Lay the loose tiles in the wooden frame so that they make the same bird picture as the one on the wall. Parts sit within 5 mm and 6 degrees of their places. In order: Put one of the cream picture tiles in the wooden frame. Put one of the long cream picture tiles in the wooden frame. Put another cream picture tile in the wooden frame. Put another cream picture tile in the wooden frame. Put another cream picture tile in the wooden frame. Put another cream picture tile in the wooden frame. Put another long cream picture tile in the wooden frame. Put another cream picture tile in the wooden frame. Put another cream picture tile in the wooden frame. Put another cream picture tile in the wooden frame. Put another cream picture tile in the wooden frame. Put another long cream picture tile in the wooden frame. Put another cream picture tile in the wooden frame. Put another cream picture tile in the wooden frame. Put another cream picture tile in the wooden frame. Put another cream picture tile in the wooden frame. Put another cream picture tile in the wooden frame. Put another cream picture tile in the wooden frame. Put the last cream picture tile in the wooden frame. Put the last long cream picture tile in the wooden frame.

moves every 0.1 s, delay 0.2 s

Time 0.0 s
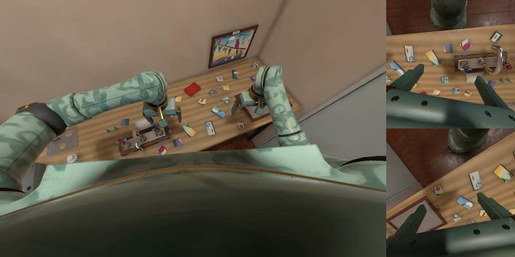C567 R563638332500600500400500492110e585604265 L469628311500600500400500492110e402576286 E496566

hold
R500501500 L500501500
R500505500e500506500 L500505500e498498505
R500511499e501512500 L500511500e497499508
R500517499e501518500 L500516500e497504508
R500521500e500521500 L500520500e498509506
R500526500e497523499 L500525500e498513505
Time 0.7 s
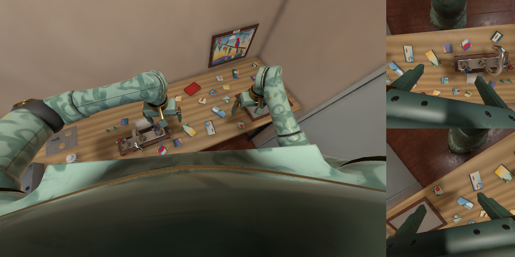C567 R563638331500600500400500492110e585604265 L469628311500600500400500492110e401573287 E496566

R500526500e496523498 L500526500e499515504
R500522500e498522499 L500523499e499515503
R500520500e500521500 L500520499e499515503
R500520500e500521500 L500520500e499515503
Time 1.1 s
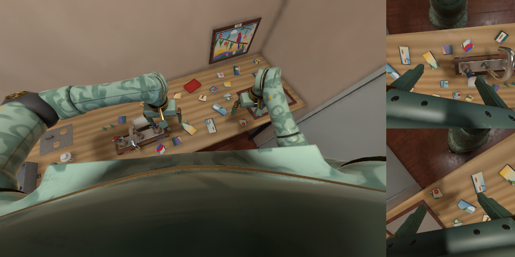C567 R563640331500600500400500492110e584605264 L469629310500600499400500492110e401569289 E496566

R500519499e501521500 L500520500e499516504
R500519499e502521501 L500520500e499516504
R500521500e501521501 L501520500e500517504
R500522500e500521500 L501521499e500517503
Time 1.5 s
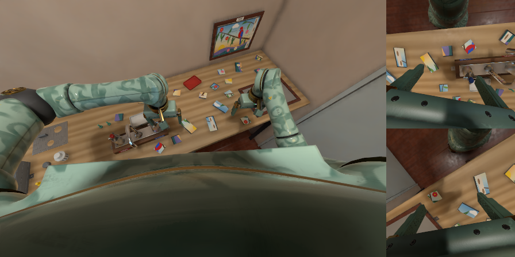C567 R563640331500600500400500492110e583606264 L469630310500600499400500492110e400568290 E496566

R500519500e501520501 L500519499e499516503
R500518499e501520501 L500519500e499515504
R500521499e500521500 L500521500e500516504
R500521500e500521500 L500520500e499516504
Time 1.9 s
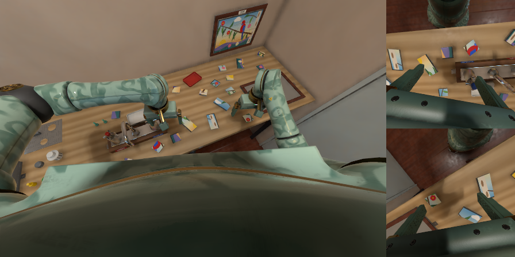C567 R563640330500600500400500492110e584605263 L470629309500600499400500492110e400565291 E496566

R500520500e501521501 L500519500e499516504
R500519500e502521501 L500519499e499516504
R500520499e501521501 L500520499e500516505
R500518500e502520502 L500518500e500514506
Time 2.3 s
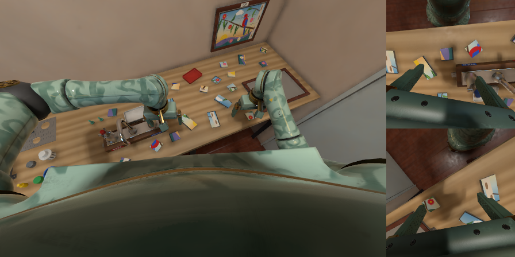C567 R563640329500600500400500492110e584605262 L470629308500600499400500492110e400563291 E496566

R500514500e506518503 L500514500e499511507
R500508500e505512503 L501508500e500504506
Le500499504
hold
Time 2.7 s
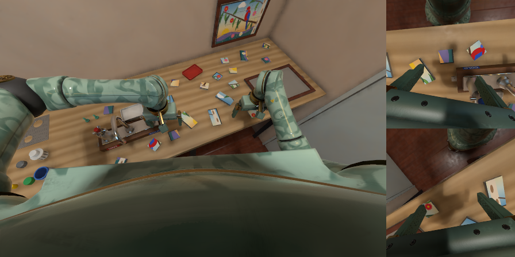C567 R563638327500600500400500492110e586605261 L470628306500600499400500492110e400560292 E496566

hold
hold
hold
hold
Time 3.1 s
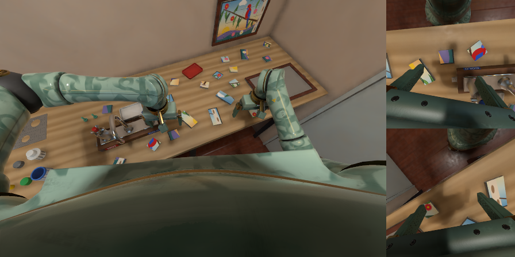C567 R563637327500600500400500492110e587604262 L470627306500600499400500492110e400558293 E496566

Re508496501
Re516491503
Re520489505
R500500499e518490505
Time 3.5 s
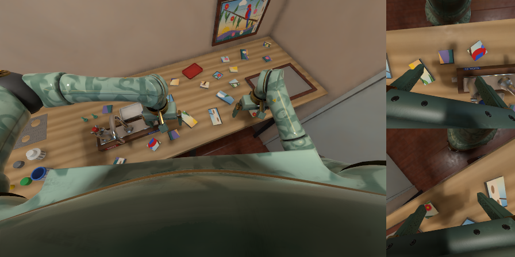C567 R563638327500600500400500492110e588604262 L470627306500600499400500492110e400558293 E496566

R500500499e511493503
hold
hold
hold
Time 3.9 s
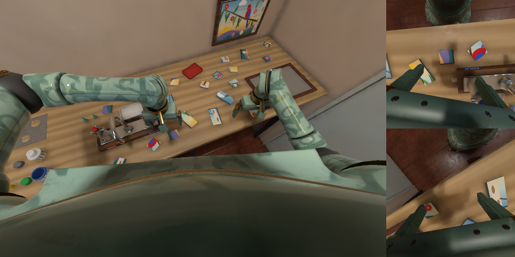C567 R563638327500600500400500492110e595600264 L470627306500600499400500492110e400558293 E496566

R500500500
R500500502501498499500
R501500504503495498500
R502500507505492498500
R502500511507489497500
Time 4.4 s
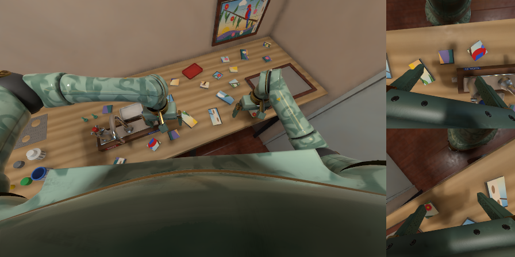C567 R563638327500600501400500492110e595600264 L470627306500600499400500492110e400558293 E496566

R501500515509486495500e502499500
R501499518511482494500e503498501
R500497521513479493500e502499499
R498495524514477492500e501500499
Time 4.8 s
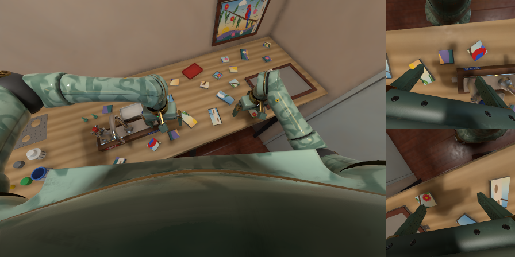C567 R564638331504600509403506478110e595600264 L470627306500600499400500492110e400558293 E496566

R495492526516474491500e501500499
R491489528518471489500e502500499
R486485530520469488500e502500499
R482479533522468486500e501499501
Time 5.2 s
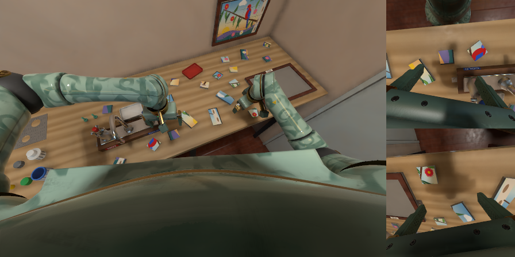C567 R563636343508594534419526448110e596599264 L470627306500600499400500492110e400558293 E496566

R477472536524467483500e501497505
R470464538527467481500e502495509
R463457536530465480500e503494511
R456453530532464479500e503493511
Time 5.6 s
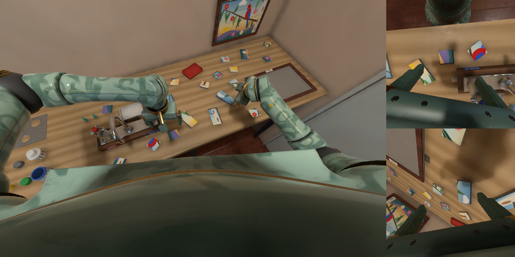C567 R556627357504577564459560431110e596598265 L470627306500600499400500492110e400558293 E496566

R450449523534464477500e503491513
R444443518537464475500e504487520
R439440512540464473500e505482527
R437443503542464472500e505477530
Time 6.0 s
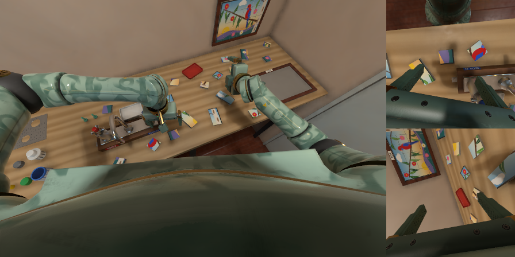C567 R540611369486547587508588453110e597595270 L470627306500600499400500492110e400558293 E496566

R438452490542464470500e506473529
R441465477541463468500e506471528
R448481466539462467500e507470526 L500500499
R459498461537462466500
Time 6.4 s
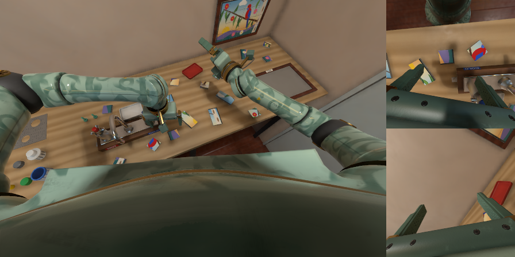C567 R511585371444504583555576534110e599586282 L470627306500600499400500492110e400558293 E496566

R471513458536463465500
R482520456537463465500
R491522456537462467500
R500524459537461468500
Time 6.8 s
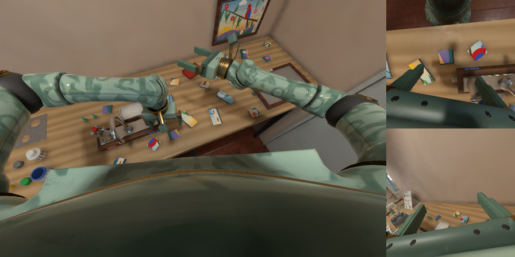C567 R493581358412503548548521585110e602572293 L470627306500600499400500492110e400558293 E496566

R511528465536462469500
R523530473534463469500
R533530482531464470500
R541528492527467471500e498473510
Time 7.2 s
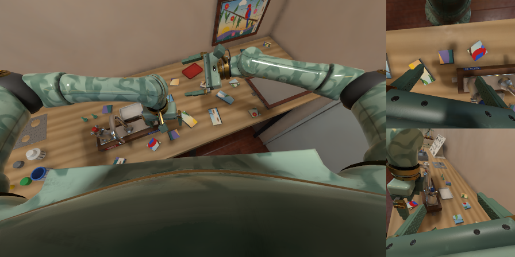C567 R492593338408539502482453586110e603560299 L470627306500600499400500492110e400558293 E496566

R547524500524469471500e499472508
R550518506522471472500e498475507
R550513510518474474500e499477505
R549508513515477475500
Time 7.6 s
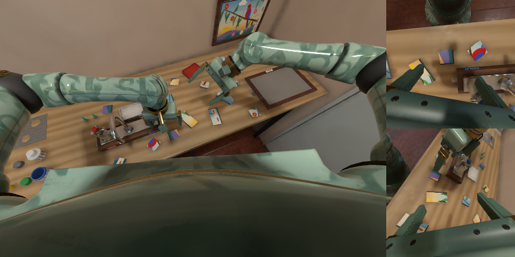C567 R506604334432572487431444546110e602550303 L470627306500600499400500492110e400558293 E496566

R547502515513480477500
R542499515511483480500
R536496513508486482500
R530494512507489485500
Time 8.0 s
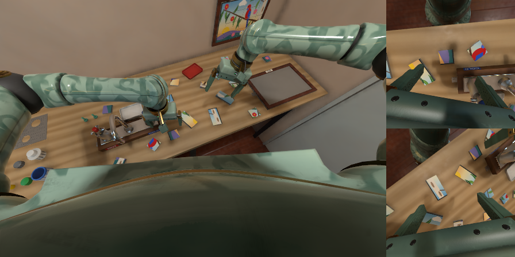C567 R529610339473596491404473499110e603542304 L470628306500600499400500492110e400558293 E496566

R524494510505491488500
R517496507503494492500
R509497504502497495500
R504498502
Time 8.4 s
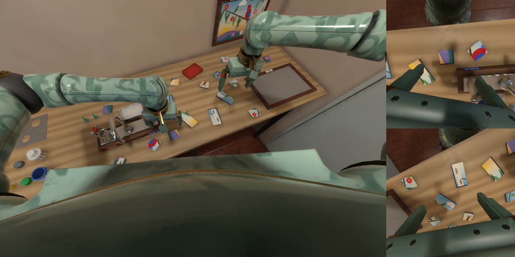C567 R543608344496600498402495480110e603537304 L470628306500600499400500492110e400558293 E496566

hold
hold
hold
R499500499
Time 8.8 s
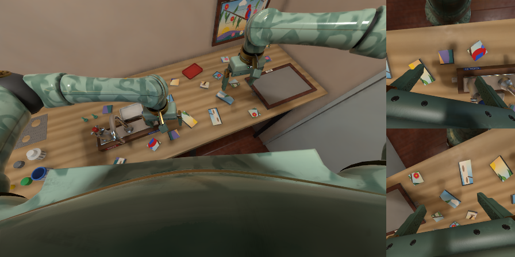C567 R545607345500600500403500477110e603536305 L470628306500600499400500492110e400558293 E496566

R499503499e500503501 Le499500501
R500506500e500507501 L500499500e498501502
R500508500e501511501 Le498503503
R500511500e501514501 Le498504504
R500514499e501517501 L500499499e498504505
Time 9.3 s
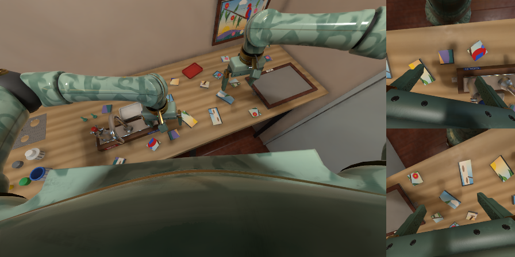C567 R545607345500600500403500477110e603536305 L470626306500600499400500492110e400557293 E496566

R500516499e502518501 L500498499e498505505
R500518500e502520502 Le498506506
R500519500e502522502 Le498506507
R500519500e502522502 L500499500500500500500e498506507
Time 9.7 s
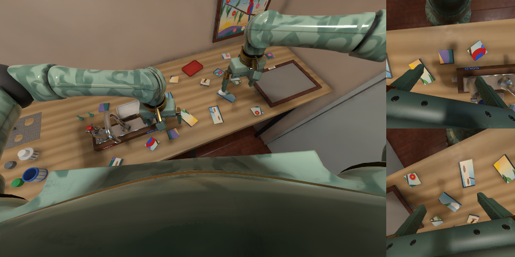C567 R545608343500600500403500477110e603536304 L470619305500600499400500492110e399552294 E496566

R500520500e502522503 Le498506507
R500521499e502523503 L500499499e499506507
R500520499e502523503 Le499506507
R500519500e502522503 L501500499e499505506
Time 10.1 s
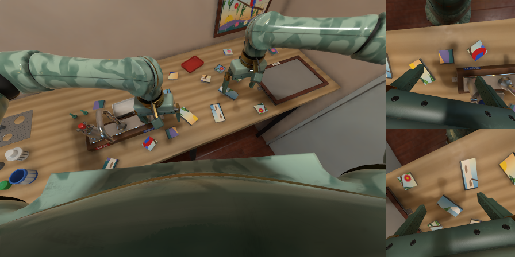C567 R545607341500600500403500477110e604536302 L470610302500600500400500492110e399546294 E496566

R500518500e502520503 Le499505506
R500515499e502517502 Le499505505
R500513499e502516502 Le499504504
R500511500e501513502 Le499503504
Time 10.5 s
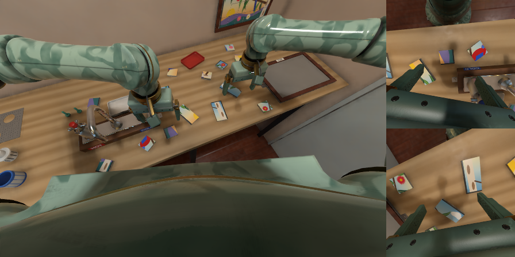C567 R545607338500600500403500477110e605538301 L470601299500600500400500492110e399540294 E496566

R500509499e501510502 Le499503503
R500505499e501507501 L500501500
hold
L500500499
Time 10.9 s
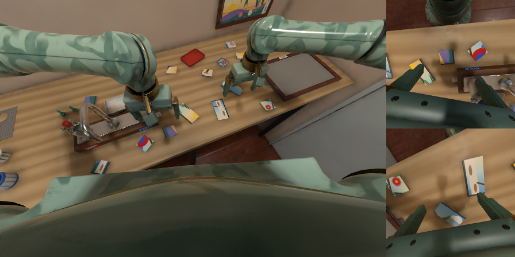C567 R546607337500600500403500477110e606539300 L471597298500600500400500492110e398537294 E496566

hold
hold
hold
E486493
E459480
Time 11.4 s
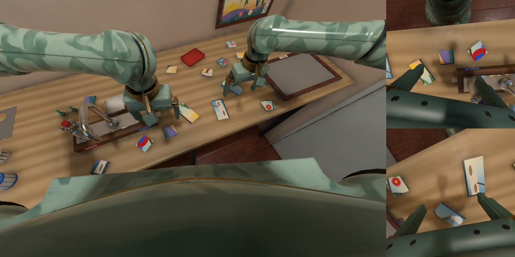C567 R546607337500600500403500477110e606539300 L471596298499600500400499492110e399536294 E496566

E425462
E395447
E377439
E376438
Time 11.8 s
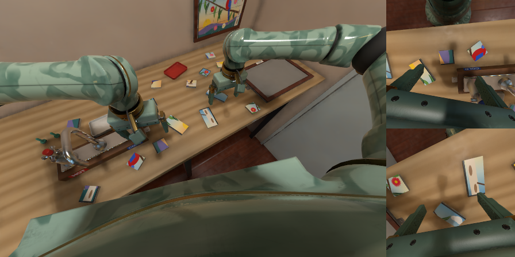C563 R531608341500600500407500464110e596540313 L462598292500600499402499478110e391538279 E488562

E392446
E424462
hold
hold
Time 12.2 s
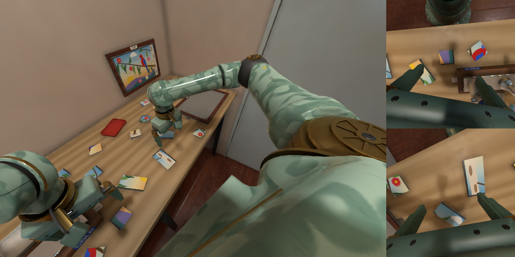C547 R468614337500600500440500420110e538546348 L436603259500600499429499430110e383543211 E455546

hold
hold
hold
hold
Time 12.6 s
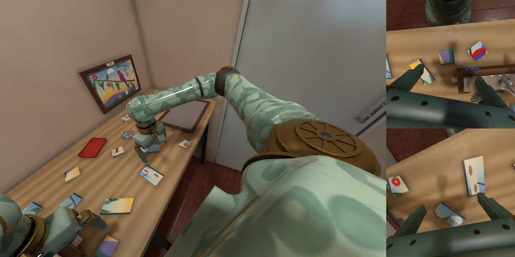C544 R458615333500600500448500414110e526547351 L433604253500600499436499423110e385544199 E450543

hold
R499501496500499500500 L498492499
R498502491500498500460 L494485497
R495503481500498500460 L488479494
R492504471500498500472 L482475491
R489504460500497500500 L474470488
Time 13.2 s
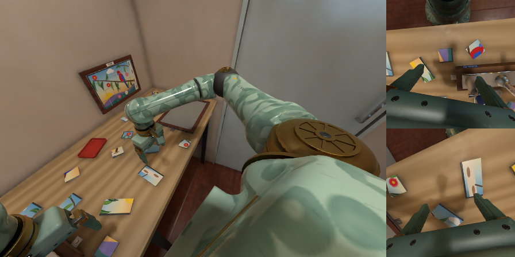C544 R457615331500600500450500413080e525547351 L431600252500600499436499423110e385542197 E450543

R487505452500497500500 L469467485500500500500
R486505448500497500500 L467463483
R486505448500497500500 L467460481
R486505449500497500500 L469459480500500500500
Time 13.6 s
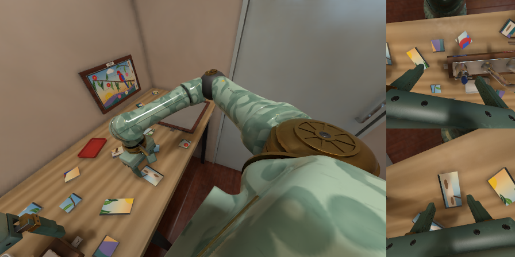C544 R452618313500600500453500412067e515548348 L419587247500600500436500423110e383534186 E450543

R486505448499496500500 L470459479
R486505448499496501500 L470466477
R486505448500497501500 L471475477e505498475
R485504449500497500500 L472487476e505503475
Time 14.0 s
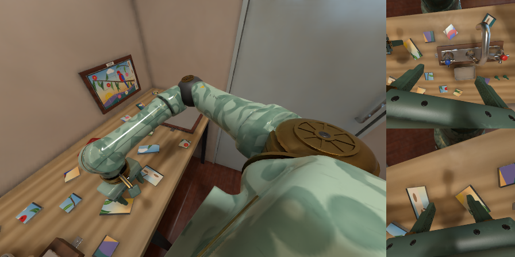C544 R446620293501600500457501410067e498549341 L407571239500600500436500423110e385525170 E450543

R485503450499497500500 L472496475e505507474
R487501453499497501500 L473500473
R489500459500497501500 L475501472
R492504470500497500500 L476500472
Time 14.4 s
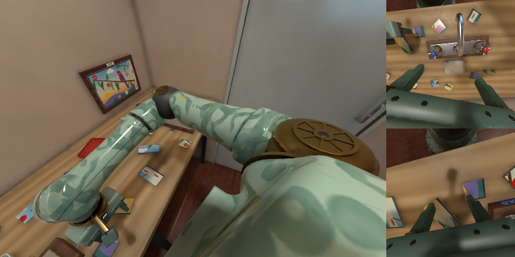C544 R439622268501600500462500407067e482551327 L393565228501600500436500423110e388526159 E450543

R495508480 L477500471
R498506490499499501500 L479500471
L480501470
L483508472
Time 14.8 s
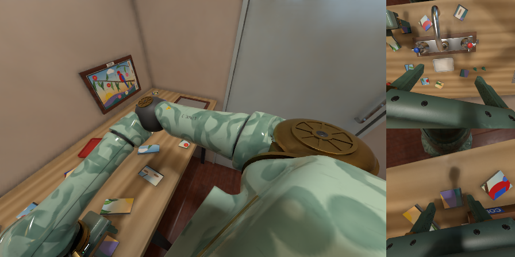C544 R436624256501600500465500406067e473553316 L383565215501600500436500423110e391530148 E450543

L485516475
L489518481
L493514487
L497507494
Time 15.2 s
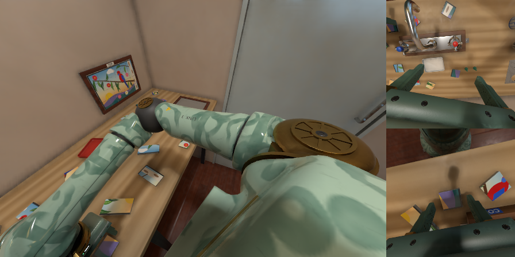C544 R436625256500600500466500406067e473554316 L375570204501600500436501423110e396535138 E450543

hold
L500499500500500501500
hold
R499501500
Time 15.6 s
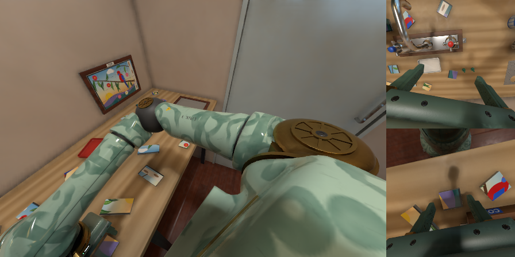C544 R436624256500600500466500406067e473554316 L374573201501600500436500423110e398537136 E450543

R497508501 L501500500
R494516502500501500500e500515496
R496515501e500514496
R499510500500501500491e500508498
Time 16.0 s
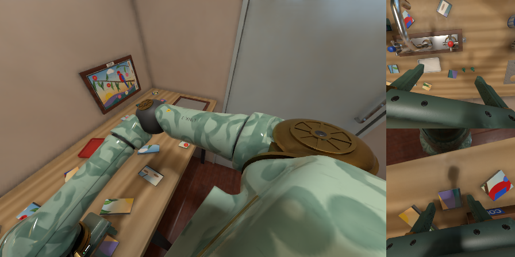C544 R435627257500600500465500406067e473555316 L374573201500600500436500423110e398537135 E450543

R500505500e500505498
R500503500
hold
R501501500
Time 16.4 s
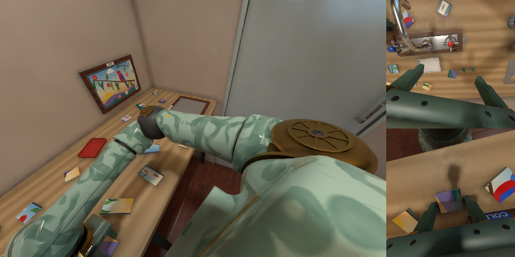C544 R434631257500600500464500407058e473559315 L374572201500600500436500423110e398537135 E450543

R501500500500500500487
hold
hold
hold
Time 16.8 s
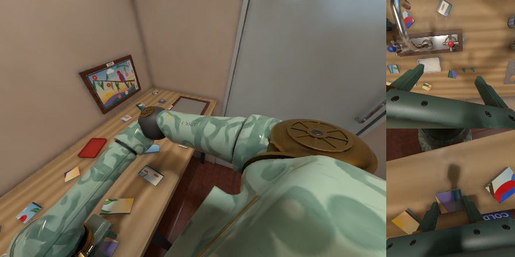C544 R434631257500600500464500407050e474560315 L374573201500600500436500423110e398537135 E450543

R500500500500500500493
R500500500500500500504
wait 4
R502492504500497500500
R504485509500493500500
R509479519500489500500
R513477529501486500500
R517483540500484500500
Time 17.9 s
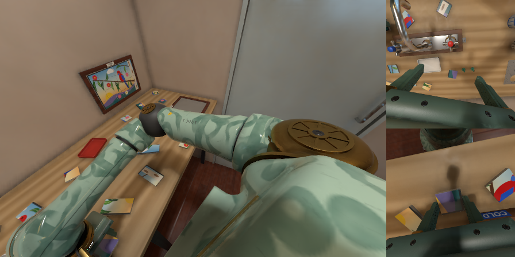C544 R435628259500600500469500405050e475557317 L374573201500600500436500423110e398537135 E450543

R521492548500484499500
R522497552500485499500
R523499553500485500500e544504533
R523500552500484500500e547505530
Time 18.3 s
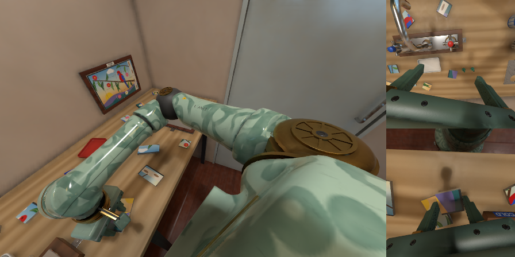C544 R441621275500600500491500400050e485553331 L374573201500600500436500423110e398537135 E450543

R522500552501484500500e546503525
R522499552501484499500e545501520
R522500552501485499500
R522500552500485500500
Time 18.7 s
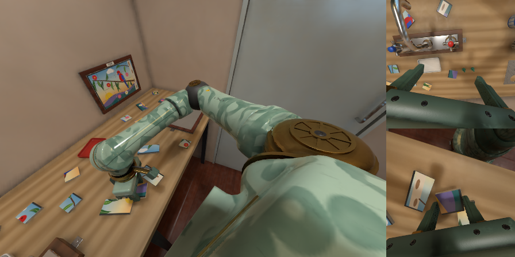C544 R450621295499600499512499401050e505554344 L374572201500600500436500423110e398537135 E450543

R523500552500484500500
R522499552501484500500
R521500551501485500500
R521500551500484500500
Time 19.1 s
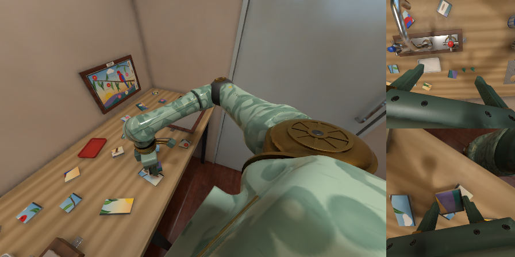C544 R461621321500600499537499407050e526555350 L374573201500600500436500423110e398537135 E450543

R522499552500484500500
R523499553501484500500
R522500552501484500500
R522500552501484500500
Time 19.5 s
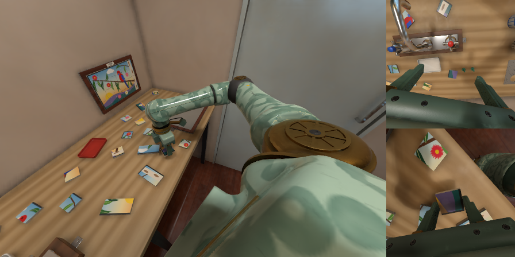C544 R470621343500600499558499418050e541554351 L374573201500600500436500423110e398537135 E450543

R522500551501485500500
R522499552501484500500
R521499551501484500500
R519500547500484500500
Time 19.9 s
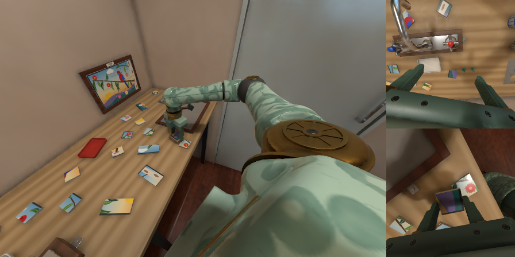C544 R479621363500600499573500432050e549554351 L374573201500600500436500423110e398537135 E450543

R517500542500484500500
R513503531501486500500
R508507520501488500500
R503506509501493500500
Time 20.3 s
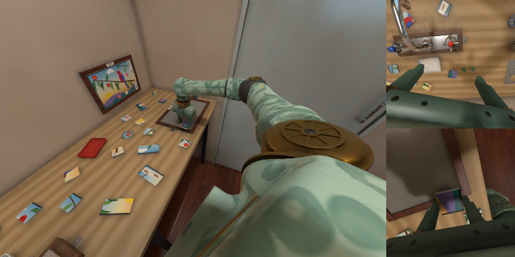C544 R488621386500600499588500453050e550554350 L374573201500600500436500423110e398537135 E450543

hold
hold
hold
hold
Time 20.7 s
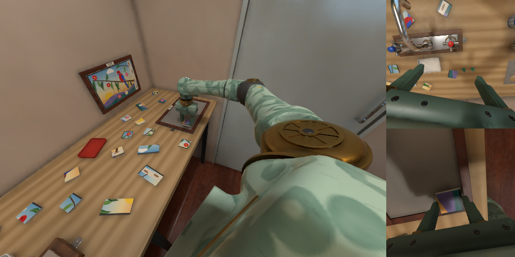C544 R491623392500600500593500463050e549556350 L374573201500600500436500423110e398537135 E450543

hold
R502504500501500500500
R503509500
R503510500501501500500
R501507500
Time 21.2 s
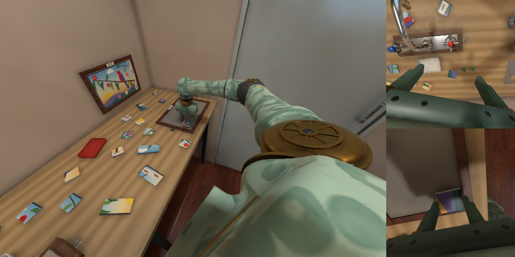C544 R491624392500600500593500463050e549556350 L374573201500600500436500423110e398537135 E450543

R500505500500500499500
R500505499
R501504497
R502501496
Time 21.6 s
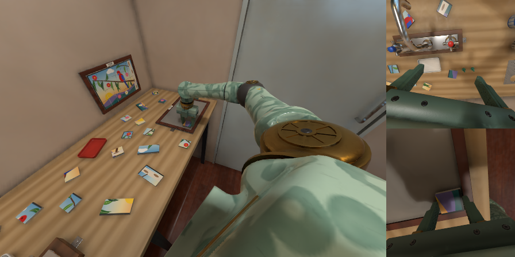C544 R491628392500600501593500463050e548557350 L374573201500600500436500423110e398537135 E450543

hold
R501499499500500500510
R500500500500500500505
hold
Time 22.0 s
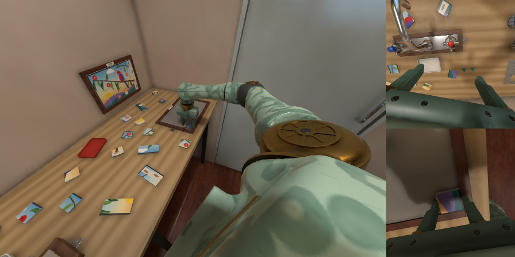C544 R492629391501600501593500463050e549558350 L374573201500600500436500423110e398537135 E450543

hold
hold
hold
R498492496500503500500
R496485492500506500512
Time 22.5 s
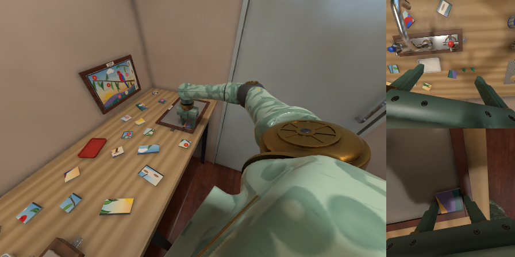C544 R492629391501600501593500463055e549558350 L374573201500600500436500423110e398537135 E450543

R491483484500509500500
R486486474500511500500
R480492465500512500500e499493501
R476497458499513500500
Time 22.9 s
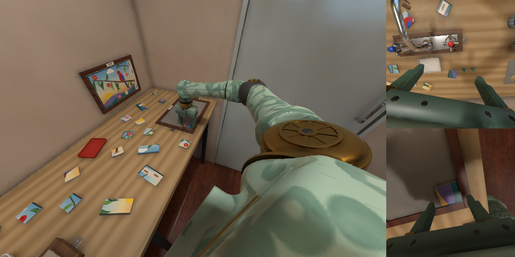C544 R490625388501600501590500457067e550556350 L374573201500600500436500423110e398537135 E450543

R475499454499513501500
R475500454500512501500
R475500454500512500500
R474500454499513500500
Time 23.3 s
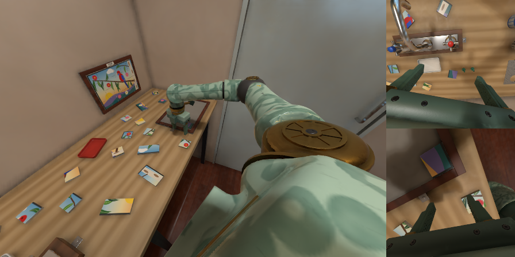C544 R480622370501600501580500439067e548554351 L374573201500600500436500423110e398537135 E450543

R475499455499513500500
R475499455499513500500
R475500455500512500500
R475500455500512501500
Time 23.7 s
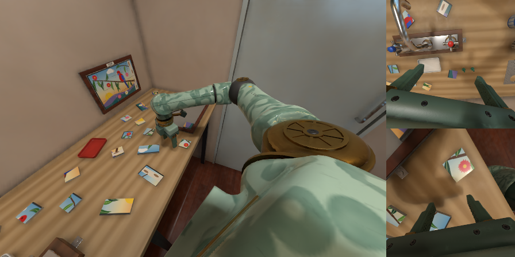C544 R469622351501600501567500426067e540555351 L374573201500600500436500423110e398537135 E450543

R475499455499513501500
R475499455499513500500e462498494
R475499455500512500500e460497492
R474499455500513500500
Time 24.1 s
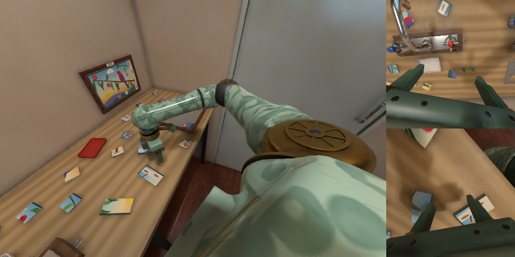C544 R459622333500600501554501416067e526556350 L374573201500600500436500423110e398537135 E450543

R475500455499513500500
R475500455499512501500
R475499455500512501500
R475499456500513501500
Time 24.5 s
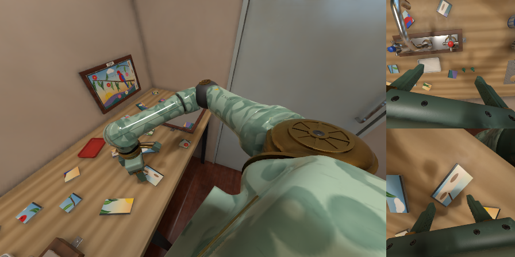C544 R447622312501600500535500406067e509555345 L374572201500600500436500423110e398536135 E450543

R477502459500513500500
R480505464500512500500
R485508473500511501500
R491510482499509501500
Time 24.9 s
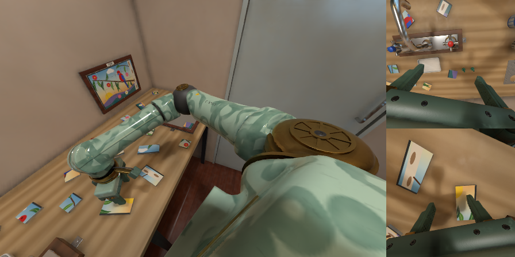C544 R436622293501600501516500401067e492555336 L374572201500600500436500423110e398536135 E450543

R496506492499505501500
R499501498
hold
hold
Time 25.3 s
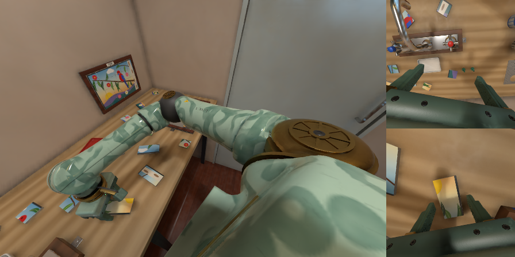C544 R431626284501600500503500400067e485556330 L374572201500600500436500423110e398536135 E450543

hold
R500508501
R500516502500501500491
R500513502
R500506501
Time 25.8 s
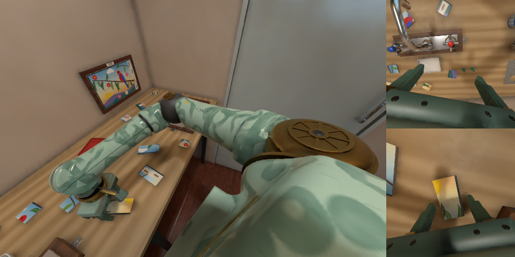C544 R431627284500600500503500400067e485557330 L374572201500600500436500423110e398536135 E450543

hold
hold
R501499500500500500487
hold
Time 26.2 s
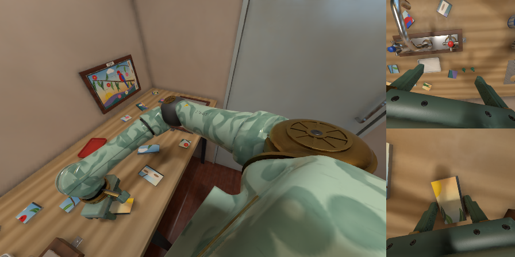C544 R431631285500600500502500400058e485560329 L374572201500600500436500423110e398536135 E450543

hold
hold
R500499500500500500493
R500499500500500500504
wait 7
R501499499
hold
hold
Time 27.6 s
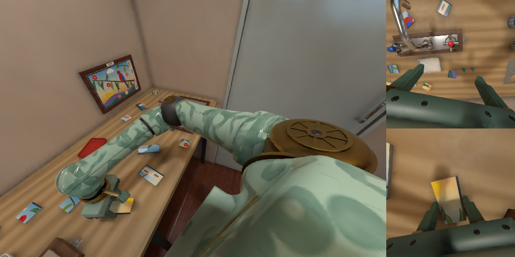C544 R431631285500600500502500400051e485560329 L374572201500600500436500423110e398536135 E450543

hold
R502492504
R504484510500502500500
R507479520500504500500
R511477529500504500500
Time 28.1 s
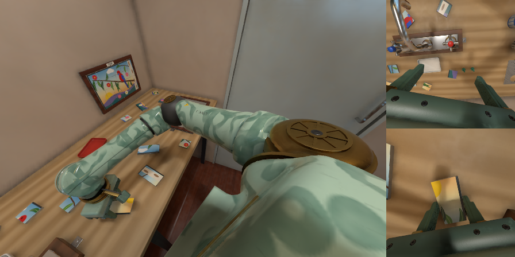C544 R431630285500600500502500400051e486559330 L374572201500600500436500423110e398536135 E450543

R516482540500505500500
R519490549500505499500
R520496553500505499500
R520499553500505500500
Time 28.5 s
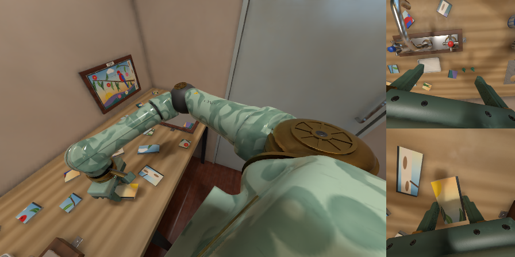C544 R436621298499600500496500400051e494553338 L374572201500600500436500423110e398537135 E450543

R520500552501505500500
R520499552501505500500
R520499553501505500500
R520500553500505500500
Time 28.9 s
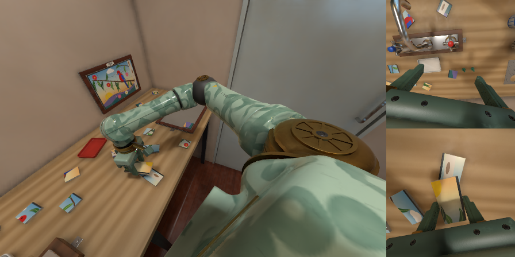C544 R444620320500600500488500401051e510551346 L374572201500600500436500423110e398536135 E450543

R520500553500504499500
R520499553501505499500
R520499553501505500500
R520500553501505500500
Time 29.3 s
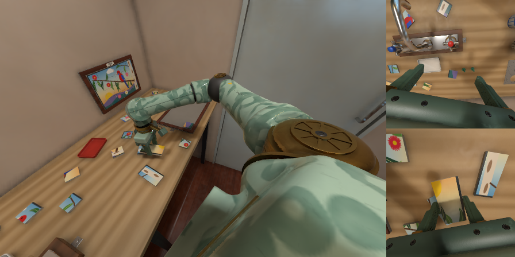C544 R453620344500600499482499402051e523551350 L374572201500600500436500423110e398536135 E450543

R520500553501505500500
R520499553501505500500
R520499553501505500500
R520499552501505500500
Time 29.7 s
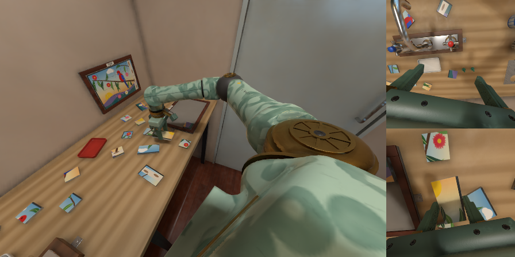C544 R462620367500600500474500403051e530552351 L374572201500600500436500423110e398536135 E450543

R518500548501505500500
R515502542501505500500
R511506531501504500500
R507509520501503500500
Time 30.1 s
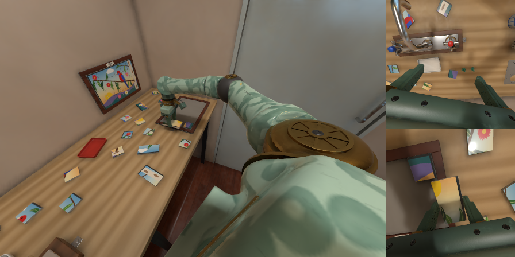C544 R470620389500600499467499406051e530553351 L374572201500600500436500423110e398536135 E450543

R503506510501502500500
hold
hold
hold
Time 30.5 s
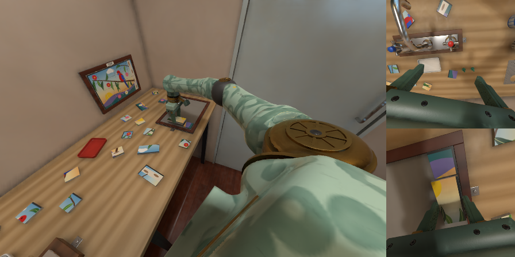C544 R474624399500600500462500407051e526555350 L374572201500600500436500423110e398536135 E450543

hold
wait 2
R499499500
hold
hold
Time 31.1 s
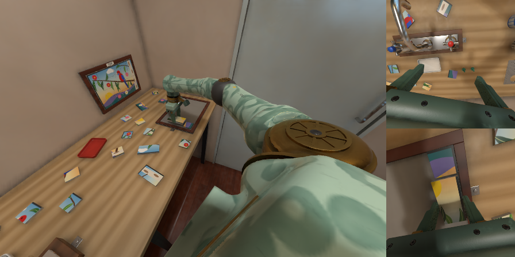C544 R474624399500600500462500407051e526555350 L374572201500600500436500423110e398536135 E450543

hold
R500504499
R501509498
R501509498
R500506499
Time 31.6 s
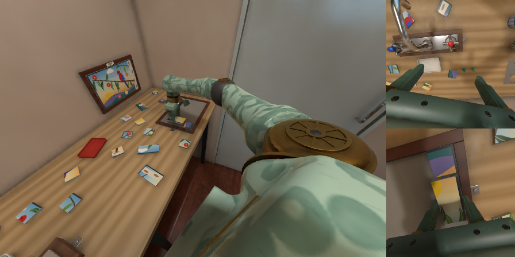C544 R473624399500600500462500407051e525556350 L374572201500600500436500423110e398536135 E450543

R501505499
R502505499
R502503498
R500501497
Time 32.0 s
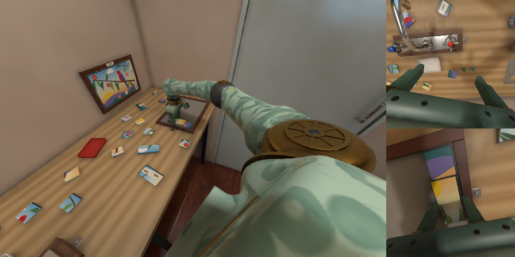C544 R474627398500600500462500407051e525557350 L374572201500600500436500423110e398536135 E450543

hold
R500500499499500500510
R501500499499500500505
hold
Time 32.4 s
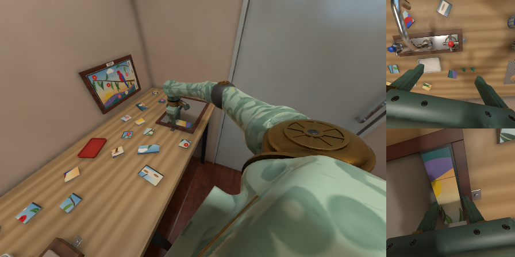C544 R474629398500600500462500407051e526558350 L374572201500600500436500423110e398536135 E450543

hold
R500499500
hold
hold
hold
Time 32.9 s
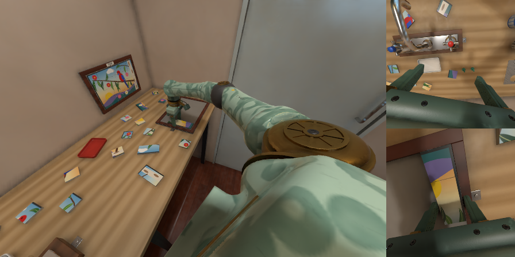C544 R474629398500600499462499407056e525558350 L374572201500600500436500423110e398536135 E450543

hold
R498493497500499500500
R495485493500497500512
R489478485500495500500
R485475479500494500500
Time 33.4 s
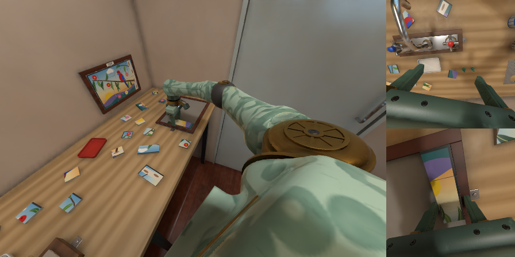C544 R474628397500600499463499407056e526557350 L374572201500600500436500423110e398536135 E450543

R485476479500494500500
R489479484500495500500e501487502
R495487492500497500500
R499495497
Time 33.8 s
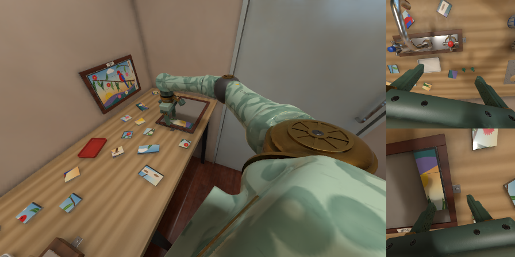C544 R468618390500600500470500404068e528553351 L374572201500600500436500423110e398536135 E450543

hold
hold
hold
B500501505
B500503513
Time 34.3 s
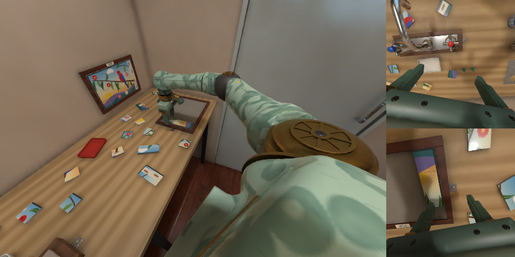C544 R466615388500600500473500404068e528551351 L374572201500600500436500423110e398536135 E450543

B500505522
B500507531
B500509540
B500511548
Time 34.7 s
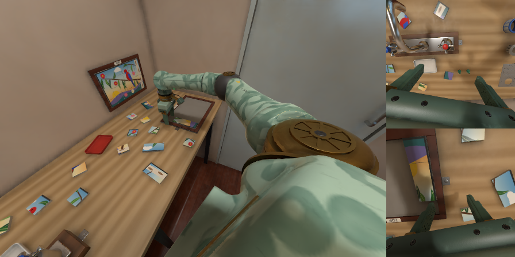C544 R466615388500600500473500404068e530551351 L374572201500600500436500423110e397536137 E450543

B500512555
B499513562
B499515568
B499516573
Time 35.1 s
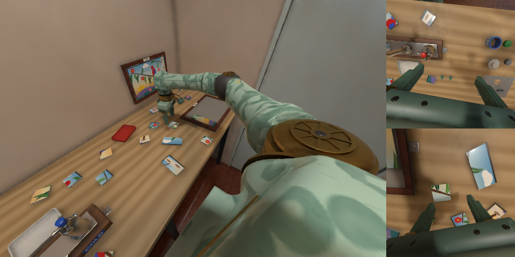C544 R466615388500600500473500404068e532551351 L374572201500600500436500423110e396536138 E450543

B499517576
B499517579
B499518581
B499518581
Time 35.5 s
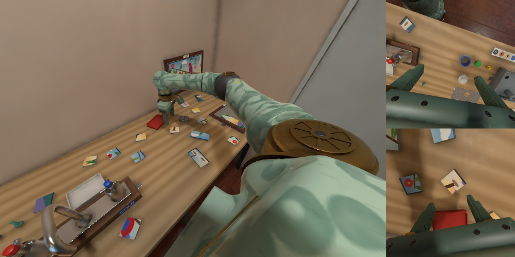C544 R466615388500600500473500404068e533551351 L374572201500600500436500423110e396536139 E450543

B499518582
B500518580
B500517577
B499516574
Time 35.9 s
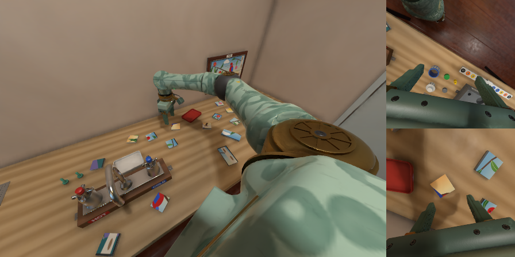C544 R466615388500600500473500404068e533551351 L374572201500600500436500423110e396536140 E450543

B499515569
B499514563
B500513558
B500511550
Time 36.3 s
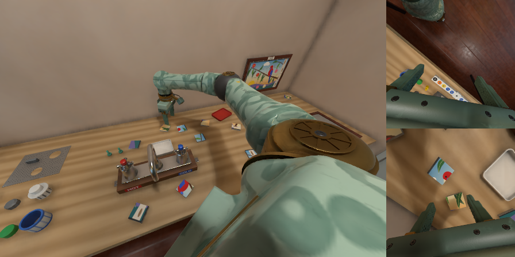C544 R466615388500600500473500404068e528551351 L374572201500600500436500423110e398537135 E450543

B500509543
B500508534
B500506525
B500503516
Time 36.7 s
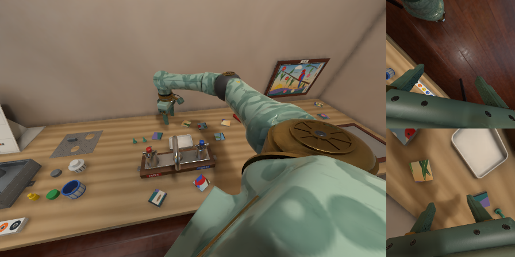C544 R467615388500600500473500404068e528551351 L374573201500600500436500423110e398537135 E450543

hold
hold
hold
hold
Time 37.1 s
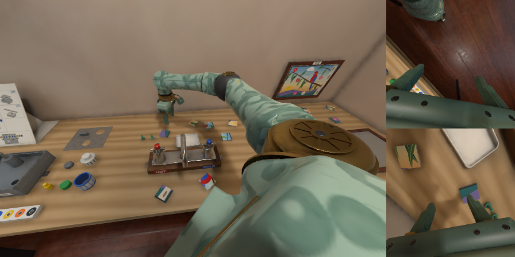C544 R466615388500600500473500404068e528551351 L374573201500600500436500423110e398537136 E450543

hold
R495509491500497500500
R489519482500494500500
R482526472500492500500
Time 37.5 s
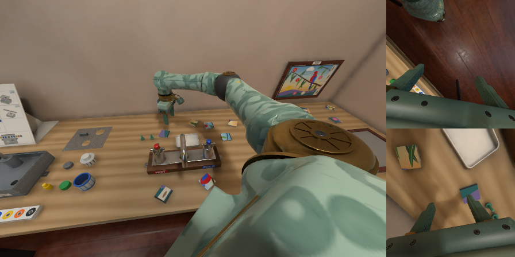C544 R466615387500600500473500404068e528551351 L374572201500600500436500423110e398537135 E450543

R479526468500492500500
R486516478500495500500
R495506492
hold
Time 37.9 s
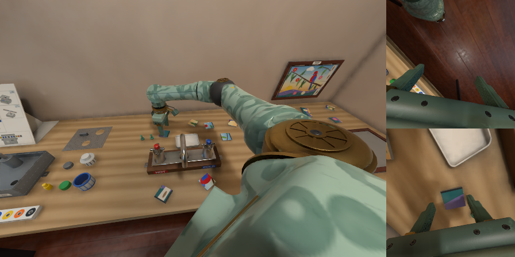C544 R459626376500600500484500401068e525555350 L374572201500600500436500423110e398536135 E450543

hold
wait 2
R501499500
R502499500
hold
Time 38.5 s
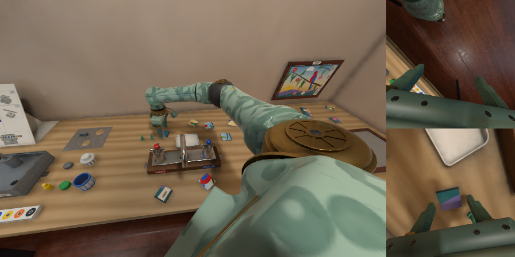C544 R458627375500600500485500401068e524556350 L374572201500600500436500423110e398537135 E450543

hold
hold
R500506500
R500512501500500500491
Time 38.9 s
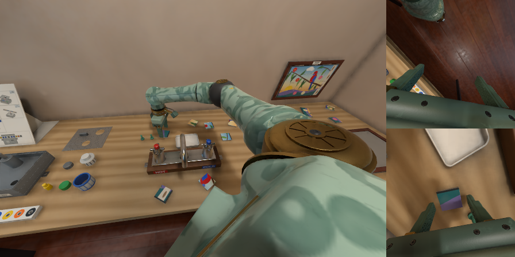C544 R458626375500600500485500401068e524556350 L374572201500600500436500423110e398537135 E450543

R500511501
R500505500
hold
R501500500
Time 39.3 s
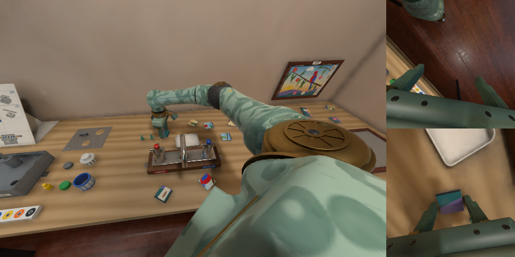C544 R458630376500600500484500401059e523558349 L374572201500600500436500423110e398537135 E450543

R501500500500500500487
R500500500
hold
hold
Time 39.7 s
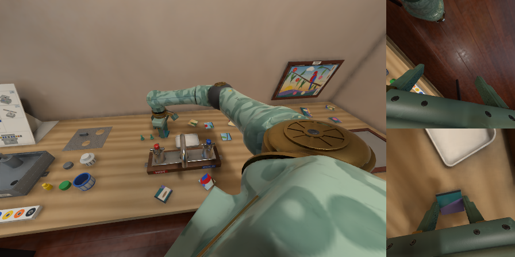C544 R458631376500600500484500401050e523558349 L374572201500600500436500423110e398537135 E450543

R500500500500500500493
R500500500500500500504
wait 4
R502492499500503500500
R505485498500506500500
R510478497500508501500
R514474496500510501500
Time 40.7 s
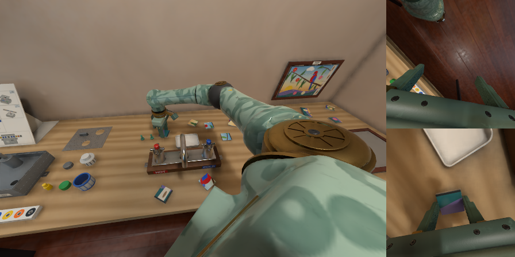C544 R459629375500600500482500402050e524558349 L374572201500600500436500423110e398536135 E450543

R518470496499512500500
R518470495499512499500
R515479496500511499500
R510490497500509500500
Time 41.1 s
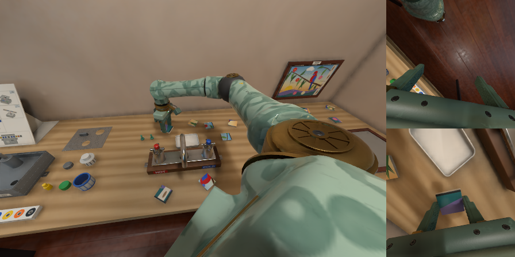C544 R465617374499600500466500406050e532552351 L374572201500600500436500423110e398537135 E450543

R506497498499505500500
R502499499
hold
hold
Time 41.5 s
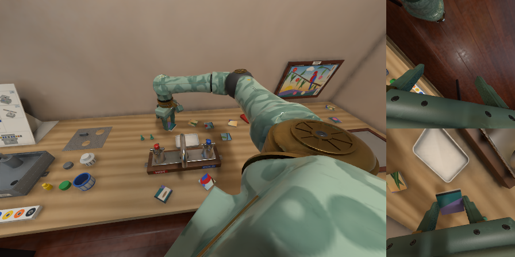C544 R469613373500600500457500410050e537549352 L374572201500600500436500423110e398536135 E450543

hold
B498498497
B495494492
B491489486
B487485481
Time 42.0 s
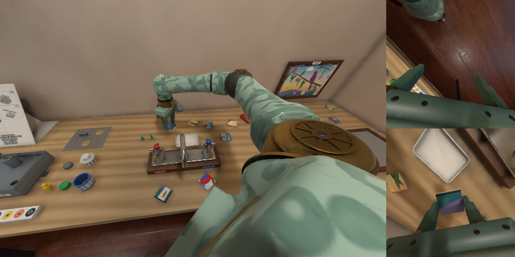C544 R469613373500600500457500410050e538549352 L374573201500600500436500423110e398536135 E450543

B483481475
B480477470
B477473465
B474470461
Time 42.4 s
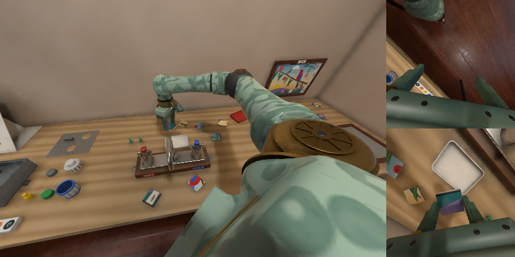C544 R469613373500600500457500410050e537549352 L374572201500600500436500423110e398536135 E450543

B471468457
B469466453
B467464451
B466462449
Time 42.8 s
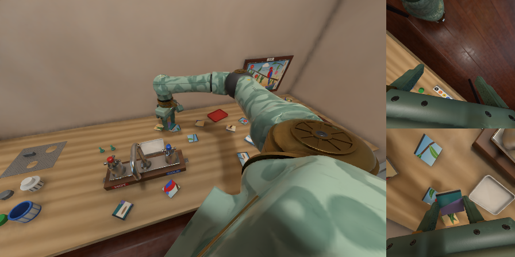C544 R469613373500600500457500410050e537549352 L374572201500600500436500423110e398536135 E450543

B465460447
B464460447
B464460447
B464461446
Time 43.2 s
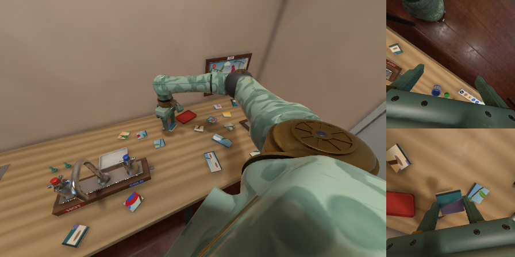C544 R469613373500600500457500410050e537549352 L374572201500600500436500423110e398536135 E450543

B464461447
B465462449
B468464452
B470466454
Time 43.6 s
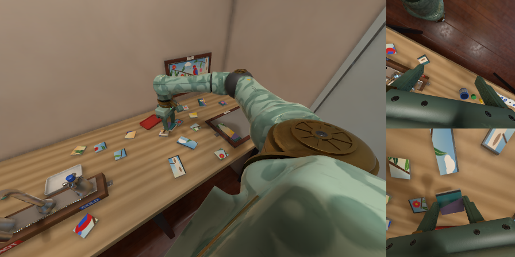C544 R469613373500600500457500410050e537549352 L374572201500600500436500423110e398536135 E450543

B472468458
B474471462
B477475466
B481478470
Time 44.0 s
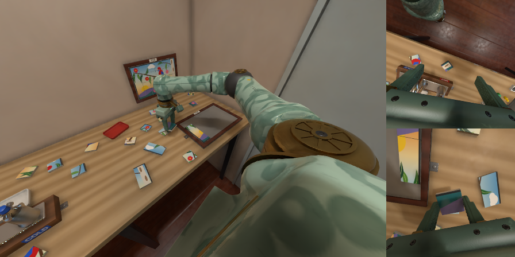C544 R469613373500600500457500410050e537549352 L374572201500600500436500423110e397536135 E450543

B485482476
B488486482
B491490487
B495494493
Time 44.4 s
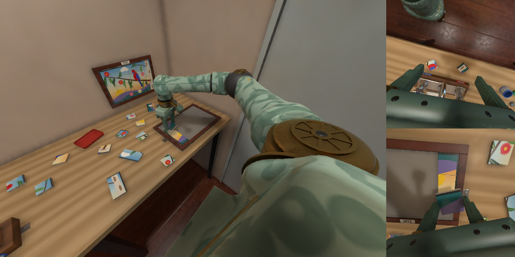C544 R469613373500600500457500410050e537549352 L374572201500600500436500423110e397536135 E450543

hold
hold
hold
hold
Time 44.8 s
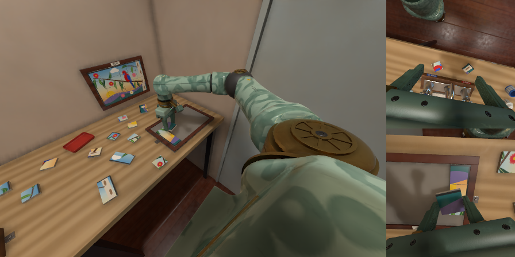C544 R469613373500600500457500410050e537549352 L374572201500600500436500423110e397536135 E450543

hold
R505504499500503500500
R510510498500507500500
R521516497500510500500
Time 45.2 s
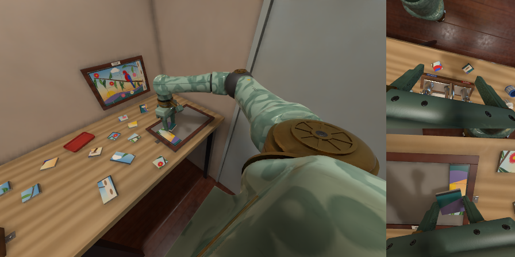C544 R469613373500600500457500410050e537549352 L374572201500600500436500423110e397537135 E450543

R529519496500513500500
R529518496500513500500
R521515497499511500500
R511509498500506500500
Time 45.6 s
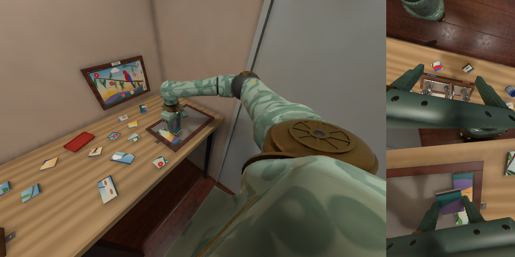C544 R477620372500600500444500417050e545551352 L374572201500600500436500423110e398537135 E450543

R504503499500502500500
hold
hold
R502501500
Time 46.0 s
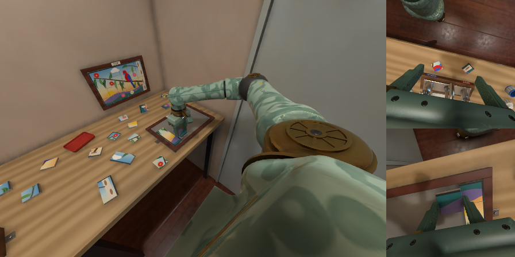C544 R482624371500600500436500423050e550552351 L374572201500600500436500423110e398536135 E450543

R504503500500501500500
R503504500
R501503500
R500504500
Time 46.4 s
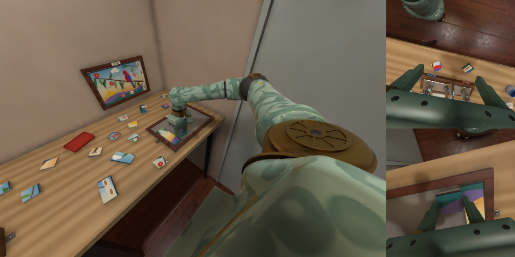C544 R483625371500600499436500424050e550552351 L374572201500600500436500423110e398536135 E450543

R500505500
R500505499497500502500
R500504498495500505500
R501502498496500504500
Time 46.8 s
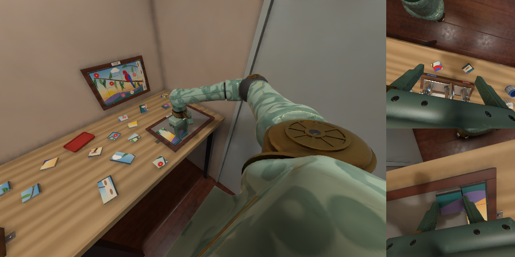C544 R483627371500600499435500424050e550553351 L374572201500600500436500423110e398536135 E450543

R502500498
R501500498
R500500499500500500510
R500500499500500500505
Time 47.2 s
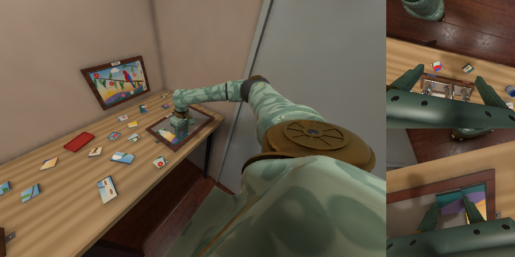C544 R484628371495600494435493424050e551553350 L374572201500600500436500423110e397537135 E450543

hold
hold
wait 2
R490492496502497499500
R477486491503494498512
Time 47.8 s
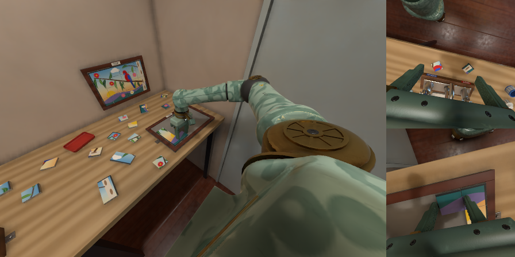C544 R484628370495600494435493424055e551553350 L374572201500600500436500423110e398537135 E450543

R463490485504491497500
R457496483504491497500
R471499488502494498500
hold
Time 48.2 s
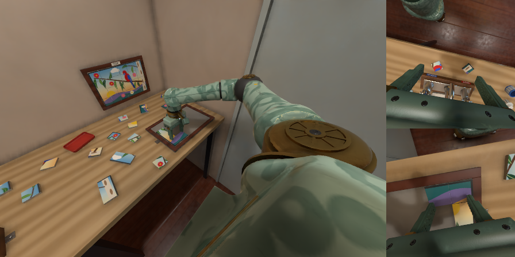C544 R474625367498600498442497419067e543553351 L374572201500600500436500423110e397537135 E450543

hold
R502500500
hold
hold
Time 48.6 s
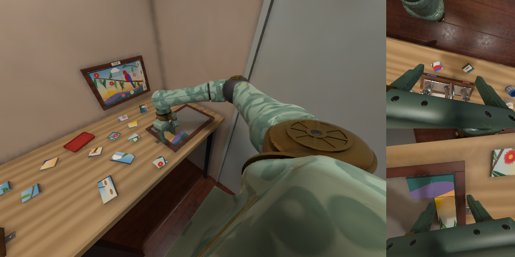C544 R467624364500600500446500416067e536554351 L374572201500600500436500423110e397537135 E450543

R500499500
hold
hold
hold
B502500502
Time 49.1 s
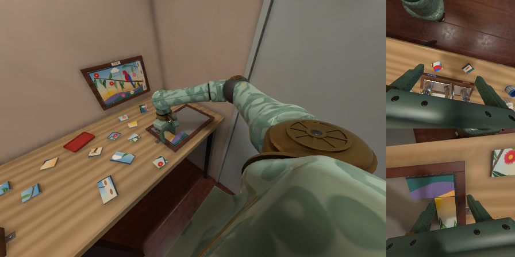C544 R467625364500600500446500416067e536554351 L374572201500600500436500423110e398537135 E450543

B505499506
B509498510
B513497514
B516497517
B519497521
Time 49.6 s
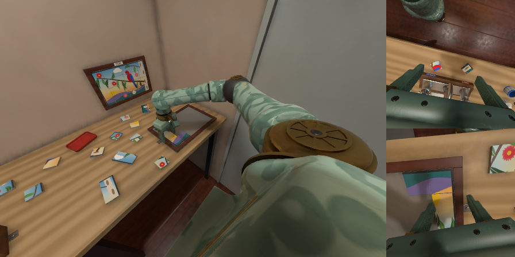C544 R467624364500600500446500416067e536554352 L374572201500600500436500423110e397537136 E450543

B522496524
B524496526
B526496528
B527495530
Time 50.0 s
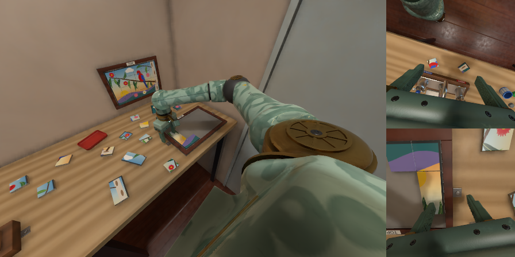C544 R467624364500600500446500416067e534554353 L374572201500600500436500423110e397537135 E450543

B528495531
B528495530
B528495530
B526495529
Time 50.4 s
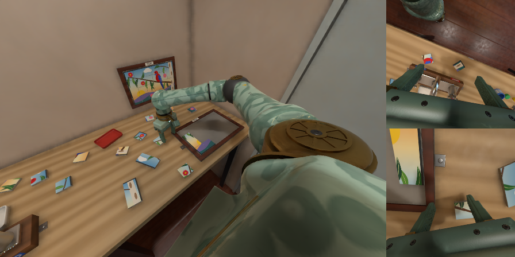C544 R467625364500600500446500416067e536554351 L374572201500600500436500423110e398537135 E450543

B525496528
B524496526
B521496523
B518497520
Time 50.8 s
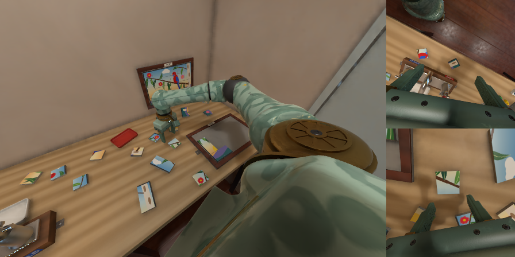C544 R467625364500600500446500416067e536554351 L374572201500600500436500423110e398536135 E450543

B515498516
B512498513
B508498509
B504499505
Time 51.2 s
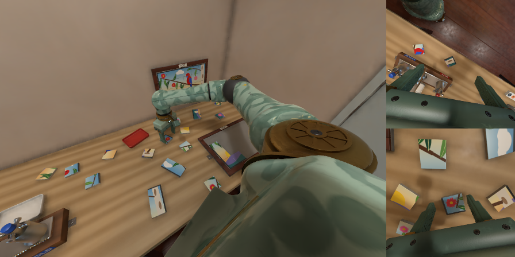C544 R467625364500600500446500416067e536554351 L374572201500600500436500423110e398536135 E450543

hold
hold
hold
hold
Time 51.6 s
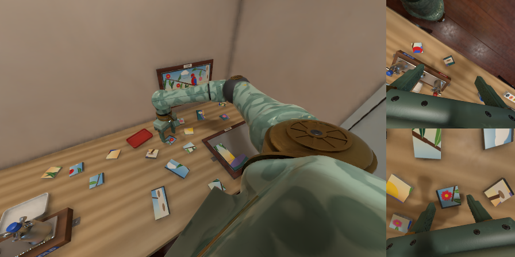C544 R467625364500600500446500416067e536554351 L374572201500600500436500423110e398536135 E450543

R502510502
R503519502500500500491
R502516501
R501507501
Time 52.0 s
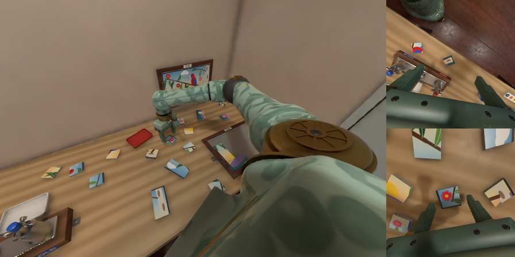C544 R467626364500600500446500416067e536554351 L374572201500600500436500423110e398536135 E450543

R500502500
hold
hold
R500499500500500500487
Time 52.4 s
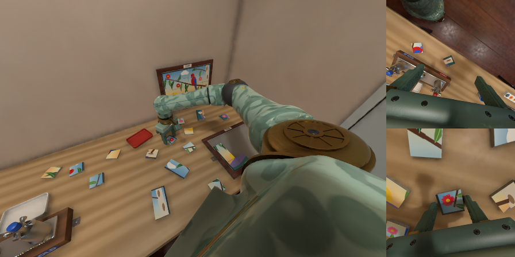C544 R468631365500600500446500416058e536557351 L374572201500600500436500423110e398537135 E450543

hold
hold
hold
hold
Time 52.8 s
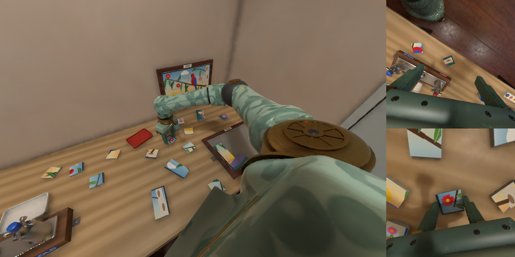C544 R468631365500600500446500416050e536557351 L374572201500600500436500423110e398536135 E450543

R501500499500500500493
R501500499500500500504
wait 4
R503492500500496500500
R507485500500492500500
R514478499500488500500
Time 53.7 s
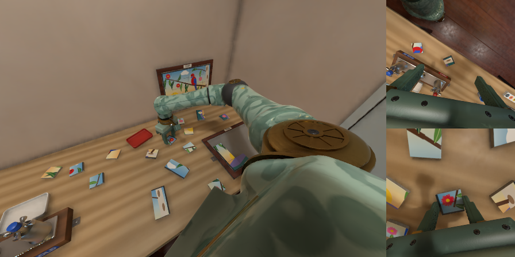C544 R468631364501600499447500415050e536557351 L374572201500600500436500423110e398536135 E450543

R522477499500484500500
R531483498500483500500
R537492497499483500500
R539497497499482500500
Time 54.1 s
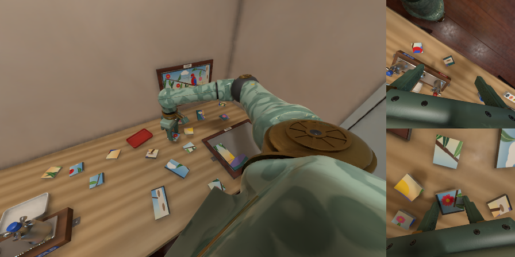C544 R474623364500600500462500408050e543553351 L374572201500600500436500423110e398537135 E450543

R539499498500482500500
R539499498500483499500
R539499497499483499500
R540500497499483500500
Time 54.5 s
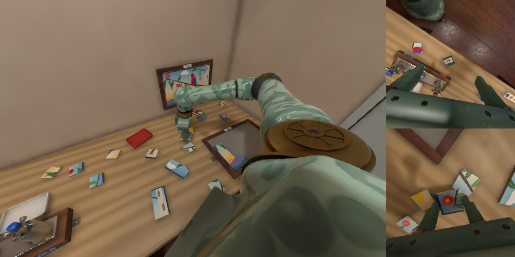C544 R490621363500600500487500401050e559551349 L374572201500600500436500423110e398537135 E450543

R540500497500483500500
R540500497500483500500
R538499498500483500500
R536500498500482499500
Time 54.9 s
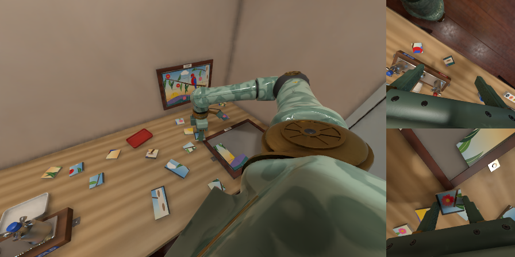C544 R509621362500600500516500401050e574547343 L374572201500600500436500423110e397537135 E450543

R531502498500482499500
R523507498499484500500
R516509499499487500500
R508506500500493500500
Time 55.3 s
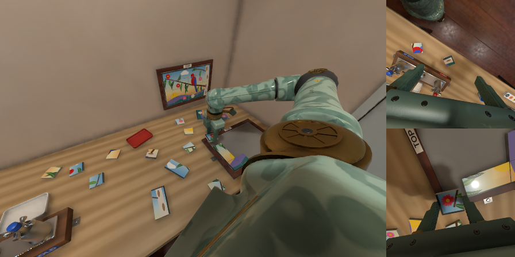C544 R523622361501600500542500409050e586543336 L374572201500600500436500423110e397537135 E450543

R503502500
hold
hold
R498503498500499500500
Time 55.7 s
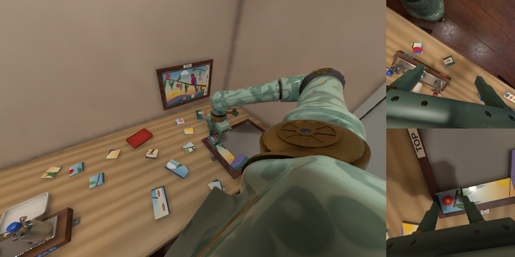C544 R527624361501600500550500413050e588542335 L374572201500600500436500423110e398537135 E450543

R497505497
R498505497
R499504498
R501504498
R502505498
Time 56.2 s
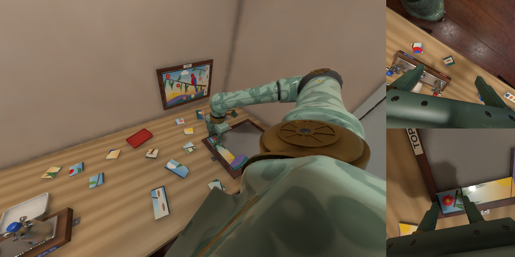C544 R526626360501600500550500414050e587543335 L374572201500600500436500423110e398536135 E450543

R501505499498500498500
R500503500495500497500
R498501499
R498500499
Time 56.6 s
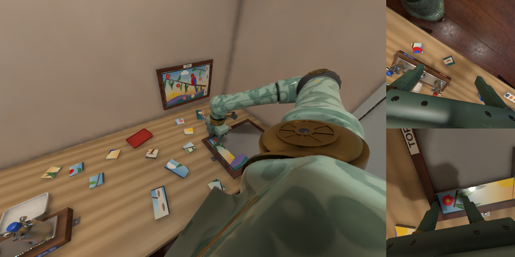C544 R526628360502600499550498414050e586543336 L374572201500600500436500423110e397537135 E450543

hold
R500500499500500500510
R500500499500500500505
hold
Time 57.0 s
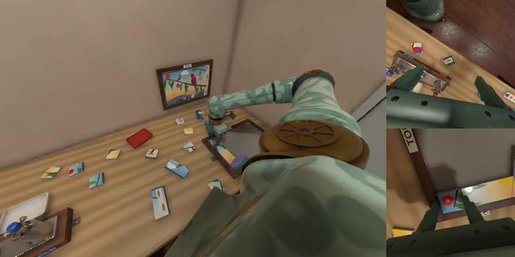C544 R526628360503600496550495414050e585544337 L374572201500600500436500423110e398536135 E450543

hold
hold
hold
R501492504
R503486509500500500512
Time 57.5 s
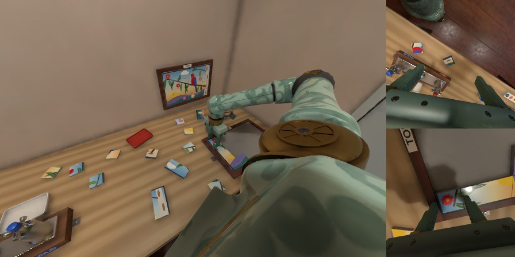C544 R525629359503600496550495414055e585544337 L374572201500600500436500423110e398537135 E450543

R508485518501500501500
R513489528
R518494540
R521498548501500500500
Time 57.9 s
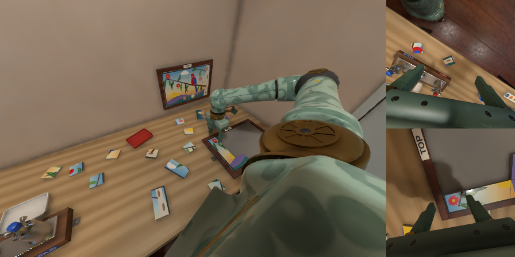C544 R528623365503600496550496414067e586543336 L374572201500600500436500423110e398537135 E450543

R522500551
R522500551502500500500
R522500550
R523500550502500501500
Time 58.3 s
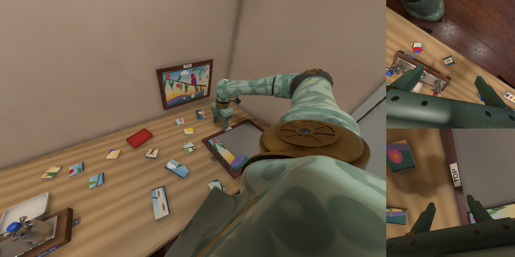C544 R537623385502600497550496414067e584544338 L374572201500600500436500423110e398536135 E450543

R521503547
R518505541502501500500e472508515
R513508531
R509509522502500500500
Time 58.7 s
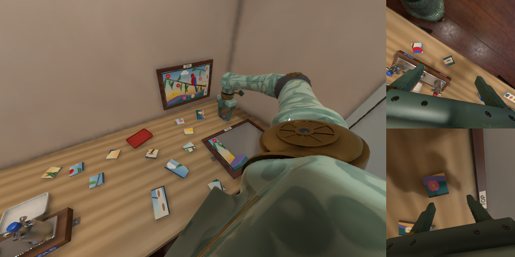C544 R546623406500600498550498413067e575548343 L374572201500600500436500423110e397537135 E450543

R505508510
hold
hold
hold
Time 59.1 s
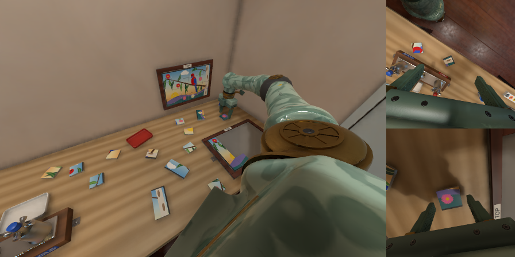C544 R549627413500600499550499413067e566551347 L374572201500600500436500423110e398537135 E450543

hold
hold
R501506501
R501512501501500500491
R500510500
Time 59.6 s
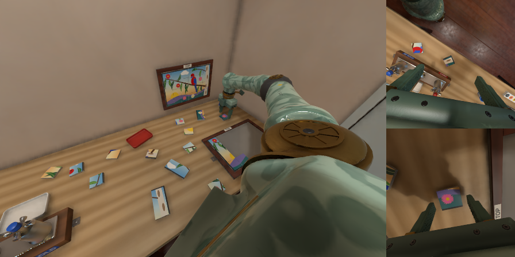C544 R549627413500600499550499413067e566551346 L374572201500600500436500423110e398536135 E450543

R501505500
hold
hold
hold
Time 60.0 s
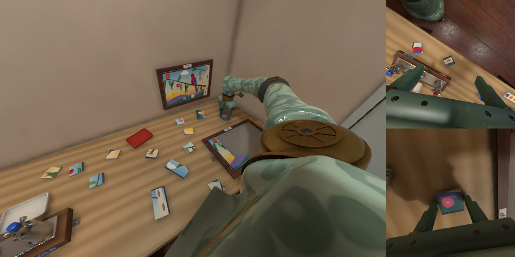C544 R549631414500600500550500413058e565553347 L374572201500600500436500423110e398536135 E450543

R500500500500500500487
hold
hold
hold
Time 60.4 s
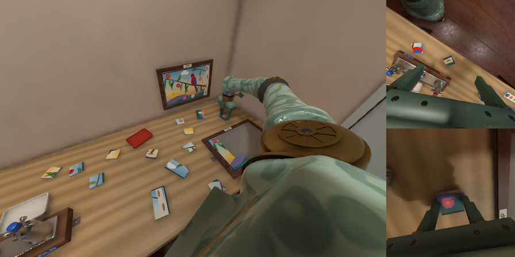C544 R549631414500600500550500413050e565553347 L374572201500600500436500423110e398537135 E450543

R500500500500500500493
R500500500500500500504
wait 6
R500500499
hold
hold
hold
R501493498500497500500
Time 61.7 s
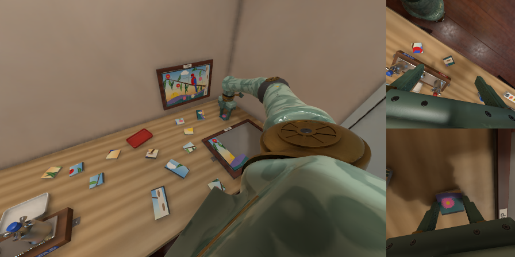C544 R549631414500600500550500413050e565553347 L374572201500600500436500423110e398537135 E450543

R502485494500492500500
R503478487499487500500
R505477480499483500500
R507484473499482501500
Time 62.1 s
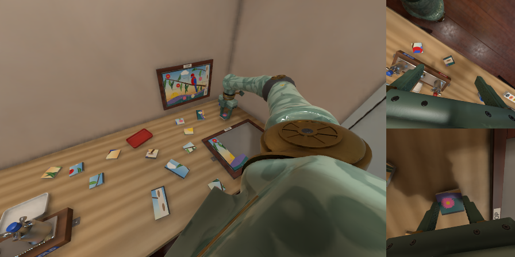C544 R549628413500600500554500416050e568551346 L374572201500600500436500423110e398536135 E450543

R508492468499481501500
R508498465499481500500
R509500464499481500500
R509500464499481501500
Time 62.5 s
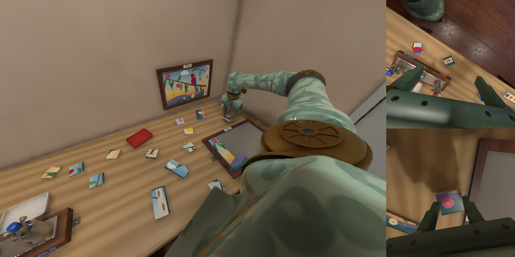C544 R552621400500600500577500436050e581545339 L374572201500600500436500423110e397537135 E450543

R509499464499482501500
R509499464499482501500
R509500465499481500500e521492477
R509500465499481500500
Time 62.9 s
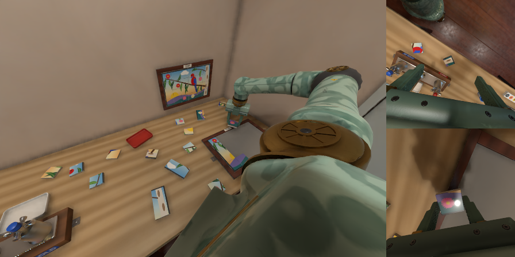C544 R556621387500600501590500456050e592540330 L374572201500600500436500423110e397537135 E450543

R508500465499481500500
R509500464499481500500
R509499465499482501500
R509499465499482501500
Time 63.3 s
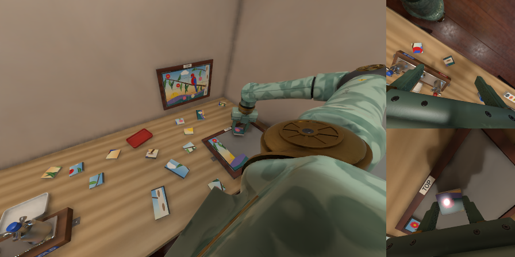C544 R560621370501600500599500487050e601536321 L374572201500600500436500423110e397536135 E450543

R508500465500481500500e514495474
R508500465500481500500
R508499467499482500500
R508500469499482500500
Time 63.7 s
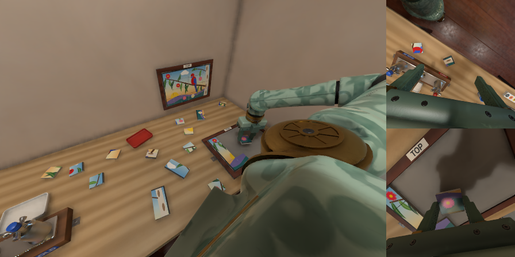C544 R564621355500600501599500516050e607532310 L374572201500600500436500423110e398536135 E450543

R507502473500482501500
R505506479500483501500e506502484
R503509486499486500500e504505492
R502507493499492500500
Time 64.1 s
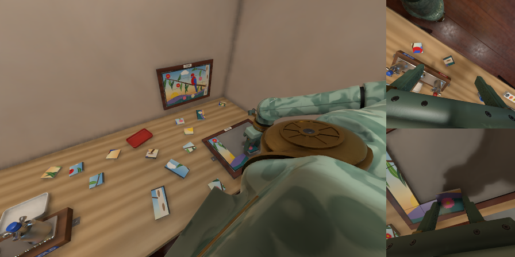C544 R567622342500600500591500542050e611530300 L374572201500600500436500423110e398536135 E450543

hold
hold
hold
R501504500
R502508500
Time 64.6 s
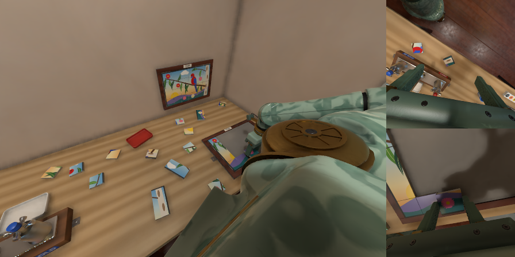C544 R567624340500600500586500551050e612531298 L374572201500600500436500423110e398536135 E450543

R502508499501500500500
R501506500
R499505499498500503500
R498504499496500506500
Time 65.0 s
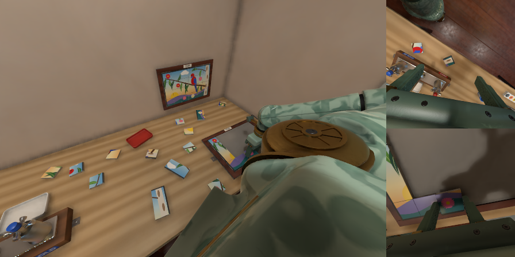C544 R568627340500600500586500551050e612532298 L374572201500600500436500423110e398536135 E450543

R500502499497500505500
R502500498
hold
R500501499500500500510
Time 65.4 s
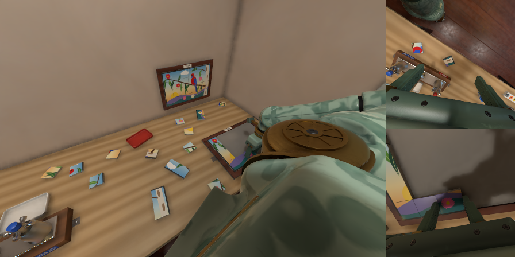C544 R568629340494600497586507551050e612533298 L374572201500600500436500423110e398536135 E450543

R500501499500500500505
hold
hold
hold
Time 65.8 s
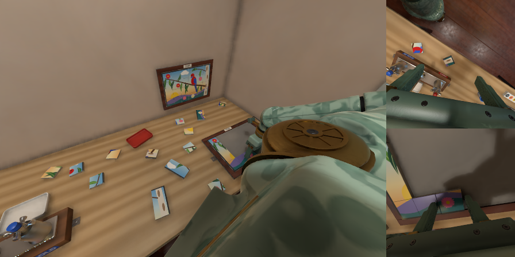C544 R568629339494600497586507550056e612533298 L374572201500600500436500423110e398536135 E450543

hold
R497492501500501500500
R493485504500503499512
R484485509500505499500e496499511
R475489513500506499500e493503521
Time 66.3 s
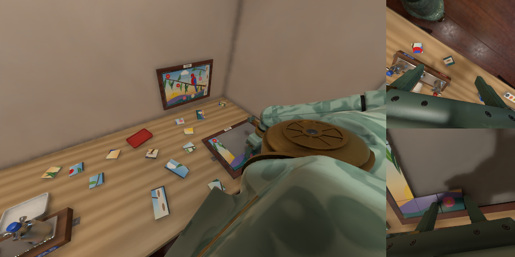C544 R567627339494600497587507549056e612532298 L374572201500600500436500423110e397537135 E450543

R466494519500506499500e487505534
R460498522500507499500e481508542
R456500524500507499500e478512543
R456500524500506499500e475515541
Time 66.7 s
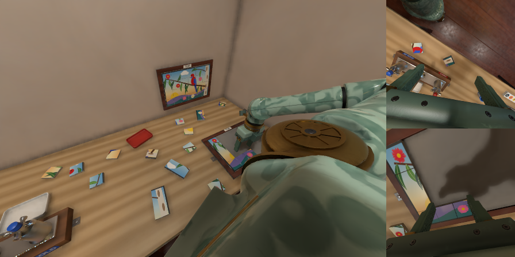C544 R555623346495600497591505542067e609533307 L374573201500600500436500423110e397537135 E450543

R456500524501506499500
R456500524501507499500
R457500524501507499500
R457500524501506499500
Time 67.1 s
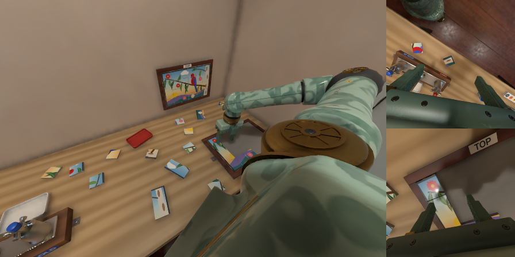C544 R538623355496600498594504533067e598539325 L374572201500600500436500423110e398537135 E450543

R456500524501506499500
R456500524501506499500
R456500524501506499500
R457500523501507499500
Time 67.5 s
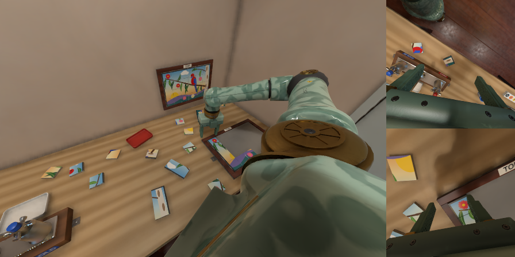C544 R519623366498600498597502524067e582545339 L374572201500600500436500423110e398536135 E450543

R460502521501507500500e461506516
R466505519501506500500
R475508515502505499500
R484510510501504499500
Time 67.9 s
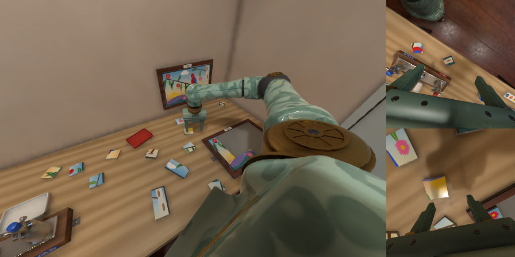C544 R500623375499600498599501514067e564550347 L374572201500600500436500423110e398536135 E450543

R493507505501503500500
hold
hold
R500499500
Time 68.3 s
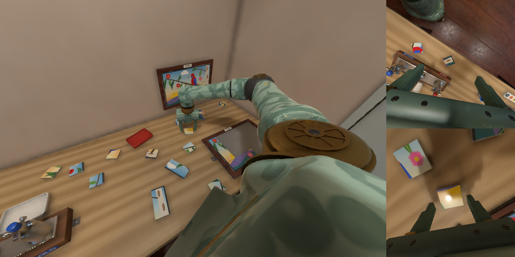C544 R492627380500600499600500507067e554552350 L374572201500600500436500423110e398536135 E450543

R500500500
R501505503
R502510505500500500491
R501509503
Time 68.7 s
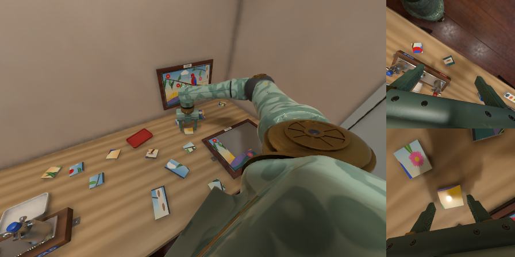C544 R492627380500600500600500507067e554552350 L374572201500600500436500423110e398536135 E450543

R500505501
hold
hold
R500500499500500500487
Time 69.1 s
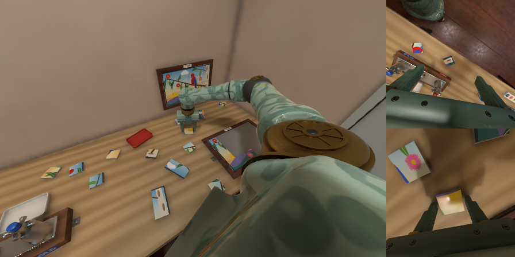C544 R492631382500600500600500507058e553553350 L374572201500600500436500423110e398536135 E450543

hold
hold
hold
R501500500500500500493
R501500500500500500504
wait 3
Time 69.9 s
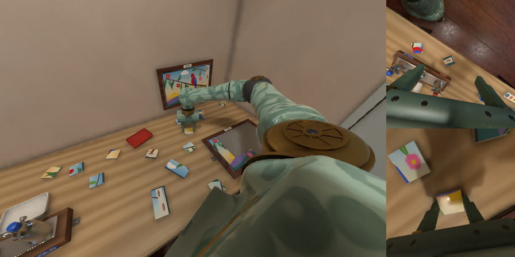C544 R492631382500600500600500507050e553553350 L374572201500600500436500423110e398536135 E450543

hold
R504493498500504500500
R508485495500509500500
R516478489500514500500
R526477483500517500500
R535484477500519500500
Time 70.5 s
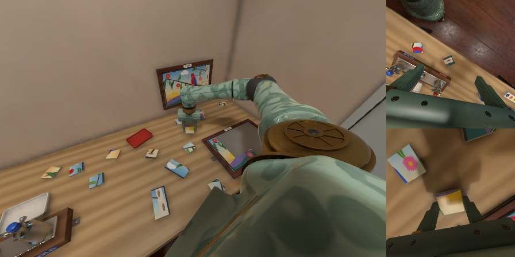C544 R495626380500600500600500498050e556552349 L374572201500600500436500423110e398536135 E450543

R542494473499520500500
R546499471499520500500
R547499470499519500500
R546499470499519500500
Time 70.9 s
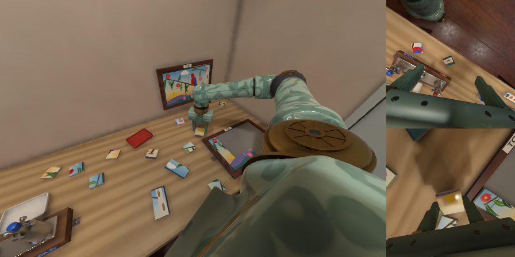C544 R508621372500600501596501474050e572547344 L374572201500600500436500423110e398536135 E450543

R546500469499520500500
R546500470500520500500
R546500471500520500500e535487462
R542500473499519500500e529490463
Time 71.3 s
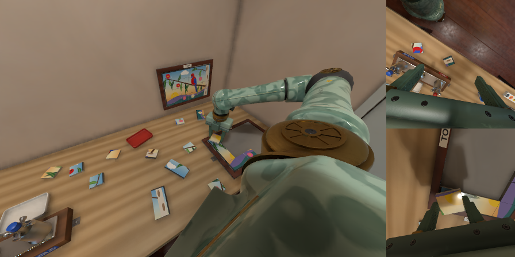C544 R528621359499600501585501447050e590542332 L374572201500600500436500423110e398536135 E450543

R536502476499519500500e524490466
R527506482499517499500
R518509489500518499500
R509507494500528500500
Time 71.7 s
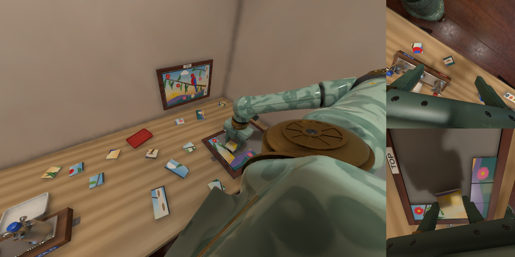C544 R547622347499600501563501422050e604536316 L374572201500600500436500423110e397537135 E450543

R503502498500540500500e501499498
R501500500500545500500
R500499500500547500500
R500499500499547500500e500498501
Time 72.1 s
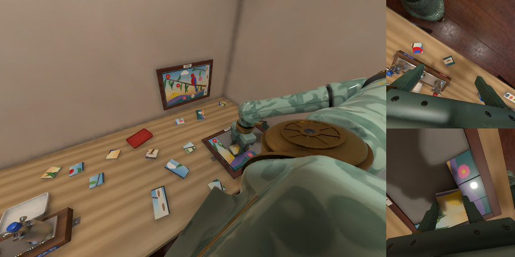C544 R551625344500600501529501404050e606535313 L374572201500600500436500423110e397537135 E450543

R500500500499547500500
R500500500500546500500e500500500
R500499500500545500500
R500499500500539500500
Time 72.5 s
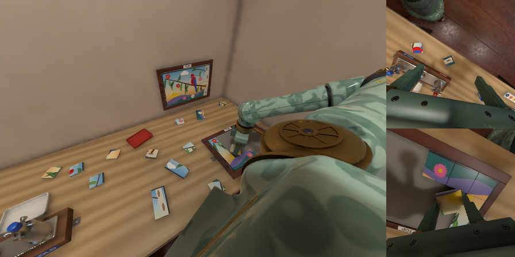C544 R551625345500600500460500408050e605534314 L374573201500600500436500423110e397537135 E450543

R500500500500530500500
R500500500500517500500e500502500
hold
R500499500500501500500
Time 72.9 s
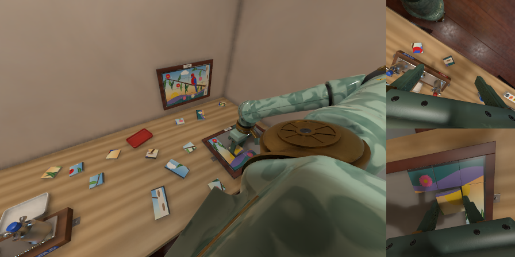C544 R551624345500600500415500448050e605533314 L374572201500600500436500423110e398536135 E450543

hold
hold
R501504499
R501508499
R500508500
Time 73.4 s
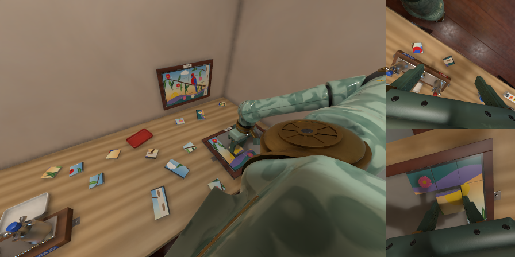C544 R550624345500600500414500450050e605533314 L374572201500600500436500423110e398536135 E450543

R499506500500500501500
R500505498498500503500
R500504497497500506500
R500502498498500505500
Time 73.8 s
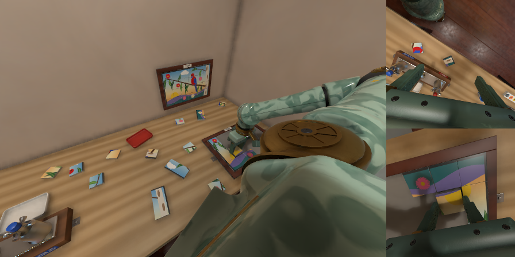C544 R551628345500600500414500450050e604534315 L374572201500600500436500423110e398536135 E450543

R500500499499500502510
R500501499499500500505
hold
hold
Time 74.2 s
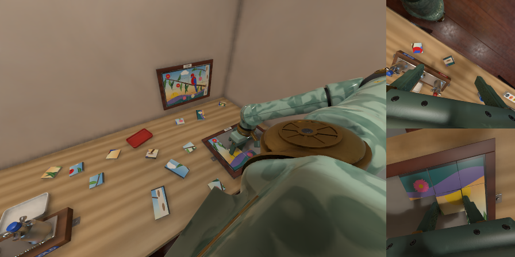C544 R550629344494600497414493450060e605534314 L374572201500600500436500423110e397536135 E450543

hold
hold
R499493503500502500500
R498486508500505499512
R496485517500507499500
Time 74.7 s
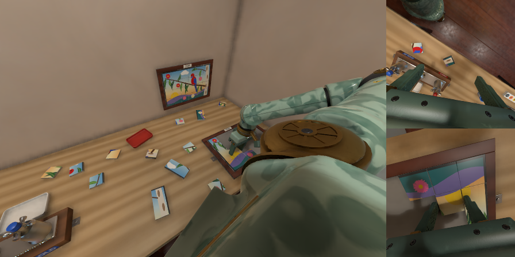C544 R550629344494600497414493450055e605534314 L374572201500600500436500423110e398536135 E450543

R492489526500508499500
R489494537501509499500e488510520
R487498544501509498500e483513526
R486500547500509498500e480513528
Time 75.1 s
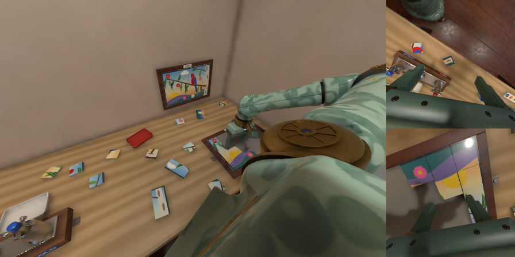C544 R548623351495600497409494458067e603534317 L374572201500600500436500423110e397536136 E450543

R486501547500510499500
R486500547501510499500
R486500547501509498500
R486500547501509498500
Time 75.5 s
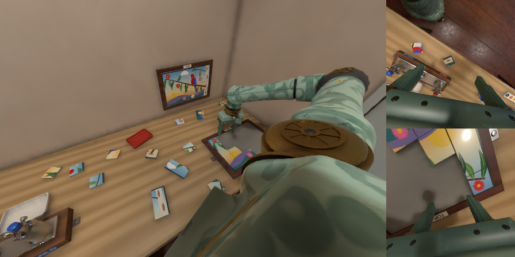C544 R542623373496600497404496474067e595540328 L374573201500600500436500423110e397537135 E450543

R486500547502509499500
R486500547502509499500
R486500547501510499500
R488500544501510498500
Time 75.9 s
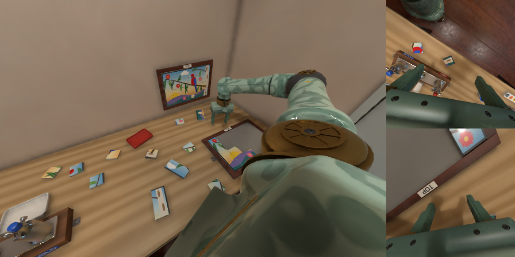C544 R535623393498600498401497487067e581545339 L374573201500600500436500423110e398537135 E450543

R489500538502509498500
R492504528502508498500
R496507519502507499500
R499506510502504499500
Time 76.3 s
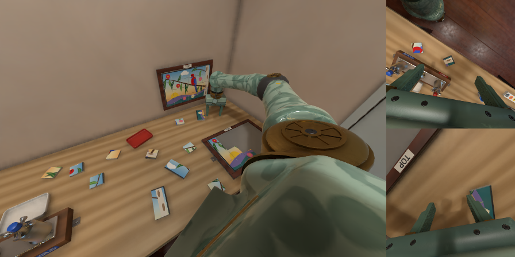C544 R530624410499600499400499501067e564551347 L374573201500600500436500423110e398537135 E450543

hold
hold
hold
B499498505
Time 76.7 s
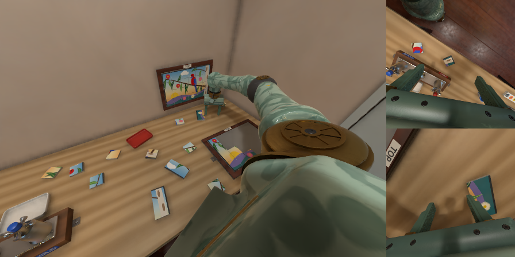C544 R529626414500600500400500506067e556553349 L374573201500600500436500423110e398537135 E450543

B496491519
B493484536
R501500500 B492480545
B492482541
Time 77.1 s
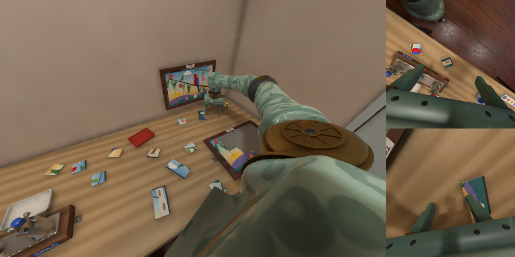C544 R529626414500600500400500506067e558553348 L374573201500600500436500423110e396537137 E450543

B495488527
hold
hold
hold
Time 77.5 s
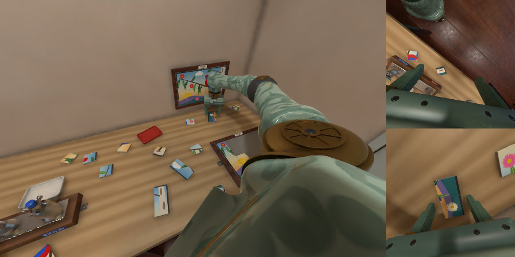C544 R529626414500600500400500506067e556553349 L374573201500600500436500423110e397537135 E450543

hold
hold
hold
hold
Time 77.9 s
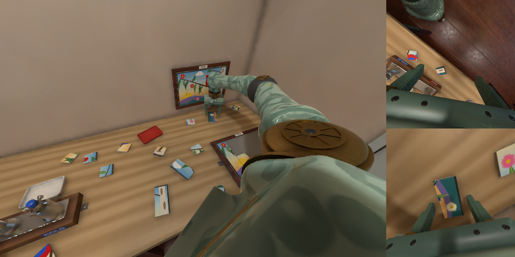C544 R529626414500600500400500506067e557553349 L374573201500600500436500423110e397537135 E450543

R501509501
R503517502500500500491
R502515501
R501507500
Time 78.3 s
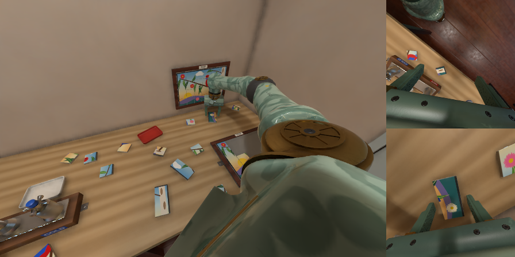C544 R529627414500600500400500506067e556554349 L374573201500600500436500423110e398537136 E450543

hold
hold
R500500500500500500487
hold
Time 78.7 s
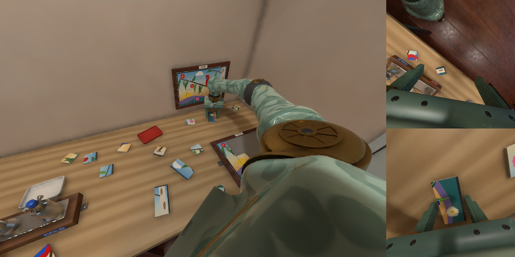C544 R530631414500600500400500506058e554556349 L374573201500600500436500423110e398537135 E450543

hold
hold
R500500500500500500493
R500500500500500500504
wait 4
R504493498500496500500
R508485495500491500500
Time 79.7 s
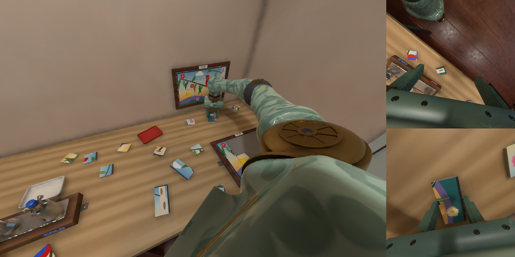C544 R529631414500600500400500506051e554556349 L374573201500600500436500423110e398537135 E450543

R515478489500486500500
R524476483500483500500
R534483477499481500500
R539492473499480501500
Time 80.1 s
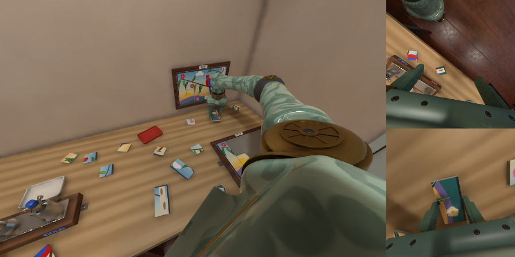C544 R534625411501600501400501490051e562552348 L374573201500600500436500423110e398537135 E450543

R539498473499480501500
R534500476499481500500
R526502482499483500500
R517504488499482500500
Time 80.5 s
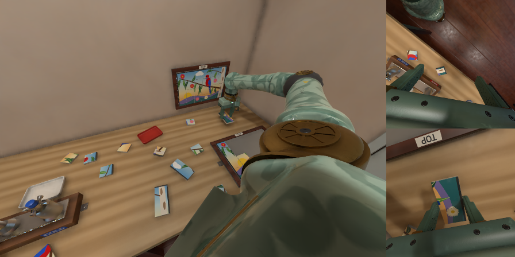C544 R550622401500600501408500462051e580546340 L374573201500600500436500423110e397537135 E450543

R509504494499471500500
R503501498499458499500
R501500500500452499500
R500499500500451500500
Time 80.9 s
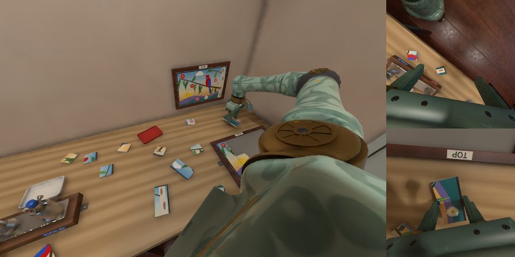C544 R556623396500600500428500430051e586543336 L374573201500600500436500423110e397537135 E450543

R500499500500451500500
R500499500500451500500
R500499500499450500500
R500499500499452500500
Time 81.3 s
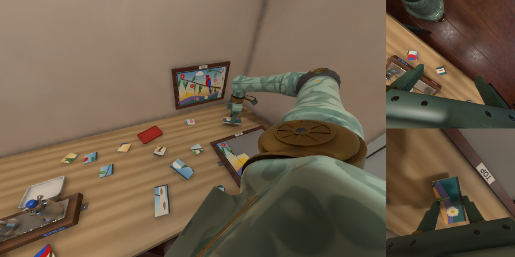C544 R556623396500600501494501400051e586543336 L374573201500600500436500423110e397537135 E450543

R500500500500459500500
R500500499500469500500
R500499499500482500500
hold
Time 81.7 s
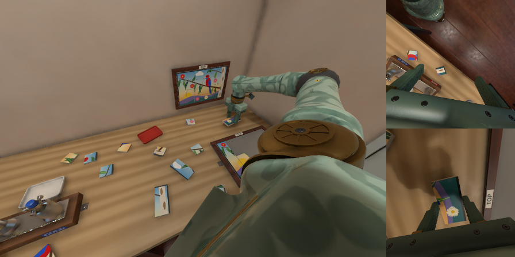C544 R556623397500600500556500417051e586543336 L374573201500600500436500423110e397537135 E450543

R501499500500499500500
hold
hold
hold
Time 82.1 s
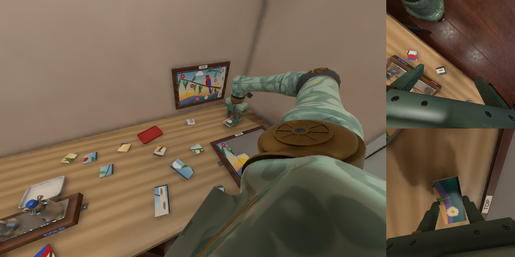C544 R556623396500600500564500424051e586543336 L374573201500600500436500423110e397537135 E450543

B498505494
B493513484
B489522474
R500497497 B485529465
B483535458
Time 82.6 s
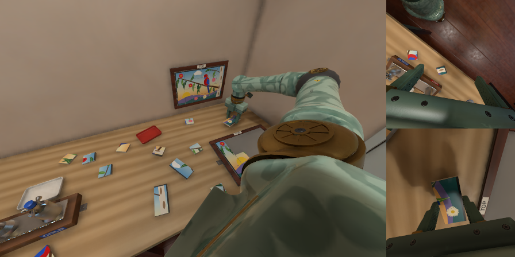C544 R556623396501600500564500423051e587543333 L374573201500600499436500423110e396537134 E450543

B481539453
B480541451
B481540452
B483537456
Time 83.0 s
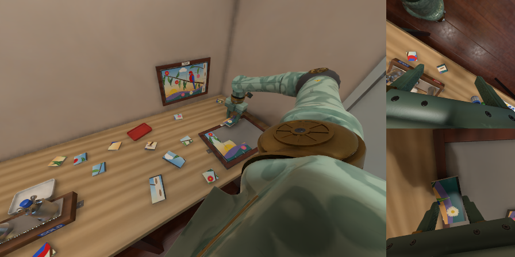C544 R556623396500600500564500423051e588543332 L374573201500600500436500423110e395537135 E450543

B485532462
B488524471
B492516481
B496507491
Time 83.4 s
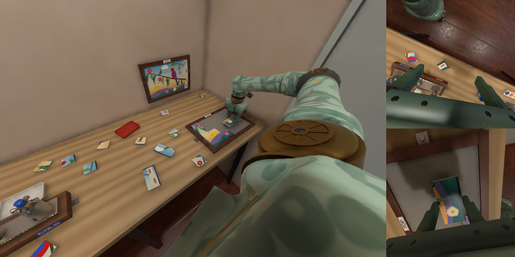C544 R556623397500600501564500423051e586543336 L374573201500600500436500423110e398537136 E450543

hold
hold
hold
hold
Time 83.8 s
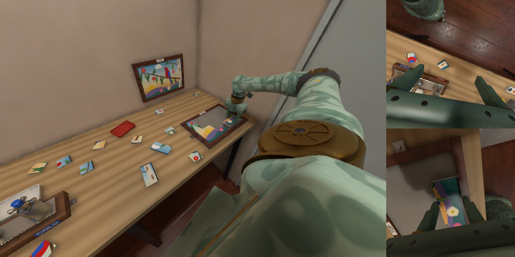C544 R556623397500600501564500423051e586543336 L374573201500600500436500423110e398537136 E450543

R499502497
R498507497
R498507498
R499504499
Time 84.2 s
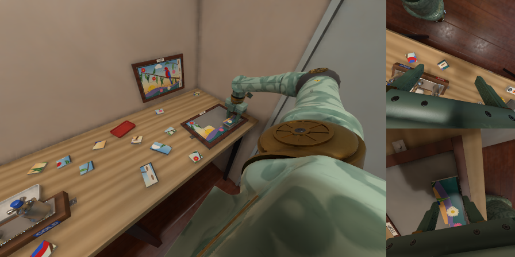C544 R556624396500600500564500423051e586543336 L374573201500600500436500423110e398537136 E450543

R500503499
R500505499
R499506499
R499505498
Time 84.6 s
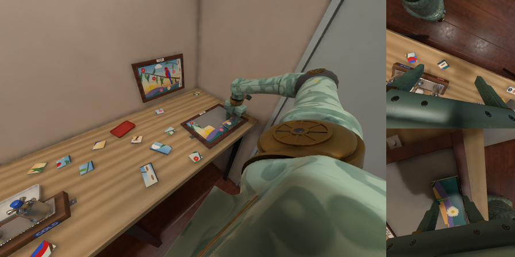C544 R556626396501600500564500423051e586543336 L374573201500600500436500423110e397537135 E450543

R500503497
R501500497
hold
R501500500500500500510
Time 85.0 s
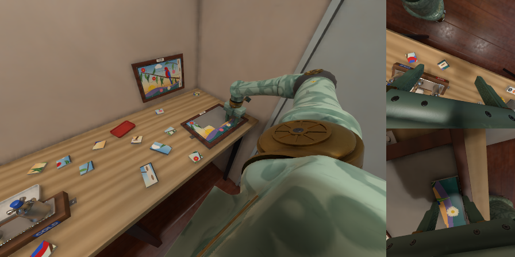C544 R555629395501600500564500423051e585544336 L374573201500600500436500423110e398537135 E450543

R501500500500500500505
hold
hold
hold
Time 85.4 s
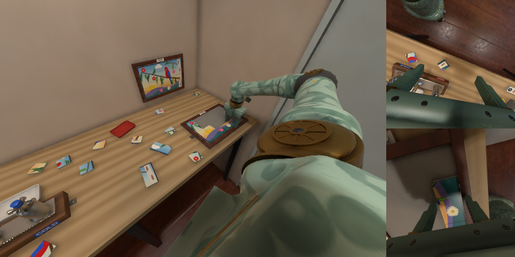C544 R555629395500600500564500424060e585544336 L374573201500600500436500423110e398537135 E450543

hold
R497492501500498500500
R493484503500496500512
R484479508500493500500
R477477511500491500500
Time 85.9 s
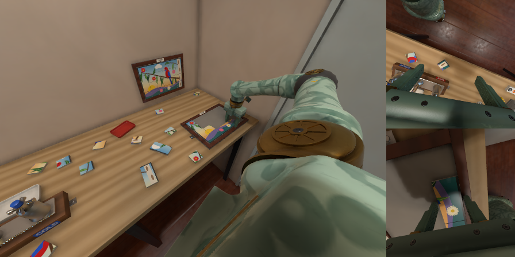C544 R555628395500600500565500424056e586543336 L374573201500600500436500423110e397537135 E450543

R478477511500491500500
R483479508500493500500
R491487504500496500500
hold
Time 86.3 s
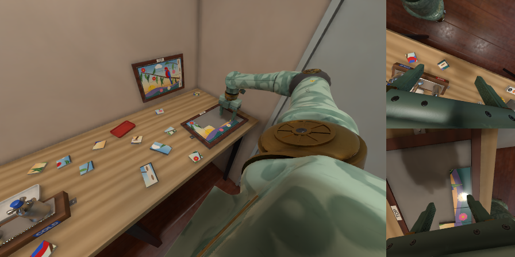C544 R547618399500600500574500432068e583544338 L374573201500600500436500423110e398537135 E450543

R500499500
hold
hold
B502502503
B505507509
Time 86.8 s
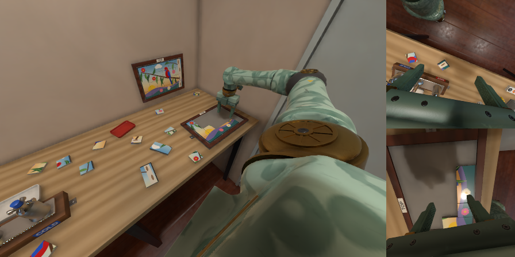C544 R545615400500600500576500435068e581545339 L374573201500600500436500423110e397537135 E450543

B509512516
B512516523
B515521529
B518525534
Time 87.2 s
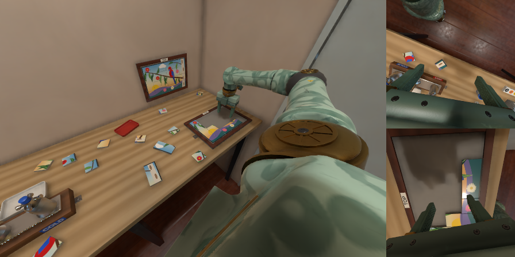C544 R544615400500600500576500435068e581545339 L374572201500600500436500423110e397537135 E450543

B521529539
B523533544
B525536548
B527538552
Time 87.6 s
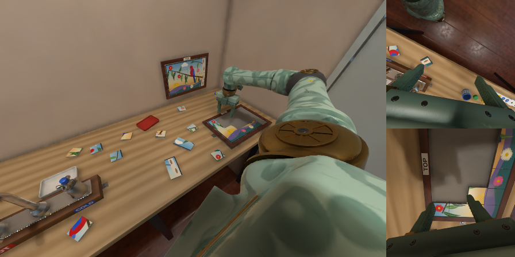C544 R544615400500600500576500435068e577545340 L374573201500600500436500423110e396537133 E450543

B528540554
B529542556
B530543557
B530543558
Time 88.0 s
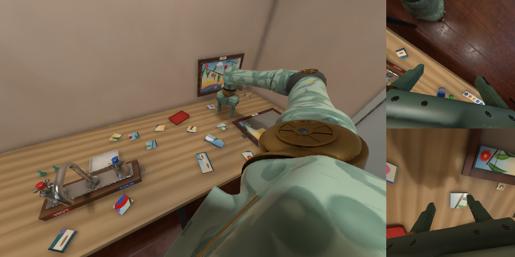C544 R545615400500600500576500435068e576545340 L374573201500600500436500423110e397537132 E450543

B529542557
B529542555
B528540553
B526538550
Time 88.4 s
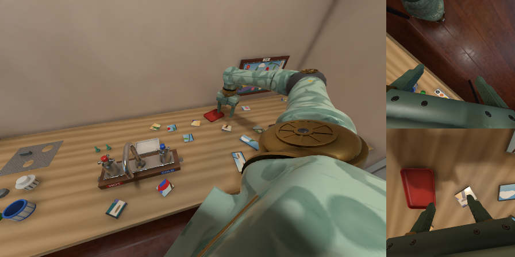C544 R545615400501600500576500435068e582545339 L374573201500600500436500423110e398537135 E450543

B525535548
B522532543
B520528538
B517524533
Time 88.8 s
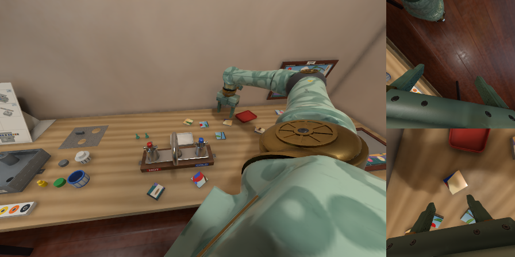C544 R545615400501600500576500435068e581545339 L374573201500600500436500423110e398537135 E450543

B514519527
B511515520
B508511514
B504505507
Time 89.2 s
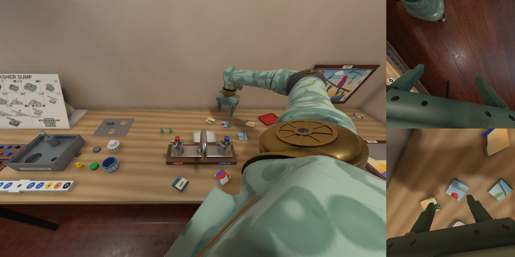C544 R545615400501600500576500435068e580545340 L374573201500600500436500423110e398537134 E450543

hold
hold
hold
hold
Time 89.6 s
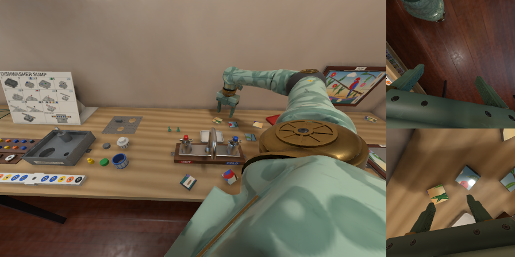C544 R545615400501600500576500435068e582545340 L374573201500600500436500423110e398537136 E450543

hold
hold
hold
R495509503500496500500
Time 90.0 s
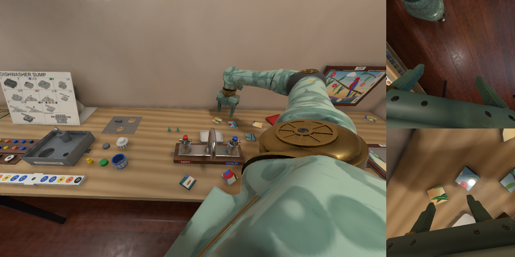C544 R545615400500600500576500435068e581545339 L374573201500600500436500423110e398537135 E450543

R487519506500493500500
R480526509500490500500
R478527511500489500500
R485517508500492500500
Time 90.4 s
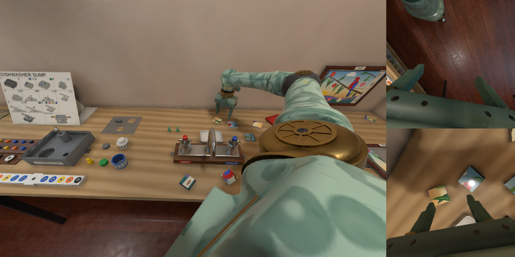C544 R542619401500600500579500439068e578547341 L374573201500600500436500423110e397537136 E450543

hold
R500499500
R500499499
R500501500
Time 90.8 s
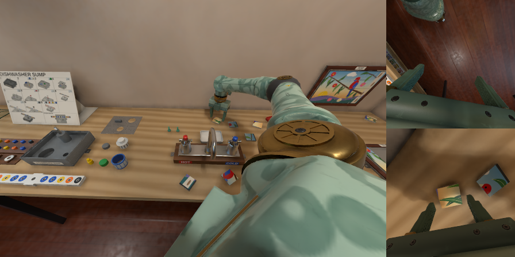C544 R536626404500600500586500448068e571551344 L374573201500600500436500423110e398537135 E450543

R501507503
R503513505500499500491
R503511504
R501506502
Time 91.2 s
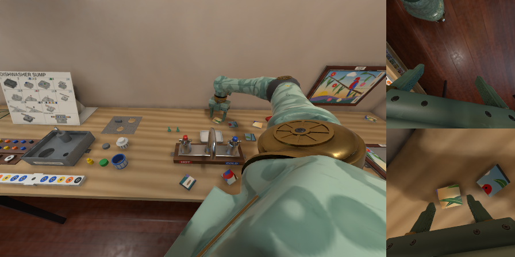C544 R536628405500600500586500448068e570552345 L374573201500600500436500423110e398537135 E450543

hold
hold
R501499500501500500487
hold
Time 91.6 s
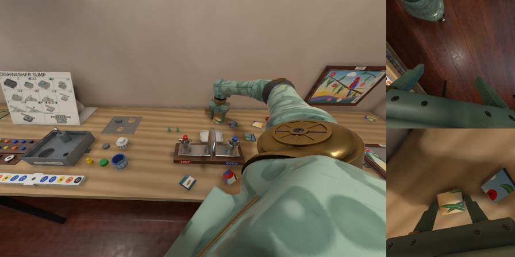C544 R536631406500600500586500449059e568553345 L374573201500600500436500423110e398537135 E450543

hold
hold
R500500499500500500493
R500500499500500500504
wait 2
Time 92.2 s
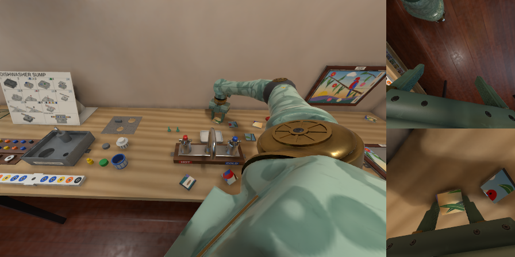C544 R537631406500600501586500449050e569553345 L374573201500600500436500423110e398537135 E450543

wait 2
R500492500500504500500
R500484500500509500500
R500478500500513500500
R500475500500516500500
R500471500500518500500
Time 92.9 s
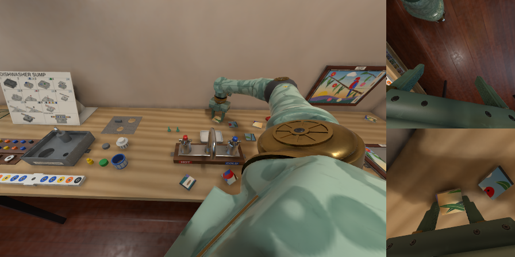C544 R537628406500600501583500444050e570552345 L374573201500600500436500423110e398537135 E450543

R500469500500518500500
R500478500500518500500
R500490499500518500500
R500497500500518500500
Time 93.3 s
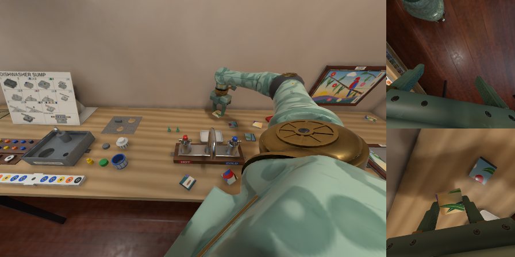C544 R536618406501600501568500427050e572548344 L374573201500600500436500423110e398537135 E450543

R500499500500518500500
R500500499500518501500
R500500499500518501500
R501500500500518500500
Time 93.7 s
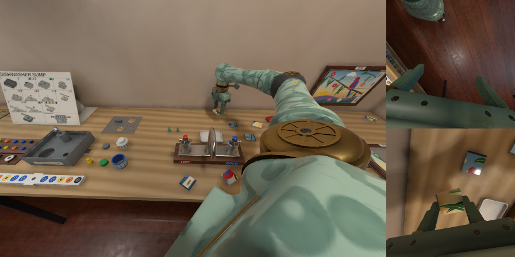C544 R536613406501600500543500409050e572548344 L374573201500600500436500423110e398537135 E450543

R500499500500518500500
R500499500500518500500
R500499500500517500500
R500500500500516500500
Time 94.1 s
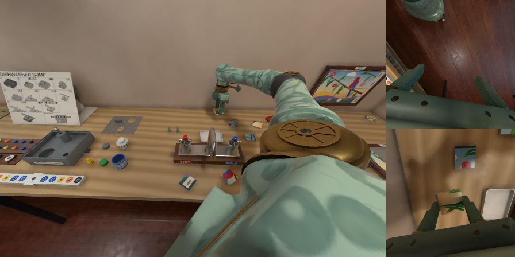C544 R536613406500600500516500401050e573548344 L374573201500600500436500423110e398537135 E450543

R500500499501513500500
R501500499501508500500
R501499500500503500500
hold
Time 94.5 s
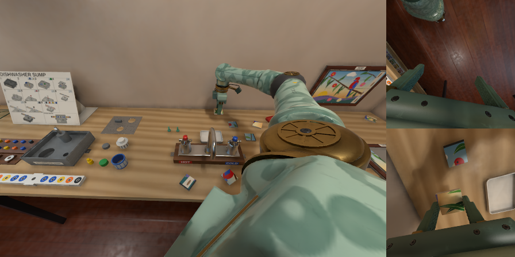C544 R536613406500600500495500400050e573548344 L374573201500600500436500423110e398537135 E450543

hold
hold
B498496494
B495490484
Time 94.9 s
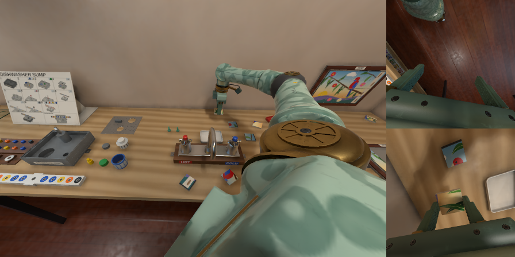C544 R537613406500600500490500400050e573548344 L374573201500600500436500423110e398537135 E450543

B491484472
B487478461
B483472451
B480468444
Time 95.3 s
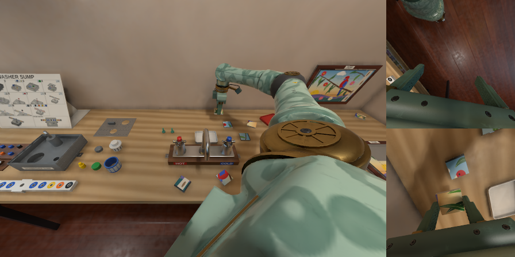C544 R537613406500600501490501400050e573548344 L374573201500600500436500423110e398537136 E450543

B478464438
B477462435
B476462433
B477463434
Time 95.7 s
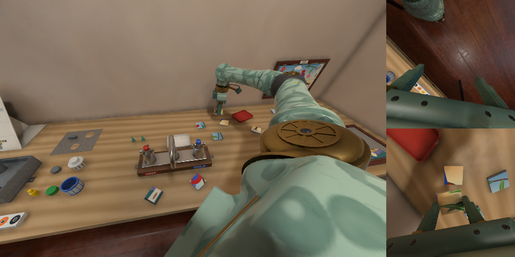C544 R537613406500600500490500400050e573548344 L374573201500600500436500423110e398537135 E450543

B478464436
B480466441
B482470448
B485475457
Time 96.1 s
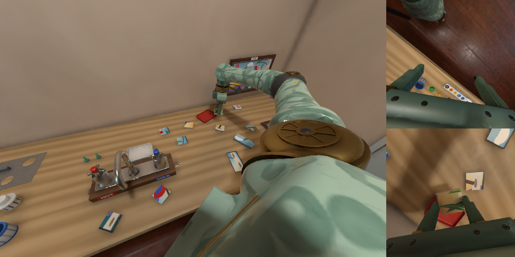C544 R536613406500600500490500400050e577548343 L374573201500600500436500423110e397537139 E450543

B489481467
B493487478
B497494490
hold
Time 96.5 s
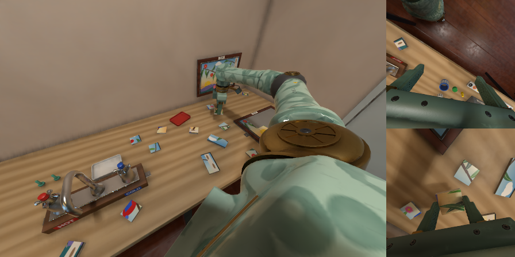C544 R536613406500600500490500400050e572548344 L374572201500600500436500423110e397537135 E450543

hold
hold
hold
R504501498500504500500
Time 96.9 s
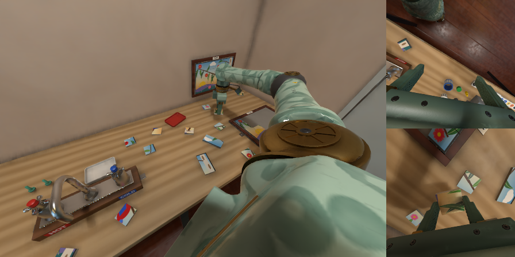C544 R537613406500600500490500400050e573548344 L374573201500600500436500423110e398537136 E450543

R507502495500509500500
R515503490500514500500
R525504486500517500500
R535505482500519501500
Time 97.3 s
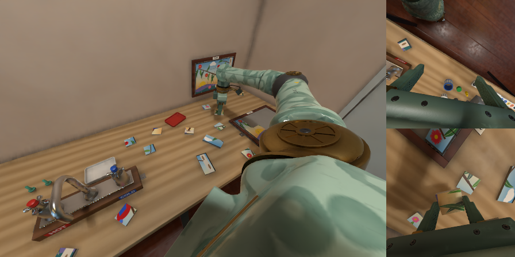C544 R538614405500600500484501401050e574547343 L374573201500600500436500423110e398537135 E450543

R542506479500520501500
R546506480500519500500
R547505483499519500500
R547505486499519500500
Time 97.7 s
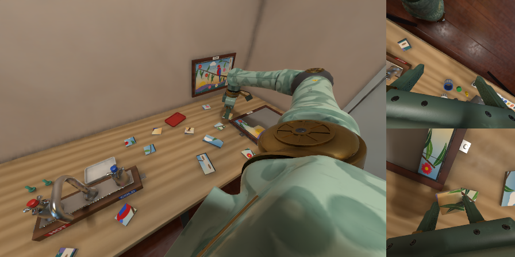C544 R552616398500600501457501410050e585542336 L374573201500600500436500423110e397537135 E450543

R548506489500519500500
R549506492500519500500e513494486
R550505495500520500500
R549503498500520500500
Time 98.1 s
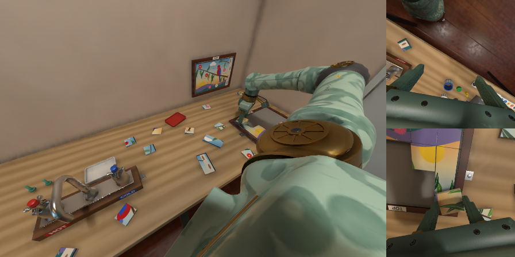C544 R572619392500600500433500425050e594536329 L374573201500600500436500423110e397537135 E450543

R549501500500519499500
R545500503500519499500
R540502504500519499500
R529506504500517499500
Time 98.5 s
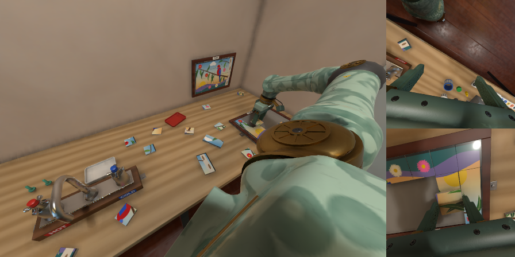C544 R593621391500600500414500448050e597535325 L374573201500600500436500423110e397537135 E450543

R519509504501518500500
R509506502501528500500
R503502500500541499500
R500500499500547500500
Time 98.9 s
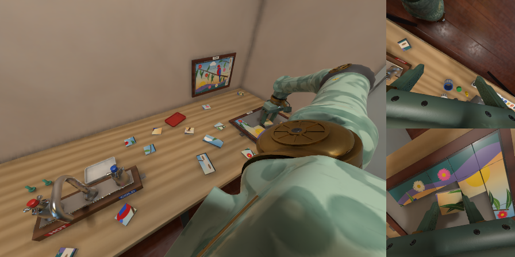C544 R606623393500600500404500474050e595538328 L374573201500600500436500423110e397537135 E450543

R500500500500548500500
R500499500501548500500
R500499500501546500500
R501499499500540500500
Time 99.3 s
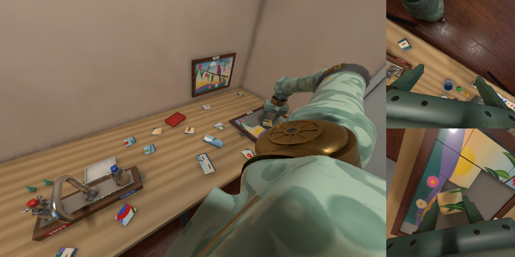C544 R607624393500600500405500530050e593538329 L374573201500600500436500423110e398537135 E450543

R500500499500531500500
R500500500500518500500
hold
hold
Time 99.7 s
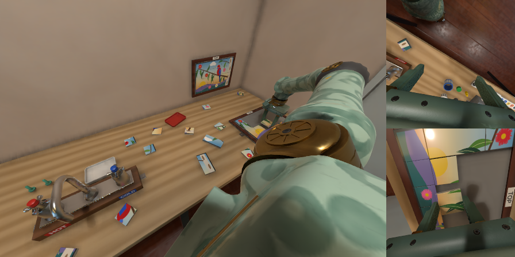C544 R607624393500600500441500581050e593536330 L374573201500600500436500423110e397537135 E450543

hold
R497502497
R494504495
R495504496
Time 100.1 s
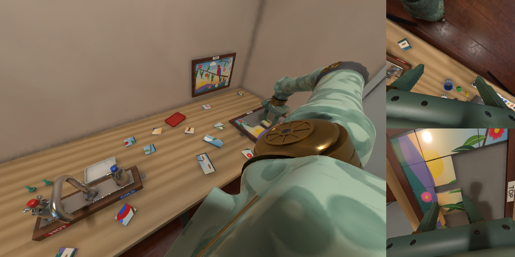C544 R607624393500600500450500586050e593537330 L374573201500600500436500423110e397537135 E450543

R498504499
R500505500
R500505500
R499504498497500498500
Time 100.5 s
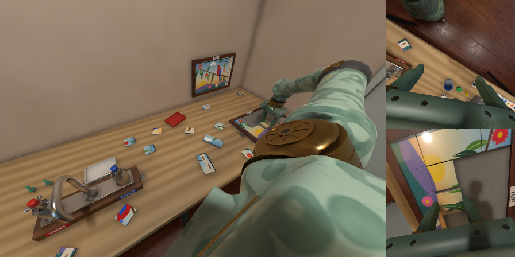C544 R606626392500600500450500586050e593536330 L374573201500600500436500423110e397537135 E450543

R499503497494500496500
R499502498
R500501499498500499510
R500500500500500500505
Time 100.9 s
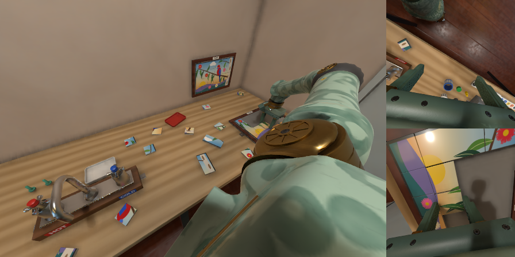C544 R605628391502600496450505586050e591538331 L374573201500600500436500423110e397537135 E450543

hold
hold
hold
hold
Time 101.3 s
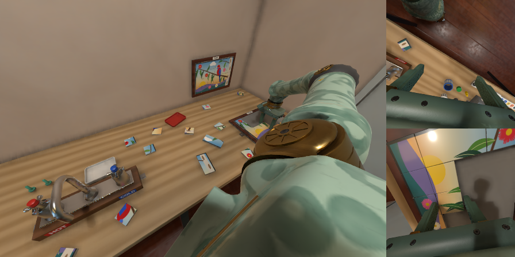C544 R605628391503600495450506586055e591539332 L374573201500600500436500423110e397537135 E450543

hold
R498492497
R495486493501500501512
R489485485e514481484
R483488478e515479480
R476494470501500501500
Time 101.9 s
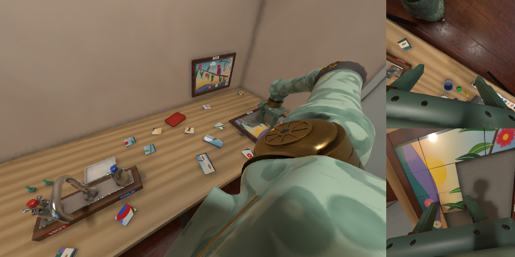C544 R604626389503600495450506586067e593536330 L374573201500600500436500423110e397537135 E450543

R471498464
R469499461
R469500460500500501500
R469500460501500502500
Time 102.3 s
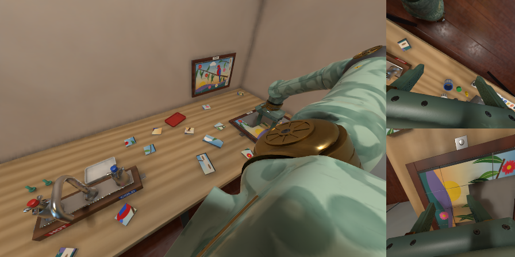C544 R594623378502600497450504586067e598526321 L374573201500600500436500423110e397537135 E450543

R468500460e502483487
R468500461500500501500
R469500462500500501500
R472502464500499501500
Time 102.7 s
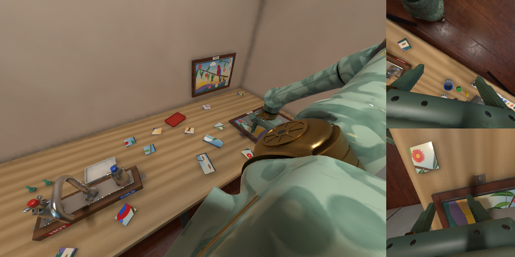C544 R583623363502600498449502586067e600516315 L374573201500600500436500423110e397537135 E450543

R475505468
R482508477501500501500e500502502
R488510485
R494507492500500501500
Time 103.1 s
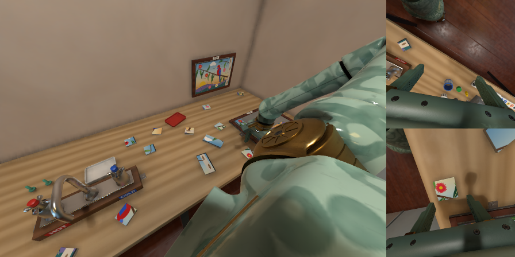C544 R569624346501600499449501586067e598511314 L374573201500600500436500423110e398537136 E450543

hold
hold
hold
R502508503
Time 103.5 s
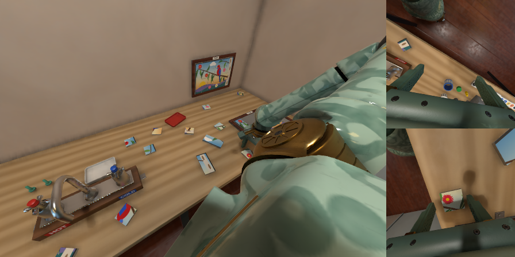C544 R566627342500600500449500586067e598513315 L374573201500600500436500423110e397537135 E450543

R504515506500500500491
R503512504
R501506501
hold
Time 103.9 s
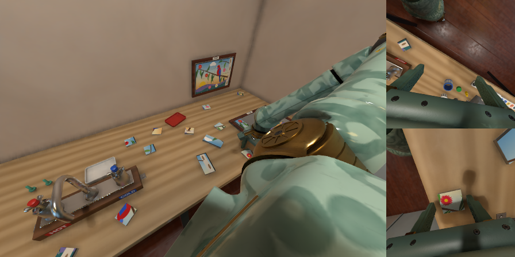C544 R566630343500600500449500586058e598516317 L374573201500600500436500423110e397537135 E450543

hold
hold
R501500500500500500487
hold
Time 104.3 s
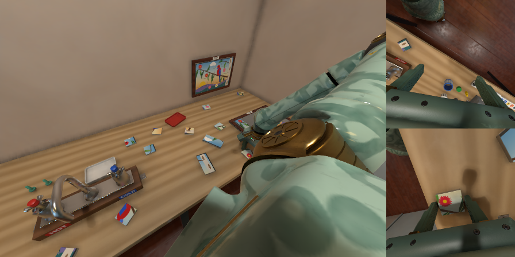C544 R567632343500600500449500586058e598517318 L374573201500600500436500423110e397537135 E450543

R500499500
hold
R500500500500500500493
R500500500500500500504
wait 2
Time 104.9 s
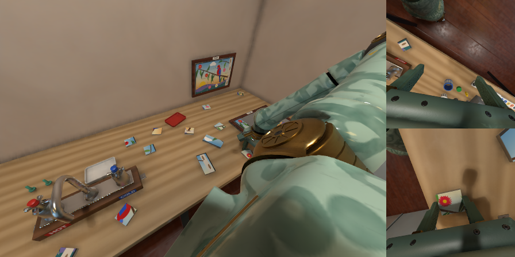C544 R567632343500600500449500586050e598517318 L374573201500600500436500423110e397537135 E450543

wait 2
R501492501500496500500
R502484504500492500500
R504479509500487500500
R506478514500484500500
R508483519500482501500e505497490
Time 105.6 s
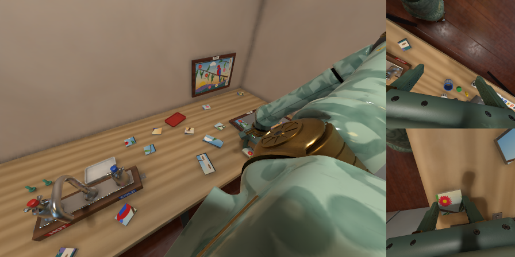C544 R567627345500600500442500581050e598514316 L374573201500600500436500423110e397537135 E450543

R509490523500481501500e505505495
R510496525500481500500e503509502
R510499525500482499500e502511505
R510500525501482499500
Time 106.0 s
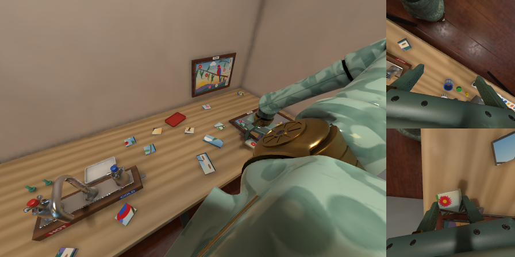C544 R570621353499600500422500563050e599512313 L374573201500600500436500423110e397537135 E450543

R510500524501482500500
R511500524500481500500
R511500525500481500500
R510500525500482500500
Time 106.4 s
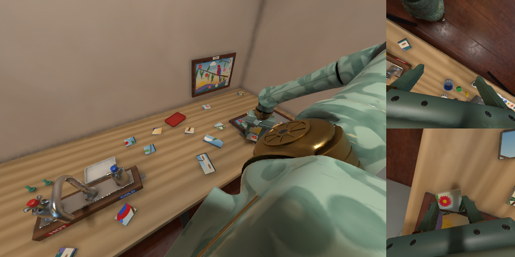C544 R575621364500600500408500539050e600517315 L374573201500600500436500423110e398537135 E450543

R510499524501482500500
R510499524501481499500
R510500525500481499500
R510500525500482500500
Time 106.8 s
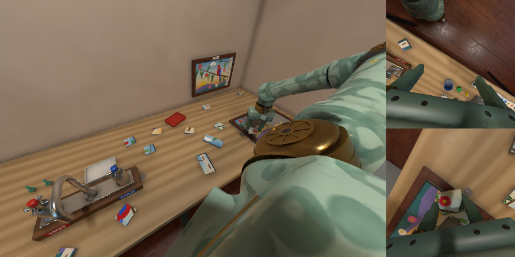C544 R579621374500600500401500512050e599523319 L374573201500600500436500423110e398537135 E450543

R510500525501482500500
R510500524501482500500
R509499524500482500500
R509500522500482499500
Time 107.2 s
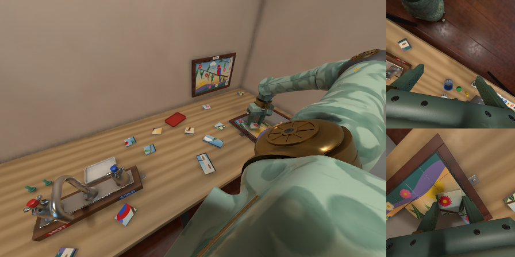C544 R583621385500600500401500484050e597529323 L374573201500600500436500423110e397537135 E450543

R508502520501482499500
R507507515501483500500
R505509509500486500500
R502506504500492500500
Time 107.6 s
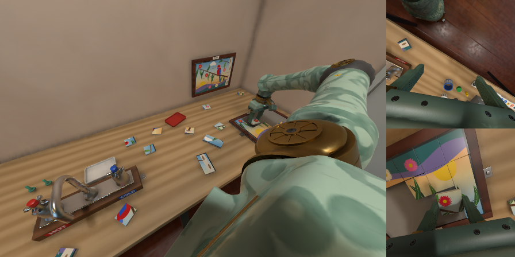C544 R587621393500600500408500461050e594535329 L374573201500600500436500423110e398537135 E450543

R500502501
R500500500
hold
hold
R501504499
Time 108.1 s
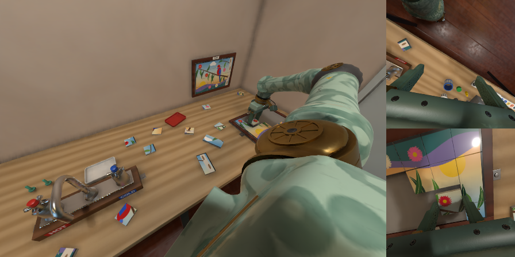C544 R588624396500600500414500449050e592538331 L374573201500600500436500423110e398537135 E450543

R501508499501500500500
R500508499
R500506499
R500505498497500504500
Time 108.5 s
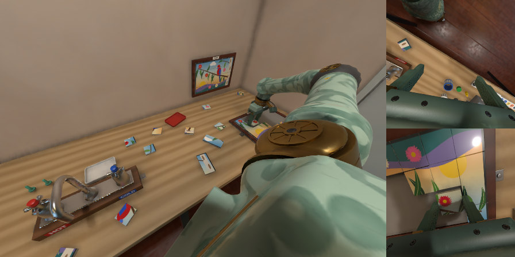C544 R588626396500600501414500450050e591539331 L374573201500600500436500423110e397537135 E450543

R500504497495500507500
R500502498497500505500
R500500499499500502510
R500500499500500500505
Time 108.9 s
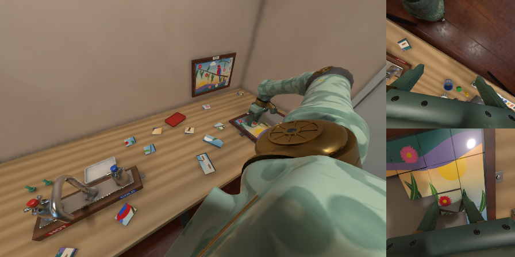C544 R588629395493600497414493450050e590541333 L374573201500600500436500423110e397537135 E450543

hold
hold
hold
hold
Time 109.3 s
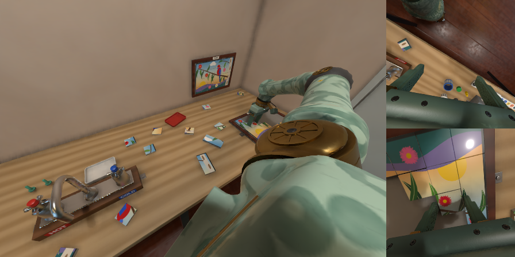C544 R588629395493600497414492450055e590541333 L374573201500600500436500423110e397537135 E450543

R496492500500498500500
R491486499501495500512
R481485497501492500500
R470488496501490500500
R457493496501489500500
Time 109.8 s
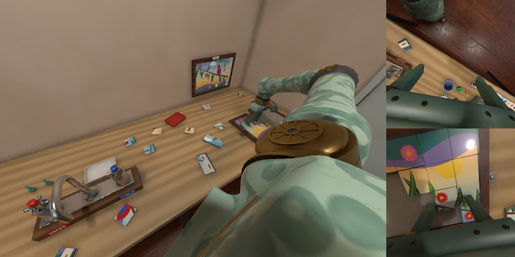C544 R585625395493600497417493445067e591539332 L374573201500600500436500423110e397537135 E450543

R448498495501489500500
R445500494500489500500
R446500494500490500500
R445500494501490500500
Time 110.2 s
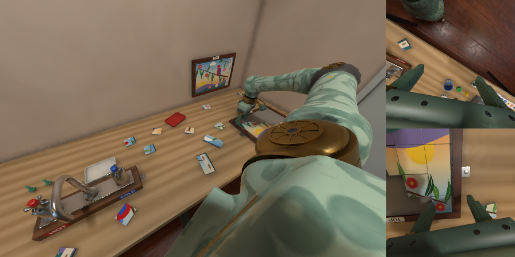C544 R566623393494600498427494432067e591538332 L374573201500600500436500423110e397537135 E450543

R445500494501489500500
R445500494501489500500
R445500494501489500500
R445500494501489500500
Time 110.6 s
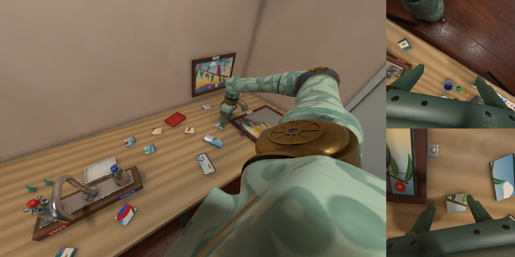C544 R542623390495600498438496421067e586542336 L374573201500600500436500423110e397537135 E450543

R445500493501489500500e472513516
R445499494501489500500
R445498495501489500500
R445500494500490499500
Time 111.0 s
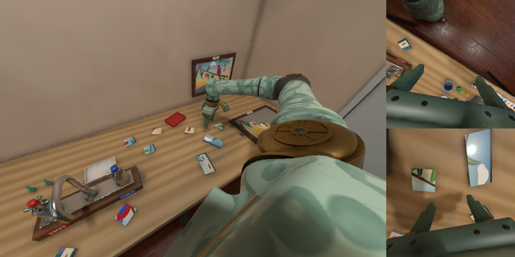C544 R518623388496600499452497412067e575549343 L374573201500600500436500423110e397537135 E450543

R445500494500490500500
R446500494501489500500
R446500494501489500500
R446499494501489500500
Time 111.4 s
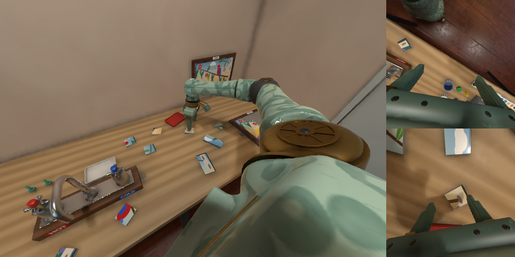C544 R494623385497600498467497406067e559554349 L374573201500600500436500423110e398537135 E450543

R445499494501489499500
R445499494501489499500
R446500494501490500500
R451502495501490500500
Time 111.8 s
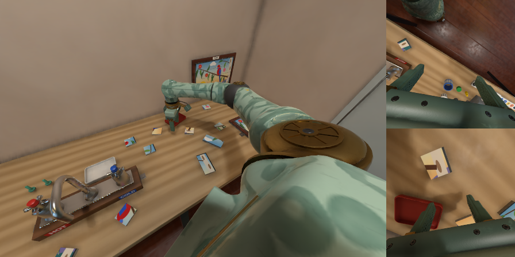C544 R473623383499600499481498402067e538558351 L374573201500600500436500423110e397537135 E450543

R457505496501489500500
R468508497501490500500
R479510498502492500500
R490507499
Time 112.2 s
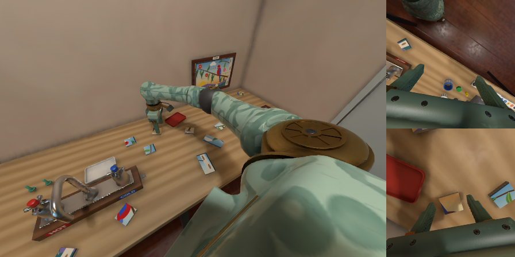C544 R450624380500600499499499400067e515561346 L374573201500600500436500423110e398537135 E450543

R498502500501498500500
hold
hold
hold
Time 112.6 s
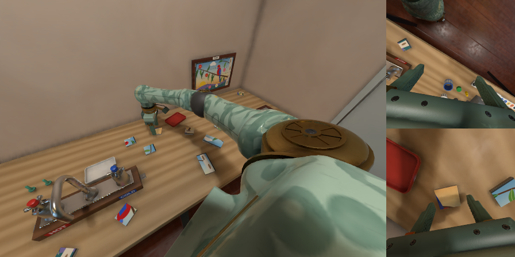C544 R446627380500600500505500400067e508562343 L374573201500600500436500423110e398537135 E450543

hold
R502507502
R503513505500501500491
R502511504
R501505501
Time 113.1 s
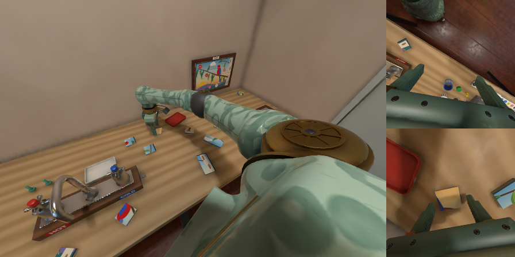C544 R447628380500600500505500400067e508562343 L374573201500600500436500423110e398537135 E450543

R501502499
hold
hold
R501499500500500500487
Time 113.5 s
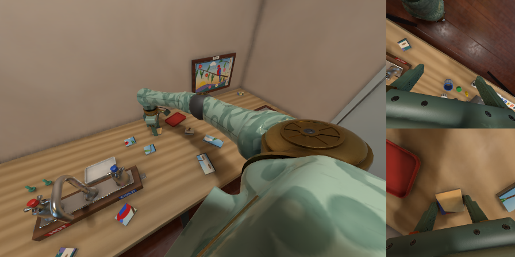C544 R447631381500600500504500400058e507564342 L374573201500600500436500423110e398537135 E450543

hold
R500499500
hold
hold
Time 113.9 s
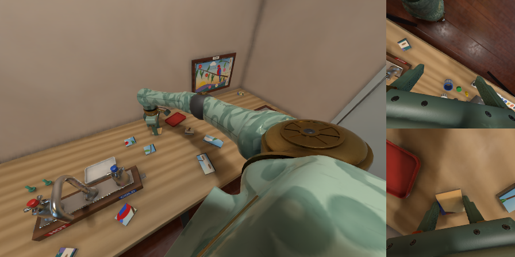C544 R447631381501600500504500400050e507564342 L374573201500600500436500423110e398537135 E450543

R501500500500500501493
R501500500500500501504
hold
hold
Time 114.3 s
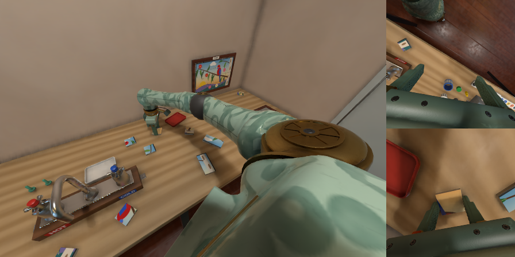C544 R447631381500600500504500400050e507564343 L374573201500600500436500423110e398537135 E450543

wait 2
R504492499500502500500
R509485499500505500500
R519478499499507500500
R530477497499509500500
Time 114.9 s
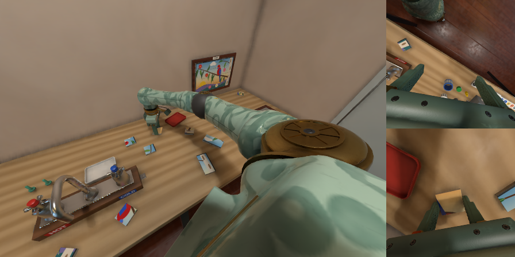C544 R448629381500600501502501400050e509564343 L374573201500600500436500423110e398537135 E450543

R541483497499511500500
R550492498499511500500e553490511
R554497500499511499500
R554499500499511499500
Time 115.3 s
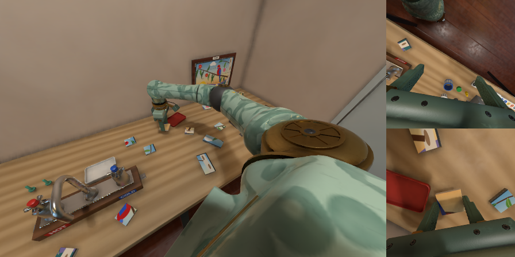C544 R462621380500600501488501401050e525560349 L374573201500600500436500423110e398537135 E450543

R553500501499511500500
R553500503499511500500
R553500505499511500500
R553499507500511500500
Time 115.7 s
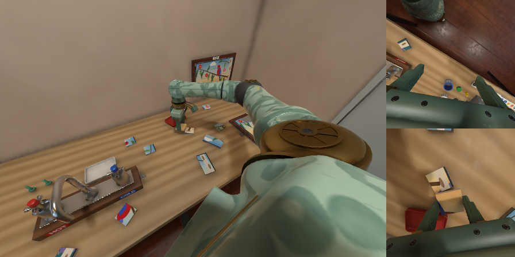C544 R482621381500600500474500404050e547556350 L374573201500600500436500423110e398537135 E450543

R553499508500511499500
R552499509500511499500
R551500511500510500500
R551500512500510500500
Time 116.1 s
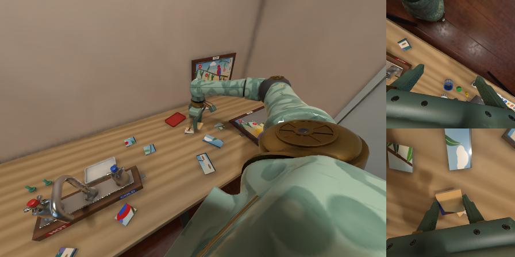C544 R505621384500600500458500409050e565552347 L374573201500600500436500423110e397537135 E450543

R551499514500511500500
R550499515500511499500
R549499516500511499500
R549500517500511499500
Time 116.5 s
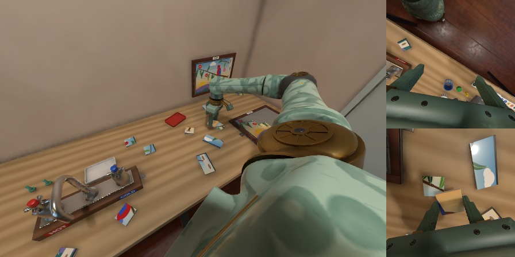C544 R527621389500600500444500417050e578547341 L374573201500600500436500423110e397537135 E450543

R544500517500510500500
R539500516500510500500
R529502512500510499500
R519504508501508499500
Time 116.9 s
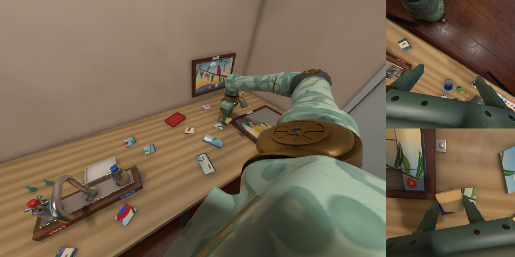C544 R549621397500600499430500428050e583544338 L374573201500600500436500423110e397537135 E450543

R509504504501504500500
R504501501500502500500
hold
hold
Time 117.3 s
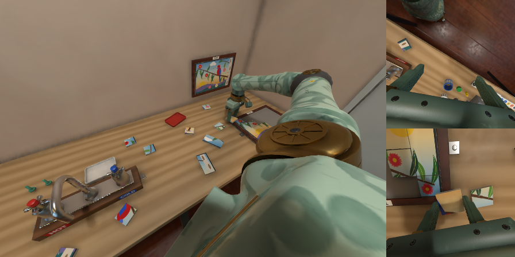C544 R557623400500600500424500436050e584544338 L374573201500600500436500423110e398537135 E450543

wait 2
B499498498
B495492493
B490484485
B486476478
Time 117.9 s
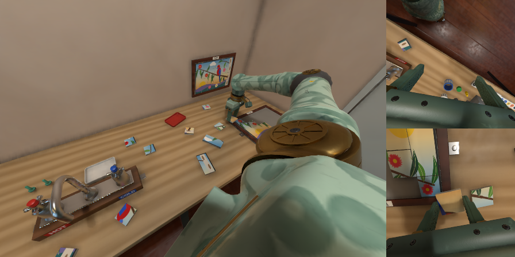C544 R557623400501600500423500436050e584544338 L374573201500600500436500423110e398537136 E450543

B482471473
B480467470
B479466469
B481468471
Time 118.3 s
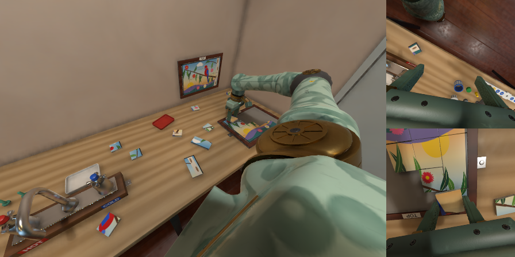C544 R557623400501600500423500436050e584544338 L374573201500600500436500423110e398537135 E450543

B483473475
B487479480
B492486487
hold
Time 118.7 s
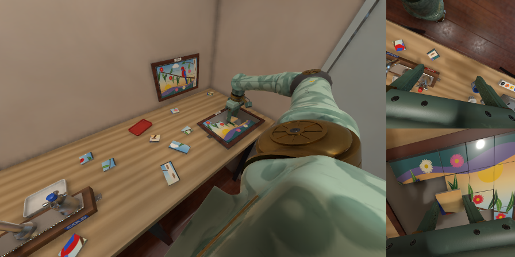C544 R556623400500600499423500436050e583544337 L374572201500600500436500423110e397537135 E450543

hold
hold
hold
hold
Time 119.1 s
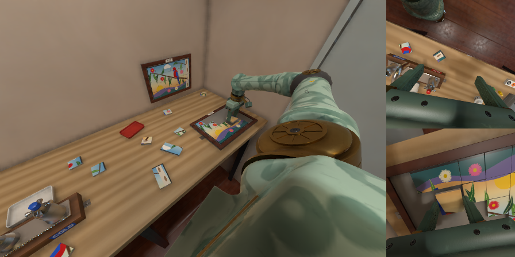C544 R557623400500600499423500436050e583544338 L374573201500600500436500423110e397537135 E450543

hold
hold
hold
hold
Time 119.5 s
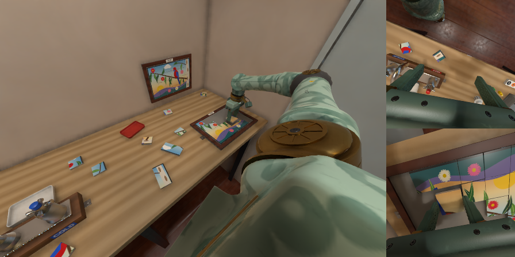C544 R557623400501600500423500436050e583544338 L374573201500600500436500423110e397537135 E450543

R500501500
R500505499
R500509498501500501500
R500508499
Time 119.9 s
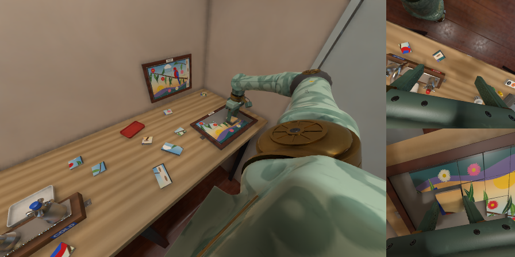C544 R557623400501600500423500436050e583544338 L374573201500600500436500423110e397537135 E450543

R500505499
R500505499
R500505499499500500500
R500505499497500503500
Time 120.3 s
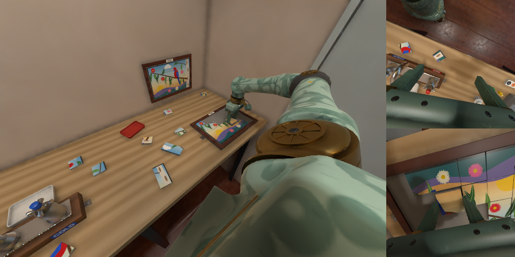C544 R557626400500600500423500436050e583545338 L374573201500600500436500423110e397537135 E450543

R500504498495500506500
R501502498496500505500
R501500499498500502510
R500500499500500500505
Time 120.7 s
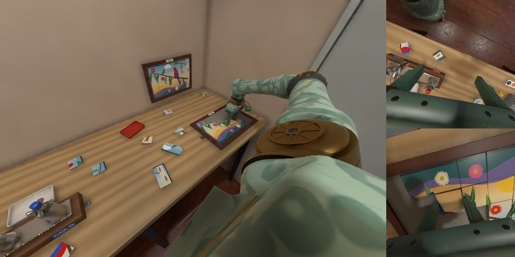C544 R556629399495600496423494436050e582546339 L374573201500600500436500423110e398537135 E450543

hold
R501500500
hold
hold
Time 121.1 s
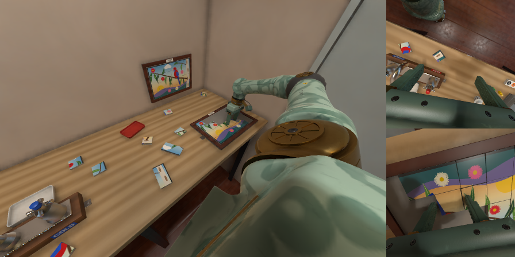C544 R556629399494600495424492436060e582546339 L374573201500600500436500423110e398537135 E450543

hold
hold
R496492499
R491485498500499499512
R482484495501498499500
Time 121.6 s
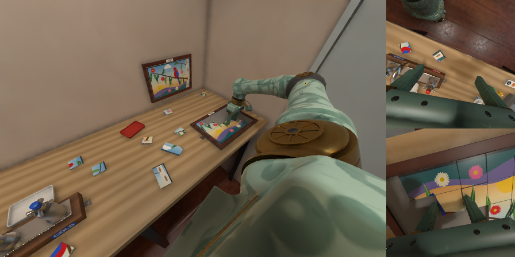C544 R557629399494600495424492436055e582546339 L374573201500600500436500423110e397537135 E450543

R471488493501497500500
R460494490501497499500
R452498488501497499500
R449499486501497500500
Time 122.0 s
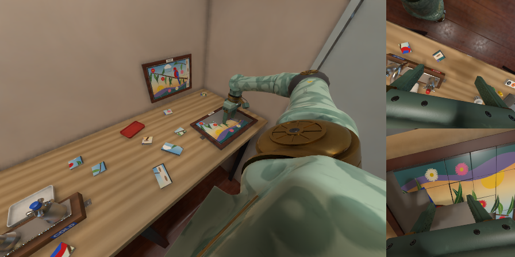C544 R551623398495600496425493434067e582545339 L374573201500600500436500423110e397537135 E450543

R448500486501497500500
R449500487500497499500
R449500487500497499500
R449499487501496500500
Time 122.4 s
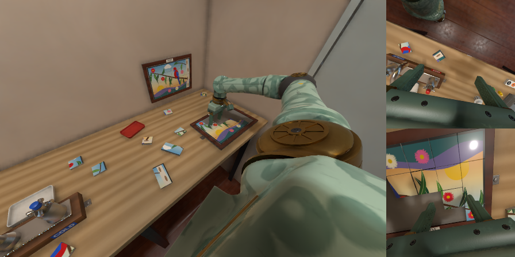C544 R528623392496600497428496431067e577548342 L374573201500600500436500423110e397537135 E450543

R449499486501496500500
R449500486501497499500e466508511
R450501487501497499500
R453502489501497499500
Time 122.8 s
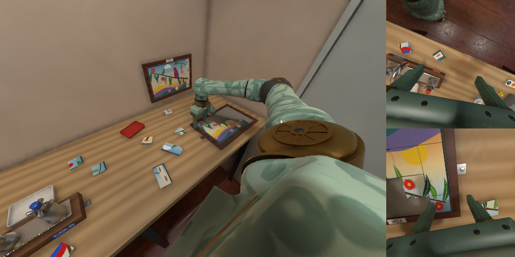C544 R505622386498600498432497427067e565554347 L374573201500600500436500423110e397537135 E450543

R460504489501497500500
R470508492501497500500
R480510495501498500500
R490507497
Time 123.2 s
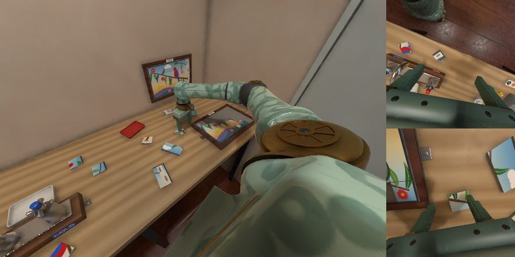C544 R485624381500600499435499424067e550557350 L374573201500600500436500423110e398537135 E450543

R498502499500499500500
hold
R501499500
hold
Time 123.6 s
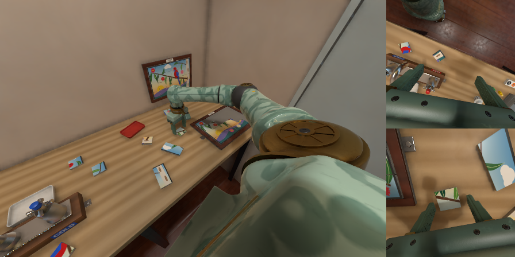C544 R480627380500600500437500423067e545560350 L374573201500600500436500423110e398537135 E450543

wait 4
R502506502
R503512503500501500491
R502511502
R501506501
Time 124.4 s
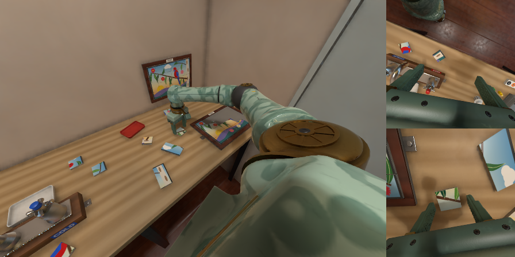C544 R480628380500600500437500422067e545560350 L374573201500600500436500423110e398537135 E450543

hold
hold
R500499499500499500487
hold
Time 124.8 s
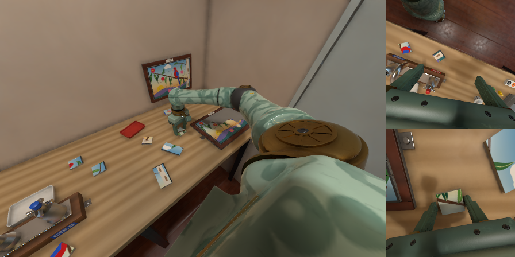C544 R481631381500600500436500423058e544561350 L374573201500600500436500423110e398537135 E450543

hold
hold
R500500500501500500493
R500500500501500500504
hold
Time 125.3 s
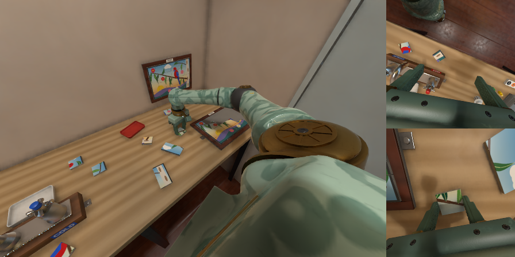C544 R481631381500600500437500422050e544561350 L374573201500600500436500423110e398537135 E450543

hold
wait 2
R504492501500501500500
R508485503500502500500
R517478506500503500500
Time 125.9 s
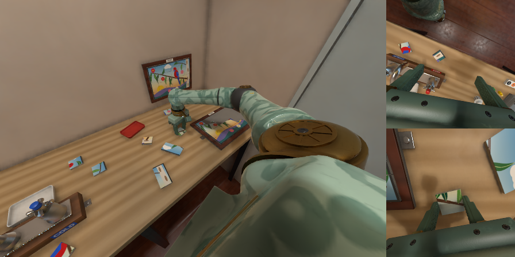C544 R481631381500600500437500423050e544561350 L374573201500600500436500423110e398537135 E450543

R525477508499503500500
R535483512499503500500
R542492515500504500500
R545498516500504500500
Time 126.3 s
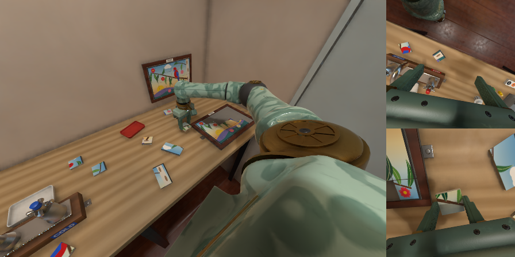C544 R487623383500600500434500425050e551557350 L374573201500600500436500423110e398537135 E450543

R546499516500503499500
R545499516500503499500
R545500516500504500500
R545500516500504500500
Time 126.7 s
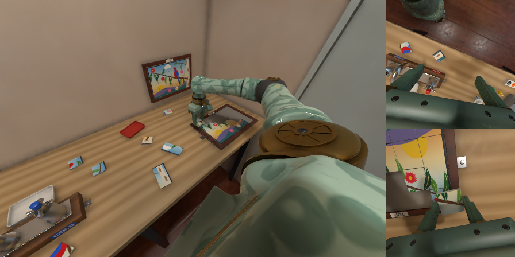C544 R509621391500600500430500429050e563553347 L374573201500600500436500423110e397537135 E450543

R545500516500503500500
R541500515500503500500
R536501512500504499500
R527505509500504499500
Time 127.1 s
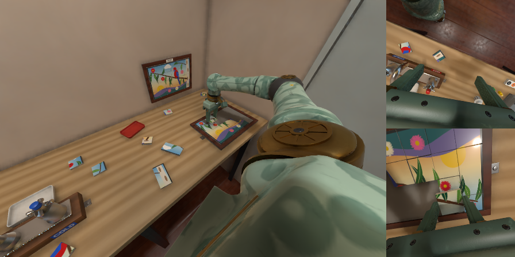C544 R525621397500600500427500432050e572550344 L374573201500600500436500423110e397537135 E450543

R519509506
R509507503500501500500
hold
hold
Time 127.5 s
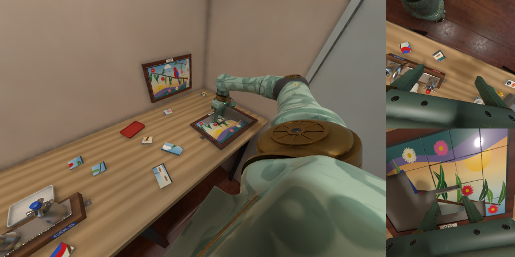C544 R538624401501600499423500436050e575550343 L374573201500600500436500423110e397537135 E450543

hold
hold
R500503500
R500507500501500501500
R501508499
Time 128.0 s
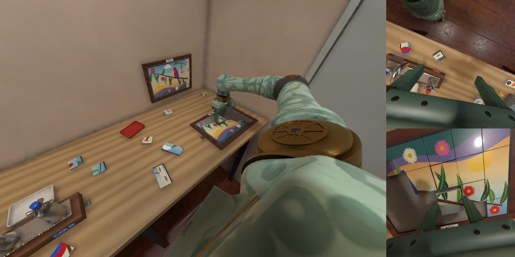C544 R538624401501600499423500436050e575550343 L374573201500600500436500423110e397537135 E450543

R501506499500500501500
R501505498497500503500
R500504496496500504500
R500502497497500503500
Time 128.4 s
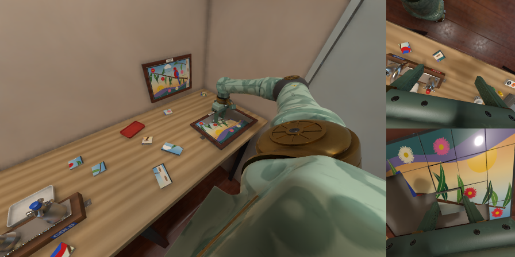C544 R538627401499600500423499436050e575550343 L374573201500600500436500423110e397537135 E450543

R500500499499500501510
R500500500500500501505
hold
hold
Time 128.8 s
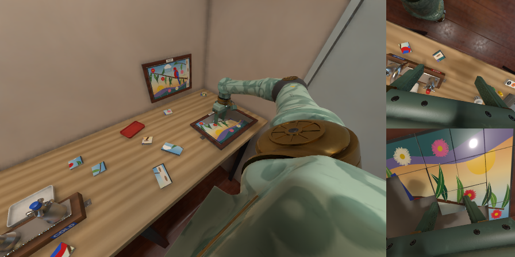C544 R538628400495600496423494436060e574551343 L374573201500600500436500423110e397537135 E450543

hold
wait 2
R497492497500499499500
R493485494501497499512
R484485487501494500500
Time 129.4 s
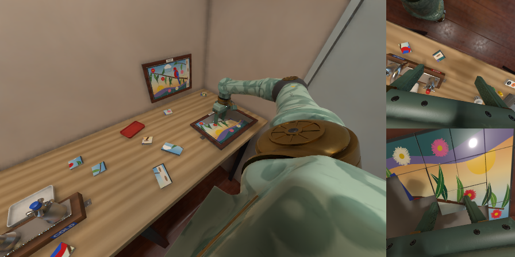C544 R538629401494600496423493436055e575551343 L374573201500600500436500423110e398537135 E450543

R475489480501492500500
R466494473501492499500
R459498467500492499500
R455499465500492500500
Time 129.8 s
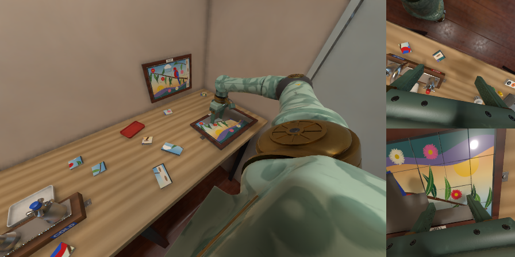C544 R532623395496600497429495430067e577549342 L374573201500600500436500423110e397537135 E450543

R455499465500492500500
R455500464500492500500e483505508
R456500465501492500500
R456499465501492500500
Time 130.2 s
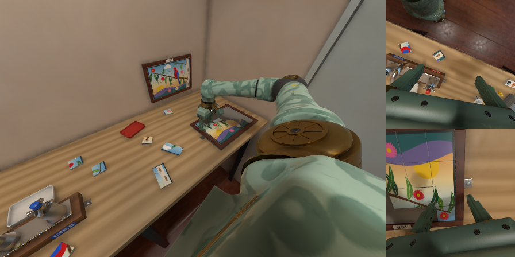C544 R513622381497600498438497422067e573551343 L374573201500600500436500423110e397537135 E450543

R456500465500492500500
R456500465500492500500
R457500466500492499500
R460501468500492499500
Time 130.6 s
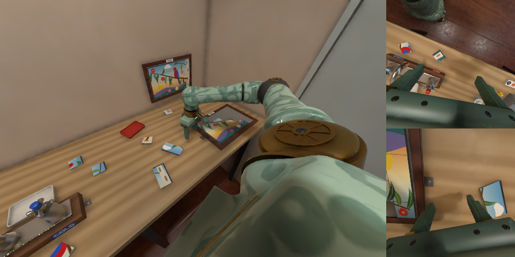C544 R496623367498600499446498416067e563554347 L374573201500600500436500423110e397537135 E450543

R465504472500492500500
R475508479501492500500
R484510486501493500500
R492507493
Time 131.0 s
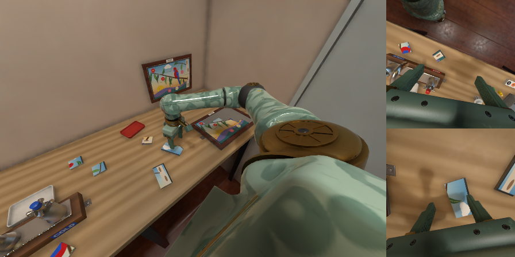C544 R478623353500600499457499410067e548559350 L374573201500600500436500423110e398537135 E450543

hold
R500500500
hold
R500501500
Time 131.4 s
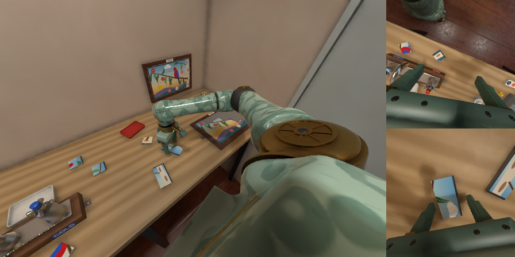C544 R472627348500600500464500407067e543562350 L374573201500600500436500423110e398537135 E450543

R501507503
R502513505500500500491
R502512504
R501506501
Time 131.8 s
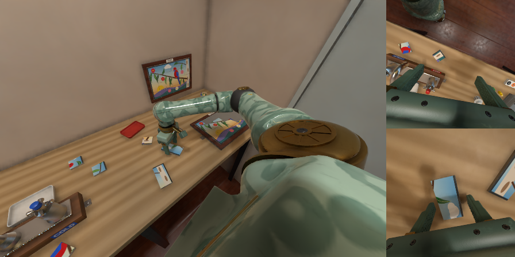C544 R472628349500600500464500407067e543562349 L374573201500600500436500423110e398537135 E450543

hold
hold
R501500500500500500487
hold
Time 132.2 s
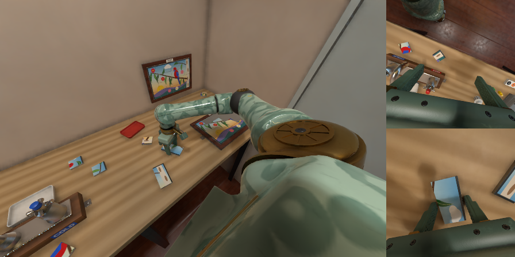C544 R472631350500600500463500407058e543564349 L374573201500600500436500423110e398537135 E450543

hold
hold
R500500500500500500493
R500500500500500500504
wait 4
R502492502500504500500
R504485504500509500500
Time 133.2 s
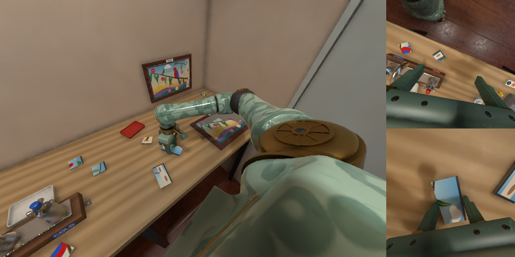C544 R472631350500600500464500407051e543564349 L374573201500600500436500423110e398537135 E450543

R507478507500514500500
R510476511500517500500
R515482516500519500500
R518491519500519500500
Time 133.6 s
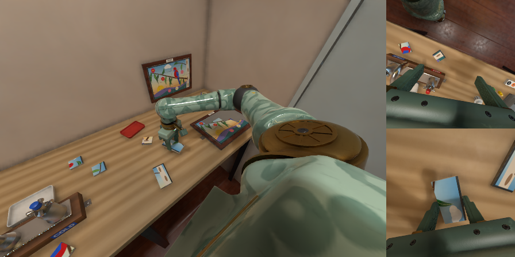C544 R475625352500600500449500414051e546561350 L374573201500600500436500423110e398537135 E450543

R519497520500519500500
R519499521500519499500
R519499521500519499500
R519499520500519500500
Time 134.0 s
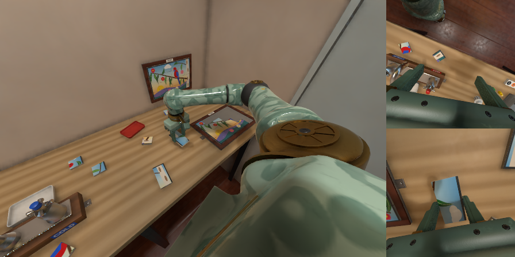C544 R482621360500600500427500432051e552557350 L374573201500600500436500423110e397537135 E450543

R519500520500519500500
R519500520500519500500
R519499520501519500500
R520499520501519500500
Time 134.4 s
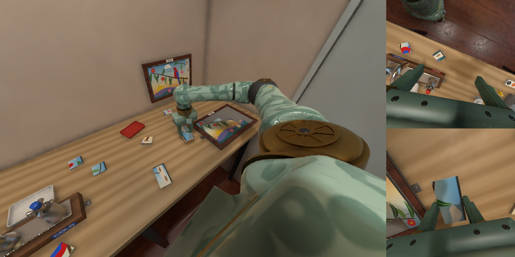C544 R490621369500600499411500455051e558555349 L374573201500600500436500423110e397537135 E450543

R519500520500519500500
R519500520500519500500
R519499520500519500500
R519499520501519500500
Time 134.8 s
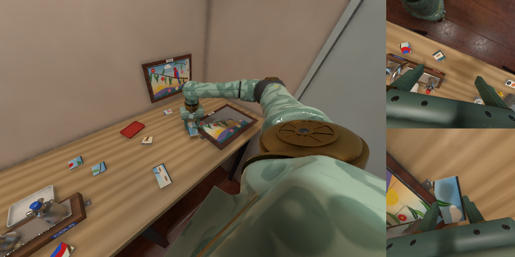C544 R498621378500600500401500483051e562553348 L374573201500600500436500423110e397537135 E450543

R519499520501519500500
R519499521500519500500
R519499521500519500500
R519499520501519499500
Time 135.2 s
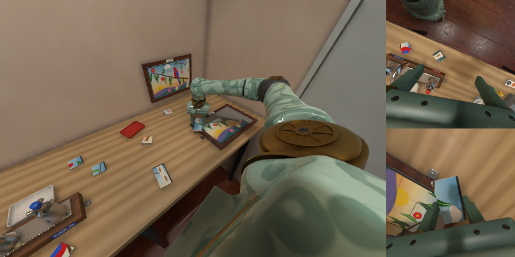C544 R506621387500600500401500512051e565552347 L374573201500600500436500423110e397537135 E450543

R519499520501519499500
R519499520500519500500
R519499520500519500500
R519499520501519500500
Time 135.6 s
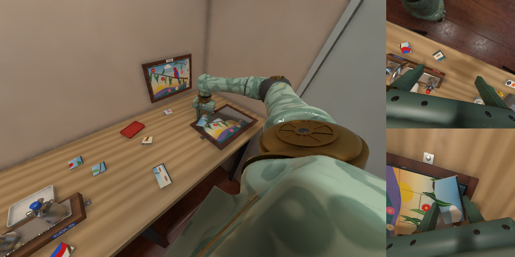C544 R515621396500600500408500540051e565552347 L374573201500600500436500423110e398537135 E450543

R517500518501519500500
R516502516501519500500
R511506512500517499500
R507509508500514499500
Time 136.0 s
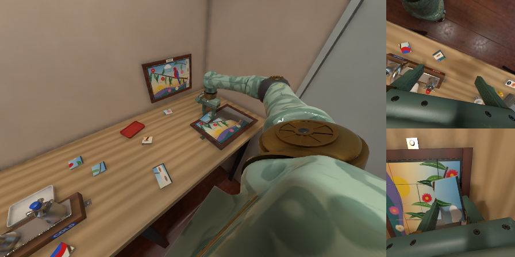C544 R522621404500600500424500565051e565552347 L374573201500600500436500423110e397537135 E450543

R504506504501508500500
hold
R501499499500500500500
hold
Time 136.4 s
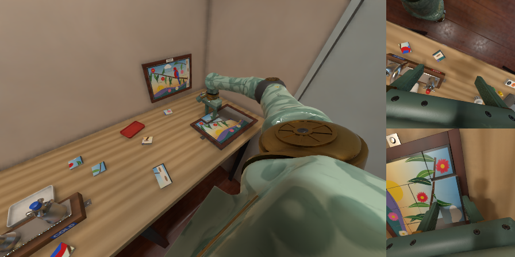C544 R525624407500600500436500576051e563554347 L374573201500600500436500423110e398537135 E450543

hold
R499504499
R499508498
R501508498
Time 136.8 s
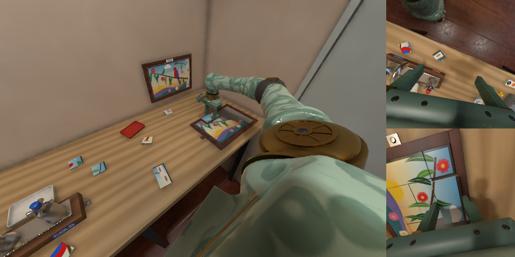C544 R525624407500600500436500577051e563554347 L374573201500600500436500423110e398537135 E450543

R502506497
R500504497498500499500
R499503498496500497500
R498502499496500497500
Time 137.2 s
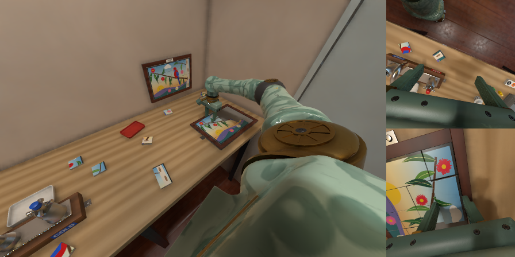C544 R525628406500600500436501576051e563555347 L374573201500600500436500423110e397537135 E450543

R499500500499500498510
R500499500500500500505
hold
hold
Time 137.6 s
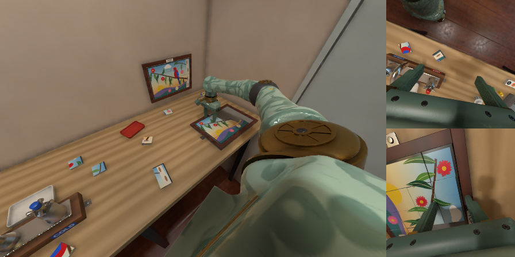C544 R525629406504600495436506576060e559556348 L374573201500600500436500423110e398537135 E450543

hold
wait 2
R498493496500497501500
R494486492500493501512
R488485484500488502500
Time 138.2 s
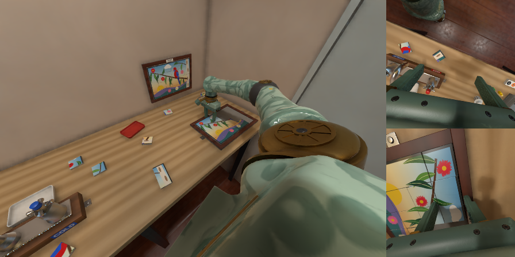C544 R525629406503600495436506576056e559556348 L374573201500600500436500423110e397537135 E450543

R481489474500485502500e514489497
R474494464500484502500
R468497458500483502500
R466500455500483502500
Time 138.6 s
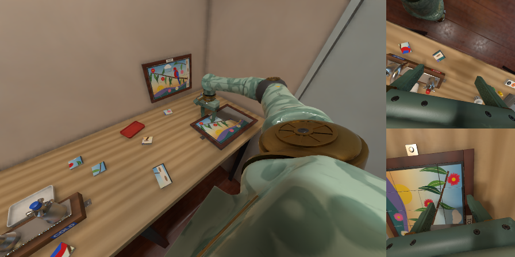C544 R521624401502600496426504567068e564552347 L374573201500600500436500423110e397537135 E450543

R465500454500483502500
R465500453500483502500
R465500453500483502500
R465500454500484502500
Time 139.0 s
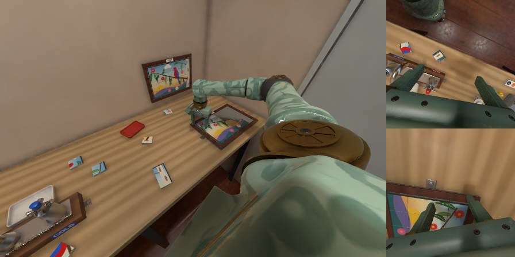C544 R506623381500600498410501544068e566551346 L374573201500600500436500423110e397537135 E450543

R466499455500484502500
R466499454500483502500
R466499454500483502500
R466500455500483502500
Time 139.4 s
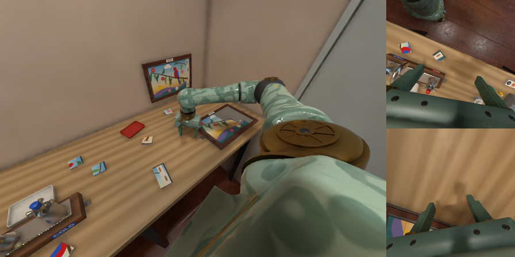C544 R491623361498600499402498521068e561554348 L374573201500600500436500423110e398537135 E450543

R466500455501483502500
R466499455501484502500
R466499455501484502500e460508501
R466500454501483502500e457507499
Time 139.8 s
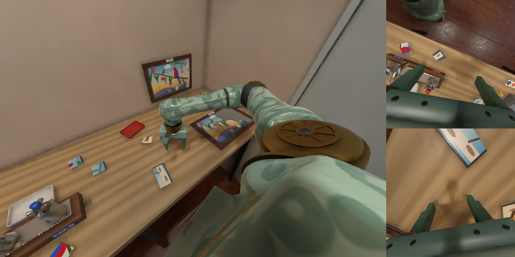C544 R476623342496600499400496495068e549558350 L374573201500600500436500423110e398537135 E450543

R467500455501483502500
R467499455501483501500
R466499456502484501500
R466499455502484502500
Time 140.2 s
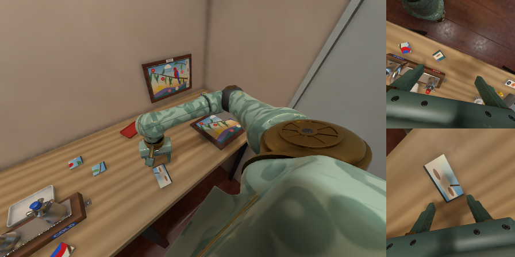C544 R461623322494600500405494470068e531562349 L374573201500600500436500423110e398537135 E450543

R467499455502483502500
R467500455501483502500
R466500455501484502500
R466499456502484501500
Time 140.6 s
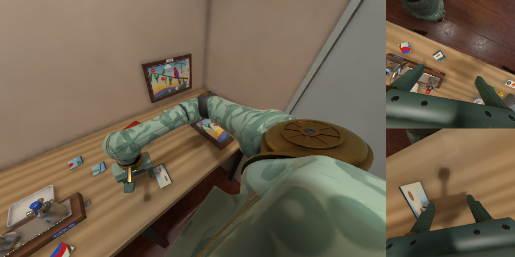C544 R448623305492600501414494450068e509564343 L374573201500600500436500423110e398537135 E450543

R466499456503483501500e458506467
R466499455502483502500
R466499455502484502500
R466499455502484502500
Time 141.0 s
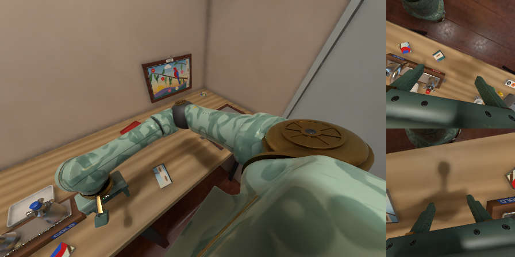C544 R433623286491600502429495430068e490566330 L374573201500600500436500423110e398537135 E450543

R466500456502483502500
R469502459502483502500
R473504465503484502500
R480507475503486502500
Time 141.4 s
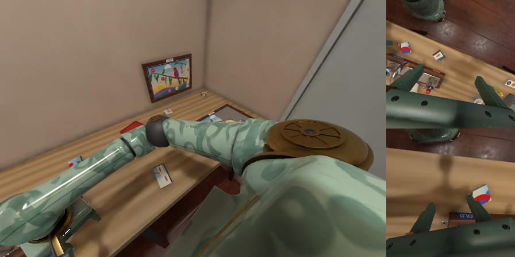C544 R416623264489599503451497413068e474567312 L374573201500600500436500423110e398537135 E450543

R486509483502488502500
R493507492501493501500
hold
hold
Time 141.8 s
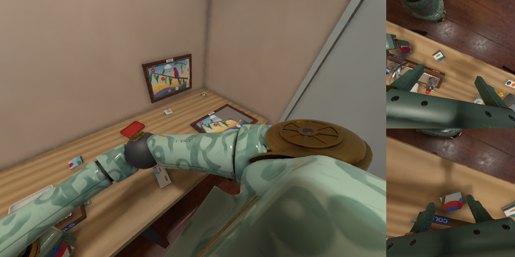C544 R407626252486599504471500404068e468569298 L374573201500600500436500423110e398537136 E450543

hold
hold
R500507503499499500500
R500514505499499500491
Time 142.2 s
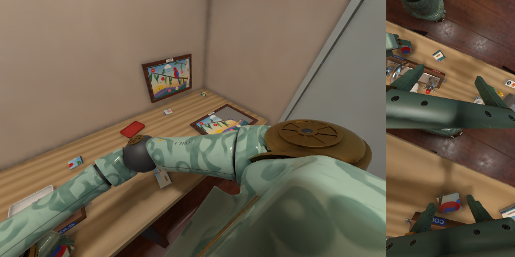C544 R407627251486599504473500404068e468569297 L374573201500600500436500423110e398537135 E450543

R501512504
R501506501
hold
hold
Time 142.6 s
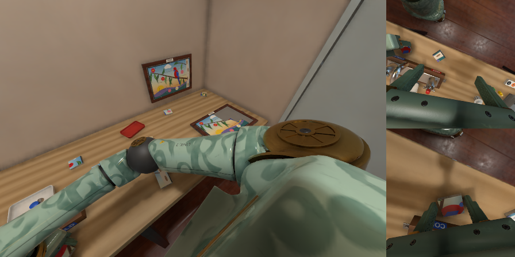C544 R407631252486599503474500403059e469571297 L374573201500600500436500423110e398537135 E450543

R500500500500500500487
hold
hold
hold
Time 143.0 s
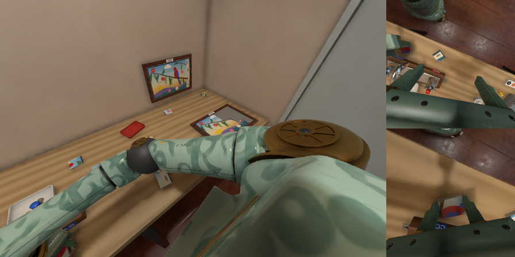C544 R407631252486599503474500403050e469572297 L374573201500600500436500423110e398537135 E450543

R501500500500500500493
R501500500500500500504
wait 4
R503492503500503500500
R507485507500507499500
R514479516499511499500
R522477524498515498500
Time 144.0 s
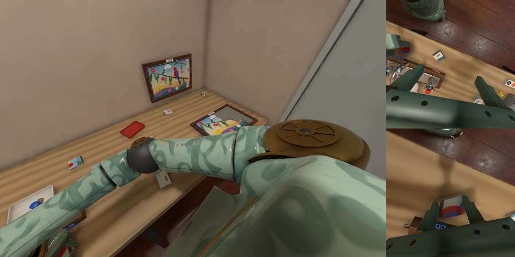C544 R407630253486599504472500404050e470571298 L374573201500600500436500423110e398537135 E450543

R530483533498516498500
R536491539499516498500e525495544
R539496542499516498500e530498544
R539499543499516498500
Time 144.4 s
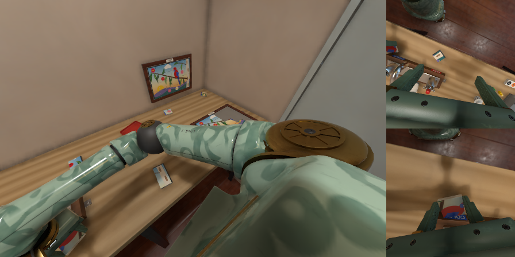C544 R416622262488599504454498411050e474566311 L374573201500600500436500423110e398537135 E450543

R539500543499516498500
R540500543499516498500
R539500542499516498500
R539500542499516498500e544496529
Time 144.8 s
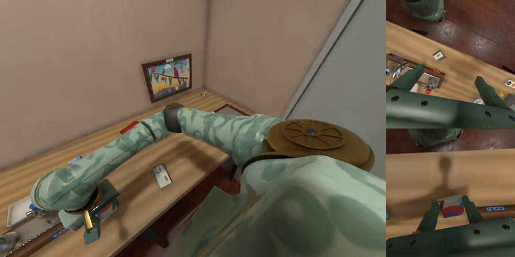C544 R432621281491599505434498425050e488565329 L374573201500600500436500423110e398537135 E450543

R539500542499516498500e547497526
R539500542500516498500e549495523
R539500543500516499500
R539500543500516499500
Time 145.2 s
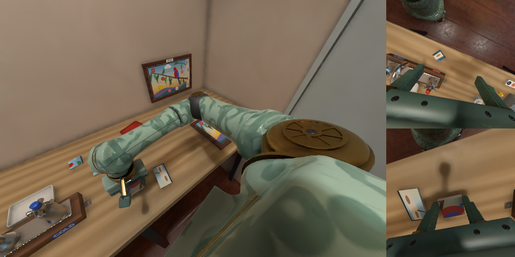C544 R447621297493600505420498440050e507563343 L374573201500600500436500423110e398537135 E450543

R539500542500516498500
R538500542500516498500
R537500542500516499500
R538500542500516499500
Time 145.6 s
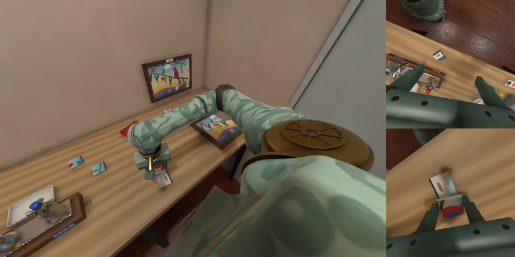C544 R463621315496600506408499461050e529560350 L374573201500600500436500423110e398537135 E450543

R538499542501516499500
R538500542501516499500
R538500542501516499500
R538500542501516499500
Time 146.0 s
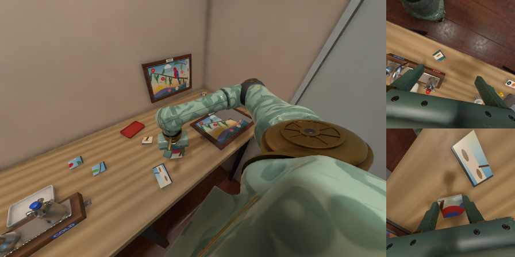C544 R482621335499600506401500487050e551555350 L374573201500600500436500423110e397537135 E450543

R538500542501515499500
R538500542501515499500
R538499542501516499500
R537499542501516499500
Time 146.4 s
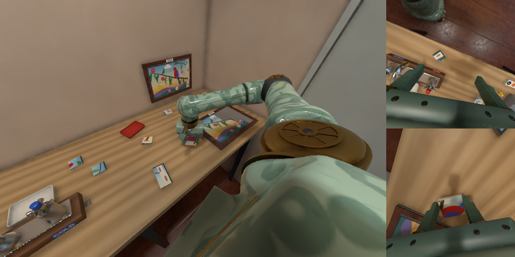C544 R496621352501600507400501508050e567551346 L374573201500600500436500423110e398537135 E450543

R538500542502516499500
R538500541502516499500
R538499542502516499500
R538499542502515499500
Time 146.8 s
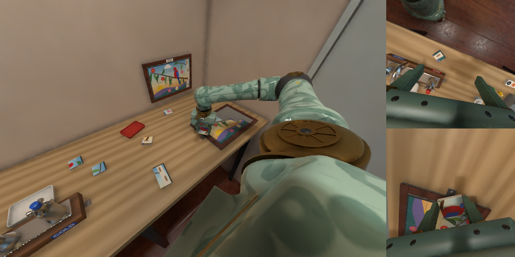C544 R515621372505600507406502534050e576547342 L374573201500600500436500423110e398537135 E450543

R538500542502515499500
R537500541503516499500
R534500538503516499500
R530501534503515499500
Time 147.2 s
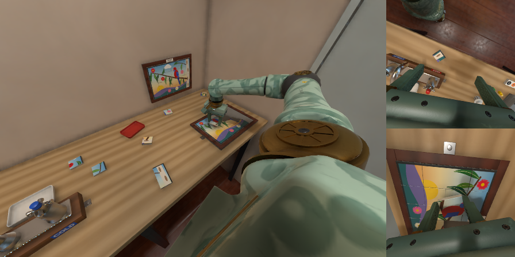C544 R531621391507599508417502555050e579546341 L374573201500600500436500423110e398537135 E450543

R522506525502513499500
R514509516502511499500
R506507507502507499500
R502502502
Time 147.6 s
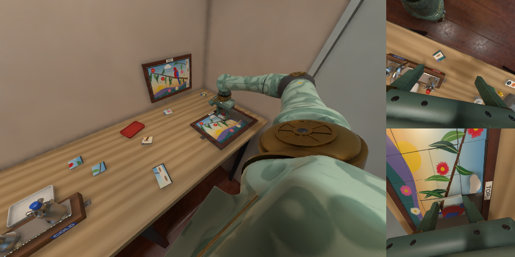C544 R544622405510599508431501573050e577548342 L374573201500600500436500423110e397537135 E450543

hold
hold
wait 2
R499500499
hold
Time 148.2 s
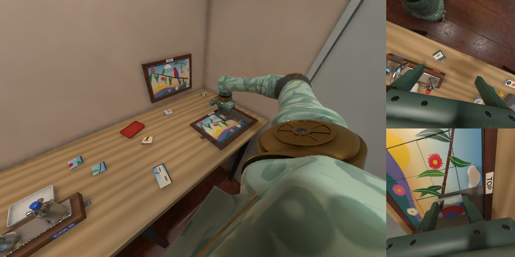C544 R546624407511599509436500577050e575549342 L374573201500600500436500423110e398537135 E450543

hold
hold
R500503501
R500507502
R500508501
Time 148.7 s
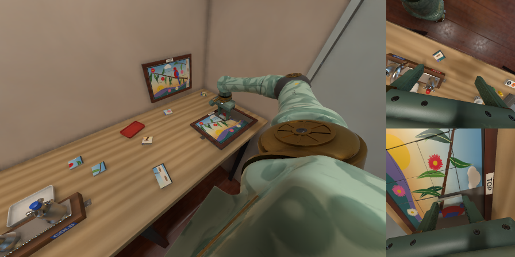C544 R546624407511599509436500577050e575549343 L374573201500600500436500423110e397537135 E450543

R500506499
R500504498497500497500
R500503497494500495500
R499502498495500496500
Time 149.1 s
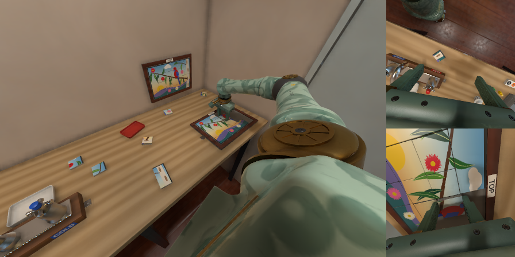C544 R546628407512599509436501577050e574550343 L374573201500600500436500423110e397537135 E450543

R500501499498500498510
R500500499500500500505
hold
hold
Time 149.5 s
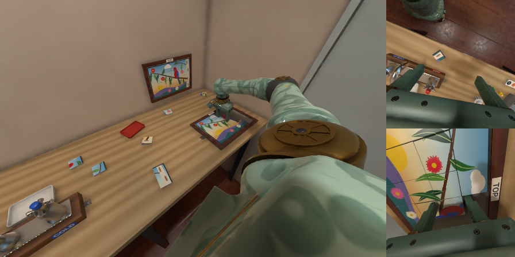C544 R545628406516599503436508576060e570552345 L374573201500600500436500423110e398537135 E450543

R500500500
hold
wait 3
R496492505499500504500
R491486510498500509512
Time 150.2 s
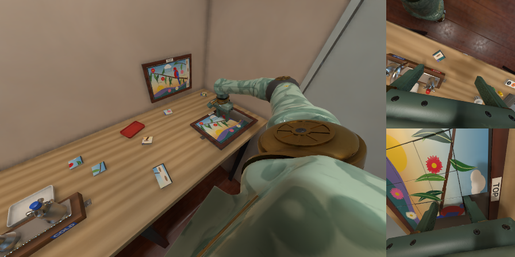C544 R545629406516599503436508577055e570552345 L374573201500600500436500423110e398537135 E450543

R487485516498500511500e488498505
R485489519498500510500e479500508
R490494513499500506500
R497498505
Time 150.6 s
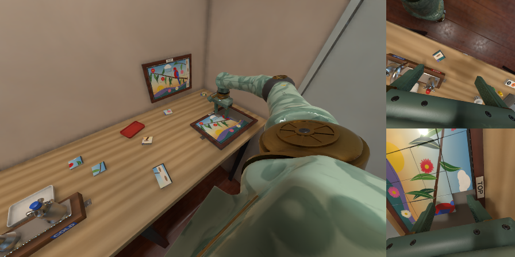C544 R542624410505600501436503576067e568551346 L374573201500600500436500423110e397537135 E450543

R500499500
hold
hold
hold
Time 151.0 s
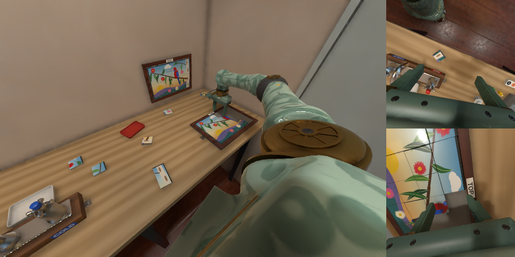C544 R539623414500600500435500576067e563552348 L374573201500600500436500423110e397537135 E450543

B500498501
B499494504
B499487508
B498479511
B498472515
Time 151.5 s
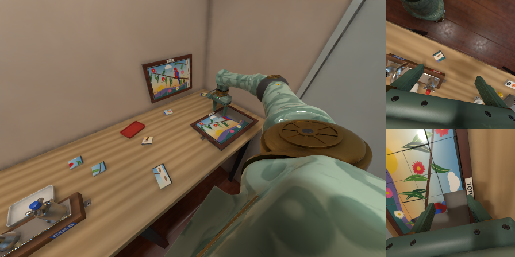C544 R540623414500600500435500576067e564552347 L374573201500600500436500423110e397537136 E450543

B497466519
B497461522
B497456524
B497453526
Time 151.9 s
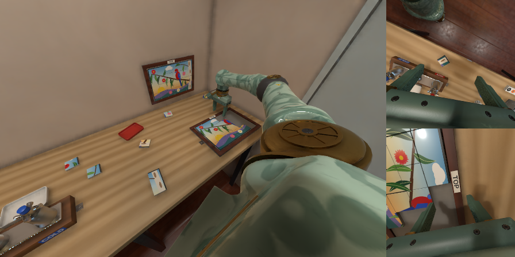C544 R539623414500600500435500576067e563552346 L374573201500600500436500423110e395537135 E450543

B497450528
B497449529
B496448529
B496448529
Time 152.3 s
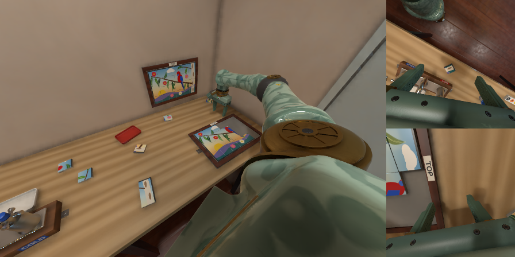C544 R539623414500600500435500576067e563552345 L374573201500600500436500423110e395537135 E450543

B497449528
B497452527
B497456525
B497460522
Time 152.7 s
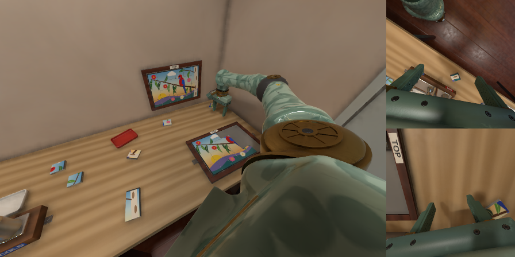C544 R539623414500600500435500576067e563552345 L374573201500600500436500423110e395537135 E450543

B497465519
B497471516
B498478513
B499485509
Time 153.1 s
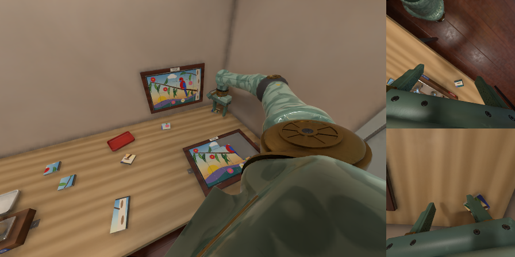C544 R539623414500600500435500576067e563552346 L374573201500600500436500423110e396537135 E450543

B500492505
hold
hold
hold
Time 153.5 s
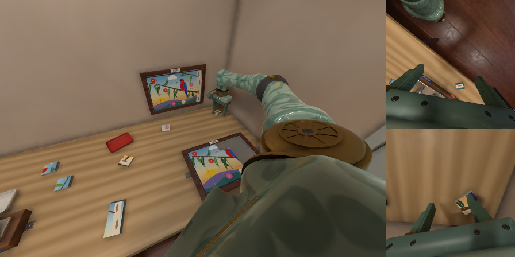C544 R539623414500600500435500576067e563552347 L374573201500600500436500423110e397537135 E450543

hold
hold
R500501502502496499500
R499502504504492498500
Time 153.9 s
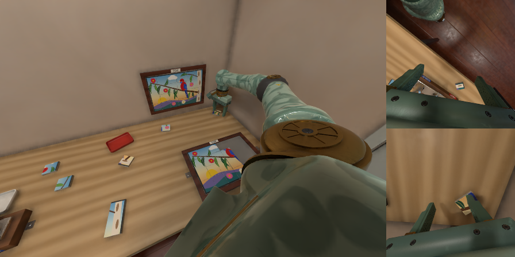C544 R539623414500600500435500576067e563552347 L374573201500600500436500423110e397537135 E450543

R497503508504488498500
R496504512504484497500
R495504514504483497500
R495503515504483496500
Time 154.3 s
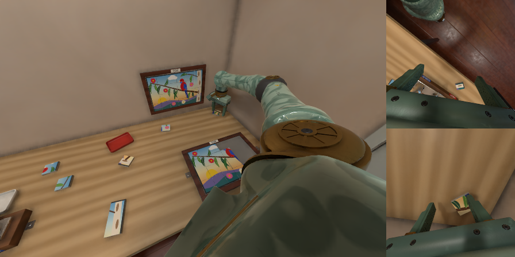C544 R538624416502600505425498566067e563552348 L374573201500600500436500423110e397537135 E450543

R496504513504485496500
R497505509504487497500
R499503504503492498500
hold
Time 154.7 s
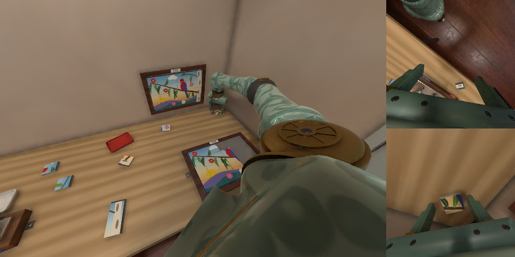C544 R537626422506599512412500547067e557555349 L374573201500600500436500423110e398537135 E450543

R501499500500500500500
R500500500
hold
R501501500
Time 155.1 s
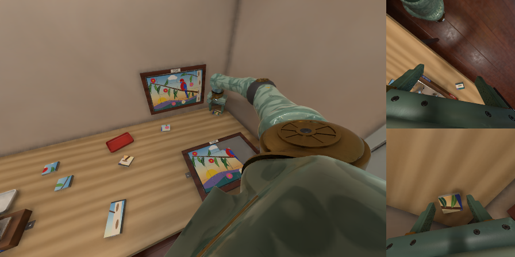C544 R536627423507599514409500542067e556555349 L374573201500600500436500423110e397537135 E450543

R503507501
R503512502500501500491
R502511501
R501506500
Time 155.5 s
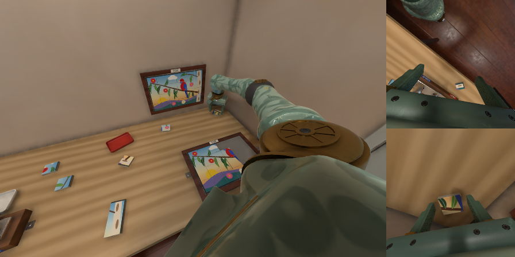C544 R537629423507599514410500543067e555556349 L374573201500600500436500423110e397537135 E450543

R501502500
hold
hold
R500499500500500500487
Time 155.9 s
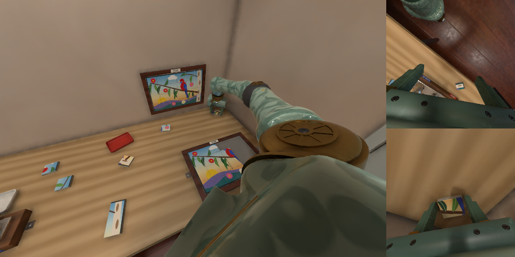C544 R537631424507599513410500543058e553558349 L374573201500600500436500423110e397537135 E450543

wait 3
R500499500500500500493
R500499499500500500504
hold
R501500500
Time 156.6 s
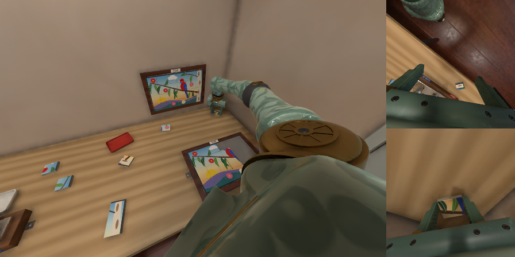C544 R537631424507599513410500543050e553558349 L374573201500600500436500423110e398537135 E450543

hold
hold
hold
R501492497498497501500
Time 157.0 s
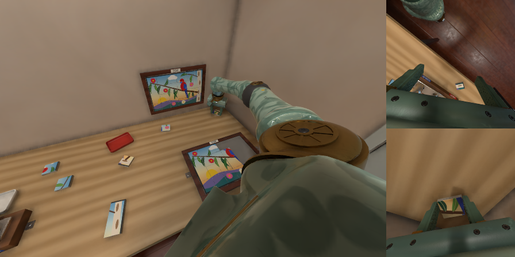C544 R537631424507599513410500543050e553558349 L374573201500600500436500423110e398537135 E450543

R504484493496493501500
R509478487495490501500
R514477482495487501500
R518483478494486501500
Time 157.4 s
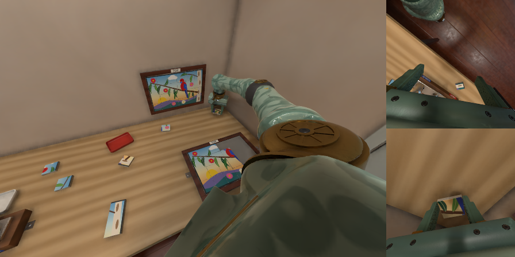C544 R539627421505599510407501537050e556556349 L374573201500600500436500423110e398537135 E450543

R519491476494485502500
R515497481495486502500
R510499487495489502500
R505500492496494501500
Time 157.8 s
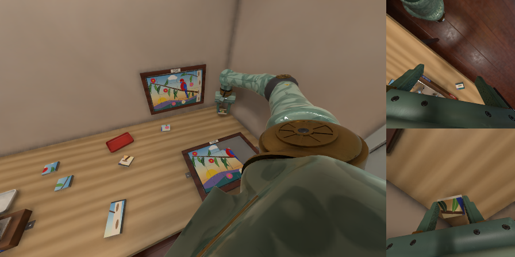C544 R546621413502600504401501516050e569551345 L374573201500600500436500423110e397537135 E450543

R502500497
hold
hold
B499503498
B498511494
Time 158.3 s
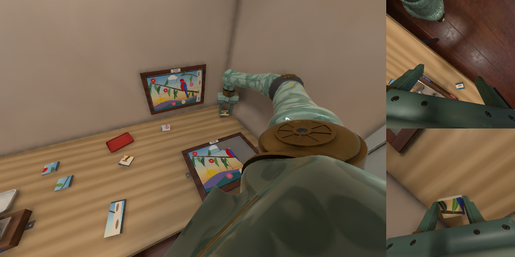C544 R547621410500600500400500508050e572550344 L374573201500600500436500423110e397537135 E450543

B496522487
B495533481
B494541477
B493545475
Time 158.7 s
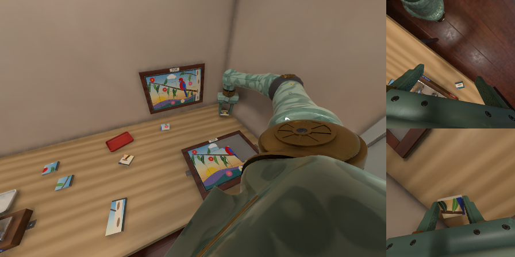C544 R547622410500600499400500509050e571550343 L374572201500600499436499423110e397537134 E450543

B492545474
B493540476
B494534480
B496525486
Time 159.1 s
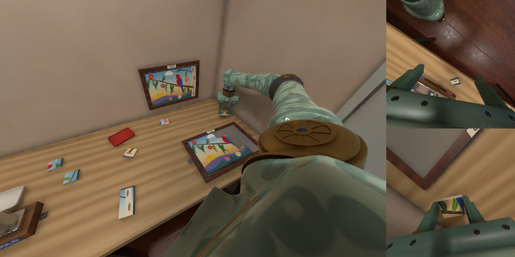C544 R547621410500600500400500509050e572550342 L374573201500600500436500423110e396537134 E450543

B498513493
hold
hold
hold
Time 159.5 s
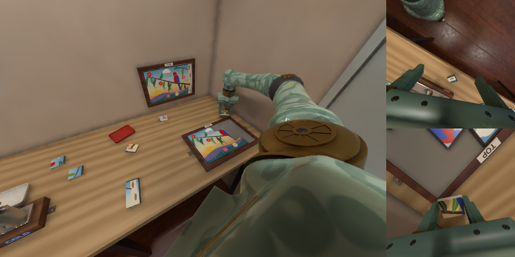C544 R548621410500600500400500509050e573550345 L374573202500600500436500423110e398537136 E450543

hold
hold
R501500497501497501500
R503500492502493501500
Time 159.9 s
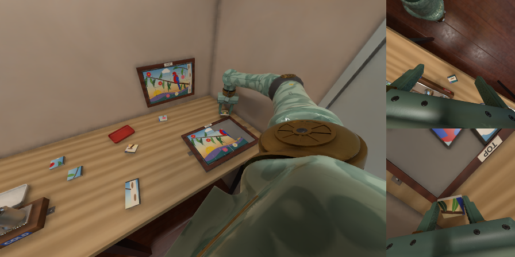C544 R547621410500600500400500509050e572550344 L374573201500600500436500423110e397537135 E450543

R505499482503489502500
R507499472503486502500
R510499461503485501500
R512499453502485501500
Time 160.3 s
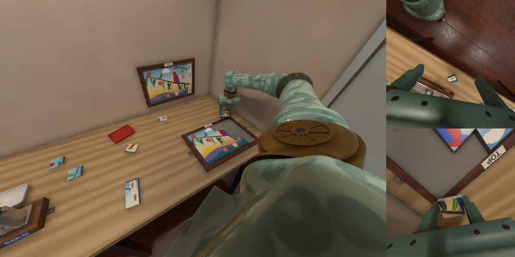C544 R548621408499600502400499501050e578547341 L374573201500600500436500423110e397537135 E450543

R513499449502485502500
R513499449502484502500
R511500453502484501500e524480470
R510502459503485500500e519487474
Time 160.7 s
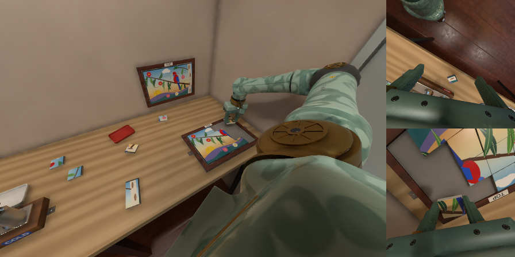C544 R553621388496600508403498476050e593537330 L374573201500600500436500423110e397537135 E450543

R507506470503486500500
R505509480503488501500
R503507490
R501502497500498500500
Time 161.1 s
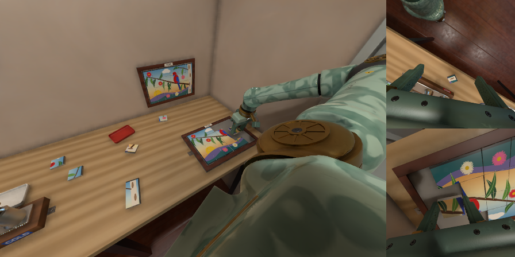C544 R557623371494599512411500455050e601530319 L374573201500600500436500423110e397537136 E450543

hold
R500500500
hold
R500504501501500500500
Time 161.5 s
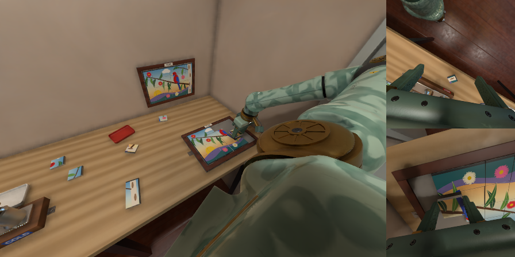C544 R558624369493599512414500450050e602530317 L374573201500600500436500423110e397537135 E450543

R501508502
R501509501
R500507500500500501500
R500504498497500505500
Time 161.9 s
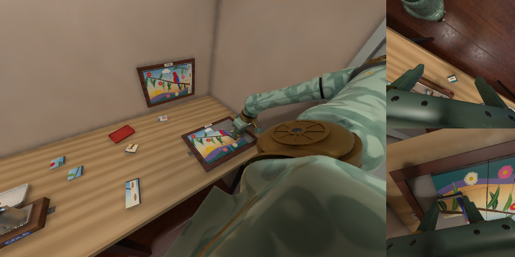C544 R558627369493599513414500450050e601530318 L374573201500600500436500423110e397537135 E450543

R500503497495500508500
R500501499497500506500
R500501499499500502510
R500500499500500500505
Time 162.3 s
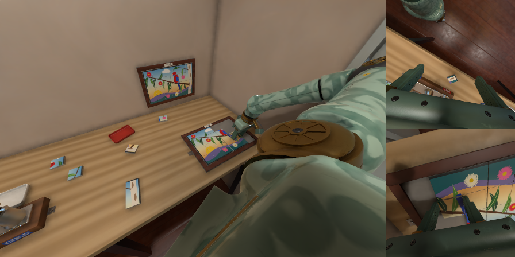C544 R558629369485599509414491450050e601531319 L374573201500600500436500423110e397537135 E450543

R500500500
hold
hold
hold
hold
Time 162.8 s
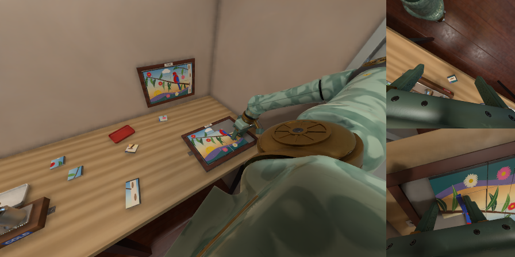C544 R558629368484598508414491450055e602531319 L374573201500600500436500423110e397537135 E450543

hold
hold
R501500500
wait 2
R498493500499501499500
R492486500498502498512
R481486500498503497500
R470489501498503497500
R459494501498504497500
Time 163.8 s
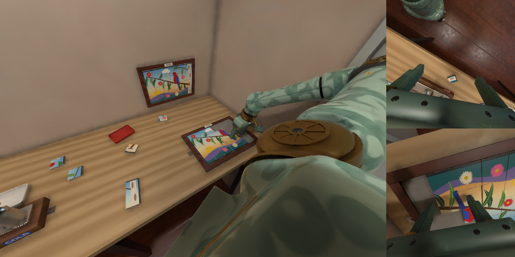C544 R556626368486599507413491451067e601530319 L374573201500600500436500423110e397537135 E450543

R452498501498504497500
R447500501498504497500
R447500501498504497500
R447500501498504498500
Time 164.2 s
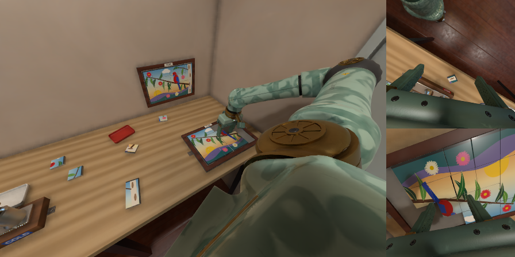C544 R540623369491599505410494456067e595534327 L374573201500600500436500423110e397537135 E450543

R448500501499504498500
R452500501499504497500
R458499501499504497500
R469499500499504497500
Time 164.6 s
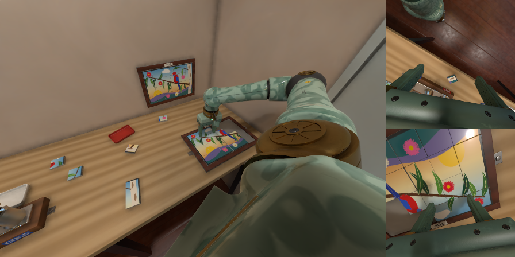C544 R514623369496600502407497463067e582545339 L374573201500600500436500423110e397537135 E450543

R480499500499503498500
R490500500499501499500
hold
hold
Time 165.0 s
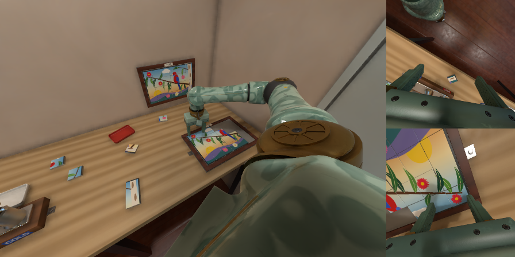C544 R503623369500600500406500467067e569553345 L374573201500600500436500423110e398537135 E450543

hold
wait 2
B502501503
B506504509
B511507517
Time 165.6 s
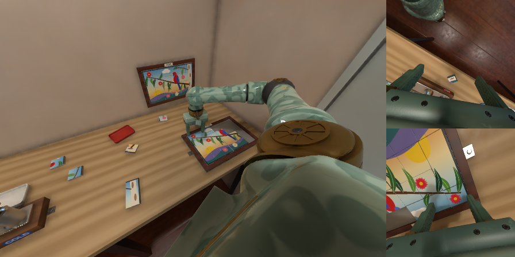C544 R502623370500600500406500467067e568553345 L374573201500600500436500423110e397537135 E450543

B516509523
B519511529
B522514534
B524516538
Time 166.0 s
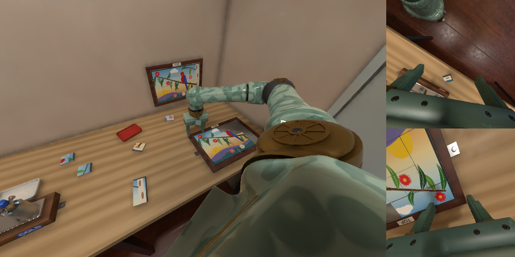C544 R502623370500600500406500467067e568553346 L374573201500600500436500423110e397537136 E450543

B526517541
B528518543
B529519545
B528518544
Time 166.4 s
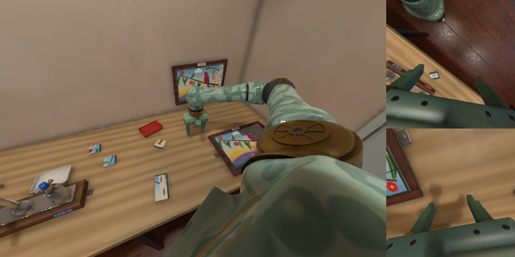C544 R502623370500600500406500467067e568553345 L374573201500600500436500423110e398537135 E450543

B528517543
B526516540
B524515536
B521514532
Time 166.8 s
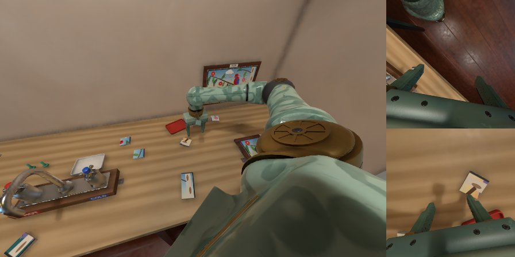C544 R502623370500600500406500467067e568553345 L374573201500600500436500423110e398537135 E450543

B517511527
B513508521
B509506514
B505503507
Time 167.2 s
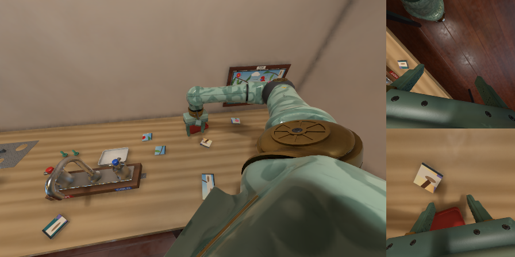C544 R502623369500600500406500467067e569553345 L374573201500600500436500423110e398537135 E450543

hold
hold
hold
hold
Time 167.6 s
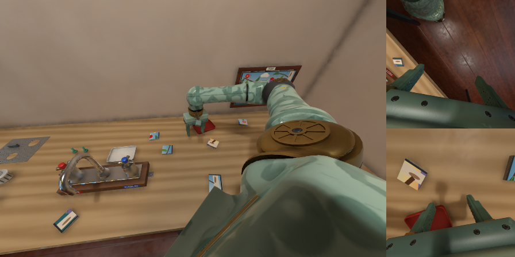C544 R502623370500600500406500467067e569553345 L374573201500600500436500423110e398537135 E450543

hold
hold
hold
R497500500500501500500
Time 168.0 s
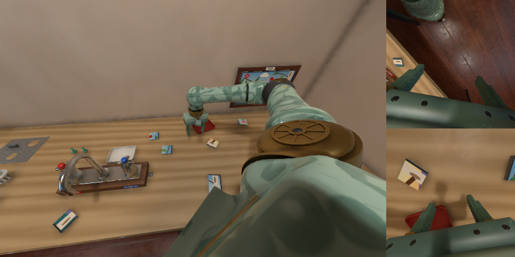C544 R502623370500600500406500467067e568553345 L374573201500600500436500423110e398537135 E450543

R491500500500502500500
R480499500500503500500
R469499500500504500500
R458500501500504500500
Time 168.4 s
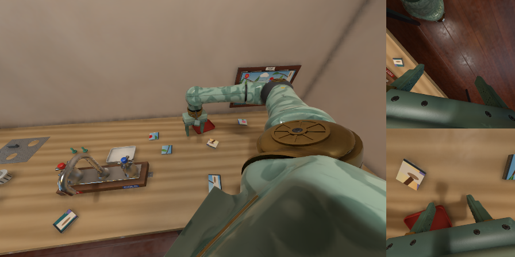C544 R501623370500600500405500468067e567554346 L374573201500600500436500423110e397537135 E450543

R450500501501504500500
R446499501501504500500
R446499500501504500500
R446499500501504500500
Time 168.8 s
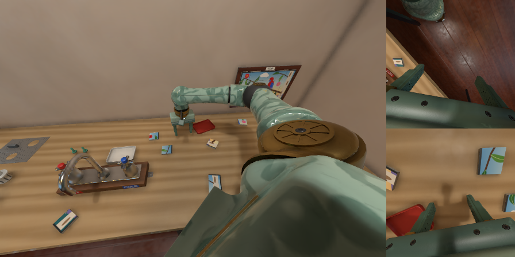C544 R483624370500600499403500474067e552559349 L374573201500600500436500423110e397537135 E450543

R447500501501504501500
R451502501501504501500
R457505501501504500500
R468508501501504500500
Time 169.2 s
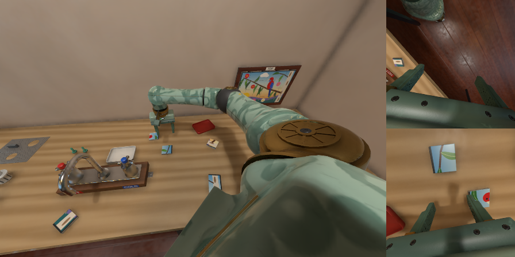C544 R460623370500600500402500480067e528563349 L374573201500600500436500423110e398537135 E450543

R479510500501503501500
R490507500
hold
hold
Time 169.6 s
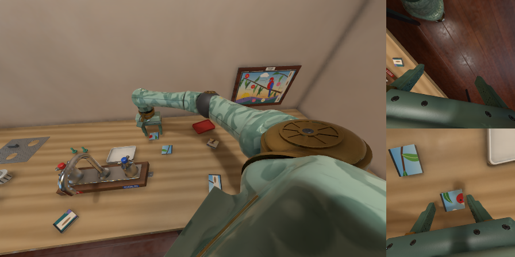C544 R445627370501600500401501486067e512564344 L374573201500600500436500423110e398537135 E450543

hold
R501506503
R502511506500500500491
R502510505
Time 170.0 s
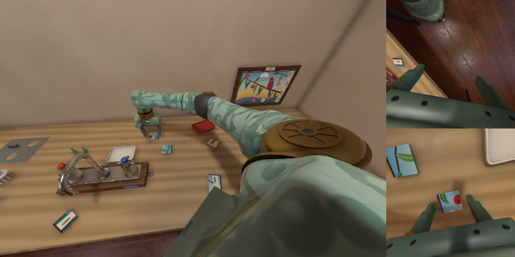C544 R444627370500600500401500486067e511565344 L374573201500600500436500423110e398537135 E450543

R501505502
hold
hold
R500499500500500500487
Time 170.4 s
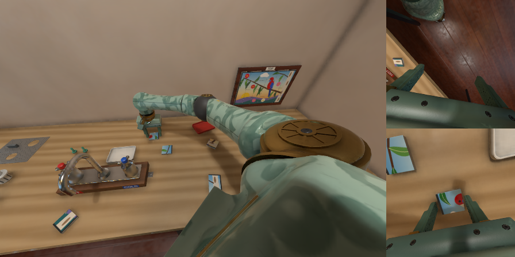C544 R445631372500600500401500486058e511566343 L374573201500600500436500423110e398537135 E450543

hold
hold
hold
R500500499500500500493
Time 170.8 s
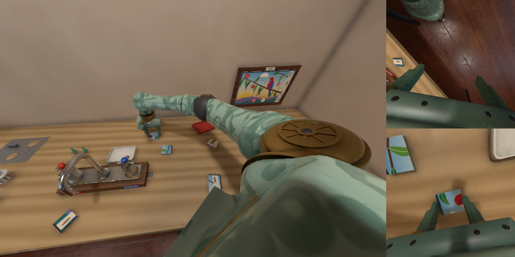C544 R445631372500600500401500486050e510566343 L374573201500600500436500423110e398537135 E450543

R500500499500500500504
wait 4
R505492500500496500500
R510485500500491500500
R520478499500486500500
R531477498499482500500
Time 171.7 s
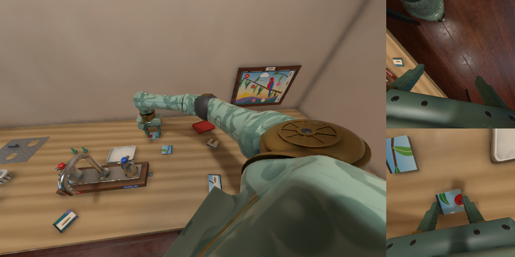C544 R446629372500600500402500482050e512566344 L374573201500600500436500423110e398537135 E450543

R542483498499481500500
R550492498499481500500
R555498498499480499500
R556500497499480499500
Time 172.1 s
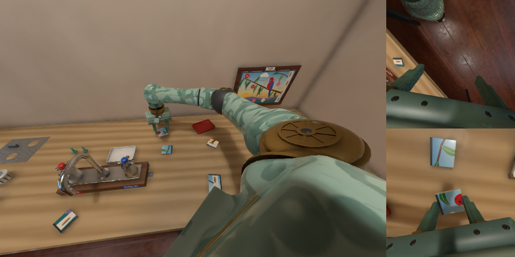C544 R458622371499600501408500460050e527563349 L374573201500600500436500423110e398537135 E450543

R556500497499480499500
R555500497499481500500
R555500498499481500500
R555500498499480499500
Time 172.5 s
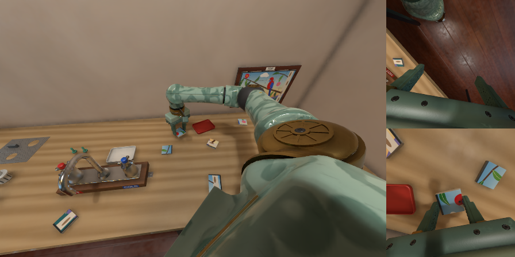C544 R481622370500600500424500435050e550560349 L374573201500600500436500423110e398537135 E450543

R555499498500480499500
R555499497500481500500
R555500497499481500500
R555500498499480500500
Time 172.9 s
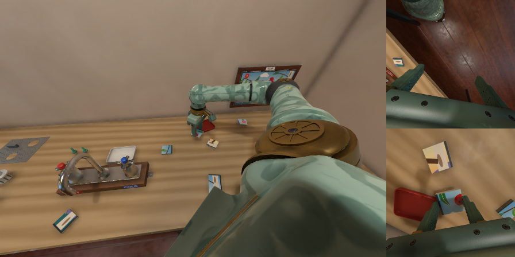C544 R507621370500600501449500414050e571553344 L374573201500600500436500423110e398537135 E450543

R554500498500480500500
R553499498500481500500
R553499498500481500500e525476476
R554499498500480500500
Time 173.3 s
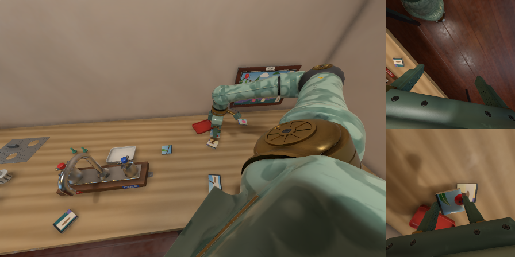C544 R528622369500600500473500404050e587540335 L374573201500600500436500423110e397537135 E450543

R554499498500480500500
R554500497500480499500
R549500498500480499500
R542500498500481500500
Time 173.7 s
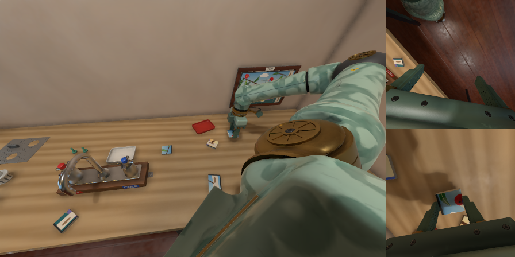C544 R551622368499600500502500400050e596530325 L374573201500600500436500423110e397537135 E450543

R532502499500482500500
R522504499500485500500
R511503499500491499500
hold
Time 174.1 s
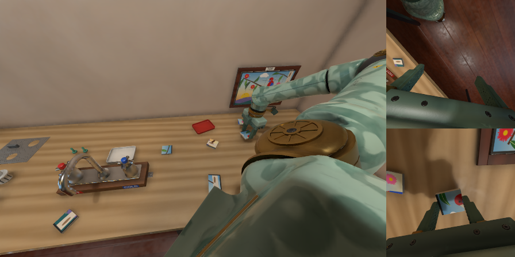C544 R569622367499600500530500404050e601526317 L374573201500600500436500423110e397537135 E450543

hold
hold
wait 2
B497496493
B492488482
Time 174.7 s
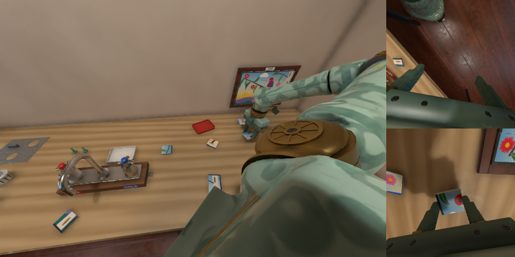C544 R572623367500600500537500407050e602526317 L374573201500600500436500423110e397537135 E450543

R502500501500500501500 B487480469
B482475460
B479471452
B477469450
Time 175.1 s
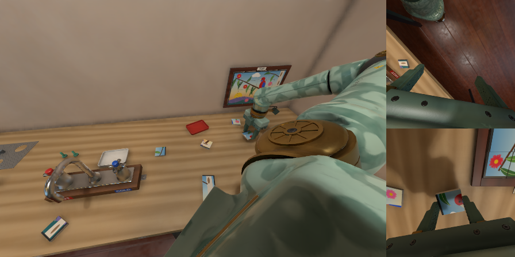C544 R572623367501600500537500407050e602526317 L374574202500600500436500423110e398537136 E450543

B478469450
B480471454
B483476462
R499499499 B488483472
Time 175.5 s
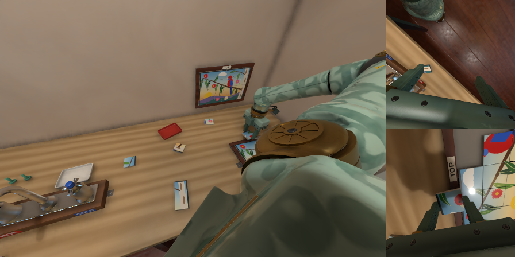C544 R572623367500600500537500407050e602526317 L374573201500600500436500423110e397537135 E450543

B493490485
hold
hold
hold
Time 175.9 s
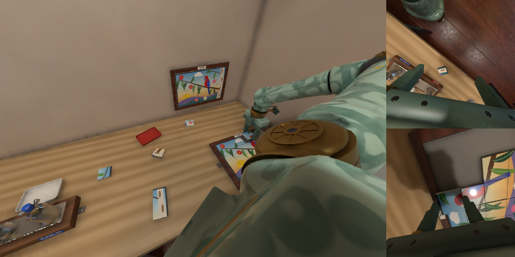C544 R572624367499600500537500407050e601526316 L374573201500600500436500423110e397537135 E450543

hold
hold
hold
hold
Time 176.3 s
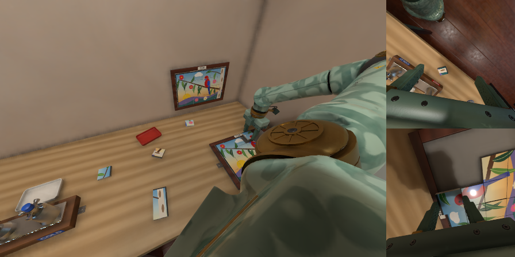C544 R572623367500600500537500407050e602526317 L374573201500600500436500423110e397537135 E450543

R497505499
R495510498501499500500
R496509498
R498505499
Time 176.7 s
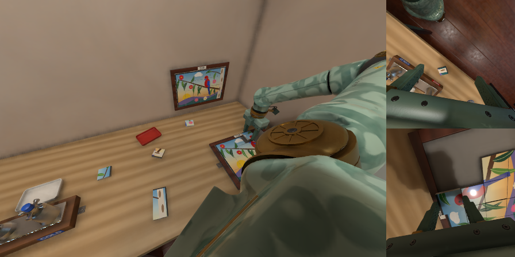C544 R572624367500600500537500407050e602526317 L374573201500600500436500423110e397537136 E450543

R500503498
R501504497
R500505498497500499500
R498504499495500498500
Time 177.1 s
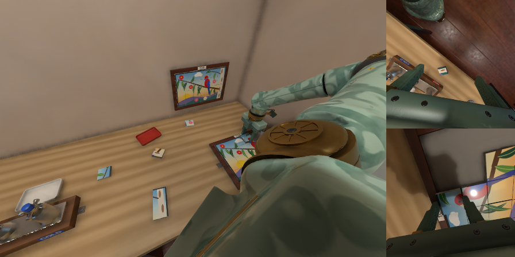C544 R571627367500600501538501407050e601527318 L374573201500600500436500423110e397537135 E450543

R498502500
R499501500499500500510
R501500499500500500505
hold
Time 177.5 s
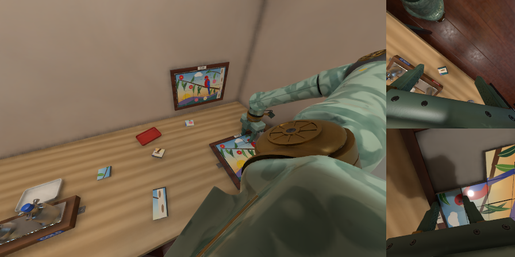C544 R570629366502600497538496408050e600529321 L374573201500600500436500423110e397537135 E450543

hold
hold
hold
R498492501500504500500
R494486503500509500512
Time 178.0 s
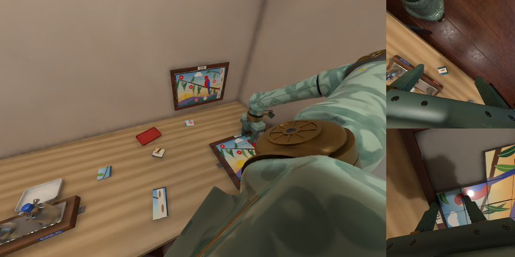C544 R570629366502600497538496407055e599529321 L374573201500600500436500423110e397537135 E450543

R488486505501514500500
R482489507501518499500
R475494511501519499500
R469499513500520500500
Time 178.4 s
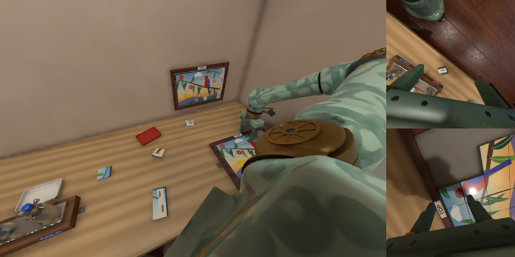C544 R567625367501600497526497404067e599527321 L374573201500600500436500423110e397537136 E450543

R467500514500520500500
R467500514501520499500
R467500514501520499500
R467500514501520500500
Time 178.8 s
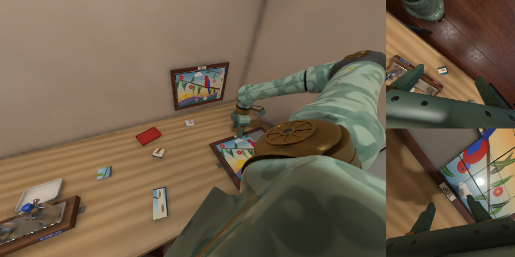C544 R557623371501600497501497400067e595531327 L374573201500600500436500423110e397537135 E450543

R467499514501520500500
R467499514501519500500
R467500514501519500500
R468500514501520500500
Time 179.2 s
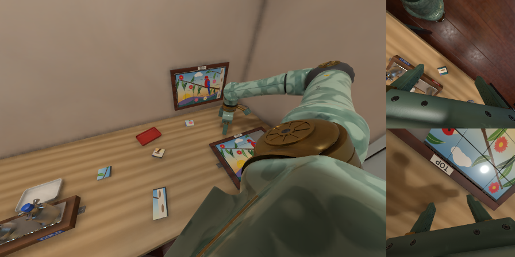C544 R543623378501600497471498404067e588539334 L374573201500600500436500423110e397537135 E450543

R468500514501520500500
R467499514501520500500
R467499513501519500500
R466499514502519500500e472514512
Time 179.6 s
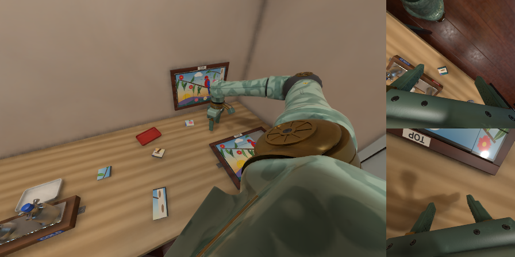C544 R527623384500600498441499419067e579548341 L374573201500600500436500423110e397537135 E450543

R467500514502520499500e469512512
R467500514501520500500
R467500513501520500500
R468500514501520500500
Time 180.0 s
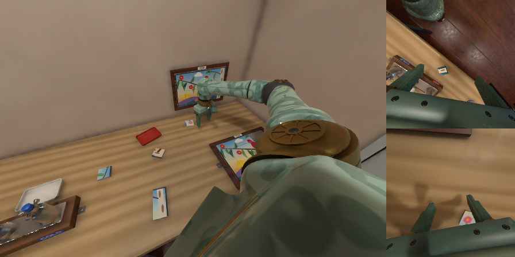C544 R514623390500600499423500437067e566555346 L374573201500600500436500423110e397537135 E450543

R471502513501519500500
R474504511501519500500
R481508508502517500500
R487510505502514501500
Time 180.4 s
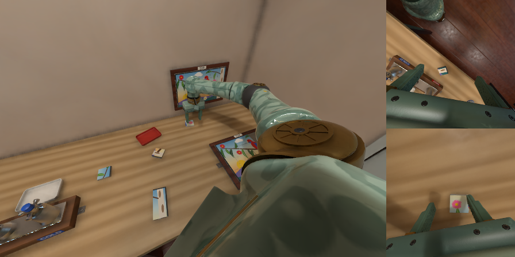C544 R498624396500600499406500466067e552559349 L374573201500600500436500423110e397537135 E450543

R494506503501508501500
R499502501
R500500500500501500500
hold
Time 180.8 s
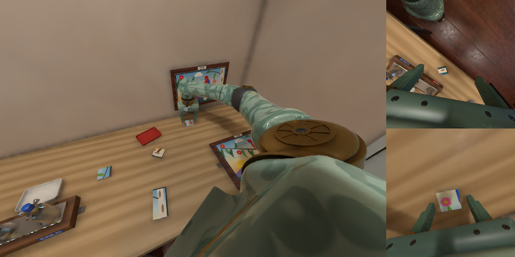C544 R492627399500600500401500486067e544562350 L374573201500600500436500423110e398537135 E450543

hold
hold
hold
R503507501
R505513503500500500491
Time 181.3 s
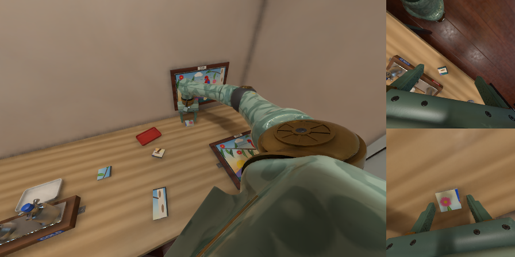C544 R492627399500600500401500487067e544562350 L374573201500600500436500423110e397537135 E450543

R504511503
R502505501
R500501500
hold
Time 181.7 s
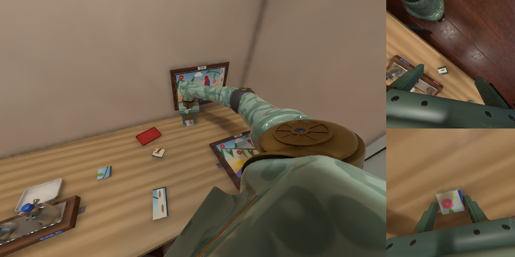C544 R493631400500600500401500487058e543563349 L374573201500600500436500423110e397537135 E450543

hold
R500500500500500500487
hold
hold
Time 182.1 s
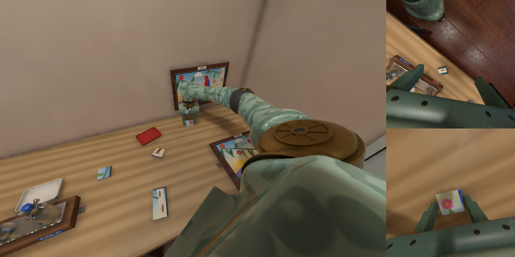C544 R493632400500600500401500487058e543563349 L374573201500600500436500423110e397537135 E450543

hold
hold
R501499499500500500493
R501499499500500500504
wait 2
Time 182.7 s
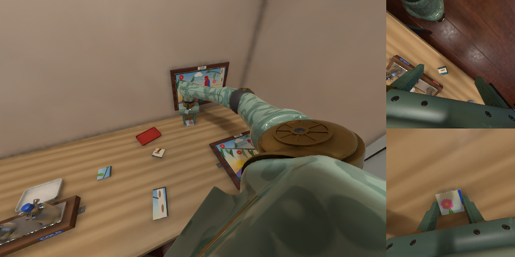C544 R493632400500600500401500487050e543563349 L374573201500600500436500423110e397537135 E450543

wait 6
R503492498500499500500
R508484496500498500500
R518478492500498500500
R528477488500497500500
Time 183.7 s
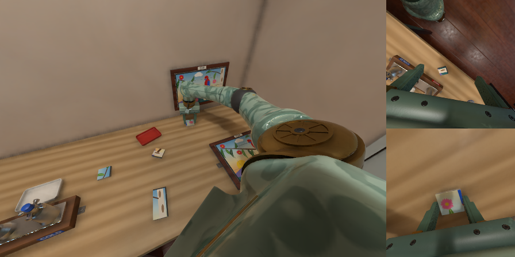C544 R494631399500600500401500486050e544563349 L374573201500600500436500423110e398537135 E450543

R539484483499497500500
R546492480499497500500
R549497478499497500500
R550499478499496500500
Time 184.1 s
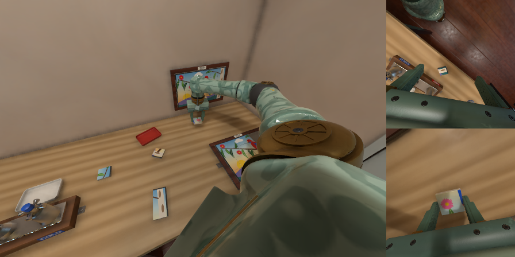C544 R507622394500600501402500482050e559557348 L374573201500600500436500423110e397537135 E450543

R550500478499496500500
R550500478499497500500
R551500478499497500500
R550500478499497500500
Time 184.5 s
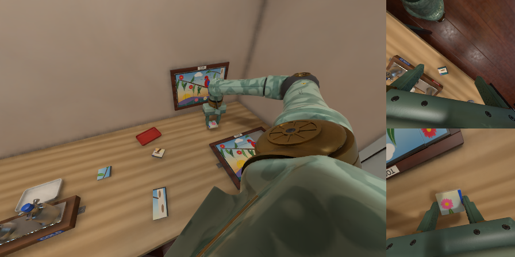C544 R529621385500600501403500477050e579547340 L374573201500600500436500423110e397537135 E450543

R550500478499497500500e527475474
R549500479499496500500e524477473
R548499479499496500500
R549499478499497500500
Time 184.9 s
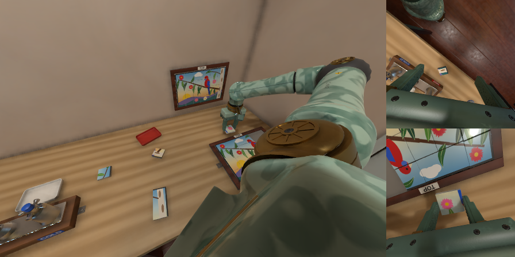C544 R547622377500600501404500473050e592535330 L374573201500600500436500423110e397537135 E450543

R549499479500497500500
R549500479500497500500e515486473
R545500481500497499500e514491474
R538502484500497499500
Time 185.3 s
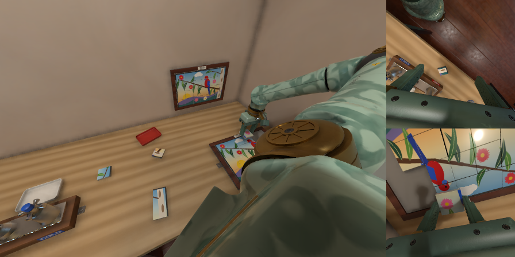C544 R568622368500600500405500467050e600525318 L374573201500600500436500423110e397537135 E450543

R529506488500497500500
R519509492500497500500
R510507495
hold
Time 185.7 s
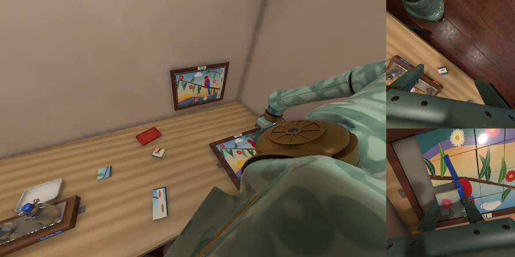C544 R586624360500600500407500463050e605522309 L374573201500600500436500423110e397537136 E450543

R500499500
hold
hold
hold
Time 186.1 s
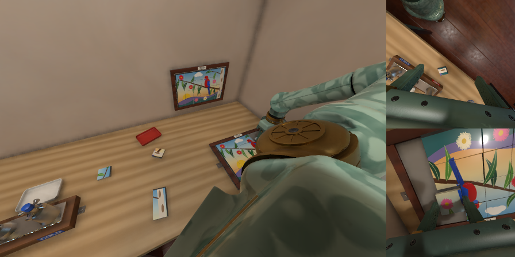C544 R588625360500600500408500462050e606522308 L374573201500600500436500423110e397537135 E450543

hold
R499500501
hold
R500500500
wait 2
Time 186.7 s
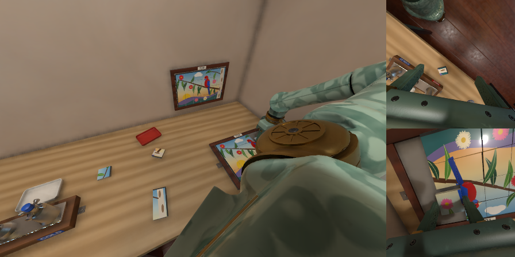C544 R587625360500600500408500462050e605522309 L374573201500600500436500423110e397537135 E450543

R501503499
R502507499
R502508500
R501506500
R499505498498500503500
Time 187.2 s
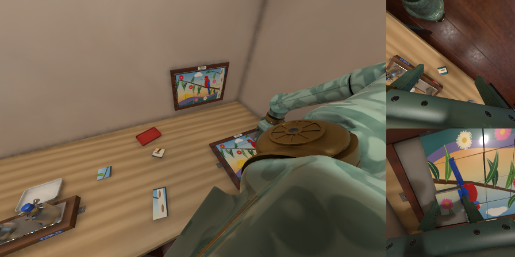C544 R588627360500600500408500462050e605523309 L374573201500600500436500423110e397537135 E450543

R499504497497500507500
R500502498
R500500499499500502510
R500500499500500500505
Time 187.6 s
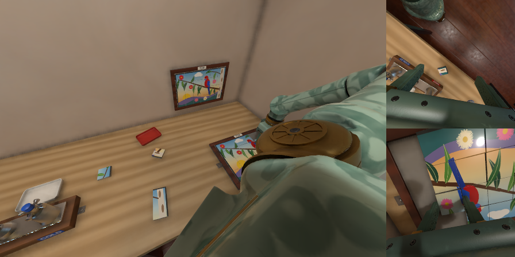C544 R588629359497600498408497462050e606525310 L374573201500600500436500423110e397537135 E450543

hold
hold
hold
hold
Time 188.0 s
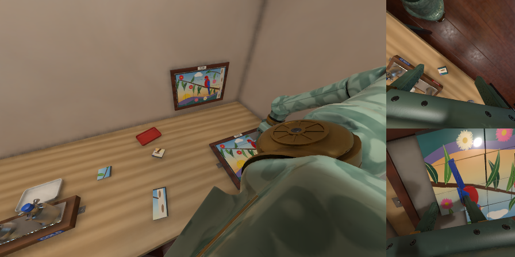C544 R588630359494600498408493462055e606526309 L374573201500600500436500423110e397537135 E450543

hold
R500492500500500498500
R501486501501500497512
R501485500502500496500
R501488500502500496500
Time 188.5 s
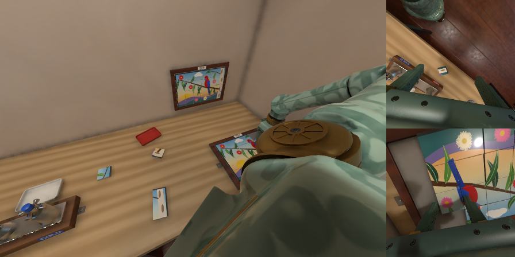C544 R587628359495600498408494462055e606525309 L374573201500600500436500423110e397537135 E450543

R501494500
hold
hold
hold
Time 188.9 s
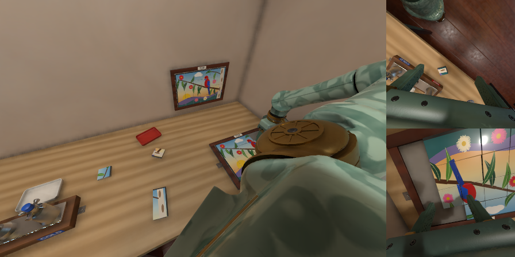C544 R588624359500600500408500462067e606521308 L374573201500600500436500423110e397537135 E450543

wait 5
B500501500
B502505500
B504510501
R499499499 B505516502
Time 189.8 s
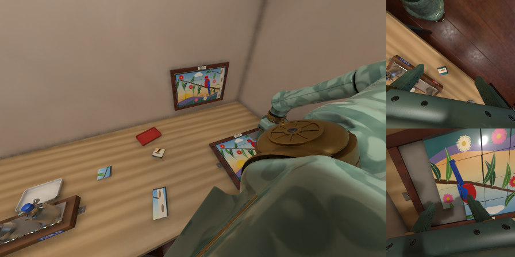C544 R588624359500600500408500462067e605521308 L374573201500600500436500423110e397537135 E450543

B507521502
B509526503
R500499499 B510531503
B512536504
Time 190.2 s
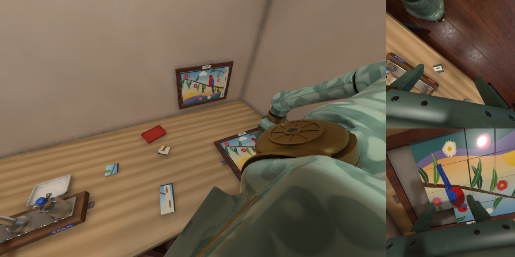C544 R588624359500600500408500461067e605521308 L374573201500600500436500423110e397537135 E450543

B514540504
B515545505
B516549505
B518553505
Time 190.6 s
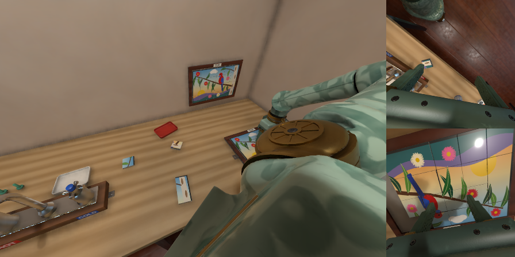C544 R588624359500600500408500462067e608521309 L374573201500600500436500423110e399537137 E450543

B519556505
B519559506
B520562507
B522565507
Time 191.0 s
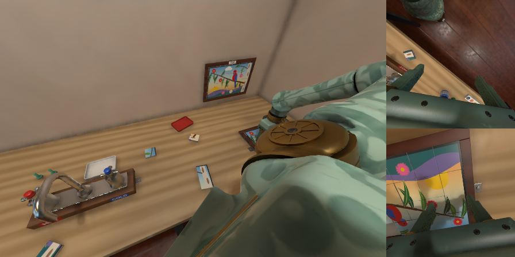C544 R588624359500600500408500462067e609521309 L374573201500600500436500423110e400537137 E450543

B522566506
B523568507
B523569507
B523570507
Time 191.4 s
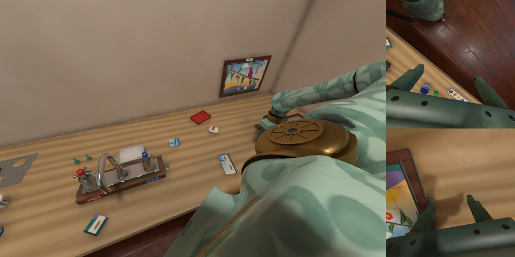C544 R588624359500600500408500462067e609521309 L374573201500600500436500423110e401537138 E450543

B523570507
B524571507
B524571507
B523569507
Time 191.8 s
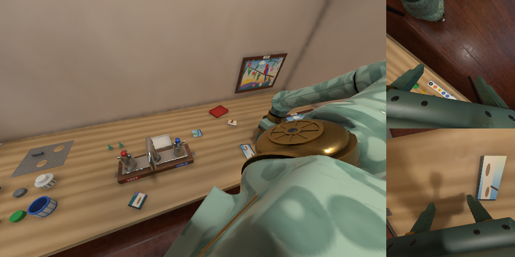C544 R588624359500600500408500462067e609521309 L374573201500600500436500423110e401537138 E450543

B522568507
B522566507
B521565507
B520562506
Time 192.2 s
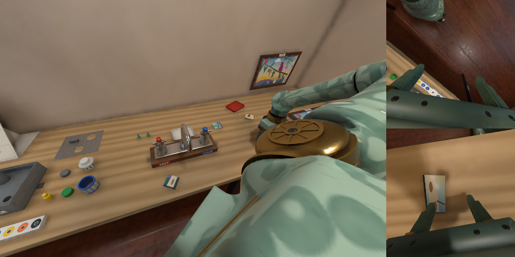C544 R588624359500600500408500462067e609521309 L374573201500600500436500423110e401537138 E450543

B520558506
B519555506
B517552505
B516548505
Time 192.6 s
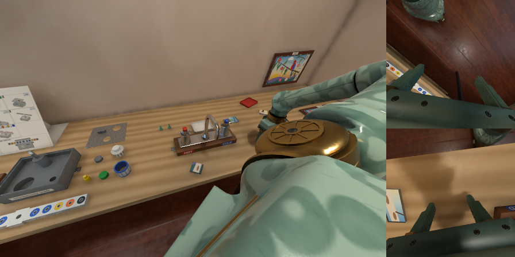C544 R588623359500600500408500462067e609521309 L374573202500600500436500423110e400537138 E450543

B515544505
B513540504
B512535503
B510530503
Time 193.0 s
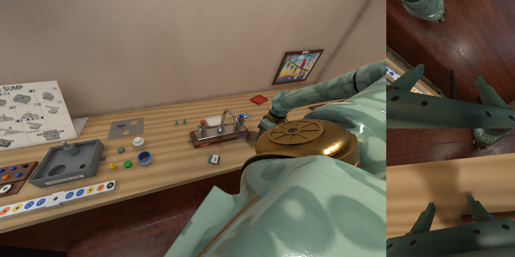C544 R588623359500600500408500462067e608521309 L374573202500600500436500423110e399537137 E450543

B508525503
B507520502
B505514501
B503509501
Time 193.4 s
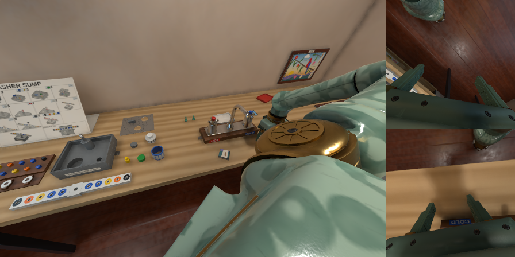C544 R588623359500600500408500462067e607521308 L374573202500600500436500423110e399537136 E450543

hold
hold
hold
hold
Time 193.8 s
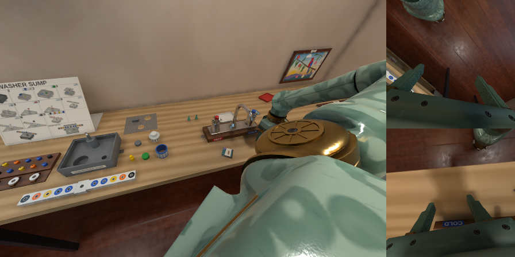C544 R588623359500600500408500462067e606521308 L374573201500600500436500423110e398537136 E450543

hold
R501498493500501500500
R503497485500503500500
R502495475500506500500
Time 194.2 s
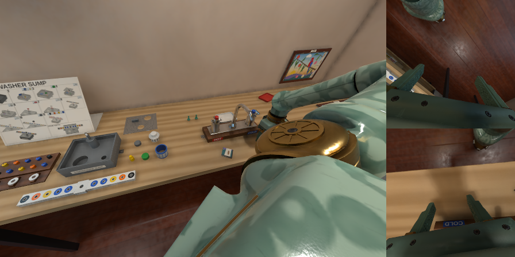C544 R588623359500600500408500462067e606521308 L374573201500600500436500423110e398537135 E450543

R498492467500509500500
R486491463500513500500
R474491463500516500500e496480487
R463492470500517501500e493485498
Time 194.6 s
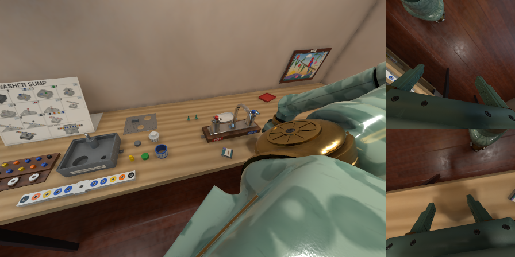C544 R588622349500600500405500469067e606515301 L374573201500600500436500423110e397537135 E450543

R455495479499517501500e492491511
R451499489499517500500e492501522
R449502496499516500500
R450505502500516501500
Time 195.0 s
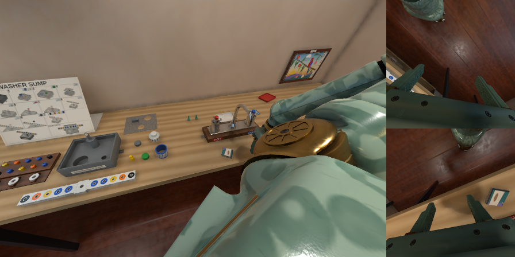C544 R571619336500600500400500497067e604508301 L374573202500600500436500423110e397537136 E450543

R452509507500516501500
R458513511500515500500
R466515513500513500500
R477515513500510501500
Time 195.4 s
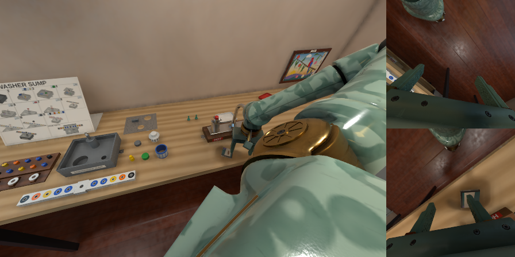C544 R552621337500600500401500517067e599515315 L374573201500600500436500423110e397537136 E450543

R487512510500507501500
R495507506500504500500
hold
hold
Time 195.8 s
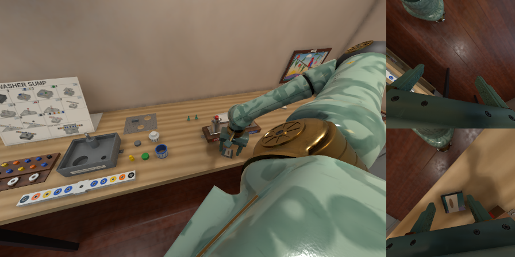C544 R541627342500600499406500533067e594526326 L374573201500600500436500423110e397537135 E450543

hold
hold
R500507501
R499514503501499500491
R499512502
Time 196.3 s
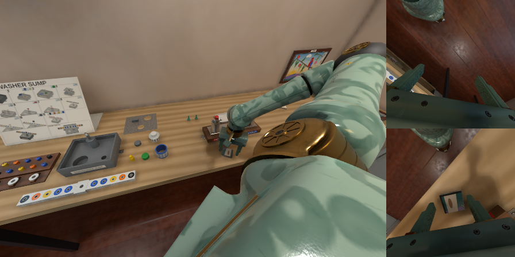C544 R541628343500600500406500533067e594526327 L374573201500600500436500423110e397537135 E450543

R500506501
hold
hold
R500499499500500500487
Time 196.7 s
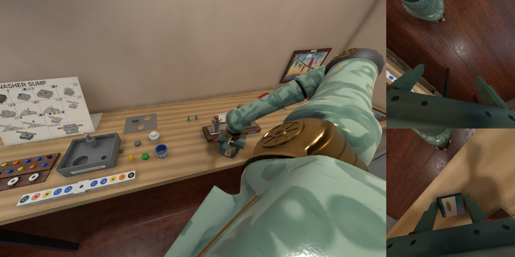C544 R540632343500600500405500533058e593529329 L374573201500600500436500423110e397537135 E450543

hold
hold
hold
R500500500500500500493
R500500500500500500504
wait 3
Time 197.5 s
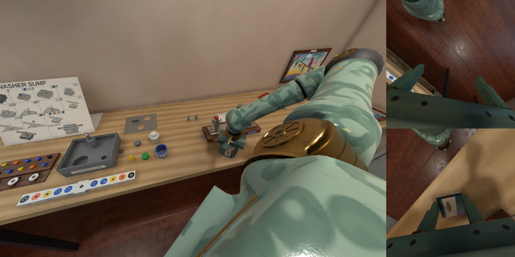C544 R540632343500600500405500533050e593529329 L374573201500600500436500423110e397537135 E450543

hold
R501492500 L500490500
R501485500 L501480500
R500479500e508489490 L501476499
R500475500e508489488 L501478499
R500470500 L500487500
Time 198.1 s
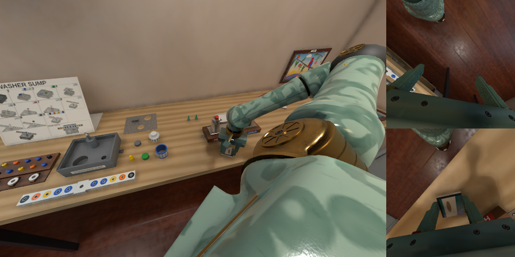C544 R541628343500600500405500533050e594527327 L374568201500600500436500423110e397536136 E450543

R500467500 L500496500
R500463500
R501460501
R504459501e507482479
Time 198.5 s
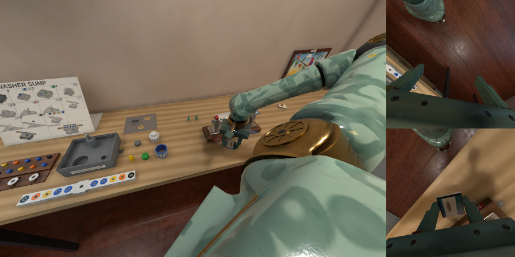C544 R541614343500600500405500533050e597521322 L374563201500600500436500423110e397533137 E450543

R508460500e508483476
R516466501
R524474503
R532486508
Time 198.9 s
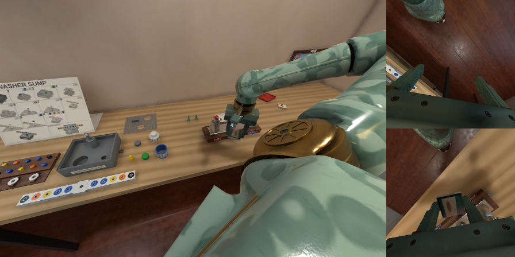C544 R543597343500600500405500532050e600513312 L374563201500600500436500423110e396534137 E450543

R537496515e509500480 L500499500
R535500523e507506491 L500499500
R530500530e503508502
R525500537e499508511
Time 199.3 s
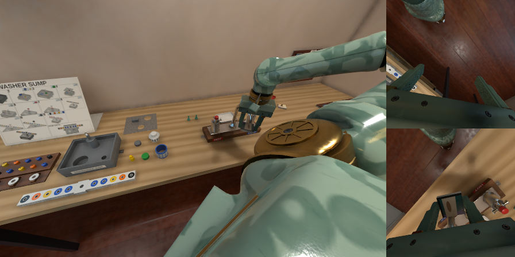C544 R557592348499600500405499532051e604509301 L374563201500600500436500423110e396534137 E450543

R518502538e497509516
R511502530
R512502526
R503504502499500501500
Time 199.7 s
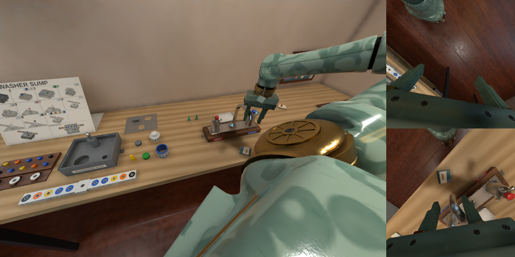C544 R563592359499600499404499529046e605513306 L374564202500600500436500423110e397534139 E450543

R504504505 B500500500
R505504505499501500500
hold
hold
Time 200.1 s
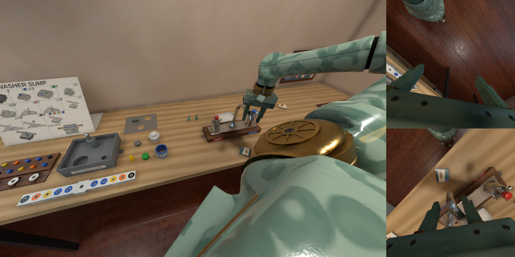C544 R562592359497600498404498527046e604513305 L374563201500600500436500423110e397533137 E450543

R505507505500502499500
R505512505500502498522
R506517504
R503520502500501499500
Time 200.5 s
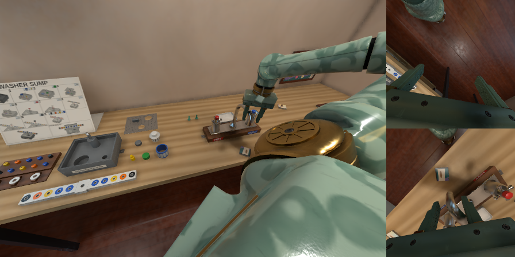C544 R562592360498600499404498527046e604513306 L374564202500600500436500423110e397534138 E450543

R500529499e500512510
R499538498501501499500e499517514
R500528499
R500503501499500500500
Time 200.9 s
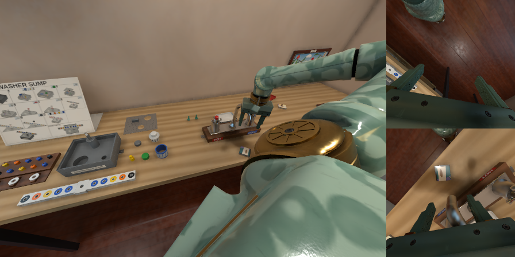C544 R563602360500600500404500528068e603516309 L374564201500600500436500423110e396534138 E450543

hold
hold
hold
hold
R499496497500500499500
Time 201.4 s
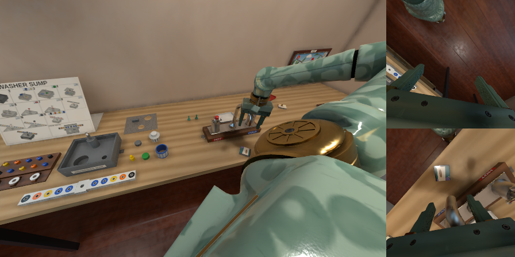C544 R563603361500600500404500528068e603517309 L374564201500600500436500423110e396534137 E450543

R497493493
R495491484
R494492476
R495498470502500500500
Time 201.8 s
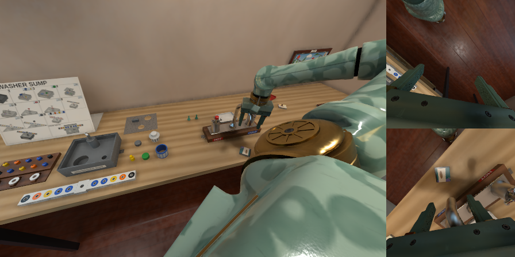C544 R563601359500600500404500528068e603515308 L374564201500600500436500423110e396534137 E450543

R496506468503500500500e506495481
R497517471505502499500e505501488
R499527478507505498500e503505497
R501534487509506497500e501510507
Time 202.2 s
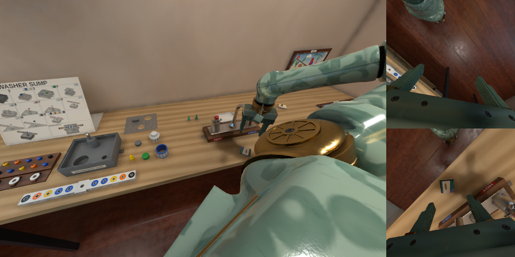C544 R561602346501600504404500528068e605512301 L374564201500600500436500423110e396534137 E450543

R503536495511506496500e501517514
R505534503512506495500e501521518
R505530508512506495500
R505524510511504496500
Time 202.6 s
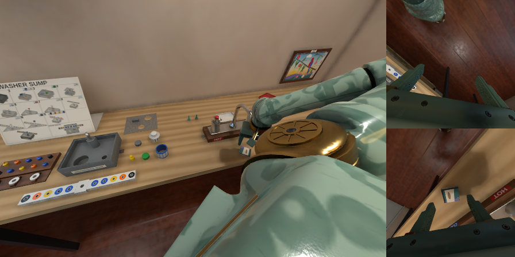C544 R561617341508598518407501537068e606516303 L374564201500600500436500423110e397534137 E450543

R504516509509501497500
R503510507506500498500
R503506505503500498500
R502503503
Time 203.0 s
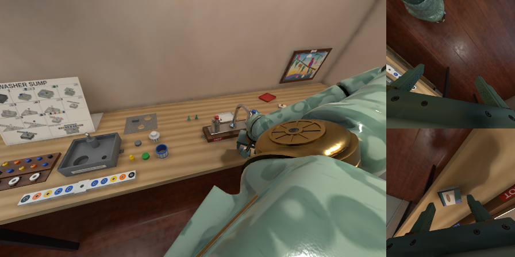C544 R563626345514594531409500541068e605524310 L374564201500600500436500423110e396534137 E450543

hold
hold
hold
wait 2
R501499501
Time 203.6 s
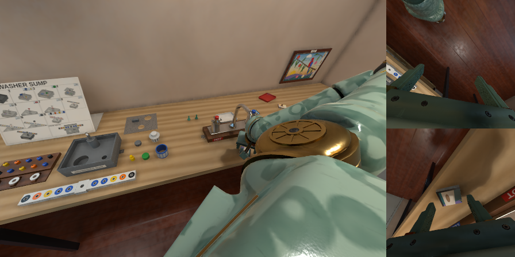C544 R564628346515593533409501542068e604526312 L374564201500600500436500423110e396534137 E450543

hold
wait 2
R500507500
R501514500500500500491
R501512500
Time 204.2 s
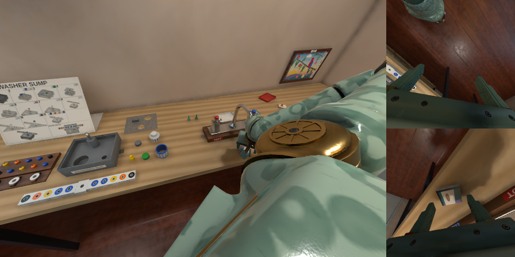C544 R564627347515593533409501542068e605526312 L374564201500600500436500423110e396534137 E450543

R500506500
hold
hold
R500499500500500500487
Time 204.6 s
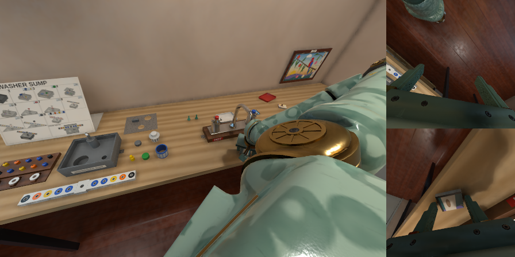C544 R564632347515593533409501542059e603528315 L374564201500600500436500423110e396534137 E450543

hold
R501500500
hold
R500500500500500500493
R500500500500500500504
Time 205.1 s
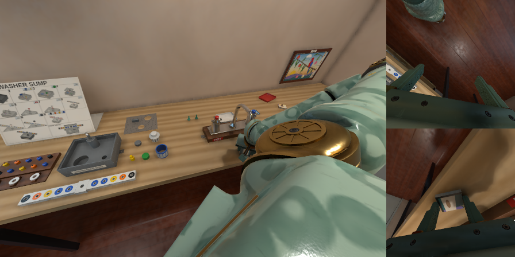C544 R564632347515593533409500542050e603528315 L374564201500600500436500423110e396534137 E450543

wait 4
R500497500
R500493500
R499489499500498500500
R498487498499495499500
R497485498497492498500
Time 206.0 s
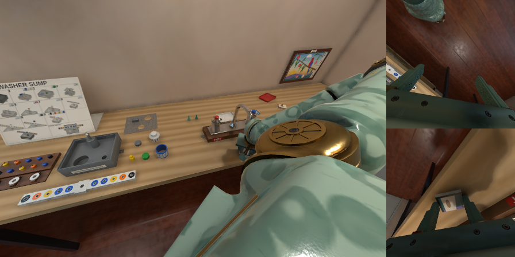C544 R564631347515593532409501542050e604527314 L374564201500600500436500423110e396534137 E450543

R497482498496489498500e503488489
R498478498495486497500e503485486
R500473497495484497500
R505468498494483497500
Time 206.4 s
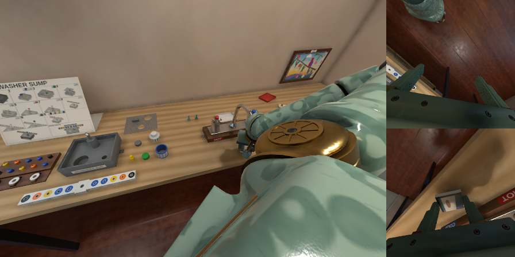C544 R563624346514594531405504531050e605523310 L374564201500600500436500423110e397534137 E450543

R510465499493483497500e499469473
R517462501493484498500e498468467
R524461504492484499500e497470464
R531463509492485500500e497479468
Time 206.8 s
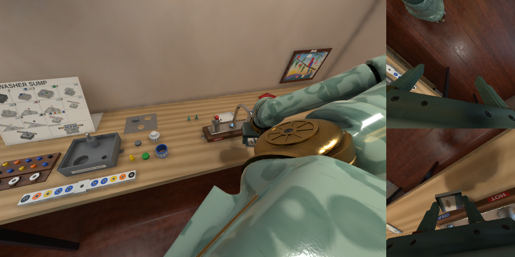C544 R565611345512596525401511506050e605511301 L374563201500600500436500423110e397534137 E450543

R536469514492487501500e500491476
R539485521491490502500e504506495
R538501527491493503500e506517514
R531517532492496503500e505524529
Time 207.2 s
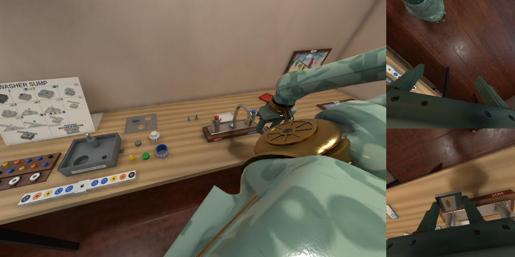C544 R575596348508598517402510485050e604502287 L374564201500600500436500423110e397534138 E450543

R522528532494498502500e503527536
R512533529496499501500
R505532524497500500500
R501527518498500500500
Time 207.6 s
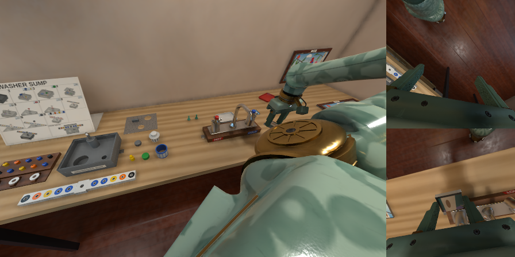C544 R590600361501600504403502476050e606512297 L374563201500600500436500423110e396534137 E450543

R499519512
R499510505
R499503500500500500500
hold
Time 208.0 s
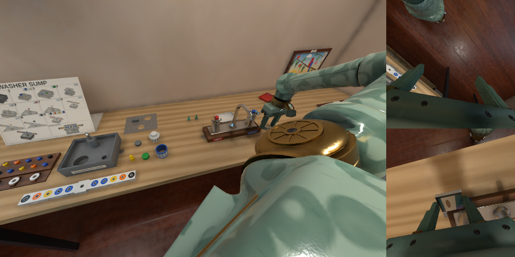C544 R592612370500600500403500475050e605520309 L374564201500600500436500423110e396534137 E450543

R500500500
hold
hold
B500498499
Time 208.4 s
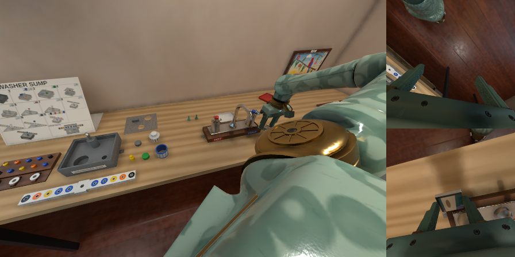C544 R592612370500600500403500475050e605521309 L374564201500600500436500423110e396534137 E450543

B499495498
B499492497
B499489496
B498486495
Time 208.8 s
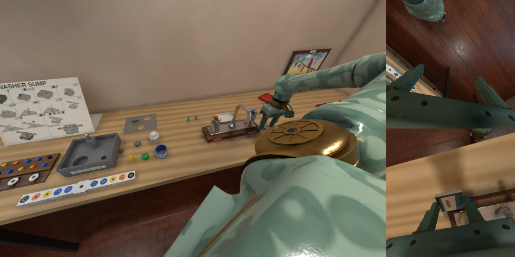C544 R592612370500600500403500475050e605521310 L374564202500600500436500423110e397534138 E450543

B497483494
B497480493
B497477492
B496474491
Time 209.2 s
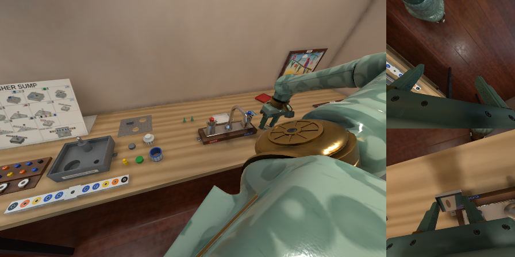C544 R592612370500600500403500475050e606521310 L374564201500600500436500423110e397534138 E450543

B495471490
B495469489
B495466488
B495463487
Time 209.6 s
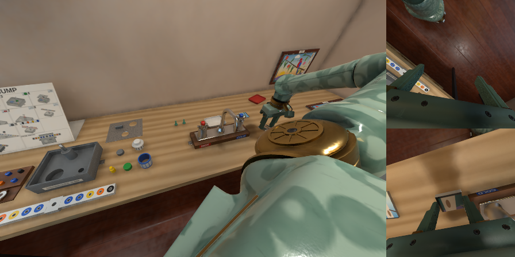C544 R592612370500600500403500475050e605521309 L374564201500600500436500423110e397534137 E450543

B494462486
B493460486
B493457485
B493456485
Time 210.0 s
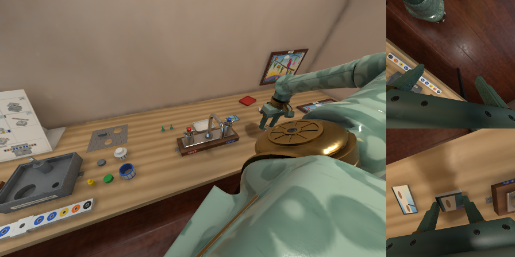C544 R592613370500600500403500475050e605521309 L374564201500600500436500423110e397534137 E450543

B493454484
B493453483
B493451482
B492451482
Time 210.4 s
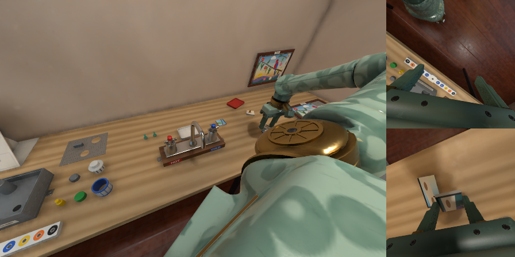C544 R592613370500600500403500475050e605521309 L374564201500600500436500423110e396534137 E450543

B492450482
B492449482
B492448482
B491447482
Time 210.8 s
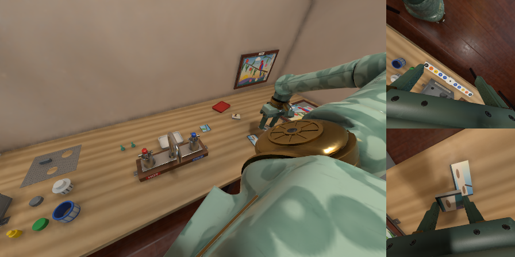C544 R592613370500600500403500475050e605521309 L374564201500600500436500423110e396534137 E450543

B491447482
B492447481
B492448481
B492449482
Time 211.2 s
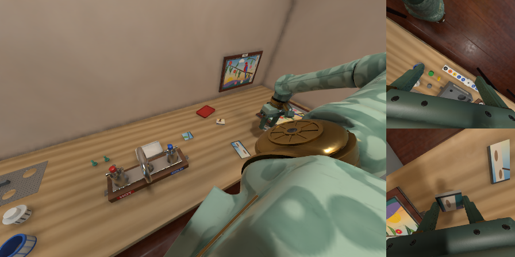C544 R592613370500600500403500475050e605521309 L374564201500600500436500423110e396534137 E450543

B492450482
B492450482
B492451483
B493452484
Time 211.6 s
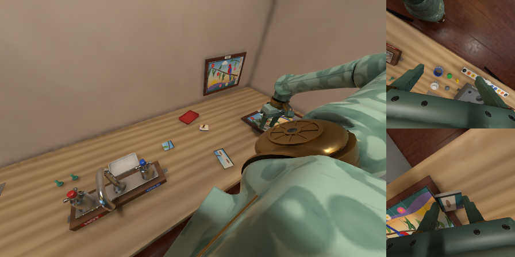C544 R592613370500600500403500475050e605521309 L374564201500600500436500423110e396534137 E450543

B493454484
B493456484
B493457485
B494459486
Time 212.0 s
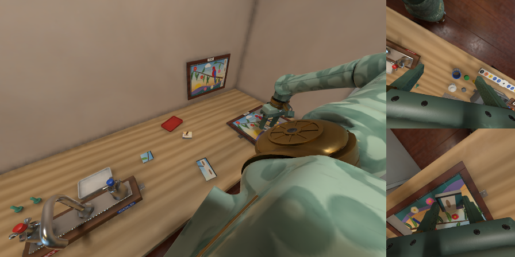C544 R592613370500600500403500475050e604521309 L374564201500600500436500423110e396534137 E450543

B494461486
B494464487
B495466488
B495469489
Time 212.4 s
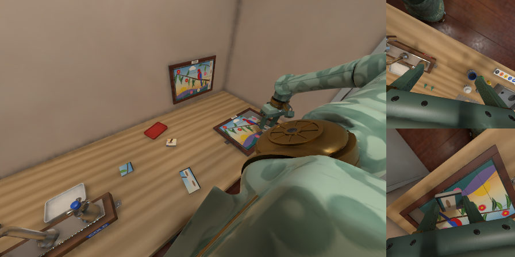C544 R592613370500600500403500475050e604521309 L374564201500600500436500423110e396534137 E450543

B495471490
B496474491
B497477492
B497479492
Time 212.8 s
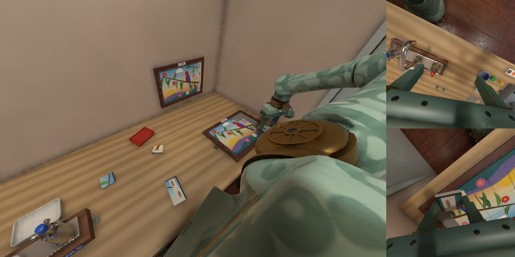C544 R592613370500600500403500475050e605521309 L374564201500600500436500423110e396534137 E450543

B497482493
B498486495
B499489496
B499492497
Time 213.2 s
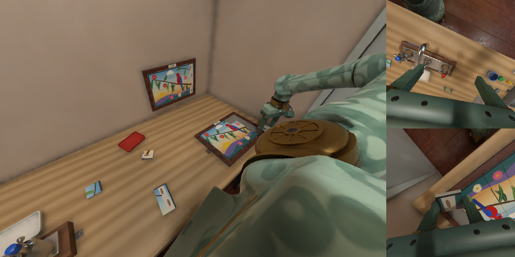C544 R592613370500600500403500475050e605521309 L374564201500600500436500423110e396534137 E450543

B499495499
hold
hold
hold
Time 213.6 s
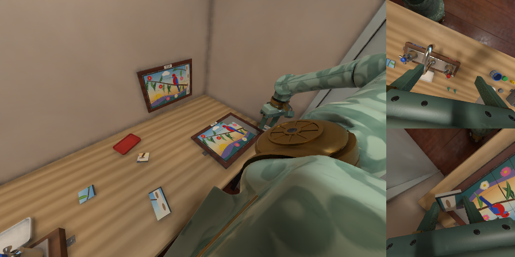C544 R592613370500600500403500475050e605521309 L374564201500600500436500423110e397534137 E450543

hold
hold
R500500500
R499503501503497502500
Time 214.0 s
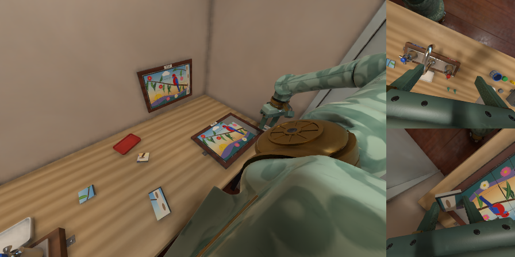C544 R592612370500600500403500475050e605521309 L374564201500600500436500423110e397534137 E450543

R497506504506493505500
R496509507508490506500
R495511509509488505500
R493513512509486505500
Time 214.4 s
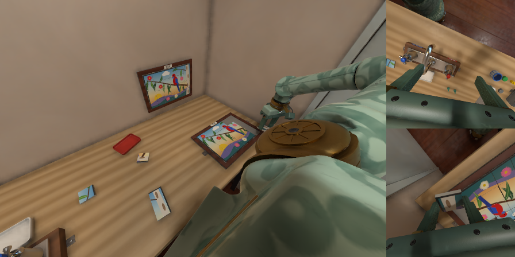C544 R591614371498600503404499472050e606522308 L374564201500600500436500423110e397534137 E450543

R492514514509485504500
R492514514509486504500
R493513512509487504500
R495511510510488503500
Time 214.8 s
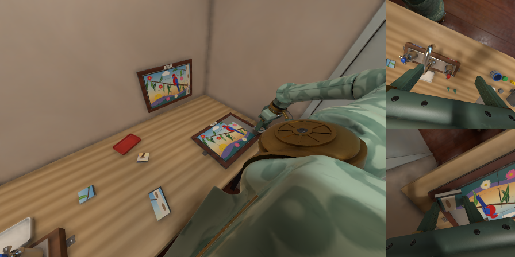C544 R588620376487598516413496452050e608529307 L374564201500600500436500423110e396534137 E450543

R496508507510490503500
R498504503506494502500
hold
hold
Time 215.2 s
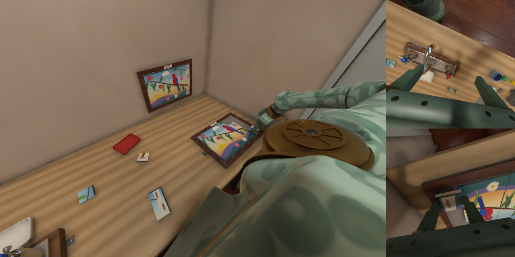C544 R586625380480595525422499438050e609535306 L374564201500600500436500423110e396534137 E450543

hold
hold
hold
R499499500
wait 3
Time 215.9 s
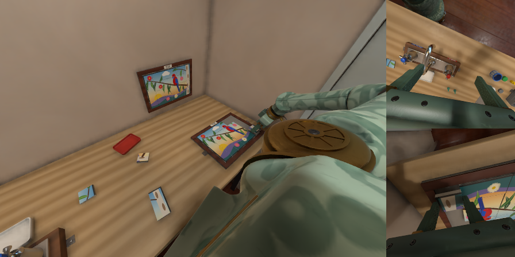C544 R585625381478594527424501435050e609536305 L374564201500600500436500423110e396534137 E450543

R502502501
R504504503
R503504503
R501503500
R500504498
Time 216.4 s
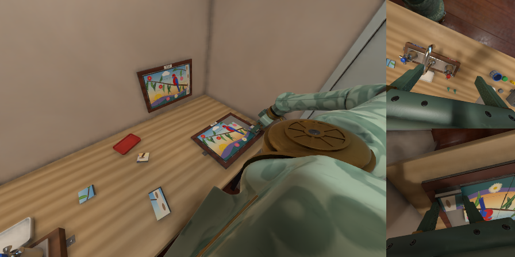C544 R586626381477594527424500435050e609537306 L374564201500600500436500423110e396534137 E450543

R499505498500500501500
R499504499498500503500
R500503500496500504500
R501501499497500503500
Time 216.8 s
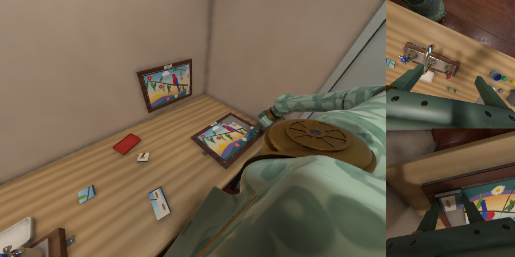C544 R586628381477593527424500435050e609538307 L374564201500600500436500423110e396534137 E450543

R501500499
R501500498
R501500499500500500510
R501500499500500500505
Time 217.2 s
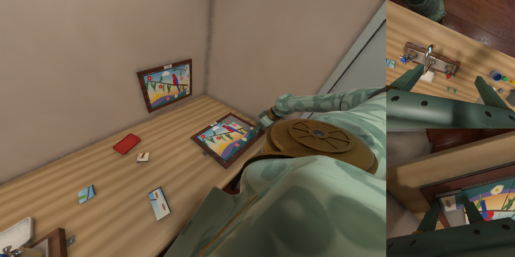C544 R586629381473593524424494435050e609539307 L374564201500600500436500423110e396534137 E450543

R500500500
hold
hold
hold
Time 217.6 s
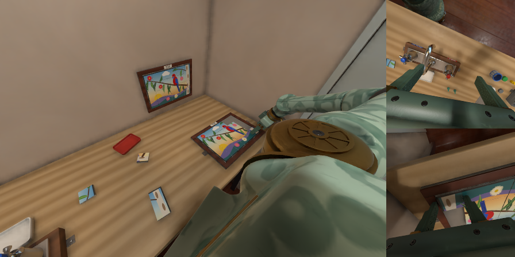C544 R586629381473593524424494435055e609539307 L374564201500600500436500423110e396534137 E450543

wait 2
R497493499498501500500
R491487497497502499513
R481486493496504498500
R471490490495505498500e496486505
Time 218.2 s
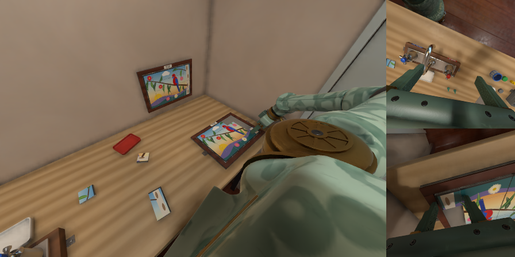C544 R585627380473594522423493436055e609539307 L374564201500600500436500423110e396534137 E450543

R459495488495505499500
R451498487495505499500
R448500485495505499500
R447500484495505499500
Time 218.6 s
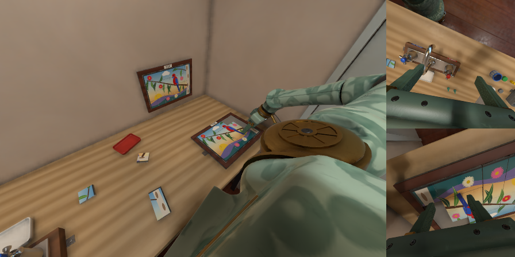C544 R571623376477596518419491442068e607532309 L374563201500600500436500423110e396534137 E450543

R447500484495505498500e487502521
R447500484495505498500e487509522
R447500485496506499500
R447500485496506499500
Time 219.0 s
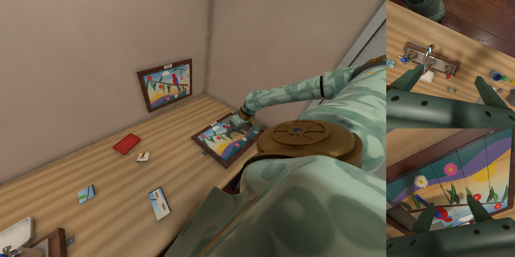C544 R551623370481597513415490448068e602530318 L374563201500600500436500423110e396534137 E450543

R448500484495506498500
R447499485495505498500
R447500485496505498500
R448500485496506498500
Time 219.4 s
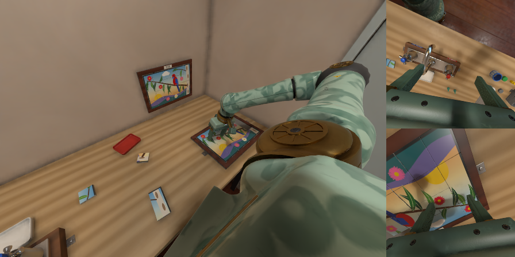C544 R528624364485599508411490456068e593537330 L374564201500600500436500423110e396534137 E450543

R448500485496506498500
R447499485496505498500
R447499485496505498500
R447500484496506498500
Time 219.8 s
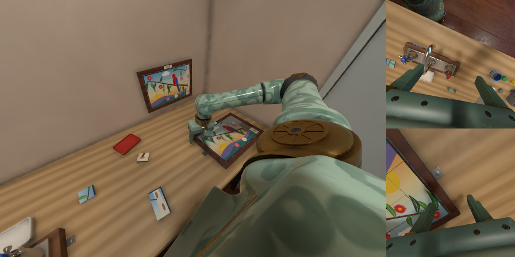C544 R505624357489599503407490464068e578548341 L374564201500600500436500423110e396534137 E450543

R448500485496506497500e448515515
R448499485497505497500
R448499485497505498500
R448500484496505498500
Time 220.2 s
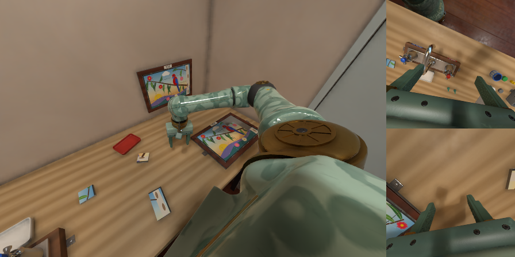C544 R482624350492600497404492473068e557557349 L374564201500600500436500423110e396534137 E450543

R448499485497505497500
R449500485497505497500
R452502486497505498500
R458504488497506498500
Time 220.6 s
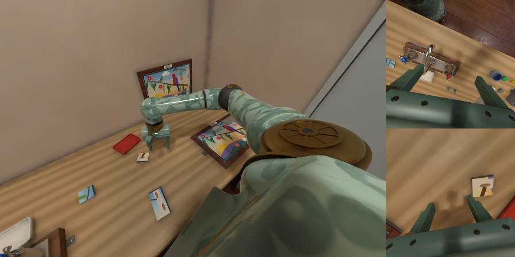C544 R456624343497600491402496481068e532561350 L374564201500600500436500423110e396534137 E450543

R470507491497505498500
R481510494497504498500
R491507497
hold
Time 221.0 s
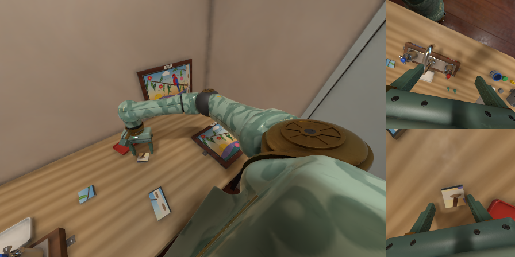C544 R440626338501599486401499489068e513562345 L374564201500600500436500423110e397534137 E450543

R501500500
R501500500500500500500
hold
hold
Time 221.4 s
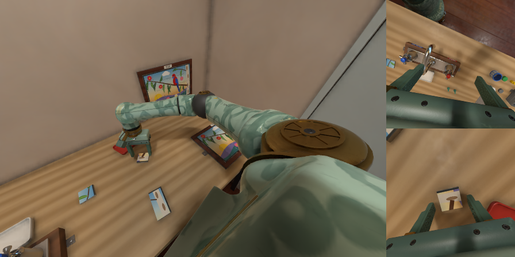C544 R439627338501599485400500490068e509564344 L374564201500600500436500423110e396534137 E450543

R501507503
R502513505500500500491
R501511503
R500505501
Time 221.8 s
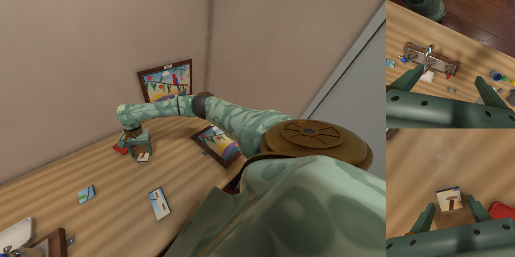C544 R439630339501599485400500490066e509564344 L374564201500600500436500423110e396534137 E450543

hold
hold
R501500500500500500487
hold
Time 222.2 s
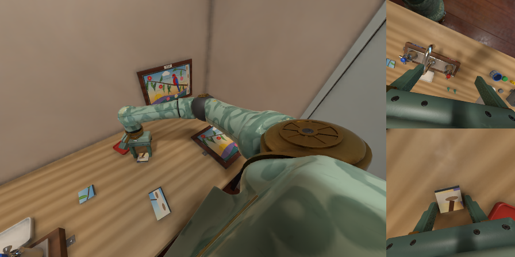C544 R439632339501599485400500490059e509566343 L374564201500600500436500423110e397534137 E450543

R501500500500500500493
hold
hold
R500500500500500500504
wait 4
R504493501501496500500
R509485503502491501500
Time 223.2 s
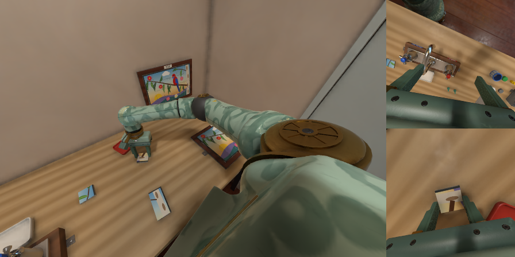C544 R439632339501599485400500490050e509566343 L374564201500600500436500423110e396534137 E450543

R517478506502487501500
R526476510501483501500
R535484513501481501500
R543493516501481501500
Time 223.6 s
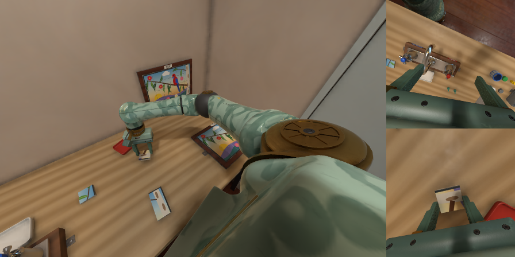C544 R442628340502599487402499481050e514563345 L374564201500600500436500423110e397534137 E450543

R546498517501481500500
R547499516500481500500
R546499516500481500500
R546500517501481501500
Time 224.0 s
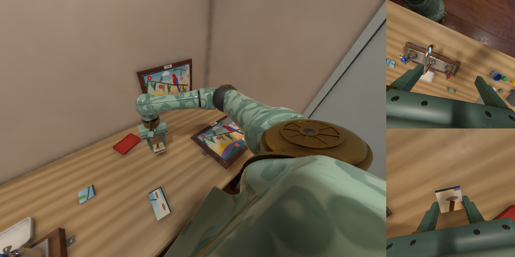C544 R457622346503600491411498455050e530560350 L374564201500600500436500423110e397534137 E450543

R546500517501481500500
R546500517501482500500
R546500517501482500500
R546500516501481500500
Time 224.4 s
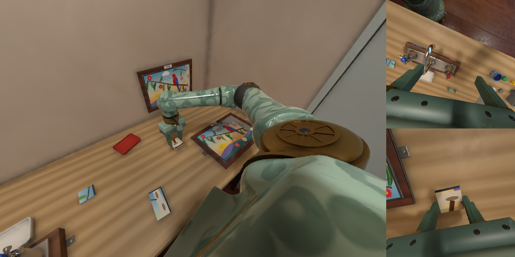C544 R479622354504600493430498429050e548558350 L374564201500600500436500423110e396534137 E450543

R546499516501481500500
R546499517501481499500
R545499517501481499500
R546500517501481499500
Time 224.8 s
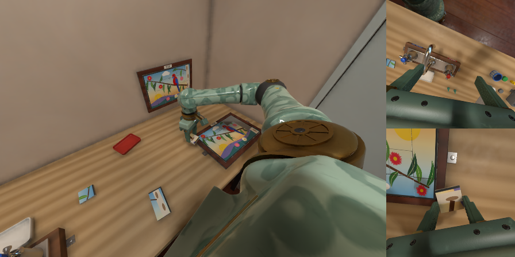C544 R497622361505600496449499414050e565554346 L374564201500600500436500423110e396534137 E450543

R546500516500481499500
R546500516500481499500
R545500517501481499500
R545500517501481499500
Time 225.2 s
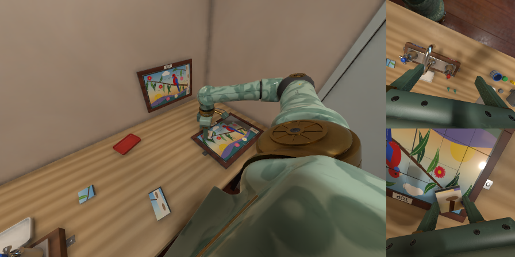C544 R517622368507600499475501403050e579547341 L374564201500600500436500423110e396534137 E450543

R546499517501481499500
R546499516500482499500
R545499517500481498500
R545500517501481498500
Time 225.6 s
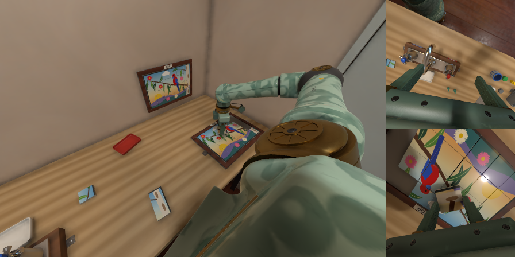C544 R539622376508600502507502400050e588540335 L374564201500600500436500423110e396534137 E450543

R546500517501481498500e512494488
R545499516500481498500
R541500515500481498500
R537502513500481498500
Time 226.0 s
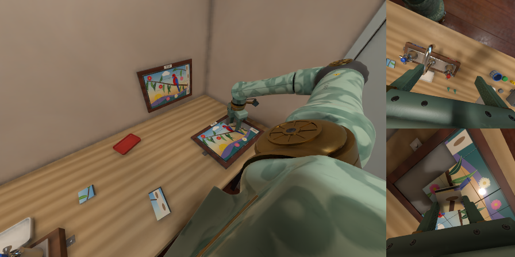C544 R559623384509599505534502406050e593536330 L374564201500600500436500423110e397534137 E450543

R528505510501483498500
R518508507501485498500
R509506503501491498500
hold
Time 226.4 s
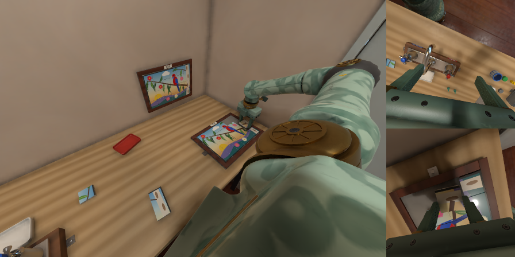C544 R573623389510599508556501417050e595535327 L374564201500600500436500423110e396534137 E450543

hold
hold
R499503500
R498506500
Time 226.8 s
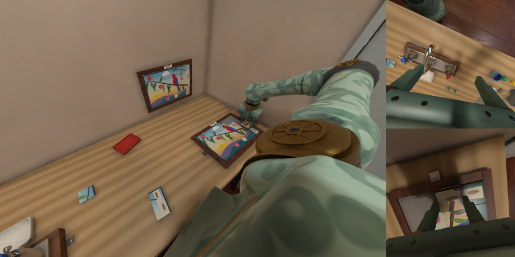C544 R577625390511599510564500423050e595535327 L374564201500600500436500423110e396534137 E450543

R497507499
R498506498499500500500
R499505497496500497500
R501503498494500495500
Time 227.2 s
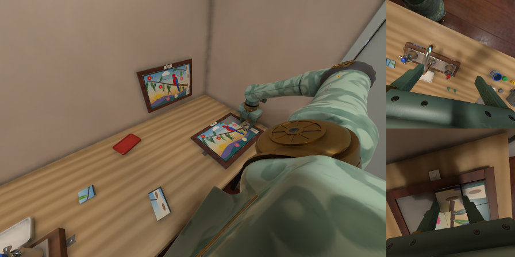C544 R576628390511599510564500423050e594536328 L374564201500600500436500423110e396534137 E450543

R501502499496500496500
R500501500499500499510
R500500500500500500505
hold
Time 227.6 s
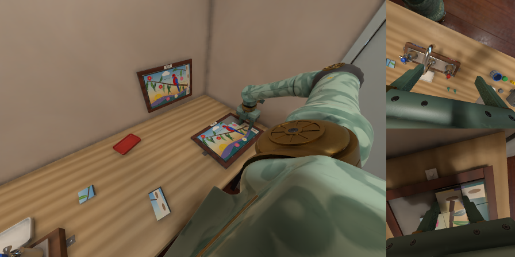C544 R576629390516599504564493424050e592538331 L374564201500600500436500423110e397534137 E450543

hold
hold
hold
R497492497500502500500
R492486495501505501512
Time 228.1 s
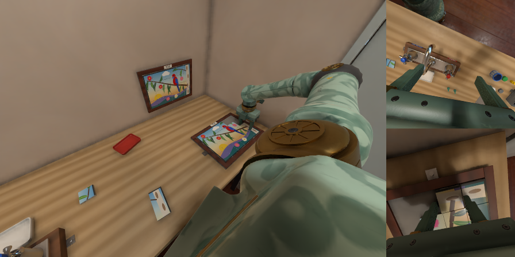C544 R576630390516599504564493424055e592538331 L374564201500600500436500423110e396534137 E450543

R483485491501508502500
R473488485501511502500
R462494479501512501500
R454498476501512501500
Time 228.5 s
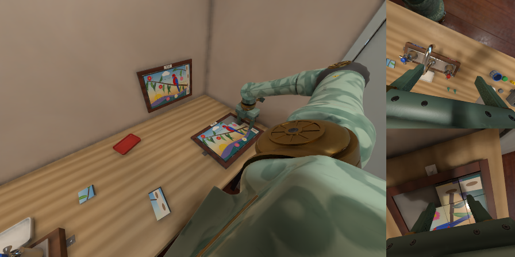C544 R572625388515599504559494419067e593536329 L374564201500600500436500423110e396534137 E450543

R451500474501511502500
R451500473501511502500
R451500473501512502500
R452500474501512502500
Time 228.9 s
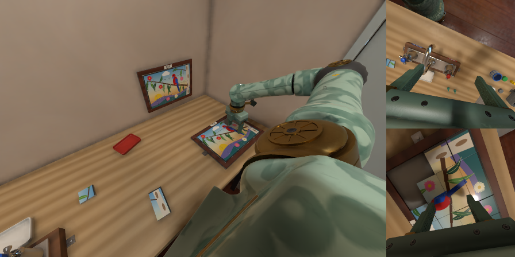C544 R556623379514599503546497411067e592536331 L374564201500600500436500423110e396534137 E450543

R451500474501512502500
R451500473500512502500
R451500473500512501500
R451500474501512501500
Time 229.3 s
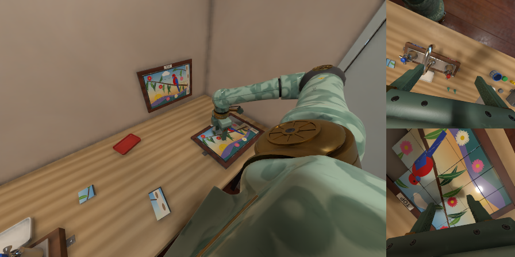C544 R532624366512599503528500404067e586542336 L374564201500600500436500423110e396534137 E450543

R451500474501512502500
R452499474501512502500e465517516
R452499474501512502500e461516515
R451499474501512502500
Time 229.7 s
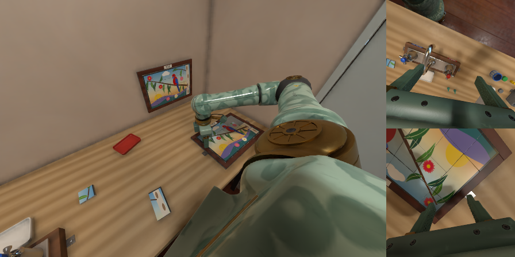C544 R511624355510599502511501401067e575551343 L374564201500600500436500423110e396534137 E450543

R451500473500512501500
R452500474500512501500
R452500474501512502500
R452500473501512502500
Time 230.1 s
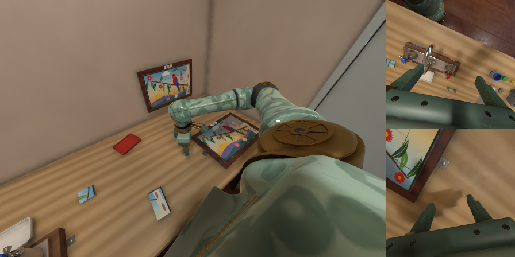C544 R490623344509600502493503400067e556559348 L374564201500600500436500423110e396534137 E450543

R452499474501512502500
R452499474500512502500
R452500474500511502500
R451500474500511502500
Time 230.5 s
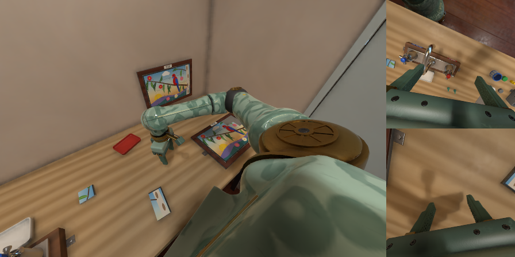C544 R469624332507600502475504403067e534563349 L374564201500600500436500423110e396534137 E450543

R451499474501512502500
R452499474501512502500
R452499474500511502500
R452500474500511502500
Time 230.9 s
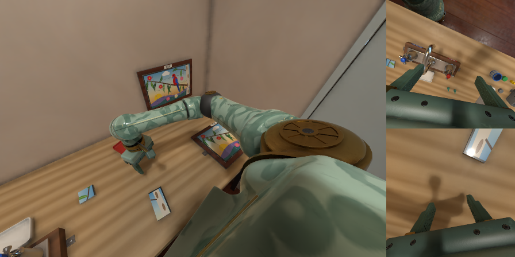C544 R447624321505600501458503409067e512564344 L374564201500600500436500423110e397534137 E450543

R451500474500512502500
R451499474500512502500
R451499474500512502500
R452500475501512503500
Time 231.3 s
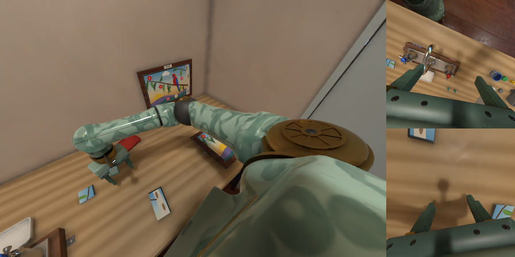C544 R429624311504600501445503416067e492564333 L374564201500600500436500423110e396534137 E450543

R456502477501512503500
R461504481500511503500
R471508486500510503500
R481510491500508502500
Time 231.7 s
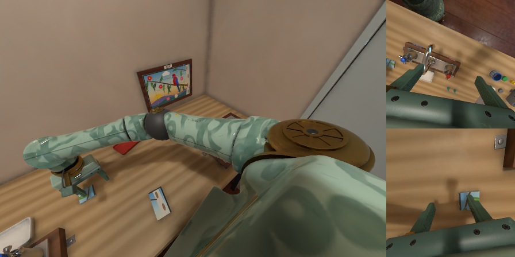C544 R406624298503600501429502429067e475563315 L374564201500600500436500423110e397534137 E450543

R490507496500505502500
hold
hold
hold
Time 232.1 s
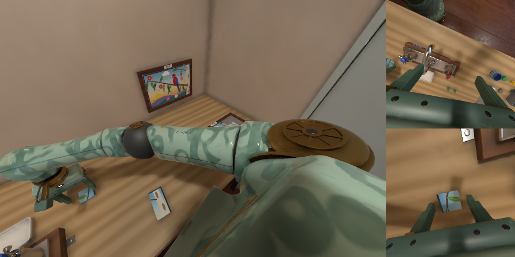C544 R397627294501600500422501438067e468563302 L374564201500600500436500423110e397534137 E450543

hold
hold
R501508504
R501516508500499500491
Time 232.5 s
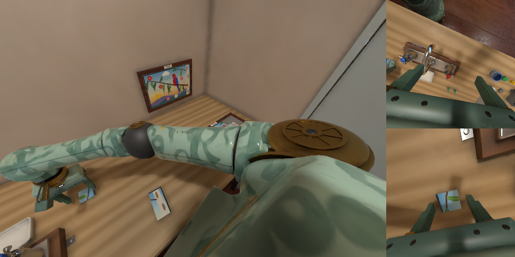C544 R397627294500600500421500438067e468563302 L374564201500600500436500423110e397534137 E450543

R500513506
R500506502
hold
hold
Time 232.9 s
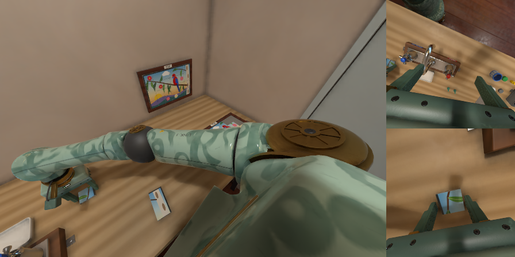C544 R397632296500600500422500438058e468565301 L374564201500600500436500423110e397534137 E450543

hold
R500499500500500500487
hold
hold
hold
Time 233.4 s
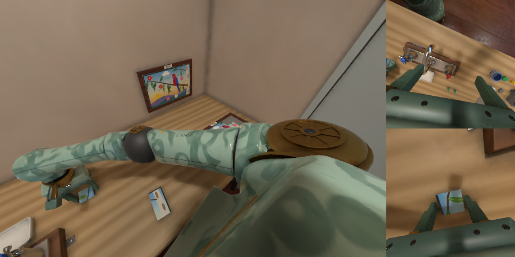C544 R397633296500600500422500438058e468565301 L374564201500600500436500423110e397534137 E450543

hold
R500500500500500500493
R500500500500500500504
hold
hold
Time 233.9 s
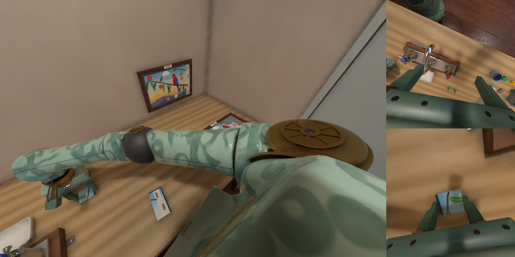C544 R397633296500600500422500438050e468565300 L374564201500600500436500423110e397534137 E450543

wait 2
R504492502500497500500
R509485505500494500500
R517479511500491500500
R526477517500489499500
R536482524499488499500
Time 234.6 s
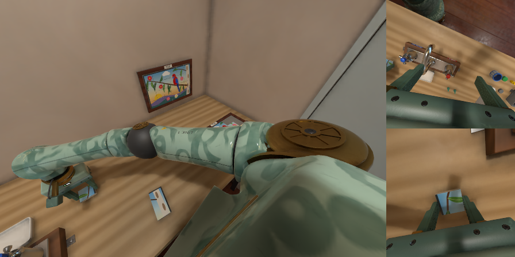C544 R398630297500600500424500435050e470564305 L374564201500600500436500423110e397534137 E450543

R543490529499488499500
R547496531500488499500
R546499530500488499500
R546500531500488498500
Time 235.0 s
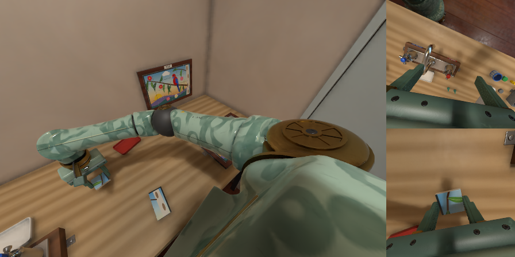C544 R412622307499600500437500422050e483564325 L374564201500600500436500423110e397534137 E450543

R546500531499488498500
R546500531499487499500
R546500531500487500500
R546500531500488499500
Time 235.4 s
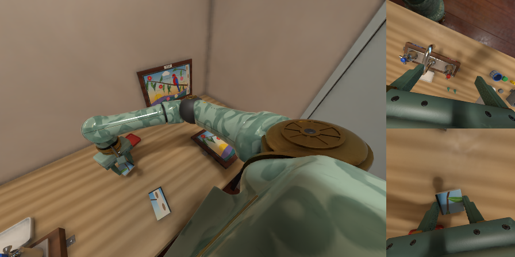C544 R431622320500600500452500412050e501565339 L374564201500600500436500423110e397534137 E450543

R546500531500488499500
R546500531500488499500
R546500531500488499500
R545500531500488499500
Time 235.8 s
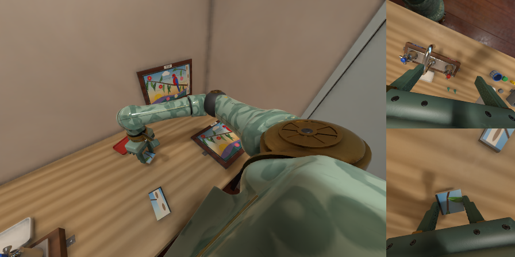C544 R451622333499600500469500405050e522564347 L374564201500600500436500423110e397534137 E450543

R545500531500487500500
R545500531500487500500
R545500531500488499500
R544499531500488499500
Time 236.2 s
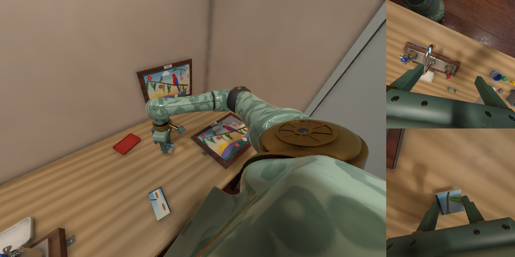C544 R470622347500600500488500401050e543562350 L374564201500600500436500423110e397534137 E450543

R544499530500488500500
R546500531500488500500
R546500531500488500500
R544500530500488500500
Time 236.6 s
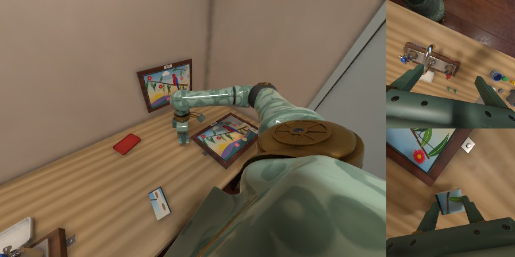C544 R490622360500600500506500400050e560557348 L374564201500600500436500423110e397534137 E450543

R544499531500488499500
R545499531501487499500
R545500531501487500500
R545500531500488500500
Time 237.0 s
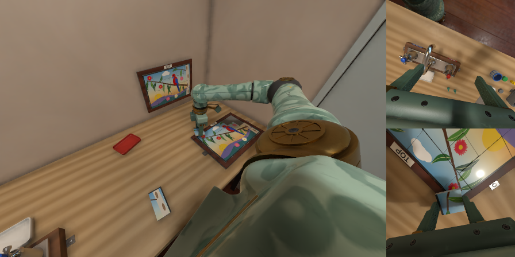C544 R507622372500600500521500402050e573551344 L374564201500600500436500423110e396534137 E450543

R545499531500488500500
R545500530501487500500
R545500530501487499500
R541500528500488499500
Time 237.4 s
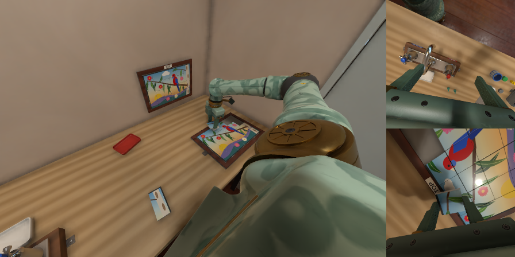C544 R526622385500600500539500408050e580547340 L374564201500600500436500423110e396534137 E450543

R535502524500488500500
R526507518500489500500
R518510512501490499500
R509507506501494499500
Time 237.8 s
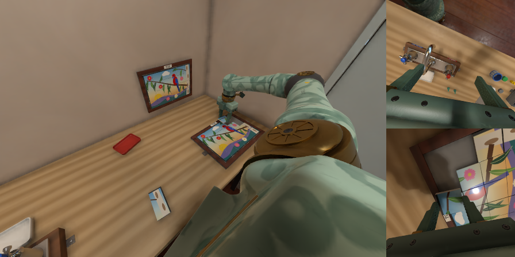C544 R546622399500600500557500418050e581546339 L374564201500600500436500423110e396534137 E450543

hold
hold
hold
R499503499
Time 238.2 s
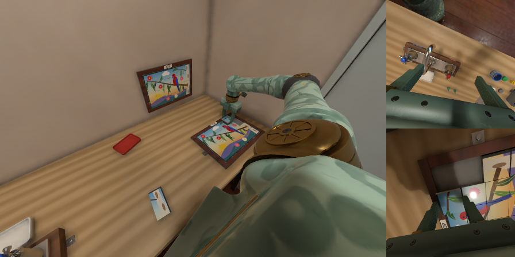C544 R551625403500600500564500424050e580548340 L374564201500600500436500423110e396534137 E450543

R499507498500500501500
R500508497
R501506497
R500504498497499498500
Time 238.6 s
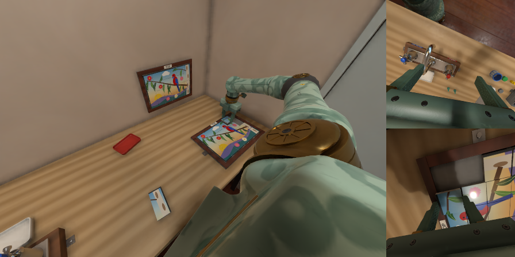C544 R551627402500600500564500424050e580548340 L374564201500600500436500423110e396534137 E450543

R499503499495499496500
R498502500
R499501500499500499510
R500499499500501499505
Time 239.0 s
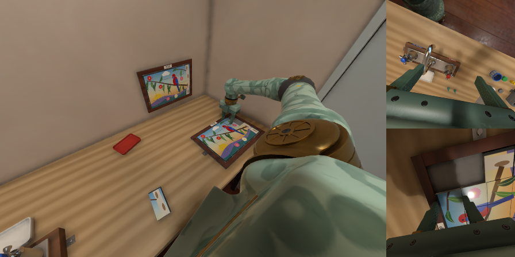C544 R551629401502600496565496424050e577550341 L374564201500600500436500423110e396534137 E450543

R500499499
R500500500500500500500
R501500500
hold
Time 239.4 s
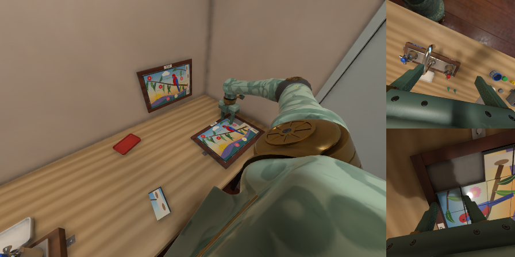C544 R550629401504600496564494424055e577551342 L374564201500600500436500423110e396534137 E450543

hold
hold
R498492497500504500500
R494486492501508500512
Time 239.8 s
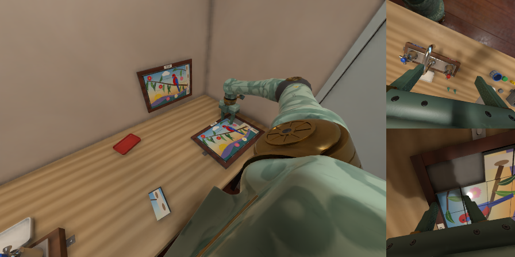C544 R550629401504600496565494424055e577551342 L374564201500600500436500423110e396534137 E450543

R488485483501512500500
R482489475501515500500
R476494466501517500500
R470498458500518500500
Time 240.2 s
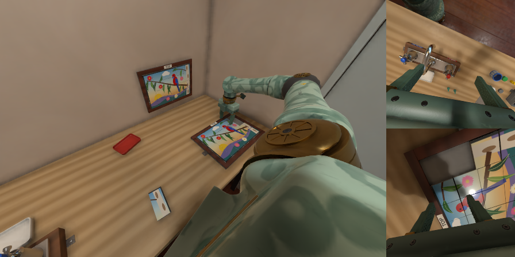C544 R547624396503600496554495416067e580548340 L374564201500600500436500423110e396534137 E450543

R468499455500518500500
R468499455500517500500
R468500455500517500500
R468500455500517500500
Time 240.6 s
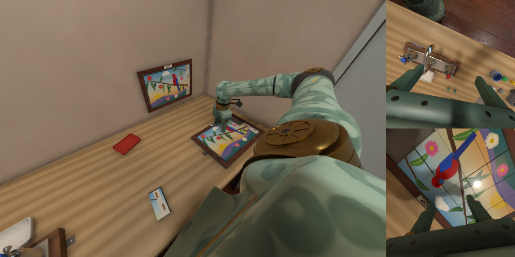C544 R534623379503600497530497405067e584543337 L374564201500600500436500423110e396534137 E450543

R467500455500517501500
R467500454500518501500
R467500455500518500500
R468499456500517500500
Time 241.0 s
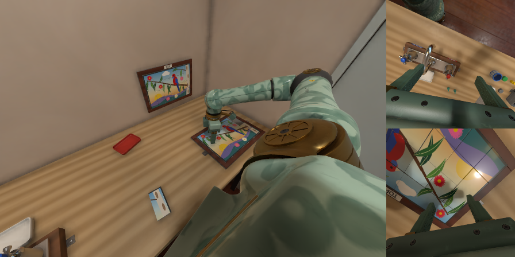C544 R520624360502600498504498400067e583544338 L374564201500600500436500423110e396534137 E450543

R468499456500517500500
R468499455500518500500e474519512
R468500455501518500500e469522512
R468499456501518500500e465525511
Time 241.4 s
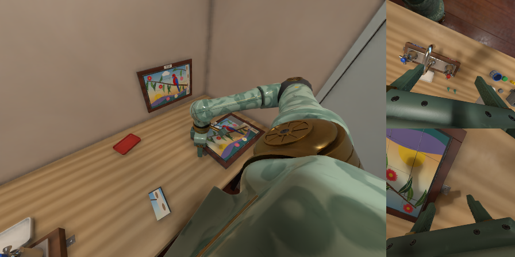C544 R506624341502600498479499402067e577551341 L374564201500600500436500423110e396534137 E450543

R468500455500518500500e459526510
R468500456500518500500
R468499456500518501500
R469499456500518501500
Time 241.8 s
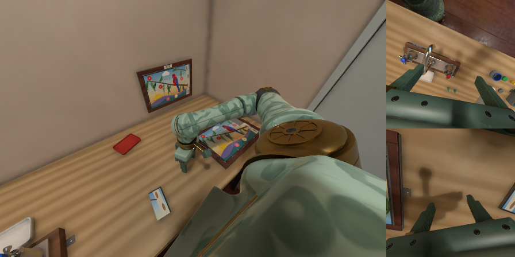C544 R492624321502600499454500411067e561561346 L374564201500600500436500423110e396534137 E450543

R469499456500518500500
R469500456500518500500
R472502460500518500500
R476505465500517501500
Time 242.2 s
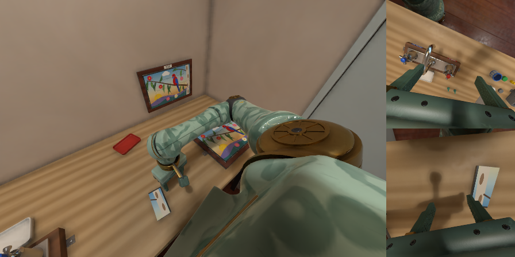C544 R478624302501600500432500426067e538570347 L374564201500600500436500423110e396534137 E450543

R482508473500516501500
R488510483500513501500
R494507491500508501500
hold
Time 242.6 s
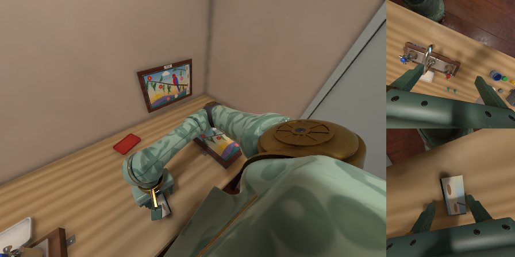C544 R469626289500600500417501445067e518573343 L374564201500600500436500423110e397534137 E450543

hold
hold
hold
R499508503
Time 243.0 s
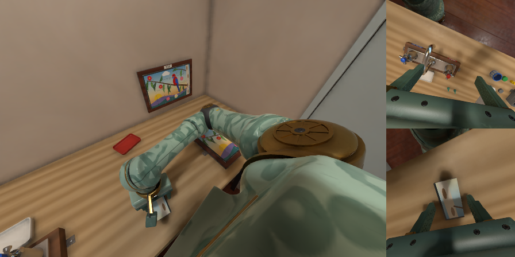C544 R468628287500600500414500449067e515575341 L374564201500600500436500423110e396534137 E450543

R499514506500500500491
R500512505
R500506502
R500502500
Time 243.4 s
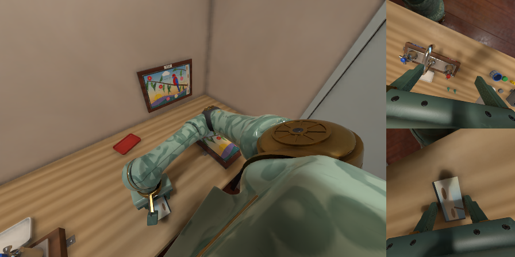C544 R468632289500600500414500449058e517577341 L374564201500600500436500423110e397534137 E450543

hold
R500500500500500500487
hold
hold
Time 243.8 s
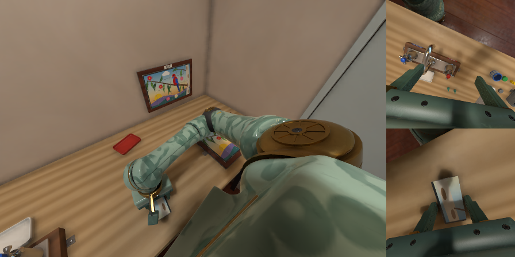C544 R467633289500600500414500449058e518578341 L374564201500600500436500423110e397534137 E450543

hold
R500500500500500500493
R501500500500500500504e501503499
Re501503499
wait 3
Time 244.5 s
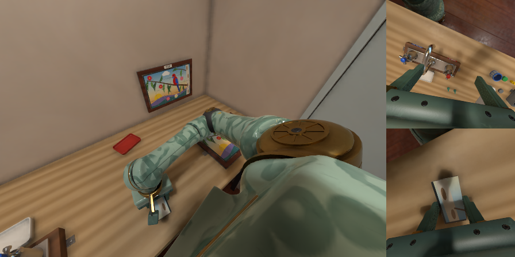C544 R467632289500600500414500449051e518578341 L374564201500600500436500423110e397534137 E450543

hold
R503492503
R506485507500499500500
R512479515
R520477523500499500500
R527482532500498499500
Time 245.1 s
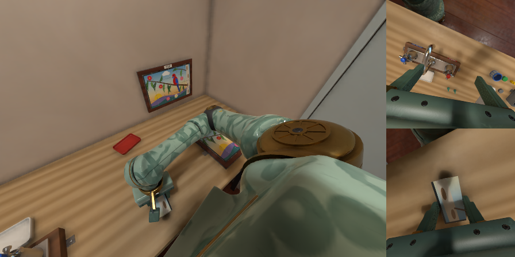C544 R469629291500600500414500448051e519576342 L374564201500600500436500423110e397534137 E450543

R532489539500498499500e555485510
R535496541
R535499541500499500500
R534500542500498500500
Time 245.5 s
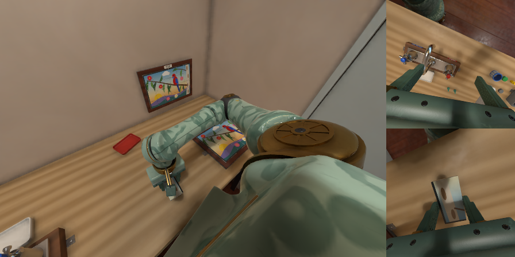C544 R478622301500600500416500446051e537568348 L374564201500600500436500423110e397534137 E450543

R534500542
R535500542501499500500
R535499541501498500500
R535499541
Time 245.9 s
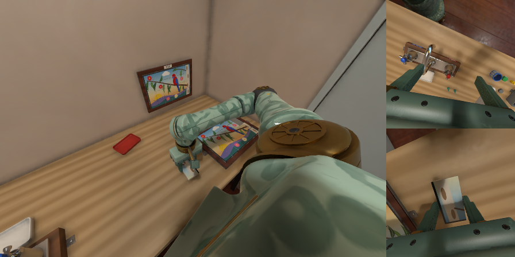C544 R492622320500600499417499445051e562559347 L374564201500600500436500423110e396534137 E450543

R534500542500498500500
R535500542
R535499542501498499500
R535499541
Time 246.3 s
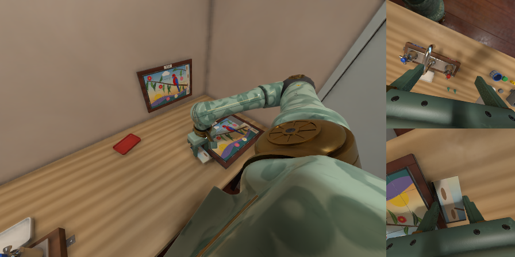C544 R509622340500600500418499443051e579548340 L374564201500600500436500423110e396534137 E450543

R535500541501498500500
R535500542
R535500542500498500500
R535500542
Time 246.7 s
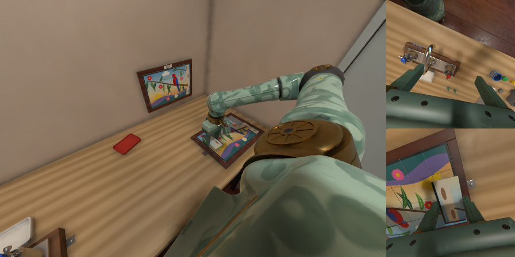C544 R525622358500600500419500441051e587540335 L374564201500600500436500423110e396534137 E450543

R535500542501498499500
R535499541
R535499541
R534499542500498499500
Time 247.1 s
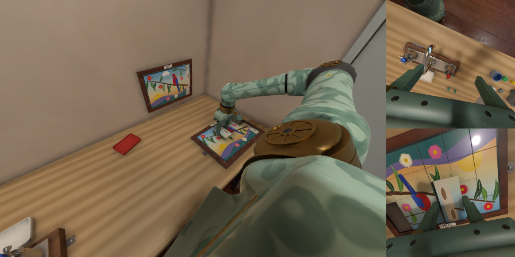C544 R540622376500600500421500439051e589537333 L374564201500600500436500423110e396534137 E450543

R534500541
R531501538501498500500
R527502533501498500500
R520506524
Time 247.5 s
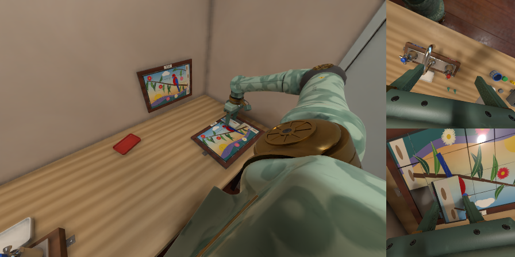C544 R555622394500600499422500437051e587541335 L374564201500600500436500423110e396534137 E450543

R513509516501499499500
R506507508
hold
hold
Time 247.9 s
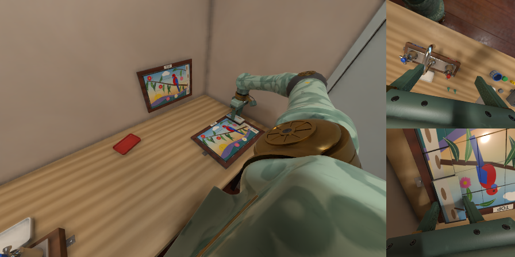C544 R564624405500600500423500436051e581546339 L374564201500600500436500423110e396534137 E450543

hold
hold
hold
R500503500
R500507500501499501500
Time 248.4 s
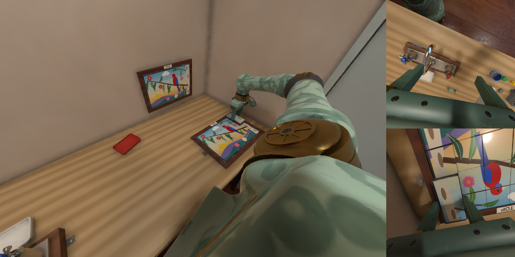C544 R565625406500600501424500436051e581547339 L374564201500600500436500423110e396534137 E450543

R500508498
R501506496500500501500
R501505497497501503500
R501503499496500505500
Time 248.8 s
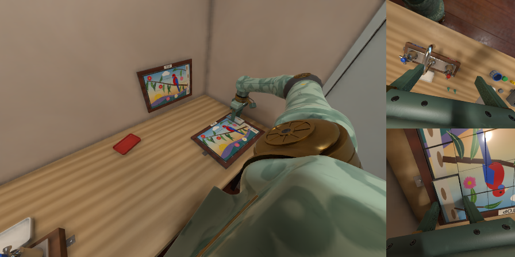C544 R564628406499600501424500435051e581547339 L374564201500600500436500423110e396534137 E450543

R500502500497500503500
R500500500499500501510
R500499500500500500505
hold
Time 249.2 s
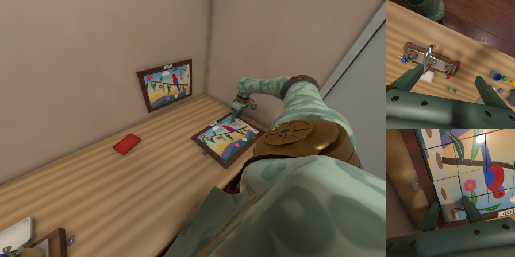C544 R565629405494600497424494435051e579549340 L374564201500600500436500423110e396534137 E450543

R500500500
hold
hold
hold
R500492499
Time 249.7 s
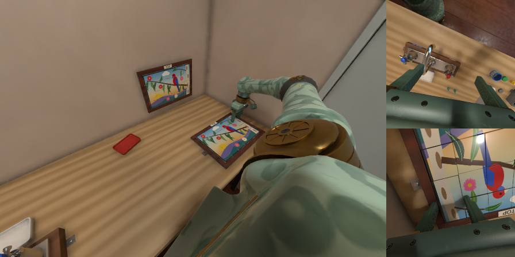C544 R565629405494600497424494435056e579549340 L374564201500600500436500423110e396534137 E450543

R500484499500500500524
R499479497501498499500
R498475494501497499500
R495471488500495500500
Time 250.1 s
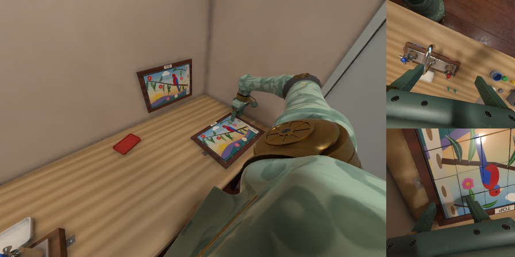C544 R564625405495600497424494435078e580548340 L374564201500600500436500423110e396534137 E450543

R492467481500493500500e519481486
R488462473500493500500e523480480
R486459467500493500500
R486458465500493499500
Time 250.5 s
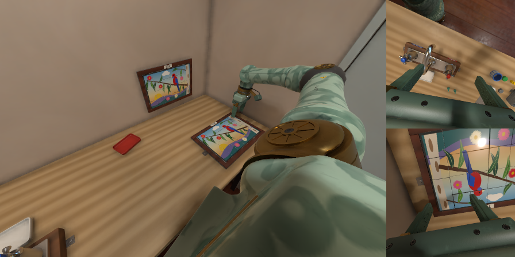C544 R562612399496600498430496429080e587540335 L374563201500600500436500423110e396533137 E450543

R485460465500493499500
R484466465500493500500
R485474465499493500500
R485485465499492500500
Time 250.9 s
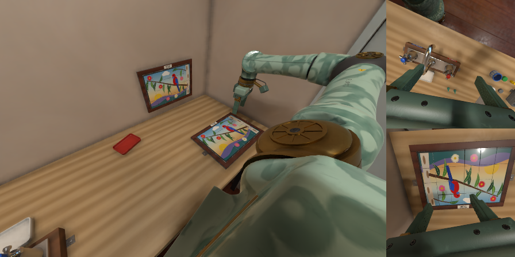C544 R556594384498600500438498422080e596531326 L374564201500600500436500423110e396534137 E450543

R485495465499492500500
R485500465499493500500e507496489
R485500465500493500500e506497490
R486500468500493500500e506498491
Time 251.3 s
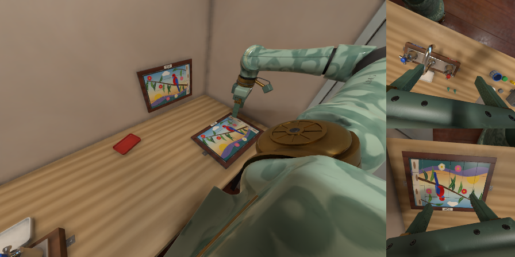C544 R549589369499600500447499415080e600525319 L374564201500600500436500423110e396534137 E450543

R488500472499493500500e503497494
R491500479499493499500
R494500486500494499500
R497500493
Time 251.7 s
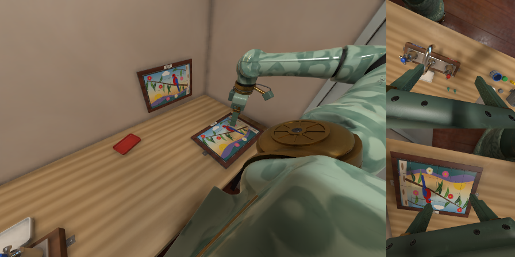C544 R544589356500600500456500410080e602524315 L374563201500600500436500423110e396534137 E450543

hold
hold
hold
hold
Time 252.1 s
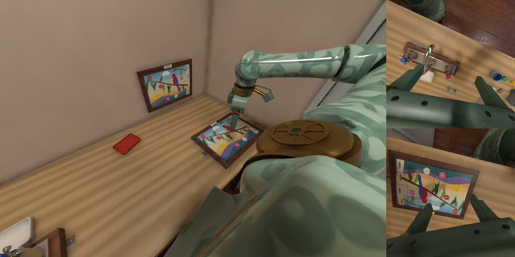C544 R543589354500600500459501409080e602523315 L374563201500600500436500423110e396534137 E450543

hold
hold
hold
hold
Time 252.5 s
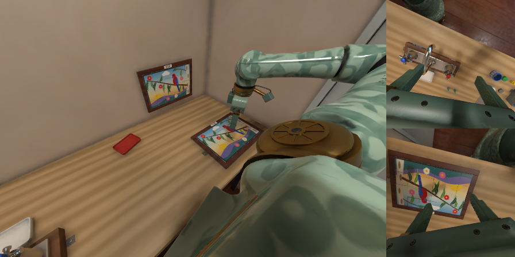C544 R543589354500600500459500409080e602523315 L374563201500600500436500423110e396534137 E450543

R500499499
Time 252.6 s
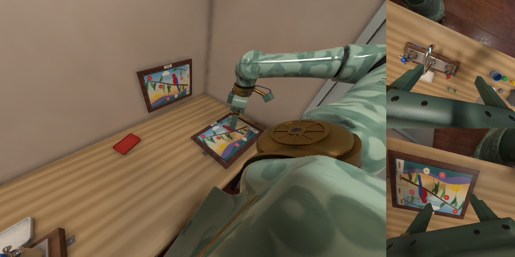C544 R543589354500600500459500409080e602523315 L374563201500600500436500423110e396534137 E450543

done
